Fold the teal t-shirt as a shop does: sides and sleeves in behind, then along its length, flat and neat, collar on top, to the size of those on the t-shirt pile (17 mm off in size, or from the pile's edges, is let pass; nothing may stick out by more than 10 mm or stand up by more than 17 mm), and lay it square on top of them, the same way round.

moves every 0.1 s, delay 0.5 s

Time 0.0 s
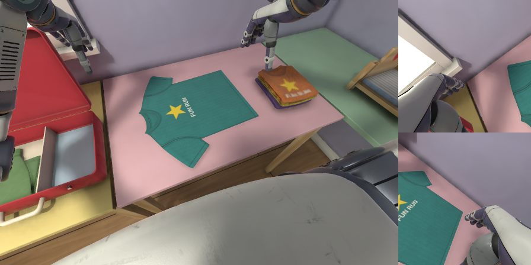C558 R534562351500600500463500593096t515488623i521606624m504606625r487607622l472604602e616515289 L417566353500600500537500407096t515512623i521394624m504394625r487393622l472396602e388571279

hold
B500496500
B500484500
B500469500
B500455500
B500445499
B500440499
B501441499
B501445500
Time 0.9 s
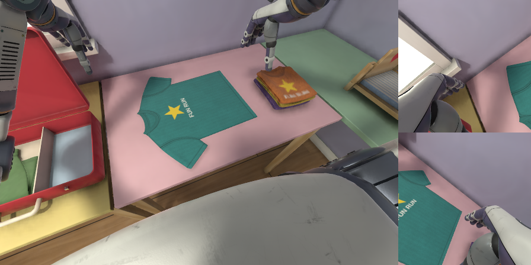C558 R534562351501600500463500593096t515488623i521606624m504606625r487607622l472604602e618515289 L417566353501600500537500407096t515512623i521394624m504394625r487393622l472396602e390571280

B500455500
B500468500
B500484500
hold
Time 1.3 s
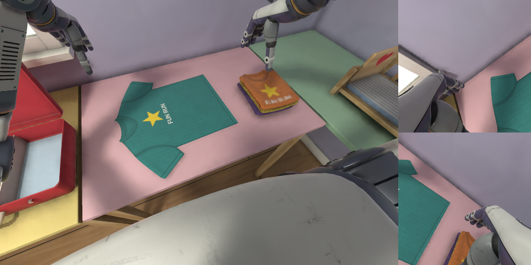C558 R534562351500600500463500593096t515488623i521606624m504606625r487607622l472604602e616515289 L417566353500600500537500407096t515512623i521394624m504394625r487393622l472396602e388571279

hold
hold
hold
hold
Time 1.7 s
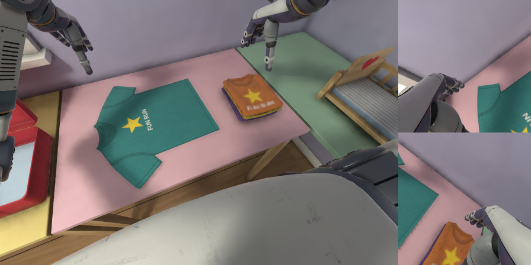C558 R533563351500600500463500593096t515488623i521606624m504606625r487607622l472604602e615515289 L417565353499600500537500407096t515512623i521394624m504394625r487393622l472396602e387571279

hold
hold
hold
R500498500 L500498500
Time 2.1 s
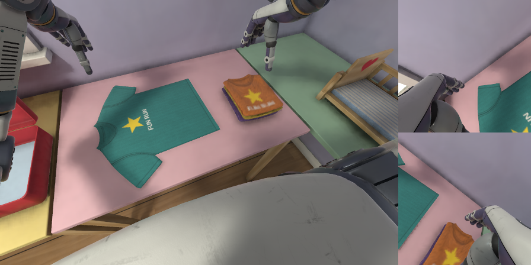C558 R534562351500600500463500593096t515488623i521606624m504606625r487607622l472604602e617515289 L417566353500600500537500407096t515512623i521394624m504394625r487393622l472396602e389571279

R501492500e500492500 L501492500e500492500
R500483500e500483500 L500483500e500483500
R500476500e500477500 L500476500e500477500
R500472499e499475499 L500472499e501474501
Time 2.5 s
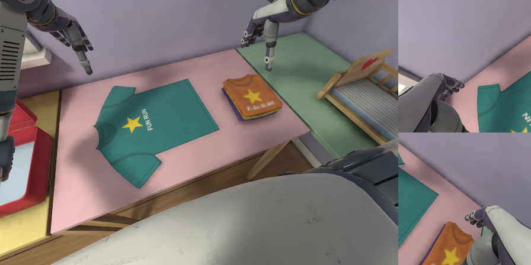C558 R534562351500600500463500593096t515488623i521606624m504606625r487607622l472604602e617515289 L417566353500600500537500407096t515512623i521394624m504394625r487393622l472396602e388571279

R500473500e499475499 L500473500e500474501
R500478500e500478500 L500478500e500478500
R500478500e500478500 L499478500e500478500
R500479500e500478500 L500478500e500478500
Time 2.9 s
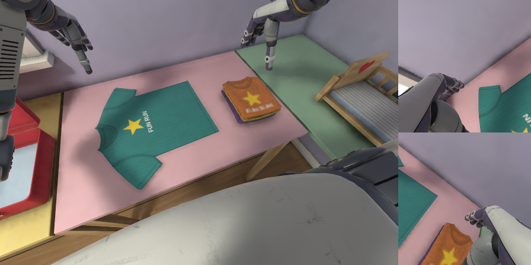C558 R534562351500600500463500593096t515488623i521606624m504606625r487607622l472604602e616515289 L417565353500600500537500407096t515512623i521394624m504394625r487393622l472396602e388570279

R500479500e500478500 L500479500e500478500
R500481500e500479501 L500481500e500480499
R500486500e501482502 L500486500e499484498
R500494500 L500493500
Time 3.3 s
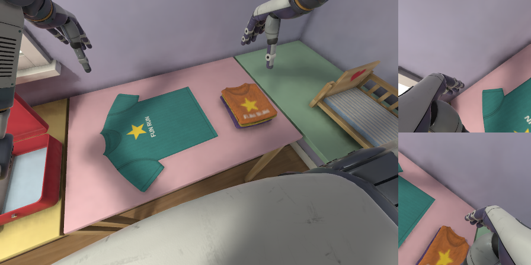C558 R534561351500600500463500593096t515488623i521606624m504606625r487607622l472604602e616514288 L417564353500600500537500407096t515512623i521394624m504394625r487393622l472396602e388570280

hold
hold
hold
hold
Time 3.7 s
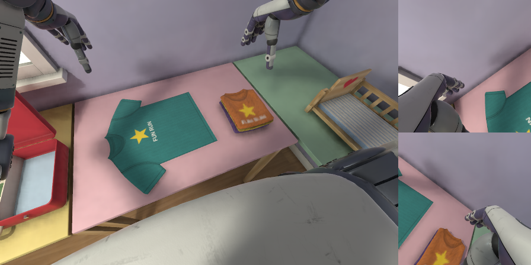C558 R534562351500600500463500593096t515488623i521606624m504606625r487607622l472604602e616515289 L417565353500600500537500407096t515512623i521394624m504394625r487393622l472396602e388571279

R500499500
R499499500499501501500
R498501500498502504500
R496503500496503509500
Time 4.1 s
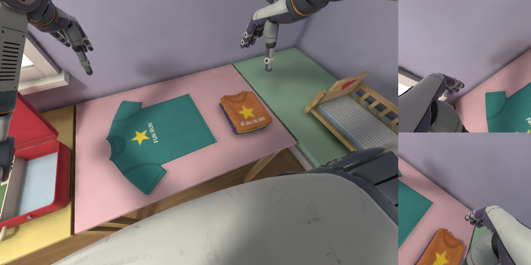C558 R534563351500600500463500593096t515488623i521606624m504606625r487607622l472604602e617515289 L417566353500600500537500407096t515512623i521394624m504394625r487393622l472396602e388571279

R494504500493505514500e505513500
R491503500490508518500e506514500
R488502500487510522500e507519501 L500500500
R485501501484512527500e508526502
R483500504481514532500e508531503
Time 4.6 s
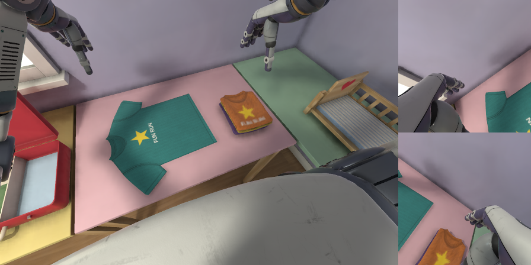C558 R533563351496600498465501594096t515488623i521606624m504606625r487607622l472604602e618518289 L417566353500600500537500407096t515512623i521394624m504394625r487393622l472396602e388571279

R481497506478515536500e508537504
R481493509474516538500e506540506
R480490513470517541500e504544507
R481487518466518543500e500545510
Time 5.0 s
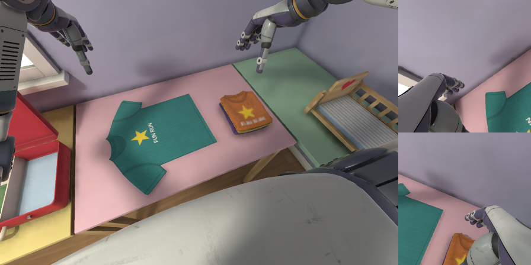C558 R528564351468593485475507597096t515488623i521606624m504606625r487607622l472604602e620525290 L417566353500600500537500407096t515512623i521394624m504394625r487393622l472396602e388571279

R482487524461518545500e497549512
R485488530458517546500e491550514
R486492536454516547500e486552516
R487500542449514547500e481552517
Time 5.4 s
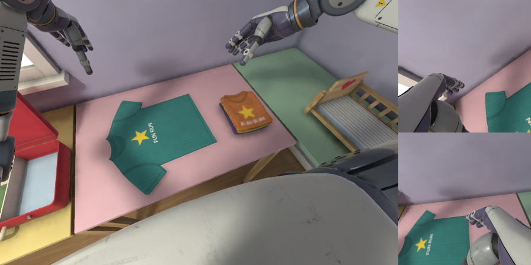C558 R518560353422556471488531594096t515488623i521606624m504606625r487607622l472604602e623541292 L417566353500600500537500407096t515512623i521394624m504394625r487393622l472396602e388571279

R484510545445512547500e474552520
R478521545443509544500e468549522
R470534543440506542500e462546523
R459545538438503540500e456542524
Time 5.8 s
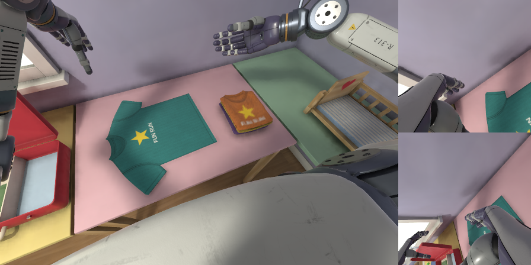C558 R510552364403481484475568569096t515488623i521606624m504606625r487607622l472604602e619562297 L417565353500600500537500407096t515512623i521394624m504394625r487393622l472396602e388571279

R447556530435501537500
R438561521432501534500
R440561514430504531500
R449558506431508527500
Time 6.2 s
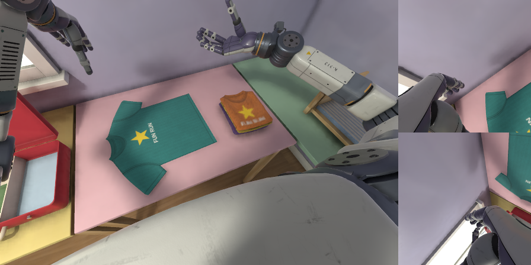C558 R505554382430434529438575522096t515488623i521606624m504606625r487607622l472604602e610578304 L417566353500600500537500407096t515512623i521394624m504394625r487393622l472396602e388571279

R459554499434511524500e462506517
R474544495442514519500e471501514
R494530498451519514500e481498510
R511519501459521511500e488498506
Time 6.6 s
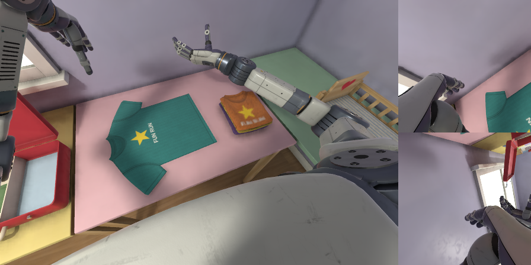C558 R482580399467471590406517471096t515488623i521606624m504606625r487607622l472604602e585596316 L417566353500600500537500407096t515512623i521394624m504394625r487393622l472396602e388571279

R519512502465523510500e493498504
R520510499468523509500e494499504
R518508495471523508500e493499504
R517506492473522507500e493499503
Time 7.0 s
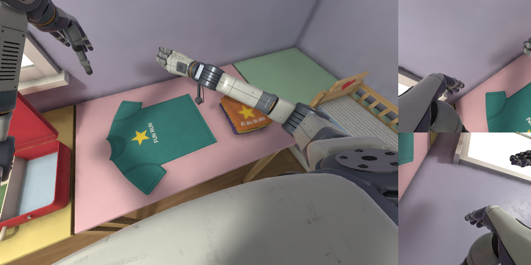C558 R469602399480539590405470492096t515488623i521606624m504606625r487607622l472604602e574598321 L417566353500600500537500407096t515512623i521394624m504394625r487393622l472396602e388571279

R515506490475520506500e493499503
R514505489478518504500e494499503
R513504488481517503500e495498503
R511502488483516503500
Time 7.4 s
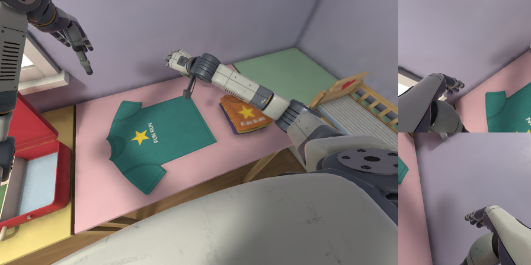C558 R475611398495579561415464539096t515488623i521606624m504606625r487607622l472604602e570598323 L417566353500600500537500407096t515512623i521394624m504394625r487393622l472396602e388571279

R509501489485514502500
R507500491488511502500
R506500492491509501500
R505500494493507500500
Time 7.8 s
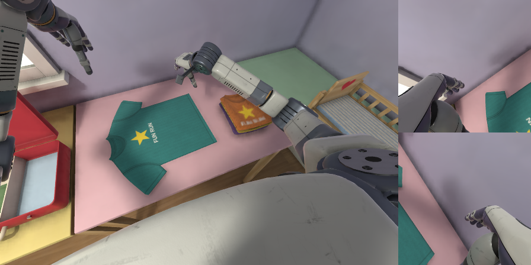C558 R482614392501597526437480575096t515488623i521606624m504606625r487607622l472604602e567597325 L417566353500600500537500407096t515512623i521394624m504394625r487393622l472396602e388571279

R503500496495505500500
R501500498
R501500499499501500500
hold
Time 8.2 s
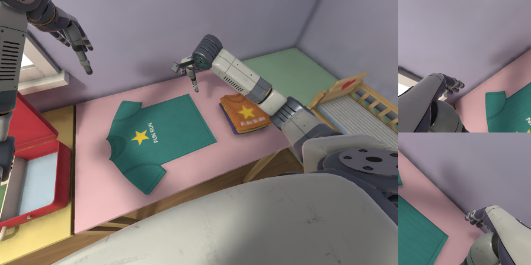C558 R486614387500600506453494588096t515488623i521606624m504606625r487607622l472604602e565597325 L417566353500600500537500407096t515512623i521394624m504394625r487393622l472396602e388571279

R500500500
hold
R499501500t500508501i500493501m500492500r500492500l500494503 L499502500t500492501i500507501m500508500r500508500l500506503
R499503501t500512501i500488501m500488500r500488500l500491505 L496508500t500489501i500512501m500512500r500512500l500509505e491498493
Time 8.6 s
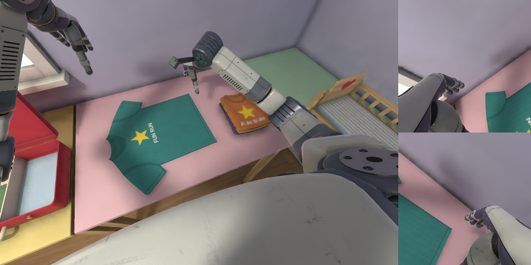C558 R487615385500600500459500591096t515488623i521606624m504606625r487607622l472604602e565597325 L417566353500600500537500407096t515512623i521394624m504394625r487393622l472396602e388571279

R499506503t500513501i500486501m500488500r500488500 L493514499t500487501i500514501m500512500r500512500e487499489
R498508504t500512500i500489500m500488500r500488500l500494503 L489519498500499500500t500488500i500511500m500512500r500512500l501506503e488506487
R497510504t500512500i500489500m500488500r500488500l501491503 L488524499t500488500i500511500m500512500r500512500l501509503e492513487
R497511504t500512500i500489500m500488500r500488500l501490502 L487528499500499500500t500488500i500510500m500512500r500512500l500510502
R498512504t500503500i500499500m500499500r500495500l500492501 L487530499500499500500t500494500i500502500m500501500r500506500l500508501
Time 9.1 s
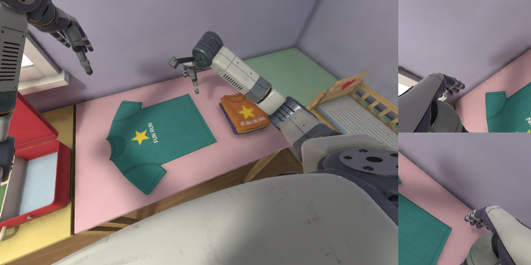C558 R487615385500600500459500591093t515493624i521601625m504602625r488602622l472601604e565597325 L417566353500600500537500407093t515507624i521399625m504399625r488398622l472399604e388571279

R498513505t500514499i500494500m500497500r500495500l500493500 L486533498t500501500i500501500m500501500r500501500l499503499
R497514505t500503500i500497500m500496500 L486535499500499500500t500497500i500504500m500504500r500503500l499497498
R497515505 L486538499500498500500t501486498i500509499m500506499l499501498
R497515504 L487539499t500499500i500501500m500501500r500501500l500499499
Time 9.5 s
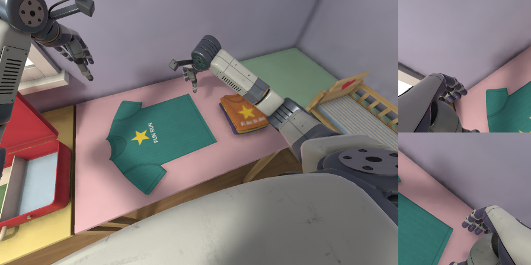C558 R486618386500600500459500591061t515509624i521585626m504586625r488586622l473590609e564598325 L412575352500600500538500407062t515492624i521415626m504415625r488414622l473411609e383573274

R498516504 L488540499t500501500i500499500m500501500r500501500l500502500
R498516504 L489541499i500498500
R498517504500499500500 L489542500500499500500
R498516503 L490541500l500501500
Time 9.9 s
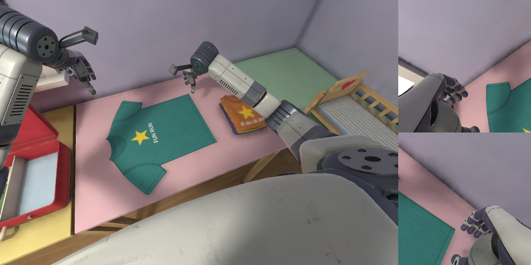C558 R485625389500600500459500591047t515517624i521579626m504579625r488579622l473581609e562600324 L406591352500600500540500408047t515484624i521422625m504421625r488420622l472417609e380583266

R499517502 L491541500
R499516502 L493540500
R499516502 L494540501
R498514502 L496538501
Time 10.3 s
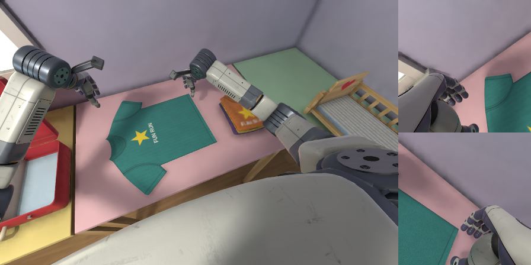C558 R484631390500600500459500591048t515515624i521579626m504579625r488579622l473581609e561602323 L402606352500600500540500408048t515485624i521421625m504421625r488421622l472418609e379589260

R499514501e500502499 L497536501
R499513501 L497533500
R500512501 L497530500
R500511501 L498527501
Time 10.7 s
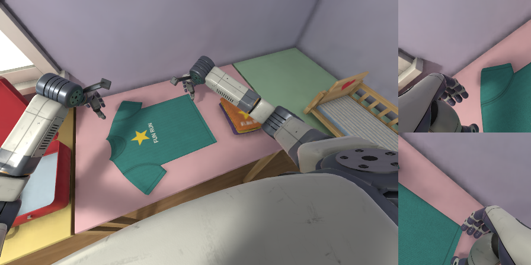C558 R484638391500600500458500591048t515515624i521579626m504579625r488579622l473581609e560604321 L398625352500600499541499409048t515485624i521421625m504421625r488421622l472419609e381597253

R500509500 L499523501
R500507500 L500517501
L500509500
L500503500
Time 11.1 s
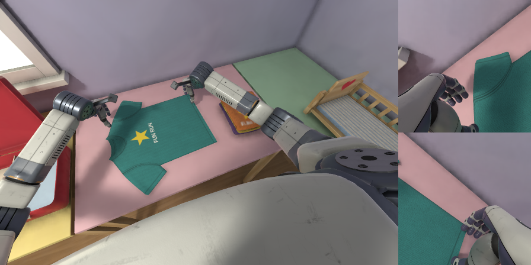C558 R483643392500600500458500591048t515515624i521579626m504579625r488579622l473581609e560604321 L397638352500600499541499409048t515485624i521421625m504421625r488421622l472419609e382600251

hold
hold
R500502501 L500502500
R500504500 L500504500501500500500
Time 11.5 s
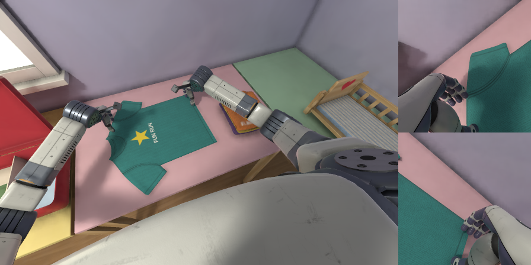C558 R483647392500600500458500591048t515515624i521579626m504579625r488579622l473581609e560605320 L396646352500600500541500409048t515485624i521421625m504421625r488421622l472419609e384603250

R500506500501500500500 L500506500
R500507500 L500507500
R500508500501500501500 L500508500501500501500
R500508499 L500508499
R500507499 L500506499
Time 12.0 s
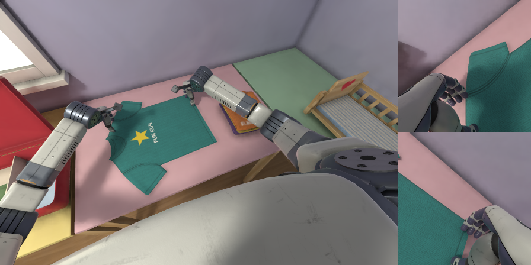C558 R483647392500600500458500591048t515515624i521579626m504579625r488579622l473581609e560606320 L396647352500600500541500409048t515485624i521421625m504421625r488421622l472419609e385604249

R499505500501500500500 L500505500
hold
hold
hold
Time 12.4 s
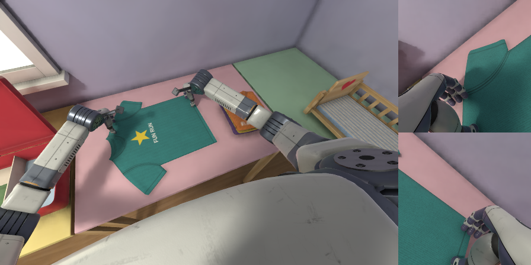C558 R483651392499600501458499591048t515515624i521579626m504579625r488579622l473581609e560607318 L396650352499600501541502409048t515485624i521421625m504421625r488421622l472419609e385605248

Ri500499500r500497500l500497500 Lt500499500r500504500l500504500
Rt501512498i500493499m500496499r500494500l500494500 Lt500488499i500506500m500503500r500506500l500506500
Rt502525495i500486498m500493499 Lt501476496i500512499m500506499
Rt503532491i500483496m500490498r500495500l500495500 Lt502469492i500516497m500509498r500503500l500503500
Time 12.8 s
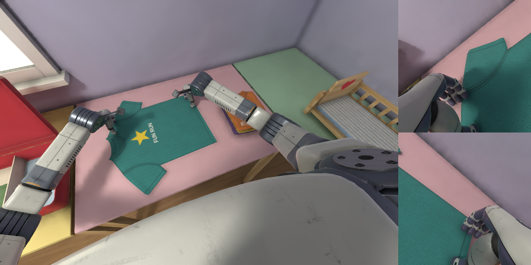C558 R483651392499600502458498591048t515515624i521579626m504579625r488579622l473581609e559607318 L396651353499600502541502409048t515485624i521422625m504421625r488421622l472419609e385606249

Rt501518495i500488498m500492499r500494500l500494500 Lt502480495m500508499r500505500l500505500
Rt500502501i500495500m500494500r500492500l500493500 Lt500496499i500506499m500506499r500507500l500507500
Rt499494504i500499501l500494500 Lt499505503i500501501m500503501r500507500l500506500
Rt499491504i500502501m500500501r500498500l499498500 Lt499509504i500498502m500500501r500502500l500502500
Rt499487503i500508501m500504501r500504500l499504500 Lt499514504i500493502m500497501r500496500l500496500
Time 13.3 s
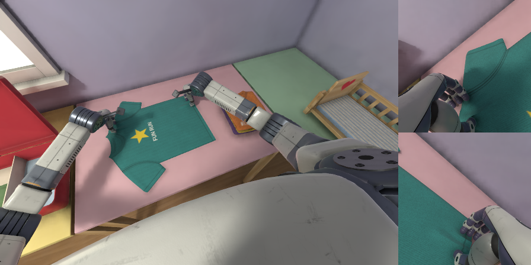C558 R483652392499600502458498591024t516532622i521568624m504573624r488573622l473575609e559607318 L396651353499600501541502409026t516469622i521430625m504426625r488427622l472425609e386606249

Rt499484503i500510502m500506501r500507500l500507500 Lt499517504i500491502m500495501r500493500l500494500
Ri500508501r500506500 Lt499515502i500491501l500495500
Rt499491501 Lt500512501i500493500l500497500
Rt500493500l500501500 Lt500509500i500495500
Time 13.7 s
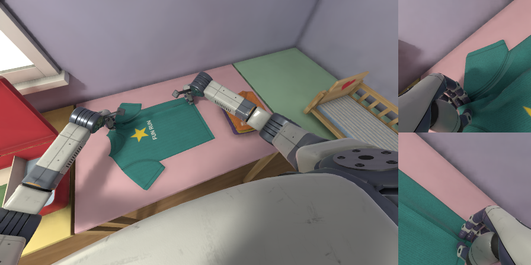C558 R483652392499600502458498591011t516538622i521562624m504566624r488565622l473568609e559608318 L396652353499600502541502409011t516461621i521438624m504433624r488434622l472432609e386606248

Rt500494500 Lt500507500
Rt500499500r500496500l500496500 Lt500502500i500499500r500503500l500503500
Rt500511499i500496500m500498500r500494500l500494500 Lt501487498i500506499m500503499r500505500l500505500
Rt502523495i500490498m500495498 Lt503472493i500513497m500507498
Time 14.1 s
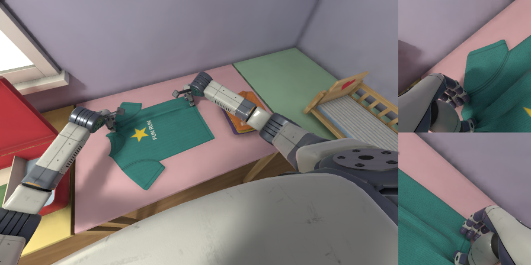C558 R483651392499600502458498591033t515524624i521571625m504572625r488572622l473574609e559607318 L396651353499600502541502409034t515477624i521428625m504428625r488427622l472426609e385606249

Rt503532490i499484496m500492498 Lt504461486i499520495m500511497
Rt503525491i499487496m500492498r500498500l500498500 Lt503470487i499517495m500510497r500503500l500503500
Rt501509497i500494498r500496500l500496500 Lt501487495i500510498m500507499r500505500l500505500
Rt500500501i500496499m500498500r500496500l500496500 Lt500496500i500507499m500504500r500505500l500505500
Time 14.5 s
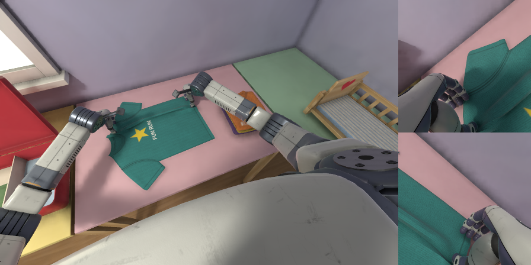C558 R483652392499600502458498591036t515521624i521572625m504572625r488570622l473572609e559607318 L396651353499600502541502409039t515480624i521426625m504428625r488429622l472427609e385606249

Rt499496502i500497500m500499501r500496500l500496500 Lt500501502i500505500m500502501r500505500l500505500
Rr500497500l500497500 Lt499502502m500502500r500504500l500504500
Rt499497502r500497500l500497500 Lt499505502i500503499m500501500r500501500l500501500
Rt500500501i500498500m500499500 Lt498513505i500497501m500498501
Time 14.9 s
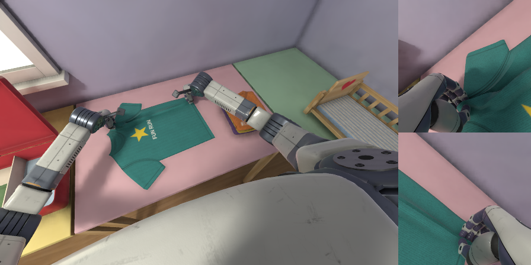C558 R483652392499600502458498591001t517546618i520562623m504563623r488565622l473567609e560607318 L396652352499600501541502409000t517452617i521438623m504438623r488434622l472432609e386606248

Rt501508497i500494498m500496499 Lt498516505i500499501m500498501r500498500l500498500
Rt502514494i500491497m500495498r500499500l500499500 Lt499510503i500501501m500501501r500500499l501500500
Rt503521490i500487496m500493498r500498500l500498500 Lt501492498i500503499m500503499r500503500l500503500
Rt502519491 Lt503476491i500510496m500507497r500504500l500504500
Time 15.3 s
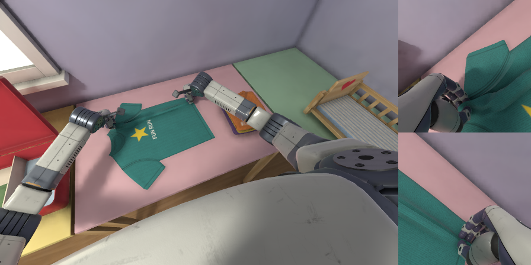C558 R483652392499600502458498591004t516542621i520560624m504562624r488561622l473563609e560607318 L396651353499600502541502409001t516455620i521439624m504439624r488440622l472437609e386606248

Rt502517492r500498500l500498500 Lt503473488i500512495m500507497
Rt502517492m500495499r500498500l500498500 Lt503478489i499511496r500502500l500502500
Rt502516492r500498500l500498500 Lt504473485i499515494m501507497
Rt502520490i498484494m501493498r500498500l500498500 Lt504472485i499516494m501508497
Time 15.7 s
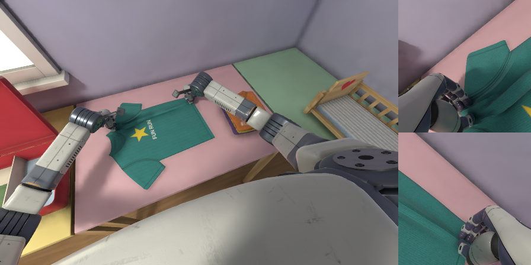C558 R483652392499600502458498591000t516545620i521559624m504559623r488559622l473561609e559607318 L396651353499600502541502409011t515465624i521440625m504439625r488439621l472437609e386606249

Rt503524486i498481492m501492496r500498500l500498500 Lt504472484r500501500l500501500
Rt503526485i499480492m501492496 Lt504472484i499518493m500509497r500502500l500502500
Rm500491496 Lt504471483m500510496r500502500
Rt504526484i499479491r500499500l500499500 Li499519492
Rt504526485i496481492 Lr500501500l500501500
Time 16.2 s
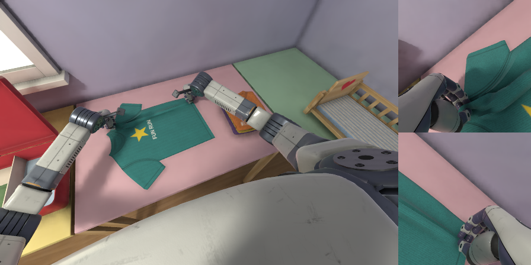C558 R483651392499600502458498591000t517546621i522559625m504558624r488556622l473558609e559607318 L396652353499600502541502409000t516456621i521441624m504442624r488443622l472441609e386606248

Rt504525485i494484493m501490496r500498500l500499500
Rl500498500
Rt504523486i493485493m501488495r500498500
hold
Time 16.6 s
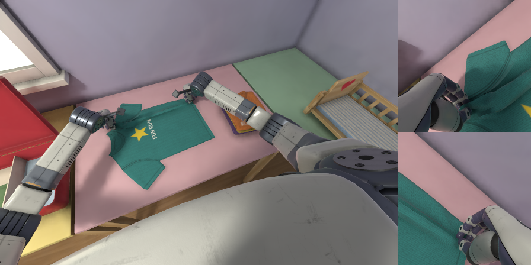C558 R483651392499600502458498591000t516549620i526555624m504557624r488554622l473556609e559607318 L396651353499600502541502409000t515455621i519441624m504443624r488445622l472443609e386606248

Ri497482491
Rt508524486l500499500
hold
Rt507522486i497487494m500485493r500499500
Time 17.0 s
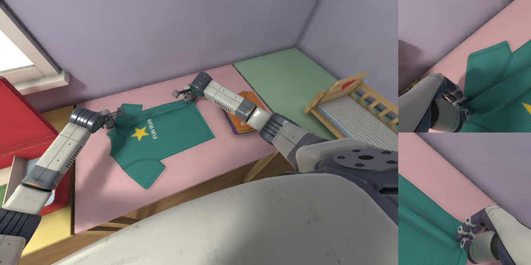C558 R483652392499600502458498591000t515552619i525553624m504558625r488553622l473555609e559607318 L396651353499600502541502409000t515455621i518441624m503443624r488445622l472443609e386606249

Rt505516489i497492496m500488494
Ri498491496
Rt503484508i501507504m501497500r500496500l500497500
Rt502486509i500505505m501496501l500496500
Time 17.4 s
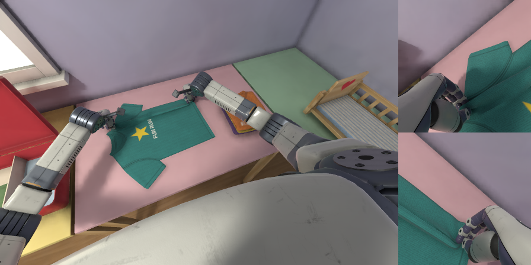C558 R483651392499600502458498591000t513554618i523547622m505560626r488552622l473553609e559607318 L396651353499600502541502409000t515455621i518441624m503443624r488445622l472443609e386606249

Rm501495500
Rt502490506i500498500m501493499
Rt502492504i499496499m501495498
Rt503506497i498487495m502491496
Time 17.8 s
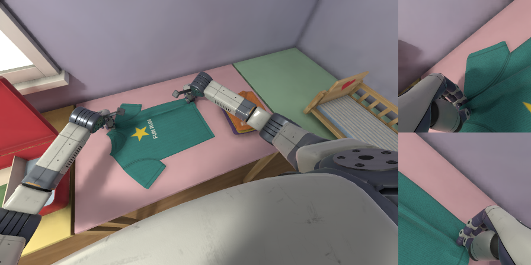C558 R483652392499600502458498591000t513559616i521546621m503555625r488551622l473553609e559608318 L396651353499600502541502409000t515455621i518441624m503443624r488445622l472443609e386606248

Rt505521488i497480491m502487493
Rt506527482i496476488m502485492
hold
hold
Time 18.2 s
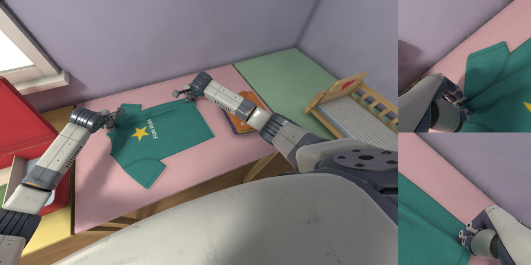C558 R483651392499600502458497591000t513555621i522551626m503553627r488547622l473549609e559607318 L396651353499600502541502409000t515455621i518441624m503443624r488445622l472443609e386606248

R501498500t507524484 L500496500501499500500
R501493500 L500491500
R500492500 L499492501i502520492
R499495500501500501500
hold
L501500500t505471483r500501500
hold
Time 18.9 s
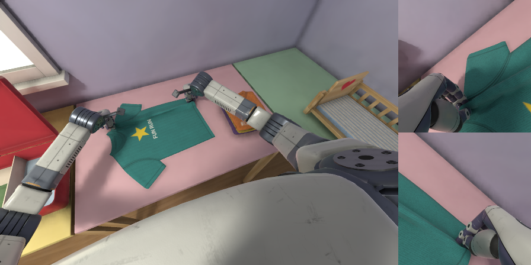C558 R483651392499600502458498591000t513558619i522549625m503553627r488547622l473549609e560607318 L396651352499600502541502409000t515455621i518441624m503443624r488445622l472443609e385606248

L500500500l500501500
hold
hold
hold
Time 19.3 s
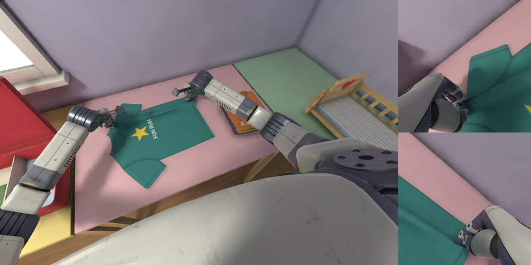C558 R483649392499600503458497591000t513558619i522549625m503553627r488547622l473549609e560607318 L396649353499600502542503409000t515455621i518441624m503443624r488445622l472443609e385605248

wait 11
R500498500t507523485
R499495500t505514492i497485493m502490494r500502500l499502500
R499494500t503494501i499499498m501498497r500507500l499507500
R499494500499501500500t502481505i499504500m501502499r500507499l499510501
R500495500t501478505i499510501m501506499r500508500l500507500
R499496500i500509501m501503499r500506500l500505500
Rt500476506i502513503m500506500r500507500l500506499
R499499500t500476506r500505500
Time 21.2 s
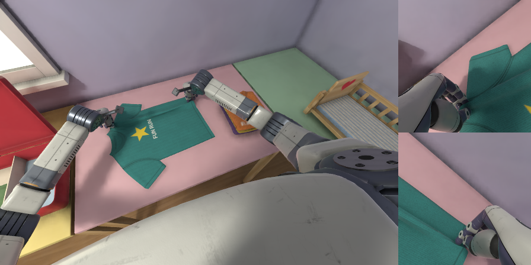C558 R483648392499600503458497591000t514558619i523548625m503553627r488548622l472550609e560607319 L396649353499600502541503409000t515455621i518440624m503443624r488446622l472444609e385605248

R499500500t500473506i503517505m500509501r500507500l500507500
R498500499t499475506i503516505m500508501r500504500l500503500
R498500499t500483502i500513502m501508500r500507500l500506500
R498500499t500493501i499506500r500504500
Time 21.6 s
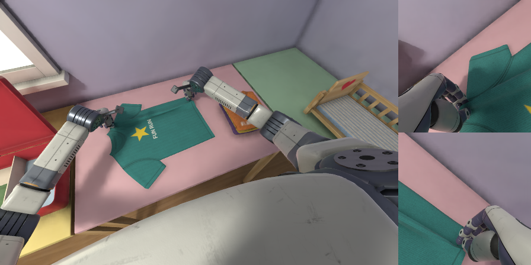C558 R483646392499600502459498591000t514556617i522548623m503556625r488557622l472559609e560606319 L396649353499600502541503409000t515455621i518440624m503443624r488446622l472444609e385605248

R498500500t501492501i498507499m501507500r500507500l500507500
R498501500
Rt501494500i499506499m500505500r500506500l500506500
Rt501496501
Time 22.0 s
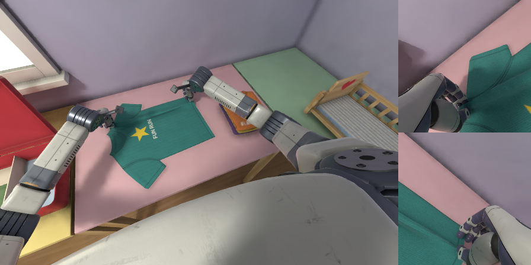C558 R482646392499600502459498591018t513531622i524564627m503564625r488565621l472566609e559606319 L396649353499600502541503409000t515455621i518440624m503443624r488446622l472444609e385605248

Rt501498501i499502499m500502500
hold
R500501500
R499503500
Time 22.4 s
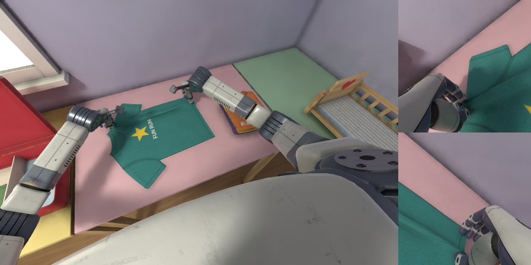C558 R481646392499600502459498591034t514522623i522571626m504572625r488572621l472574609e559606319 L396649353499600502541503409000t515455621i518441624m503443624r488446622l472444609e385605248

R499504500
R500505499
R500506500
R500506500
R500506500
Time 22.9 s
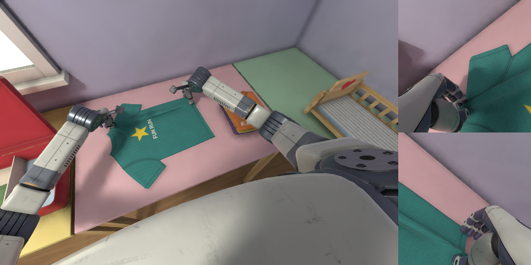C558 R481646392499600502459498591040t515519624i521574625m504574625r488575621l472577609e559607319 L396649353499600502541503409000t515455621i518440624m503443624r488446622l472444609e385605248

R500507500
R500507500
R500506500
R500504500
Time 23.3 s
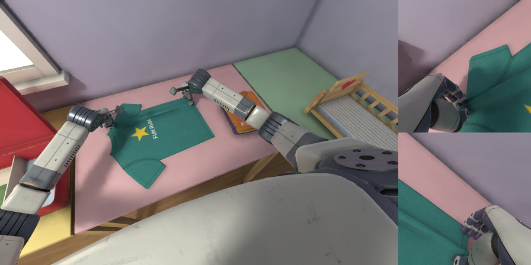C558 R481648391499600502459498591040t515519624i521574625m504574625r488575621l472577609e558607319 L396649353499600502541503409000t515455621i518440624m503443624r488446622l472444609e385605248

hold
hold
Rt501501500i500501500r500497500l500497500
Rt501507499i500497500m500498500r500494500l500494500
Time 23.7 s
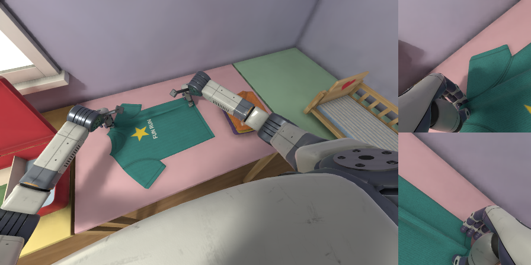C558 R481651391499600502459498591040t515519624i521574625m504574625r488575621l472577609e558608318 L396649353499600502541503409000t515455621i518440624m503443624r488446622l472444609e385605248

R500501500t501514498i499494499m500497499
Rt502518497i499492499m500495499
R500501500t501514497i500493499m500495499r500498500l500498500
Rt501509497i500494499m500495499r500496500l500497500
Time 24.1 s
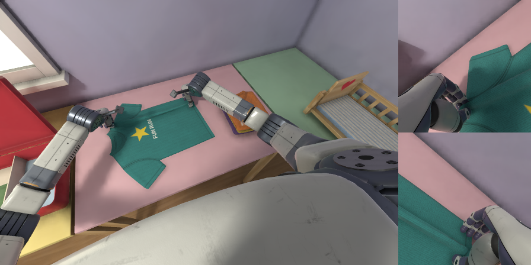C558 R481652392499600502459498591040t514519624i521574625m504574625r488574621l472576609e558608318 L396649353499600503541503409000t515455621i518440624m503443624r488446622l472444609e385605248

Rt500505499i500495500m500496500r500495500l500495500
Rt500501500m500497500
Rt500502500i500497500m500497500r500497500l500496500
Ri500497499m500497500r500497500l500497500
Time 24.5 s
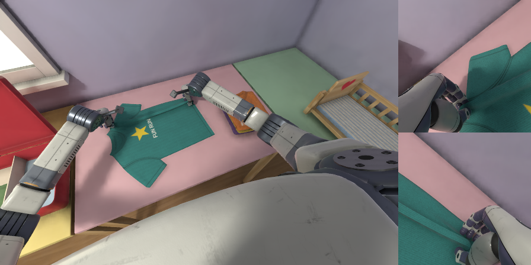C558 R481652391499600502459498591017t516536622i521567624m504569624r488569621l472571609e558608318 L396649353499600502541503409000t515455621i518440624m503443624r488446622l472444609e385605248

Rt500503500i500497499m500497500r500497500l500497500
Rt500505499i500496499m500497500
Rt500506499r500498500l500498500
Rt500506498i500495499m500497499r500498500l500498500
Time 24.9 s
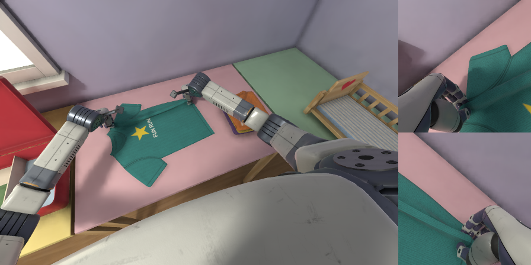C558 R481652391499600502459498591010t516539621i521563624m504565624r488564621l472566609e558608318 L396649353499600502541503409000t515455621i518440624m503443624r488446622l472444609e385605248

Rt500506498r500498500l500498500
Ri500494499m500497500r500498500l500498500
Rm500497500
Rt500507498l500499500
Ri500494498m500497499r500498500l500499500
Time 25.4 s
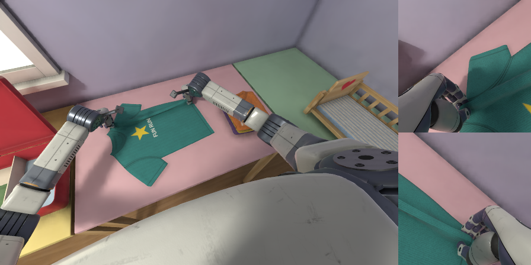C558 R481652391499600502459498591004t516542621i521561624m504561624r488560621l472562609e558608318 L396649353499600502541503409000t515455621i518440624m503443624r488446622l472444609e385605248

Rt501508497m500497499l500498500
Ri499493498m500496499r500498500
hold
Rt500508497
Rt500509497
hold
Rr500499500l500499500
Ri500492498m500496499
R500500500 L500499500
R500495500r500499500 L500495501
R500490501t501510496i500492497l500499500 L500489501
R500485501501500500500m500496498r500499500 L499484502501500501500
R500482501502500501500 L499481502502500501500
R499479501502500501500 L499479503502500501500
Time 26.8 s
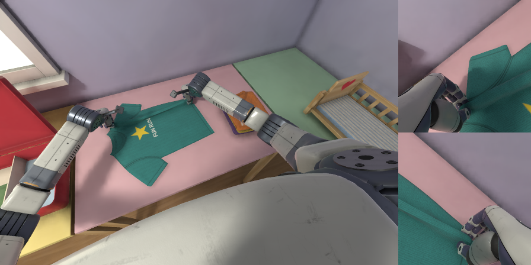C558 R481652391499600502459498591003t516541622i520560625m504559625r488556622l472557609e558608318 L396649353499600502541503409000t515455621i518440624m503443624r488446622l472444609e385605248

R499478502502500501500 L499478503502500501500
R499476503502500501500 L498477504502500501500
R499475503503500501500 L498475505502501501500
R498474504503500501500 L498474506503501501500
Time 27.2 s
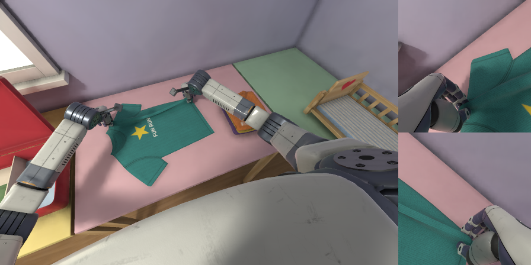C558 R481647392499600503459497591002t516541622i521559625m504558625r487555622l472556609e559607319 L396644353498600503541504409000t515455621i518440624m503443624r488446622l472444609e384604249

R498475505503500501500 L497474506503500502500
R498474506504500502500 L497474507503500502500
R498475506504500502500 L497474508504500502500
R498476506504500502500e500491507 L497476508504501501500
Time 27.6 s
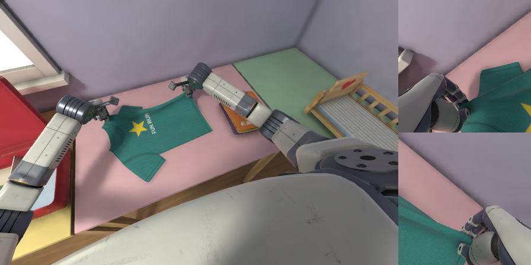C558 R481639392497600506459494591002t516541622i521559625m504558625r488555622l472556609e559605320 L395636354497600506541507409000t515455621i518440624m503443624r488446622l472444609e383602250

R497476507504501502500 L496476508504501501500
R497478508504501502500 L496479508504500502500t505471483
R497480507503500501500 L496480508504500502500e497491506
R497482507503500501500 L497482508504500502500m501510496
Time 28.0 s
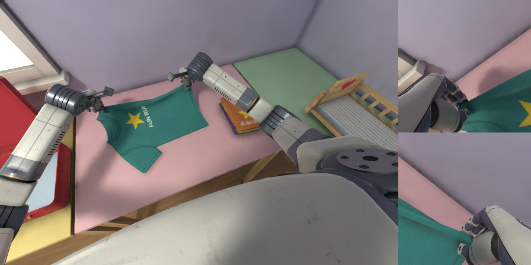C558 R480628395495599511459488591002t516542622i521560625m504558625r488555622l472556609e559603322 L394625357495599510540512409000t515455621i518440624m503443624r488446622l472444609e382599252

R497484507504500502500 L496484508503500501500
R498487506 L497488506503500501500
R499489505502501501500 L498490505t505471483i502521492
R499494503 L499494503502500501500
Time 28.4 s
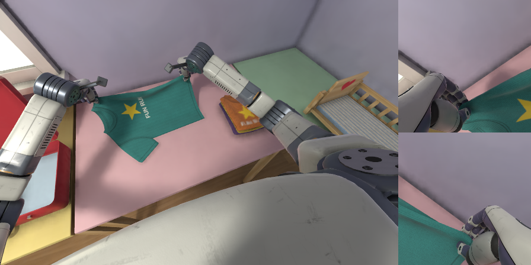C558 R478618398492598517461481590002t516542622i521560625m504558625r488555622l472556609e558599325 L393614361492598517539518410000t515455621i518440625m503443624r488446622l472444609e381595255

R499499501501500500500
R500500500 Lt503471483i499522491m501509496r500501500l501501500
hold
Li501523490m501509496l500501500
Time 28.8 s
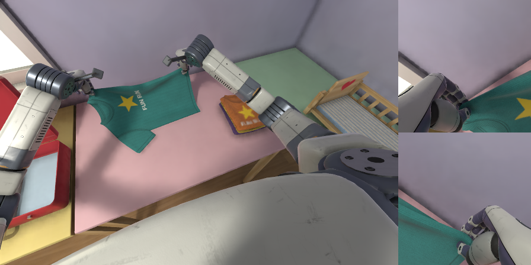C558 R477611401491597521461477589002t516542622i521560625m504558625r488555622l472556609e557597327 L391608364491597521539523411000t515454621i518440625m503444624r488446622l472444609e380593257

Lr500501500
Li503524490
Li498525490l500501500
Lt499473483r500501500
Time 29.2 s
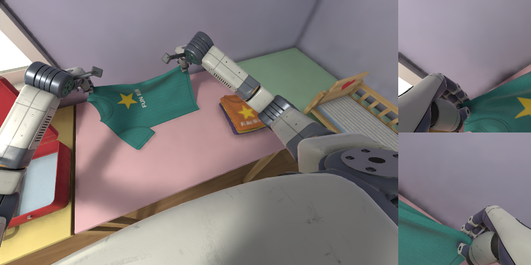C558 R477610402491597522461476589002t516542622i521560625m504558625r488555622l472556609e557597327 L391607365490597523539525411000t517453621i519439626m504445624r488446622l472445609e380593257

hold
Lm500504498
hold
hold
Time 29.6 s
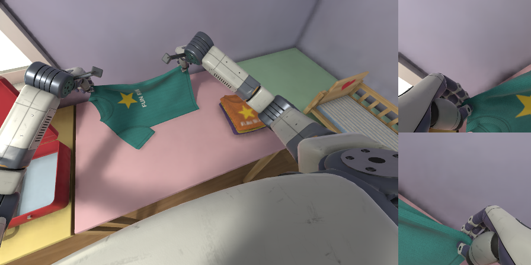C558 R477610402491597522461476589002t516542622i521560625m504558625r488555622l472556609e557597327 L391607365490597522539525411000t522451621i524438626m504450622r488448622l472446609e380593257

Ll500501500
hold
hold
hold
hold
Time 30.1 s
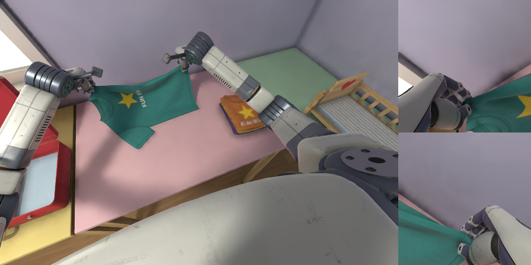C558 R477610402491597522461476589002t516542622i521560625m504558625r488555622l472556609e557597327 L391607365490597522539525411000t522450620i527438626m504453621r488449622l472446609e380593257

hold
R499494502501500501500t501511496i500491497 L499494502t499476486i492524490m501501499
R499488504 L498488504501501500500t498480489i493521492m501500500
R498483506502500501500 L497483507502501501500t499484492i496521493m500499501
R497481507503501501500 L497481508503500501500t499487493i501521493
R497477508503501501500t500511496 L496477509503500501500t498488494i499519493m500499501
R497475509503500501500m501495498r500499500 L495475509503500501500t498489495i500519494
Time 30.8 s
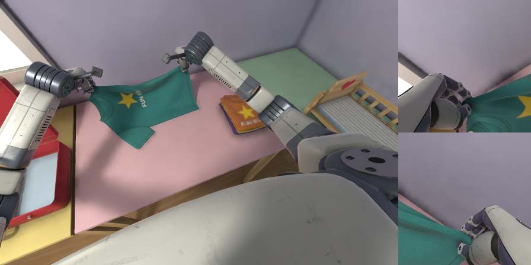C558 R477610402490597523462475589002t516542622i521560625m504558625r488555622l472556609e557597327 L391607365490597522539525411000t519449620i524437627m504453621r488449622l472447609e380593257

R497472510504500501500 L495472510503500502500t498490495i500518494m500498501
R497471510504501502500 L495471511504501502500t497491496
R497469511504501502500 L495469512504501502500i499517494r500501500
R496469511504500502500i499490497 L495469512504500502500
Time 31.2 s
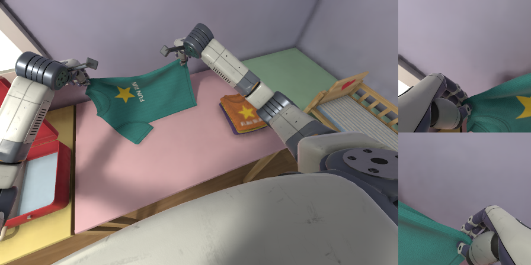C558 R476602405489596526463472588002t517542622i521560625m504558625r488555622l472556609e555594329 L390598369489596526538528412000t520450621i520436627m504452622r488449622l472447609e380590260

R496469511504500502500 L495468512505500501500e499483511
R496469511504501502500t500511496e494483509 L495469511505500501500t497492496
R496469511504501501500t500512495l500499500 L494469511504501502500
R497470511504500501500 L495470511504501502500m500498501
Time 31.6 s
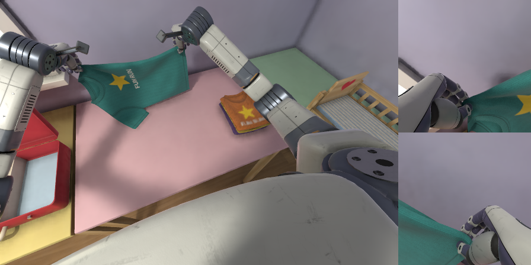C558 R475589409487594531464466587002t517542622i522560625m504558625r487554622l472556609e552589332 L387587373487594531536533413000t520450621i521436627m504452622r488449622l472447609e381585265

R497472510504500502500 L495472511504500502500
R497473510504501502500 L496474511504500502500
R497476508503501501500 L496476509503500501500
R497478507503500501500 L496479508503500501500
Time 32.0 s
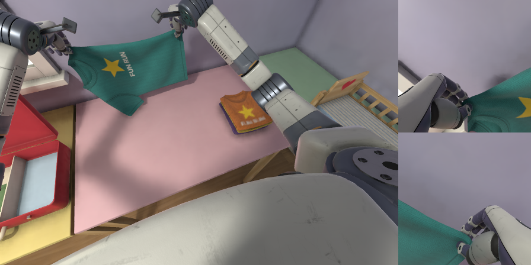C558 R473576414485592536465461585002t516542622i521559625m504558625r487554622l472556609e549582336 L385573378485592536535539415000t520450621i521436627m504452622r488449622l472447609e381577269

R498482506503500501500 L497482507503501501500
R499486505 L498486505
R499492503 L499491503501500500500
hold
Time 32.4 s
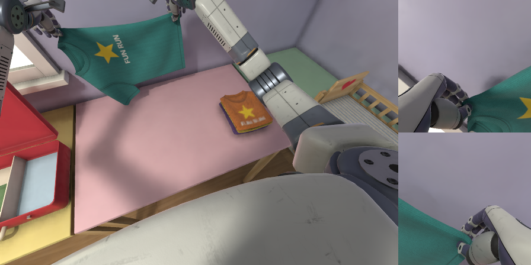C558 R471565419484590541467456583002t516542622i521559625m504558625r487554622l472555609e545576338 L383562383483590541534544417000t520450621i521437627m504452622r488449622l472447609e382572273

hold
hold
hold
hold
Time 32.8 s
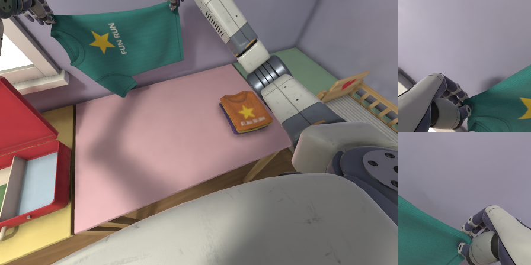C558 R471559421483588543467453582002t516542622i521560625m504558625r487554622l472555609e543573339 L382556385483588543533547418000t520450621i521437627m504452622r488449622l472447609e383569275

hold
hold
hold
hold
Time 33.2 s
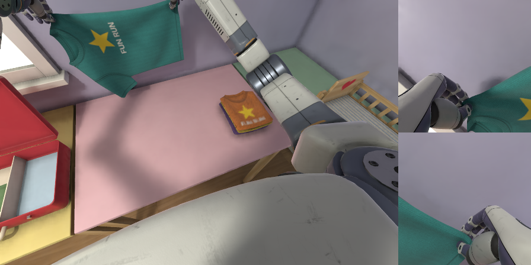C558 R471559421483588543467453582002t516542622i521560625m504558625r487554622l472555609e543573339 L382556385483588544533547418000t520450621i521437627m504452622r488449622l472447609e383569275

hold
hold
hold
R501505498 L500505498
R502511496 L501511495
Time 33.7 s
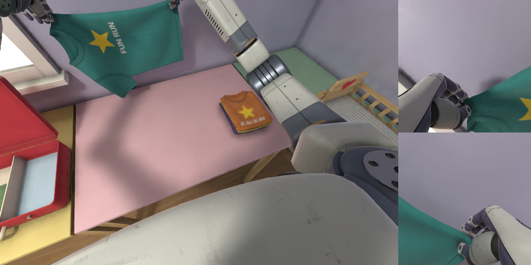C558 R471559421483588543467453582002t516542622i521560625m504558625r487554622l472555609e543573339 L382556385483588544533547418000t520450621i521437627m504452622r488449622l472447609e383569275

R503515494 L502516493
R503516493 L503517492
R504518491 L504518491
R504519490 L504519490
R505519488 L505520488
R505519487 L505520486e493512485
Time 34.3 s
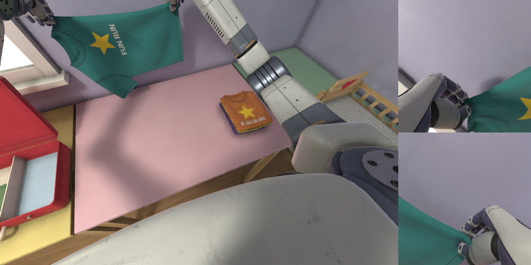C558 R471562420483588543467453582002t516542622i521560625m504558625r487554622l472555609e545576338 L382559384483588544533547418000t520450621i521437627m504452622r488449622l472447609e382572273

R506520485 L506521484
R507521483501500500500 L507522482
R508522482 L508523481500500500500
R508522481 L508522480501500501500
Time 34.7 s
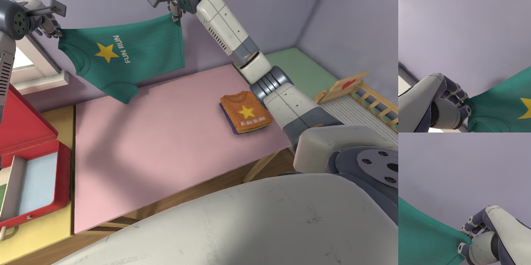C558 R472569416483588543467453582002t516542622i521560625m504558625r487554622l472555609e549582336 L384566380483588544533547418000t520450621i521437627m504452622r488449622l472447609e381578269

R508522479500500501500e519515488 L509522478
R509522478 L509523477
R510522477501500500500 L510523476501500500500
R510523475501500500500 L511523474
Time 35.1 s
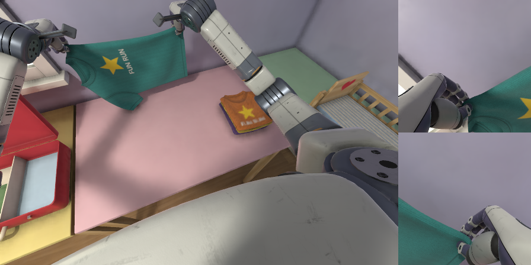C558 R475578409483588544467452582001t516542622i521560625m504558625r487554622l472555609e555590332 L387576373483588544533547418000t520450621i521437627m504452622r488449622l472447609e378584262

R510523474501500501500 L511523473501500500500
R511523474501500501500 L511523473501500501500
R511524473501500500500 L511524472501500501500
R511523473501500500500 L511524472501500501500e497510472
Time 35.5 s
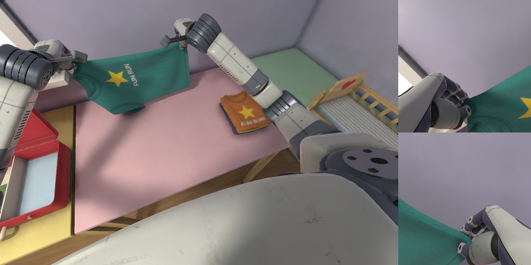C558 R479587400482587545468452581001t516542622i521560625m504558625r487554622l472555609e563597326 L390585364482587545532549419000t520450621i521437627m504452622r488449622l472447609e376592252

R511524473502500500500 L511525472501500500500
R511524474502500501500 L511525473501500500500
R511525474e521509478 L511525473501500500500
R511525474501500501500 L511526473502500501500
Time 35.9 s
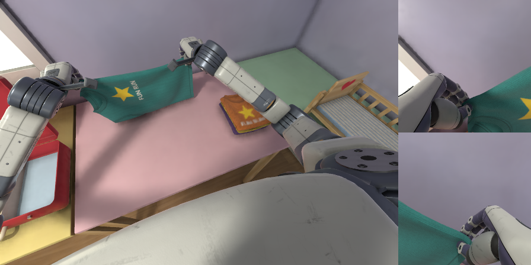C558 R483596391481587547468450580001t516542622i521560625m504558625r487554622l472555609e569602320 L394594354481586547532550420000t520450621i521437627m504452622r488449622l472447609e376597244

R510524475 L511525475
R509525475502500500500 L510526475502500501500
R509525476502500500500 L510525475e503505472
R510525476502500501500 L510525475502500501500e504504472
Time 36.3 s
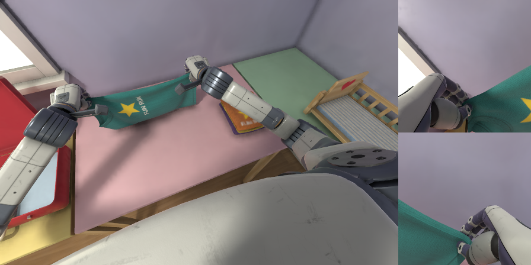C558 R488607378480585549469447579001t516542622i521560625m504558625r487554622l472555609e580609308 L400605341481585549532552421000t520450621i521437627m504452622r488449622l472447609e375602229

R510524478502500501500 L509523476502500501500e505504473
R509524477502500501500 L510524476502500501500e507505473
R509523478502500501500 L509523477502500501500e507504475
R509522478502500501500 L509523477502500501500e507503476
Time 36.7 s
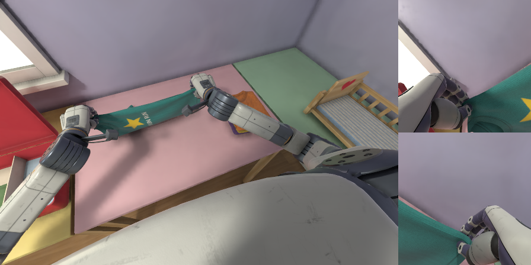C558 R492617368480584551469445578001t516542622i521560625m504558625r487554622l472555609e587612297 L404615331480583551531555423000t520450621i521437627m504452622r488449622l472447609e377606216

R508521479502500500500 L509522478
R508520479502500500500 L509521479501500500500
R508520480 L508520479502500500500
R508519481501500501500e509499479 L508520480
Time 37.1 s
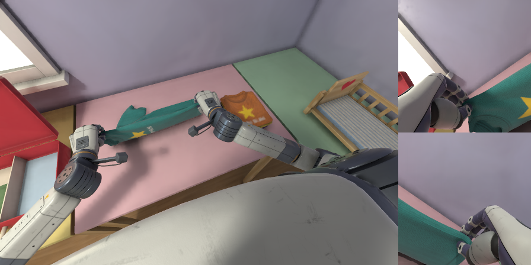C558 R495626359479582553470443576001t516543622i521560625m504559625r487554622l472555609e591614288 L408624322479582553530557424000t520450621i521437627m504452622r488450622l472447609e379607208

R508518481e508498481 L508519481501500501500
R507517482501500500500e507498482 L508518482
R507515483 L507516483
R506514484 L506515484
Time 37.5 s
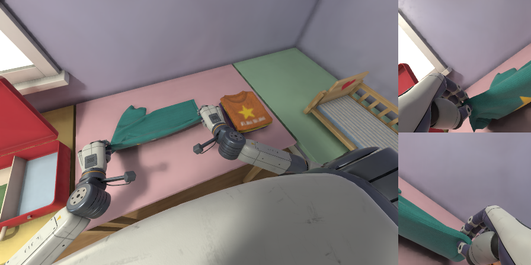C558 R499635349478580556470440574001t516543622i521560625m504559625r487554622l472555609e596615275 L412634312478580556530560426000t520450621i521437627m504452622r488450622l472447609e382609196

R506512485 L506514485
R506511486 L506513486
R505510488 L506511488e503499493
R504508489 L505509489e502499495
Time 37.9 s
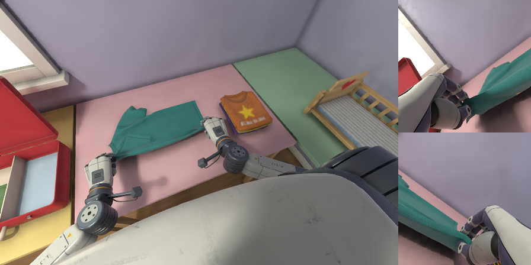C558 R502643342477579557470439573001t516543622i521560625m504559625r487554622l472555609e599615267 L415642304477579557529561426000t520450621i521437627m504452622r488450622l472447609e385609189

R502505493 L503505494e501500497
Le501500499
L500501500
hold
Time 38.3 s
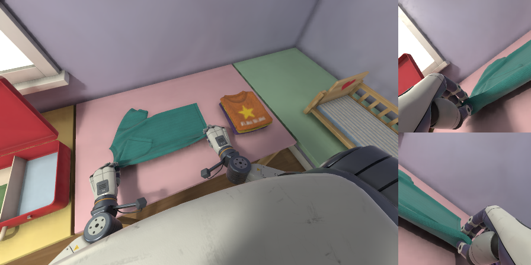C558 R504647336477579557470439573001t516543622i521560625m504559625r487554622l472555609e601614263 L417647298477579557529561426000t520450621i521437627m504452622r488450622l472447609e387609186

hold
L500500500501500500500
hold
hold
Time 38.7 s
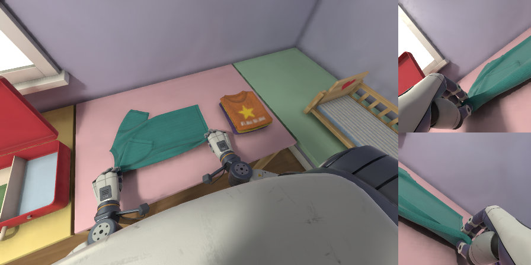C558 R505649333477579557470439573001t516543622i521559625m504559625r487554622l472555609e602613260 L419649295477579557529561426000t520450621i521437627m504452622r488450622l472447609e388608184

hold
Rt500510496m500495498 Lt497493497i499516495m500497501r500499500l500499500
Rt500503499i500494498m500497499r500502500l500503500 Lt496501500i500512496m500495502r500497500l500497500
Rt499494502i500500499m500501500r500507500l500507500 Lt495511503i500506498m500491503r500492500l500494500
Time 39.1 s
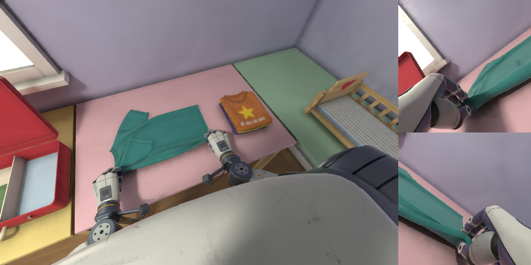C558 R505649333477579557470439573001t516543622i521559625m504559625r487554622l472555609e602613260 L419649295477579557529562427000t520450621i521437627m504452622r488450622l472447609e388608184

Rt499490502i500502500m500503500r500508500l500507500 Lt495515503i500504498m499490503r500492500l500493500
Rt499488502i500505500m500506500r500507500l500507500 L500499500499500500500t495517503i500501499m499488503r500492500l500492500
R500500499t499492501m500504500r500504500l500505500
Rt500495500i500504500m500504500r500504500l500505500 Li500496500m500495500r500495500l500494500
R500500499499500500500t500498500 L500500499t500502500
Rt500497500i500503500m500503500r500504500l500504500 Lt500503500i500495500m500496500r500495500l500495500
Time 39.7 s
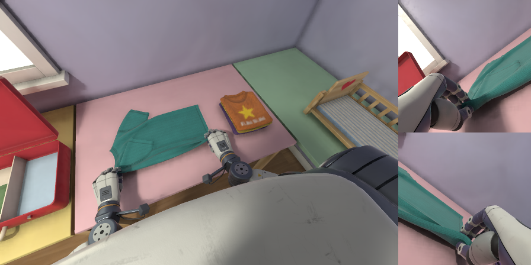C558 R505649333477579557470439573007t516537624i521560625m504560625r487560622l473561609e602613260 L419649295477579557529562427002t517459623i521440625m504444624r488443622l472442609e388608184

R501499500 L500500499499500499500r500497500
R502499499499500500500i500502500m500502500 L500499498t500503500i500497500r500497500
R504499497t500498500 L499499497499500500500t500504500l500499500
R506499496499500499500i500501500m500501500r500501500l500501500 L498499494499500500500i500499500m500499500l500499500
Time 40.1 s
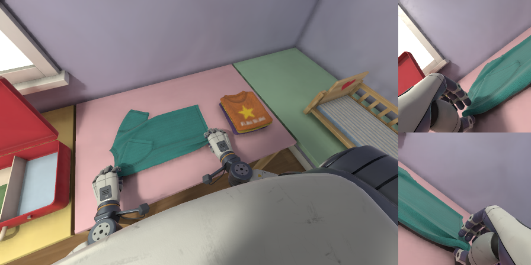C558 R505649333477579557470439573020t515529624i521564625m504565625r487565622l473567609e602613260 L419649295477579557529561426018t515470625i521438625m504437625r488437622l472435609e388608184

R510498495499500499500m500501500 L496499492498500499500i500499500r500499500l500499500
R513498495498500499500t500499500i500501500m500501500r500501500l500501500 L495498490498500499500t500503500i500498500m500498500r500499500l500498500
R515498494497500499500 L494497489498500499500t500502500r500499500
R515497495497500499500t500499500i500501500m500501500r500501500l500501500 L493497489497500499500r500498500l500498500
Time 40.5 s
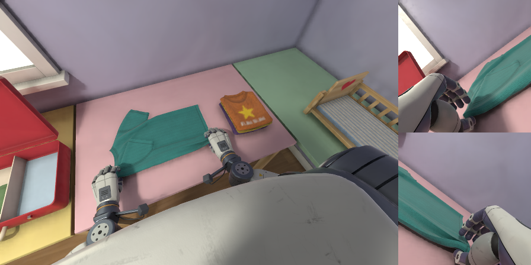C558 R506649332477580555470440574026t515527624i521567625m504567625r487568622l473570609e603612260 L418649294478580556530560426024t515472624i521433625m504433625r488433622l472431609e387607184

R513497497497500499500t500499500 L492497492497500499500r500499500
R510496501497501499500t500498500i500502500m500502500r500502500l500502500e510488510 L491496495496500499500t500501500i500499500m500499500r500498500l500498500
R507494506495501498500m500501500l500501500e508490515 L490495500495500498500r500499500l500499500
R503490511494500497500t500498500i500502500m500502500l500502500 L488492505494499498500t500502500i500498500m500498500r500498500l500499500
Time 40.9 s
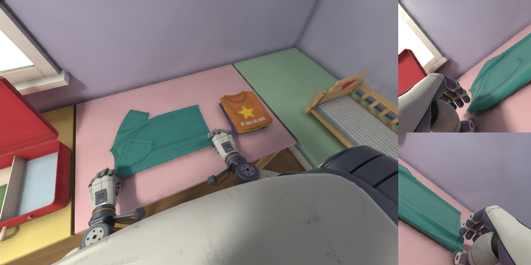C558 R511648330478582554469442576028t515525624i521568625m504568625r487569622l473571609e606609260 L417648291479581554530558424028t515475624i521432625m504432625r488432622l472429609e385605182

R501486515492500497500m500501500r500501500 L486489510492499497500r500499500l500499500
R499485517491500496500t500498500i500501500m500502500r500501500 L486486514491500496500t501502500i500498500m500498500r500498500l500498500
R497484519491500496500m500501500l500501500 L486485517491500496500r500499500
R496483520491499496500i500501500m500501500r500501500l500501500 L488485518491500496500i500499500m501499500r500499500
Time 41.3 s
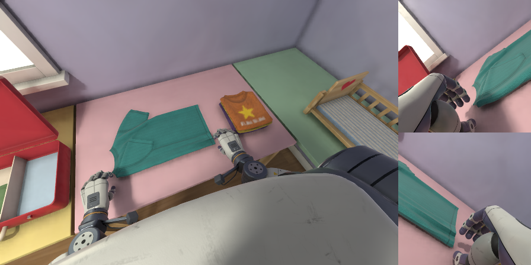C558 R516647330480584550469446578030t515524624i521570625m504570625r487570622l473572609e611604262 L414647288480585550531553421030t514476624i521431625m504431625r488430622l472428609e381599181

R495484519491500497500r500501500 L489485518491500497500t500501500
R494484518492500497500t500499500i500501500m500501500r500501500l500501500 L491485518492500497500i500499500m500499500r500499500l500499500
R493485517492500497500 L492485519492500497500e490497524
R492485518493500497500i500501500m500501500r500501500l500501500 L493485520493500497500t500501500i500499500m500499500r500499500l500499500
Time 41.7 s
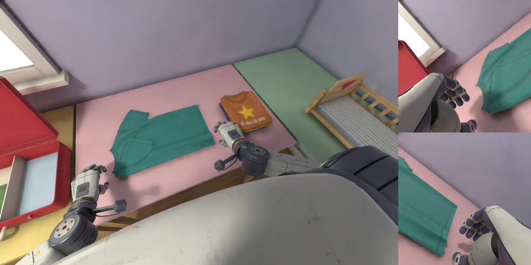C558 R516642336484590540467457584034t515522624i521571625m504572625r487572622l473574609e612600271 L408642292484590540534543416034t515478624i521429625m503429626r488428622l472426609e375595185

R492486518493500497500 L492486520493500497500
R492486518493500497500t501499500r500501500l500501500 L492485521494500497500t500501500i500499500m500499500l500499500
R492486518494500498500 L492485521494500498500
R491487518494500498500i500501500m500501500 L493485521494500498500t500501500r500499500
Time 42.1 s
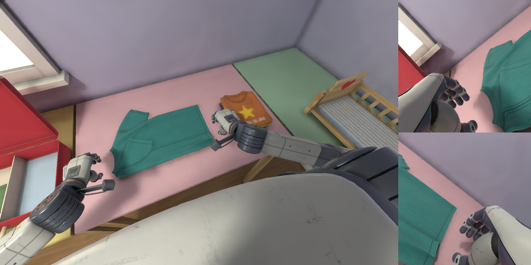C558 R514634344489596527465471589036t514521624i521572625m504573625r487573622l473575609e608599286 L404636300489596527536529411036t515479624i521427625m504427626r487427622l472425609e370593197

R491487518495500498500t500499500 L492485521494500498500
R491487518495500498500r500501500l500501500 L493485521495500498500t500501500m500499500l500499500
R491488517495500498500 L493486521496500498500
R492490513496500498500 L495489516497500498500
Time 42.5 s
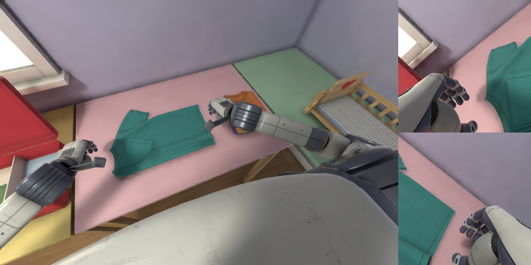C558 R511629350493598518464480591037t515521624i521573625m504573625r487574622l473576609e603600294 L401630307492598519537520409038t515480624i521427625m504427626r487426622l472424609e368593204

L497494508498500499500
L499498502
hold
hold
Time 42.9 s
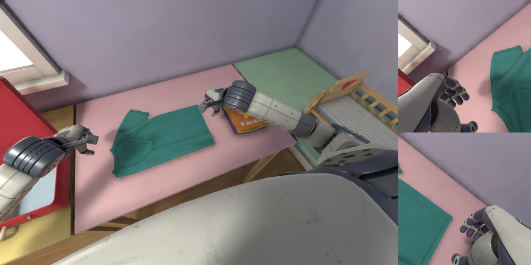C558 R507623358496599510463490592039t515520624i522574625m504574625r487575622l473577609e594601305 L398624317496599510537511408040t515480624i521426625m504426626r487425622l472423609e368594218

R498500504t500502500i499499500m500499500r500497500l500497500 L503501507t500499500m500501500r500501500l500501500
R495501507t500508499i499496500m500498500 L505501515
R493501510499500500500t500503500i500499500m500499500 L507501522499500499500
R492501511t501509498i500495499m500497499 L508501526
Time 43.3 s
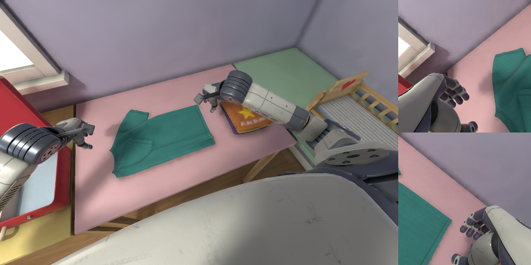C558 R506622360497600508463491593039t515520624i522574625m504574625r487575622l473577609e592601307 L397622319497600508537509408040t515481624i521426625m504425626r487425622l472423609e368594221

R491502512499500500500t500498500i501500500m500499500e489500509 L510502529
R491504513m500499500 L510503532499500500500
R490505514499501500500t499495501 L511505534
R489506515499501500500i500501500 L512506536499500500500
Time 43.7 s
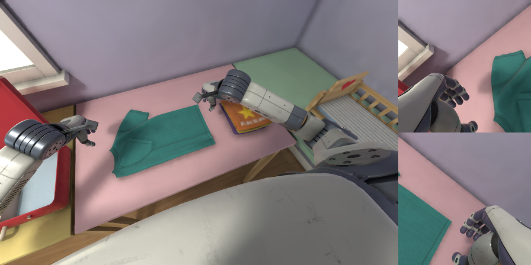C558 R505622361497600508463492593033t515524624i521572625m504573625r487572622l473574609e590601308 L398622323497600508537509408039t515480624i521426625m504426626r487426622l472424609e370596224

R488508515499501499500 L512507536e516501533
R488509515499500499500 L512509535499500500500
R489510515499500500500 L512511534
R490511515 L511512533500500499500
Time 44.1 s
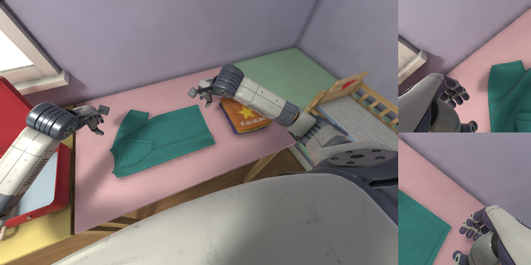C558 R501623367497600506463493593032t515524624i522571625m504572625r487572622l473574609e586602311 L402623335498600506537506407038t515480624i521426625m504426626r487426622l472424609e375599236

R490513514499500500500 L511512530500500499500
R490514513 L510513528
R490516512 L510516526499500500500
R490519512500501500500 L509520525
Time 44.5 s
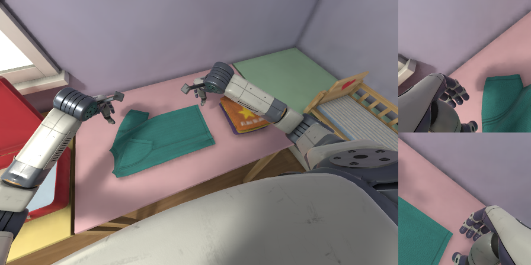C558 R496627373499600504464495593034t515522624i522572625m504571625r487572622l473574609e579603314 L407627350498600504537504407038t515480624i521426625m504426626r487426622l472424609e382600250

R491522512 L509522523
R492524510499500500500 L507524519500500500500
R495523507 L505522514
R497519504 L503519508
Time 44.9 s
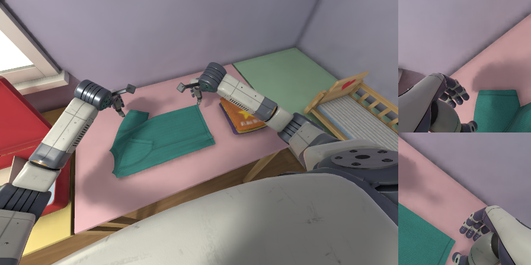C558 R491633379499600503464497593034t515522624i522572625m504571625r487572622l473574609e572605316 L412633364499600503537503407038t515480624i521426625m504426626r487426622l472424609e392601263

R499516502 L502516503
R500513500 L501514501
R500511500 L501511500
R499510500 L500510500
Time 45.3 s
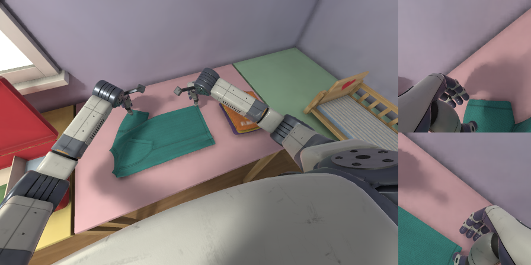C558 R488643383499600501464498593034t515522624i522572625m504571625r487572622l473574609e567607316 L415643372499600502537502407038t515480624i521426625m504426626r487426622l472424609e399601269

R500509500 L500507500
R500507500 L500506500
R500504500 L500504500
R500503500 L499503500
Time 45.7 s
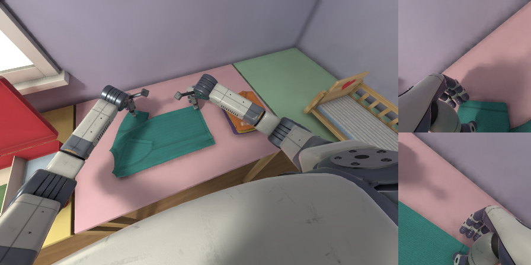C558 R488648384499600502464498593034t515522624i522572625m504571625r487572622l473574609e567609315 L416648373499600502537502407038t515480624i521426625m504426626r487426622l472424609e401602269

L499503500
hold
hold
hold
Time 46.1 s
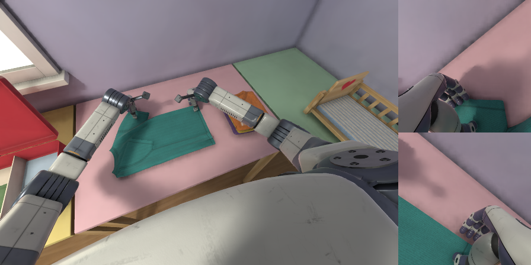C558 R488651384499600502464498593034t515522624i522572625m504571625r487572622l473574609e566610314 L416651373499600502537502407038t515480624i521426625m504426626r487426622l472424609e402603269

R500502500t501502500r500495500l500495500 L500502500t500497500i500502500m500502500r500506500l500506500
R500502499t501506499i499497500m500498500 L500502499t501491499i500505499m500503499
R501502498t500501500i499500500m500499500 Lt501485497i499508499m500505499
Rt501506499i500497499m500498499r500498500l500498500 L500502499t501485497i499508499m500505499r500503500l500503500
R501501499t500499500i501500500m499500500r500498500l500498500 Lt501489497i500506499m500505499r500503500l500503500
R501501498t500503500i500498500m500499500 L500501499t500493498i500505499m500505499r500504500l500504500
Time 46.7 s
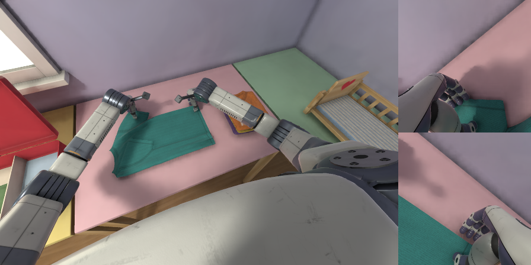C558 R488652384499600502464498593034t515523624i522572625m504571625r487572622l473574609e566610314 L416651373499600502537502407038t515480624i521426625m504426626r487426622l472424609e402603269

Rt500501501i500498501m500497501 Lt500495499i500504499r500504500l501504500
R501501498i500497500m500496500r500498500l499498500 L500500499m500503500
Rt500502501i500496500m500495500 L500500499t500497500i500502500m500503500r500502500l500503500
R501502498t500503501i500495500m500495500r500497500l500496500 L501500499t500497500i500503500r500502500l500503500
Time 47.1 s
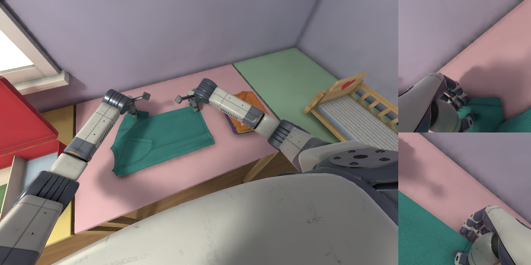C558 R488652383499600502464498593028t515527623i521569625m504570625r487567622l473569609e566610313 L416651373499600502537502407017t516465622i520435624m504432624r487433622l472431609e402604269

R501502498m500495500 L501501499m500503500r500503500
R501502498t500503500i500496500m500495500r500497500l500497500 L501501499t500497499i500503500m500503500r500503500l500503500
R501502498t500502499i500499500m500499500r500495500l500496500 Lt500496499i500504500m500503500r500503500
Rt500509498i500495499m500498499r500495500l500495500 L500500499i500504499l500502500
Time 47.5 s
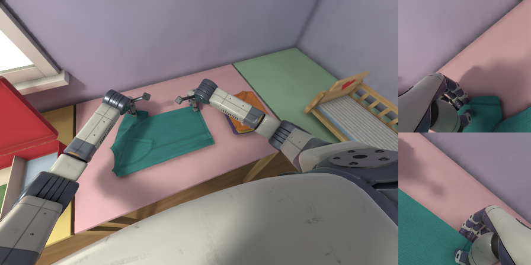C558 R488652382499600502464498593021t515530624i521566625m504566625r487564622l472566609e567610313 L416651372499600502537502407006t516459621i521440623m504437624r487438622l473436609e402604268

R501502499t501514496i499493498m500497499 Lt500495499i500504499m500502500r500502500l500502500
R501501498t501514496i499493498m500496499 L500501499i500504499m500503500r500502500l500502500
Ri500495498r500498500l500498500 Lr500502500l500502500
Rt501507497i500495498m500497499r500498500 Lt501494498i500505498r500502500l500502500
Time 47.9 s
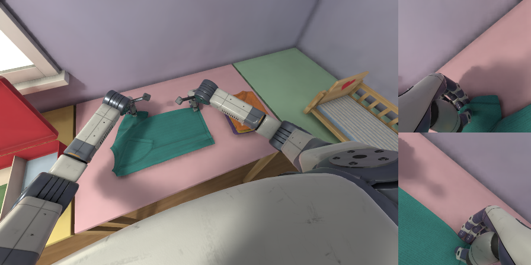C558 R489652382499600502464498593012t515534624i521562625m504560625r487560622l472562609e568611313 L417652372499600502537502407002t516458621i521442624m504440624r487441622l472439609e402604268

Ri500494498r500498500l500498500 Li500506498m500503499r500502500
hold
Ll500501500
hold
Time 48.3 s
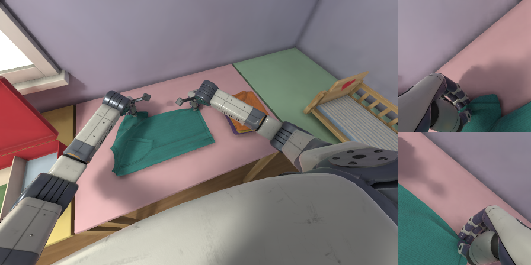C558 R489652381499600502464498593000t516544622i521558624m504557624r487557622l473558609e568611312 L417651371499600502537502407000t516457621i521442624m504442624r487443622l472441609e401604268

Lt500493498
hold
Lr500501500
Li499507498m500502500l500501500
hold
Lt501493497
Lm500502500r500501500l500501500
L500499499t501492497
R500498500501500500500 L500496499e496497499
R500497500 L500493498501500500500i500507498m501502499e494497499
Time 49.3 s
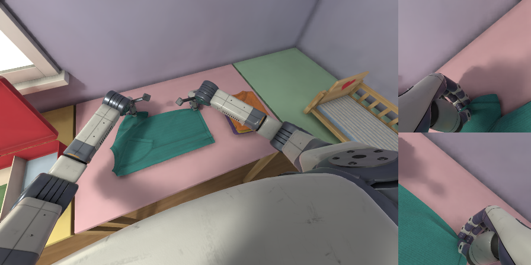C558 R489652381499600502464498593000t516544621i521558624m504556624r487555622l473556609e568611312 L417651371499600502537502407000t516457622i521442625m504444624r488446622l472444609e401604268

R501496499501500500500 L500490497i500508498
R501495499502500500500e504497501 L501489495501500501500
R501494499502500501500 L501488495502500501500m500502499r500501500
R500494498502500501500 L501488494503500501500t501491497m500503499l500501500
R501495498502500501500 L501488493
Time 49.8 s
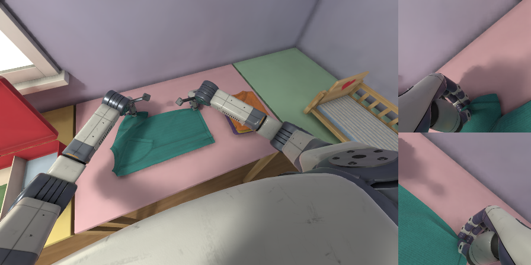C558 R489651381499600503464497593000t516544621i521558624m504556624r487555622l473556609e568611312 L417651371499600502537502407000t516457622i521442625m504444625r488447622l472445609e401604267

R501494497503500501500 L502486492503500501500
R501494497504500501500 L502485491503500501500i499508497
R501494496504500501500 L502485488504500502500r500501500
R502493496504500502500 L503484486504500502500
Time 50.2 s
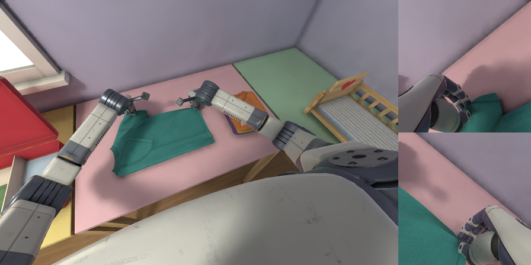C558 R489649380498600505464494593000t516544621i521558624m504556624r487555622l473556609e570610312 L417645369498600506537506407000t516457622i522443625m504445624r488448622l472445609e398604265

R502492495505500502500 L505483484505500502500
R503492494506500502500 L505481482506500502500
R503493493507500503500 L506482479506500502500
R503493493507500503500 L507484477507500503500
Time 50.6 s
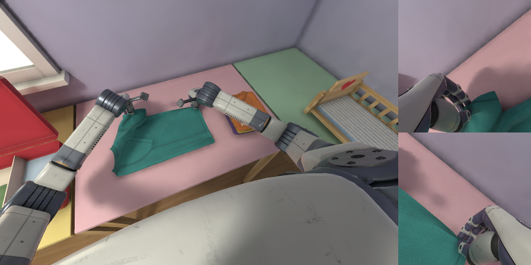C558 R490647379496599510465489593000t516544621i521558624m504556624r487555622l473556609e572610310 L418639365496599510537511408000t516457622i521443625m504445624r488448622l472446609e395605262

R503495492507500503500 L508487476507500503500
R503496492507500503500 L508491476507500503500e491505481
R503498492508500503500 L507496477507500503500
R503500493508500502500 L507501478507500503500
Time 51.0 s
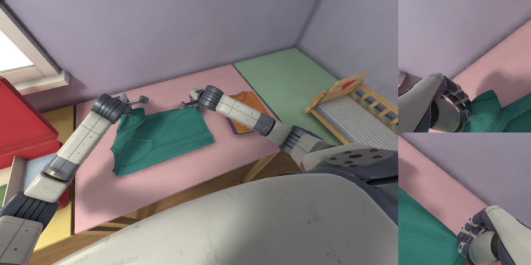C558 R490644377494598517465482592000t516544621i521558624m504556624r487555622l473556609e575611308 L419633359493598517537519409000t516457622i521443625m504445624r488449622l472446609e392606257

R503502493507500503500 L508505478507500503500
R503503493507500503500 L508508477507500503500
R503505493507500503500 L507511478507500503500
R503505493507500503500e506504486 L507513479506500502500
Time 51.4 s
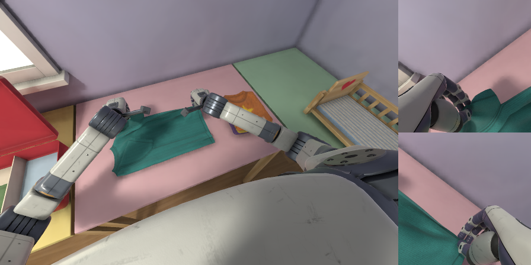C558 R492641374489595529466469589000t516544621i521558624m504556624r487555622l473556609e580613302 L423627348488595529535531412000t516457622i521443625m504445624r488449622l472446609e388609247

R502505493507500502500e505504487 L507513480506500502500
R502505494506500502500 L507513481506500502500
R502505495505500502500 L506512484505500502500
R502504495505500502500 L505511486504500502500
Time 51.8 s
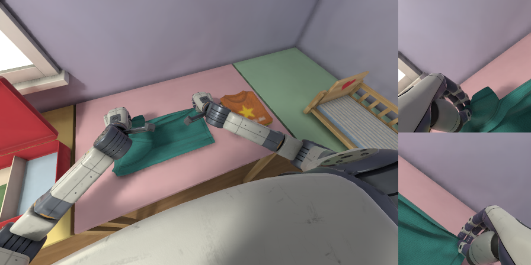C558 R493642372485591539467459585000t516544621i521558624m504556624r487555622l473556609e583615296 L426630339484591539534542416000t516457622i521443625m504445624r488449622l472446609e388613237

R502504495504500502500 L505511487504500502500e500502486
R502504496504500501500 L504511488504500502500
R502504498503501501500 L503510490504500502500
R501504498503501501500 L503511491503500501500t501491497
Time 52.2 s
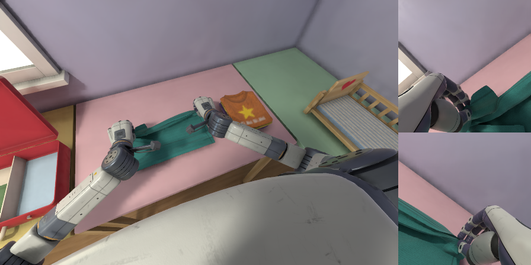C558 R493644370482587546469451581000t516544621i521558624m504556624r487555622l473556609e585617292 L428634333482587546533549419000t516457622i521443625m504445625r488449622l472446609e388615230

R501503498503500501500 L503510492502500501500
R501503498502500501500 L503509492502500501500i499509497
R501503498502500501500 L502508494l500501500
R500503499 L502507495501500500500m500504499
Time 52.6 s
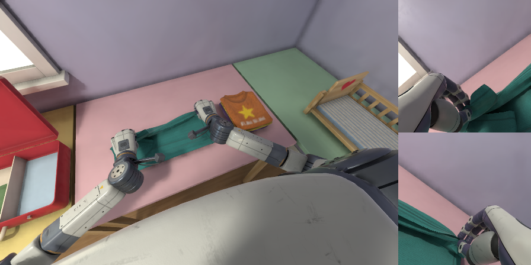C558 R494645368481584551470446578000t516544621i521558624m504556624r487555622l473556609e586618287 L430639328480584551531554422000t516457622i521443625m504445625r488449622l472446609e389617224

R500502499501500500500 L501505497501500501500
hold
Lt501490496
Li499510497
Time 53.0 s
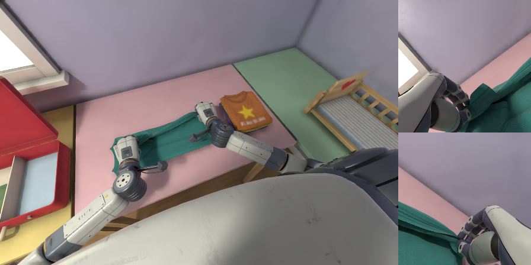C558 R494646367479582554471443577000t516544621i521558624m504556624r487555622l473556609e585620284 L431642324478582554530558424000t516456622i521442626m504445625r488449622l472446609e390618220

hold
R500500500499500500500 L500500500499500499500r500501500
R500501500497500499500 L501501501497500498500m500504498l500501500
R500501501495500498500 L501502502495500498500
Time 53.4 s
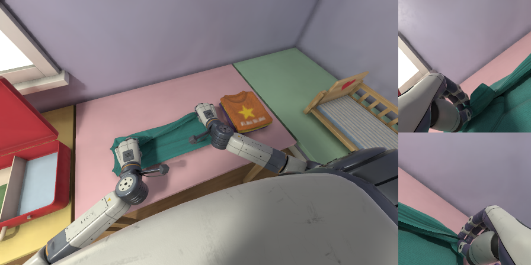C558 R494647367479581555471441576000t516544621i521558624m504556624r487555622l473556609e585620283 L431644323478581554530559425000t516457623i521443626m504445625r488449622l472447609e391619218

R500501501494500498500 L502502503494500498500
R500501500494500498500 L502501503494500498500
R499501499494500498500 L502501502495500498500
R499500500495500498500 L501501501495500498500
R500500500495500497500 L501501501494500497500
R500500500494499497500t500505499i500495499l500501500 L501501502494500497500t501491497i500509497m500503499r500499500l500499500
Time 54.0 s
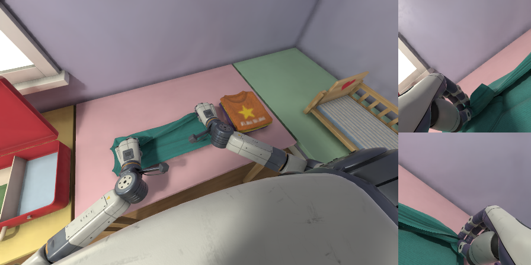C558 R495647367481584551470446579000t516544621i521558624m504556624r487555622l473556609e585619285 L432645324480584550531554422000t516457623i521443626m504445625r488450622l472448609e391619220

R500500500494500498500t500499501i500498500m500501501r500503500l500503500 L501501502495500498500t500498499i500504498m500500499r500496500l500496500
R500501500494500498500t499492502i500502500m500504501r500506500l500506500 L500501501495500498500t500506501i500500499m500496500r500492500l500492500e497497508
R500500499495500498500t499489502i500503500m500505501r500506500l500506500 L500500500494500498500t499508501i500498499m500495500r500492500
R500500500495500498500i500504501 L500499500494500498500t499509502i500497500m500495501r500494500l500494500
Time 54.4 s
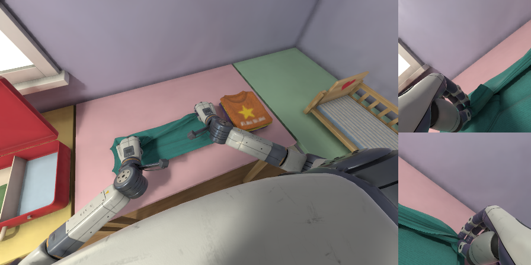C558 R494648367483588545469452582000t516544621i521558624m504556624r487555622l473556609e585618288 L432646324482588544533548418000t516457623i521443626m504446625r488450622l472448609e391619222

R499500500494500498500i500502501 L500500500495500498500t500505501m500498500
R500500501494500498500t500497500i500502500m500501500r500502500l500502500 L500500501495500498500t500504500i500497500m500498500r500497500l500496500
R500500500495500498500i500501500 L500500501495500498500i500498500
R500500500495500498500t500497500i500502500m500502500r500503500l500503500e500495509 L500500500495500498500t500503500i500497500m500497500r500496500l500496500
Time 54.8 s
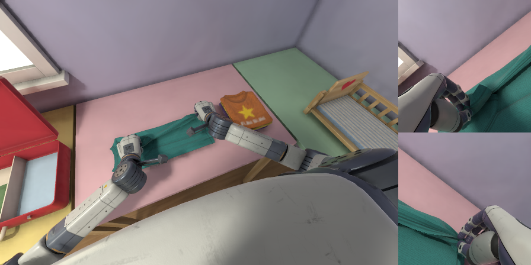C558 R494648366486592537467460586001t516542623i521557625m504558625r487557622l473559609e585617292 L433646324485592537534540415000t515459623i521443625m504444625r488446622l472444609e391618224

R500500499495500498500 L501500499495500498500
R501499499496500499500i500502500m500502500 L501499499496500498500t500502500i500497500m500497500r500497500l500498500
R501500498497500499500 L501500498497500499500
R501500498497500499500 L501500496497500499500
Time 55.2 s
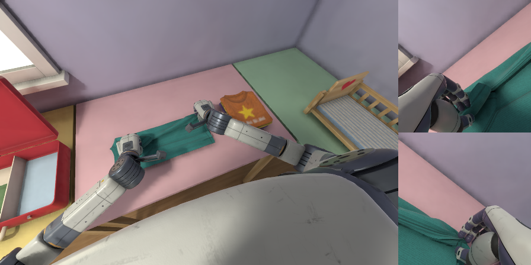C558 R495648366489595529466469589014t515532624i521561625m504561625r487562622l473564609e584615296 L433646324488595529535531412013t515467624i521439625m504439625r488439622l472437609e390617228

R501500496497500499500 L502500494497500499500
R503499494497500499500t500499500i500501500m500501500r500501500l500501500 L503499491497500499500t500501500l500499500
R504499492497500499500 L504500488497500499500
R504500490498500499500 L505500487498500499500
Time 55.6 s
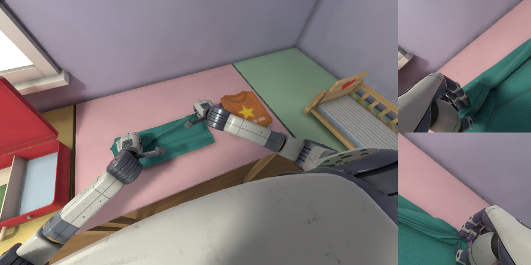C558 R495648365491597523466475591019t515530624i521564625m504564625r487564622l473566609e584614298 L433646324491597523536525410019t515470624i521436625m504436625r488435622l472434609e390617229

R504500490498500499500 L505500487498500499500
R504500490498500499500 L505499487498500499500
R503500491498500499500 L504500488497500499500
R503501492498500499500 L503500489
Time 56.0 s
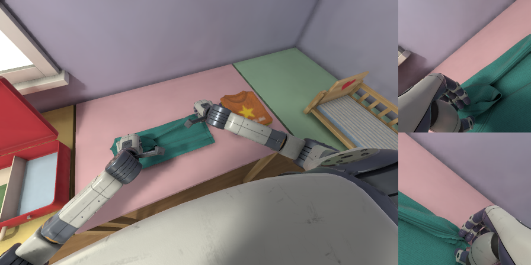C558 R496648364492598519465479591019t515530624i521564625m504564625r487565622l473567609e584613298 L434646321492598519536521409020t515470624i521435625m504435625r488435622l472433609e390617229

R503500494498500499500 L502500491498500499500e497498498
R502499495498500499500t500499500m500501500r500501500l500501500 L501500494t500501500i500499500m500499500r500499500l500499500
R501499497498500500500 L500499497498500500500
R501498499498500500500i500501500 L498498498498500499500i500499500m500499500r500499500
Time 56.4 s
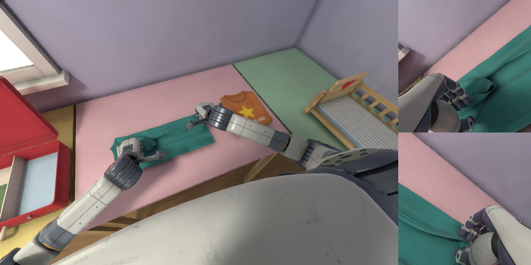C558 R497648360494598516465482592021t515529624i521565625m504565625r487565622l473567609e586613297 L436646316494598516537518409021t515471624i521435625m504435625r488435622l472433609e390617226

R501496500 L496496499
R502492500499500499500t500499500i500501500m500501500r500501500l500501500 L494494499499500500500t501501500i500499500m500499500r500499500l500499500
R502489500499500499500 L493491499499500500500
R503487501t500498500i500501500 L491489500498500499500t500501500i500499500m500499500r500499500l500499500
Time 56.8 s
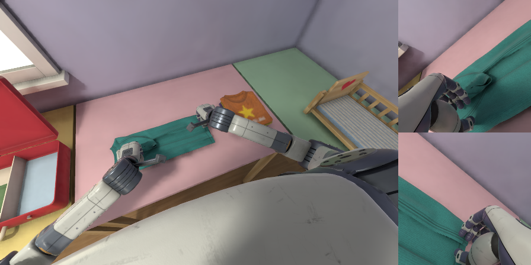C558 R499648357495599514465485592021t515529624i521565625m504565625r487566622l473568609e587612297 L437646312495599514537515408021t515471624i521435625m504435625r488435622l472433609e390617225

R503486501498500499500 L489488500
R504485501i500501500m500501500r500501500l500501500 L487487500t500501500i500499500m500499500r500499500l500499500
R504483501 L487487500499500500500
R504483501499500500500i500501500 L486486500t500501500r500499500l500499500
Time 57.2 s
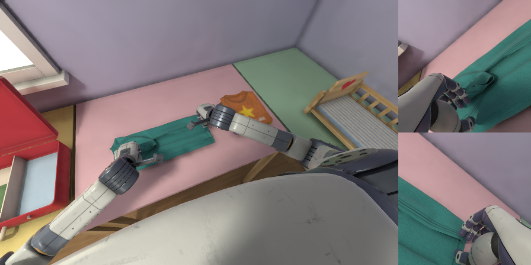C558 R499646356495599512465487593023t515528624i521566625m504566625r487566622l473568609e588612298 L436645311495599512537513408023t515472624i521434625m504434625r487434622l472432609e388616225

R503482502 L486485501499500500500
R504482502t500499500m500501500r500501500l499501500e503491508 L485485502t500501500i500499500m501499500l500499500
R504482501499500500500 L486486503
R503486501l500501500 L489489502m500499500
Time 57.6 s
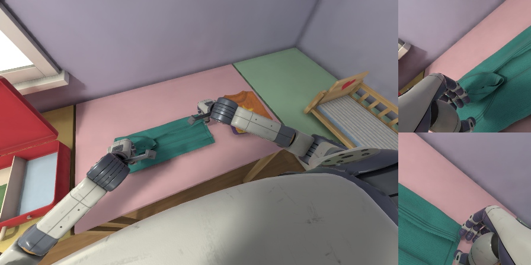C558 R500641356496599510465490593025t515526624i521567625m504567625r487567622l473569609e588610300 L432640311496599510537511408025t515473624i521433625m504433625r487432622l472431609e385613225

L494494501
hold
L500500500499500499500
R500500500
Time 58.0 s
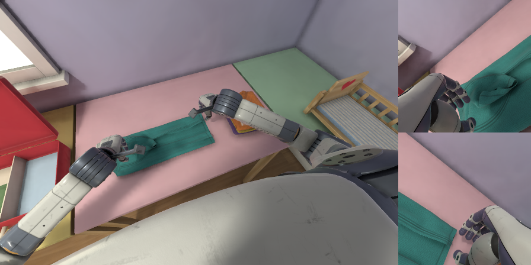C558 R502632357497600509465490593027t514526624i521568625m503568625r487568622l473570609e590606303 L425633311496600509537509408027t515474624i521432625m504432625r487432622l472430609e380609225

L500500500500500500500
L502501503500500500500t500503500i500498500m500498500r500497500l500497500
L506503507498500499500
L508504511496500499500t500504500i500496500m500496500r500496500l500496500
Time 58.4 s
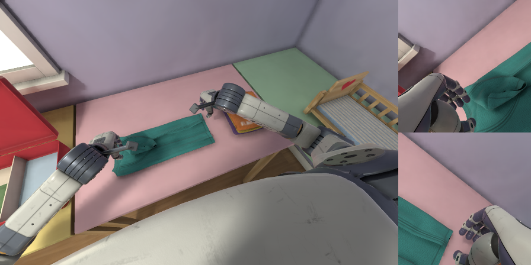C558 R503630357496600508465491593027t514526624i521568625m503568625r487569622l473571609e590605304 L423631312496600509537509408028t515474624i521432625m504432625r487432622l472429609e379608225

L508504512496500499500
L508504512496500499500t500504500i500496500m500496500r500496500l500496500e506502517
L508504511497500498500
L508504511497500498500t500505500i500496500m500496500r500496500l500496500
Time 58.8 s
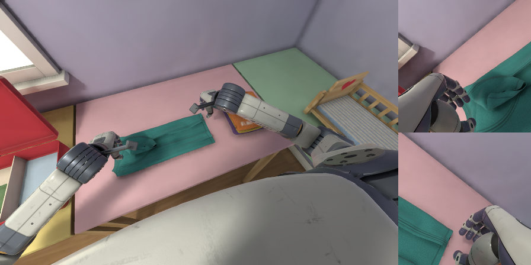C558 R503630357496600508465491593027t514526624i521568625m503568625r487569622l473571609e590605304 L423631312497600508537508408029t515475624i521431625m504431625r487431622l472429609e380608226

L509505510497500499500
L508506509497500499500t500505500i500495500m500495500r500496500l501496500
L507506508497500499500
L506506507497500499500t500504500i500495500m500496500r500495500l500495500
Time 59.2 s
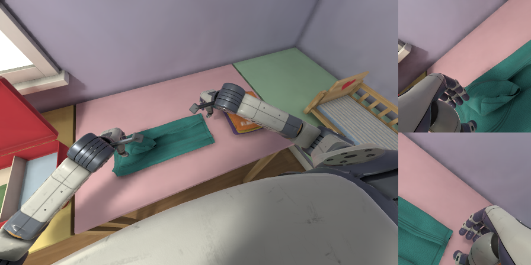C558 R503630357496600508465491593027t514526624i521568625m503568625r487569622l473571609e589605304 L427633317499600502537502407038t515480624i521426625m504426625r487426622l472424609e384610234

L505507507498500499500m500497500l500497500
L504507505499500499500t501504500i500496500m500496500r500495500l500496500
L503507504499500499500r500497500
L502508502
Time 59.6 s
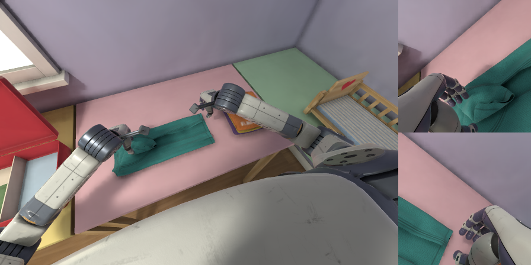C558 R503630357496600508465491593027t514526624i521568625m503568625r487569622l473571609e589605304 L430635321501600497537497407048t515485624i521422625m504421625r487421622l472419609e387611239

L502510501499500500500
L502511500499500500500
L502512501
L501513501499500500500
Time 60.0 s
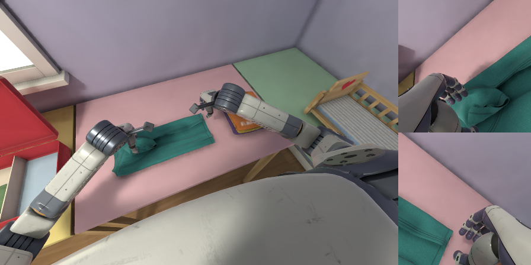C558 R503630357496600508465491593027t514526624i521568625m503568625r487569622l473571609e589605304 L432637323502600494537494407056t515488624i521417625m504418625r487417622l472415609e389612241

L501512500
L501509499
L501507500
L501504499500500499500t500499500i500502500m500501500r500502500l500501500
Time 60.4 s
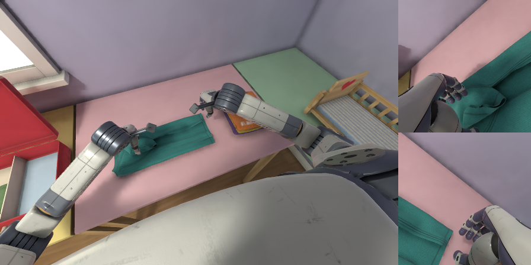C558 R503630357496600508465491593027t514526624i521568625m503568625r487569622l473571609e590605304 L433641324503600493537492407059t515490624i521416625m504416625r487415622l473413609e390613241

L501501497
L502500493t500496500r500506500l500506500
L504500490t500491500i499504500m500502500l500506500
L505500488t500498500i500501500m500501500r500505500
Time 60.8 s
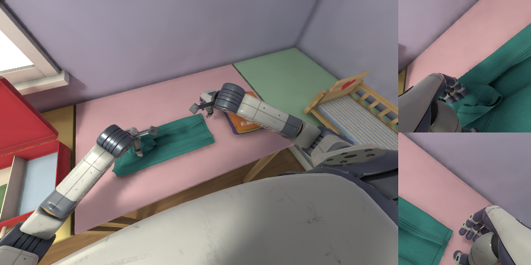C558 R503630357496600508465491593027t514526624i521568625m503568625r487569622l473571609e590605304 L434647324503600492537491408059t515490624i521416625m504416625r487415622l473413609e391615240

L505499486t500494500i500504500m500503500r500504500l500503500e497500494
L506500484t500499500i500501500m500501500e496500493
L506500483t500494500i500504500m500502500
L506500483t500501500i500501500r500502500l500502500
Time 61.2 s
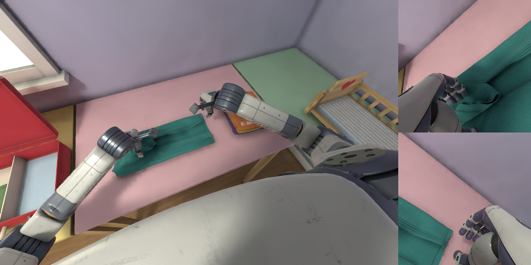C558 R503630357496600508465491593027t514526624i521568625m503568625r487569622l473571609e590605304 L434647322504600492537491408055t515488624i521418625m504417625r487419622l473418610e391615238

L507500484t500495500i500503500m500502500l500502500
L506500485t500501500i500503500m500505500r500500499l500501500
L505500485t500499500i500501500m500501500r500502500l500502500
L504499487t500495500i500503500m500502500r500503500l500503500
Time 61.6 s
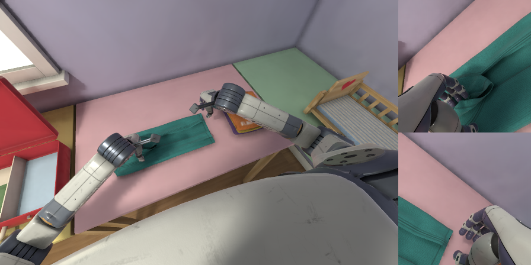C558 R503630357496600508465491593027t514526624i521568625m503568625r487569622l473571609e590605304 L437647316503600492537491408047t515482624i521421625m504419625r487424622l473422610e390615235

L504499490t500499500i500501500r500504500l500503500
L503499492t500495499i500504499m500503499l500503500
Lt499500500i500501500m500501500
L498498498t500494499i500503500m500501500r500501500
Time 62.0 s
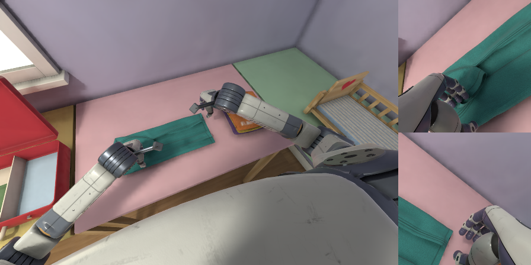C558 R503629357496600508465491593027t514526624i521568625m503568625r487569622l473571609e589605304 L439647309504600492537491408041t515480624i521425625m504423625r487425621l473423610e390616231

L495496499501500501500t500503501i500500501m500503501r500498500l500498500
L492492500502500501500t500497500i500501500m500501500r500501500l500501500
L488489501503500501500t500504501i500499500m500502500r500498500l500498500
L484487502503500501500t500503500
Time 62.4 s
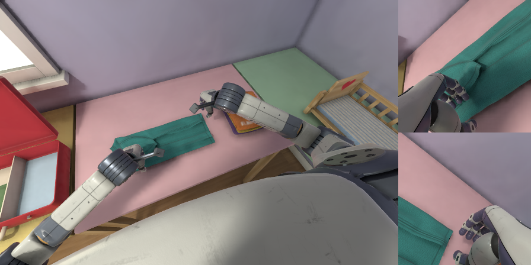C558 R503629357496600508465491593027t514526624i521568625m503568625r487569622l473571609e590605304 L441646305504600492537491408035t516476624i521427625m504424625r487429621l473427610e390617229

L483486502504500502500
L481484502504500502500m500501500
L480483503504500502500
L479483504504500502500
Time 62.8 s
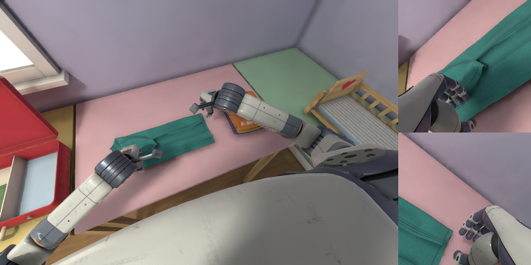C558 R503629357496600508465491593027t514526624i521568625m503568625r487569622l473571609e589605304 L439645305503600493537493407034t515476624i521428625m504426625r487429621l473427610e389616228

L479484504504500502500e485485493
L484487504504500501500e488487494
L493494502
hold
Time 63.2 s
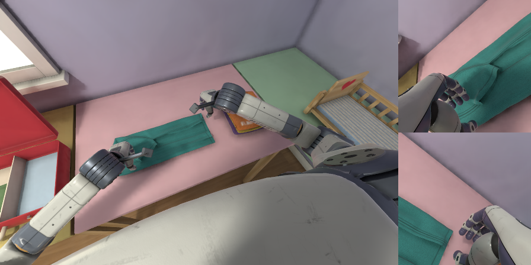C558 R503629357496600508465491593027t514526624i521568625m503568625r487569622l473571609e589605304 L430638306500600499537499407036t515479624i521428625m504427625r487427621l473426610e382611225

L500500500
hold
R501500499500498499500t501495500i500505500m501505500r500505499l500505500 L502499503500502500500t500501500i500499500m500499500r500499500l500499500
R501500497500495499500 L507498507500505500500
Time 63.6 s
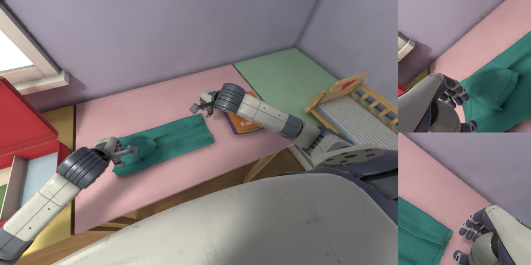C558 R503630357496600508465491593027t514526624i521568625m503568625r487569622l473571609e590605304 L423632308498600505537505407036t515479624i521428625m504428625r487427621l473425610e378607223

R502500496500492500500m500504500r500504500 L512497511500508500500
R503500495500490500500 L515497513499510500500
R503500494500488500500 L516496514499511500500
R503500493500487500500 L518496516500512500500
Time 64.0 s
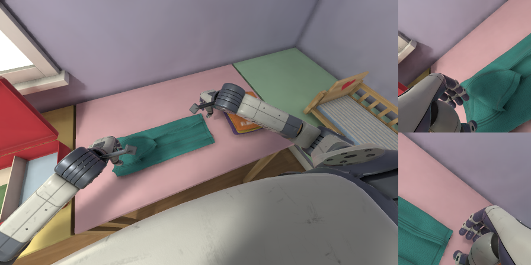C558 R503630357496600508465491593028t514525624i521568625m504569625r487569622l473571609e590605304 L423632308498600505537505407036t515479624i521427625m504428625r487427621l473425610e378607223

R503500492499486500500 L519496517500513500500
R503499492499486500500 L520496518499514500500
R503499492500485500500 L521496520499515500500
R503500492500484500500 L523496521500515499500
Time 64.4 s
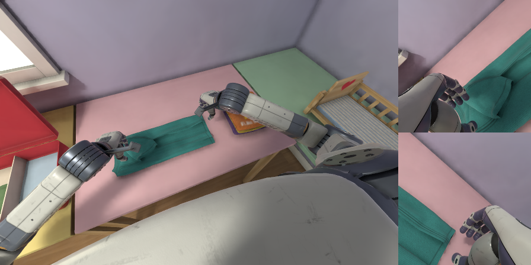C558 R504630355496600508452491587037t515521624i521573625m504573625r487574622l473576609e594602303 L429631313499600504523504403038t515480624i521427625m504427625r487426621l473425610e379607229

R503501491500484500500 L524496521500516499500
R503500491500483500500 L525497521499517500500
R503500491499483500500 L525498522499517500500
R503500493499483500500 L526498523500517500500e509493527
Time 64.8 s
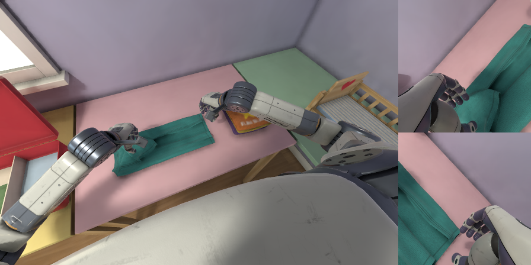C558 R505630352495600506437492577037t515521624i521573625m504573625r487574622l473576609e599597303 L436629320499600503506504400038t515480624i521427625m504427625r487426621l473425610e381607236

R503500493500482500500 L526499523500517500500
R503500492500482500500 L526498523500517500500
R502500492500482500500 L527499522499517500500
R502500493499483500500 L527499522499517500500
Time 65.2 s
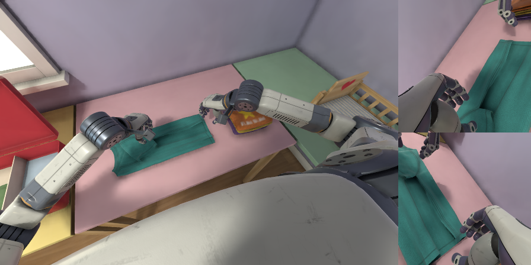C558 R506630348494600505420492560037t515521624i521573625m504573625r487574622l473576609e605591302 L446628329500600502483502402038t515480624i521427625m504427625r487426621l473425610e385606246

R502500494499483500500 L528499522499517500500
R501500494500483500500 L527500522500517500500
R501501494500482500500 L528501523500517500500
R501502494500482501500 L528503522499517500500
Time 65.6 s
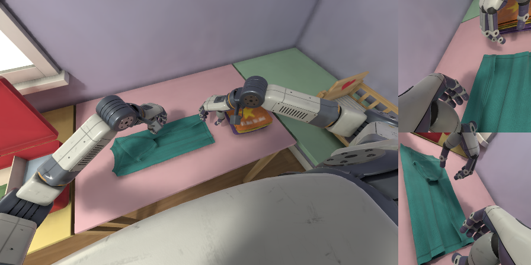C558 R507630345494600503408493538037t515521624i521573625m504573625r487574622l473576609e608585303 L457627338500600502459501409038t515480624i521427625m504427625r487426621l473425610e390603258

R500504495500482501500 L530505523499518501500
R500507495500482501500 L530508524500519501500
R500510495499482500500 L530511523500518501500
R499511496499482500500 L529514522500517501500
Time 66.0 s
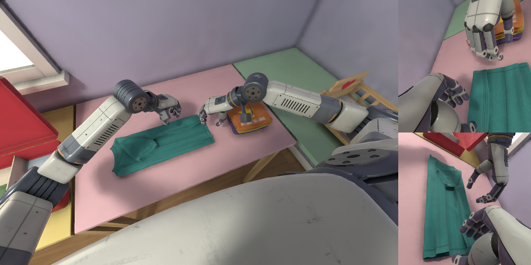C558 R508630342493600501401493510037t515521624i521573625m504573625r487574622l473576609e608583304 L470627348500600500435500424038t515480624i521427625m504427625r487426621l473425610e400599272

R499511497500484500500 L526515519500515501500e532483521
R499512497500487501500 L523516517500513501500e529480519
R499513497500491500500 L517515513500509501500e524483515
R499513497500494500500 L512514508500506500500e518488509
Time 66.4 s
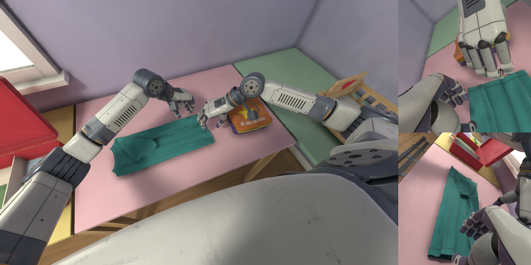C558 R508632340492600499401492487037t515521624i521573625m504573625r487574622l473576609e606585306 L481630357498600499419498441038t515480624i521427625m504427625r487426621l473425610e410595281

R500512499 L506513506500503500500e512493505
R500512499500499500500 L503513503e508497502
R500513499 L503514501e505500501
R500513500 L502513501e504500500
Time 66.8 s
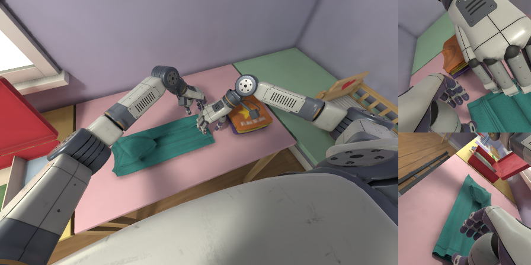C558 R507637338492600497407491465037t515521624i521573625m504573625r487574622l473576609e601589308 L493637365496600498408495460038t515480624i521427625m504427625r487426621l473425610e427587291

R499513500 L501513501e504500500
R499512500 L501512501e505500500
R500512499 L501511501e505500500
R500511500 L501511501e504500500
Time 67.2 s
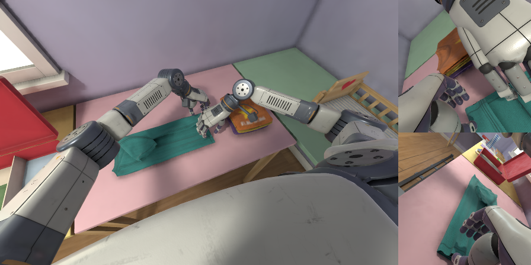C558 R507643338492600497408491463037t515521624i521573625m504573625r487574622l473576609e600592307 L495643367496600498407495463038t515480624i521427625m504427625r487426621l473425610e431585293

R500510500 L501510500e503500501
R500509500 L500509500e502500500
R500506500 L500505500e502499500
R500503500 L500503500
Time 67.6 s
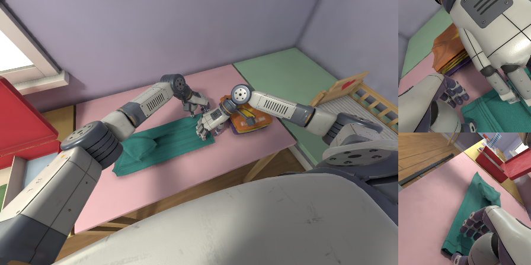C558 R507647338492600497408491463037t515521624i521573625m504573625r487574622l473576609e599593307 L495647367496600498407495463038t515480624i521427625m504427625r487426621l473425610e433585293

hold
Rt499499501
hold
hold
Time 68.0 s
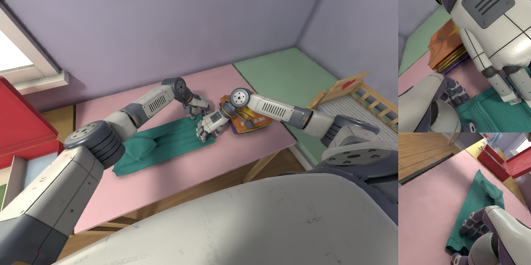C558 R507651337492600497408491463037t515521624i521573625m504574625r487574622l473576609e598595306 L495651367496600498407496463038t515480624i521427625m504427625r487426621l473425610e434584293

Rt500503500i500498500m500499500r500494500l500494500 Lt500497500i500502500m500501500r500506500l500505500
R500503500t500508499i500496500m500497500r500493500 Lt501490498i500505499m500503499
Rt501513497i499493499m500496499l500495500 Lt501485497i500508499m500504499
R500503500t501516496i499492498m500495499r500497500l500497500 Lt501485497i500507499m500504499r500502500l500503500
Rt501513497i500493498m500495499r500497500l500497500 Lt501489498i500505499m500504500r500502500
Rt500506499i500495499l500497500 Li500504499m500504500r500503500l500503500
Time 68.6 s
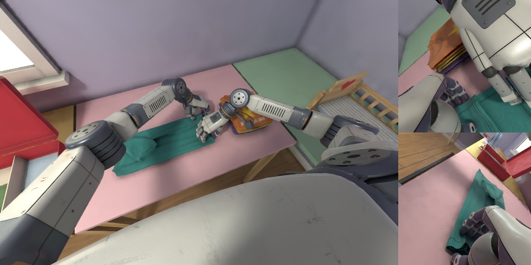C558 R507651338492600497408492463037t515521625i521572625m504574625r487573622l473574609e598595307 L495651367496600498407495463037t515479624i521427625m504427625r487428621l472426610e435584293

Rt500500501i500498500r500497500l500497500 Lt500498500i500502500r500504500l500504500
Rt500501500i500498500m500497500r500497500l500497500 Lt500497500i500503500m500503500
Rt500498501i500499501m500498501l500497500 L500501501t500499500i500501500r500503500l500503500
Rt500504499i500497500m500497500r500498500 Lt500495499i500504500m500503500l500503500
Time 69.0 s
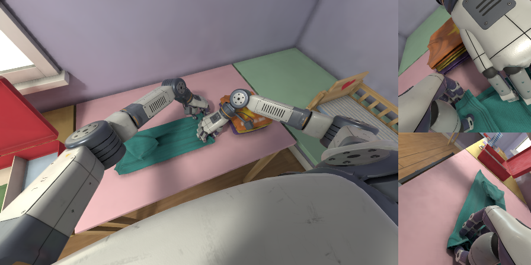C558 R507652338492600497408491463015t516536621i521564624m504568624r487566622l473568609e598595306 L495652367496600498407495463017t516465622i521435624m504432624r487433621l472431610e435585293

Ri500496500m500497500r500498500l500498500 Lr500502500
Rt500501500i500498500r500497500l500498500 Lt500499500i500501500r500502500l500502500
Rt501504499i500497499m500497500l500498500 Lt500496499i500503499m500503499r500503500l500502500
Rt500503500l500498500 Lt500497500i500502500m500502500
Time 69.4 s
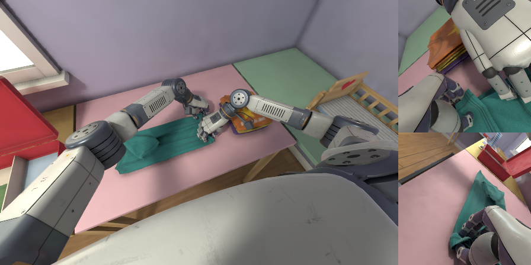C558 R507652338492600497408491463012t516537622i521562624m504566624r487563622l473565609e598595306 L495651367496600498407495463012t516464622i521438624m504435625r487437621l472435610e435585293

Rt501506499i500496499m501497500r500499500 Lt500493498i500504499m500502499
Rt501506498i500496499m501497499r500498500l500498500 Lt500492498i499505499m500502500r500501500l500501500
Rt501506498i500495499m500496499 Lm500503500r500502500l500502500
Rt501506498r500498500l500498500
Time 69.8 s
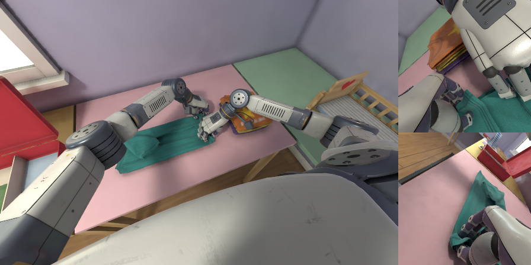C558 R507652338492600497408491463008t516539622i521560624m504563624r487560622l473562609e598595306 L495651367496600498407496463009t516463622i521439624m504437624r487440621l472438610e435585293

Lt501492497i500506498m500503499l500502500
Rt501506498i499495499m500497500 Lr500501500
Rr500499500 Lr500501500
Rt501507498i500494499r500498500l500499500
Ri500494498m501496499
Rt501508497l500498500 Ll500501500
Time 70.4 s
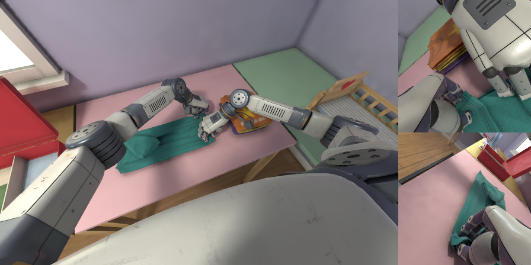C558 R507652338492600497408491463003t516541622i521558624m504561624r487557622l473559609e598595306 L495651367496600498407496463005t516460622i521441624m504441624r487443621l472441610e435585293

Ri499493498r500498499
Rm500497499
hold
Rm500497499
Rt501508497
hold
R501500501 L500500500
R501497500 L500497500
R500493500500500499500m500497499 L500493500501500499500
R500490500501500499500t501509497 L500490500
R500488500501500498500l499499500 L499488500
R499486500 L499486500500500499500
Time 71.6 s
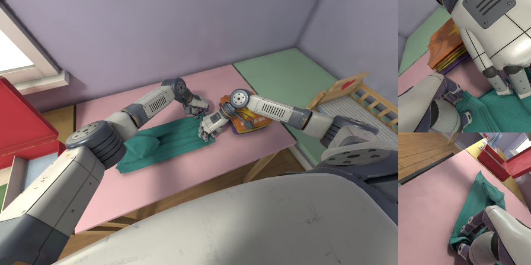C558 R507652338492600497408491463002t516541622i520558625m504559624r487555621l473557609e598595306 L495651367496600498407496463004t516460622i521441624m504441624r487444621l472442610e435585293

R499484500501500498500i500492497m500497499r501499500l500499500 L500484500501500498500e490493503
R499482500501500498500 L499482500501500498500e487488503
R499479500501500498500 L499480500501500498500e487486503
R499477499501500497500r500499500 L499478499500500497500e488488503
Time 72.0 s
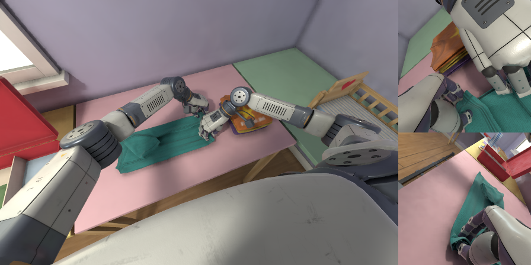C558 R507649337493600497407493463001t516541622i520558625m504558624r487555621l473556609e599594307 L495648367497600499407497463004t516460622i521441624m504441624r487444621l472442610e432584293

R499475499501500497500 L498475499500500497500
R498472499501500497500 L498471500501500497500
R497469499501500497500 L497469499501500497500
R496468498501500496500 L497468499501500497500e485485500
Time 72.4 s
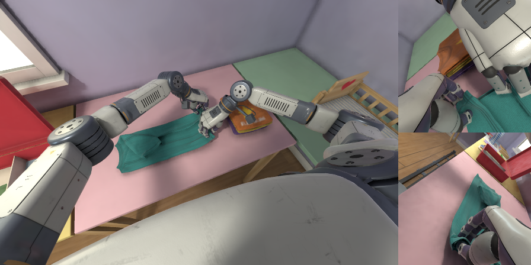C558 R507640337496600499407496463001t516541622i521557625m504557624r488554621l473555609e599591309 L495640367499600500407500463004t516460622i521441624m504441624r487444621l472442610e427579294

R496469497501500496500 L495469499501500497500e485483501
R495470497501500496500 L495470498501500497500
R495473497501500496500 L494474497501500497500
R494477498501500496500 L494477498501500496500
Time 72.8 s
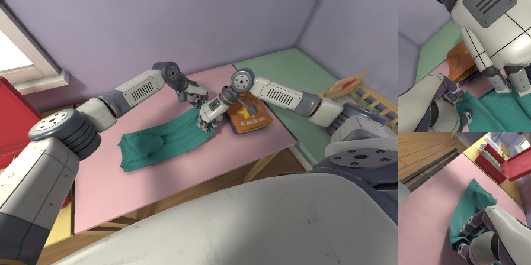C558 R506629337501600501407501463001t516541622i521557625m504557624r488553622l473555609e599587312 L494628367504600501407504463004t516460622i521441624m504441624r487444621l472442610e421575295

R492482497501500496500 L492482497501500496500
R488484495501500496500 L489484496502500496500
R485486494501500496500 L485486494502500496500
R482487493502500497500 L481487493501500496500
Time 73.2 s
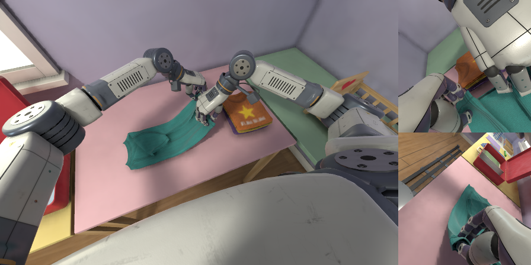C558 R505617336506600502407506463001t516541622i521557625m504557624r488553622l473555609e596585316 L493617366507600503408508463004t516460622i521441624m504441624r487444621l472442610e416570295

R480489492502500497500 L480489492501500496500
R479491491501500497500 L480491492501500496500e478501488
R480493492501500497500 L480493492501500497500e479500488
R481494492501500497500 L480494492501500497500e480500488
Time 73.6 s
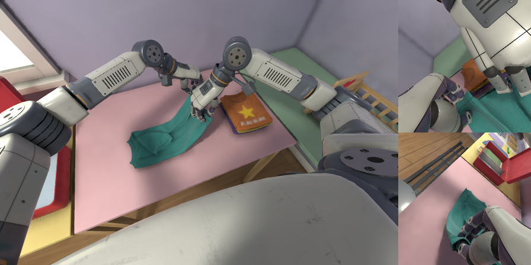C558 R501610335511599504408512463001t516541622i521557625m504557624r488553622l473555609e591583321 L489610365513599506408514463004t516460622i521441624m504441624r487444621l472442610e410568293

R483495493501500498500 L483496493501501497500
R485496494501500498500 L486497494501501497500
R490498496 L490498496
hold
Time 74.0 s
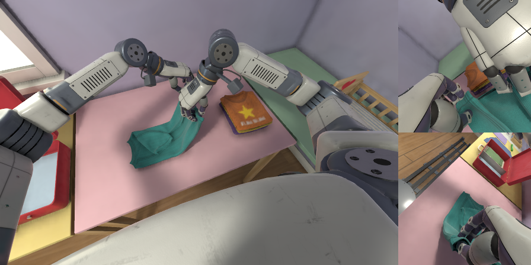C558 R492605331516598506409517464001t516541622i521557625m504557624r488553622l473555609e579583328 L480605361519598508409520463004t516460622i521441624m504441624r487444621l472442610e399569287

L499500499
hold
hold
hold
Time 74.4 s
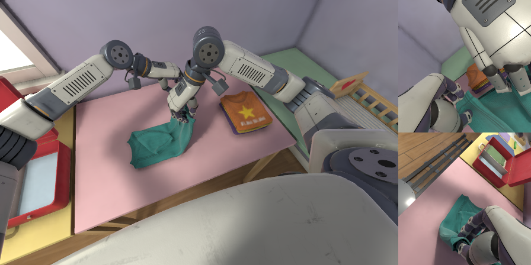C558 R486603329519598508409521464001t516541622i521557625m504557624r488553622l473555609e573583331 L475603359522597509410524464004t516460622i521441624m504441624r487444621l472442610e394570284

hold
R497501499 L497501500
R494502498500500499500 L494502498500500499500
R491503497501500498500 L491504497501499498500
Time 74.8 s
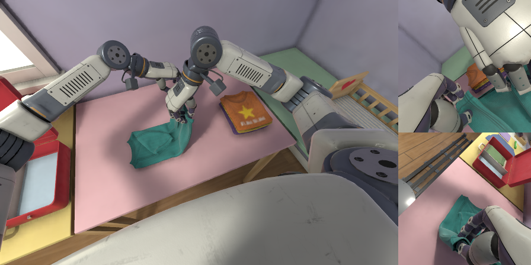C558 R486603329519598508409521464001t516541622i521557625m504557624r488553622l473555609e571583331 L474603359522597509410524464004t516460622i521441624m504441624r487444621l472442610e392570283

R489504496501500498500 L490504497501499498500
R488506495501500498500 L488505496501500498500
R488507495501500498500 L487506496501500498500
R487507495501500498500 L486509495501500498500
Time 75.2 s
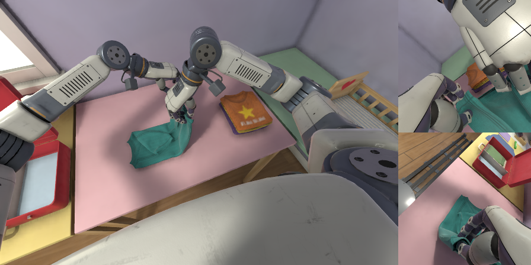C558 R484604328520598508409521464001t516541622i521557625m504557624r488553622l473555609e570584331 L473604358523597509410524464004t516460622i521441624m504441624r487444621l472442610e392571282

R485509494501500498500 L485510494501500497500
R483510494501500497500 L483511494501500497500
R482512493501500497500 L482512494501500497500
R481513493502500497500 L481514493501500497500
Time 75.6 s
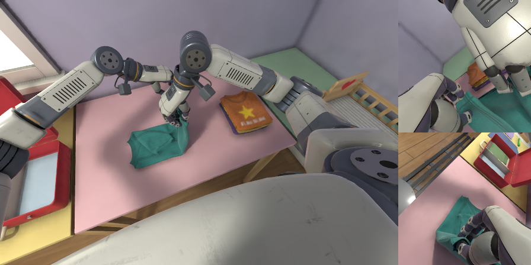C558 R480606327523597509410524464001t516541622i521557625m504557624r488553622l473555609e564585333 L468606357526596511411528464004t516460622i521441624m504441624r487444621l472442610e388574278

R480516492502500497500 L480516492501500497500
R478519492501500497500 L479519492501500496500e491512483
R477522491501500497500 L477522492501500496500
R476524491501500497500 L476524492502500496500
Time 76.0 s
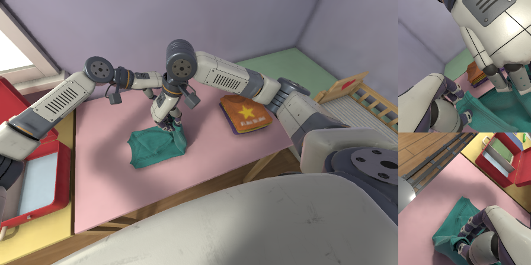C558 R473610324527596510411529464001t516541622i521557625m504557624r488553622l473555609e556586333 L462610354529595512412532465004t516459622i521441624m504441624r487444621l472442610e384579273

R476524491502500497500 L477524492502500497500
R477524491502500496500 L478524492501500497500
R479523491502500497500 L479523492501500497500
R479522492501500497500 L479523492501500496500
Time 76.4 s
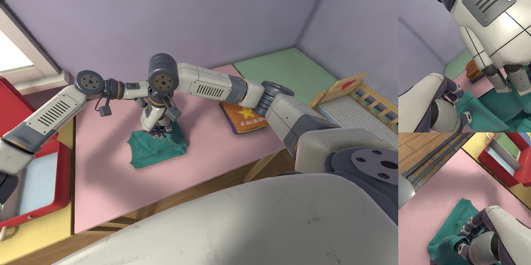C558 R465618321531594512412533465001t516541622i521557625m504557624r488553622l473555609e547589333 L453618351534593514414537465004t516459622i521441624m504441624r487444621l472442610e381584265

R480521492501500497500 L480522492501500496500
R481520492502499497500 L482521492501500497500
R482520492502499498500 L483520493501500498500
R484517493501500498500 L484517494501500498500e499506492
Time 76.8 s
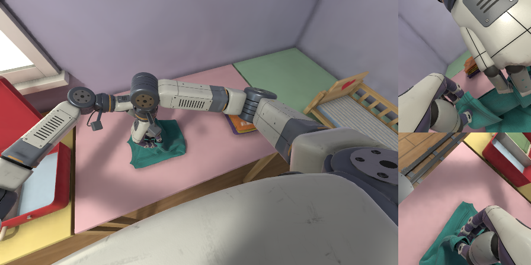C558 R456627318536592514414539466001t516541622i521557625m504557624r488553622l473555609e538591331 L445626348538591515415541466004t516459622i521441624m504441624r487444621l472442610e379589260

R487515494501500498500 L486515495501500498500e500505494
R489512496 L489513496501500498500e501504495
R490510496501500499500 L492511497
R492509497 L493509497
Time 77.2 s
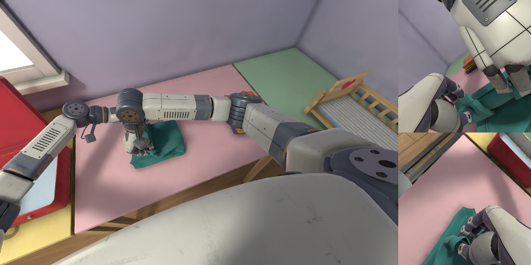C558 R447637314540590516417544466001t516541622i521557625m504557624r488553622l473555609e527594327 L436636345543589517418546467004t516459622i521441624m504441624r487444621l472442610e379596252

R494507497 L494507497500500499500
R495506498500500500500 L495505498
R496504498 L497504499
hold
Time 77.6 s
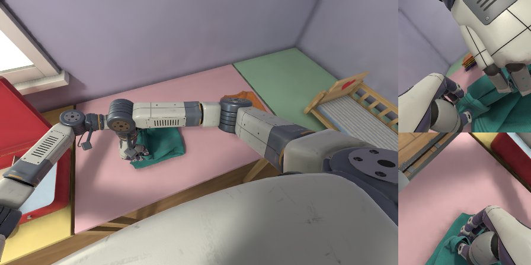C558 R443642313542589517418546467001t516541622i521557625m504557624r488553622l473555609e522595325 L432641343545587518419549467004t516459622i521441624m504441624r487444621l472442610e379597251

L500501500
R500501500
hold
R500500500i500493498
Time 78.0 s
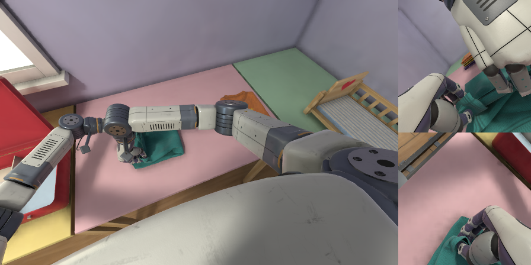C558 R440645311543588518418547467001t516541622i521557625m504557624r488553622l473555609e518596323 L429644342546587518420550467004t516459622i521441624m504441624r487444621l472442610e380599250

R501499500498500503500t501505499i500495499m500499500r500501500l500501500 L500500500499500504500t500496499i500504499m500501500r500499500l500498500
R502499501497500507500t500497501i500501500m500502501r500506500l500506500 L501500500497500508500t499504502i500499501m500498501r500495500l500495500
R503500501496500510500t500491502i500504500m500504501r500508500l500507500 L502499501496500510500t499509503i500497501m500496501r500493500l500493500
R503500501496500510500t500489502i500507500m500506501r500509500l500508500 L502499501496500510500t499511502i500495501m500495501r500492500l500493500
R502500501496500510500t500491501m500505500l500506500 L501500501496500510500t500509501r500495500l500495500
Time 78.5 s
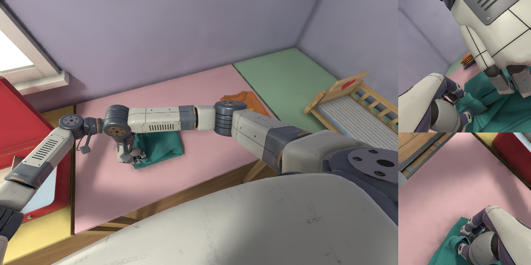C558 R440645311543588518418547467001t516541622i521557625m504557624r488553622l473555609e518596323 L429645342546587518420550467004t516459622i521441624m504441624r487444621l472442610e380599250

R501500501496500510500t500494500i500505500m500504500r500505500l500505500 L501500501496500510500t500506500i500496500m500497500r500496500l500496500
R502501501496500510500i500502500 L501500501496500509500
R502501501496500509500t500497500i500503500m500503500r500503500l500504500 L502500500496500509500t500503500i500497500m500497500r500497500l500497500
R502501501496500509500m500503500r500502500 L502500500497500509500t500502500
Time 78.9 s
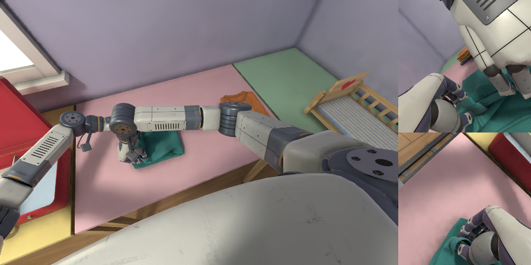C558 R440645311534593514414536465009t515536624i521559625m504560625r488560621l473561609e525599324 L429645342536592514415539466012t515465624i521439625m504438625r487438621l472436610e378595251

R501500500497500509500t500496500i500504500m500504500r500503500l500504500 L502499501497500509500t500503500i500497500m500497500r500497500l500496500
R502500500497500508500t500497500r500503500 L502500501497501508500e499488510
R502500501497500507500t500496500i500504500m500504500r500504500l500504500e514503499 L501500501497501507500t500503500i500497500m500497500r500497500l500497500
R501501501497501506500 L501500500497500506500
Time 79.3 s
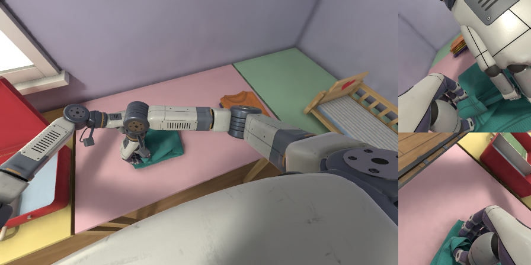C558 R441645311522597509410524464021t515528624i521565625m504565625r488566621l473567609e531602323 L429645342525596510411527464024t515473624i521434625m504434625r487433621l472432610e377592254

R501501500498500506500t500496500i500504500m500504500r500504500l500504500 L501501500498500506500t500503500i500496500m500496500r500497500l500497500
R501501500498500505500 L501500500498500504500t500503500
R500501500499500503500 L500500500499500503500i500498500r500498500
R499501500499500502500 L499500500499500502500
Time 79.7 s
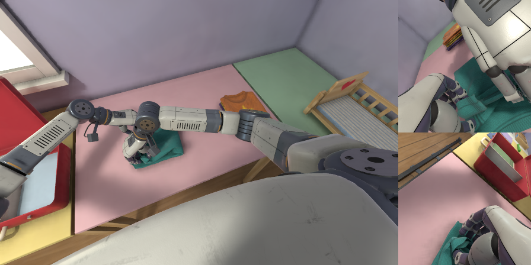C558 R441645311510599504408510463029t515525624i521569625m504569625r488569622l473571609e538605322 L429645342513599505408514463030t515476624i521431626m504431626r487430621l472428610e377587257

R496500499499500502500 L497500499
R494500498 L495500498500500501500
R491501496499500501500 L493500497500500501500
R489501495 L491501496
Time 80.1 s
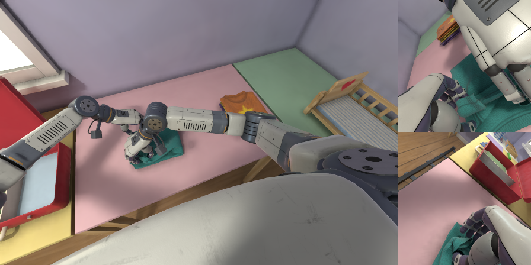C558 R441646312501600500407501463037t515521624i521573625m504573625r488574622l473576609e543606321 L429645342504600501407505463037t515479624i521427626m504427626r487427621l472425610e377585260

R487500494500500501500 L489501496499500501500
R485500494500500502500 L488500495
R485500494 L487500495
R485501494 L486500495
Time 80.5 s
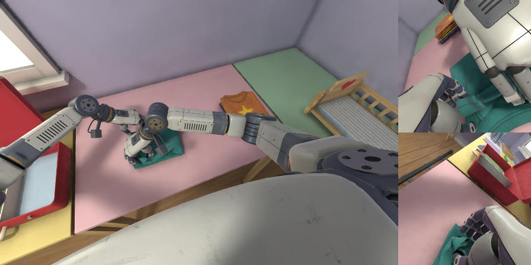C558 R439646311499600499407498463038t515520624i521574625m504574625r488574622l473576609e542607320 L428645341502600501407503463038t515480624i521427626m504426626r487426621l472425610e377584260

R485500494500500501500 L486500495500500501500
R487500494 L486500495
R489500495 L487501494
R490500496 L488500495
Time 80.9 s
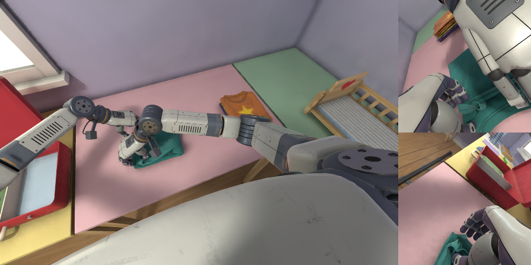C558 R433646308497600499407496463038t515520624i521574625m504574625r488574622l473576609e536608319 L423645339501600500407501463038t515480624i521427626m504426626r487426621l472425610e374583257

R492500498499500501500 L489500495
R496500498 L491500496
R499499499500500500500 L492499497l500499500
R500497499 L493496498
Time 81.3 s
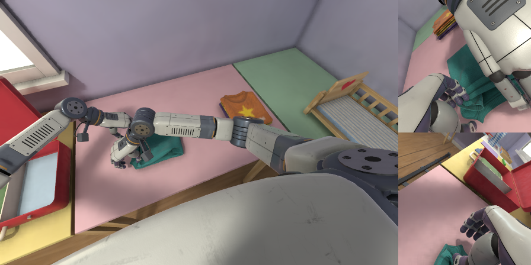C558 R427646306496600498407495463038t515520624i521574625m504574625r488574622l473576609e531608318 L417646337500600500407500463038t515480624i521427626m504426626r487426621l472425610e373583254

R500493499500501500500t500499500m500501500 L493494498i500499500r500499500
R500490499500502499500 L494491497500500499500
R501488499i500501500r500501500l499501500 L494489497500500498500t500501500m500499500
R501486498501502499500 L494486497501500498500e494492495
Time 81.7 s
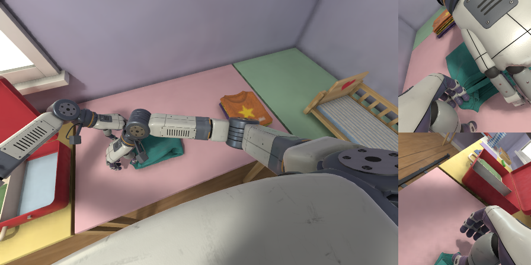C558 R425646305495600498407494463038t515520624i521574625m504574625r488574622l473576609e529608317 L413646335500600500407500463038t515480624i521427626m504426626r487426621l472424610e371583252

R501485498501502499500t500499500l500501500 L494485498501500498500l500499500
R501484498500502499500 L494483498501500498500
R502483497500502499500m500501500r500501500 L495483498501500498500i500499500r500499500
R502482497500502498500 L495483498501500498500
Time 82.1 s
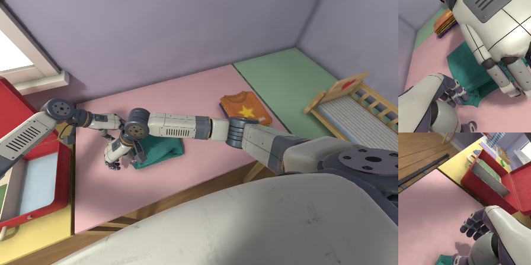C558 R425643305496600498407496464039t515520624i521574625m504574625r488574622l473576609e529607318 L410643334501600500407501463039t515480624i521426626m504426626r487425621l472424610e370581250

R502481498501503498500i500501500 L496483498500500498500t501501500m500499500
R501481498 L497483499500500497500
R502484498500502499500 L497484499501500497500
R501490499 L497490499
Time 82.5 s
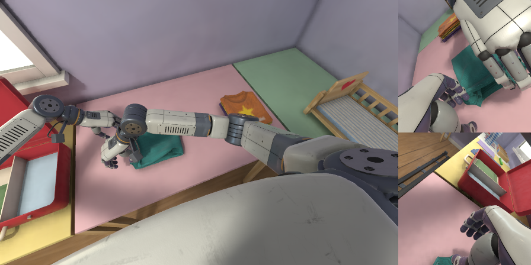C558 R425637304497600499406497467040t515519624i521575625m504574625r488575622l473577609e528605320 L408636333504600502407504463040t514481624i521426626m504425626r487425621l472423610e367578248

hold
hold
R500500500 L501500501
hold
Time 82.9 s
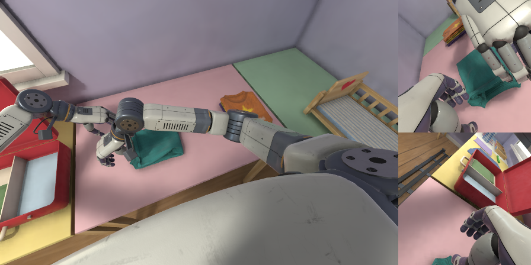C558 R426630303499600500405499470041t515519624i521575625m504575625r488576622l473577609e527603321 L407630333507600503407507463041t515481624i521425626m504425626r487424621l472423610e366577247

Rt515505501i500511500m500505501r500501500
Rt541527493i502533496m500517503r499512501l498504500
Rt551548477i504555482m500551495r498534498l495516497
Rt535562461i505550476m501567479r496553487l491528490
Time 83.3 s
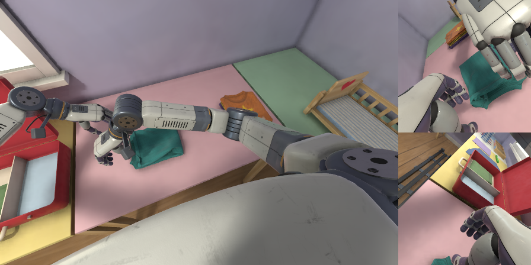C558 R426627303500600500404500471041t515519624i521575625m504575625r488576622l473577609e527602322 L406627333508600503407509463042t515481624i521425626m504425626r487424621l472423610e366576246

Rt500562455i503532478m501555474r496552477l490535481
Rt488540470i502513488r497532479l493528481
Rt485519487i501506494r499513488l497515488
Rt492504499m500501498r500505495l499506493
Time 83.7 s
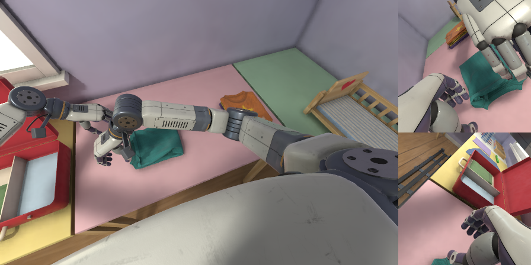C558 R426627303500600500404500471045t534526625i522590625m504582627r487579622l472578609e527602322 L406627333508600503407509463042t515481624i521425626m504425626r487424621l472423610e366576246

R501501500500501500500
R504502501500503501500t499500500i500501498
R508503501500506502500m500499500
R511503502499508504500m500499500
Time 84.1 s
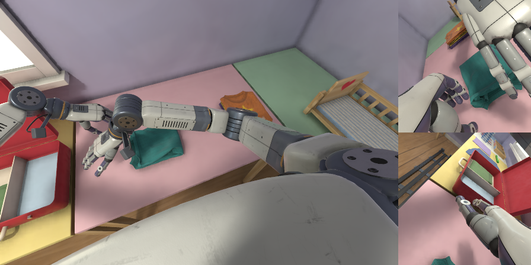C558 R426627303500600500404500471030t561602574i527642599m504653603r482642601l461619589e527602322 L406627333508600503407509463042t515481624i521425626m504425626r487424621l472423610e366576246

R513504502499509504500i500501498m500504495
R513505502499510504500
R513506502500511505500
R514506503500511505500
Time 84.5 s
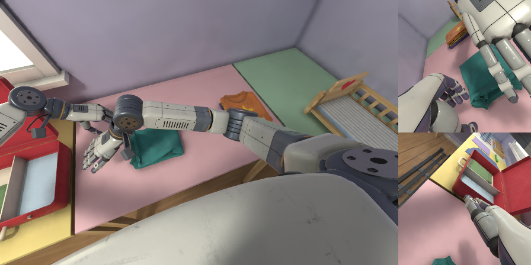C558 R427628303499600500404499473028t555604575i527644597m504651606r483645598l460622585e528603321 L406627333508600503407509463042t515481624i521425626m504425626r487424621l472423610e366576246

R515506504500511505500m500499500
R515507504500512504500
R515508504500513505500m500504495
R516508504500513505500m500506493
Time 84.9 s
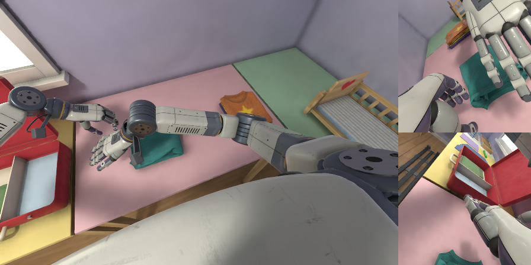C558 R432629303493600499401492487027t556604574i527641600m504650606r483645598l460623585e538608318 L406627333508600503407509463042t515481624i521425626m504425626r487424621l472423610e366576246

R516508504501513505500
R516508504501514504500
R516509505501515504500m500499500
R516509505501515504500
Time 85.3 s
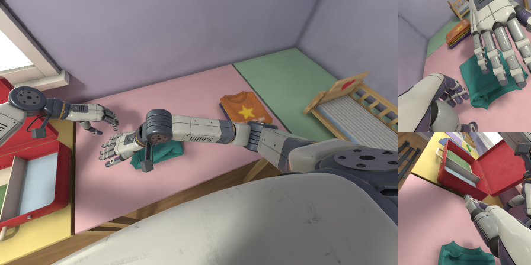C558 R438632305486599501401486504025t556604574i527641600m504647609r483645598l460623585e548614313 L406627333508600503407509463042t515481624i521425626m504425626r487424621l472423610e366576246

R516510505501515504500m500504495
R515509506502515504500m500506493e516510478
R515510506502515503500
R515510506502515503500
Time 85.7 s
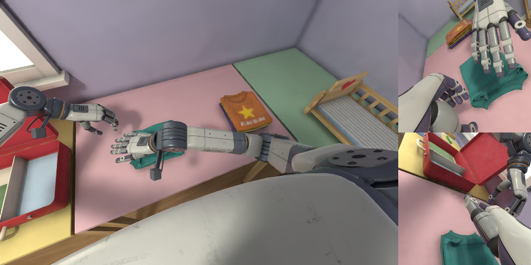C558 R444635307480598505404479521027t556604574i527641600m504651606r483645598l460623585e555618307 L406627333508600503407509463042t515481624i521425626m504425626r487424621l472423610e366576246

R514510506502515503500
R514510507503515503500m500499500
R513510507503515503500
R513511507503515503500m500503495
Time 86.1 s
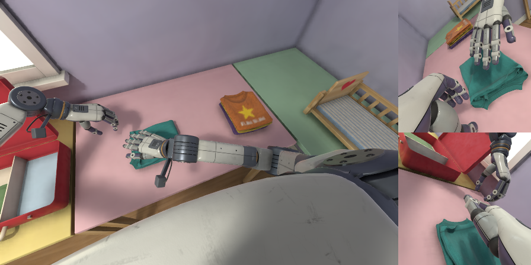C558 R451639310475596512414472543027t556604574i527641600m504650606r483645598l460623585e564623295 L406627333508600503407509463042t515481624i521425626m504425626r487424621l472423610e366576246

R512511508503515502500
R511511507503515502500
R510510507503514502500
R510510508504513502500
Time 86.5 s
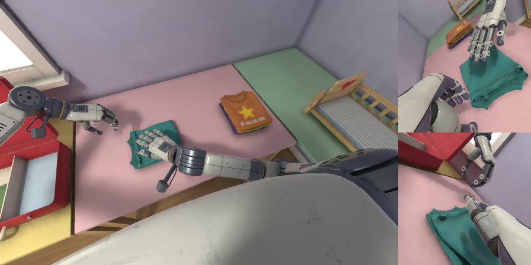C558 R457643313474594521427467560026t556604574i527641600m504649608r483645598l460623585e568627283 L406627333508600503407509463042t515481624i521425626m504425626r487424621l472423610e366576246

R510510508504513502500e497504482
R509509507503512501500m500499500e496503485
R508508507502512501500m500503496e494503486
R507507506502511501500
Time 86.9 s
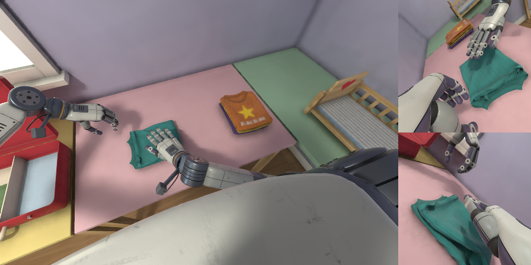C558 R461647316476593528440463571027t556604574i527641600m504650606r483645598l460623585e569630275 L406627333508600503407509463042t515481624i521425626m504425626r487424621l472423610e366576246

R506507505503510501500
R504505503
hold
L500500500
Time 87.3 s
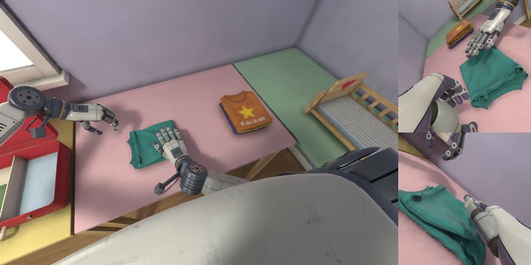C558 R466651319479591537456458579026t556604574i527641600m504649607r483645598l460623585e568631267 L406627333508600503407509463042t515481624i521425626m504425626r487424621l472423610e366576246

hold
hold
R500501499
R500503499
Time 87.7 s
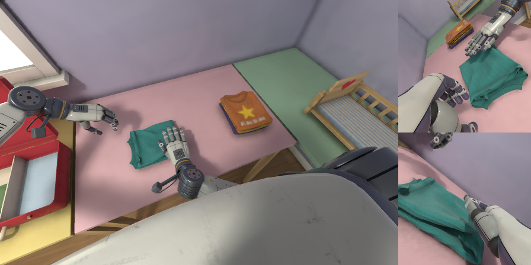C558 R468653321483589542467455583027t556604574i527641600m504650606r483645598l460623585e566632262 L406627333508600503407509463042t515481624i521425626m504425626r487424621l472423610e366576246

R501505498501500500500
R501507497
R501509496501500501500
R500509496501500501500
R500510497502500501500
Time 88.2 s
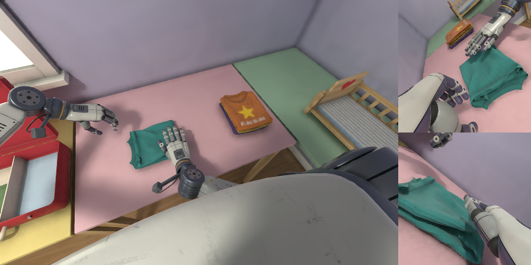C558 R468654321483589542467454582027t556604574i527641600m504650606r483645598l460623585e566632262 L406627333508600503407509463042t515481624i521425626m504425626r487424621l472423610e366576246

R499510498
R499511499501500500500
R499511500501500500500
R499511500
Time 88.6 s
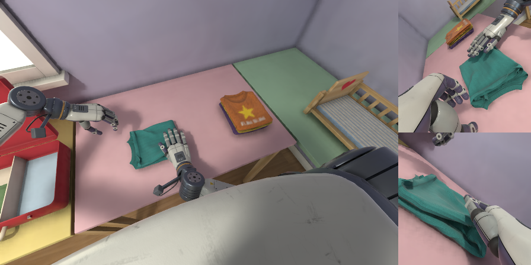C558 R469657320482588544467453582027t556604574i527641600m504650606r483645598l460623585e567632261 L406627333508600503407509463042t515481624i521425626m504425626r487424621l472423610e366576246

R499510500501500501500
R499509500
R499508500501500500500
R499507500
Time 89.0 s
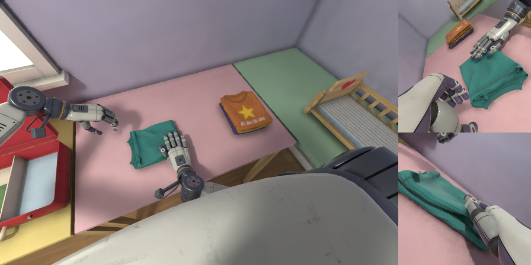C558 R468661320482587546467451581027t556604574i527641600m504650606r483645598l460623585e567632259 L406627333508600503407509463042t515481624i521425626m504425626r487424621l472423610e366576246

R499505500
R500503500
hold
R500501500m500500499
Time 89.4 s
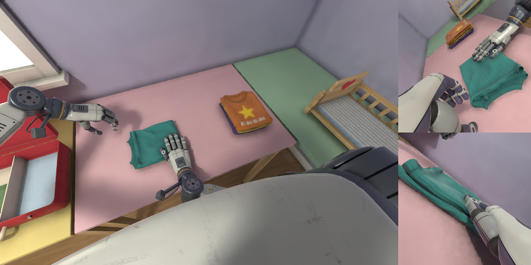C558 R468665320481586547468450580027t556604574i527641600m504650606r483645598l460623585e566632258 L406627333508600503407509463042t515481624i521425626m504425626r487424621l472423610e366576246

Rm500504494
Rm500505493
Rt499500501i500503496m500506491
Rm500501498
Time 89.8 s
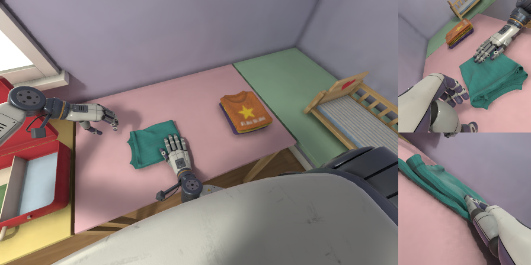C558 R468667320481586547468449580027t556604574i527642600m504650606r483645598l460623585e566632258 L406627333508600503407509463042t515481624i521425626m504425626r487424621l472423610e366576246

Ri500503495
Rm500499500
Ri501502497m500504495
Rt501500500m500505493
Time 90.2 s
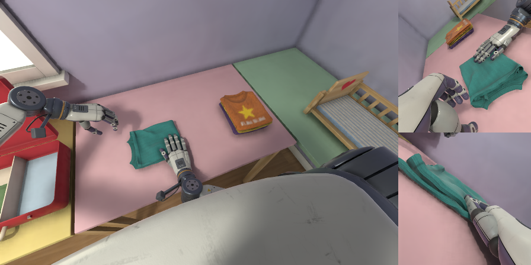C558 R468667320481586547468449580028t556604574i527642599m504651605r483645598l460623585e566632258 L406627333508600503407509463042t515481624i521425626m504425626r487424621l472423610e366576246

Rm500506492
Rm500504495
Ri500503496m500499500
Rt501500500m500499500
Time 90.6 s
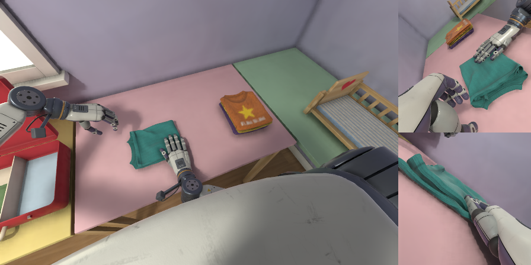C558 R468667320481586547468449580027t555604575i526642599m504649607r483645598l460623585e566632258 L406627333508600503407509463042t515481624i521425626m504425626r487424621l472423610e366576246

Ri500504495m500499500
R500501500t502499500i500503496m500505494
R500502500i500501498m500506492
R500503500t499500500i500501498m500506491
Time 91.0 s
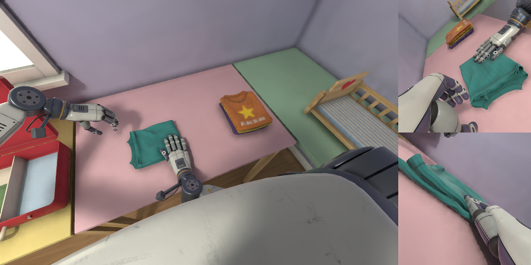C558 R468667320481586547468449580028t556604574i527642599m504652604r483645598l460623585e566632258 L406627333508600503407509463042t515481624i521425626m504425626r487424621l472423610e366576246

R500503500i500501498m500501497
Ri501503497m500502496e500500504
R500501500i501503496m500502495
R500497501i501503496m500502494
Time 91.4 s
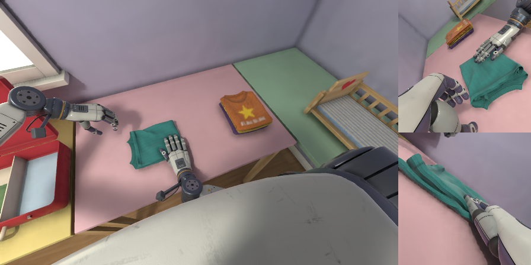C558 R468667320481586547468449580028t557604574i526643598m504650606r483645598l460623585e566632258 L406627333508600503407509463042t515481624i521425626m504425626r487424621l472423610e366576246

R500491501i500501499m500504493
R500486501499500500500i500499501m500501499
R500483501m500501501
R500480501498500499500m500498503
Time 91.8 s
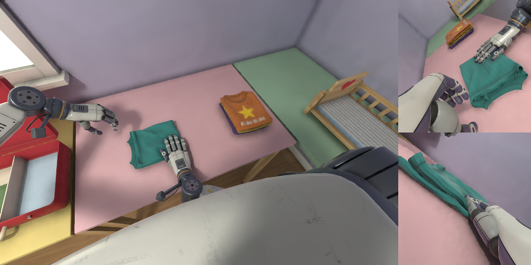C558 R468667320481586547468449580028t555604574i527643597m504651605r483645598l460623585e566632259 L406627333508600503407509463042t515481624i521425626m504425626r487424621l472423610e366576246

R500479502498500498500m500499502
R499479503497500499500
R500481503496500499500
R501483503496500498500
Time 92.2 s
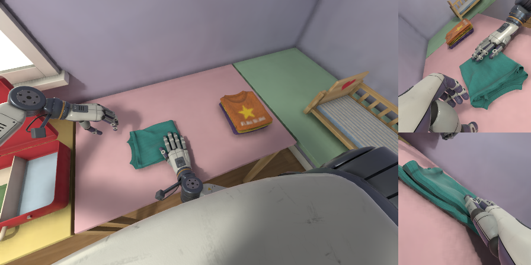C558 R468663320481587546468450581030t556604574i527644596m504655599r483645598l460623585e567632259 L406627333508600503407509463042t515481624i521425626m504425626r487424621l472423610e366576246

R501485504497500498500e496500509
R500488503497500499500
R500491502497500499500
hold
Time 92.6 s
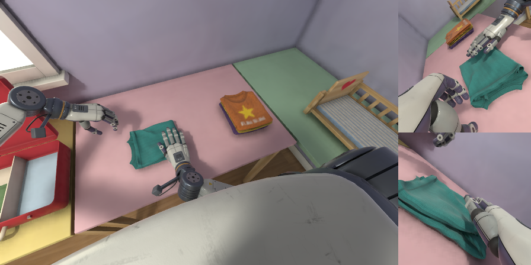C558 R468654321483589542467455583030t556604574i527644597m504654601r483645598l460623585e565632260 L406627333508600503407509463042t515481624i521425626m504425626r487424621l472423610e366576246

hold
hold
Re502499505
R500500501e506496523
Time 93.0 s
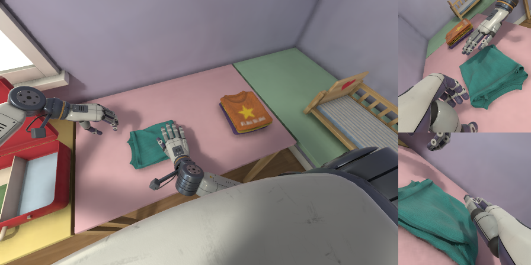C558 R468649322485591538466459585030t556604574i527644597m504654602r483645598l460623585e564633263 L406627333508600503407509463042t515481624i521425626m504425626r487424621l472423610e366576246

Re509492541
R500500501e508489548
R500500500e506486548
Re503484547
Re500482546
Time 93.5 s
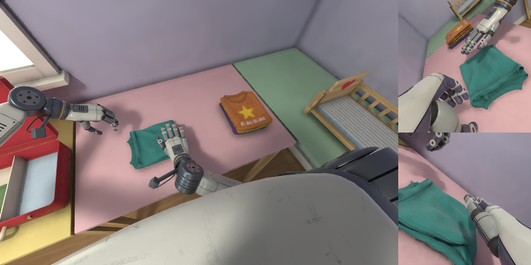C558 R468649322485591537466460585030t556604574i527644597m504654602r483645598l460623585e564632267 L406627333508600503407509463042t515481624i521425626m504425626r487424621l472423610e366576246

Re497480545
Re494479543
Re492477540
R499500499e490476538
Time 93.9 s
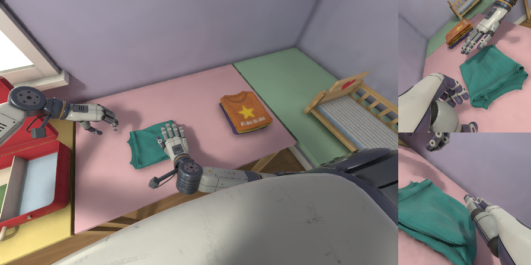C558 R468649322485591538466459585030t556604574i527644597m504654602r483645598l460623585e567627287 L406627333508600503407509463042t515481624i521425626m504425626r487424621l472423610e366576246

Re487474536
Re485474535
Re483472533
Re481471530
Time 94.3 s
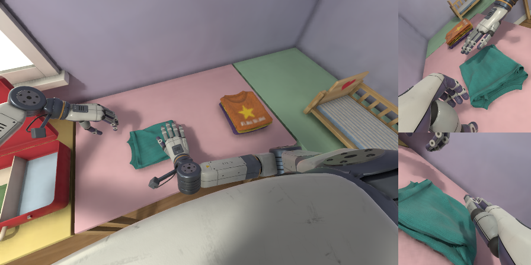C558 R468648322485591538466459585030t556604574i527644597m504654602r483645598l460623585e565618304 L406627333508600503407509463042t515481624i521425626m504425626r487424621l472423610e366576246

Re479470528
Re477470526
Re475468524
Re472467521
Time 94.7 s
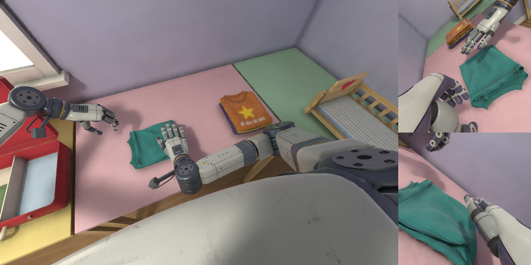C558 R468649322485591538466459585030t556604574i527644597m504654602r483645598l460623585e559607319 L406627333508600503407509463042t515481624i521425626m504425626r487424621l472423610e366576246

R500500499e471467518
R499498500e473470514 L499500500500499500500t500503500i500497500m500497500r500497500l500496500
R496494502499500499500e484479509 L498499501500498500500
R494490504498501499500e494488505 L497498501500497500500
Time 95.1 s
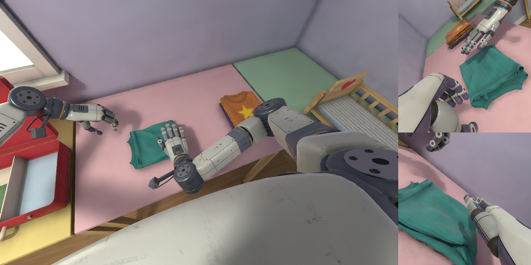C558 R468649322485591538466459585030t556604574i527644597m504654602r483645598l460623585e552598327 L406627333508600503407509463042t515481624i521425626m504425626r487424621l472423610e366576246

R492486505497501499500e498490504 L496498502500496500500
R490484506497501499500 L494498503500495500500
R488482507497502498500 L493497503499495499500
R486482507496502498500 L493497503499494499500
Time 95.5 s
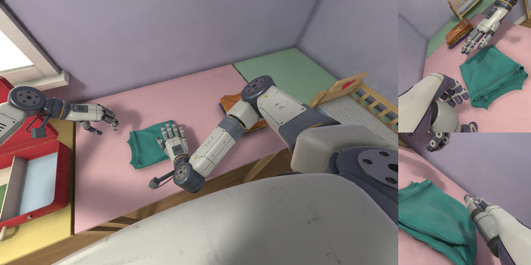C558 R468648322485591538466459585030t556604574i527644597m504654602r483645598l460623585e541584335 L406627333508600503408509463043t515482624i521424626m504424626r487424621l472422610e366576246

R484481507496503499500 L492497503500494500500
R483481507496503499500e489488503 L492497503500493500500
R483482506496503498500 L492496503500493499500
R481482506496503498500 L492496504499493499500
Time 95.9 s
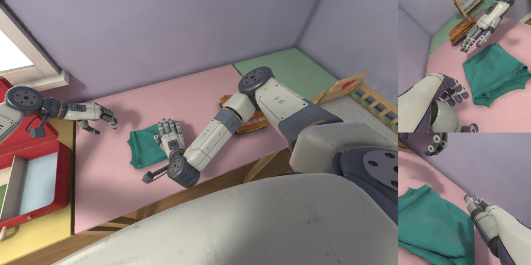C558 R464642324487593534467463587030t556604574i527644597m504654602r483645598l460623585e538579337 L404626334508600503410509457047t515484624i521422626m504422626r487422621l472419610e365576245

R480484505495504499500 L491496504499493500500
R479486504495505499500 L491496504500492500500e497494497
R479487503496505500500 L491497504500492499500
R478487503496505500500 L491496504500492499500
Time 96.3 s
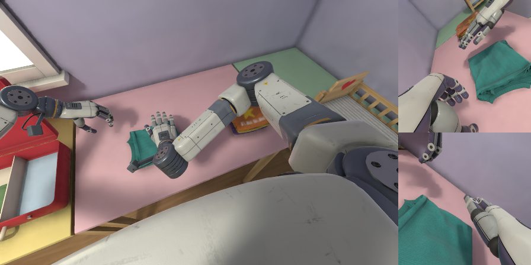C558 R459636327490595530470468590030t556604574i527644597m504654602r483645598l460623585e535576338 L401625335509600504414509450047t515484624i521422626m504422626r487422621l472419610e364575244

R477487502496505500500 L491496504499493499500
R477488502496506500500e479494496 L492496504500493500500
R477490501496506501500 L492497504500493500500
R477491500496506501500 L493497503500493500500
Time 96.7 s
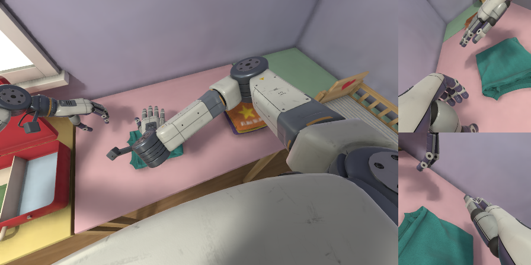C558 R451629329493597524474475594030t556604574i527644597m504654602r483645598l460623585e529573337 L398623336509600504420509441047t515484624i521422626m504422626r487422621l472419610e364573242

R478493499496506501500 L493497503499493499500
R480494499496505501500 L493497503499494499500
R482496499497505501500 L493497503500495500500
R484497499498505501500 L495497502500496500500
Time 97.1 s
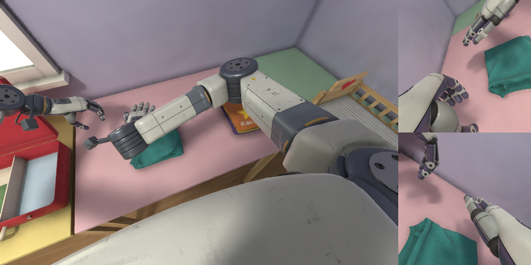C558 R440623329495598518483482597030t556604574i527644597m504654602r483645598l460623585e519571335 L394622338510599504428510432047t515484624i521422626m504422626r487422621l472419610e363572241

R486498498498504501500 L496498502500496500500
R489498498498503501500 L496499502500497500500
L498499501
hold
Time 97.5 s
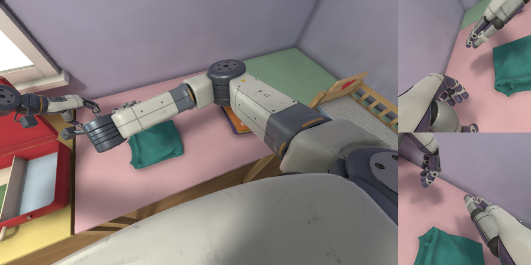C558 R431620329495599512491488599030t556604574i527644597m504654602r483645598l460623585e511572332 L391620340510599504435510425047t515484624i521422626m504422626r487422621l472419610e362571241

hold
hold
Rt501499500i499499501
Rt516486508i498492508m500495505r500499501
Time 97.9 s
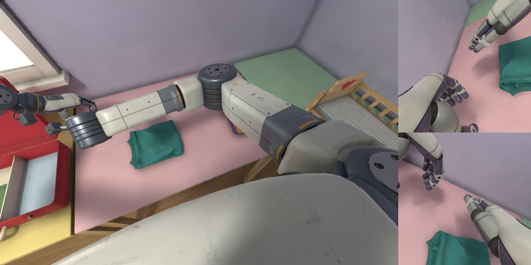C558 R426620328495599510496490599030t556604574i527644597m504654602r483645598l460623585e507572330 L389620341510599505438510422047t515484624i521422626m504422626r487422621l472419610e362571240

Rt523459527i496480519m500482515r501493507l501498503
Rt506430542i496472522m500469519r503478517l504493509
Rt465412542i496473517m500466515r504472519l509485515
Rt444424524i498481510m500475509r504473515l510485513
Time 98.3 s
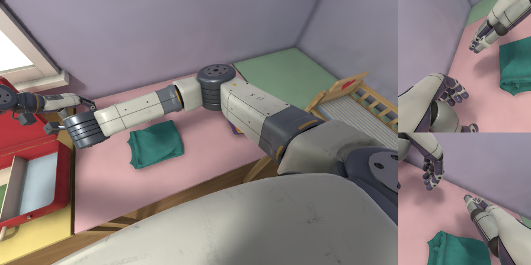C558 R426620328495599510497490599030t556604574i527643597m504654602r483645598l460623585e507572330 L389619341510599505438510422047t515484624i521422626m504422626r487422621l472419610e362571240

Rm500484504r502483507
Rt478478498r501491503l503495503
Rt492491498
Rt493497499 B500501499
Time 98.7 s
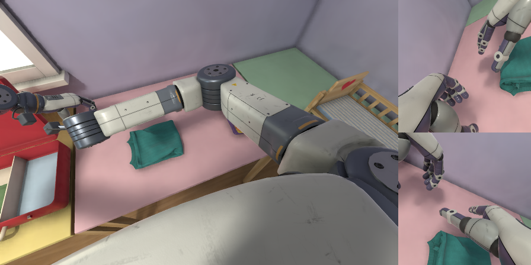C558 R426620328495599510497490599068t566535617i522615620m504622621r485624614l465616594e507572330 L389619341510599505438510422047t515484624i521422626m504422626r487422621l472419610e362571240

Rl501499501 B500506493
B500514484
Rl500500501 B500523474
Rl500501500 B499531465
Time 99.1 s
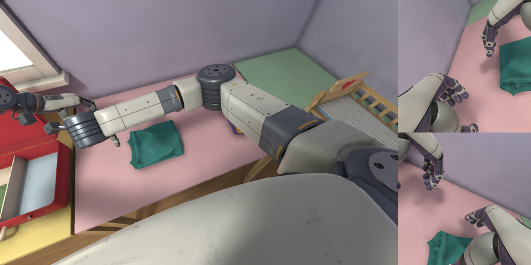C558 R426620328495599510497490599096t521489623i521606624m504607625r488607621l471604602e507572330 L389619341510599505438510422047t515484624i521422626m504422626r487422621l472419610e362571240

B498539457
B496547449
R499500500 B494553442
B492558436
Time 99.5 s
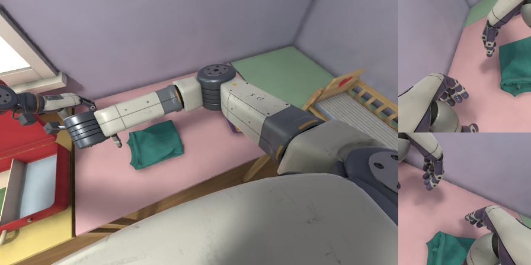C558 R426620328494599509497490599096t515488623i521606624m504607625r488607621l472604603e506572330 L389619340510599505438510422047t515484624i521422626m504422626r487422621l472419610e362571239

B488563432
B483566428
B479567426
B476568424
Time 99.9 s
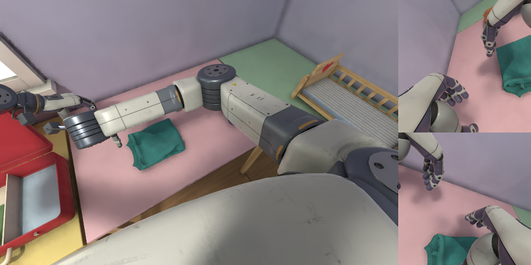C558 R426620328494599509497490599096t515488623i521606624m504607625r488607621l472604602e506572330 L389619341510599504438510422047t515484624i521422626m504422626r487422621l472419610e362571240

B472566425
B469562426
B467558429
B467552434
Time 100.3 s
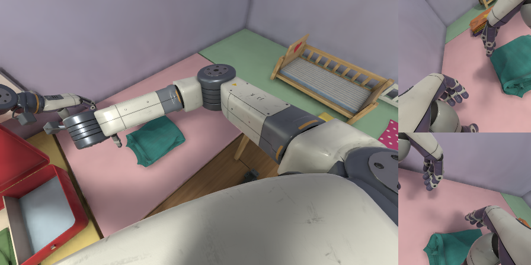C558 R426620328495599509497490599096t515488623i521606624m504607625r488607621l472604602e506572332 L389620340510599504438510422047t515484624i521422626m504422626r487422621l472419610e364571239

B466547438
B468540444
B472533451
B476526459
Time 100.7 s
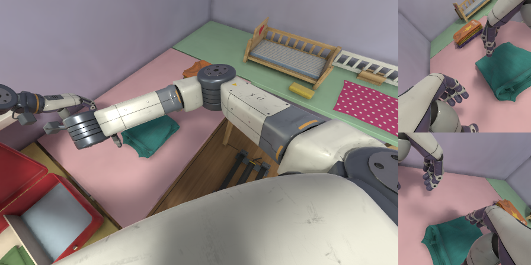C558 R426620328495599510497490599096t515488623i521606624m504607625r488607621l472604602e506572333 L389620341510599504438510422047t515484624i521422626m504422626r487422621l472419610e364571240

B480519468
B485513478
B491508487
hold
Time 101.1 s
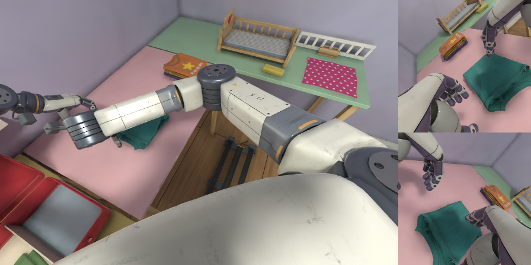C558 R426620329495599510497490599096t515488623i521606624m504607625r488607621l472604602e507572330 L389619341510599505438510422047t515484624i521422626m504422626r487422621l472419610e362571241

hold
hold
hold
hold
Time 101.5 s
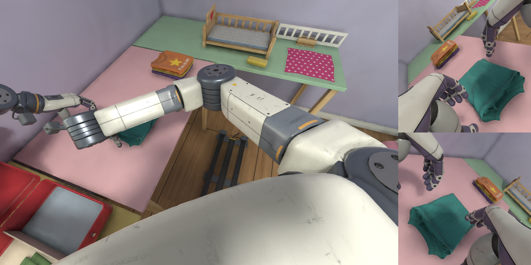C558 R426619328494599510497490599096t515488623i521606624m504607625r488607621l472604602e506572330 L389619341510599505438510422047t515484624i521422626m504422626r487422621l472419610e362571241

hold
hold
hold
R500503502t500513501i500491501m500490500r500490500l500493504 L501503502i500501500m500501500r500501500l500501500
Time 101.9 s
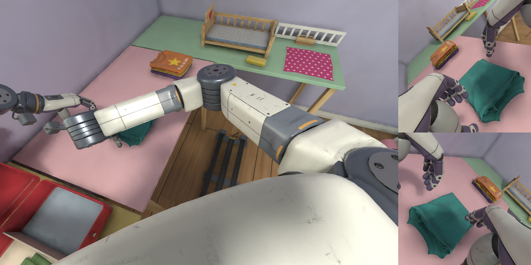C558 R426620328495599509497490599096t515488623i521606624m504607625r488607621l472604602e507572329 L389620340510599505438510422047t515484624i521422626m504422626r487422621l472419610e362571240

R500505503t500516501i500488501m500488500r500488500l500491505 L502505503
R500508504t500514501i500486501m499488500r500488500 L503508504
R500509505t499512500i500488500m499488500r500488500l501491504 L503510505
R500511505501501500500t499512500i500488500m500488500r500488500l501489503 L503512505
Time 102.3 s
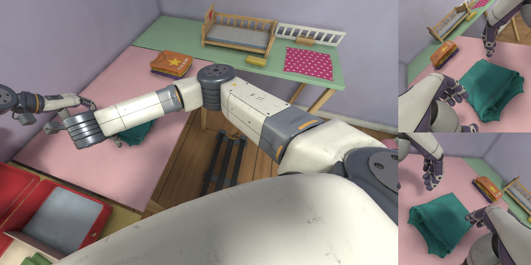C558 R426620328495599510497490599096t515488623i521606624m504607625r488607621l472604602e507572330 L389620341510599505438510422047t515484624i521422626m504422626r487422621l472419610e362571240

R500512506i500489500m500488500r500488500l501489502 L504512506501501500500r500499500
R500513505t500503500i500495500m500495500r500495500l500495500 L504513506
R500514506t500502500i500496500m500495500r500495500l500497500 L503513506i500499500m500499500
R500515506t501503500m500499500l500497500 L504515506
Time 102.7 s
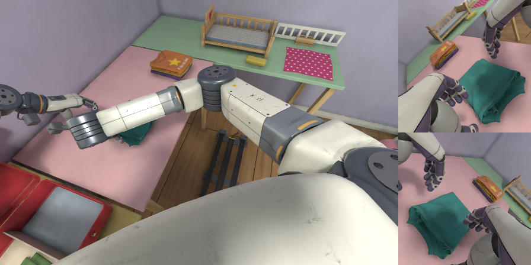C558 R426622330495599509497490599073t516504625i521592626m504593625r488594622l472596607e507573330 L390622342510599505438510422047t515484624i521423626m504422626r487422621l472420610e363572241

R500515506501500500500t500501500m500497500r500498500l500497500 L504516505
R500515505t500505500i500497500 L503516505
R499516504t500499500i499500500m500499500e502516494 L503516505501500500500l500499500
R500517503500501500500t500499500i500501500e502516494 L502516504
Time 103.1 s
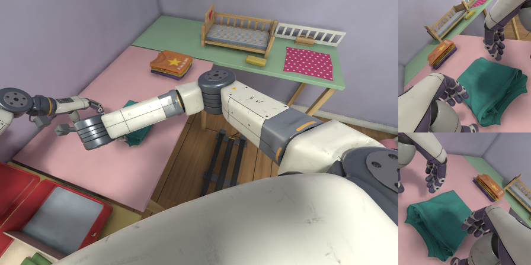C558 R426627332495599510498490599052t515514625i521580626m504581625r488581622l473584609e507575329 L391627344510599505438511423047t515484624i521423626m504422626r487422621l472420610e364575244

R500517503e501512495 L503516503
R499516503e500509496 L502516503
R500515502e502513494 L501516502
R500515501e503515493 L501516501
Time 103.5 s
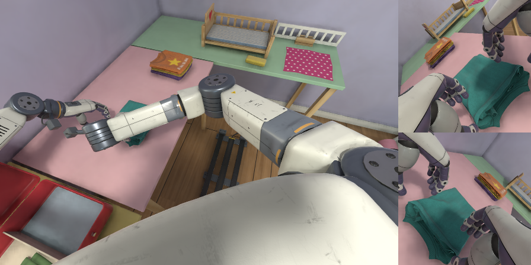C558 R426633334495599511498489599045t515517625i521577626m504578625r488579622l473581609e508578328 L393634347510599505437511423048t515484624i521422626m504422626r487422621l472420610e367578246

R500515502e502513494 L501515501
R500514502e501510495 L501514501
R500513501 L501513501
R500512501 L501512501
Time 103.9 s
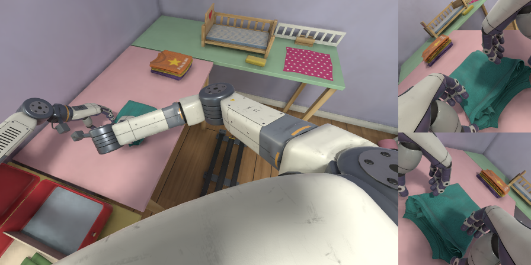C558 R426641335495599511498489599048t515515625i521578626m504578625r488579622l473581609e509585325 L394641348510599506437511423048t515484624i521422626m504422626r487422621l472419610e369582248

R500511500 L500511501
R500509500 L500509500
R500507500e501508496 L500508500
R500505500 Lm501500500
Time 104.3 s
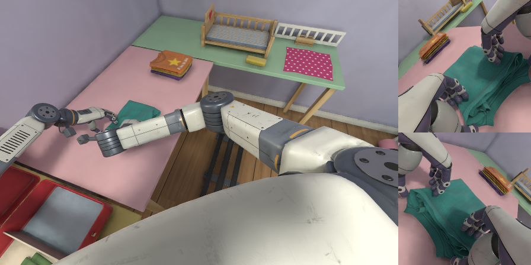C558 R426647336495599511498489599048t515515625i521578626m504578625r488579622l473581609e509589323 L394647348510599506437511423048t515484624i521422626m504422626r487422621l472419610e370584249

hold
hold
R500502500500500499500i500499500m500499500 L500504499501500499500
R500503500501500499500t500501500r500496500l500496500 L499504499503500498500t500499500i500501500r500503500l500504500
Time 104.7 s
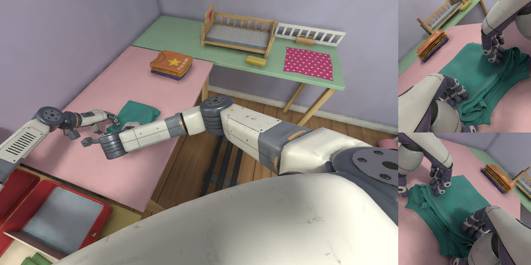C558 R426651336495599511498489599048t515515625i521579626m504579625r488579622l473581609e509591322 L394650349510599506437512423048t515484624i521422626m504422625r487422621l472419610e372586250

Rt500508499i500496500m500498500r500494500l500495500 L499503499503500499500t500494500i500503500m500501500r500506500l500506500
R500503500501500500500t501515498i500493499m500496499 L500504499t500489499i500506499m500503500
Rt501519497i500491499m500495499l500497500 Lt501484497i499509498m500505499l500503500
Rt501514497i499491498m500494499r500496500l500496500 L500504500500501499500t501484497i499509499m500506499r500503500l501503500
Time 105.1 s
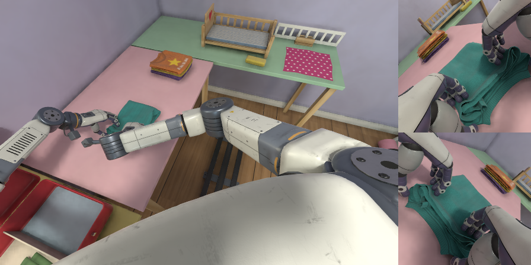C558 R426651336495599512498488599048t515515625i521579626m504579625r488579622l473581609e509593322 L394650349511599507438512423048t515484624i521422626m504422625r487422621l472419610e372587250

R500502499500500499500t501509498i499491499m500494500r500495500l500495500 Lt501488497i500508499m500506499r500504500l501504500
R499502498501500499500t500505499m500494500r500495500l500495500 L499502498501500500500t500493499i500506500m500506500r500504500l500504500
Rt500504500i500494500m500494500r500496500l500496500 Lt500495499i500506499m500506500r500504500l500504500
R500502499501500499500t500504499i500494499m500495499r500496500l500496500 L499503499501500500500t500496499i500505499m500505500r500504500l500504500
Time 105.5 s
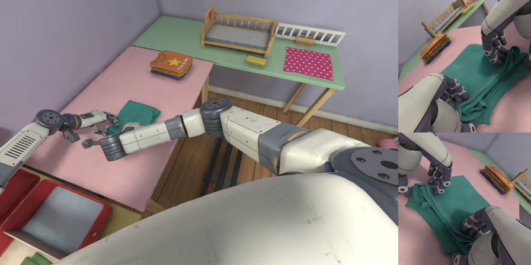C558 R426651337496599514498486599031t516528623i521573625m504576624r488573622l473576609e509593321 L394651349512599511438516423034t516474623i521427625m504423625r487427621l472425610e372588248

R500502500501500499500t500502500m500495500r500496500l500496500 Li500505499m500505500r500504500l500504500
R500502499501500499500r500496500l500496500e500505496 L499503499501500499500t500497500m500505500r500503500l500503499
R500502499502500499500m500497500e500506496 L498503499502500499500t500496499i500504499r500503500l500503499
Rt500503499i500495499m500497499r500498500l500498500 Lt500495499i500505499m500505499
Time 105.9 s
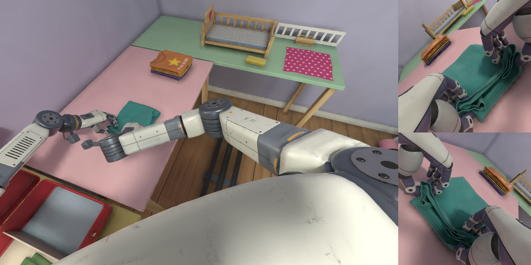C558 R426651336496599515498485599017t516537621i520567624m504570624r488568622l472570609e508593321 L394651349513598512438518424018t517464621i521434624m504429624r487431621l472429610e372588248

R500502500501500499500t500506498i500494499m500496499r500498500 L498503499501500500500r500502500l500502500
R500502500501500499500l500499500 L499503499501500500500m500505499r500502500
Rt500505499i500495499m500497500r500498500l500499500 L499503499t499496499i500505499m500505499r500502500l500502500
R500502499501500500500i500495499l500498500e501506496 L499503499501500500500
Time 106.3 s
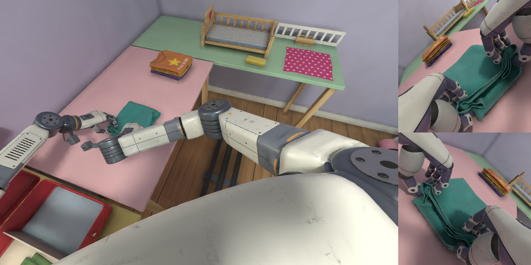C558 R426651336497598517498483598011t517539621i521564624m504566624r488564622l472565609e508594320 L395651349514598514438520424012t517461621i521438624m504432625r487436622l473434609e372589247

Rt500505499i500494499m500497500r500498500 Lt499495499m500505499r500501500
Rt500506498r500498500l500498500 Lr500501500l500501500
Ri500493498m500496499r500497500 Li499505499m500505499r500502500l500502500
Rt500506498l500498500 Lt500494498m500505499
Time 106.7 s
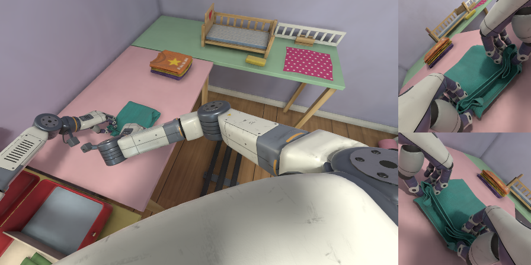C558 R425651336498598520497480598006t517541621i521562624m504563624r488562622l472563609e507594319 L394651349514597517438522425008t517460621i521440624m504434625r487439622l473437609e372590246

Li500506499r500502500
Lm500505499l500501500
Rt500507498i499493498
Rm500497499 Lt500493498i499506498m500506498r500501500l500501500
Rm500496499r500498499
Ri500492498l500499500 Ll500501500
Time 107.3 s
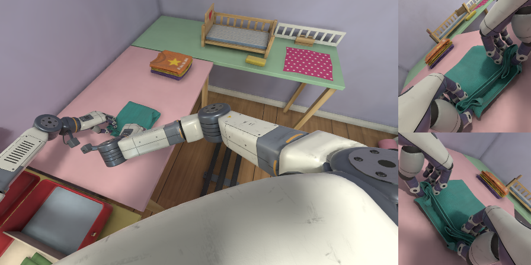C558 R425651336498598521497479598005t517542621i521561624m504562624r488559622l472560609e508596319 L395651349515597518438523425006t517459621i521441624m504436625r487441622l472439609e372590246

Rt500507497 Li500507498r500501500
Lt500492497m500505499l500501500
Rt500508497i500492498m501496499
Lm500505499
Rr500498500 Lr500501500l500501500
Ri499492497m500496499l501499500
Lm500505498
hold
hold
Ri500492498
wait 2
Rt500509497m500496499
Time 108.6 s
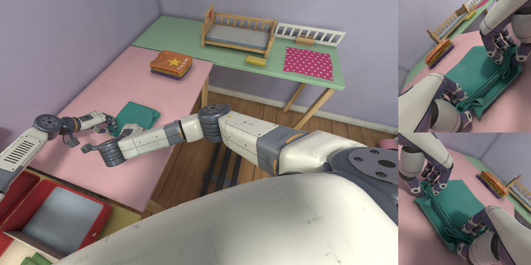C558 R425651336498598521497479598004t517542622i521560625m504560625r487556622l473557609e508596319 L395650349515597518438523425004t517459622i521441625m504438625r487444621l472442609e372590246

hold
Ri500491497m500495498
Rt500510496r500498500l500499500
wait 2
R501501500 L498501500
R501498500 L498499500498499500500
R501495501498500500500 L499496501
R501492501 L499492501498500501500i499507498e496491503
R501489502498500500500 L500489501498500501500e495488504
R500488501498500500500 L500488502498500501500e497490504
R500488501 L501488502498500501500t500491497i500508498m501503500
R500488501498500501500 L501488502498500500500l500501500
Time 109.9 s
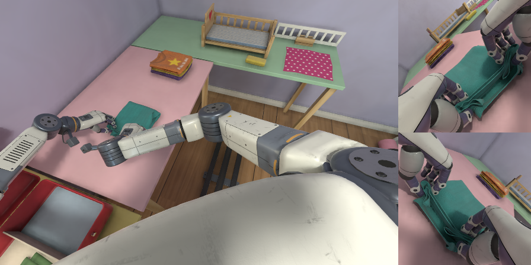C558 R426650336498598520497480598003t517542622i521560625m504560625r487556622l473557609e508595319 L395650349515597517438522425003t517459622i521441625m504439624r487444621l472442609e372589246

R501488502 L500488502498500500500m500503499r500501500
R501490502498500501500 L500490502498500501500t500490497i499509497m500504499r500502500l500502500
R501492501 L500491501
R500493501 L500493501t500489496
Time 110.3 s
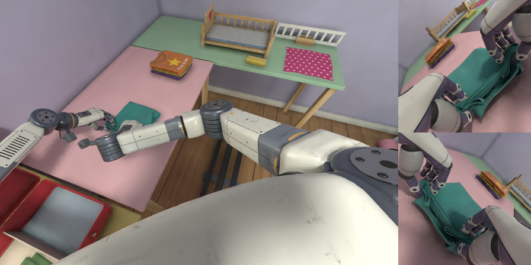C558 R426646337498598517497482598003t517542622i521560625m504560625r487555622l473557609e509593321 L395645349513598514438519424003t517459622i521442625m504441624r487444621l472442609e370586247

R500496500 L500496500499500500500m500504499r500501500l500501500
Li500510497
L500500500t500489496m500504498
Lt500488496m500504498r500501500
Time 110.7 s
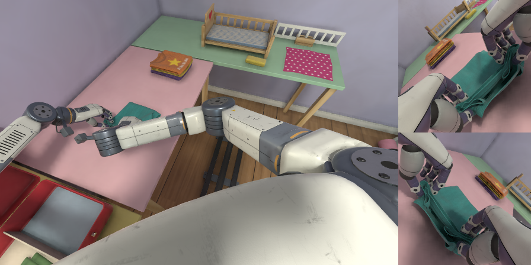C558 R426641337496599515498485599003t517542622i521560625m504560625r487555622l473557609e510592322 L395641350512599512438517424002t517459623i521442625m504442625r487446621l472444609e369583248

Ll500501500
Lm500504498
Li499511496m500505498r500501500
R500499500 Lt500487495
R501496502499500500500 L501496502
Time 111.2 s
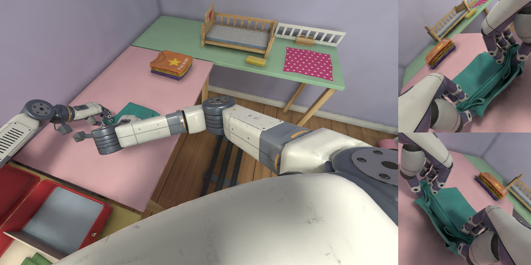C558 R426640337496599515498485599003t517542622i521560625m504560625r487555622l473557609e510592322 L395640350512599511438516423002t517459623i521442626m504442625r487448621l472446609e369582248

R502491505 L502491505499500500500l500501500
R503486508499500500500 L503486508499500501500
R503483509498500501500 L503483510498500501500
R504481511498500501500 L503480510498500501500
R505479512498500501500 L503478512497500501500
R505476513497500501500e506486511 L504477512497500501500
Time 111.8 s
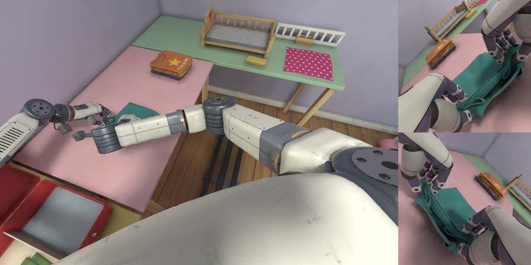C558 R426639338496599514498486599003t517542622i521560625m504560625r487555622l473557609e510592323 L395639351512599511438516423002t517459623i520442626m503442625r487448622l472446609e369582249

R504475513 L505476513497500501500
R505476514498500500500 L505475513497500501500e504484517
R505476513497500501500 L504475514497500501500e505482516
R505476514497500501500 L504475513498500501500
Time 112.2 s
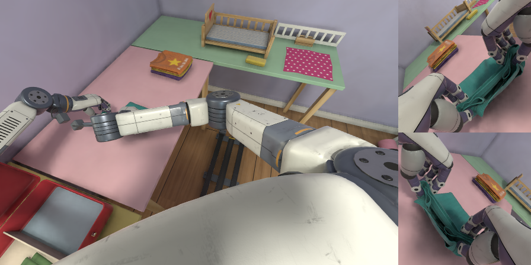C558 R428631343495599512498488599003t517542622i521560625m504560625r487555622l473557609e513588326 L397630355511599507437512423002t517459623i520442626m503442625r487448621l472447609e370578254

R505477513498500501500 L504476513498500501500
R504478512498500500500 L504478512497500501500
R504480511498500500500 L503481510497500501500
R503484509498500500500 L503484508
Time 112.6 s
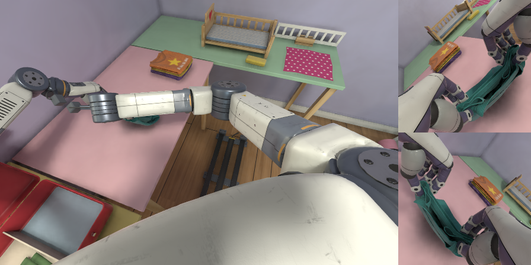C558 R430622347494599508498491600003t517542622i521560625m504560625r487555622l473557609e515583329 L398621360510599503437509423002t517459623i520442626m503443625r487448621l472447609e372573259

R503487507499500501500 L503487507499500501500
R502492504 L502492504
L500496502
hold
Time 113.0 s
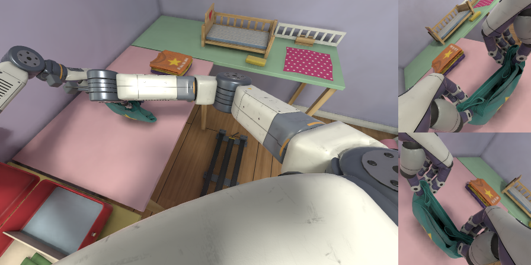C558 R431612352493600505498495600003t517542622i521560625m504560625r487555622l473557609e517579332 L400612365509600499437505422002t517459623i520442626m503443625r487448621l472447609e374567266

hold
hold
hold
hold
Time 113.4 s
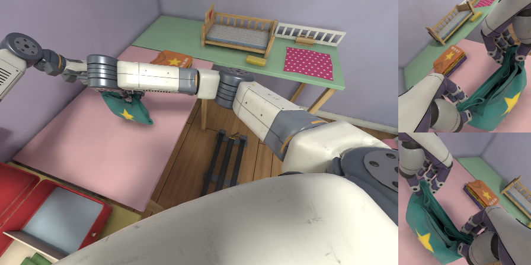C558 R432608355492600503498496600003t517542622i521560625m504560625r487555622l473557609e518576333 L401607367508600498437503422002t517459623i520442626m503443625r487448621l472447609e377564270

hold
hold
hold
hold
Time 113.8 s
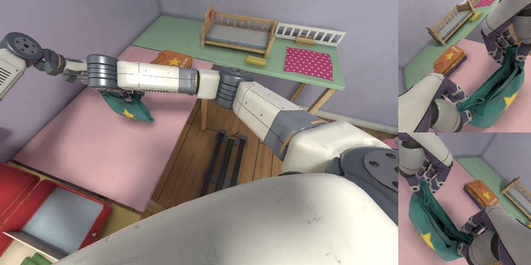C558 R432608355492600503498496600003t517542622i521560625m504560625r487555622l473557609e518576333 L401607367508600498437503422002t517459623i520442626m503443625r487448621l472447609e377564270

hold
hold
hold
L500500500
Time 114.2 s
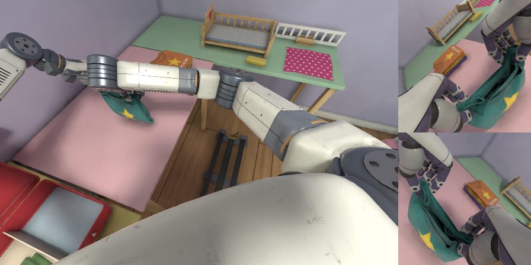C558 R432608355492600503498496600003t517542622i521560625m504560625r487555622l473557609e518576333 L401607367508600498437503422002t517459623i520442626m503443625r487448621l472447609e377564270

hold
R500498501 L500498501
R501493502 L501494502
R502489504 L502489503
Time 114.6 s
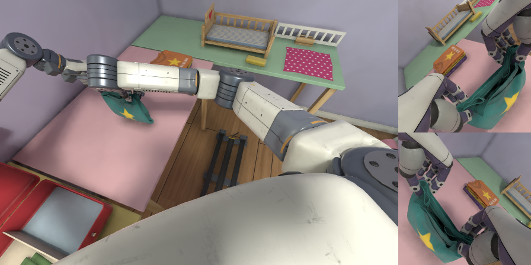C558 R432608355492600503498496600003t517542622i521560625m504560625r487555622l473557609e518576333 L401607367508600498437503422002t517459623i520442626m503443625r487448621l472447609e377564270

R503486505500499500500e502490504 L502486503500499500500
R503485504e503490504 L502485503500498500500
R504484503500498500500e504491504 L502484501500498500500
R504484503500497500500e505491504 L503484499500498500500
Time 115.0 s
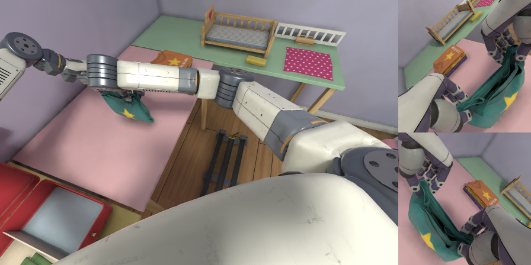C558 R432607355492600503498496600003t517542622i521560625m504560625r487555622l473557609e518576334 L401606367508600498437503422002t517459623i520442626m503443625r487448621l472447609e377564270

R505484503500497500500 L503484498500497500500
R505486501500495500500 L503485496500495500500
R506487499500493500500 L504487491500493500500
R508487497499491500500 L504487485499490500500
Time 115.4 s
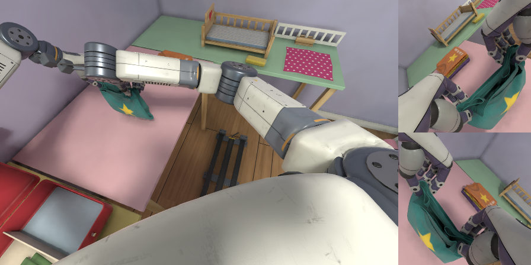C558 R433601357492600503497496600003t517542622i521560625m504560625r487555622l473557609e519573335 L402601368508600498438503421002t516459623i520442626m503443625r487448621l472447609e377562271

R509487493499488500500 L506487478499488500500
R510488491499485500500 L507487473500485500500e480488473
R511489489500483500500 L509489469500484500500
R511490488499483500500 L510491467499483499500
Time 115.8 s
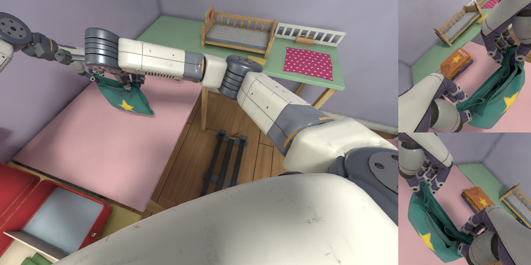C558 R435596358492600503491496600003t517542622i521560625m504560625r487555622l473557609e521570336 L403595367508600499443503418002t516459623i520442626m503443625r487448621l472447609e376559270

R511493488499483500500 L512493467499483499500
R511496488499484500500 L512495469499484500500
R511497489499485500500 L513496471499485500500
R512497489499486500500e519498502 L514497473499486499500
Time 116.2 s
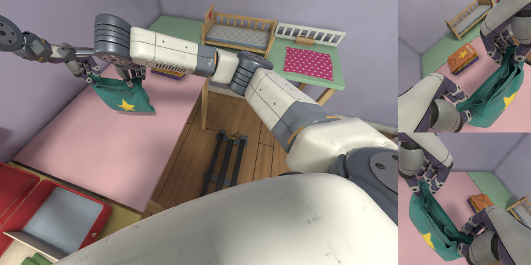C558 R439590355492600500473497596003t517542622i521559625m504560625r487555622l473557609e528569338 L406590358508600500459503409002t516459623i520442626m503443625r487448621l472447609e369555261

R512498489499487499500 L516499473498487499500
R512498489500488500500 L516499473498488500500
R511498489500488500500 L516498475499488500500
R512499489499489500500 L516498476500488500500e499494496
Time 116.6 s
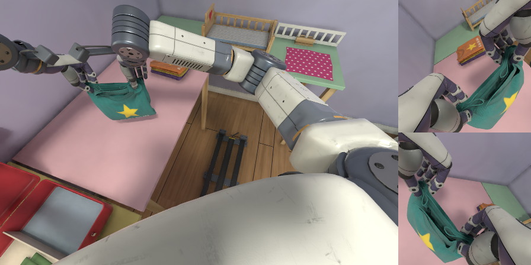C558 R444587349492600497448498586003t517542622i521559625m504560625r487555622l473557609e538569340 L411587343508600501484502401001t515459623i520442626m503443625r487448621l472447609e362552248

R511499489499490499500 L516499478499490500500e500493500
R511500489499490500500 L516500479499491500500
R510499490500491500500 L515500481499492500500
R509500491500493500500 L513500483499493500500
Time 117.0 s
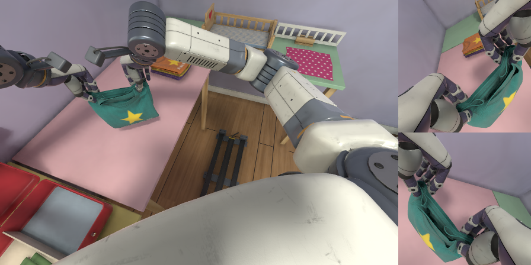C558 R448586345493600496435499576003t517542622i521559625m504560625r487555622l473557609e544569340 L417586333508600501501501400001t515459623i520442626m503443625r487448621l472447609e361551244

R507500493500494500500 L511499486499494500500
R505500495499495499500 L508500489499495500500
R503500498 L504500494
hold
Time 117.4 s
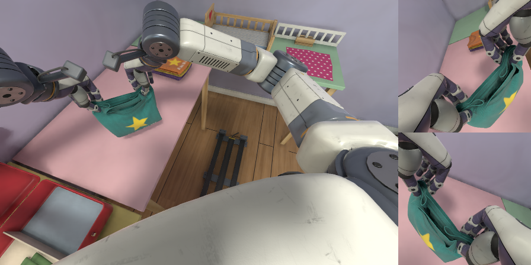C558 R453586340494600494425500566002t517542622i521559625m504560625r487555622l473557609e550570340 L423586324508600502516501401001t515459623i520442626m503442625r487448621l472447609e360549244

R500500500
hold
hold
hold
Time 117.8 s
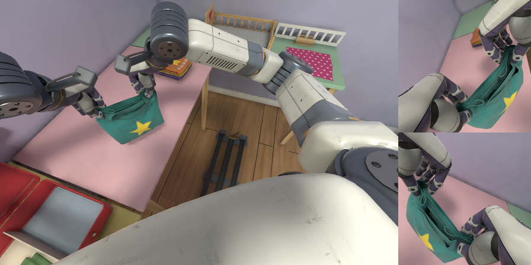C558 R456586337495600493419500559002t517542622i521559625m504560625r487555622l473557609e553570339 L428586318508600502524500403001t515459623i520442626m503442625r487448621l472447609e361548246

B501500501
B504497502
B509492505
B514488508
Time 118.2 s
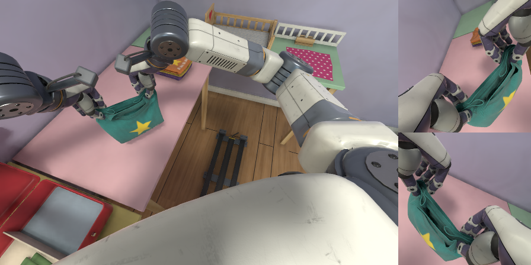C558 R456586337495600493419500559002t517542622i521559625m504560625r487555622l473557609e554570339 L428586318508600502524500403001t515459623i520442626m503442625r487448621l472447609e361548246

B519483511
B524479513
B529475516
B533470518
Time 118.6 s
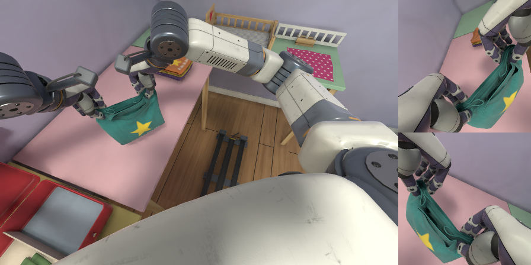C558 R456586337495600493420500559002t517542622i521559625m504560625r487555622l473557609e554570339 L428586318508600502524500403001t515459623i520442626m503442625r487448621l472447609e361548246

B537465521
L501500502500500500500 B540462523
B542458525
B543455526
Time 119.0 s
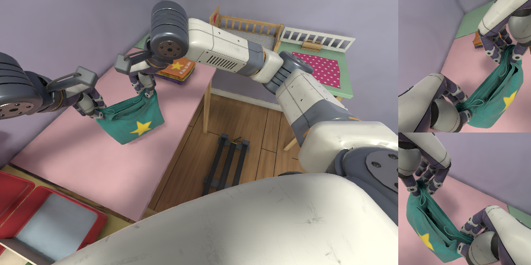C558 R456586337495600493420500559002t517542622i521559625m504560625r488555622l473557609e554570340 L428586318508600502524500403001t515459623i520442626m503442625r487448621l472447609e361548246

B546451528
B547449529
B547446530
Lm501505498 B547443530
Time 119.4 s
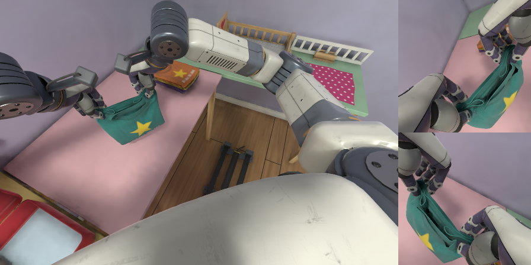C558 R456586337495600493420500559002t517542622i521559625m504560625r488555622l473557609e554570339 L428586318508600502524500403001t515459623i520442626m503442625r487448621l472447609e361548246

B546441531
B545440531
B544440531
B541440530
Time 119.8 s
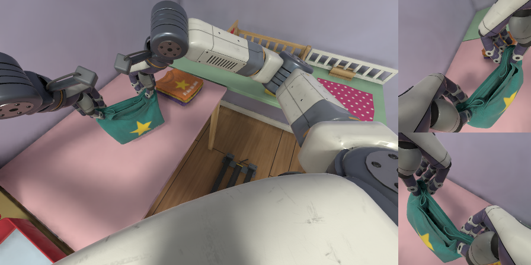C558 R456586337495600493420500559002t517542622i521559625m504560625r488555622l473557609e553570336 L428586318508600502524500403001t515459623i520442626m503442625r487448621l472447609e359548244

B538441529
B536443528
B533445527
B529447525
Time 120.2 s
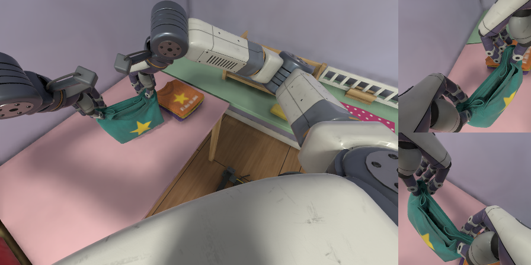C558 R456586337495600493420500559002t517542622i521559625m504559625r488555622l473557609e553570339 L428586318508600502524500403001t515459623i520442626m504442625r487448621l472447609e361548246

B526451523
B523455521
B520459519
B517465516
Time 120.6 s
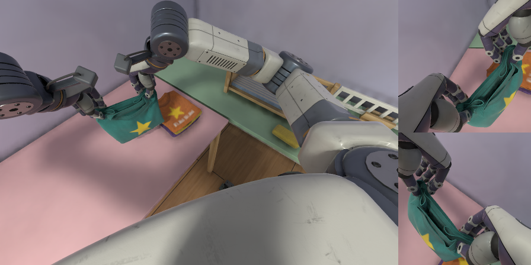C558 R456586337495600493419500559002t517542622i521559625m504559625r488555622l473557609e552570336 L428586318508600502524500403001t514459623i520442626m504442625r487448621l472447609e359548244

B514470514
L499500499 B511476511
B508482509
B505488505
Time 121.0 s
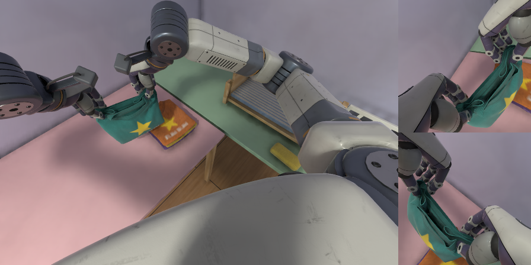C558 R456586337495600493419500559002t518542622i521559625m504559625r488555622l473557609e553570339 L428586318508600502524500403001t514459623i520442626m504442625r487448621l472447609e361548246

hold
hold
hold
hold
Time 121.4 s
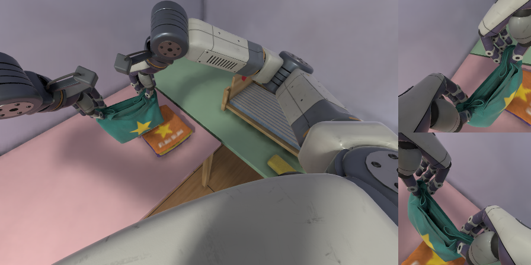C558 R456586337495600493419500559002t518542622i521559625m504559625r488555622l473557609e553570338 L428586318508600502524500403001t514459623i520442626m504442625r487448621l472447609e360548245

hold
hold
hold
hold
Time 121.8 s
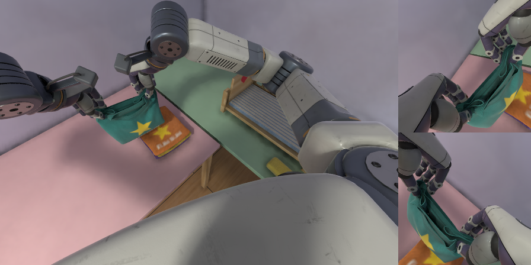C558 R456586337495600493419500559002t518542622i521559625m504559625r488555622l473557609e554570339 L428586318508600502524500403001t514459623i520442626m504442625r487448621l472447609e361548246

hold
hold
hold
hold
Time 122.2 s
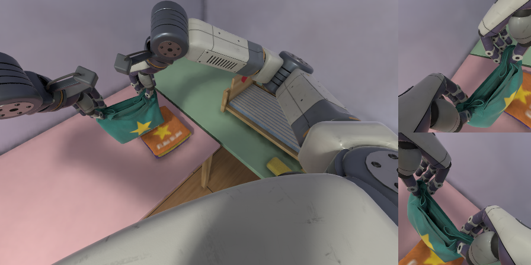C558 R456586337495600493420500559002t518542622i521559625m504559625r488555622l473557609e553570339 L428586318508600502524500403001t514459623i520442626m504442625r487448621l472447609e361548246

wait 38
R506500500500499500500 L507500499500499500500
R512500501500498500500 L513500499500498500500
R516500502500498501500 L517500499500498500500
R517500501500497501500 L518500499500498500500
R516501500500497500500 L517500498500498500500
R515501501 L517501497500497500500
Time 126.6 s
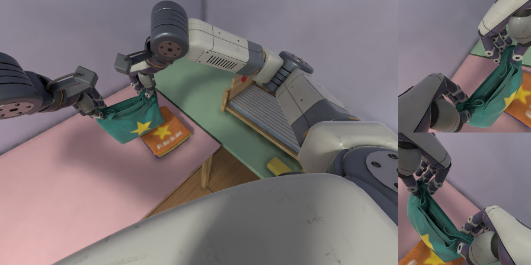C558 R456586337495600493420500559002t518542622i521559625m504559625r488555622l473557609e554570339 L428586318508600502524500403001t514459623i520442626m504442625r487448621l472447609e361548246

R514501501500498500500 L516501498
R515501501500497500500 L516501498500498500500
R515501500 L516501498500498500500
R514501500500498500500 L516501498500498500500
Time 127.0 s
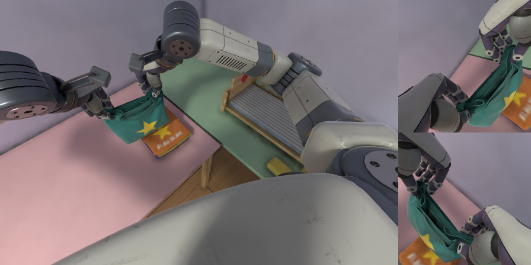C558 R462586337495600493417500556002t518542622i521559625m504559625r488555622l473557609e562571338 L435586318508600502527500404001t514459623i520442626m504442625r487448621l472447609e364548254

R513501500500498500500 L515501498500498500500
R513501500500498500500 L514502498500498500500
R512502499500498500500 L513502497499498500500
R512502499 L513502497e511496513
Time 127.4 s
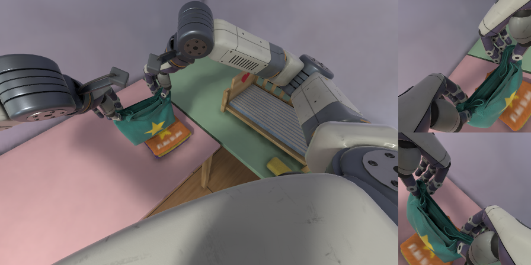C558 R468587338495600493416500554002t518542622i521559625m504559625r488555622l473557609e568571336 L442586317508600503530500405001t514459623i520442626m504442625r487448621l472447609e369548261

R511502499500499499500 L511502498500499500500
R510502499500499499500 L510503497
R509504498500499500500 L510504497500499500500
R509505498500499500500 L510504497
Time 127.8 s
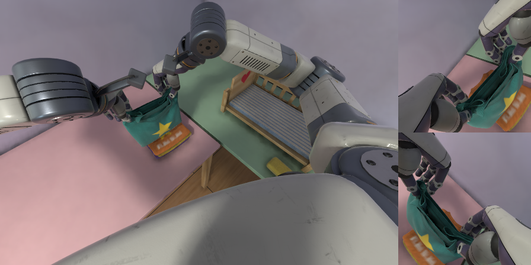C558 R473587337495600493414500552002t518542622i521559625m504559625r488555622l473557609e573572335 L447587316508600503532500405001t514459623i520442626m504442625r487448621l472447609e372548266

R509506498 L509505497500499500500
R508506498500499500500 L508507497500499500500
R506507498 L506508497
R505508499 L505507498
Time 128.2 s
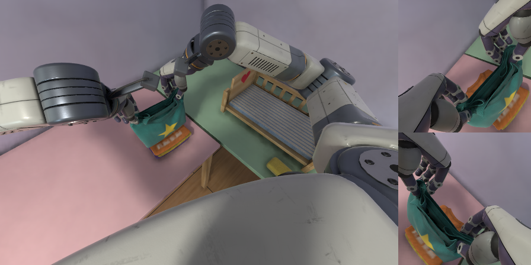C558 R478588337496600493413500550002t518542622i521559625m504559625r488555622l473557609e579572332 L452588315508600503534500406001t514459623i520442626m504442625r487448621l472447609e376547271

R503508500 L503507499
R501508500499499500500 L501508501
R499508501498499499500 L499509502499500499500
R497509503498500498500 L497509503498500498500
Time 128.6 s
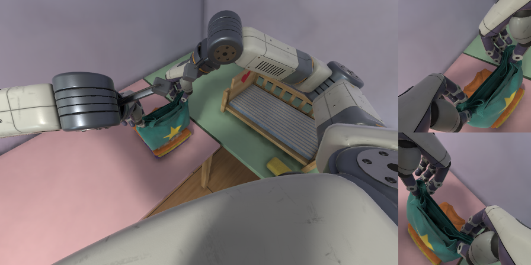C558 R481590336496600493413500549002t518542622i521559625m504559625r488555622l473557609e582572331 L456590314508600503535500406001t514459623i520442626m504442625r487448621l472447609e378548274

R496509504498500498500 L496509503497500498500
R496510505498500498500 L495510504497500498500
R496511506497500497500 L495511506497499498500
R494512507497500497500 L494512507497500497500
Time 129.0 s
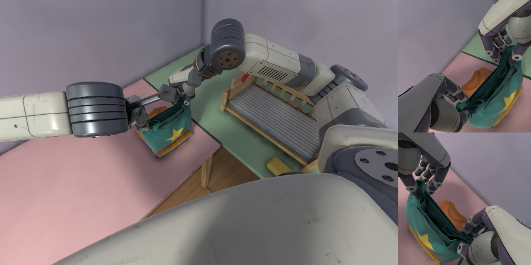C558 R483594336496600492412500548002t518542622i521559625m504559625r488555622l473557609e584574329 L457594314508600503535500406001t514459623i520442626m504442625r487448621l472447609e379551275

R492513509497500498500 L492513508497500497500
R491515511497500498500 L490514510498500497500e494506491
R489516512497500497500 L490516512497500497500e494504492
R489516513497500497500 L488517513497500497500e494507491
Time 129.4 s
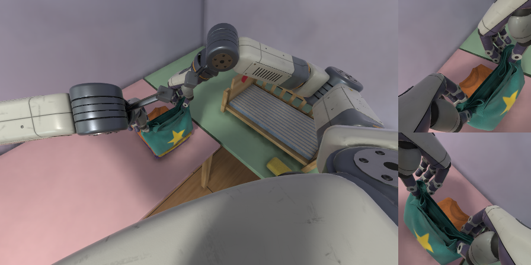C558 R481598337499599488412505548002t518542622i521559625m504559625r488555622l473557609e581575330 L456598315511599499535495407001t514459623i520443626m504442625r487448621l472447609e378554273

R488516514497500497500 L487516514497500497500
R488516514497500497500 L487516514497500497500
R488516514497500497500 L488516514497500497500
R488515514498500497500 L488515513497500498500
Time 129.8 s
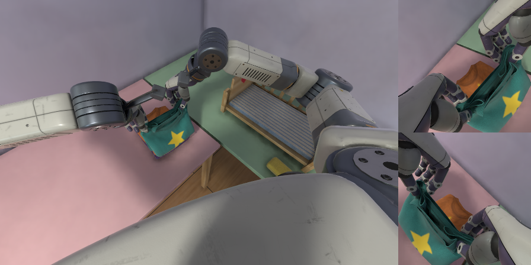C558 R478604341503599484413510548002t518542622i521559625m504559624r488555622l473557609e576578331 L453604319515599495535489407001t514459623i520443625m504442625r487448621l472447609e375557269

R489514513498500498500 L489515512497500498500
R490514512497501498500 L490514511497499497500
R491514511497500498500 L490514511498499497500
R491513510498500497500 L490513511498500498500
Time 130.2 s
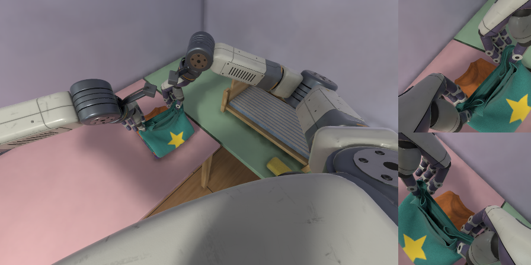C558 R473611347507597479413517547002t518542622i521559625m504559624r488555622l473557609e569580333 L448610325520597490534483408001t514459623i520443625m504442625r487448621l472447609e373560266

R491512510498500497500 L491513510497500498500
R491512510497500498500 L492512510497500497500
R492512510497500498500 L492512510497500497500
R492512510498500498500 L491512510497500498500
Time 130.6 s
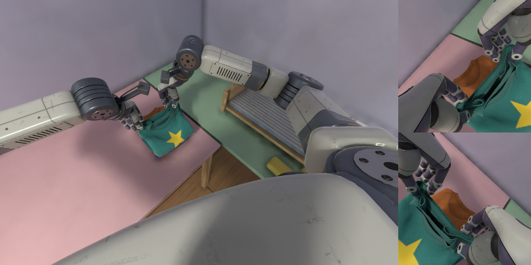C558 R469616351510596475414521547002t517542622i521559625m504559624r488555622l473557609e564581334 L444616329523596486534478409001t514459623i520443625m504442625r487448621l472447609e373563265

R492512509498500498500 L492511509498500498500e501501501
R493511509498500498500 L492511508498500498500
R493510508498500498500 L492510508498500498500
R493509508498500498500 L493510508498500498500
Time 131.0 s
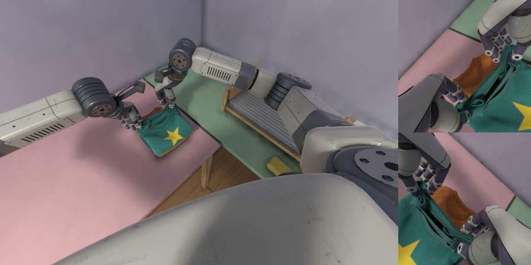C558 R466621355514595471415527545002t517542622i521559625m504559624r488555622l473557609e558582335 L440621333526595482533473410001t514459623i520443625m504442625r487448621l472447609e373565264

R494509507498500498500 L494509507498500498500
R494509506498500498500 L495508506
R495508506 L495507506499500499500
R495507505499500499500 L495507505499500499500
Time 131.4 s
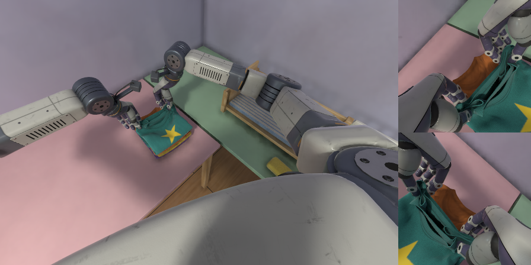C558 R462627360517593467416531544002t517542622i521559625m504559624r488555622l473557609e550583335 L437626337530593478532468411001t514459623i520443625m504442625r487448621l472447609e373567265

R496506505 L496506504499499499500
R496506504499500499500 L496506504499500499500
R497505504 L496506504499500499500
R497505504499500499500 L496506504499500499500
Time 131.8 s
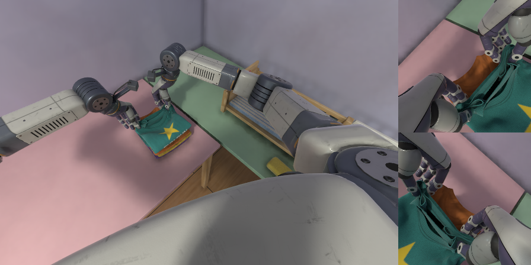C558 R460630362520591464417535543002t517542622i521559625m504559624r488555622l473557609e544583335 L434630340532591475531465412001t514459623i520443625m504443625r487448621l472447609e374569265

R497505504 L497505503
R497504503 L497504503499500500500
hold
L499502501
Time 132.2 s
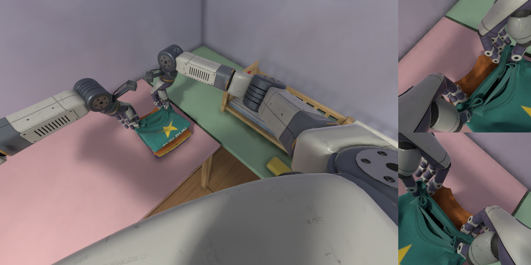C558 R458633364521590463417537543002t517542622i521559625m504559624r488555622l473557609e541584335 L433632342534590474531463412001t514459623i520443625m504443625r487448621l472447609e375570266

R500501501
hold
hold
R500501501
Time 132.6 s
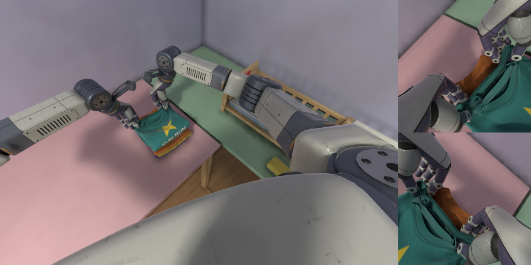C558 R457635365522590462418538542003t518541622i521559625m504559624r488555622l473557609e539584335 L432634343534590472530462413002t515459623i520443625m504443625r487448621l472447609e375571266

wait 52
R501497500e503495502 L500497499
R502492499501500500500 L501492498501500501500
R503487498502500501500 L502488498502500501500
R503486495 L503486496502500501500
R504484495501500502500 L504484495502500502500
R505482495501501502500 L505482494
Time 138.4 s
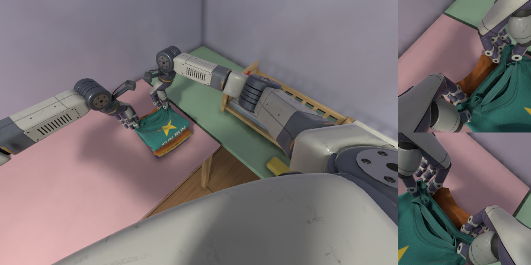C558 R457635365522590462418538542003t518541622i521559625m504559624r488555622l473557609e539584335 L432634343534590472530461413002t515459623i520443625m504443625r487448621l472447609e375571266

R506481494502501502500 L506480494502500502500
R507480492502500501500 L506479493502501502500
R507478491502500501500 L507478492502501502500e496486499
R508476491502500502500 L507477491502500501500
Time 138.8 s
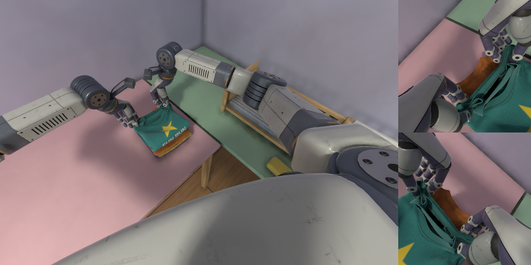C558 R458629364520591464417535543002t517541622i521559625m504559624r488555622l473557609e543581336 L433628341533591475531464412001t515459623i520443625m504443625r487448621l472447609e374568265

R509475489502500502500 L509476489502500501500
R511475488502500502500 L510474488502501502500
R511474486502501502500 L511473486502501503500
R512473485502501502500 L512473485502501502500
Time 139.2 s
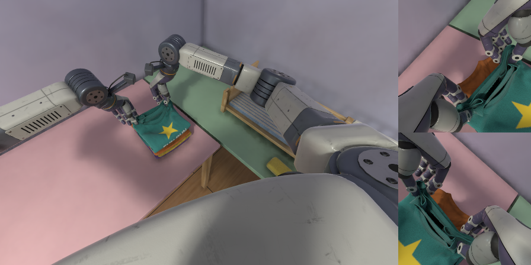C558 R461622361518592467417533545002t517541622i521559625m504559624r488555622l473557609e547580337 L435621339530593477531468411001t515459623i520443625m504443625r487448621l472447609e373565265

R514472483502500502500 L513472484502501502500
R514473482502500502500 L513473483502501502500
R515476482502501502500e517488500 L514476483502501502500
R515480483502501501500 L514480483502501502500
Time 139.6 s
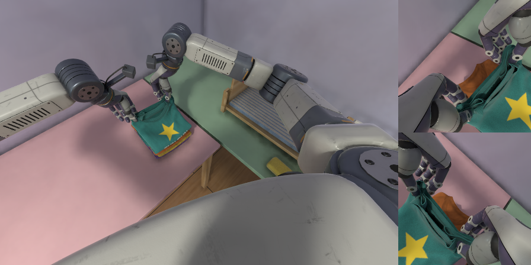C558 R465610356515594470416528547002t517541622i521559625m504559624r488555622l473557609e555577337 L439609334527594480532472409001t515459623i520443625m504443625r487448621l472447609e372559264

R515483482501501501500 L514482483e501487503
R515484482501500501500 L515485482501501501500e503488505
R515486481501500501500 L515486482501501501500e504489505
R515487482501501501500 L514488482501501501500
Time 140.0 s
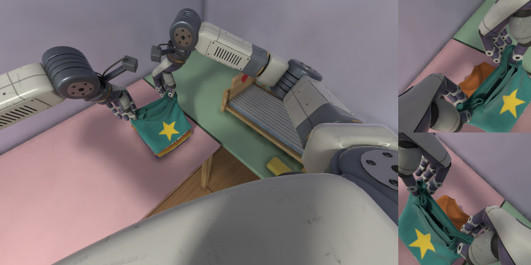C558 R470599349511596474416523548002t517541622i521559625m504559624r488555622l473557609e563573337 L444598327524596484532476408001t515459623i520443625m504443625r487448621l472447609e371554265

R515490483 L514489484
R514493484 L513493484
R512497486500500500500 L512497486
R511500487 L510500487500501501500
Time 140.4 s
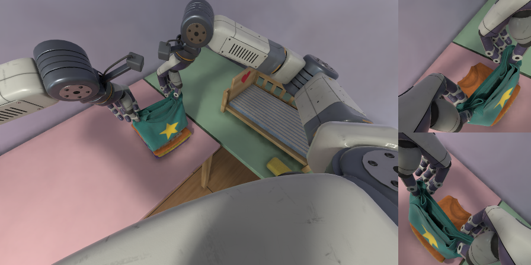C558 R476593342510597476416521549002t517541622i521559625m504559624r488555622l473557609e568571336 L450592321522596485531479407001t515459623i520443625m504443625r487448621l472447609e372550266

R510503488 L510503488
R509505489 L509505489500500500500
R508507491 L507507491
R507508492 L507508492
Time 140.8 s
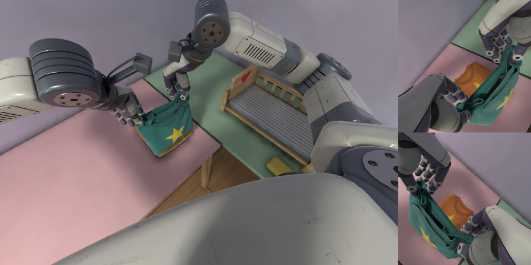C558 R482589335508597476416520551002t517541622i521559625m504559624r488555622l473557609e574569335 L455588314522597486531480407001t515459623i520443625m504443625r487448621l472447609e374547269

R506509493 L506509492
R506509494 L506509493
R505509495 L504509495
R503508496 L503508496
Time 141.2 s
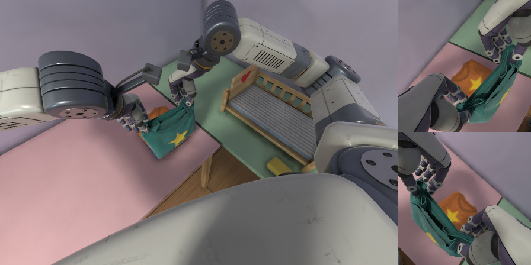C558 R486591330508597477416519551002t517541622i521559625m504559624r488555622l473557609e580570332 L460590309521597486530480407001t515459623i520443625m504443625r487448621l472447609e376547271

R502505497 L502505498
hold
hold
hold
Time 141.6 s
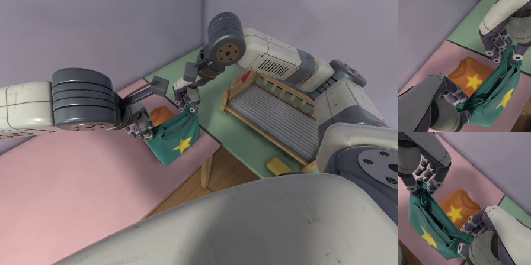C558 R489594327508597477416519551002t517541622i521559625m504559624r488555622l473557609e583571330 L462594306521597486530480407001t515459623i520443625m504443625r487448621l472447609e378549273

hold
hold
hold
hold
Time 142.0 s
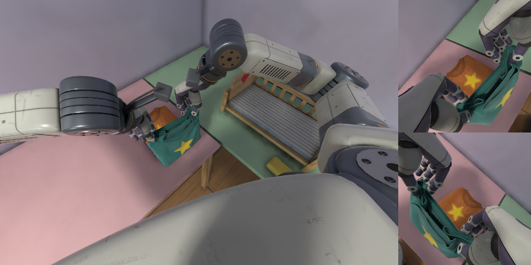C558 R489596326508597476416520551002t517541622i521559625m504559624r488555622l473557609e584572330 L463595305521597486530480407001t515459623i520443625m504443625r487448621l472447609e378550273

R501502499 L501502498
R503504497 L502504496
R503506496 L503506496
R503506497 L503506497
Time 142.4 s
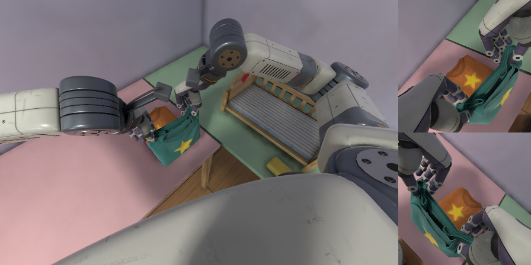C558 R489596326508597476416520551002t517541622i521559625m504559624r488555622l473557609e584572330 L463595305521597486530480407001t515459623i520443625m504443625r487448621l472447609e378550273

R503506498 L503506497
R503506498 L502505497
R502506498 L501505498
R501505499 L500506499
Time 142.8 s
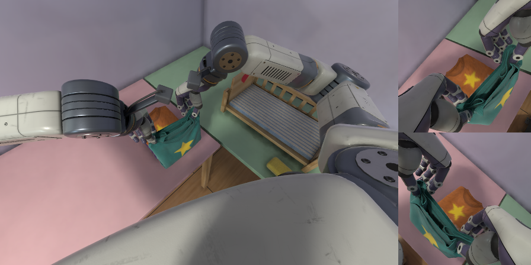C558 R490597325508597476416520550002t517541622i521559625m504559624r488555622l473557609e585572329 L463596304521597486530480407001t515459623i520443625m504443625r487448621l472447609e378551273

R500506500 L500506500
R499507501 L499507501e499499499
R498507503 L498507502e498500498
R497506504 L496507504
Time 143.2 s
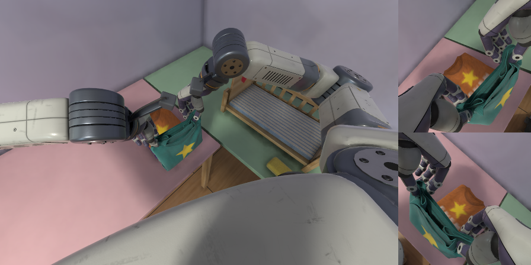C558 R491599324508597476416520551002t517541622i521559625m504559624r488555622l473557609e586573328 L464598303521597486530480407001t515459623i520443625m504443625r487448621l472447609e379552274

R496505505 L496505505
R495504505 L496504505
R495502507 L495502506
R494500508 L493500507
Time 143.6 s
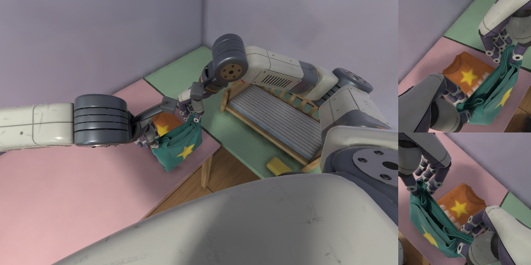C558 R491602324509597476416520551002t517541622i521559625m504559624r488555622l473557609e587574327 L464601303521597486530480407001t515459623i520443625m504443625r487448621l472447609e379553274

R493499509499501500500 L492499509
R491500510 L491499511499500499500
R490500512499500499500 L490500512
R489500513 L489500513499500499500
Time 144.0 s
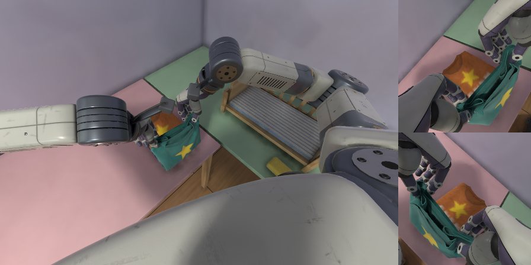C558 R489604326508597476416520550002t517541622i521559625m504559624r488555622l473557609e586576328 L463603305521597486530480407001t515459623i520443625m504443625r487448621l472447609e378554273

R489499513499500499500 L489500513499500499500
R489499513499500499500 L489499513499500499500
R490500513499500499500 L489500512499500499500
R490502512499500499500 L489502512499500499500
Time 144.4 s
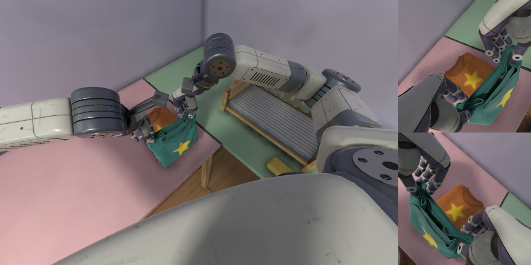C558 R485604331509596475416521551002t517541622i521559625m504559624r488555622l473557609e581576330 L459603310522596485530479407001t515459623i520443625m504443625r487448621l472447609e375555270

R490503513499500499500 L489503513499500499500
R489504513499500499500 L489504513498500499500
R490505513498500498500 L490505513498500498500
R490506513498500498500 L489507513e497499496
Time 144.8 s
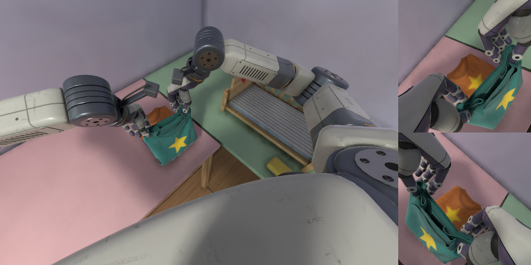C558 R481604336510596473417523550002t517541622i521559625m504559624r488555622l473557609e575576332 L454603315523596483529477407001t515459623i520443625m504443625r487448621l472447609e373555267

R489507513 L489507513499500499500e498500497
R489507513499500499500 L490507512498500499500
R490507512498500499500 L491507512498500498500
R491507512498500499500 L490507512
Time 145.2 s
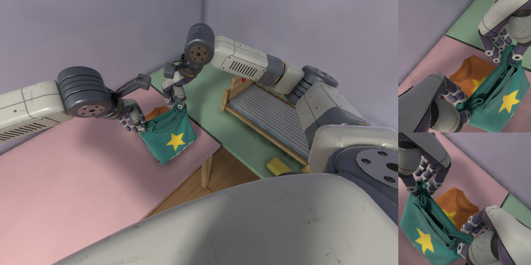C558 R476605342512595471417526549002t517541622i521559625m504559624r488555622l473557609e570577334 L450605321525595481529474408001t515459623i520443625m504443625r487448621l472447609e372556265

R491508511498500499500 L490507512499500499500
R491509511499500498500 L490509511498500499500
R491510511499500498500 L491510510498500498500
R491510511499500499500 L491510510498500498500
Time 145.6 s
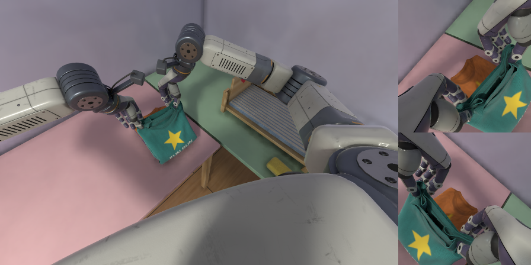C558 R473608346514594469418528549002t517541622i521559625m504559624r488555622l473557609e565577335 L446608325527594479528471409001t515459623i520443625m504443625r487448621l472447609e372557265

R491510510498500499500 L491510510
R492511510 L492511510499499499500
R493511510499500499500 L493511510498499499500
R493511510499500499500 L492511509498500499500
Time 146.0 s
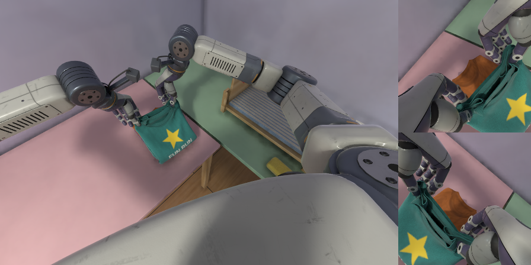C558 R469612351516593467418532548002t517541622i521559625m504559624r488555622l473557609e560578336 L442611330528593476528468409001t515459623i520443625m504443625r487448621l472447609e371558264

R492511509499500499500 L492511509499500499500
R492512509499500499500 L492512509499500499500
R493512509499500499500 L493513509499500499500
R494513509499500499500 L493513508499500499500
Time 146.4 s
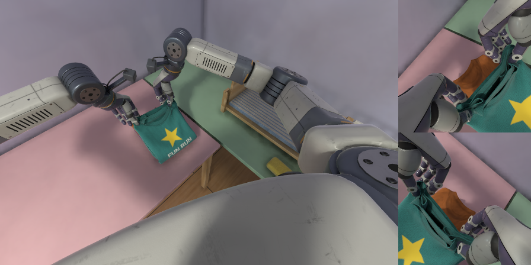C558 R465616355518592464419534547002t517541622i521559625m504559624r488555622l473557609e554579337 L439616334531592474528466410001t515459623i520443625m504443625r487448621l472447609e372561264

R494512508499500499500 L494512508
R494512507 L494511507
R495511506 L494511506500500500500e501501501
R495510506 L495510506
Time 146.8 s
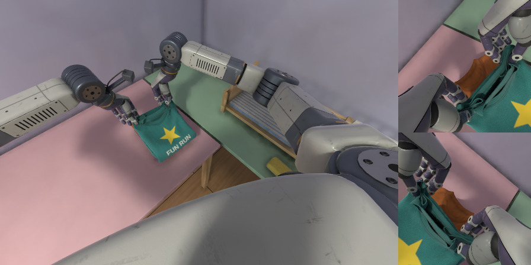C558 R462621359519591462419536546002t517541622i521559625m504559624r488555622l473557609e549580337 L436620338532590472527463411001t515459623i520443625m504443625r487448621l472447609e373563265

R496509506 L496509506
R496509505 L496509504
R497508504 L496508504
R497508504 L497507504
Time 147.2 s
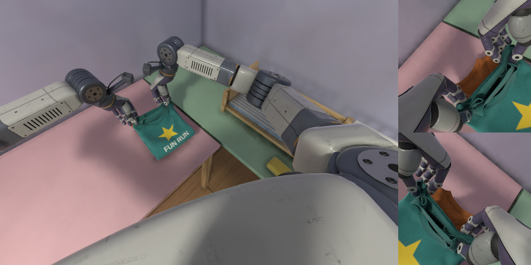C558 R460626362520590461420538546002t517541622i521559625m504559624r488555622l473557609e544581336 L433626341533590471526462411001t515459623i520443625m504443625r487448621l472447609e374566266

R497507504 L497507503
R497507503 L497507503
R497506502 L497506503
R498505502 L498505502
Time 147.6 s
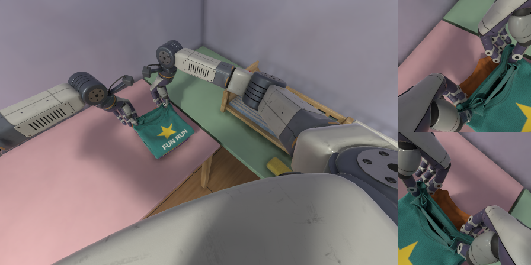C558 R458630364520590461420538546002t517541622i521559625m504559624r488555622l473557609e541582336 L431629343533590471526462411001t515459623i520443625m504443625r487448621l472447609e375567267

R499503502 L499503501
hold
hold
hold
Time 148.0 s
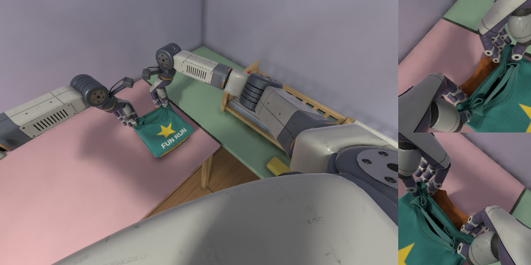C558 R457633366520590461420538546002t517541622i521559625m504559624r488555622l473557609e539583335 L430632345533590471526462411001t515459623i520443625m504443625r487448621l472447609e376568267

L499501501
R499501501
R498502502 L498502502
R498502503 L498502503
R498502503 L498502503
R498502503 L498502502
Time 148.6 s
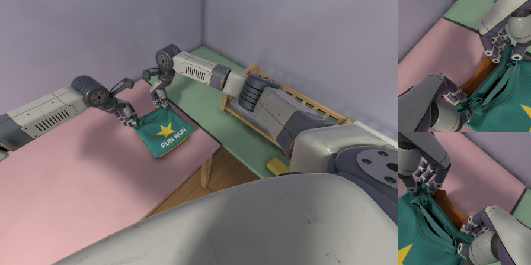C558 R456634366520590461420538546002t517541622i521559625m504559624r488555622l473557609e538583335 L430633345533590471526462411001t515459623i520443625m504443625r487448621l472447609e376569267

R498502502 L497503502
R499502502
hold
R500501501
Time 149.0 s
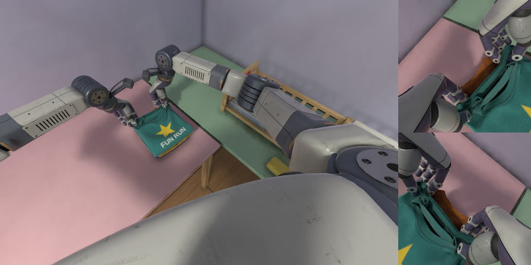C558 R456634367520590461420538546002t517541622i521559625m504559624r488555622l473557609e537583335 L429634346533590471526462411001t515459623i520443625m504443625r487448621l472447609e376569268

hold
hold
hold
hold
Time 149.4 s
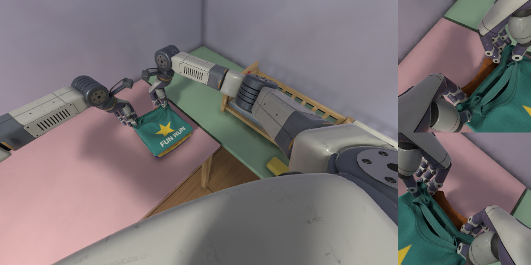C558 R455635368520590461420538546002t517541622i521559625m504559624r488555622l473557609e536583335 L429634347533590471526462411001t515459623i520443625m504443625r487448621l472447609e376569268

R500500501501500501500t499507497i499494498m500498499r500501500l500501500 L499501501501500501500t501490496i500508497m500503498r500499500l500498501
R499500501503500502500t498499500i499499499m500501500r500505500l499505500e507499501 L499501501503500502500t500500499i500501499m500498500r500493500l499493501
R500500501503500503500t498489502i500505501m500506501r500509500l499510500 L499500501504500503500t500507501i500496500m500495500r500492500l500491500
R500499501503500503500t498486502i500508501m500507501r500509500l499510500 L499500500504500503500t499513501i500490500m500490500r500488500l500489500
R500500500504500503500t498487502i500507501r500507500l501507500 L500499500504500503500t499511501i500493500m500494500r500492500
R499499500504500503500t498487501i500506500m500505500r500507500l501506500 L501499500504500503500t499514500i500492500m500493500r500491500l500491500
R500499500504500503500t499490500m500505500 L500499500504500503500t500511500l501494500
R499499500504500503500t499490499i500504500m500506500r500506500l500505500 L500499500504500503500t500512499i500494500m500494500r500493500l501493500
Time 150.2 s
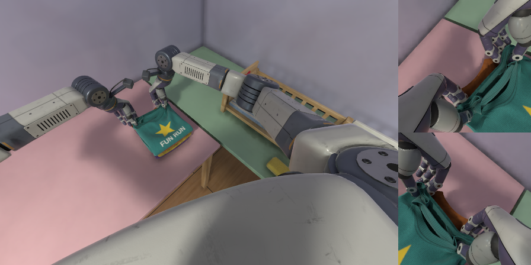C558 R455635368519591463419536547004t517540622i521559625m504559624r488557622l472558609e537583335 L429634347532591473527464411003t516460623i521443625m504443625r487446621l472444610e376569268

R500499500504500503500t500492499i500504500m500505500r500505500l500505500 L500499500504500503500t500510499i500495500m500494500r500494500l500494500
R500499500504500503500t500492499i500505500m500504500r500505500l500505500 L500499500503500503500t500508499i500495500m500495500r500495500l500495500
R500500500503500503500t500492500i500506500m500505500r500506500l500506500 L500500500503500503500t500508500i500495500m500494500r500494500l500494500
R500500500503500503500r500504500 L500500501503500502500t500503501
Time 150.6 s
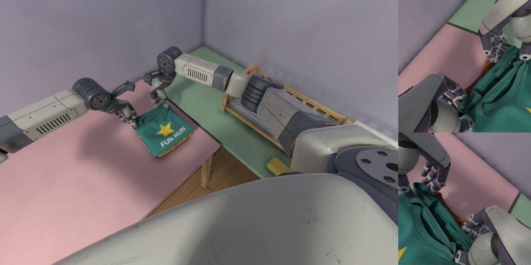C558 R455634368515594468418529549029t515523625i521568626m504568625r488568622l473570609e542584335 L428634347527594479529471409028t515476624i521432625m504433625r487433621l472431609e375569266

Rt500498500 L500500500502500502500t500497501
R500499500501500501500 L500500500501500501500i500501500m500501500r500503500l500503500
Rt501502500i500498500m500499500r500497500l500497500 Lt500490500i500505500m500503500r500507500l500507500
Rt501510500i500495499m500498499r500493500l500493500 Lt501485498i500508499m500504499
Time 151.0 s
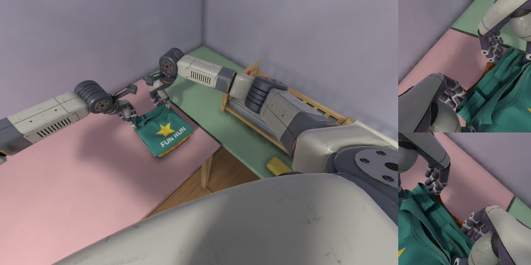C558 R455634368511596473417523550043t515515624i521573626m504573625r487574622l472576609e544585335 L428634347524596483529476407045t515486623i521427625m504426625r487426621l472424610e375569266

R500501500t501517499i500492499m500496499 Lt501486498i500508499m500504499r500505500l500505500
Rt501518498i500492498m500495499l500496500 Lt500493499m500504500r500504500l500504500
Rt500509499i500495499r500496500l500496500 Lt500499500i500502500r500504500l500504500
Rt500502500i500497500m500496500r500495500l500495500 Lt499502501m500503501r500504500l500504500
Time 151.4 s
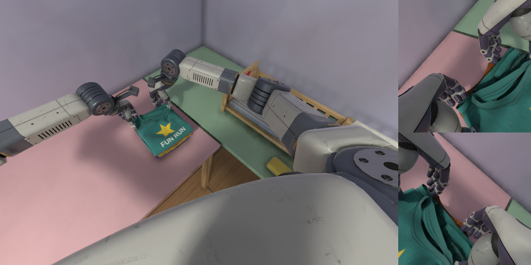C558 R454634369508597476416520551051t514510624i521577626m504577625r487578622l472580609e546586334 L428634347521597486530480407049t515487624i521423625m504423625r487423621l472421610e374569265

Rt500497501i500499501r500495500l500495500 Lt500503501r500504500l500504500
Rt500496501r500496500
Rm500498501r500497500l500497500 Lm500501500r500502500l500503500
Lm500501500
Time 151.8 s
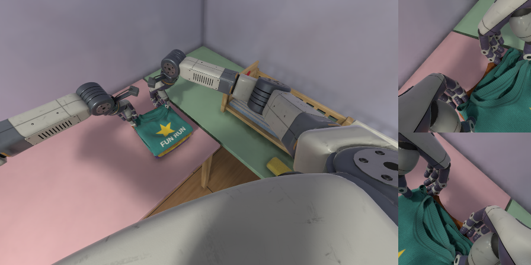C558 R455634369508597476416520551030t516526623i521569624m504573624r487571622l472573609e546586334 L428634348521597486530480407028t516473623i521432624m504428624r487430621l472428610e374569265

Rr500498500l500498500 Li500500501r500501500
R499500500l500498500 L499499501t500501501
R498498501501500500500t500499501 L498497502501500501500r500501500
R497496502501500501500 L497495502i500501500m500501500r500502500l500501500
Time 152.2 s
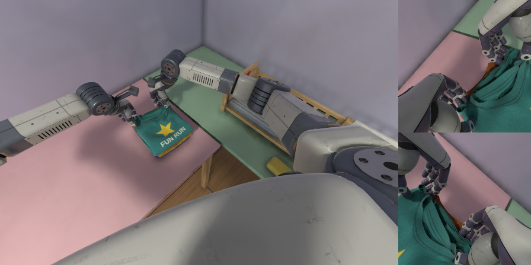C558 R454634369508597476416520551026t516526623i521567625m504569624r487565622l472567609e546586334 L428634348521597486530480407029t516475624i521433625m504430625r487435621l472433610e374569265

R497494503502500501500 L497494502502500501500t500499500i500502500m500502500l500502500
R497492503502500502500i500499501m500499500r500499500 L497493503502500501500r500502500
R498491503502500502500l500499500 L498491503502500502500i500502500m500502500e499493501
R499490502502500502500t500492500i500511500m500510500r500515500l501512500 L499490502502500502500t499503500i500494500m500495500r500490500l500489500e499493501
R500489501503500502500 L500490501503500502500t499508500i500488500m500489500r500484500l501487500e498493500
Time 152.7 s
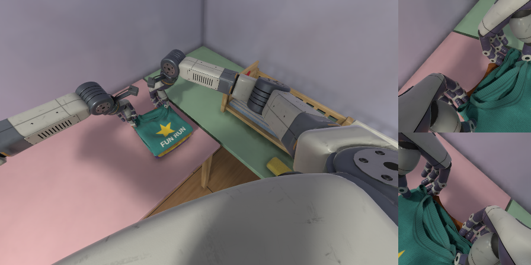C558 R454634369508597477416519551028t515524624i521567625m504568625r488562622l472564609e546585334 L427633348520597487530481407030t515477625i521433626m504431625r487437621l472435610e374569265

R500489499503500502500l501511500 L501489499503500502500
R501489499503500502500l500507500 L501488499503500502500t500505500r500492500l500492499
R501489499502500502500 L501489499502500502500
R502489499502500502500r500501500 L501489499502500502500
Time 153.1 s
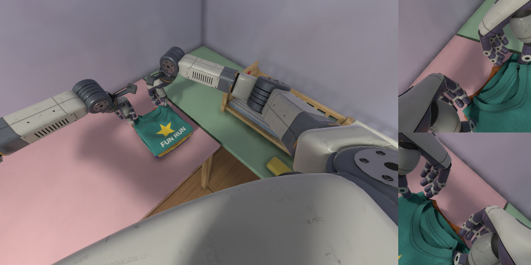C558 R453631370506598479416516551028t515524624i521566626m504567625r488562622l472564609e546585335 L426630349519598489531484406027t516476625i521434626m504433625r487439621l472437610e374567265

R501490498502500502500 L501490498503500502500l500499500
R502491498502500502500 L501491498502500502500
R501494498 L501494498
R501498499
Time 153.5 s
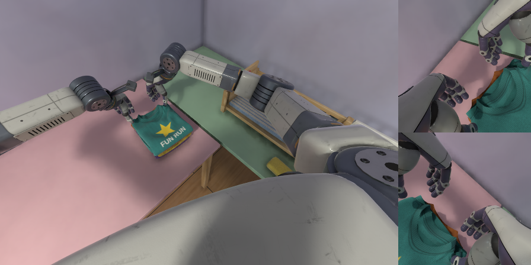C558 R453625370503599484415511552046t515516624i521577625m504578625r487577622l473579610e549583335 L427625349516599494531489406046t515483625i521423626m504423625r487423622l473422609e373564265

R500500500500500500500 L501500500501500500500
hold
L500500500500500500500
Rt500501500i500499500 L501501501500502500500
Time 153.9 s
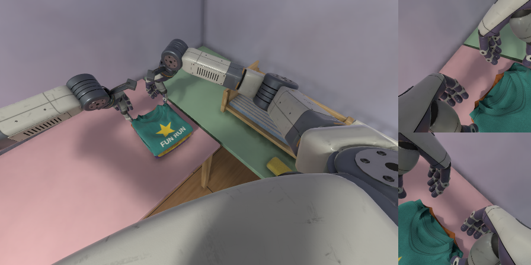C558 R453621370500599487415507552047t515516624i521578625m504578625r487578622l473580610e551583336 L427621349513599497531493405046t515484625i521423626m504423625r487422622l472420609e372563265

R499502499501499499500 L502502502501505501500
R498503499501498498500m500499500r500499500l500499499 L503504503502508502500t500499500i500501500m500501500r500501500l500501500
R497503498500498497500 L504504504503510503500
R497503498500498496500t500503500i500499500l500499500 L505505505503511503500t500496500i500502500l500501500
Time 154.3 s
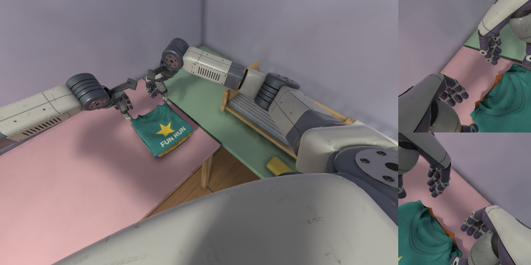C558 R453621369500599487415507552047t515516624i521578625m504578625r487578622l473580610e551583335 L427620349513599498531494405046t515484625i521423626m504423625r487422622l472420609e372563264

R497503498501498496500t500501500m500499500 L506506505503512502500t500499500i500501500
R497504498501497497500t500503500i500499500r500499500 L505507505503512502500t500499500m500501500r500501500l500501500
R497506498501497497500t499500500 L505507504503511502500
R498507498t500503500i500499500m500499500r500499500l500499500 L504507504503509502500i500501500m500501500r500501500l500501500
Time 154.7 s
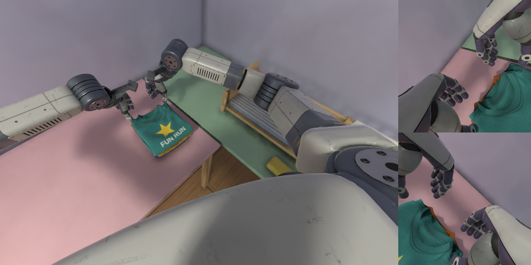C558 R453622369501599488414508551045t515517624i521577625m504577625r487578622l473579609e550583335 L428621349511599498525495403046t515484625i521423626m504423625r487422622l472420609e372563265

R498507499500499498500t499500500 L503508502502507501500m500501500l500501500
R499507499 L502509501501504501500e501500501
R499507499t500499500 L501509500
R500509500m500499500r500499500 L500509500t500499500r500501500
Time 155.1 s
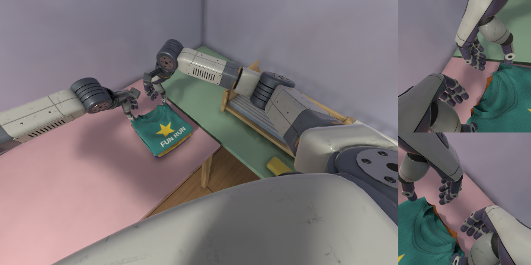C558 R452623368507599488413512548042t515519624i521576625m504576625r487577622l473578609e547582336 L430624352507600501507501400043t515482625i521424626m504424625r487423622l472421609e373565265

R500509500 L500510500
R500509500 L500509501
R500509500 L500508500
R500508500 L500507500
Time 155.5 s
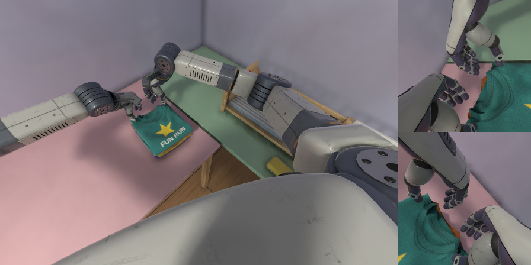C558 R451626368510599489413514546041t515519624i521575625m504575625r488576622l472578609e545583336 L431627353505600503498503400042t515482625i521425626m504425625r487424622l472422609e373565265

R500506500 L500506500
R500504500 L500504500
hold
hold
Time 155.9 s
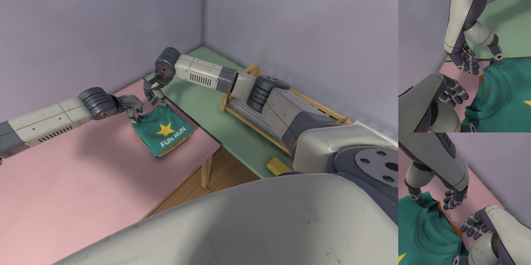C558 R451630368510599489413514547041t515519625i521575625m504574625r488575622l472578609e545585335 L431631353505600503498503400041t515481625i521425626m504425625r487425622l472422609e374568265

hold
hold
Rt500503500i500499500m500499500r500494500l500494500 L500501501497500500500t500496499i500502499r500506500l500506500
Rt500507499i500497500m500498500 L500501501494500500500t501492499i500504500m500502500
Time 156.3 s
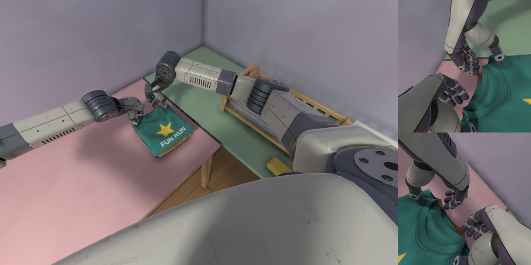C558 R451633368510599489413514546041t515519624i521575625m504574625r488575622l472578609e545586334 L431633353505600503498503400041t515481625i521425626m504425625r487425622l472422609e374569265

Rt500502500i500499500m500499500 L500501502493500500500t500498500i500501500m500501500
Rt500506499i500497500m500498500r500498500l500497500 L500500501494500500500t500495500i500503500m500502500l500502500
Rt500500501i501500500m500499500 L500500501496500500500t500501500i500501500m499500500r500502500l500502500
Rt500505499i500497500m500498500r500499500 L500500500t500495499i500504500m500502500l500502500
Rt500501500i500499500m500499500r500498500l500498500 Lt500499500i500501500m500501500l500502500
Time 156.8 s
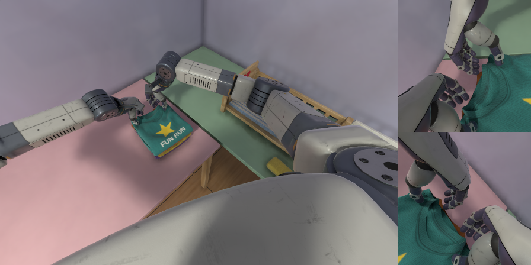C558 R451633368510599489413514546038t515520624i521574625m504574625r488572622l472574609e545586335 L431634353505600500498500400038t515479624i521426625m504425625r487428622l472426609e374568266

Rt500507499i500496500m500497500r500498500 Lt500494499i500503499r500501500
Rt500499500i500499500m500499500 Lt501489498i500505499m500503499r500501500l500501500
Rt500505499i500497499m500498499r500498500l500498500 Lt501488497i500506499m500504499l500501500
Rt501510498i500494499m500497499r500498500 Li500505499r500502500l500502500
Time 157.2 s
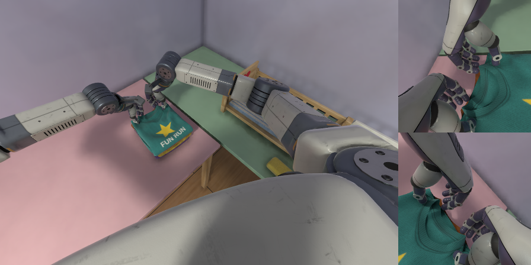C558 R451633368510599489413514547032t515525624i521572625m504572625r488569622l472570609e545586334 L431634353505600493498493400032t515475624i521429625m504427625r487432622l472429609e376567268

Rt501512497i500494499m500496499 Lt500495499i500504500m500503500r500503500l500503500
Rt501509498r500499500l500499500 Lt500497500i500503500m500503500
R500501500t500505499i500497500m500497500r500498500l500498500 Lt500497500r500502500l500502500
Rt500503499i500497499r500497500l500497500 Lt500497499i500503499m500503500r500503500l500503500
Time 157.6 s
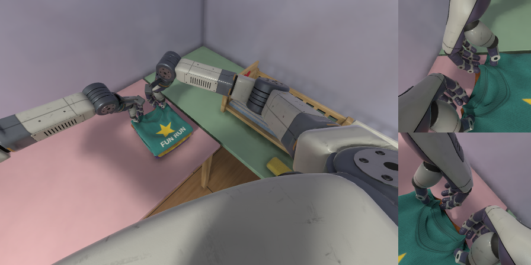C558 R451633368510599489413514547025t515529624i521569625m504569625r488566622l472568609e545586334 L431634353505600493498493400017t516465622i521435624m504430624r487433622l472431609e376567269

Rt500503499i500497499m500497500 Lt500497499i500503499m500503500r500503500
Ri500497500r500497500l501497500 Ll500503500
Rt500502500 Lt500497500i500502500m500502500r500502500
Rt500502500m500499500 Li500502500
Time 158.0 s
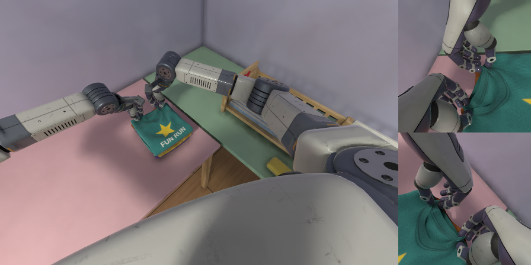C558 R451633368510599489413514547008t516540621i521563624m504565624r488564622l472566609e545586334 L431634353505600493498493400008t516460621i521439624m504434624r487436622l472434609e376567269

R500501500t500502500i500498500m500498500r500498500l500498500 Li500503500m500501500l500501500
Rt500503500e501497502 Lt500496499i500504499m500502500r500502500l500502500
Rt500503499i500497499m500498500r500498500l500498500 Lr500502500
Rt500504499i499496499m500498500r500498500l500498500 Li500504499m500502500r500502500l500502500
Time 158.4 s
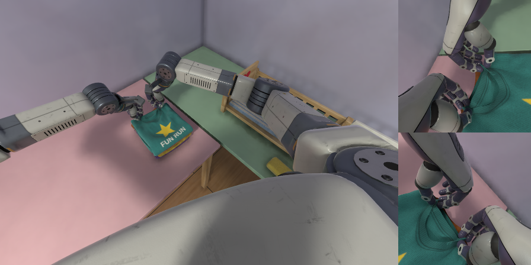C558 R451633368510599489413514547003t516543620i521560624m504563624r488561622l472563609e545586334 L431634353505600493498493400004t516458621i521441623m504437624r487439622l472437609e376567269

Rm500498500 Lt500496499
R500501500 Lt500495499m500501500r500501500
Rt500504499i500496499m500498500r500499500l500499500 Li500505499m500501500r500501500l500501500
Rt500505499i500495499 Lm500502500r500502500
R500501500r500498500l500498500 Lt500494498l500502500
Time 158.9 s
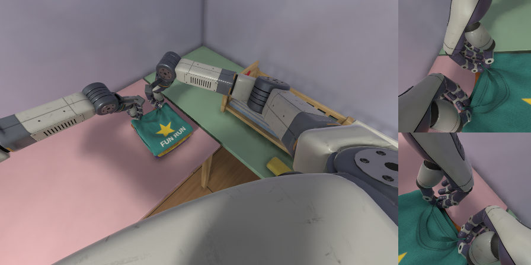C558 R451633368510599489413514547001t516544621i521559624m504561624r488559622l473561609e545585335 L431634353505600493498493400002t517457621i521442624m504439624r487441622l472439609e376567269

Rt501505498i500494498m500499499 Li500506498m500502499r500502500
Rt501506498m500498500r500498500l500498500 Lm500502499
Li499507498l501501500
hold
Ri500493498
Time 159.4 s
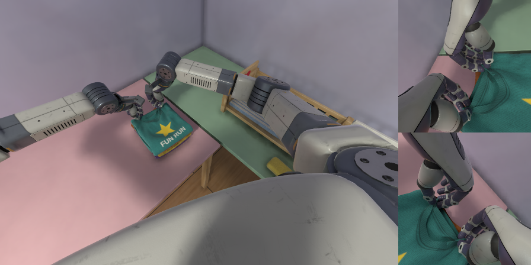C558 R451633368510599489413514547000t516544622i521559625m504558624r488557622l472559609e545585335 L431633353505600493498493400001t517457622i521442625m504440625r487444622l472441609e376566269

Rr500499500l500499500 Lt500493498m500502500
Rm500499499
Rt500507498 Lt500492497r500501500l500501500
R499499501 L499499501i500508498m500503499
R498498502
R498498502i499492498m500499500 L498498502r500501500
R498498502r500499500 L498498502t500491497l500501500
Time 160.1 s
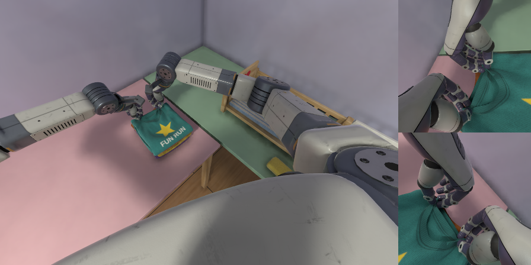C558 R451633368510599489413514547000t516545622i521559625m504556624r488554622l472556609e545585335 L431633353505600493498493400000t516456623i521442625m504441625r487445622l473443609e376567269

R497499503t501507497l500499500 L497498503
R497499503t501508497i500492497m500499500 L497499503
R497500503r500499500 L497500503i500508497m500503499r500501500
R496500504 L497500503
R496500504m500499500 L497500503
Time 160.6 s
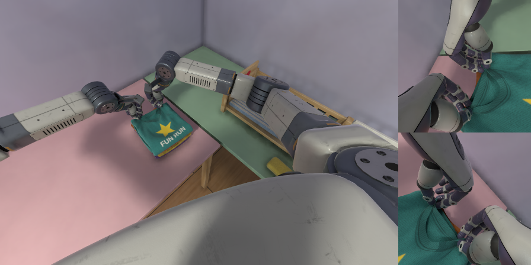C558 R451632368510599489413514547000t516545623i521559625m504555624r488553622l472555609e544584335 L430633353505600493498493400000t516457623i521442626m504442625r487447622l473444609e376566269

R496500503 L497500503
R497500503 L497500503
R497500503l500499500 L498500502
R498500503 L498500502l500501500
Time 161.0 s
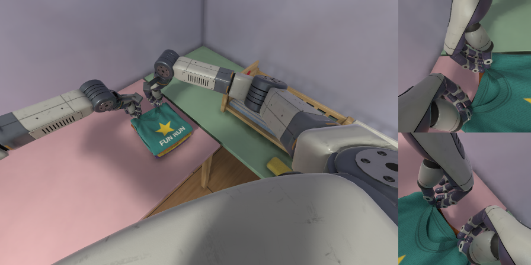C558 R449632370510599489413514547000t516545622i522558625m504554624r488552622l472555609e543584335 L429632355505600493498493400000t517457623i521442626m504442625r487447622l473445609e376566269

hold
R499500501
hold
hold
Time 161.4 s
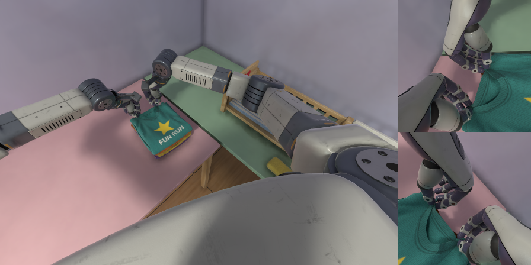C558 R448632371510599489413514546000t516545622i522558625m504554624r488552622l472554609e541584335 L428632356505600493498493400000t517457623i522442626m504442625r487448622l473445609e376566269

hold
L499500500t500491496
R499501501 L499501501
R498502502 L498501501
R497502503 L498502501i499508497
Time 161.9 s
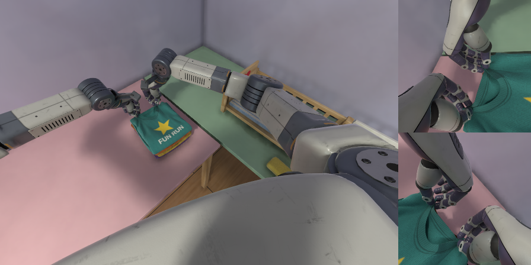C558 R448632372510599489413514547000t516545622i522558625m504554624r488552622l472554609e540584335 L428632356505600493498493400000t517456623i522442625m504443625r487448622l473446609e376566269

R498502503 L498502502e500498500
R498502503 L498502502e501497502
R498502502 L498502501
R498502502
L499501501
hold
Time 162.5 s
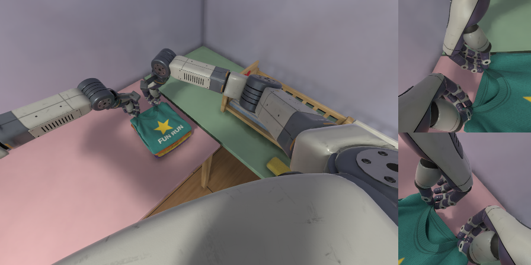C558 R447633373510599489413514547000t516545622i522558625m504554624r488552622l472554609e539583335 L427633356505600493498493400000t517457623i521443625m504443624r487448622l473446609e376566269

hold
hold
Rt501506498i499493498m500501500r500501500l500501500 Lt500493497i499507497r500499500l500499500
Rt500498500i499498499m500504501r500505500l500506500 Lt499501500i499502499m501498500r500495500l499495500
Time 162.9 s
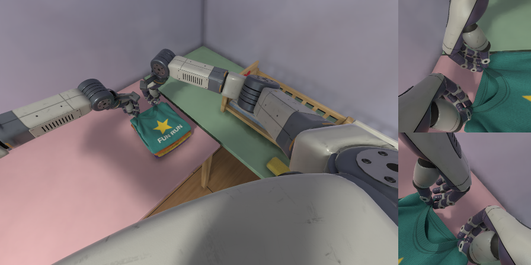C558 R446634373510599489413514547000t516545622i522558625m504554624r488552622l472554609e537584335 L426634357505600493498493400000t517457623i521443625m504443624r487448622l473446609e377566269

Rt500489502i499503500m500508502r500508499l500507500 Lt499510502i500496500m500495501r500491500l500493500
Rt500486502i500505500m500508501r500508499l500509500 Lt499513502i500494500m500494501r500491500l499490500
Rt500487501r500507500l500507500 Lt499513502m500495501r500493500l500493500
Rt500494500m500503500 Lt499506500m500498500
hold
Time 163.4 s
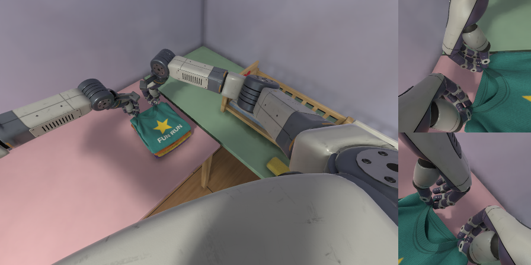C558 R446634373510599489413514547000t515544623i521559625m504555624r488553622l472555609e538584335 L426634357505600493498493400000t516457622i521442625m504443624r487446621l473444609e377566269

Rr500501500
Rt500496500i500504500m500504500r500505500l500505500 Lt500504500i500496500m500496500r500496500l500495500
hold
hold
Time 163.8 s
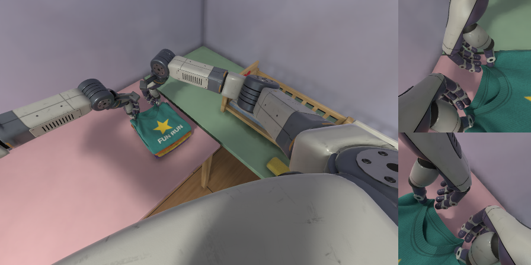C558 R446634373510599489413514547017t515531624i521563625m504563625r488562621l472564609e538584335 L426634357505600493498493400018t515470625i521437625m504437626r487437621l472435609e377566269

hold
R499500500t500496500i500503500m500503500r500503500l501503500 Lt500504500i500497500m500497500r500497500l500497500
Lm500497500
R499500501 L500500501
R499500501l500501500 L500499502
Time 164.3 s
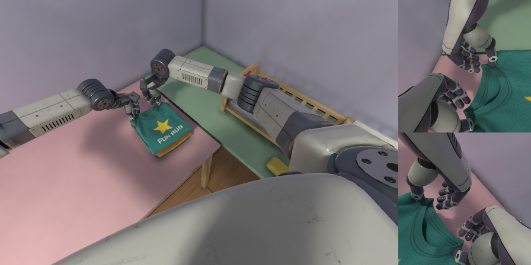C558 R446634373510599489413514547023t515528624i521566625m504566625r488567621l472569609e538584335 L426634357505600493498493400024t515472624i521434625m504434625r487433621l472431609e377566269

R498499501 L500499503
R497499502 L500499503
R497499502 L500499504
R497498502 L500498504
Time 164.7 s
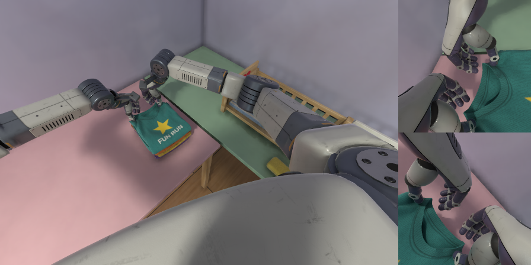C558 R446634373510599489413514547031t515524624i521570625m504570625r488570621l473572609e537584335 L426634357505600493498493400031t515476624i521430625m504430625r487430622l472428609e377566269

R497496501 L500496503
R497494501 L500494503
R498492501 L500491502
R499488500 L500488501
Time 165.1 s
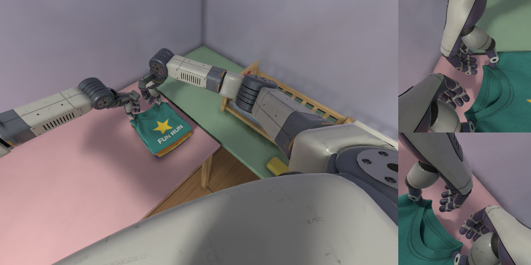C558 R445634374510599489413514547032t515523624i521570625m504570625r488571621l473573609e536583335 L426633358505600493498493400032t515477624i521430625m504430625r487429622l472427609e377566270

R501485499 L500485499
R502481499 L500482497
R504480497 L501480494
R506480495 L500479491
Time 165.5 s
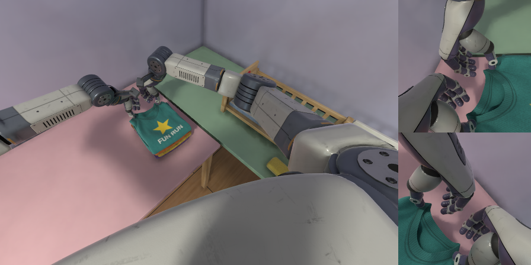C558 R444632375510599489413514547032t515523624i521570625m504570625r488571621l473573609e535582335 L426632360505600493498493400032t515477624i521430625m504430625r487429622l472427609e378565271

R508482495 L500481489
R508483495 L500484489
R506487495 L501487491e495491495
R505492496 L500492493e496492496
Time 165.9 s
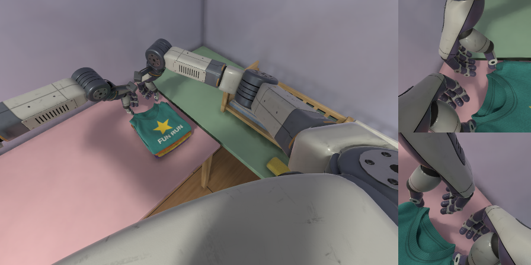C558 R444625374510599489413514547032t515523624i521570625m504570625r488571621l473573609e535580336 L426625359505600493498493400032t515477624i521430625m504430625r487429622l472427609e377562270

R503496498 L500496496
hold
R500500500
hold
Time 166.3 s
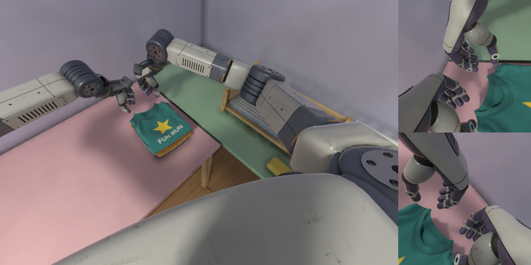C558 R447618372510599489413514547032t515523624i521570625m504570625r488571621l473573609e539578337 L427617355505600493498493400032t515477624i521430625m504430625r487429622l472427609e374559268

hold
R502497501500499500500i500501500m500501500r500501500l500501500 L501500499501502500500
R505493502t500498500i500502500m500503500r500502500l500502500 L502500499502503500500
R508489503500498499500i500502500r500502500 L502500499503504501500
R509488503500497499500t500497500i500503500m500503500r500503500l500503500 L502500499504504501500
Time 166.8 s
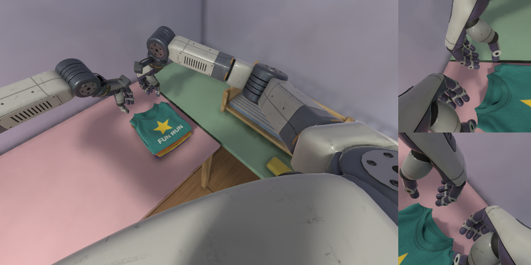C558 R448616371510599489413514547032t515523624i521570625m504570625r488571621l473573609e541577338 L426616353505600493498493400032t515477624i521430625m504430625r487429622l472427609e373557266

R510487504500497499500 L502500499505505500500
R511486503500497499500t500496500i500503500m500503500r500503500l500503500 L503500499505506500500
R513485503500497499500 L504500499506507500500
R514485502500496498500t500496500i500504500m500503500r500504500l500504500 L504500499506507499500
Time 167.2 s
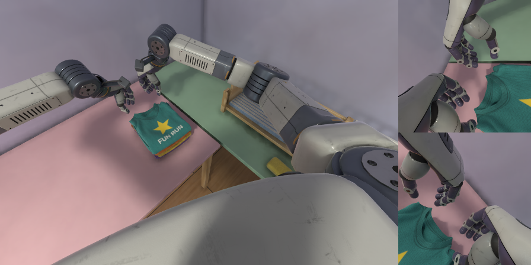C558 R449614372510599489412514546034t515522624i521571625m504572625r488572622l473574609e541577338 L427616353505600495495495400032t515477624i521430625m504430625r487429622l472427609e372557266

R515484501499496498500r500503500 L504501499506508499500
R516484501499495498500t500496500i500504500m500504500r500504500l500504500e510488503 L505500500507509499500
R516485500500495498500 L506500500507510498500
R517484499500495498500t500495500i500505500m500505500r500505500l500505500 L506501499507510498500
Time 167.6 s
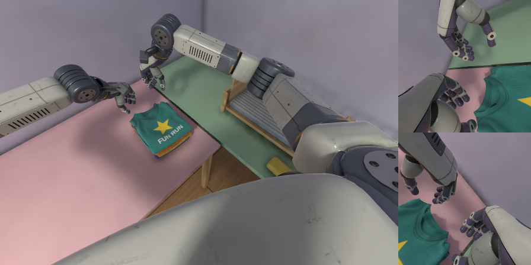C558 R455608373512599490410516541042t515518624i521575625m504576625r488576622l473578610e545573339 L428616353504600502486503401032t515477624i521430625m504430625r487429622l472427609e371558263

R518485498500495498500 L506501499508510497500
R518486497500494497500t500495500i500505500m500505500r500505500l500504500 L507501500508511497500
R519486495500494497500t500496500i500504500m500504500r500504500l500503500 L507502500508511497500
R519486494500494497500t500495500i500504500m500505500r500504500l500503499 L508503500508511496500
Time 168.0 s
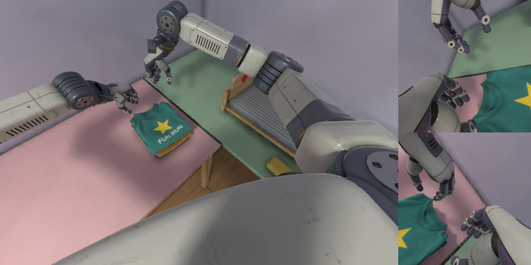C558 R461601374516598490408518535050t515514624i521579625m504579625r488580622l472582610e549569340 L431616353506599511474513404032t515477624i521430625m504430625r487429622l472427609e369560260

R521488493500494497500t500496500i500504500m500504500r500504500l500503499 L509504500508512496500
R520488492500493497500t500495500i500504500m500504500r500504500l500504499 L509503501508512496500
R520489492499494497500t500496500i500504500m500504500r500504500l500506498 L509503502508511495500e500494502
R519490491500494497500t500495500i500505500m500505500r500505500l500506498 L508503502507511495500e501496503
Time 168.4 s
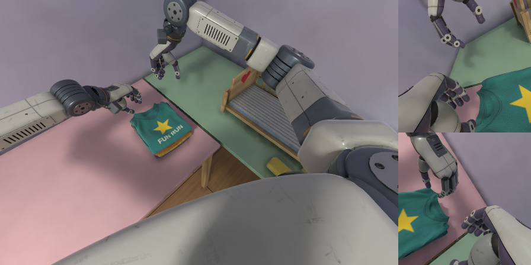C558 R469595372520598492406521527061t515509624i521585626m504585625r487586622l472588609e554566340 L434616353513597521460524411032t515477624i521430625m504430625r487429622l472427609e368562257

R518491491500494497500 L508504502507510496500e502511500
R518492491500494497500t500496500i500504500m500504500r500504500l500503499 L508504502507510496500e504529496
R516493491500495498500 L508504501506510496500
R514494492500496498500t500497500i500503500m500503500r500503500l500503499 L507502501506509496500
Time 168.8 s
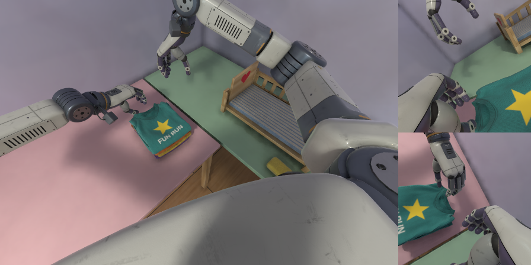C558 R476591370524597494405525520070t515504624i521589626m504589625r487590622l472591609e558564340 L437617354521594528449535421032t515477624i521430625m504430625r487429622l472427609e367563257

R512495492500496498500 L506503501505508497500
R510496493500496498500 L505502501504506497500
R506498496 L503501501
L501501500501501499500
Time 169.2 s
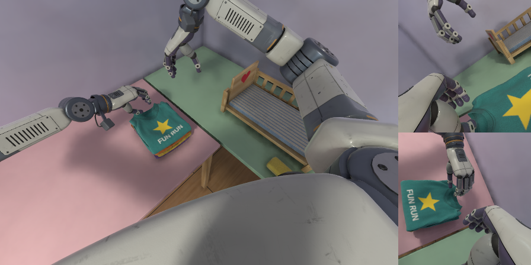C558 R484587366528596496405528512080t515499624i521595626m504595625r487595622l472596607e564563339 L441618355532589533441546433032t515477624i521430625m504430625r487429622l472427609e368567257

hold
hold
Lt501500500i500499500
L500500500t515493500i501489501m500495501r500499500
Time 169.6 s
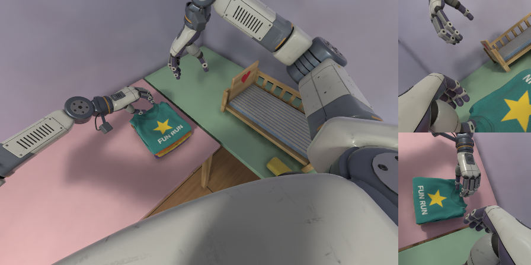C558 R489585363530595498405530507085t515497624i522597626m503597625r487597622l473597606e568562339 L444619355539585535437552443032t515477624i521430625m504430625r487429622l472427609e371580254

Lt539476493i502467497m500474504r499488502l499496500
Lt550456478i504444484m500442495r498460499l496487499
Lt536443462i504446477m500430479r496443488l491468491
Lt502441456i503463477m501448474r496445476l490459481
Lt491462470i502485487r498466478l493468480
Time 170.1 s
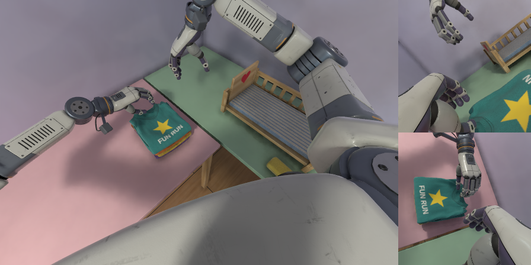C558 R489585363531595498405531507085t515497624i522597626m503597625r487597622l473597606e568562338 L444619355539585535437553443032t515477624i521430625m504430625r487429622l472427609e372582254

Lt486481486i501494494m500492491l497484486
Li501497496r500495494l499494493
L500501500t495498500r500498497l499497496
L500505500r500499499
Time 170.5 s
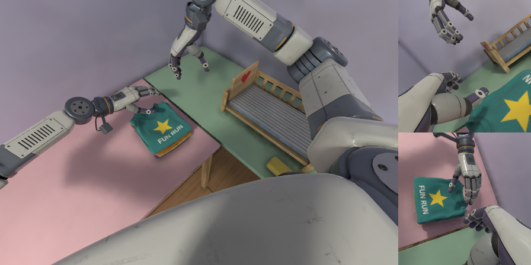C558 R489585363531595498405531507085t515497624i522597626m503597625r487597622l473597606e568562338 L444619355539585535437553443045t571425596i525368608m504362616r484379617l465403605e372582254

L501509500i500499499
L501513500
L500515500501501500500r500501500
L500517500
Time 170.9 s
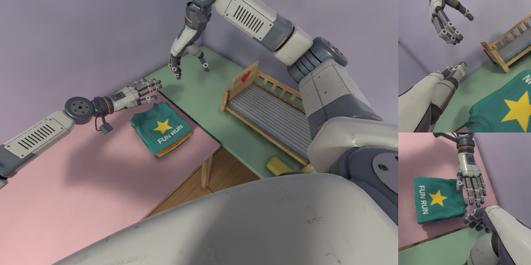C558 R489585363531595498405531507085t515497624i522597626m503597625r487597622l473597606e568562338 L444619355539585535437553443029t557396574i527358598m504347602r483356598l460379586e372582254

L501518500501500499500
L501519500r500501500
L501520499r499497496
L501519500e507512499
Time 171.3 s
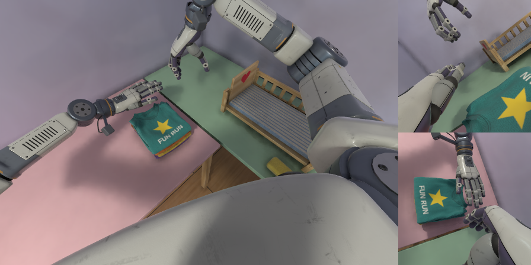C558 R489585363531595498405531507085t515497624i522597626m503597625r487597622l473597606e568562338 L444622355539585535437553443029t555396574i527356596m504347602r483355598l460377585e373584254

L501520500e508512499
L501520500501501499500r500497496e509513499
L501519500r500501500e509513498
L500517500r500497496
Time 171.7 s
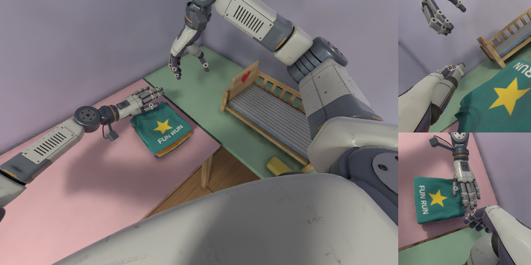C558 R489585363531595498405531507085t515497624i522597626m503597625r487597622l473597606e568562338 L444630355540584536437554444029t555396574i527356597m504347602r483359602l460377585e376591253

L500516500
L500514500
L501514499
L500512500
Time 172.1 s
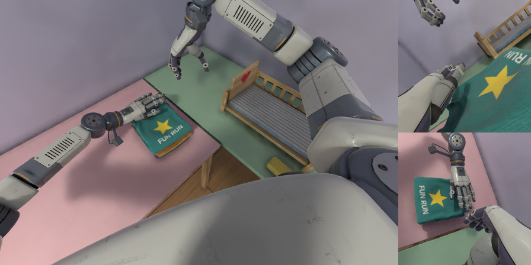C558 R489585363531595498405531507085t515497624i522597626m503597625r487597622l473597606e568562338 L445639355542583536437555445029t555396574i527356597m504347602r482358602l460377585e380597252

L500512500
L500511500
L500510500
L500509500
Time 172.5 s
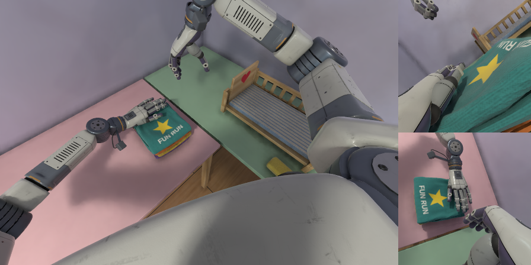C558 R489585363531595498405531507085t515497624i522597626m503597625r487597622l473597606e568562338 L445646355542583536437555445029t555396574i527356597m504347602r483358601l460377585e383601251

L500510500
L500511500t501500500
L500512500r500501500
L500513500r500497496
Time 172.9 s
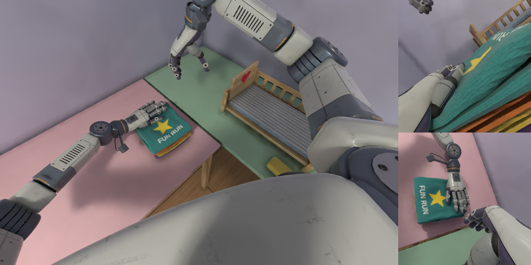C558 R489585363531595498405531507085t515497624i522597626m503597625r487597622l473597606e568562338 L445650355542583536437555445029t555396574i527356597m504347602r483358601l460377585e385604251

L500513500
Lt500500501r500495493
hold
Lt501501501r500501500
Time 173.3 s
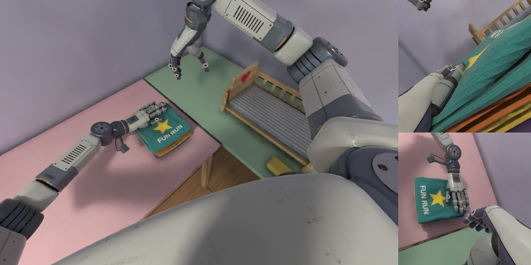C558 R489585363530595498405531507085t515497624i522597626m503597625r487597622l473597606e568562339 L445651356541584536437555445029t556396574i527356597m504347602r483358601l460377585e386604252

hold
Lt498500500r499497496
Lr499495493
Lr499494492
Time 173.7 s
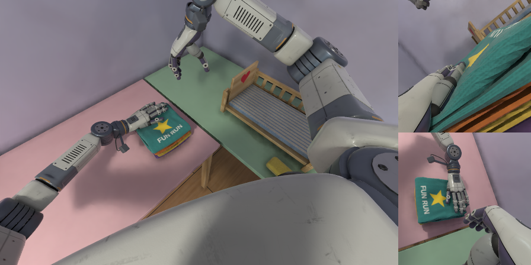C558 R489585363530595498405530507085t515497624i522597626m503597625r487597622l473597606e568562339 L444651356540584535437554444030t557396574i527356596m504347602r483358601l460377585e385604253

L501513499r499496494
Lt501500501r500497496
Lr500501500
Lt502501501
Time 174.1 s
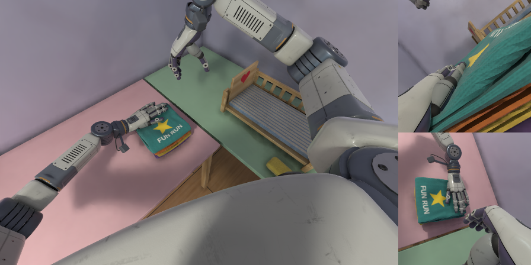C558 R489585363530595498405531507085t515497624i522597626m503597625r487597622l473597606e568562339 L444651356540584535437554444030t557397574i527356596m504347602r483360603l460377585e385603253

Lr500497496
Lr500495494
Lr500495493
hold
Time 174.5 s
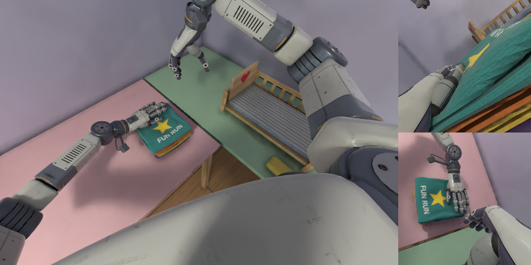C558 R489585363530595498405530507085t515497624i522597626m503597625r487597622l473597606e568562339 L444651356540584535437554444029t555396574i527356596m504347602r483358601l460377585e385603253

Lr500501500
L501512500
L501509500r499497496
L501506499
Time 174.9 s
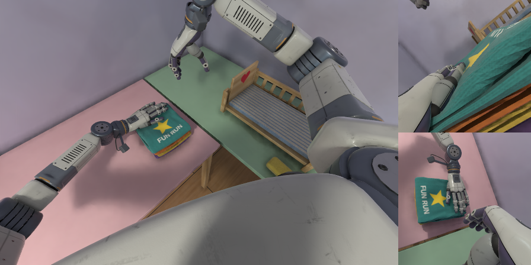C558 R489585363530595498405530507085t515497624i522597626m503597625r487597622l473597606e568562339 L444651356540584535437554444030t556396575i527356596m504347602r483357600l460377585e385603253

L501502499t500499500r499494492
L501497499r500496495
L501493499r500497496
L501489499t495498500r500501500e495495499
L502487499t492497500
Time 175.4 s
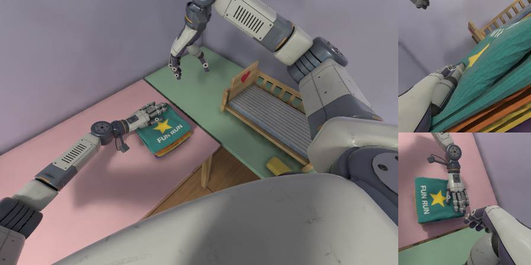C558 R489585363530595498405531507085t515497624i522597626m503597625r487597622l473597606e568562339 L444651356540584535437554444030t556396575i527356596m504347602r483359602l460377585e385603253

L502487499t495498500r500497496
L503487497t502501500
L505487494
L510487488t504501500
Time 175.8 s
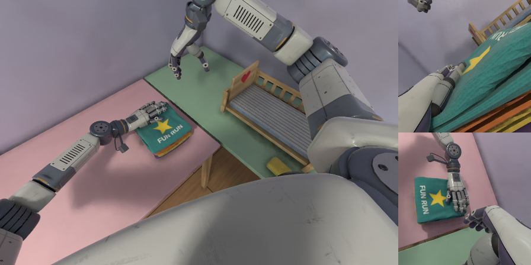C558 R489585363531595498405531507085t515497624i522597626m503597625r487597622l473597606e568561338 L445649355541584536437554445030t557397574i527356596m504347602r483358601l460377585e384602251

L515487482
L519489478
L520491477t501501500e486484496
L519495478t501500500
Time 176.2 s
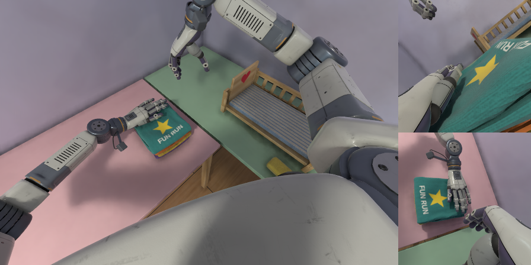C558 R489585363531595498405531507085t515497624i522597626m503597625r487597622l473597606e568562338 L446644354541583536437555445028t552395574i527356596m504347602r483359602l460377585e382600251

L517498480t499500500
L516500482500499500500t499500500
L515500483
L514500485500499500500
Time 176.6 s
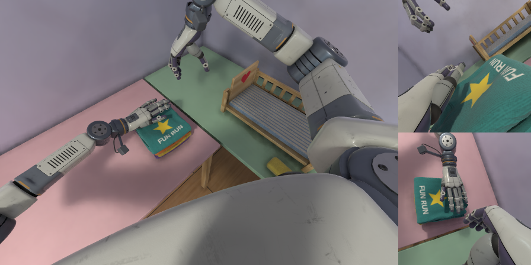C558 R489585363531595498405531507085t515497624i522597626m503597625r487597622l473597606e568562338 L451639348541583537437555445029t556396574i527356596m504347602r483358602l460377585e377596248

L513501485500499500500
L511501487500498500500
L510501488499498500500
L509501490
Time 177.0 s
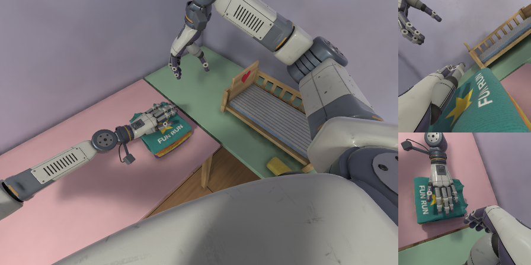C558 R489585363531595498405531507085t515497624i522597626m503597625r487597622l473597606e568561338 L459637339541583537438555445029t555396574i527356596m504347602r483358602l460377585e373589249

L507502492
L503501496500500500500
L501500499
hold
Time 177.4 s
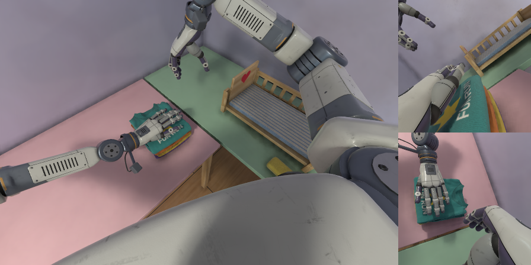C558 R489585363531595498405531507085t515497624i522597626m503597625r487597622l473597606e568561338 L464637332540583538439556443030t555396574i527356596m504347602r483358602l460377585e371573258

hold
L500503500499500501500
L500505499499501502500
L500508498498501502500
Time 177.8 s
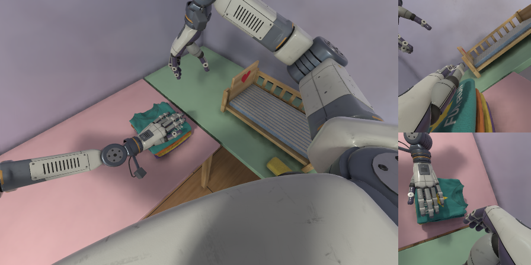C558 R489585363531595498405531507085t515497624i522597626m503597625r487597622l473597606e568561338 L467638330540583538440555442030t555396574i527356596m504347602r483358602l460377585e371572260

L500510498498501502500
L500510498498501503500
L500510498498502503500
L500511499498501502500
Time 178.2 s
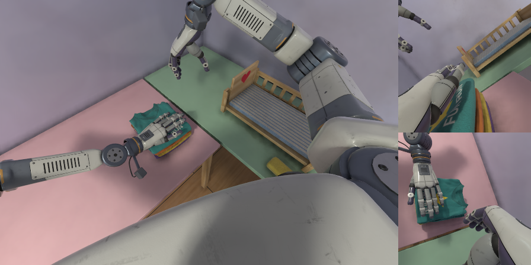C558 R489585363531595498405531507085t515497624i522597626m503597625r487597622l473597606e568561339 L467639330539584537439554442030t555396574i527356596m504347602r483358601l460377585e372571260

L500511499498501501500
L500511499
L499510500
L499509500
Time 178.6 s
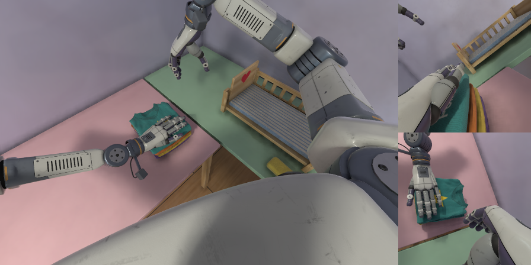C558 R489585363531595498405531507085t515497624i522597626m503597625r487597622l473597606e568561338 L467643328537587534436550442030t555396574i527356596m504347602r483358601l460377585e373571263

L500508500
L500508500
L500508499r500501500
L500506500r499497496
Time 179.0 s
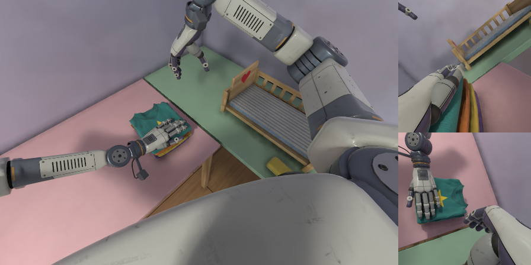C558 R489585363531595498405531507085t515497624i522597626m503597625r487597622l473597606e568561338 L467647328536588532435548442030t555396574i527356596m504347602r483358601l460377585e374573263

L500506500r500500499
L500506500m501500501r499496493
L500506500t501500500r499496493
Lr499499497
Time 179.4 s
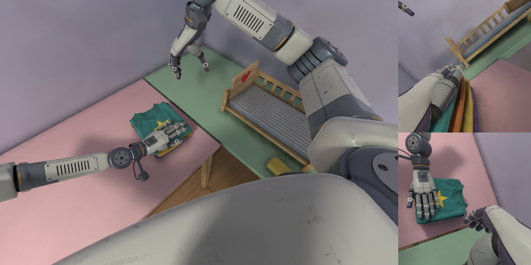C558 R489585363531595498405531507085t515497624i522597626m503597625r487597622l473597606e568561339 L467651328536587532435549442030t555396574i527356596m504347601r483358601l460377585e374578261

Lr499499496
Li500501501l501500501
Lt499500500m500501501r499497493
hold
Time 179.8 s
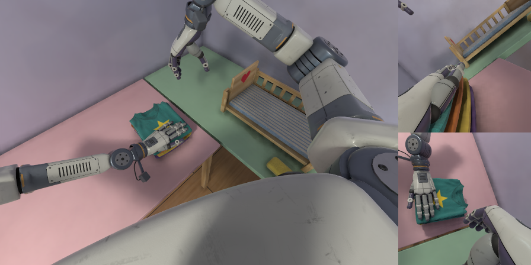C558 R489585363531595498405531507085t515497624i522597626m503597625r487597622l473597606e568562339 L467651328536587533435549442030t556396574i527356596m504346601r483356599l460377584e374579261

Lr500501501l500501502
Lr501503505
Lr501503505
Li500501501m499501501r500502503l499500500
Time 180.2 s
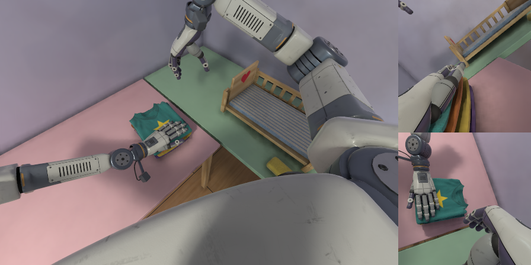C558 R489585363531595498405531507085t515497624i522597626m503597625r487597622l473597606e568562339 L466652328536587533435548442030t556396574i527356596m505346602r482355595l460376584e375579261

Lt499500500r500501503l500500499
hold
Lt498499500r500500501
Lt496498500i500501501l500500499
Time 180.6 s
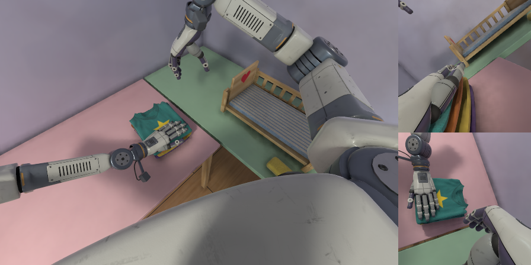C558 R489585363531595498405531507085t515497624i522597626m503597625r487597622l473597606e568562339 L466652328536588533435548441030t556396574i527356596m505346602r482355595l460377585e375578261

L500504499499500500500t495498500l500499498
Lt497499500r501500500
Lt499500500l500499497
Ll499499497
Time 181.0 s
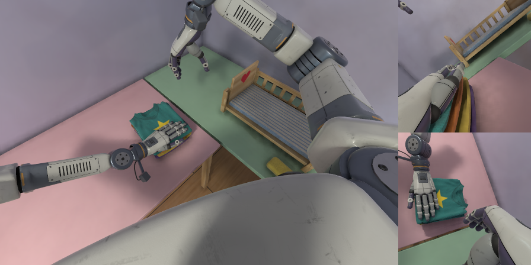C558 R489585363531595498405531507085t515497624i522597626m503597625r487597622l473597606e568562339 L466652329536587533435548442030t554396574i527357597m504347602r482355598l460378586e375578261

L500502500l499498496
L500499500t500500501l499497494
L501496500r500501500l499497494
L501494500t500501501l499496493
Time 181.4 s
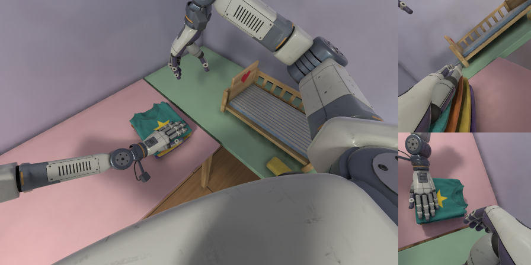C558 R489585363531595498405531507085t515497624i522597626m503597625r487597622l473597606e568562339 L466652328535588533435548441028t551395574i527357597m504347602r483355597l460378586e375578262

L500491500i500500501l499497495
L500490500t503501500i500499500r500499500l500500499
L500489500m500499500l500501501
L501489500t503500499
L500488500t502500499i500499498r500500499l500499499
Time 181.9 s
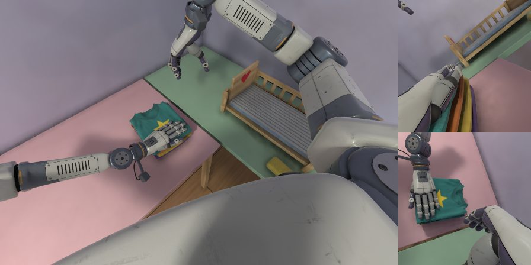C558 R489585363531595498405531507085t515497624i522597626m503597625r487597622l473597606e568561338 L466650328535588532435548441028t551395575i527357597m504347602r483356598l460376584e374575262

L499488499m501500500r500501500l500499498
L494487497500499500500r500500499l500499499
L489487494501497499500i500499498l500500499
L482487490501495499500i500499498m500500499l500501500
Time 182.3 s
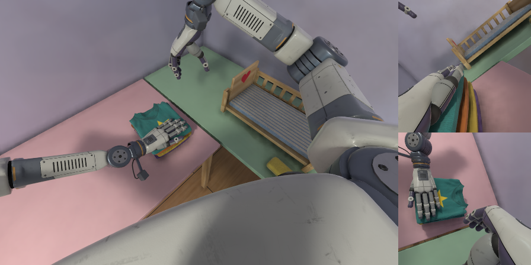C558 R489585363531595498405531507085t515497624i522597626m503597625r487597622l473597606e568561339 L467646328536588532435548441030t554396575i527356597m504346602r483355597l460377586e374571264

R500500500 L477488487501494499500i500498497l500499499e483492475
L473488486501494499500i500498497m499500500r500500501l500498498
L471491485501493499500
L471492487502493499500m500500501l500499498
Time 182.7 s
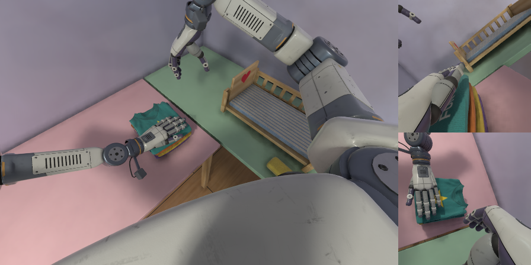C558 R489585363531595498405531507085t515497624i522597626m503597625r487597622l473597606e568561338 L466642328536588532435548441029t555396574i527358598m505346602r483355597l460377585e373567264

L472494488502494499500
L471496488501494499500l500501500
L471497489501494499500m500499498r500500499l500501501
L471497489501494498500
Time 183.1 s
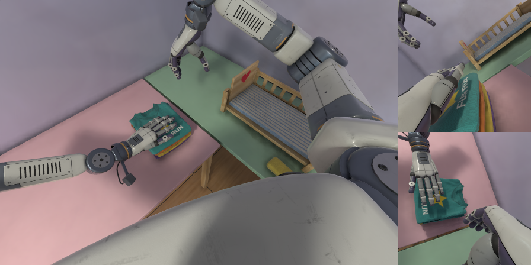C558 R489585363530595498405531507085t515497624i522597626m503597625r487597622l473597606e568562338 L455636322534586537442550436028t555396574i526359600m504346601r483355597l460376585e364563251

L470497490501493499500r500500499
L470497490501494499500m500499498
L471498492501494499500m500499498
L472499492501494499500m500498497
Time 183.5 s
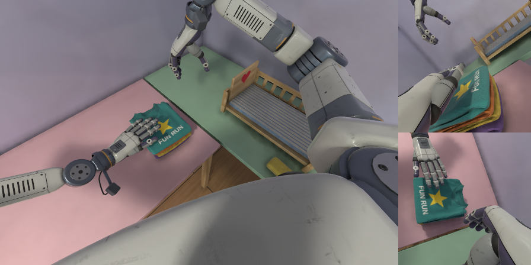C558 R489585363530595498405531507085t515497624i522597626m503597625r487597622l473597606e568562338 L443633317531585542449553432028t555396574i526359600m504346602r483355598l460377584e359562236

L473499493501495500500
L475499493501495500500m500497496
L477500494501495499500
L480500495501496499500
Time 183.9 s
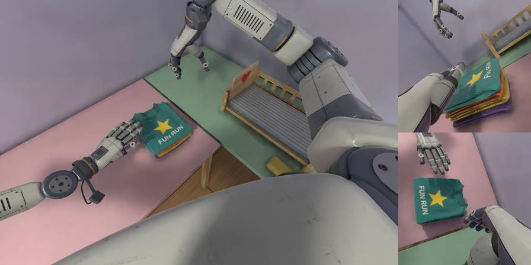C558 R489585363530595498405531507085t515497624i522597626m503597625r487597622l473597606e568562338 L430632313529584546456555429027t555396574i526359600m504349605r483355597l460377585e357563221

L483500496501497500500
L489500498501498500500
hold
hold
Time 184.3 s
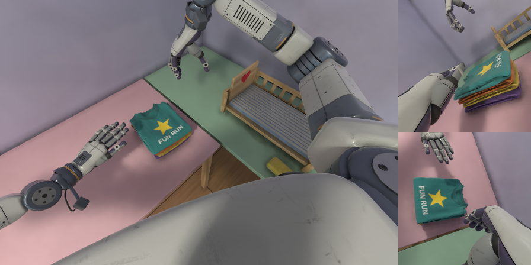C558 R489585363531595498405531507085t515497624i522597626m503597625r487597622l473597606e568562338 L421631311526583550461556427027t555396574i526359600m504349606r483355597l460377585e357562214

hold
R496503501500502500500t500501500i499499500m501499500r500499500l499500500
R492506503500504500500t500502501m501500500r500497500l500499501
R490509504500505499500t501507501i500498500m500499500
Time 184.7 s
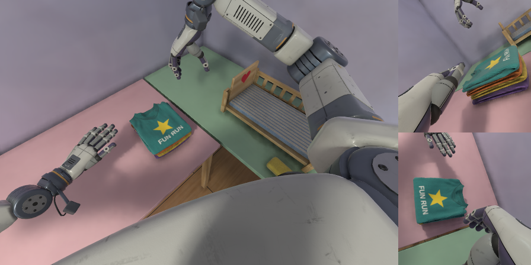C558 R489585363531595498405531507085t515497624i522597626m503597625r487597622l473597606e568562339 L414631309524582552465557426027t555396574i526359600m504349606r483355597l460377585e357561209

R489510504500505499500t501504500i500496500m500496500r500497500l500498501
R487512504500506500500t500502500i500499500m500499500r500498500
R486513505500507500500t500506500i500497500m500497500r500496500l500497501
R485513506500507500500t500501500i500501500m500499500
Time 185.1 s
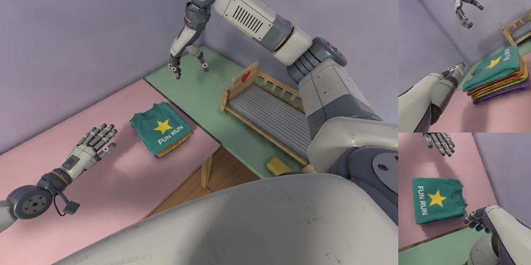C558 R488586363531595497405531509083t514498624i521596626m504596625r487596622l472596607e567562339 L413631309524582552465557426027t555396574i526359600m504349606r483355597l460377585e357561209

R484514506500507499500t500504500i500498500m500498500r500496500l500497501
R484516506500508499500t500501500i500496500m500495500r500497500
R484516505500508500500t500503500i500496500r500495500l500496501
R483517506500508500500t500503500i500496500m500495500
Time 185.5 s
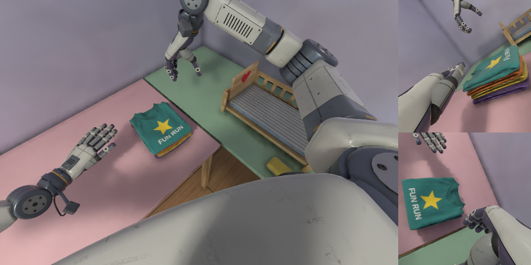C558 R483590365531595495406531516077t515502625i521594626m504594625r487593622l472594607e564563339 L413631309524582552465557426027t555396574i526359600m504349606r483355597l460377585e357561209

R483517506500508499500i500496500m500495500r500495500l500495500
R483518506500509499500t500503500i500496500m500495500e485502501
R483518506500509500500t500503500i500496500m500495500r500495500l500495500
R483518506500509500500t500503500i500496500m500495500
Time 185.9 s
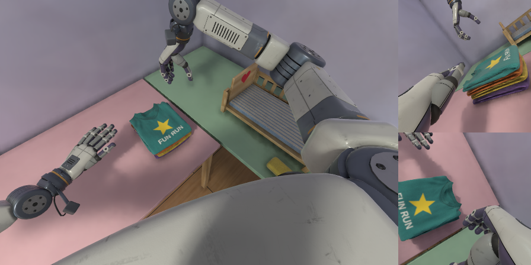C558 R476597367531595490410533527068t515506625i521590626m504589625r487588622l472590609e557566340 L413631309524582552465557426027t555396574i526359600m504349606r483355597l460377585e357561209

R484519506500509499500t500503500i500496500m500495500r500496500l500496500
R483519505500509499500t500503500i500496500m500496500
R482520505500510499500t500504500i500495500m500496500r500497500l500497500
R482520506500510499500t500504500i500495500
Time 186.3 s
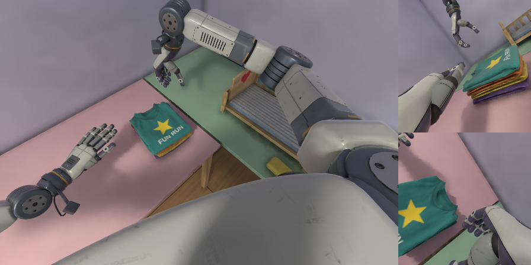C558 R469604370531594486414534538059t515510625i521585626m504583625r487582622l472584609e550568340 L413631309524582552465557426027t555396574i526359600m504349606r483355597l460377585e357561209

R482520506499510499500t500504500i500495500m500497500r500497500l500497500
R484520505499509499500t500501500i500499500m500499500
R486519504500508499500t500505499i500497499m500498499r500497500l500497500
R489517503500506500500t500504500i500497500m500497500
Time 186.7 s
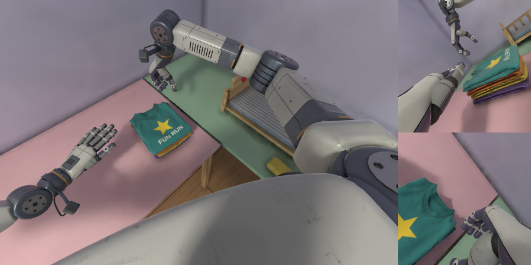C558 R463611372530594482419535548051t515513625i521581626m504578625r488579622l472580609e544570340 L413631309524582552465557426027t555396574i526359600m504349606r483355597l460377585e357561209

R492515503500504500500t500504500i500497500m500499500r500498500
R496514502m500498500
R498513501500501500500t500505499i500497500
R500512500t499500500i500499500
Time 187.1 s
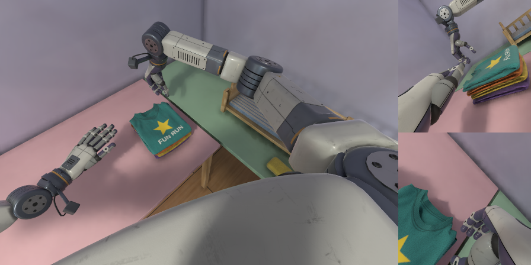C558 R455621374529593476428537559043t515517625i521576625m504575625r488575622l472576609e534573338 L413631309524582552465557426027t555396574i526359600m504349606r483355597l460377585e357561209

R500511499t500499500
R500509500
R500508500
R501507500
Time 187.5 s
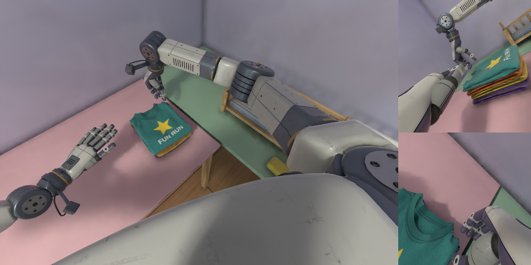C558 R453627375528593475431538562035t515522624i521572625m504573625r488573622l472575609e531575337 L413631309524582552465557426027t555396574i526359600m504349606r483355597l460377585e357561209

R501506499
R501505499
R500504499
hold
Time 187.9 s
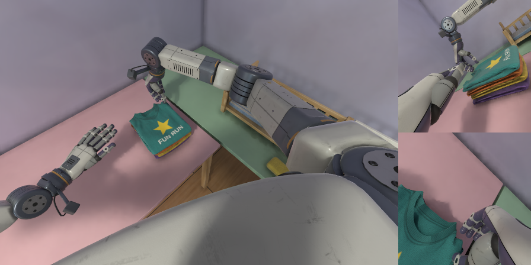C558 R453630375528593475431538562035t515521624i521572625m504572625r488573622l472575609e531577337 L413631309524582552465557426027t555396574i526359600m504349606r483355597l460377585e357561209

R500501500
hold
hold
Rt500501500i500499500r500496500l500496500
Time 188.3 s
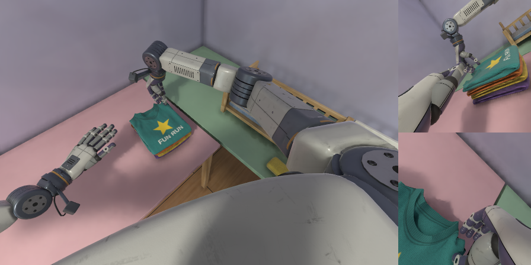C558 R453633374528593475431538562036t515521624i521572625m504572625r488573622l472575609e531578336 L413631309524582552465557426027t555396574i526359600m504349606r483355597l460377585e357561209

Rt500505499i500497499m500499500r500494500l500494500
Rt500504500i500497500m500497500r500497500l500497500
Rt500503500m500499500r500497500l500497500
Rm500498500r500501500l500501500
R500501500t500503500i500498500r500496500l500496500
Rt500501500m500497500r500499500l501500500
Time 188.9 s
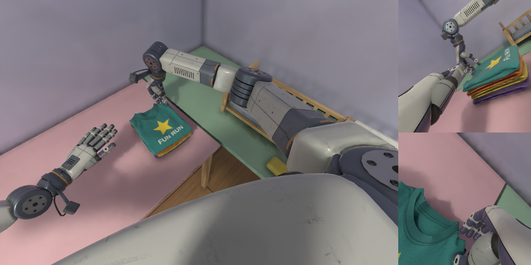C558 R453633374528593475431538562035t515522624i521571625m504572625r488571622l472573609e531578336 L413631309524582552465557426027t555396574i526359600m504349606r483355597l460377585e357561209

Rt500503499i500498499m499500500r500496500l501496500
Rt500508498i500495499m500498500r500497500l500497500
Rt501512497i500493498m500498499
Ri500495499
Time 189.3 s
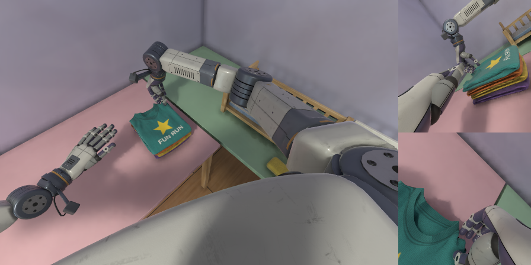C558 R453633374528593475431537562028t515526624i521568625m504569625r488568622l472570609e531578336 L413631309524582552465557426027t555396574i526359600m504349606r483355597l460377585e357561209

Rt500506499i500497500m500498500r500499500l500498500
Ri500498500m500498500r500498500
R499501500t500502500i500498500m500498500l500498500
Rt500503500i500497500m500497500r500497500l500498500
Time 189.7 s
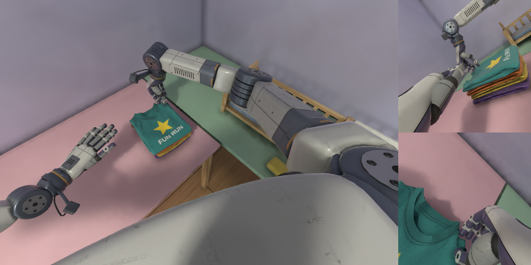C558 R453633374528593475431538562020t515531623i521564624m504568625r488564622l472566609e531578336 L413631309524582552465557426027t555396574i526359600m504349606r483355597l460377585e357561209

Rl500498500
Rt500503500i500497500m500497500r500497500l500497500
Rt500503499i500497499r500497500l501497500
Rt500503499i500497499m500497499l501497500
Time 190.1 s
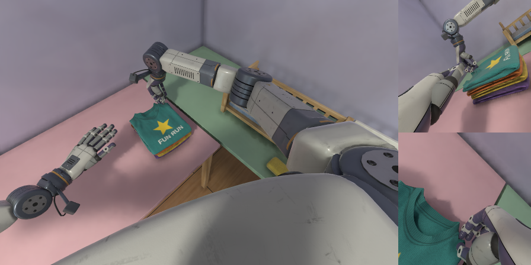C558 R453633374528593475431537562008t516539621i521559624m504565624r488562622l472564609e531578336 L413631309524582552465557426027t555396574i526359600m504349606r483355597l460377585e357561209

R500501501t500503499r500498500
Rm500498500
Rl500499500
Rt500503499i500497499r500499500
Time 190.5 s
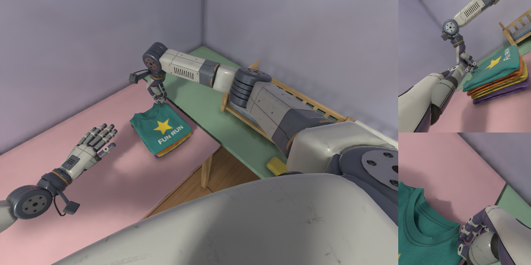C558 R453634374528593475431538562002t516542621i521556624m504562624r488558622l472560609e531579336 L413631309524582552465557426027t555396574i526359600m504349606r483355597l460377585e357561209

hold
R500501500m500499500l500499500
hold
Rt500504499
Ri500496500
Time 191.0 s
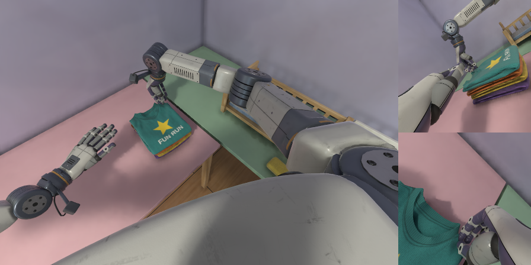C558 R453634375528593475431538562000t516543621i521556624m504559624r488556622l473558609e530579336 L413631309524582552465557426027t555396574i526359600m504349606r483355597l460377585e357561209

Rr500499500
Rt500504499m500499500l500499500
Ri500495499r500498500l500498500
Rt501504499m500498500
Rt501503499r500498500
Rt501504499i499496498l500499500
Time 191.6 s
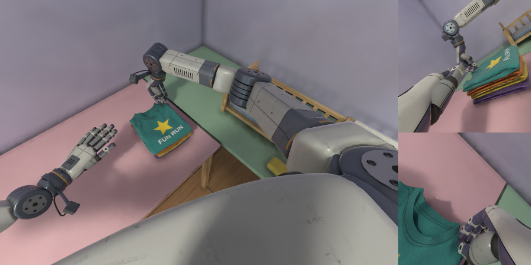C558 R453634375528593475431538562000t516544621i521556624m504558624r488556622l473557609e530579336 L413631309524582552465557426027t555396574i526359600m504349606r483355597l460377585e357561209

Rm500499500l500499500
Rr500499500
R501500501m500499500l500499500
R501501501
R501501501
R501501501
R502500502
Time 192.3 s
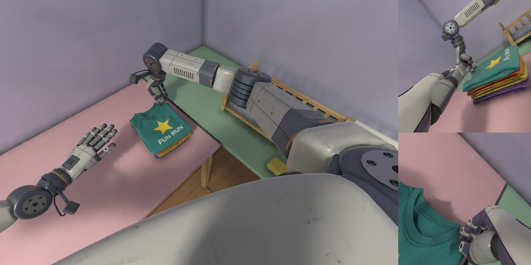C558 R453634375528593475431538562000t515546621i521554624m504556624r488552622l472554609e530579336 L413631309524582552465557426027t555396574i526359600m504349606r483355597l460377585e357561209

R502500502
R502500502t501504499i500495499
R501500502
R501500502
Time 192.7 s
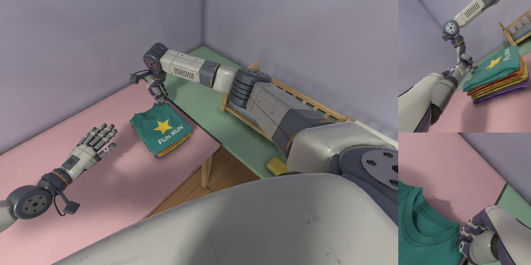C558 R453634375528593475431537562000t515546621i521554625m504555624r488552622l472554609e531579336 L413631309524582552465557426027t555396574i526359600m504349606r483355597l460377585e357561209

R501500502t502505498i500494498m500499500r500499500l500499500
R501500502
R501500502
Ri499494498r500499500
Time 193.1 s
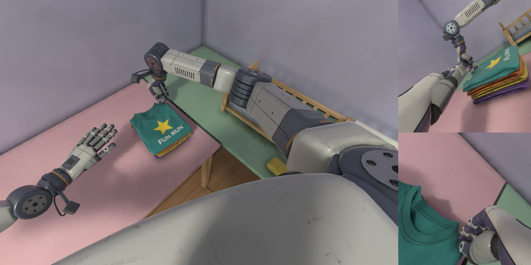C558 R454634376528593475431538562000t515546622i521554625m504555624r488552622l472554609e531579336 L413631309524582552465557426027t555396574i526359600m504349606r483355597l460377585e357561209

R500500501m500499499
hold
hold
Rm500499500
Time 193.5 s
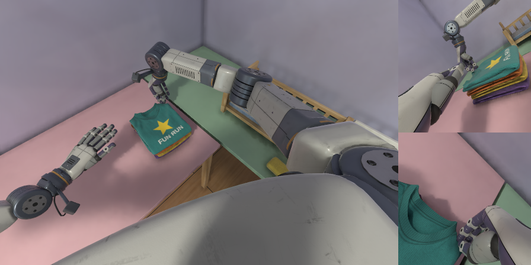C558 R454634377528593475431538562000t515546622i522554625m504555624r488551622l472553609e531579336 L413631309524582552465557426027t555396574i526359600m504349606r483355597l460377585e357561209

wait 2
R500500501
R500500502
R499500502
R499500503
R499500503
R499499503
R499499502
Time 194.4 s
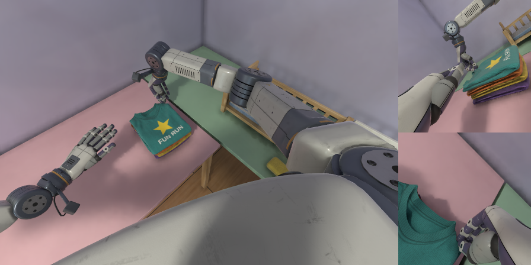C558 R454634377528593475431538562000t515546622i521553625m504554624r488550622l472553609e531578336 L413631309524582552465557426027t555396574i526359600m504349606r483355597l460377585e357561209

R499499503
R499498503
R498496503t502504499i499495498r500501500
R498492502t501499500i500498499m500501500r500503500l500503500
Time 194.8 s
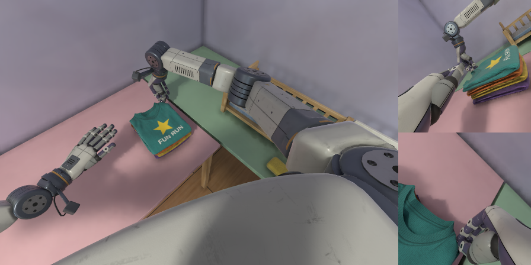C558 R454634378528593475431538562000t515546622i521554625m504554624r488550622l472553609e529578336 L413631309524582552465557426027t555396574i526359600m504349606r483355597l460377585e357561209

R499489502t501492502i500503500m500503501r500507500l500506500
R500487503t501491502i500504500m500504501r500507500l500506500e501490503
R501486502t501489502i500507500m500506501r500509500l500507500
R503485501r500506500l500506500
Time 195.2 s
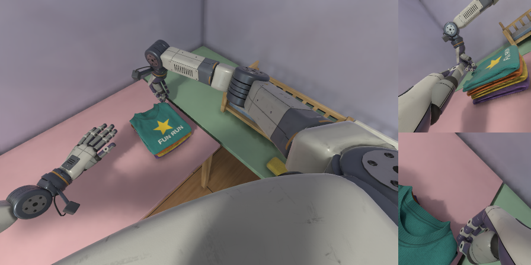C558 R454634379528593475431538562000t515546622i521554625m504554624r488550622l472553609e528577336 L413631309524582552465557426027t555396574i526359600m504349606r483355597l460377585e357561209

R505485499500498500500t500491500i500508500m500507500r500508500l500508500
R507484499501496500500l500507500
R510482497501494501500t500492500i500508500m500508500r500508500l500509500
R511480496500493501500
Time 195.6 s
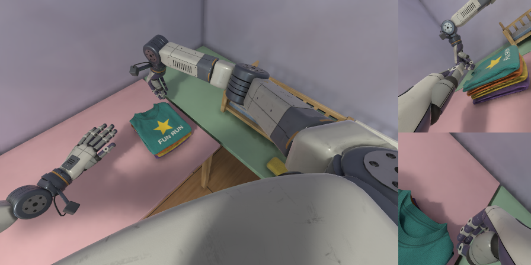C558 R453630380528593475431537562002t515539623i521556625m504557625r488556622l472558609e528575337 L413631309524582552465557426027t555396574i526359600m504349606r483355597l460377585e357561209

R513479495500492501500t500492500i500508500m500508500r500508500l500508500
R514480494501491501500
R515481493501491501500t500491500i500508500m500508500r500508500l500508500
R516480493500491501500r500505500
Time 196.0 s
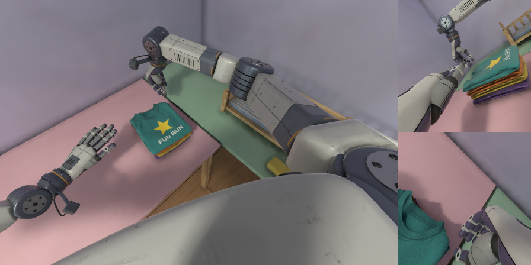C558 R456622380529593477429537560022t515528624i521565625m504565625r488566622l472568609e532572338 L413631309524582552465557426027t555396574i526359600m504349606r483355597l460377585e357561209

R515480493500492501500t500492500i500507500m500508500r500507500l500507500
R514482493500492500500m500505500
R514483493500492500500t500493500i500507500m500507500r500507500l501506500
R514482493500492501500
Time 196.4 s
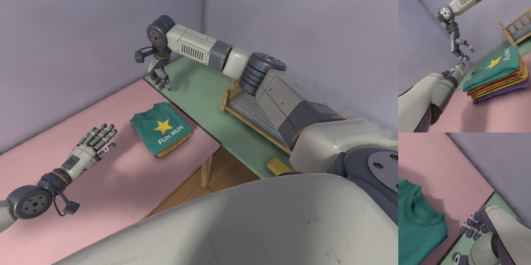C558 R461614378529594482421535551039t515520624i521574625m504574625r488575622l472577609e540570340 L414631309524582552465557426027t555396574i526359600m504349606r483355597l460377585e357561209

R515483493500492501500t500493500i500507500m500507500r500507500l501503500
R515484492500492500500l500504499
R515484492500493500500t500494500i500506500m500506500r500506500l500506498
R515484491500493500500e515492500
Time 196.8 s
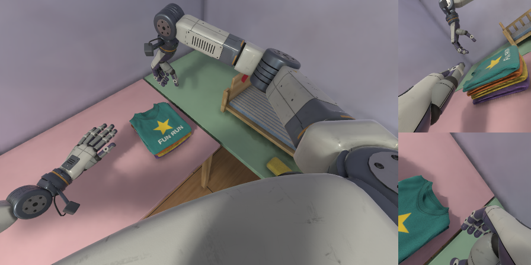C558 R467606375530594486415534541055t515512624i521582625m504582625r488583622l472585609e547568340 L413631309524582552465557426027t555396574i526359600m504349606r483355597l460377585e357561209

R515486491499493500500t500494500i500506500m500506500r500506500l500505498e516493499
R515486491499493500500m500504500r500504500
R514487492500493501500t500494500i500505500m500505500r500505500l500504498
R514488492500493501500
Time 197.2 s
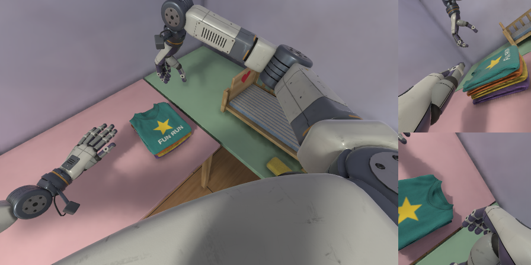C558 R473599372531595490411533531070t515504624i521589625m504590625r487590622l473591609e554566340 L413631309524582552465557426027t555396574i526359600m504349606r483355597l460377585e357561209

R513489492500494500500t500496500i500504500m500505500r500504500l499504498
R513489492500494500500m500503500l499504498
R512490493500494500500t500497500i500504500m500504500r500504500l499505498
R511491494499495500500
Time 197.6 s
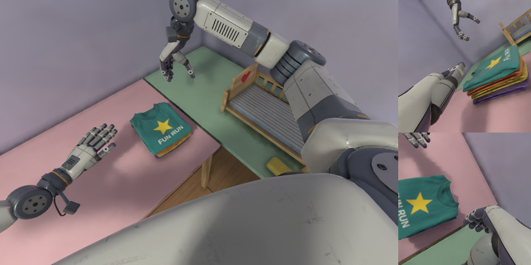C558 R480593369531595493408532522083t515498624i521596625m504596625r487596622l473597606e560564340 L413632309524582552465557426027t555396574i526359600m504349606r483355597l460377585e357561209

R509492494499495500500t500497500i500502500m500503500r500503500l500503498
R508493494500496500500l500502499
R506495496500497500500
hold
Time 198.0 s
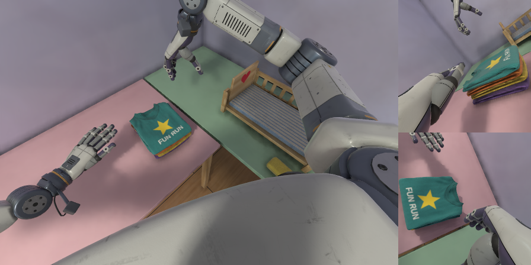C558 R485588365531595496406531514093t515493624i521601625m504601625r487601622l472599605e565562339 L413632309524582552465557426027t555396574i526359600m504349606r483355597l460377585e357561209

R501499500
hold
R500500500
R499502500500502501500t500501501l500499500 L501501498
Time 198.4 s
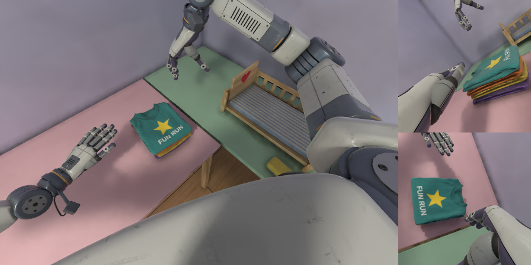C558 R489585363531595498405531507096t515489623i521603625m504604626r487604622l472603603e568562339 L413632309524582552465557426027t555396574i526359600m504349606r483355597l460377585e357561209

R498505501499504502500 L504502496499500500500
R497508502498506502500i499500500m500499500r500499500l500499500 L506504494
R496510503498507503500 L507505493499500501500
R495512503498508504500t500503501m501500500r500498500l500499501 L508506491498500501500
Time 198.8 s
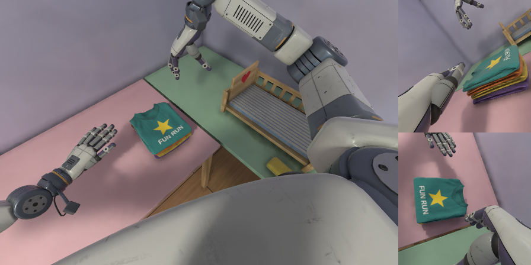C558 R489585363531595498405531506096t515489623i521603625m504604625r487604622l472603603e568561339 L413632309524582552465557426027t555396574i526359600m504349606r483355597l460377585e357561209

R496514502498510504500t500508502i500498501m500499500 L509506491
R495516502498511504500t500502501i501500500m500500499r500498500l500498501 L510506490498500501500
R494516503498511505500t500504501i501499500m500499500 L510507490
R494517504498512505500t500499499i500498500m500496500r500497500l500501500 L510507490498499501500
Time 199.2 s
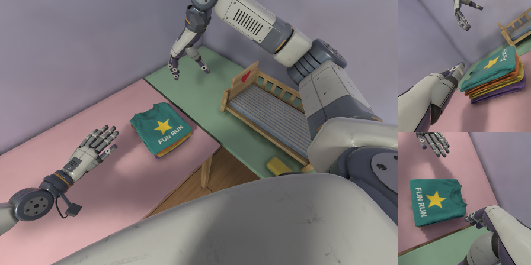C558 R488587363528596494405529512096t515491624i521602625m504604625r487604622l472602603e568563338 L415633307524582551465557425027t555396574i526359600m504349606r483355597l460377585e357561208

R494519503498512505500t500501500i500499500m500498500l500499501 L510508490
R493520503498512506500t500504501i500497501m500498500r500497500l500497502 L510508490498500501500
R493521503499512506500t500499500i500499500 L510508490498500501500e499500504
R493522503499513506500t500503500i500497500m500498500r500497500l500497501 L510508491498500501500e499500506
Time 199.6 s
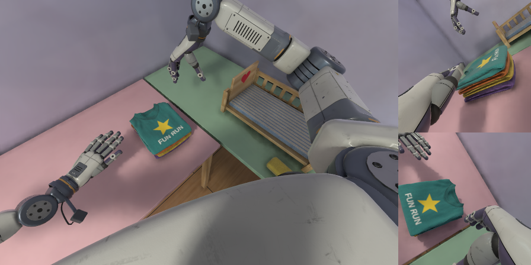C558 R485594364520597487406523526092t515495625i521601626m504603625r487601622l472600604e570568337 L419636302523584549464554424027t555396574i526359600m504349606r483355597l460377585e357562208

R493522503499513506500t500499499i500498499m500495500 L509508491498500501500
R492523503499514506500t500500499i500497499m500495500r500497500l500498501e506511494 L508509492498500501500
R492523503500514506500t500501499i500497500m500496500 L506508493498500501500
R492525503500514506500i500496500m500496500r500496500l501497501 L505508495498499501500
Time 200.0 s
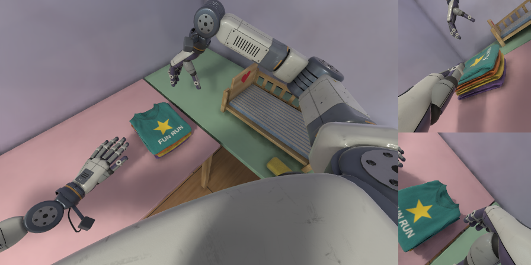C558 R483601365511598482410517540087t515498626i521599626m504600625r487598622l472599605e572572335 L423639299521586547464552422027t555396574i526359600m504349606r483355597l460377585e357563208

R491526504501515506500t500503500r500497500 L505508496497499501500
R490526504502515507500t500504500i500497500m500496500r500497500l500498501 L505508497
R490526503502514507500t500504500m500499500 L504507499498500501500
R492524502502512505500i500497500m500497500r500497500l500498501 L504507500498500501500
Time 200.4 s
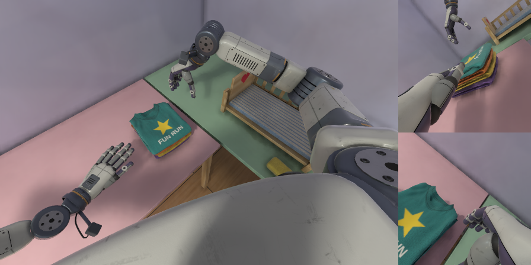C558 R479611366499598480419511557082t515498625i521595625m504595625r487595622l472596607e574577333 L426642295520587545464549421027t555396574i526359600m504349606r483355597l460377585e357564210

R494522501502509504500t500502500i500498500m500499500 L505507501
R496519501501506503500t500507500i500495500m500497500 L505507501498499501500
R497516500t500502500i500499500m500499500 L506506502
R498513500t500507500i500496500m500497500 L506505503
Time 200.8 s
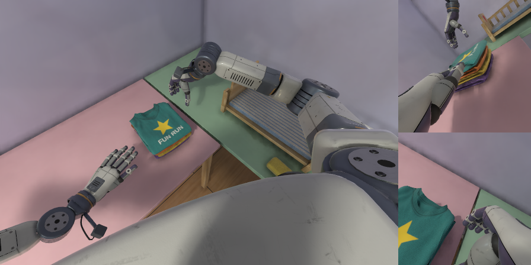C558 R474623368485597483433502575073t515503625i521591625m504591625r488591622l472593608e575586328 L429646293518589542464546419027t555396574i526359600m504349606r483355597l460377585e357566213

R499513499t500497500i500502500m499500500 L505505503499500501500
R500510499 L505504503498500501500
R500508499m500501500 L504504503
R500507500 L504503502499500500500
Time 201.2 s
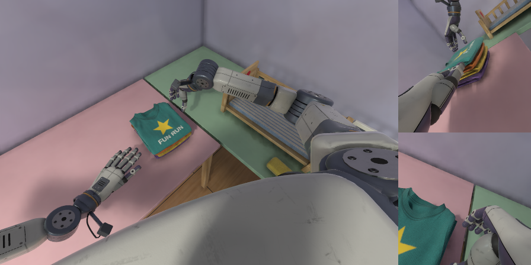C558 R472630369479597486441499580066t515507625i521587625m504589625r488589622l472591608e575590326 L430648294517590540464543417027t555396574i526359600m504349606r483355597l460377585e357567216

R500506500 L503503502499499500500
R500504500 L502502502
hold
hold
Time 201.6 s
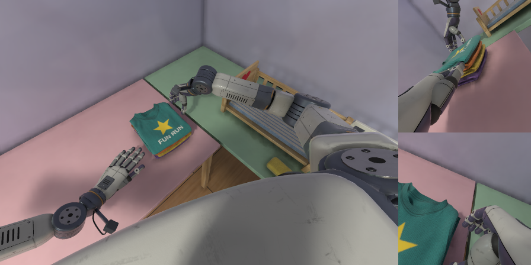C558 R472635368479597486440498580068t515505625i521588625m504588625r488589622l472591608e574592325 L433651295516591538464541417027t555396574i526359600m504349606r483355597l460377585e358569222

hold
hold
hold
R500499500
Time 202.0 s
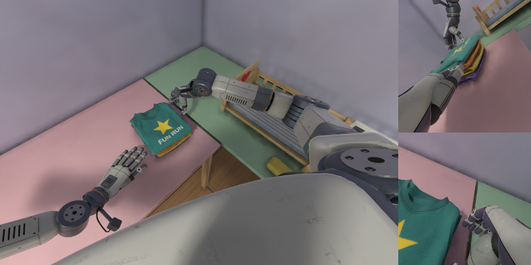C558 R472637368479597486440498580068t515505625i521589625m504588625r488589622l472591608e574593325 L434652296516591537464541416027t555396574i526359600m504349606r483355597l460377585e358570223

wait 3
R500499500 L500500501
R499499499 L501499501
R498499498 L502498502
R498499498 L502498502
R498499498 L502499502
R497499498 L502499502
R497499497 L503499502
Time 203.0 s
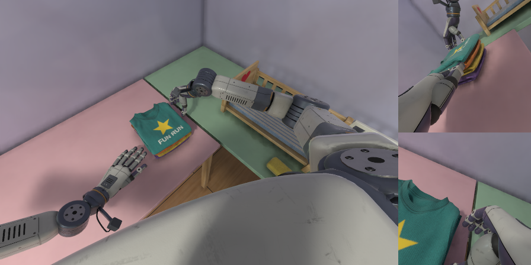C558 R472636368479597486440498580068t515505625i521589625m504588625r488589622l472591608e574593325 L434652296516591537464541416027t555396574i526359600m504349606r483355597l460377585e358570224

R497500497 L503500503
R497500497 L503500503
R497500498 L502500503
R498500498 L502500502
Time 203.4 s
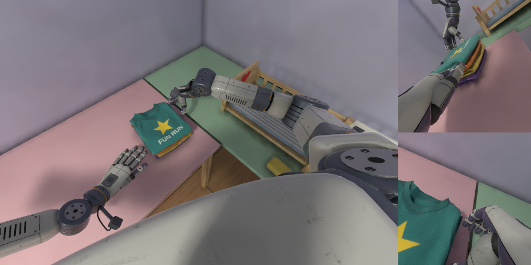C558 R471636367479597487440498580068t515505625i521589625m504588625r488589622l472591608e573593325 L434651297516591537464541416027t555396574i526359600m504349606r483355597l460377585e359570225

R498500498 L502500502
R498500498
L502500501
R499500499 L502500501
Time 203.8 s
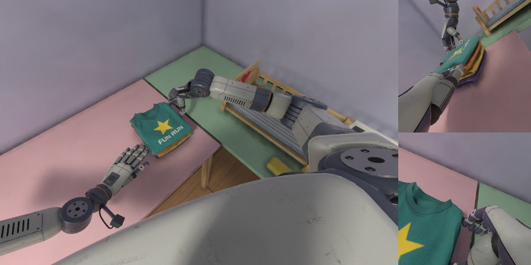C558 R470636366479597486440498580068t515505625i521589625m504588625r488589622l472591608e573594325 L436651298516591537464541416027t555396574i526359600m504349606r483355597l460377585e359570226

R499500499
L500500501
hold
hold
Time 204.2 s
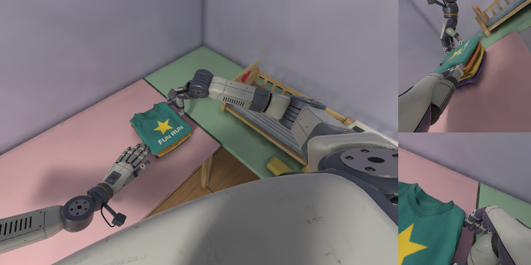C558 R469636366479597487440498580068t515505625i521589625m504588625r488589622l472591608e572594325 L436651298516591537464541416027t555396574i526359600m504349606r483355597l460377585e359570228

hold
hold
R500500499 L501500500
L502500500
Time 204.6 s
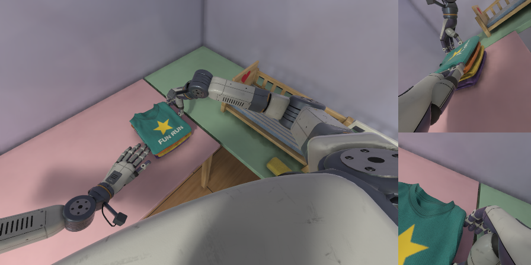C558 R468636365479597487440498580068t515505625i521589625m504588625r488589622l472591608e572594325 L437651299516591537464541416027t555396574i526359600m504349606r483355597l460377585e359571228

R499500499 L503500500
L503500500
R499500499 L503500500
L503500500
R499500499
L501499500
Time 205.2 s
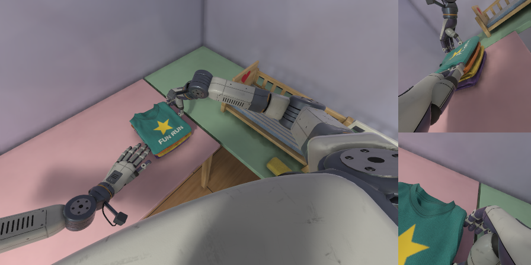C558 R468636365479597487440498580068t515505625i521589625m504588625r488589622l472591608e572594325 L437651299516591537464541416027t555396574i526359600m504349606r483355597l460377585e359571228

L501499500
hold
hold
hold
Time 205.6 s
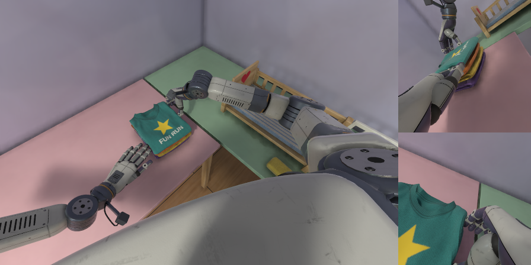C558 R468636365479597486440498580068t515505625i521589625m504588625r488589622l472591608e571594325 L438651299516591537464541416027t555396574i526359600m504349606r483355597l460377585e360571230

hold
L499500499
R501500501 L498500498
R502500502 L498500498
R503500503 L497500497
R503500503 L497500497
R503500503 L497500497
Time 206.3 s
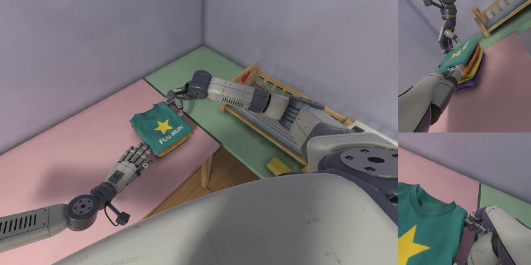C558 R468636365479597486440498580068t515505625i521589625m504588625r488589622l472591608e571594325 L439650299516591537464541416027t555396574i526359600m504349606r483355597l460377585e360571230

R503500503e503495502 L497500497
R503499503 L496500496
R503499503 L496500496
R503500503 L496500496
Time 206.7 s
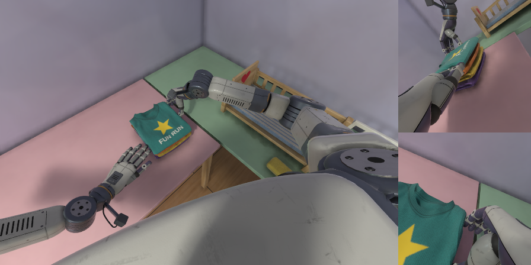C558 R469636366479597486440498580068t515505625i521589625m504588625r488589622l472591608e572594325 L437650298516591537464541416027t555396574i526359600m504349606r483355597l460377585e359571228

R504500503 L496500496
R504499503t500499500i500501500m500501500r500501500 L495500496
R504497503500499499500 L495499496
R504494503t500498500i500502500m500502500r500502500l500501500 L495498496
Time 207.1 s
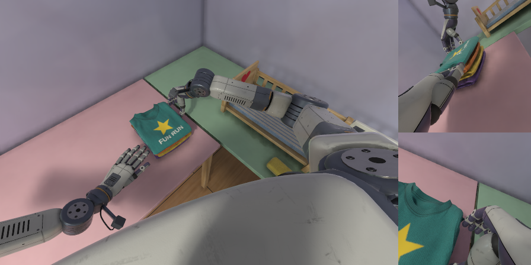C558 R470636367479597487440498580068t515505625i521589625m504588625r488589622l472591608e573593325 L436650296516591537464541416027t555396574i526359600m504349606r483355597l460377585e359570226

R504490502500497499500 L494497497501500500500
R504486501499495498500t500498500i500502500m500502500r500502500l500502499 L492495498502501500500
R504482501499494497500 L491493499502501499500
R504481500499493497500t500498500i500502500m500503500r500502500l500504499 L491491500502500498500
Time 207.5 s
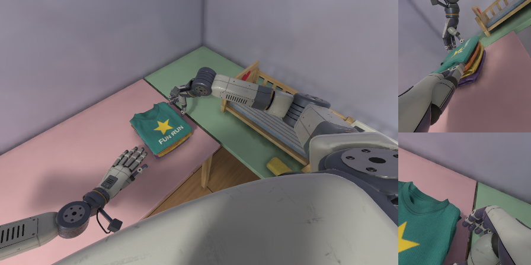C558 R472635368480597486440499580069t515504625i521589625m504589625r488590622l472591608e574592325 L434650294516591537464541416027t555396574i526359600m504349606r483355597l460377585e358569222

R505479500499492497500m500502500 L490490500503500499500
R506479500499492497500t500497500i500503500m500503500r500503500l499504498 L490490500503501499500
R506479500499492497500i500502500 L490490502503501499500
R505480499499491497500t500497500i500503500m500503500r500503500l500502499 L491490503503501498500
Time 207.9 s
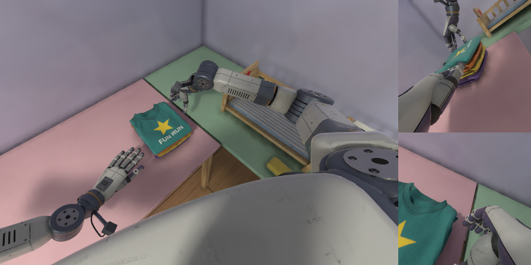C558 R474630369483597485435501576073t515503625i521591626m504591625r488592622l473591609e575588327 L431648294517591539464542417027t555396574i526359600m504349606r483355597l460377585e357567218

R505480499499491496500 L491490504
R506480498500491496500t500498500i500502500m500502500r500502500l500503499 L491491504502500499500
R506480498500490496500 L491491504502500499500
R507480498501489495500t500497500i500502500m500503500r500503500 L491492505502500499500
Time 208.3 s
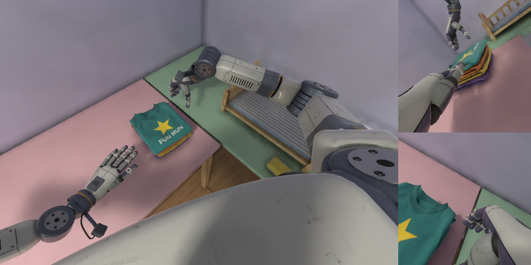C558 R476621368489598482427505568079t515500625i521594626m504594625r487595622l472595607e575583330 L427644294519589543464547419027t555396574i526359600m504349606r483355597l460377585e357565212

R506479498501489495500t500498500m500502500l500501500 L491492506502500499500
R506479497501488495500t500497500i500503500m500503500r500503500l500502499 L491492507502500499500
R506479496501488494500t500499500 L491492506502501499500
R507479496502488494500t500498500i500502500m500502500r500502500l500502499 L490492507
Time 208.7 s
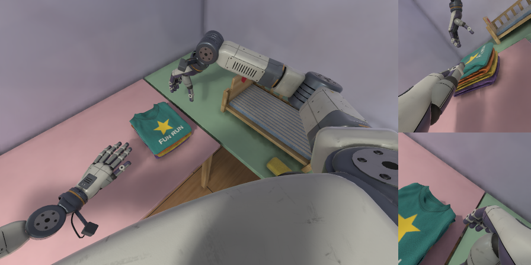C558 R479613368497598481419509558084t515497625i521597626m504596625r487597622l472598606e575578332 L423640296520587545464550421027t555396574i526359600m504349606r483355597l460377585e357563207

R507480496502488494500 L490492507502500499500
R507481497502488495500t500498500i500501500m500502500r500502499l500502499 L490492507502500499500
R506482496501489495500i500501500 L491493507
R506481496502489495500t500499500i500502500m500502500r500502500l500502499 L492493507501500500500
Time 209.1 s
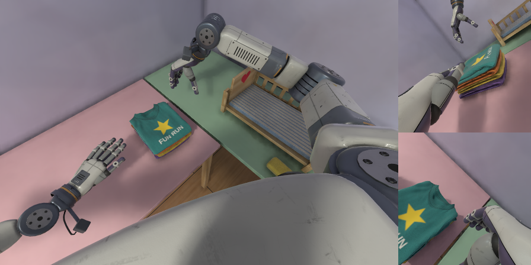C558 R482604367508598483411515544091t515494625i521600625m504600625r487600622l472599605e573573334 L420636298522585548465552422027t555396574i526359600m504349606r483355597l460377585e357562205

R505483496502489495500t500499500 L492494507502500499500
R505484496502490495500t500498500m500502500r500501500 L492494507
R505485496501491495500 L493494507
R505486497501491495500i500503499r500501500e497487503 L494495506501500500500
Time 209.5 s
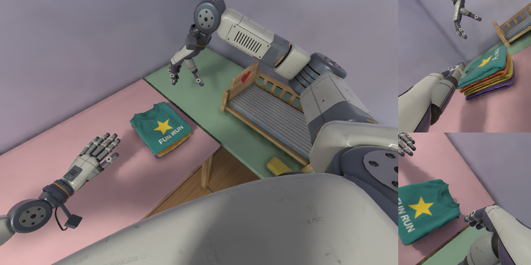C558 R485596365518598488406521529095t515492624i521602625m504602625r487602621l472601604e571568336 L416633301523584549465554424027t555396574i526359600m504349606r483355597l460377585e357560204

R504488497501492496500 L494496505
R504490498501494497500 L495497504501500499500
R502494498501496498500 L497498503
hold
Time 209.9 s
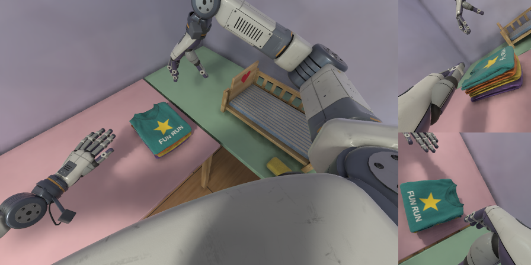C558 R488589364526596494405527515096t515490623i521601626m504604625r487604622l472603603e569564338 L413630304524583551465556425027t555396574i526359600m504349606r483355597l460377585e357560204

R500500500
hold
hold
hold
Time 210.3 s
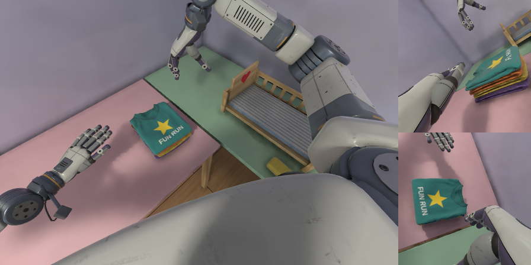C558 R489585363531595497405531507096t515490623i521603625m504604625r487605622l472603603e568561338 L411629306524582552466557425027t555396574i526359600m504349606r483355597l460377585e357559204

L505500504500502501500
L509500509500503501500
L512501513499504500500
L513501514499504500500e499504520
L514501515499504501500e499503522
L515501516499504501500
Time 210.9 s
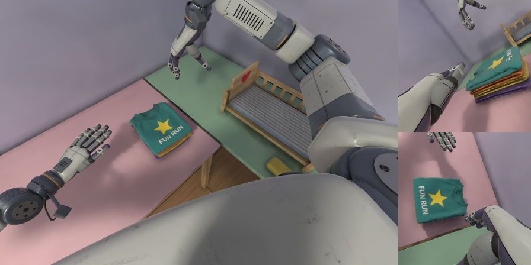C558 R489585363531595498405531507096t515490623i521603625m504604625r487605622l472603603e568560339 L411629307525582551465557426027t555396574i526359600m504349606r483355597l460377585e357559205

L516502517499505501500
L517502518499506501500
L518503519499506501500
L519503520499505501500
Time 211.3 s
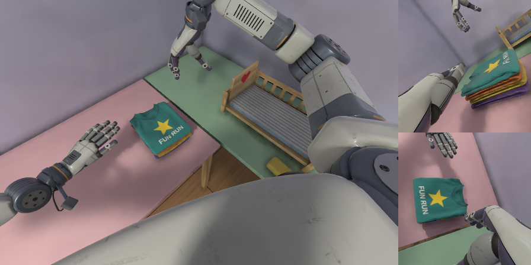C558 R489585363531595498405531507096t515490623i521603625m504604625r487605622l472603603e568560339 L416629312527583549461556427027t555396574i526359600m504349606r483355597l460377585e357561210

L519503520499505501500
L518504520499506501500
L518505519498506501500
L518504520499505501500
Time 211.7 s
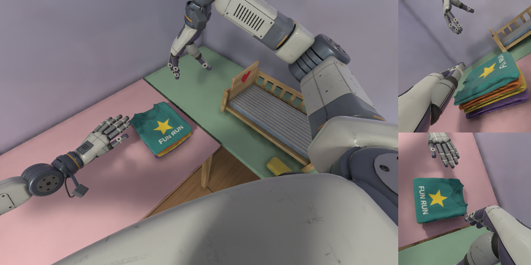C558 R489584363531595498405531507096t515490623i521603625m504604625r487605622l472603603e568560339 L423630319529584546454554429027t555396574i526359600m504349606r483355597l460377585e357563220

L518505519499505501500
L517505519499505501500
L516506519499505501500
L516507518499504501500
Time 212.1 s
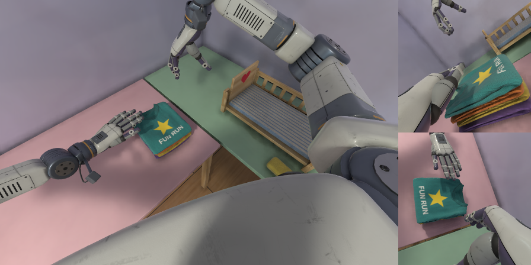C558 R489584363531595498405531507096t515490623i521603625m504604625r487605622l472603603e568560339 L432632328532586541447552433027t555396574i526359600m504349606r483355597l460377585e359564237

L517507519498504501500
L516508519498504501500
L516509519499504502500
L515510517499504502500e521495530
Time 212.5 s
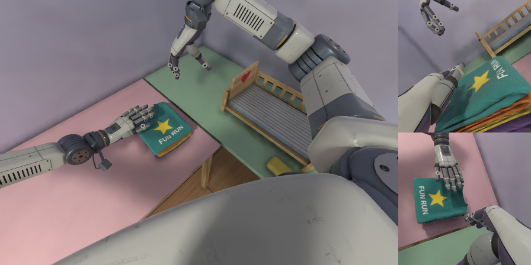C558 R489584363531595498405531507096t515490623i521603625m504604625r487605622l472603603e568560339 L439635336534587537442550436027t555396574i526359600m504349606r483355597l460377585e364561251

L512510515499503501500e519495525
L510510513500502501500e516499519
L507511508e511505512
L504510504500501500500e507508507
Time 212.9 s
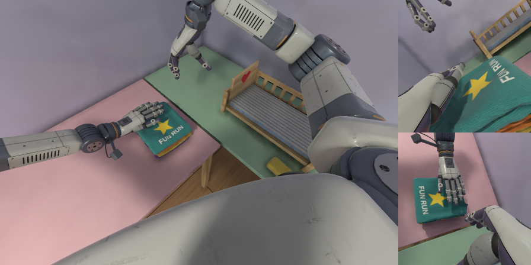C558 R489584363531595498405531507096t515490623i521603625m504604625r487605622l472603603e568560339 L445638342534588533438548438027t555396574i526359600m504349606r483355597l460377585e370559261

L501510502e503510502
L500509501e501510499
L500509500e501509499
L500508500e500507498
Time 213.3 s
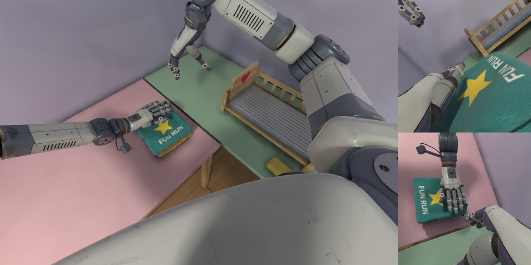C558 R489585363531595498405531507096t515490623i521603625m504604625r487605622l472603603e568560339 L451643348534589531434546440027t555396574i526359600m504349606r483355597l460377585e378558273

L500508500
L500508500
L500507500
L500506500
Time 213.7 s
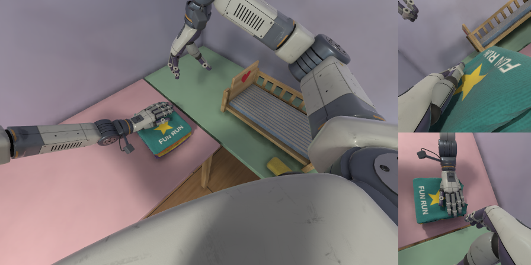C558 R489585363531595498405531507096t515490623i521603625m504604625r487605622l472603603e568560339 L451647349534589531434546441027t555396574i526359600m504349606r483355597l460377585e380562274

L500506500
L500507500
L499507500i501497496m500496495
L499506500i501497495m500496494
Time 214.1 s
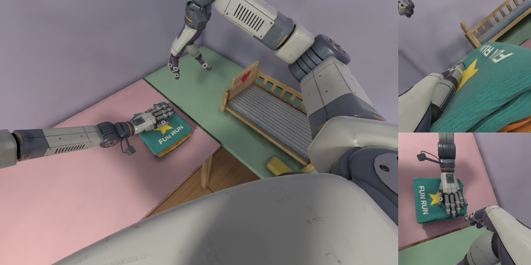C558 R489585363531595498405531507096t515490623i521603625m504604625r487605622l472603603e568560339 L451650349535589531434546441027t555396574i526359600m504349606r483355597l460377585e380564274

Lt501501501i501496495m500496494
Li501497494m500497494
Li501497495m500497494
Li501497494m500497493
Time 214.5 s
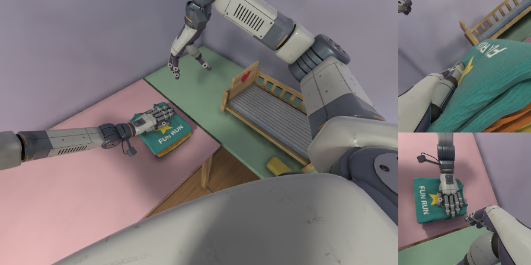C558 R489584363531595498405531507096t515490623i521603625m504604625r487605622l472603603e568560339 L451651349535588531434547441027t555396574i526358599m504349605r483355597l460377585e381565274

L500505499m500496492r500500501
Lm500499497
Li500502503m500502503
Li499502504m500502504r499501501
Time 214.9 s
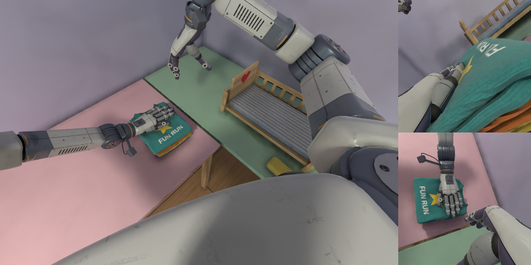C558 R489584363531595498405531507096t515490623i521603625m504604625r487605622l472603603e568560339 L451651349535588531434547441030t555396574i527356596m505347602r483355597l460377585e381566274

Lt501501502i499502504m500503504
Li499502503
Li500502502m500501502r500501501
Lt502501501
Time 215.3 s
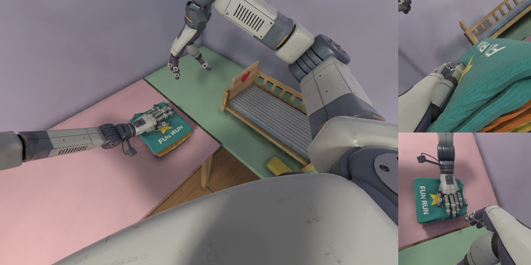C558 R489584363531595498405531507096t515490623i521603625m504604625r487605622l472603603e568560339 L451652349535589531434546441033t555396574i528353591m504343596r483354597l460377585e381566274

hold
L499505500t503502501
Lt501501501i500500501
Lt502501501
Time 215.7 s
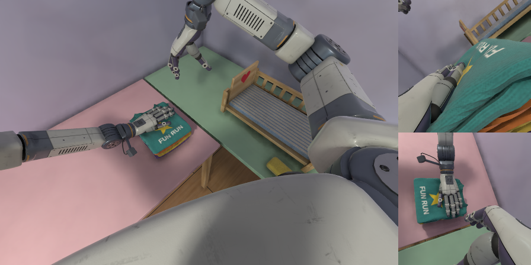C558 R489584363531595498405531507096t515490623i521603625m504604625r487605622l472603603e568560339 L451651349535589531434546441030t555396575i527356596m504347601r482355597l460377585e381565274

L499502500t500501501
L499500500t501501501
L499498500i500500499
L499495500t500500501
L500493500t501501500i500501500
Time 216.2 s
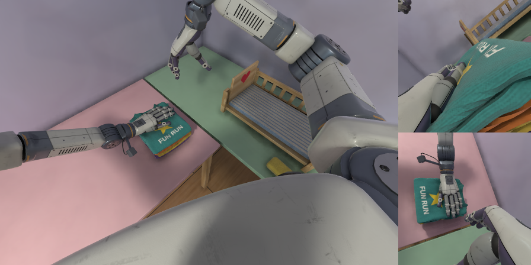C558 R489584363531595498405531507096t515490623i521603625m504604625r487605622l472603603e568560339 L451652349535588531434547441030t556396574i527356596m505346602r482355598l460377585e381566274

L500491500i500500501
L500490500t499499499r500500499
L500489501
L500489501
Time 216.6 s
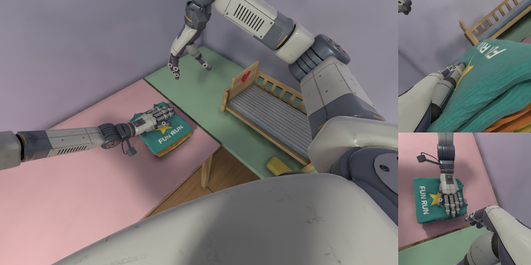C558 R489585363531595498405531507096t515490623i521603625m504604625r487605622l472603603e568560339 L451650349534589531434546441031t557397575i527356597m504346602r482355598l460377585e380565274

L500489500t499499500r500499500
L498489497
L495487494500499500500
L491487489501498499500
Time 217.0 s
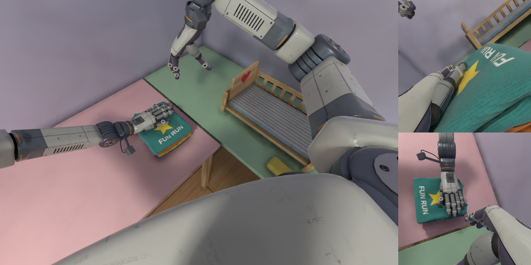C558 R489584363531595498405531507096t515490623i521603625m504604625r487605622l472603603e568560339 L451647349534589531434546441031t557397575i527356597m504347602r482356598l460377585e379562273

L486488484501497499500
L482489479501496499500
L481488477501495498500e477504463
L480490476501495498500
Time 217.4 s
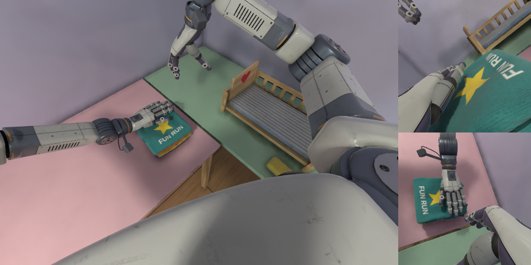C558 R489585363531595498405531507096t515490623i521603625m504604625r487605622l472603603e568560339 L450642348534589531434546441030t556396574i527356597m504347602r482355597l460377585e376559271

L479492477502495499500
L480493478502495499500
L480494477501495498500
L480494478501494498500
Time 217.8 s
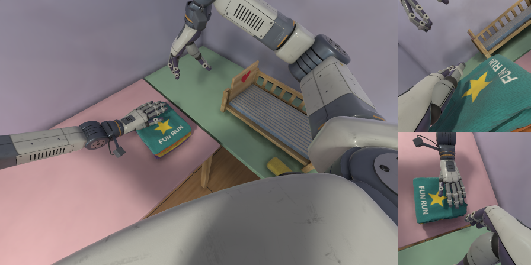C558 R489585363531595498405531507096t515490623i521603625m504604625r487605622l472603603e568560339 L444637341534588534438548438030t556396574i527356597m504347602r482355597l460377585e368561258

L479495478501494499500
L479496477501494499500
L480495477502494499500
L480496478502493499500
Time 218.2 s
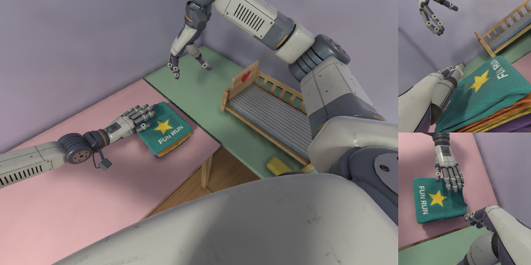C558 R489584363531595498405531507096t515490623i521603625m504604625r487605622l472603603e568560339 L436633332533586539444551435030t556396574i527356597m504347602r482355597l460377585e361564241

L480497478502493499500e498498464
L480498479501494499500e498491470
L481498481501494499500e499490474
L483499482501494499500e500491477
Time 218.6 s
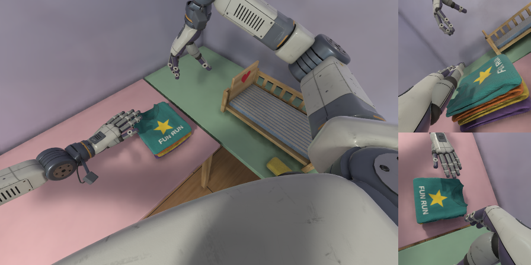C558 R489584363531595498405531507096t515490623i521603625m504604625r487605622l472603603e568560339 L428631324531585542450553431030t556396574i527356597m504347602r482355597l460377585e358566228

L485499484501495499500e500491479
L487499486501496499500e501493483
L489500488501496499500e501494486
L493500493
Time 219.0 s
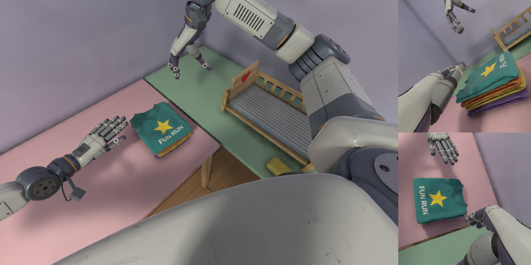C558 R489584363531595498405531507096t515490623i521603625m504604625r487605622l472603603e568560339 L419630315528583548457555428030t556396574i527356597m504347602r482355597l460377585e357566213

hold
hold
hold
L500500500
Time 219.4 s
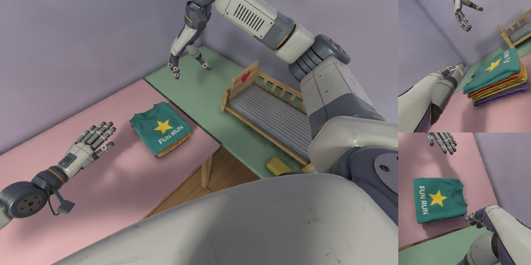C558 R489584363531595498405531507096t515490623i521603625m504604625r487605622l472603603e568560339 L412629308525582551464557426030t556396574i527356597m504347602r482355597l460377585e358562203

hold
hold
hold
hold
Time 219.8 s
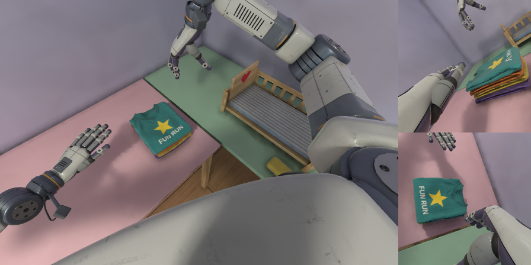C558 R489584363531595498405531507096t515490623i521603625m504604625r487605622l472603603e568560339 L411629306525582552465557426030t556396574i527356597m504347602r482355597l460377585e358561202

hold
hold
hold
hold
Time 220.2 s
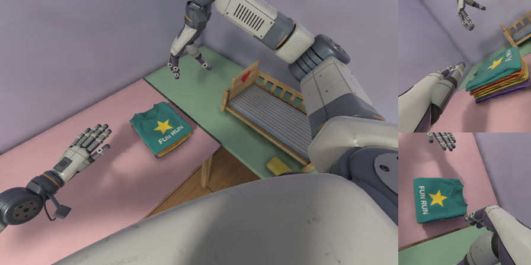C558 R489584363531595498405531507096t515490623i521603625m504604625r487605622l472603603e568560339 L411629306525582552465557426030t556396574i527356597m504347602r482355597l460377585e358561202

hold
hold
hold
hold
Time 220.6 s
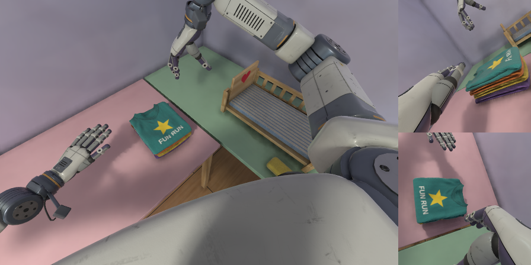C558 R489584363531595498405531507096t515490623i521603625m504604625r487605622l472603603e568560339 L411629306525582552465557426030t556396574i527356597m504347602r482355597l460377585e358561202

done
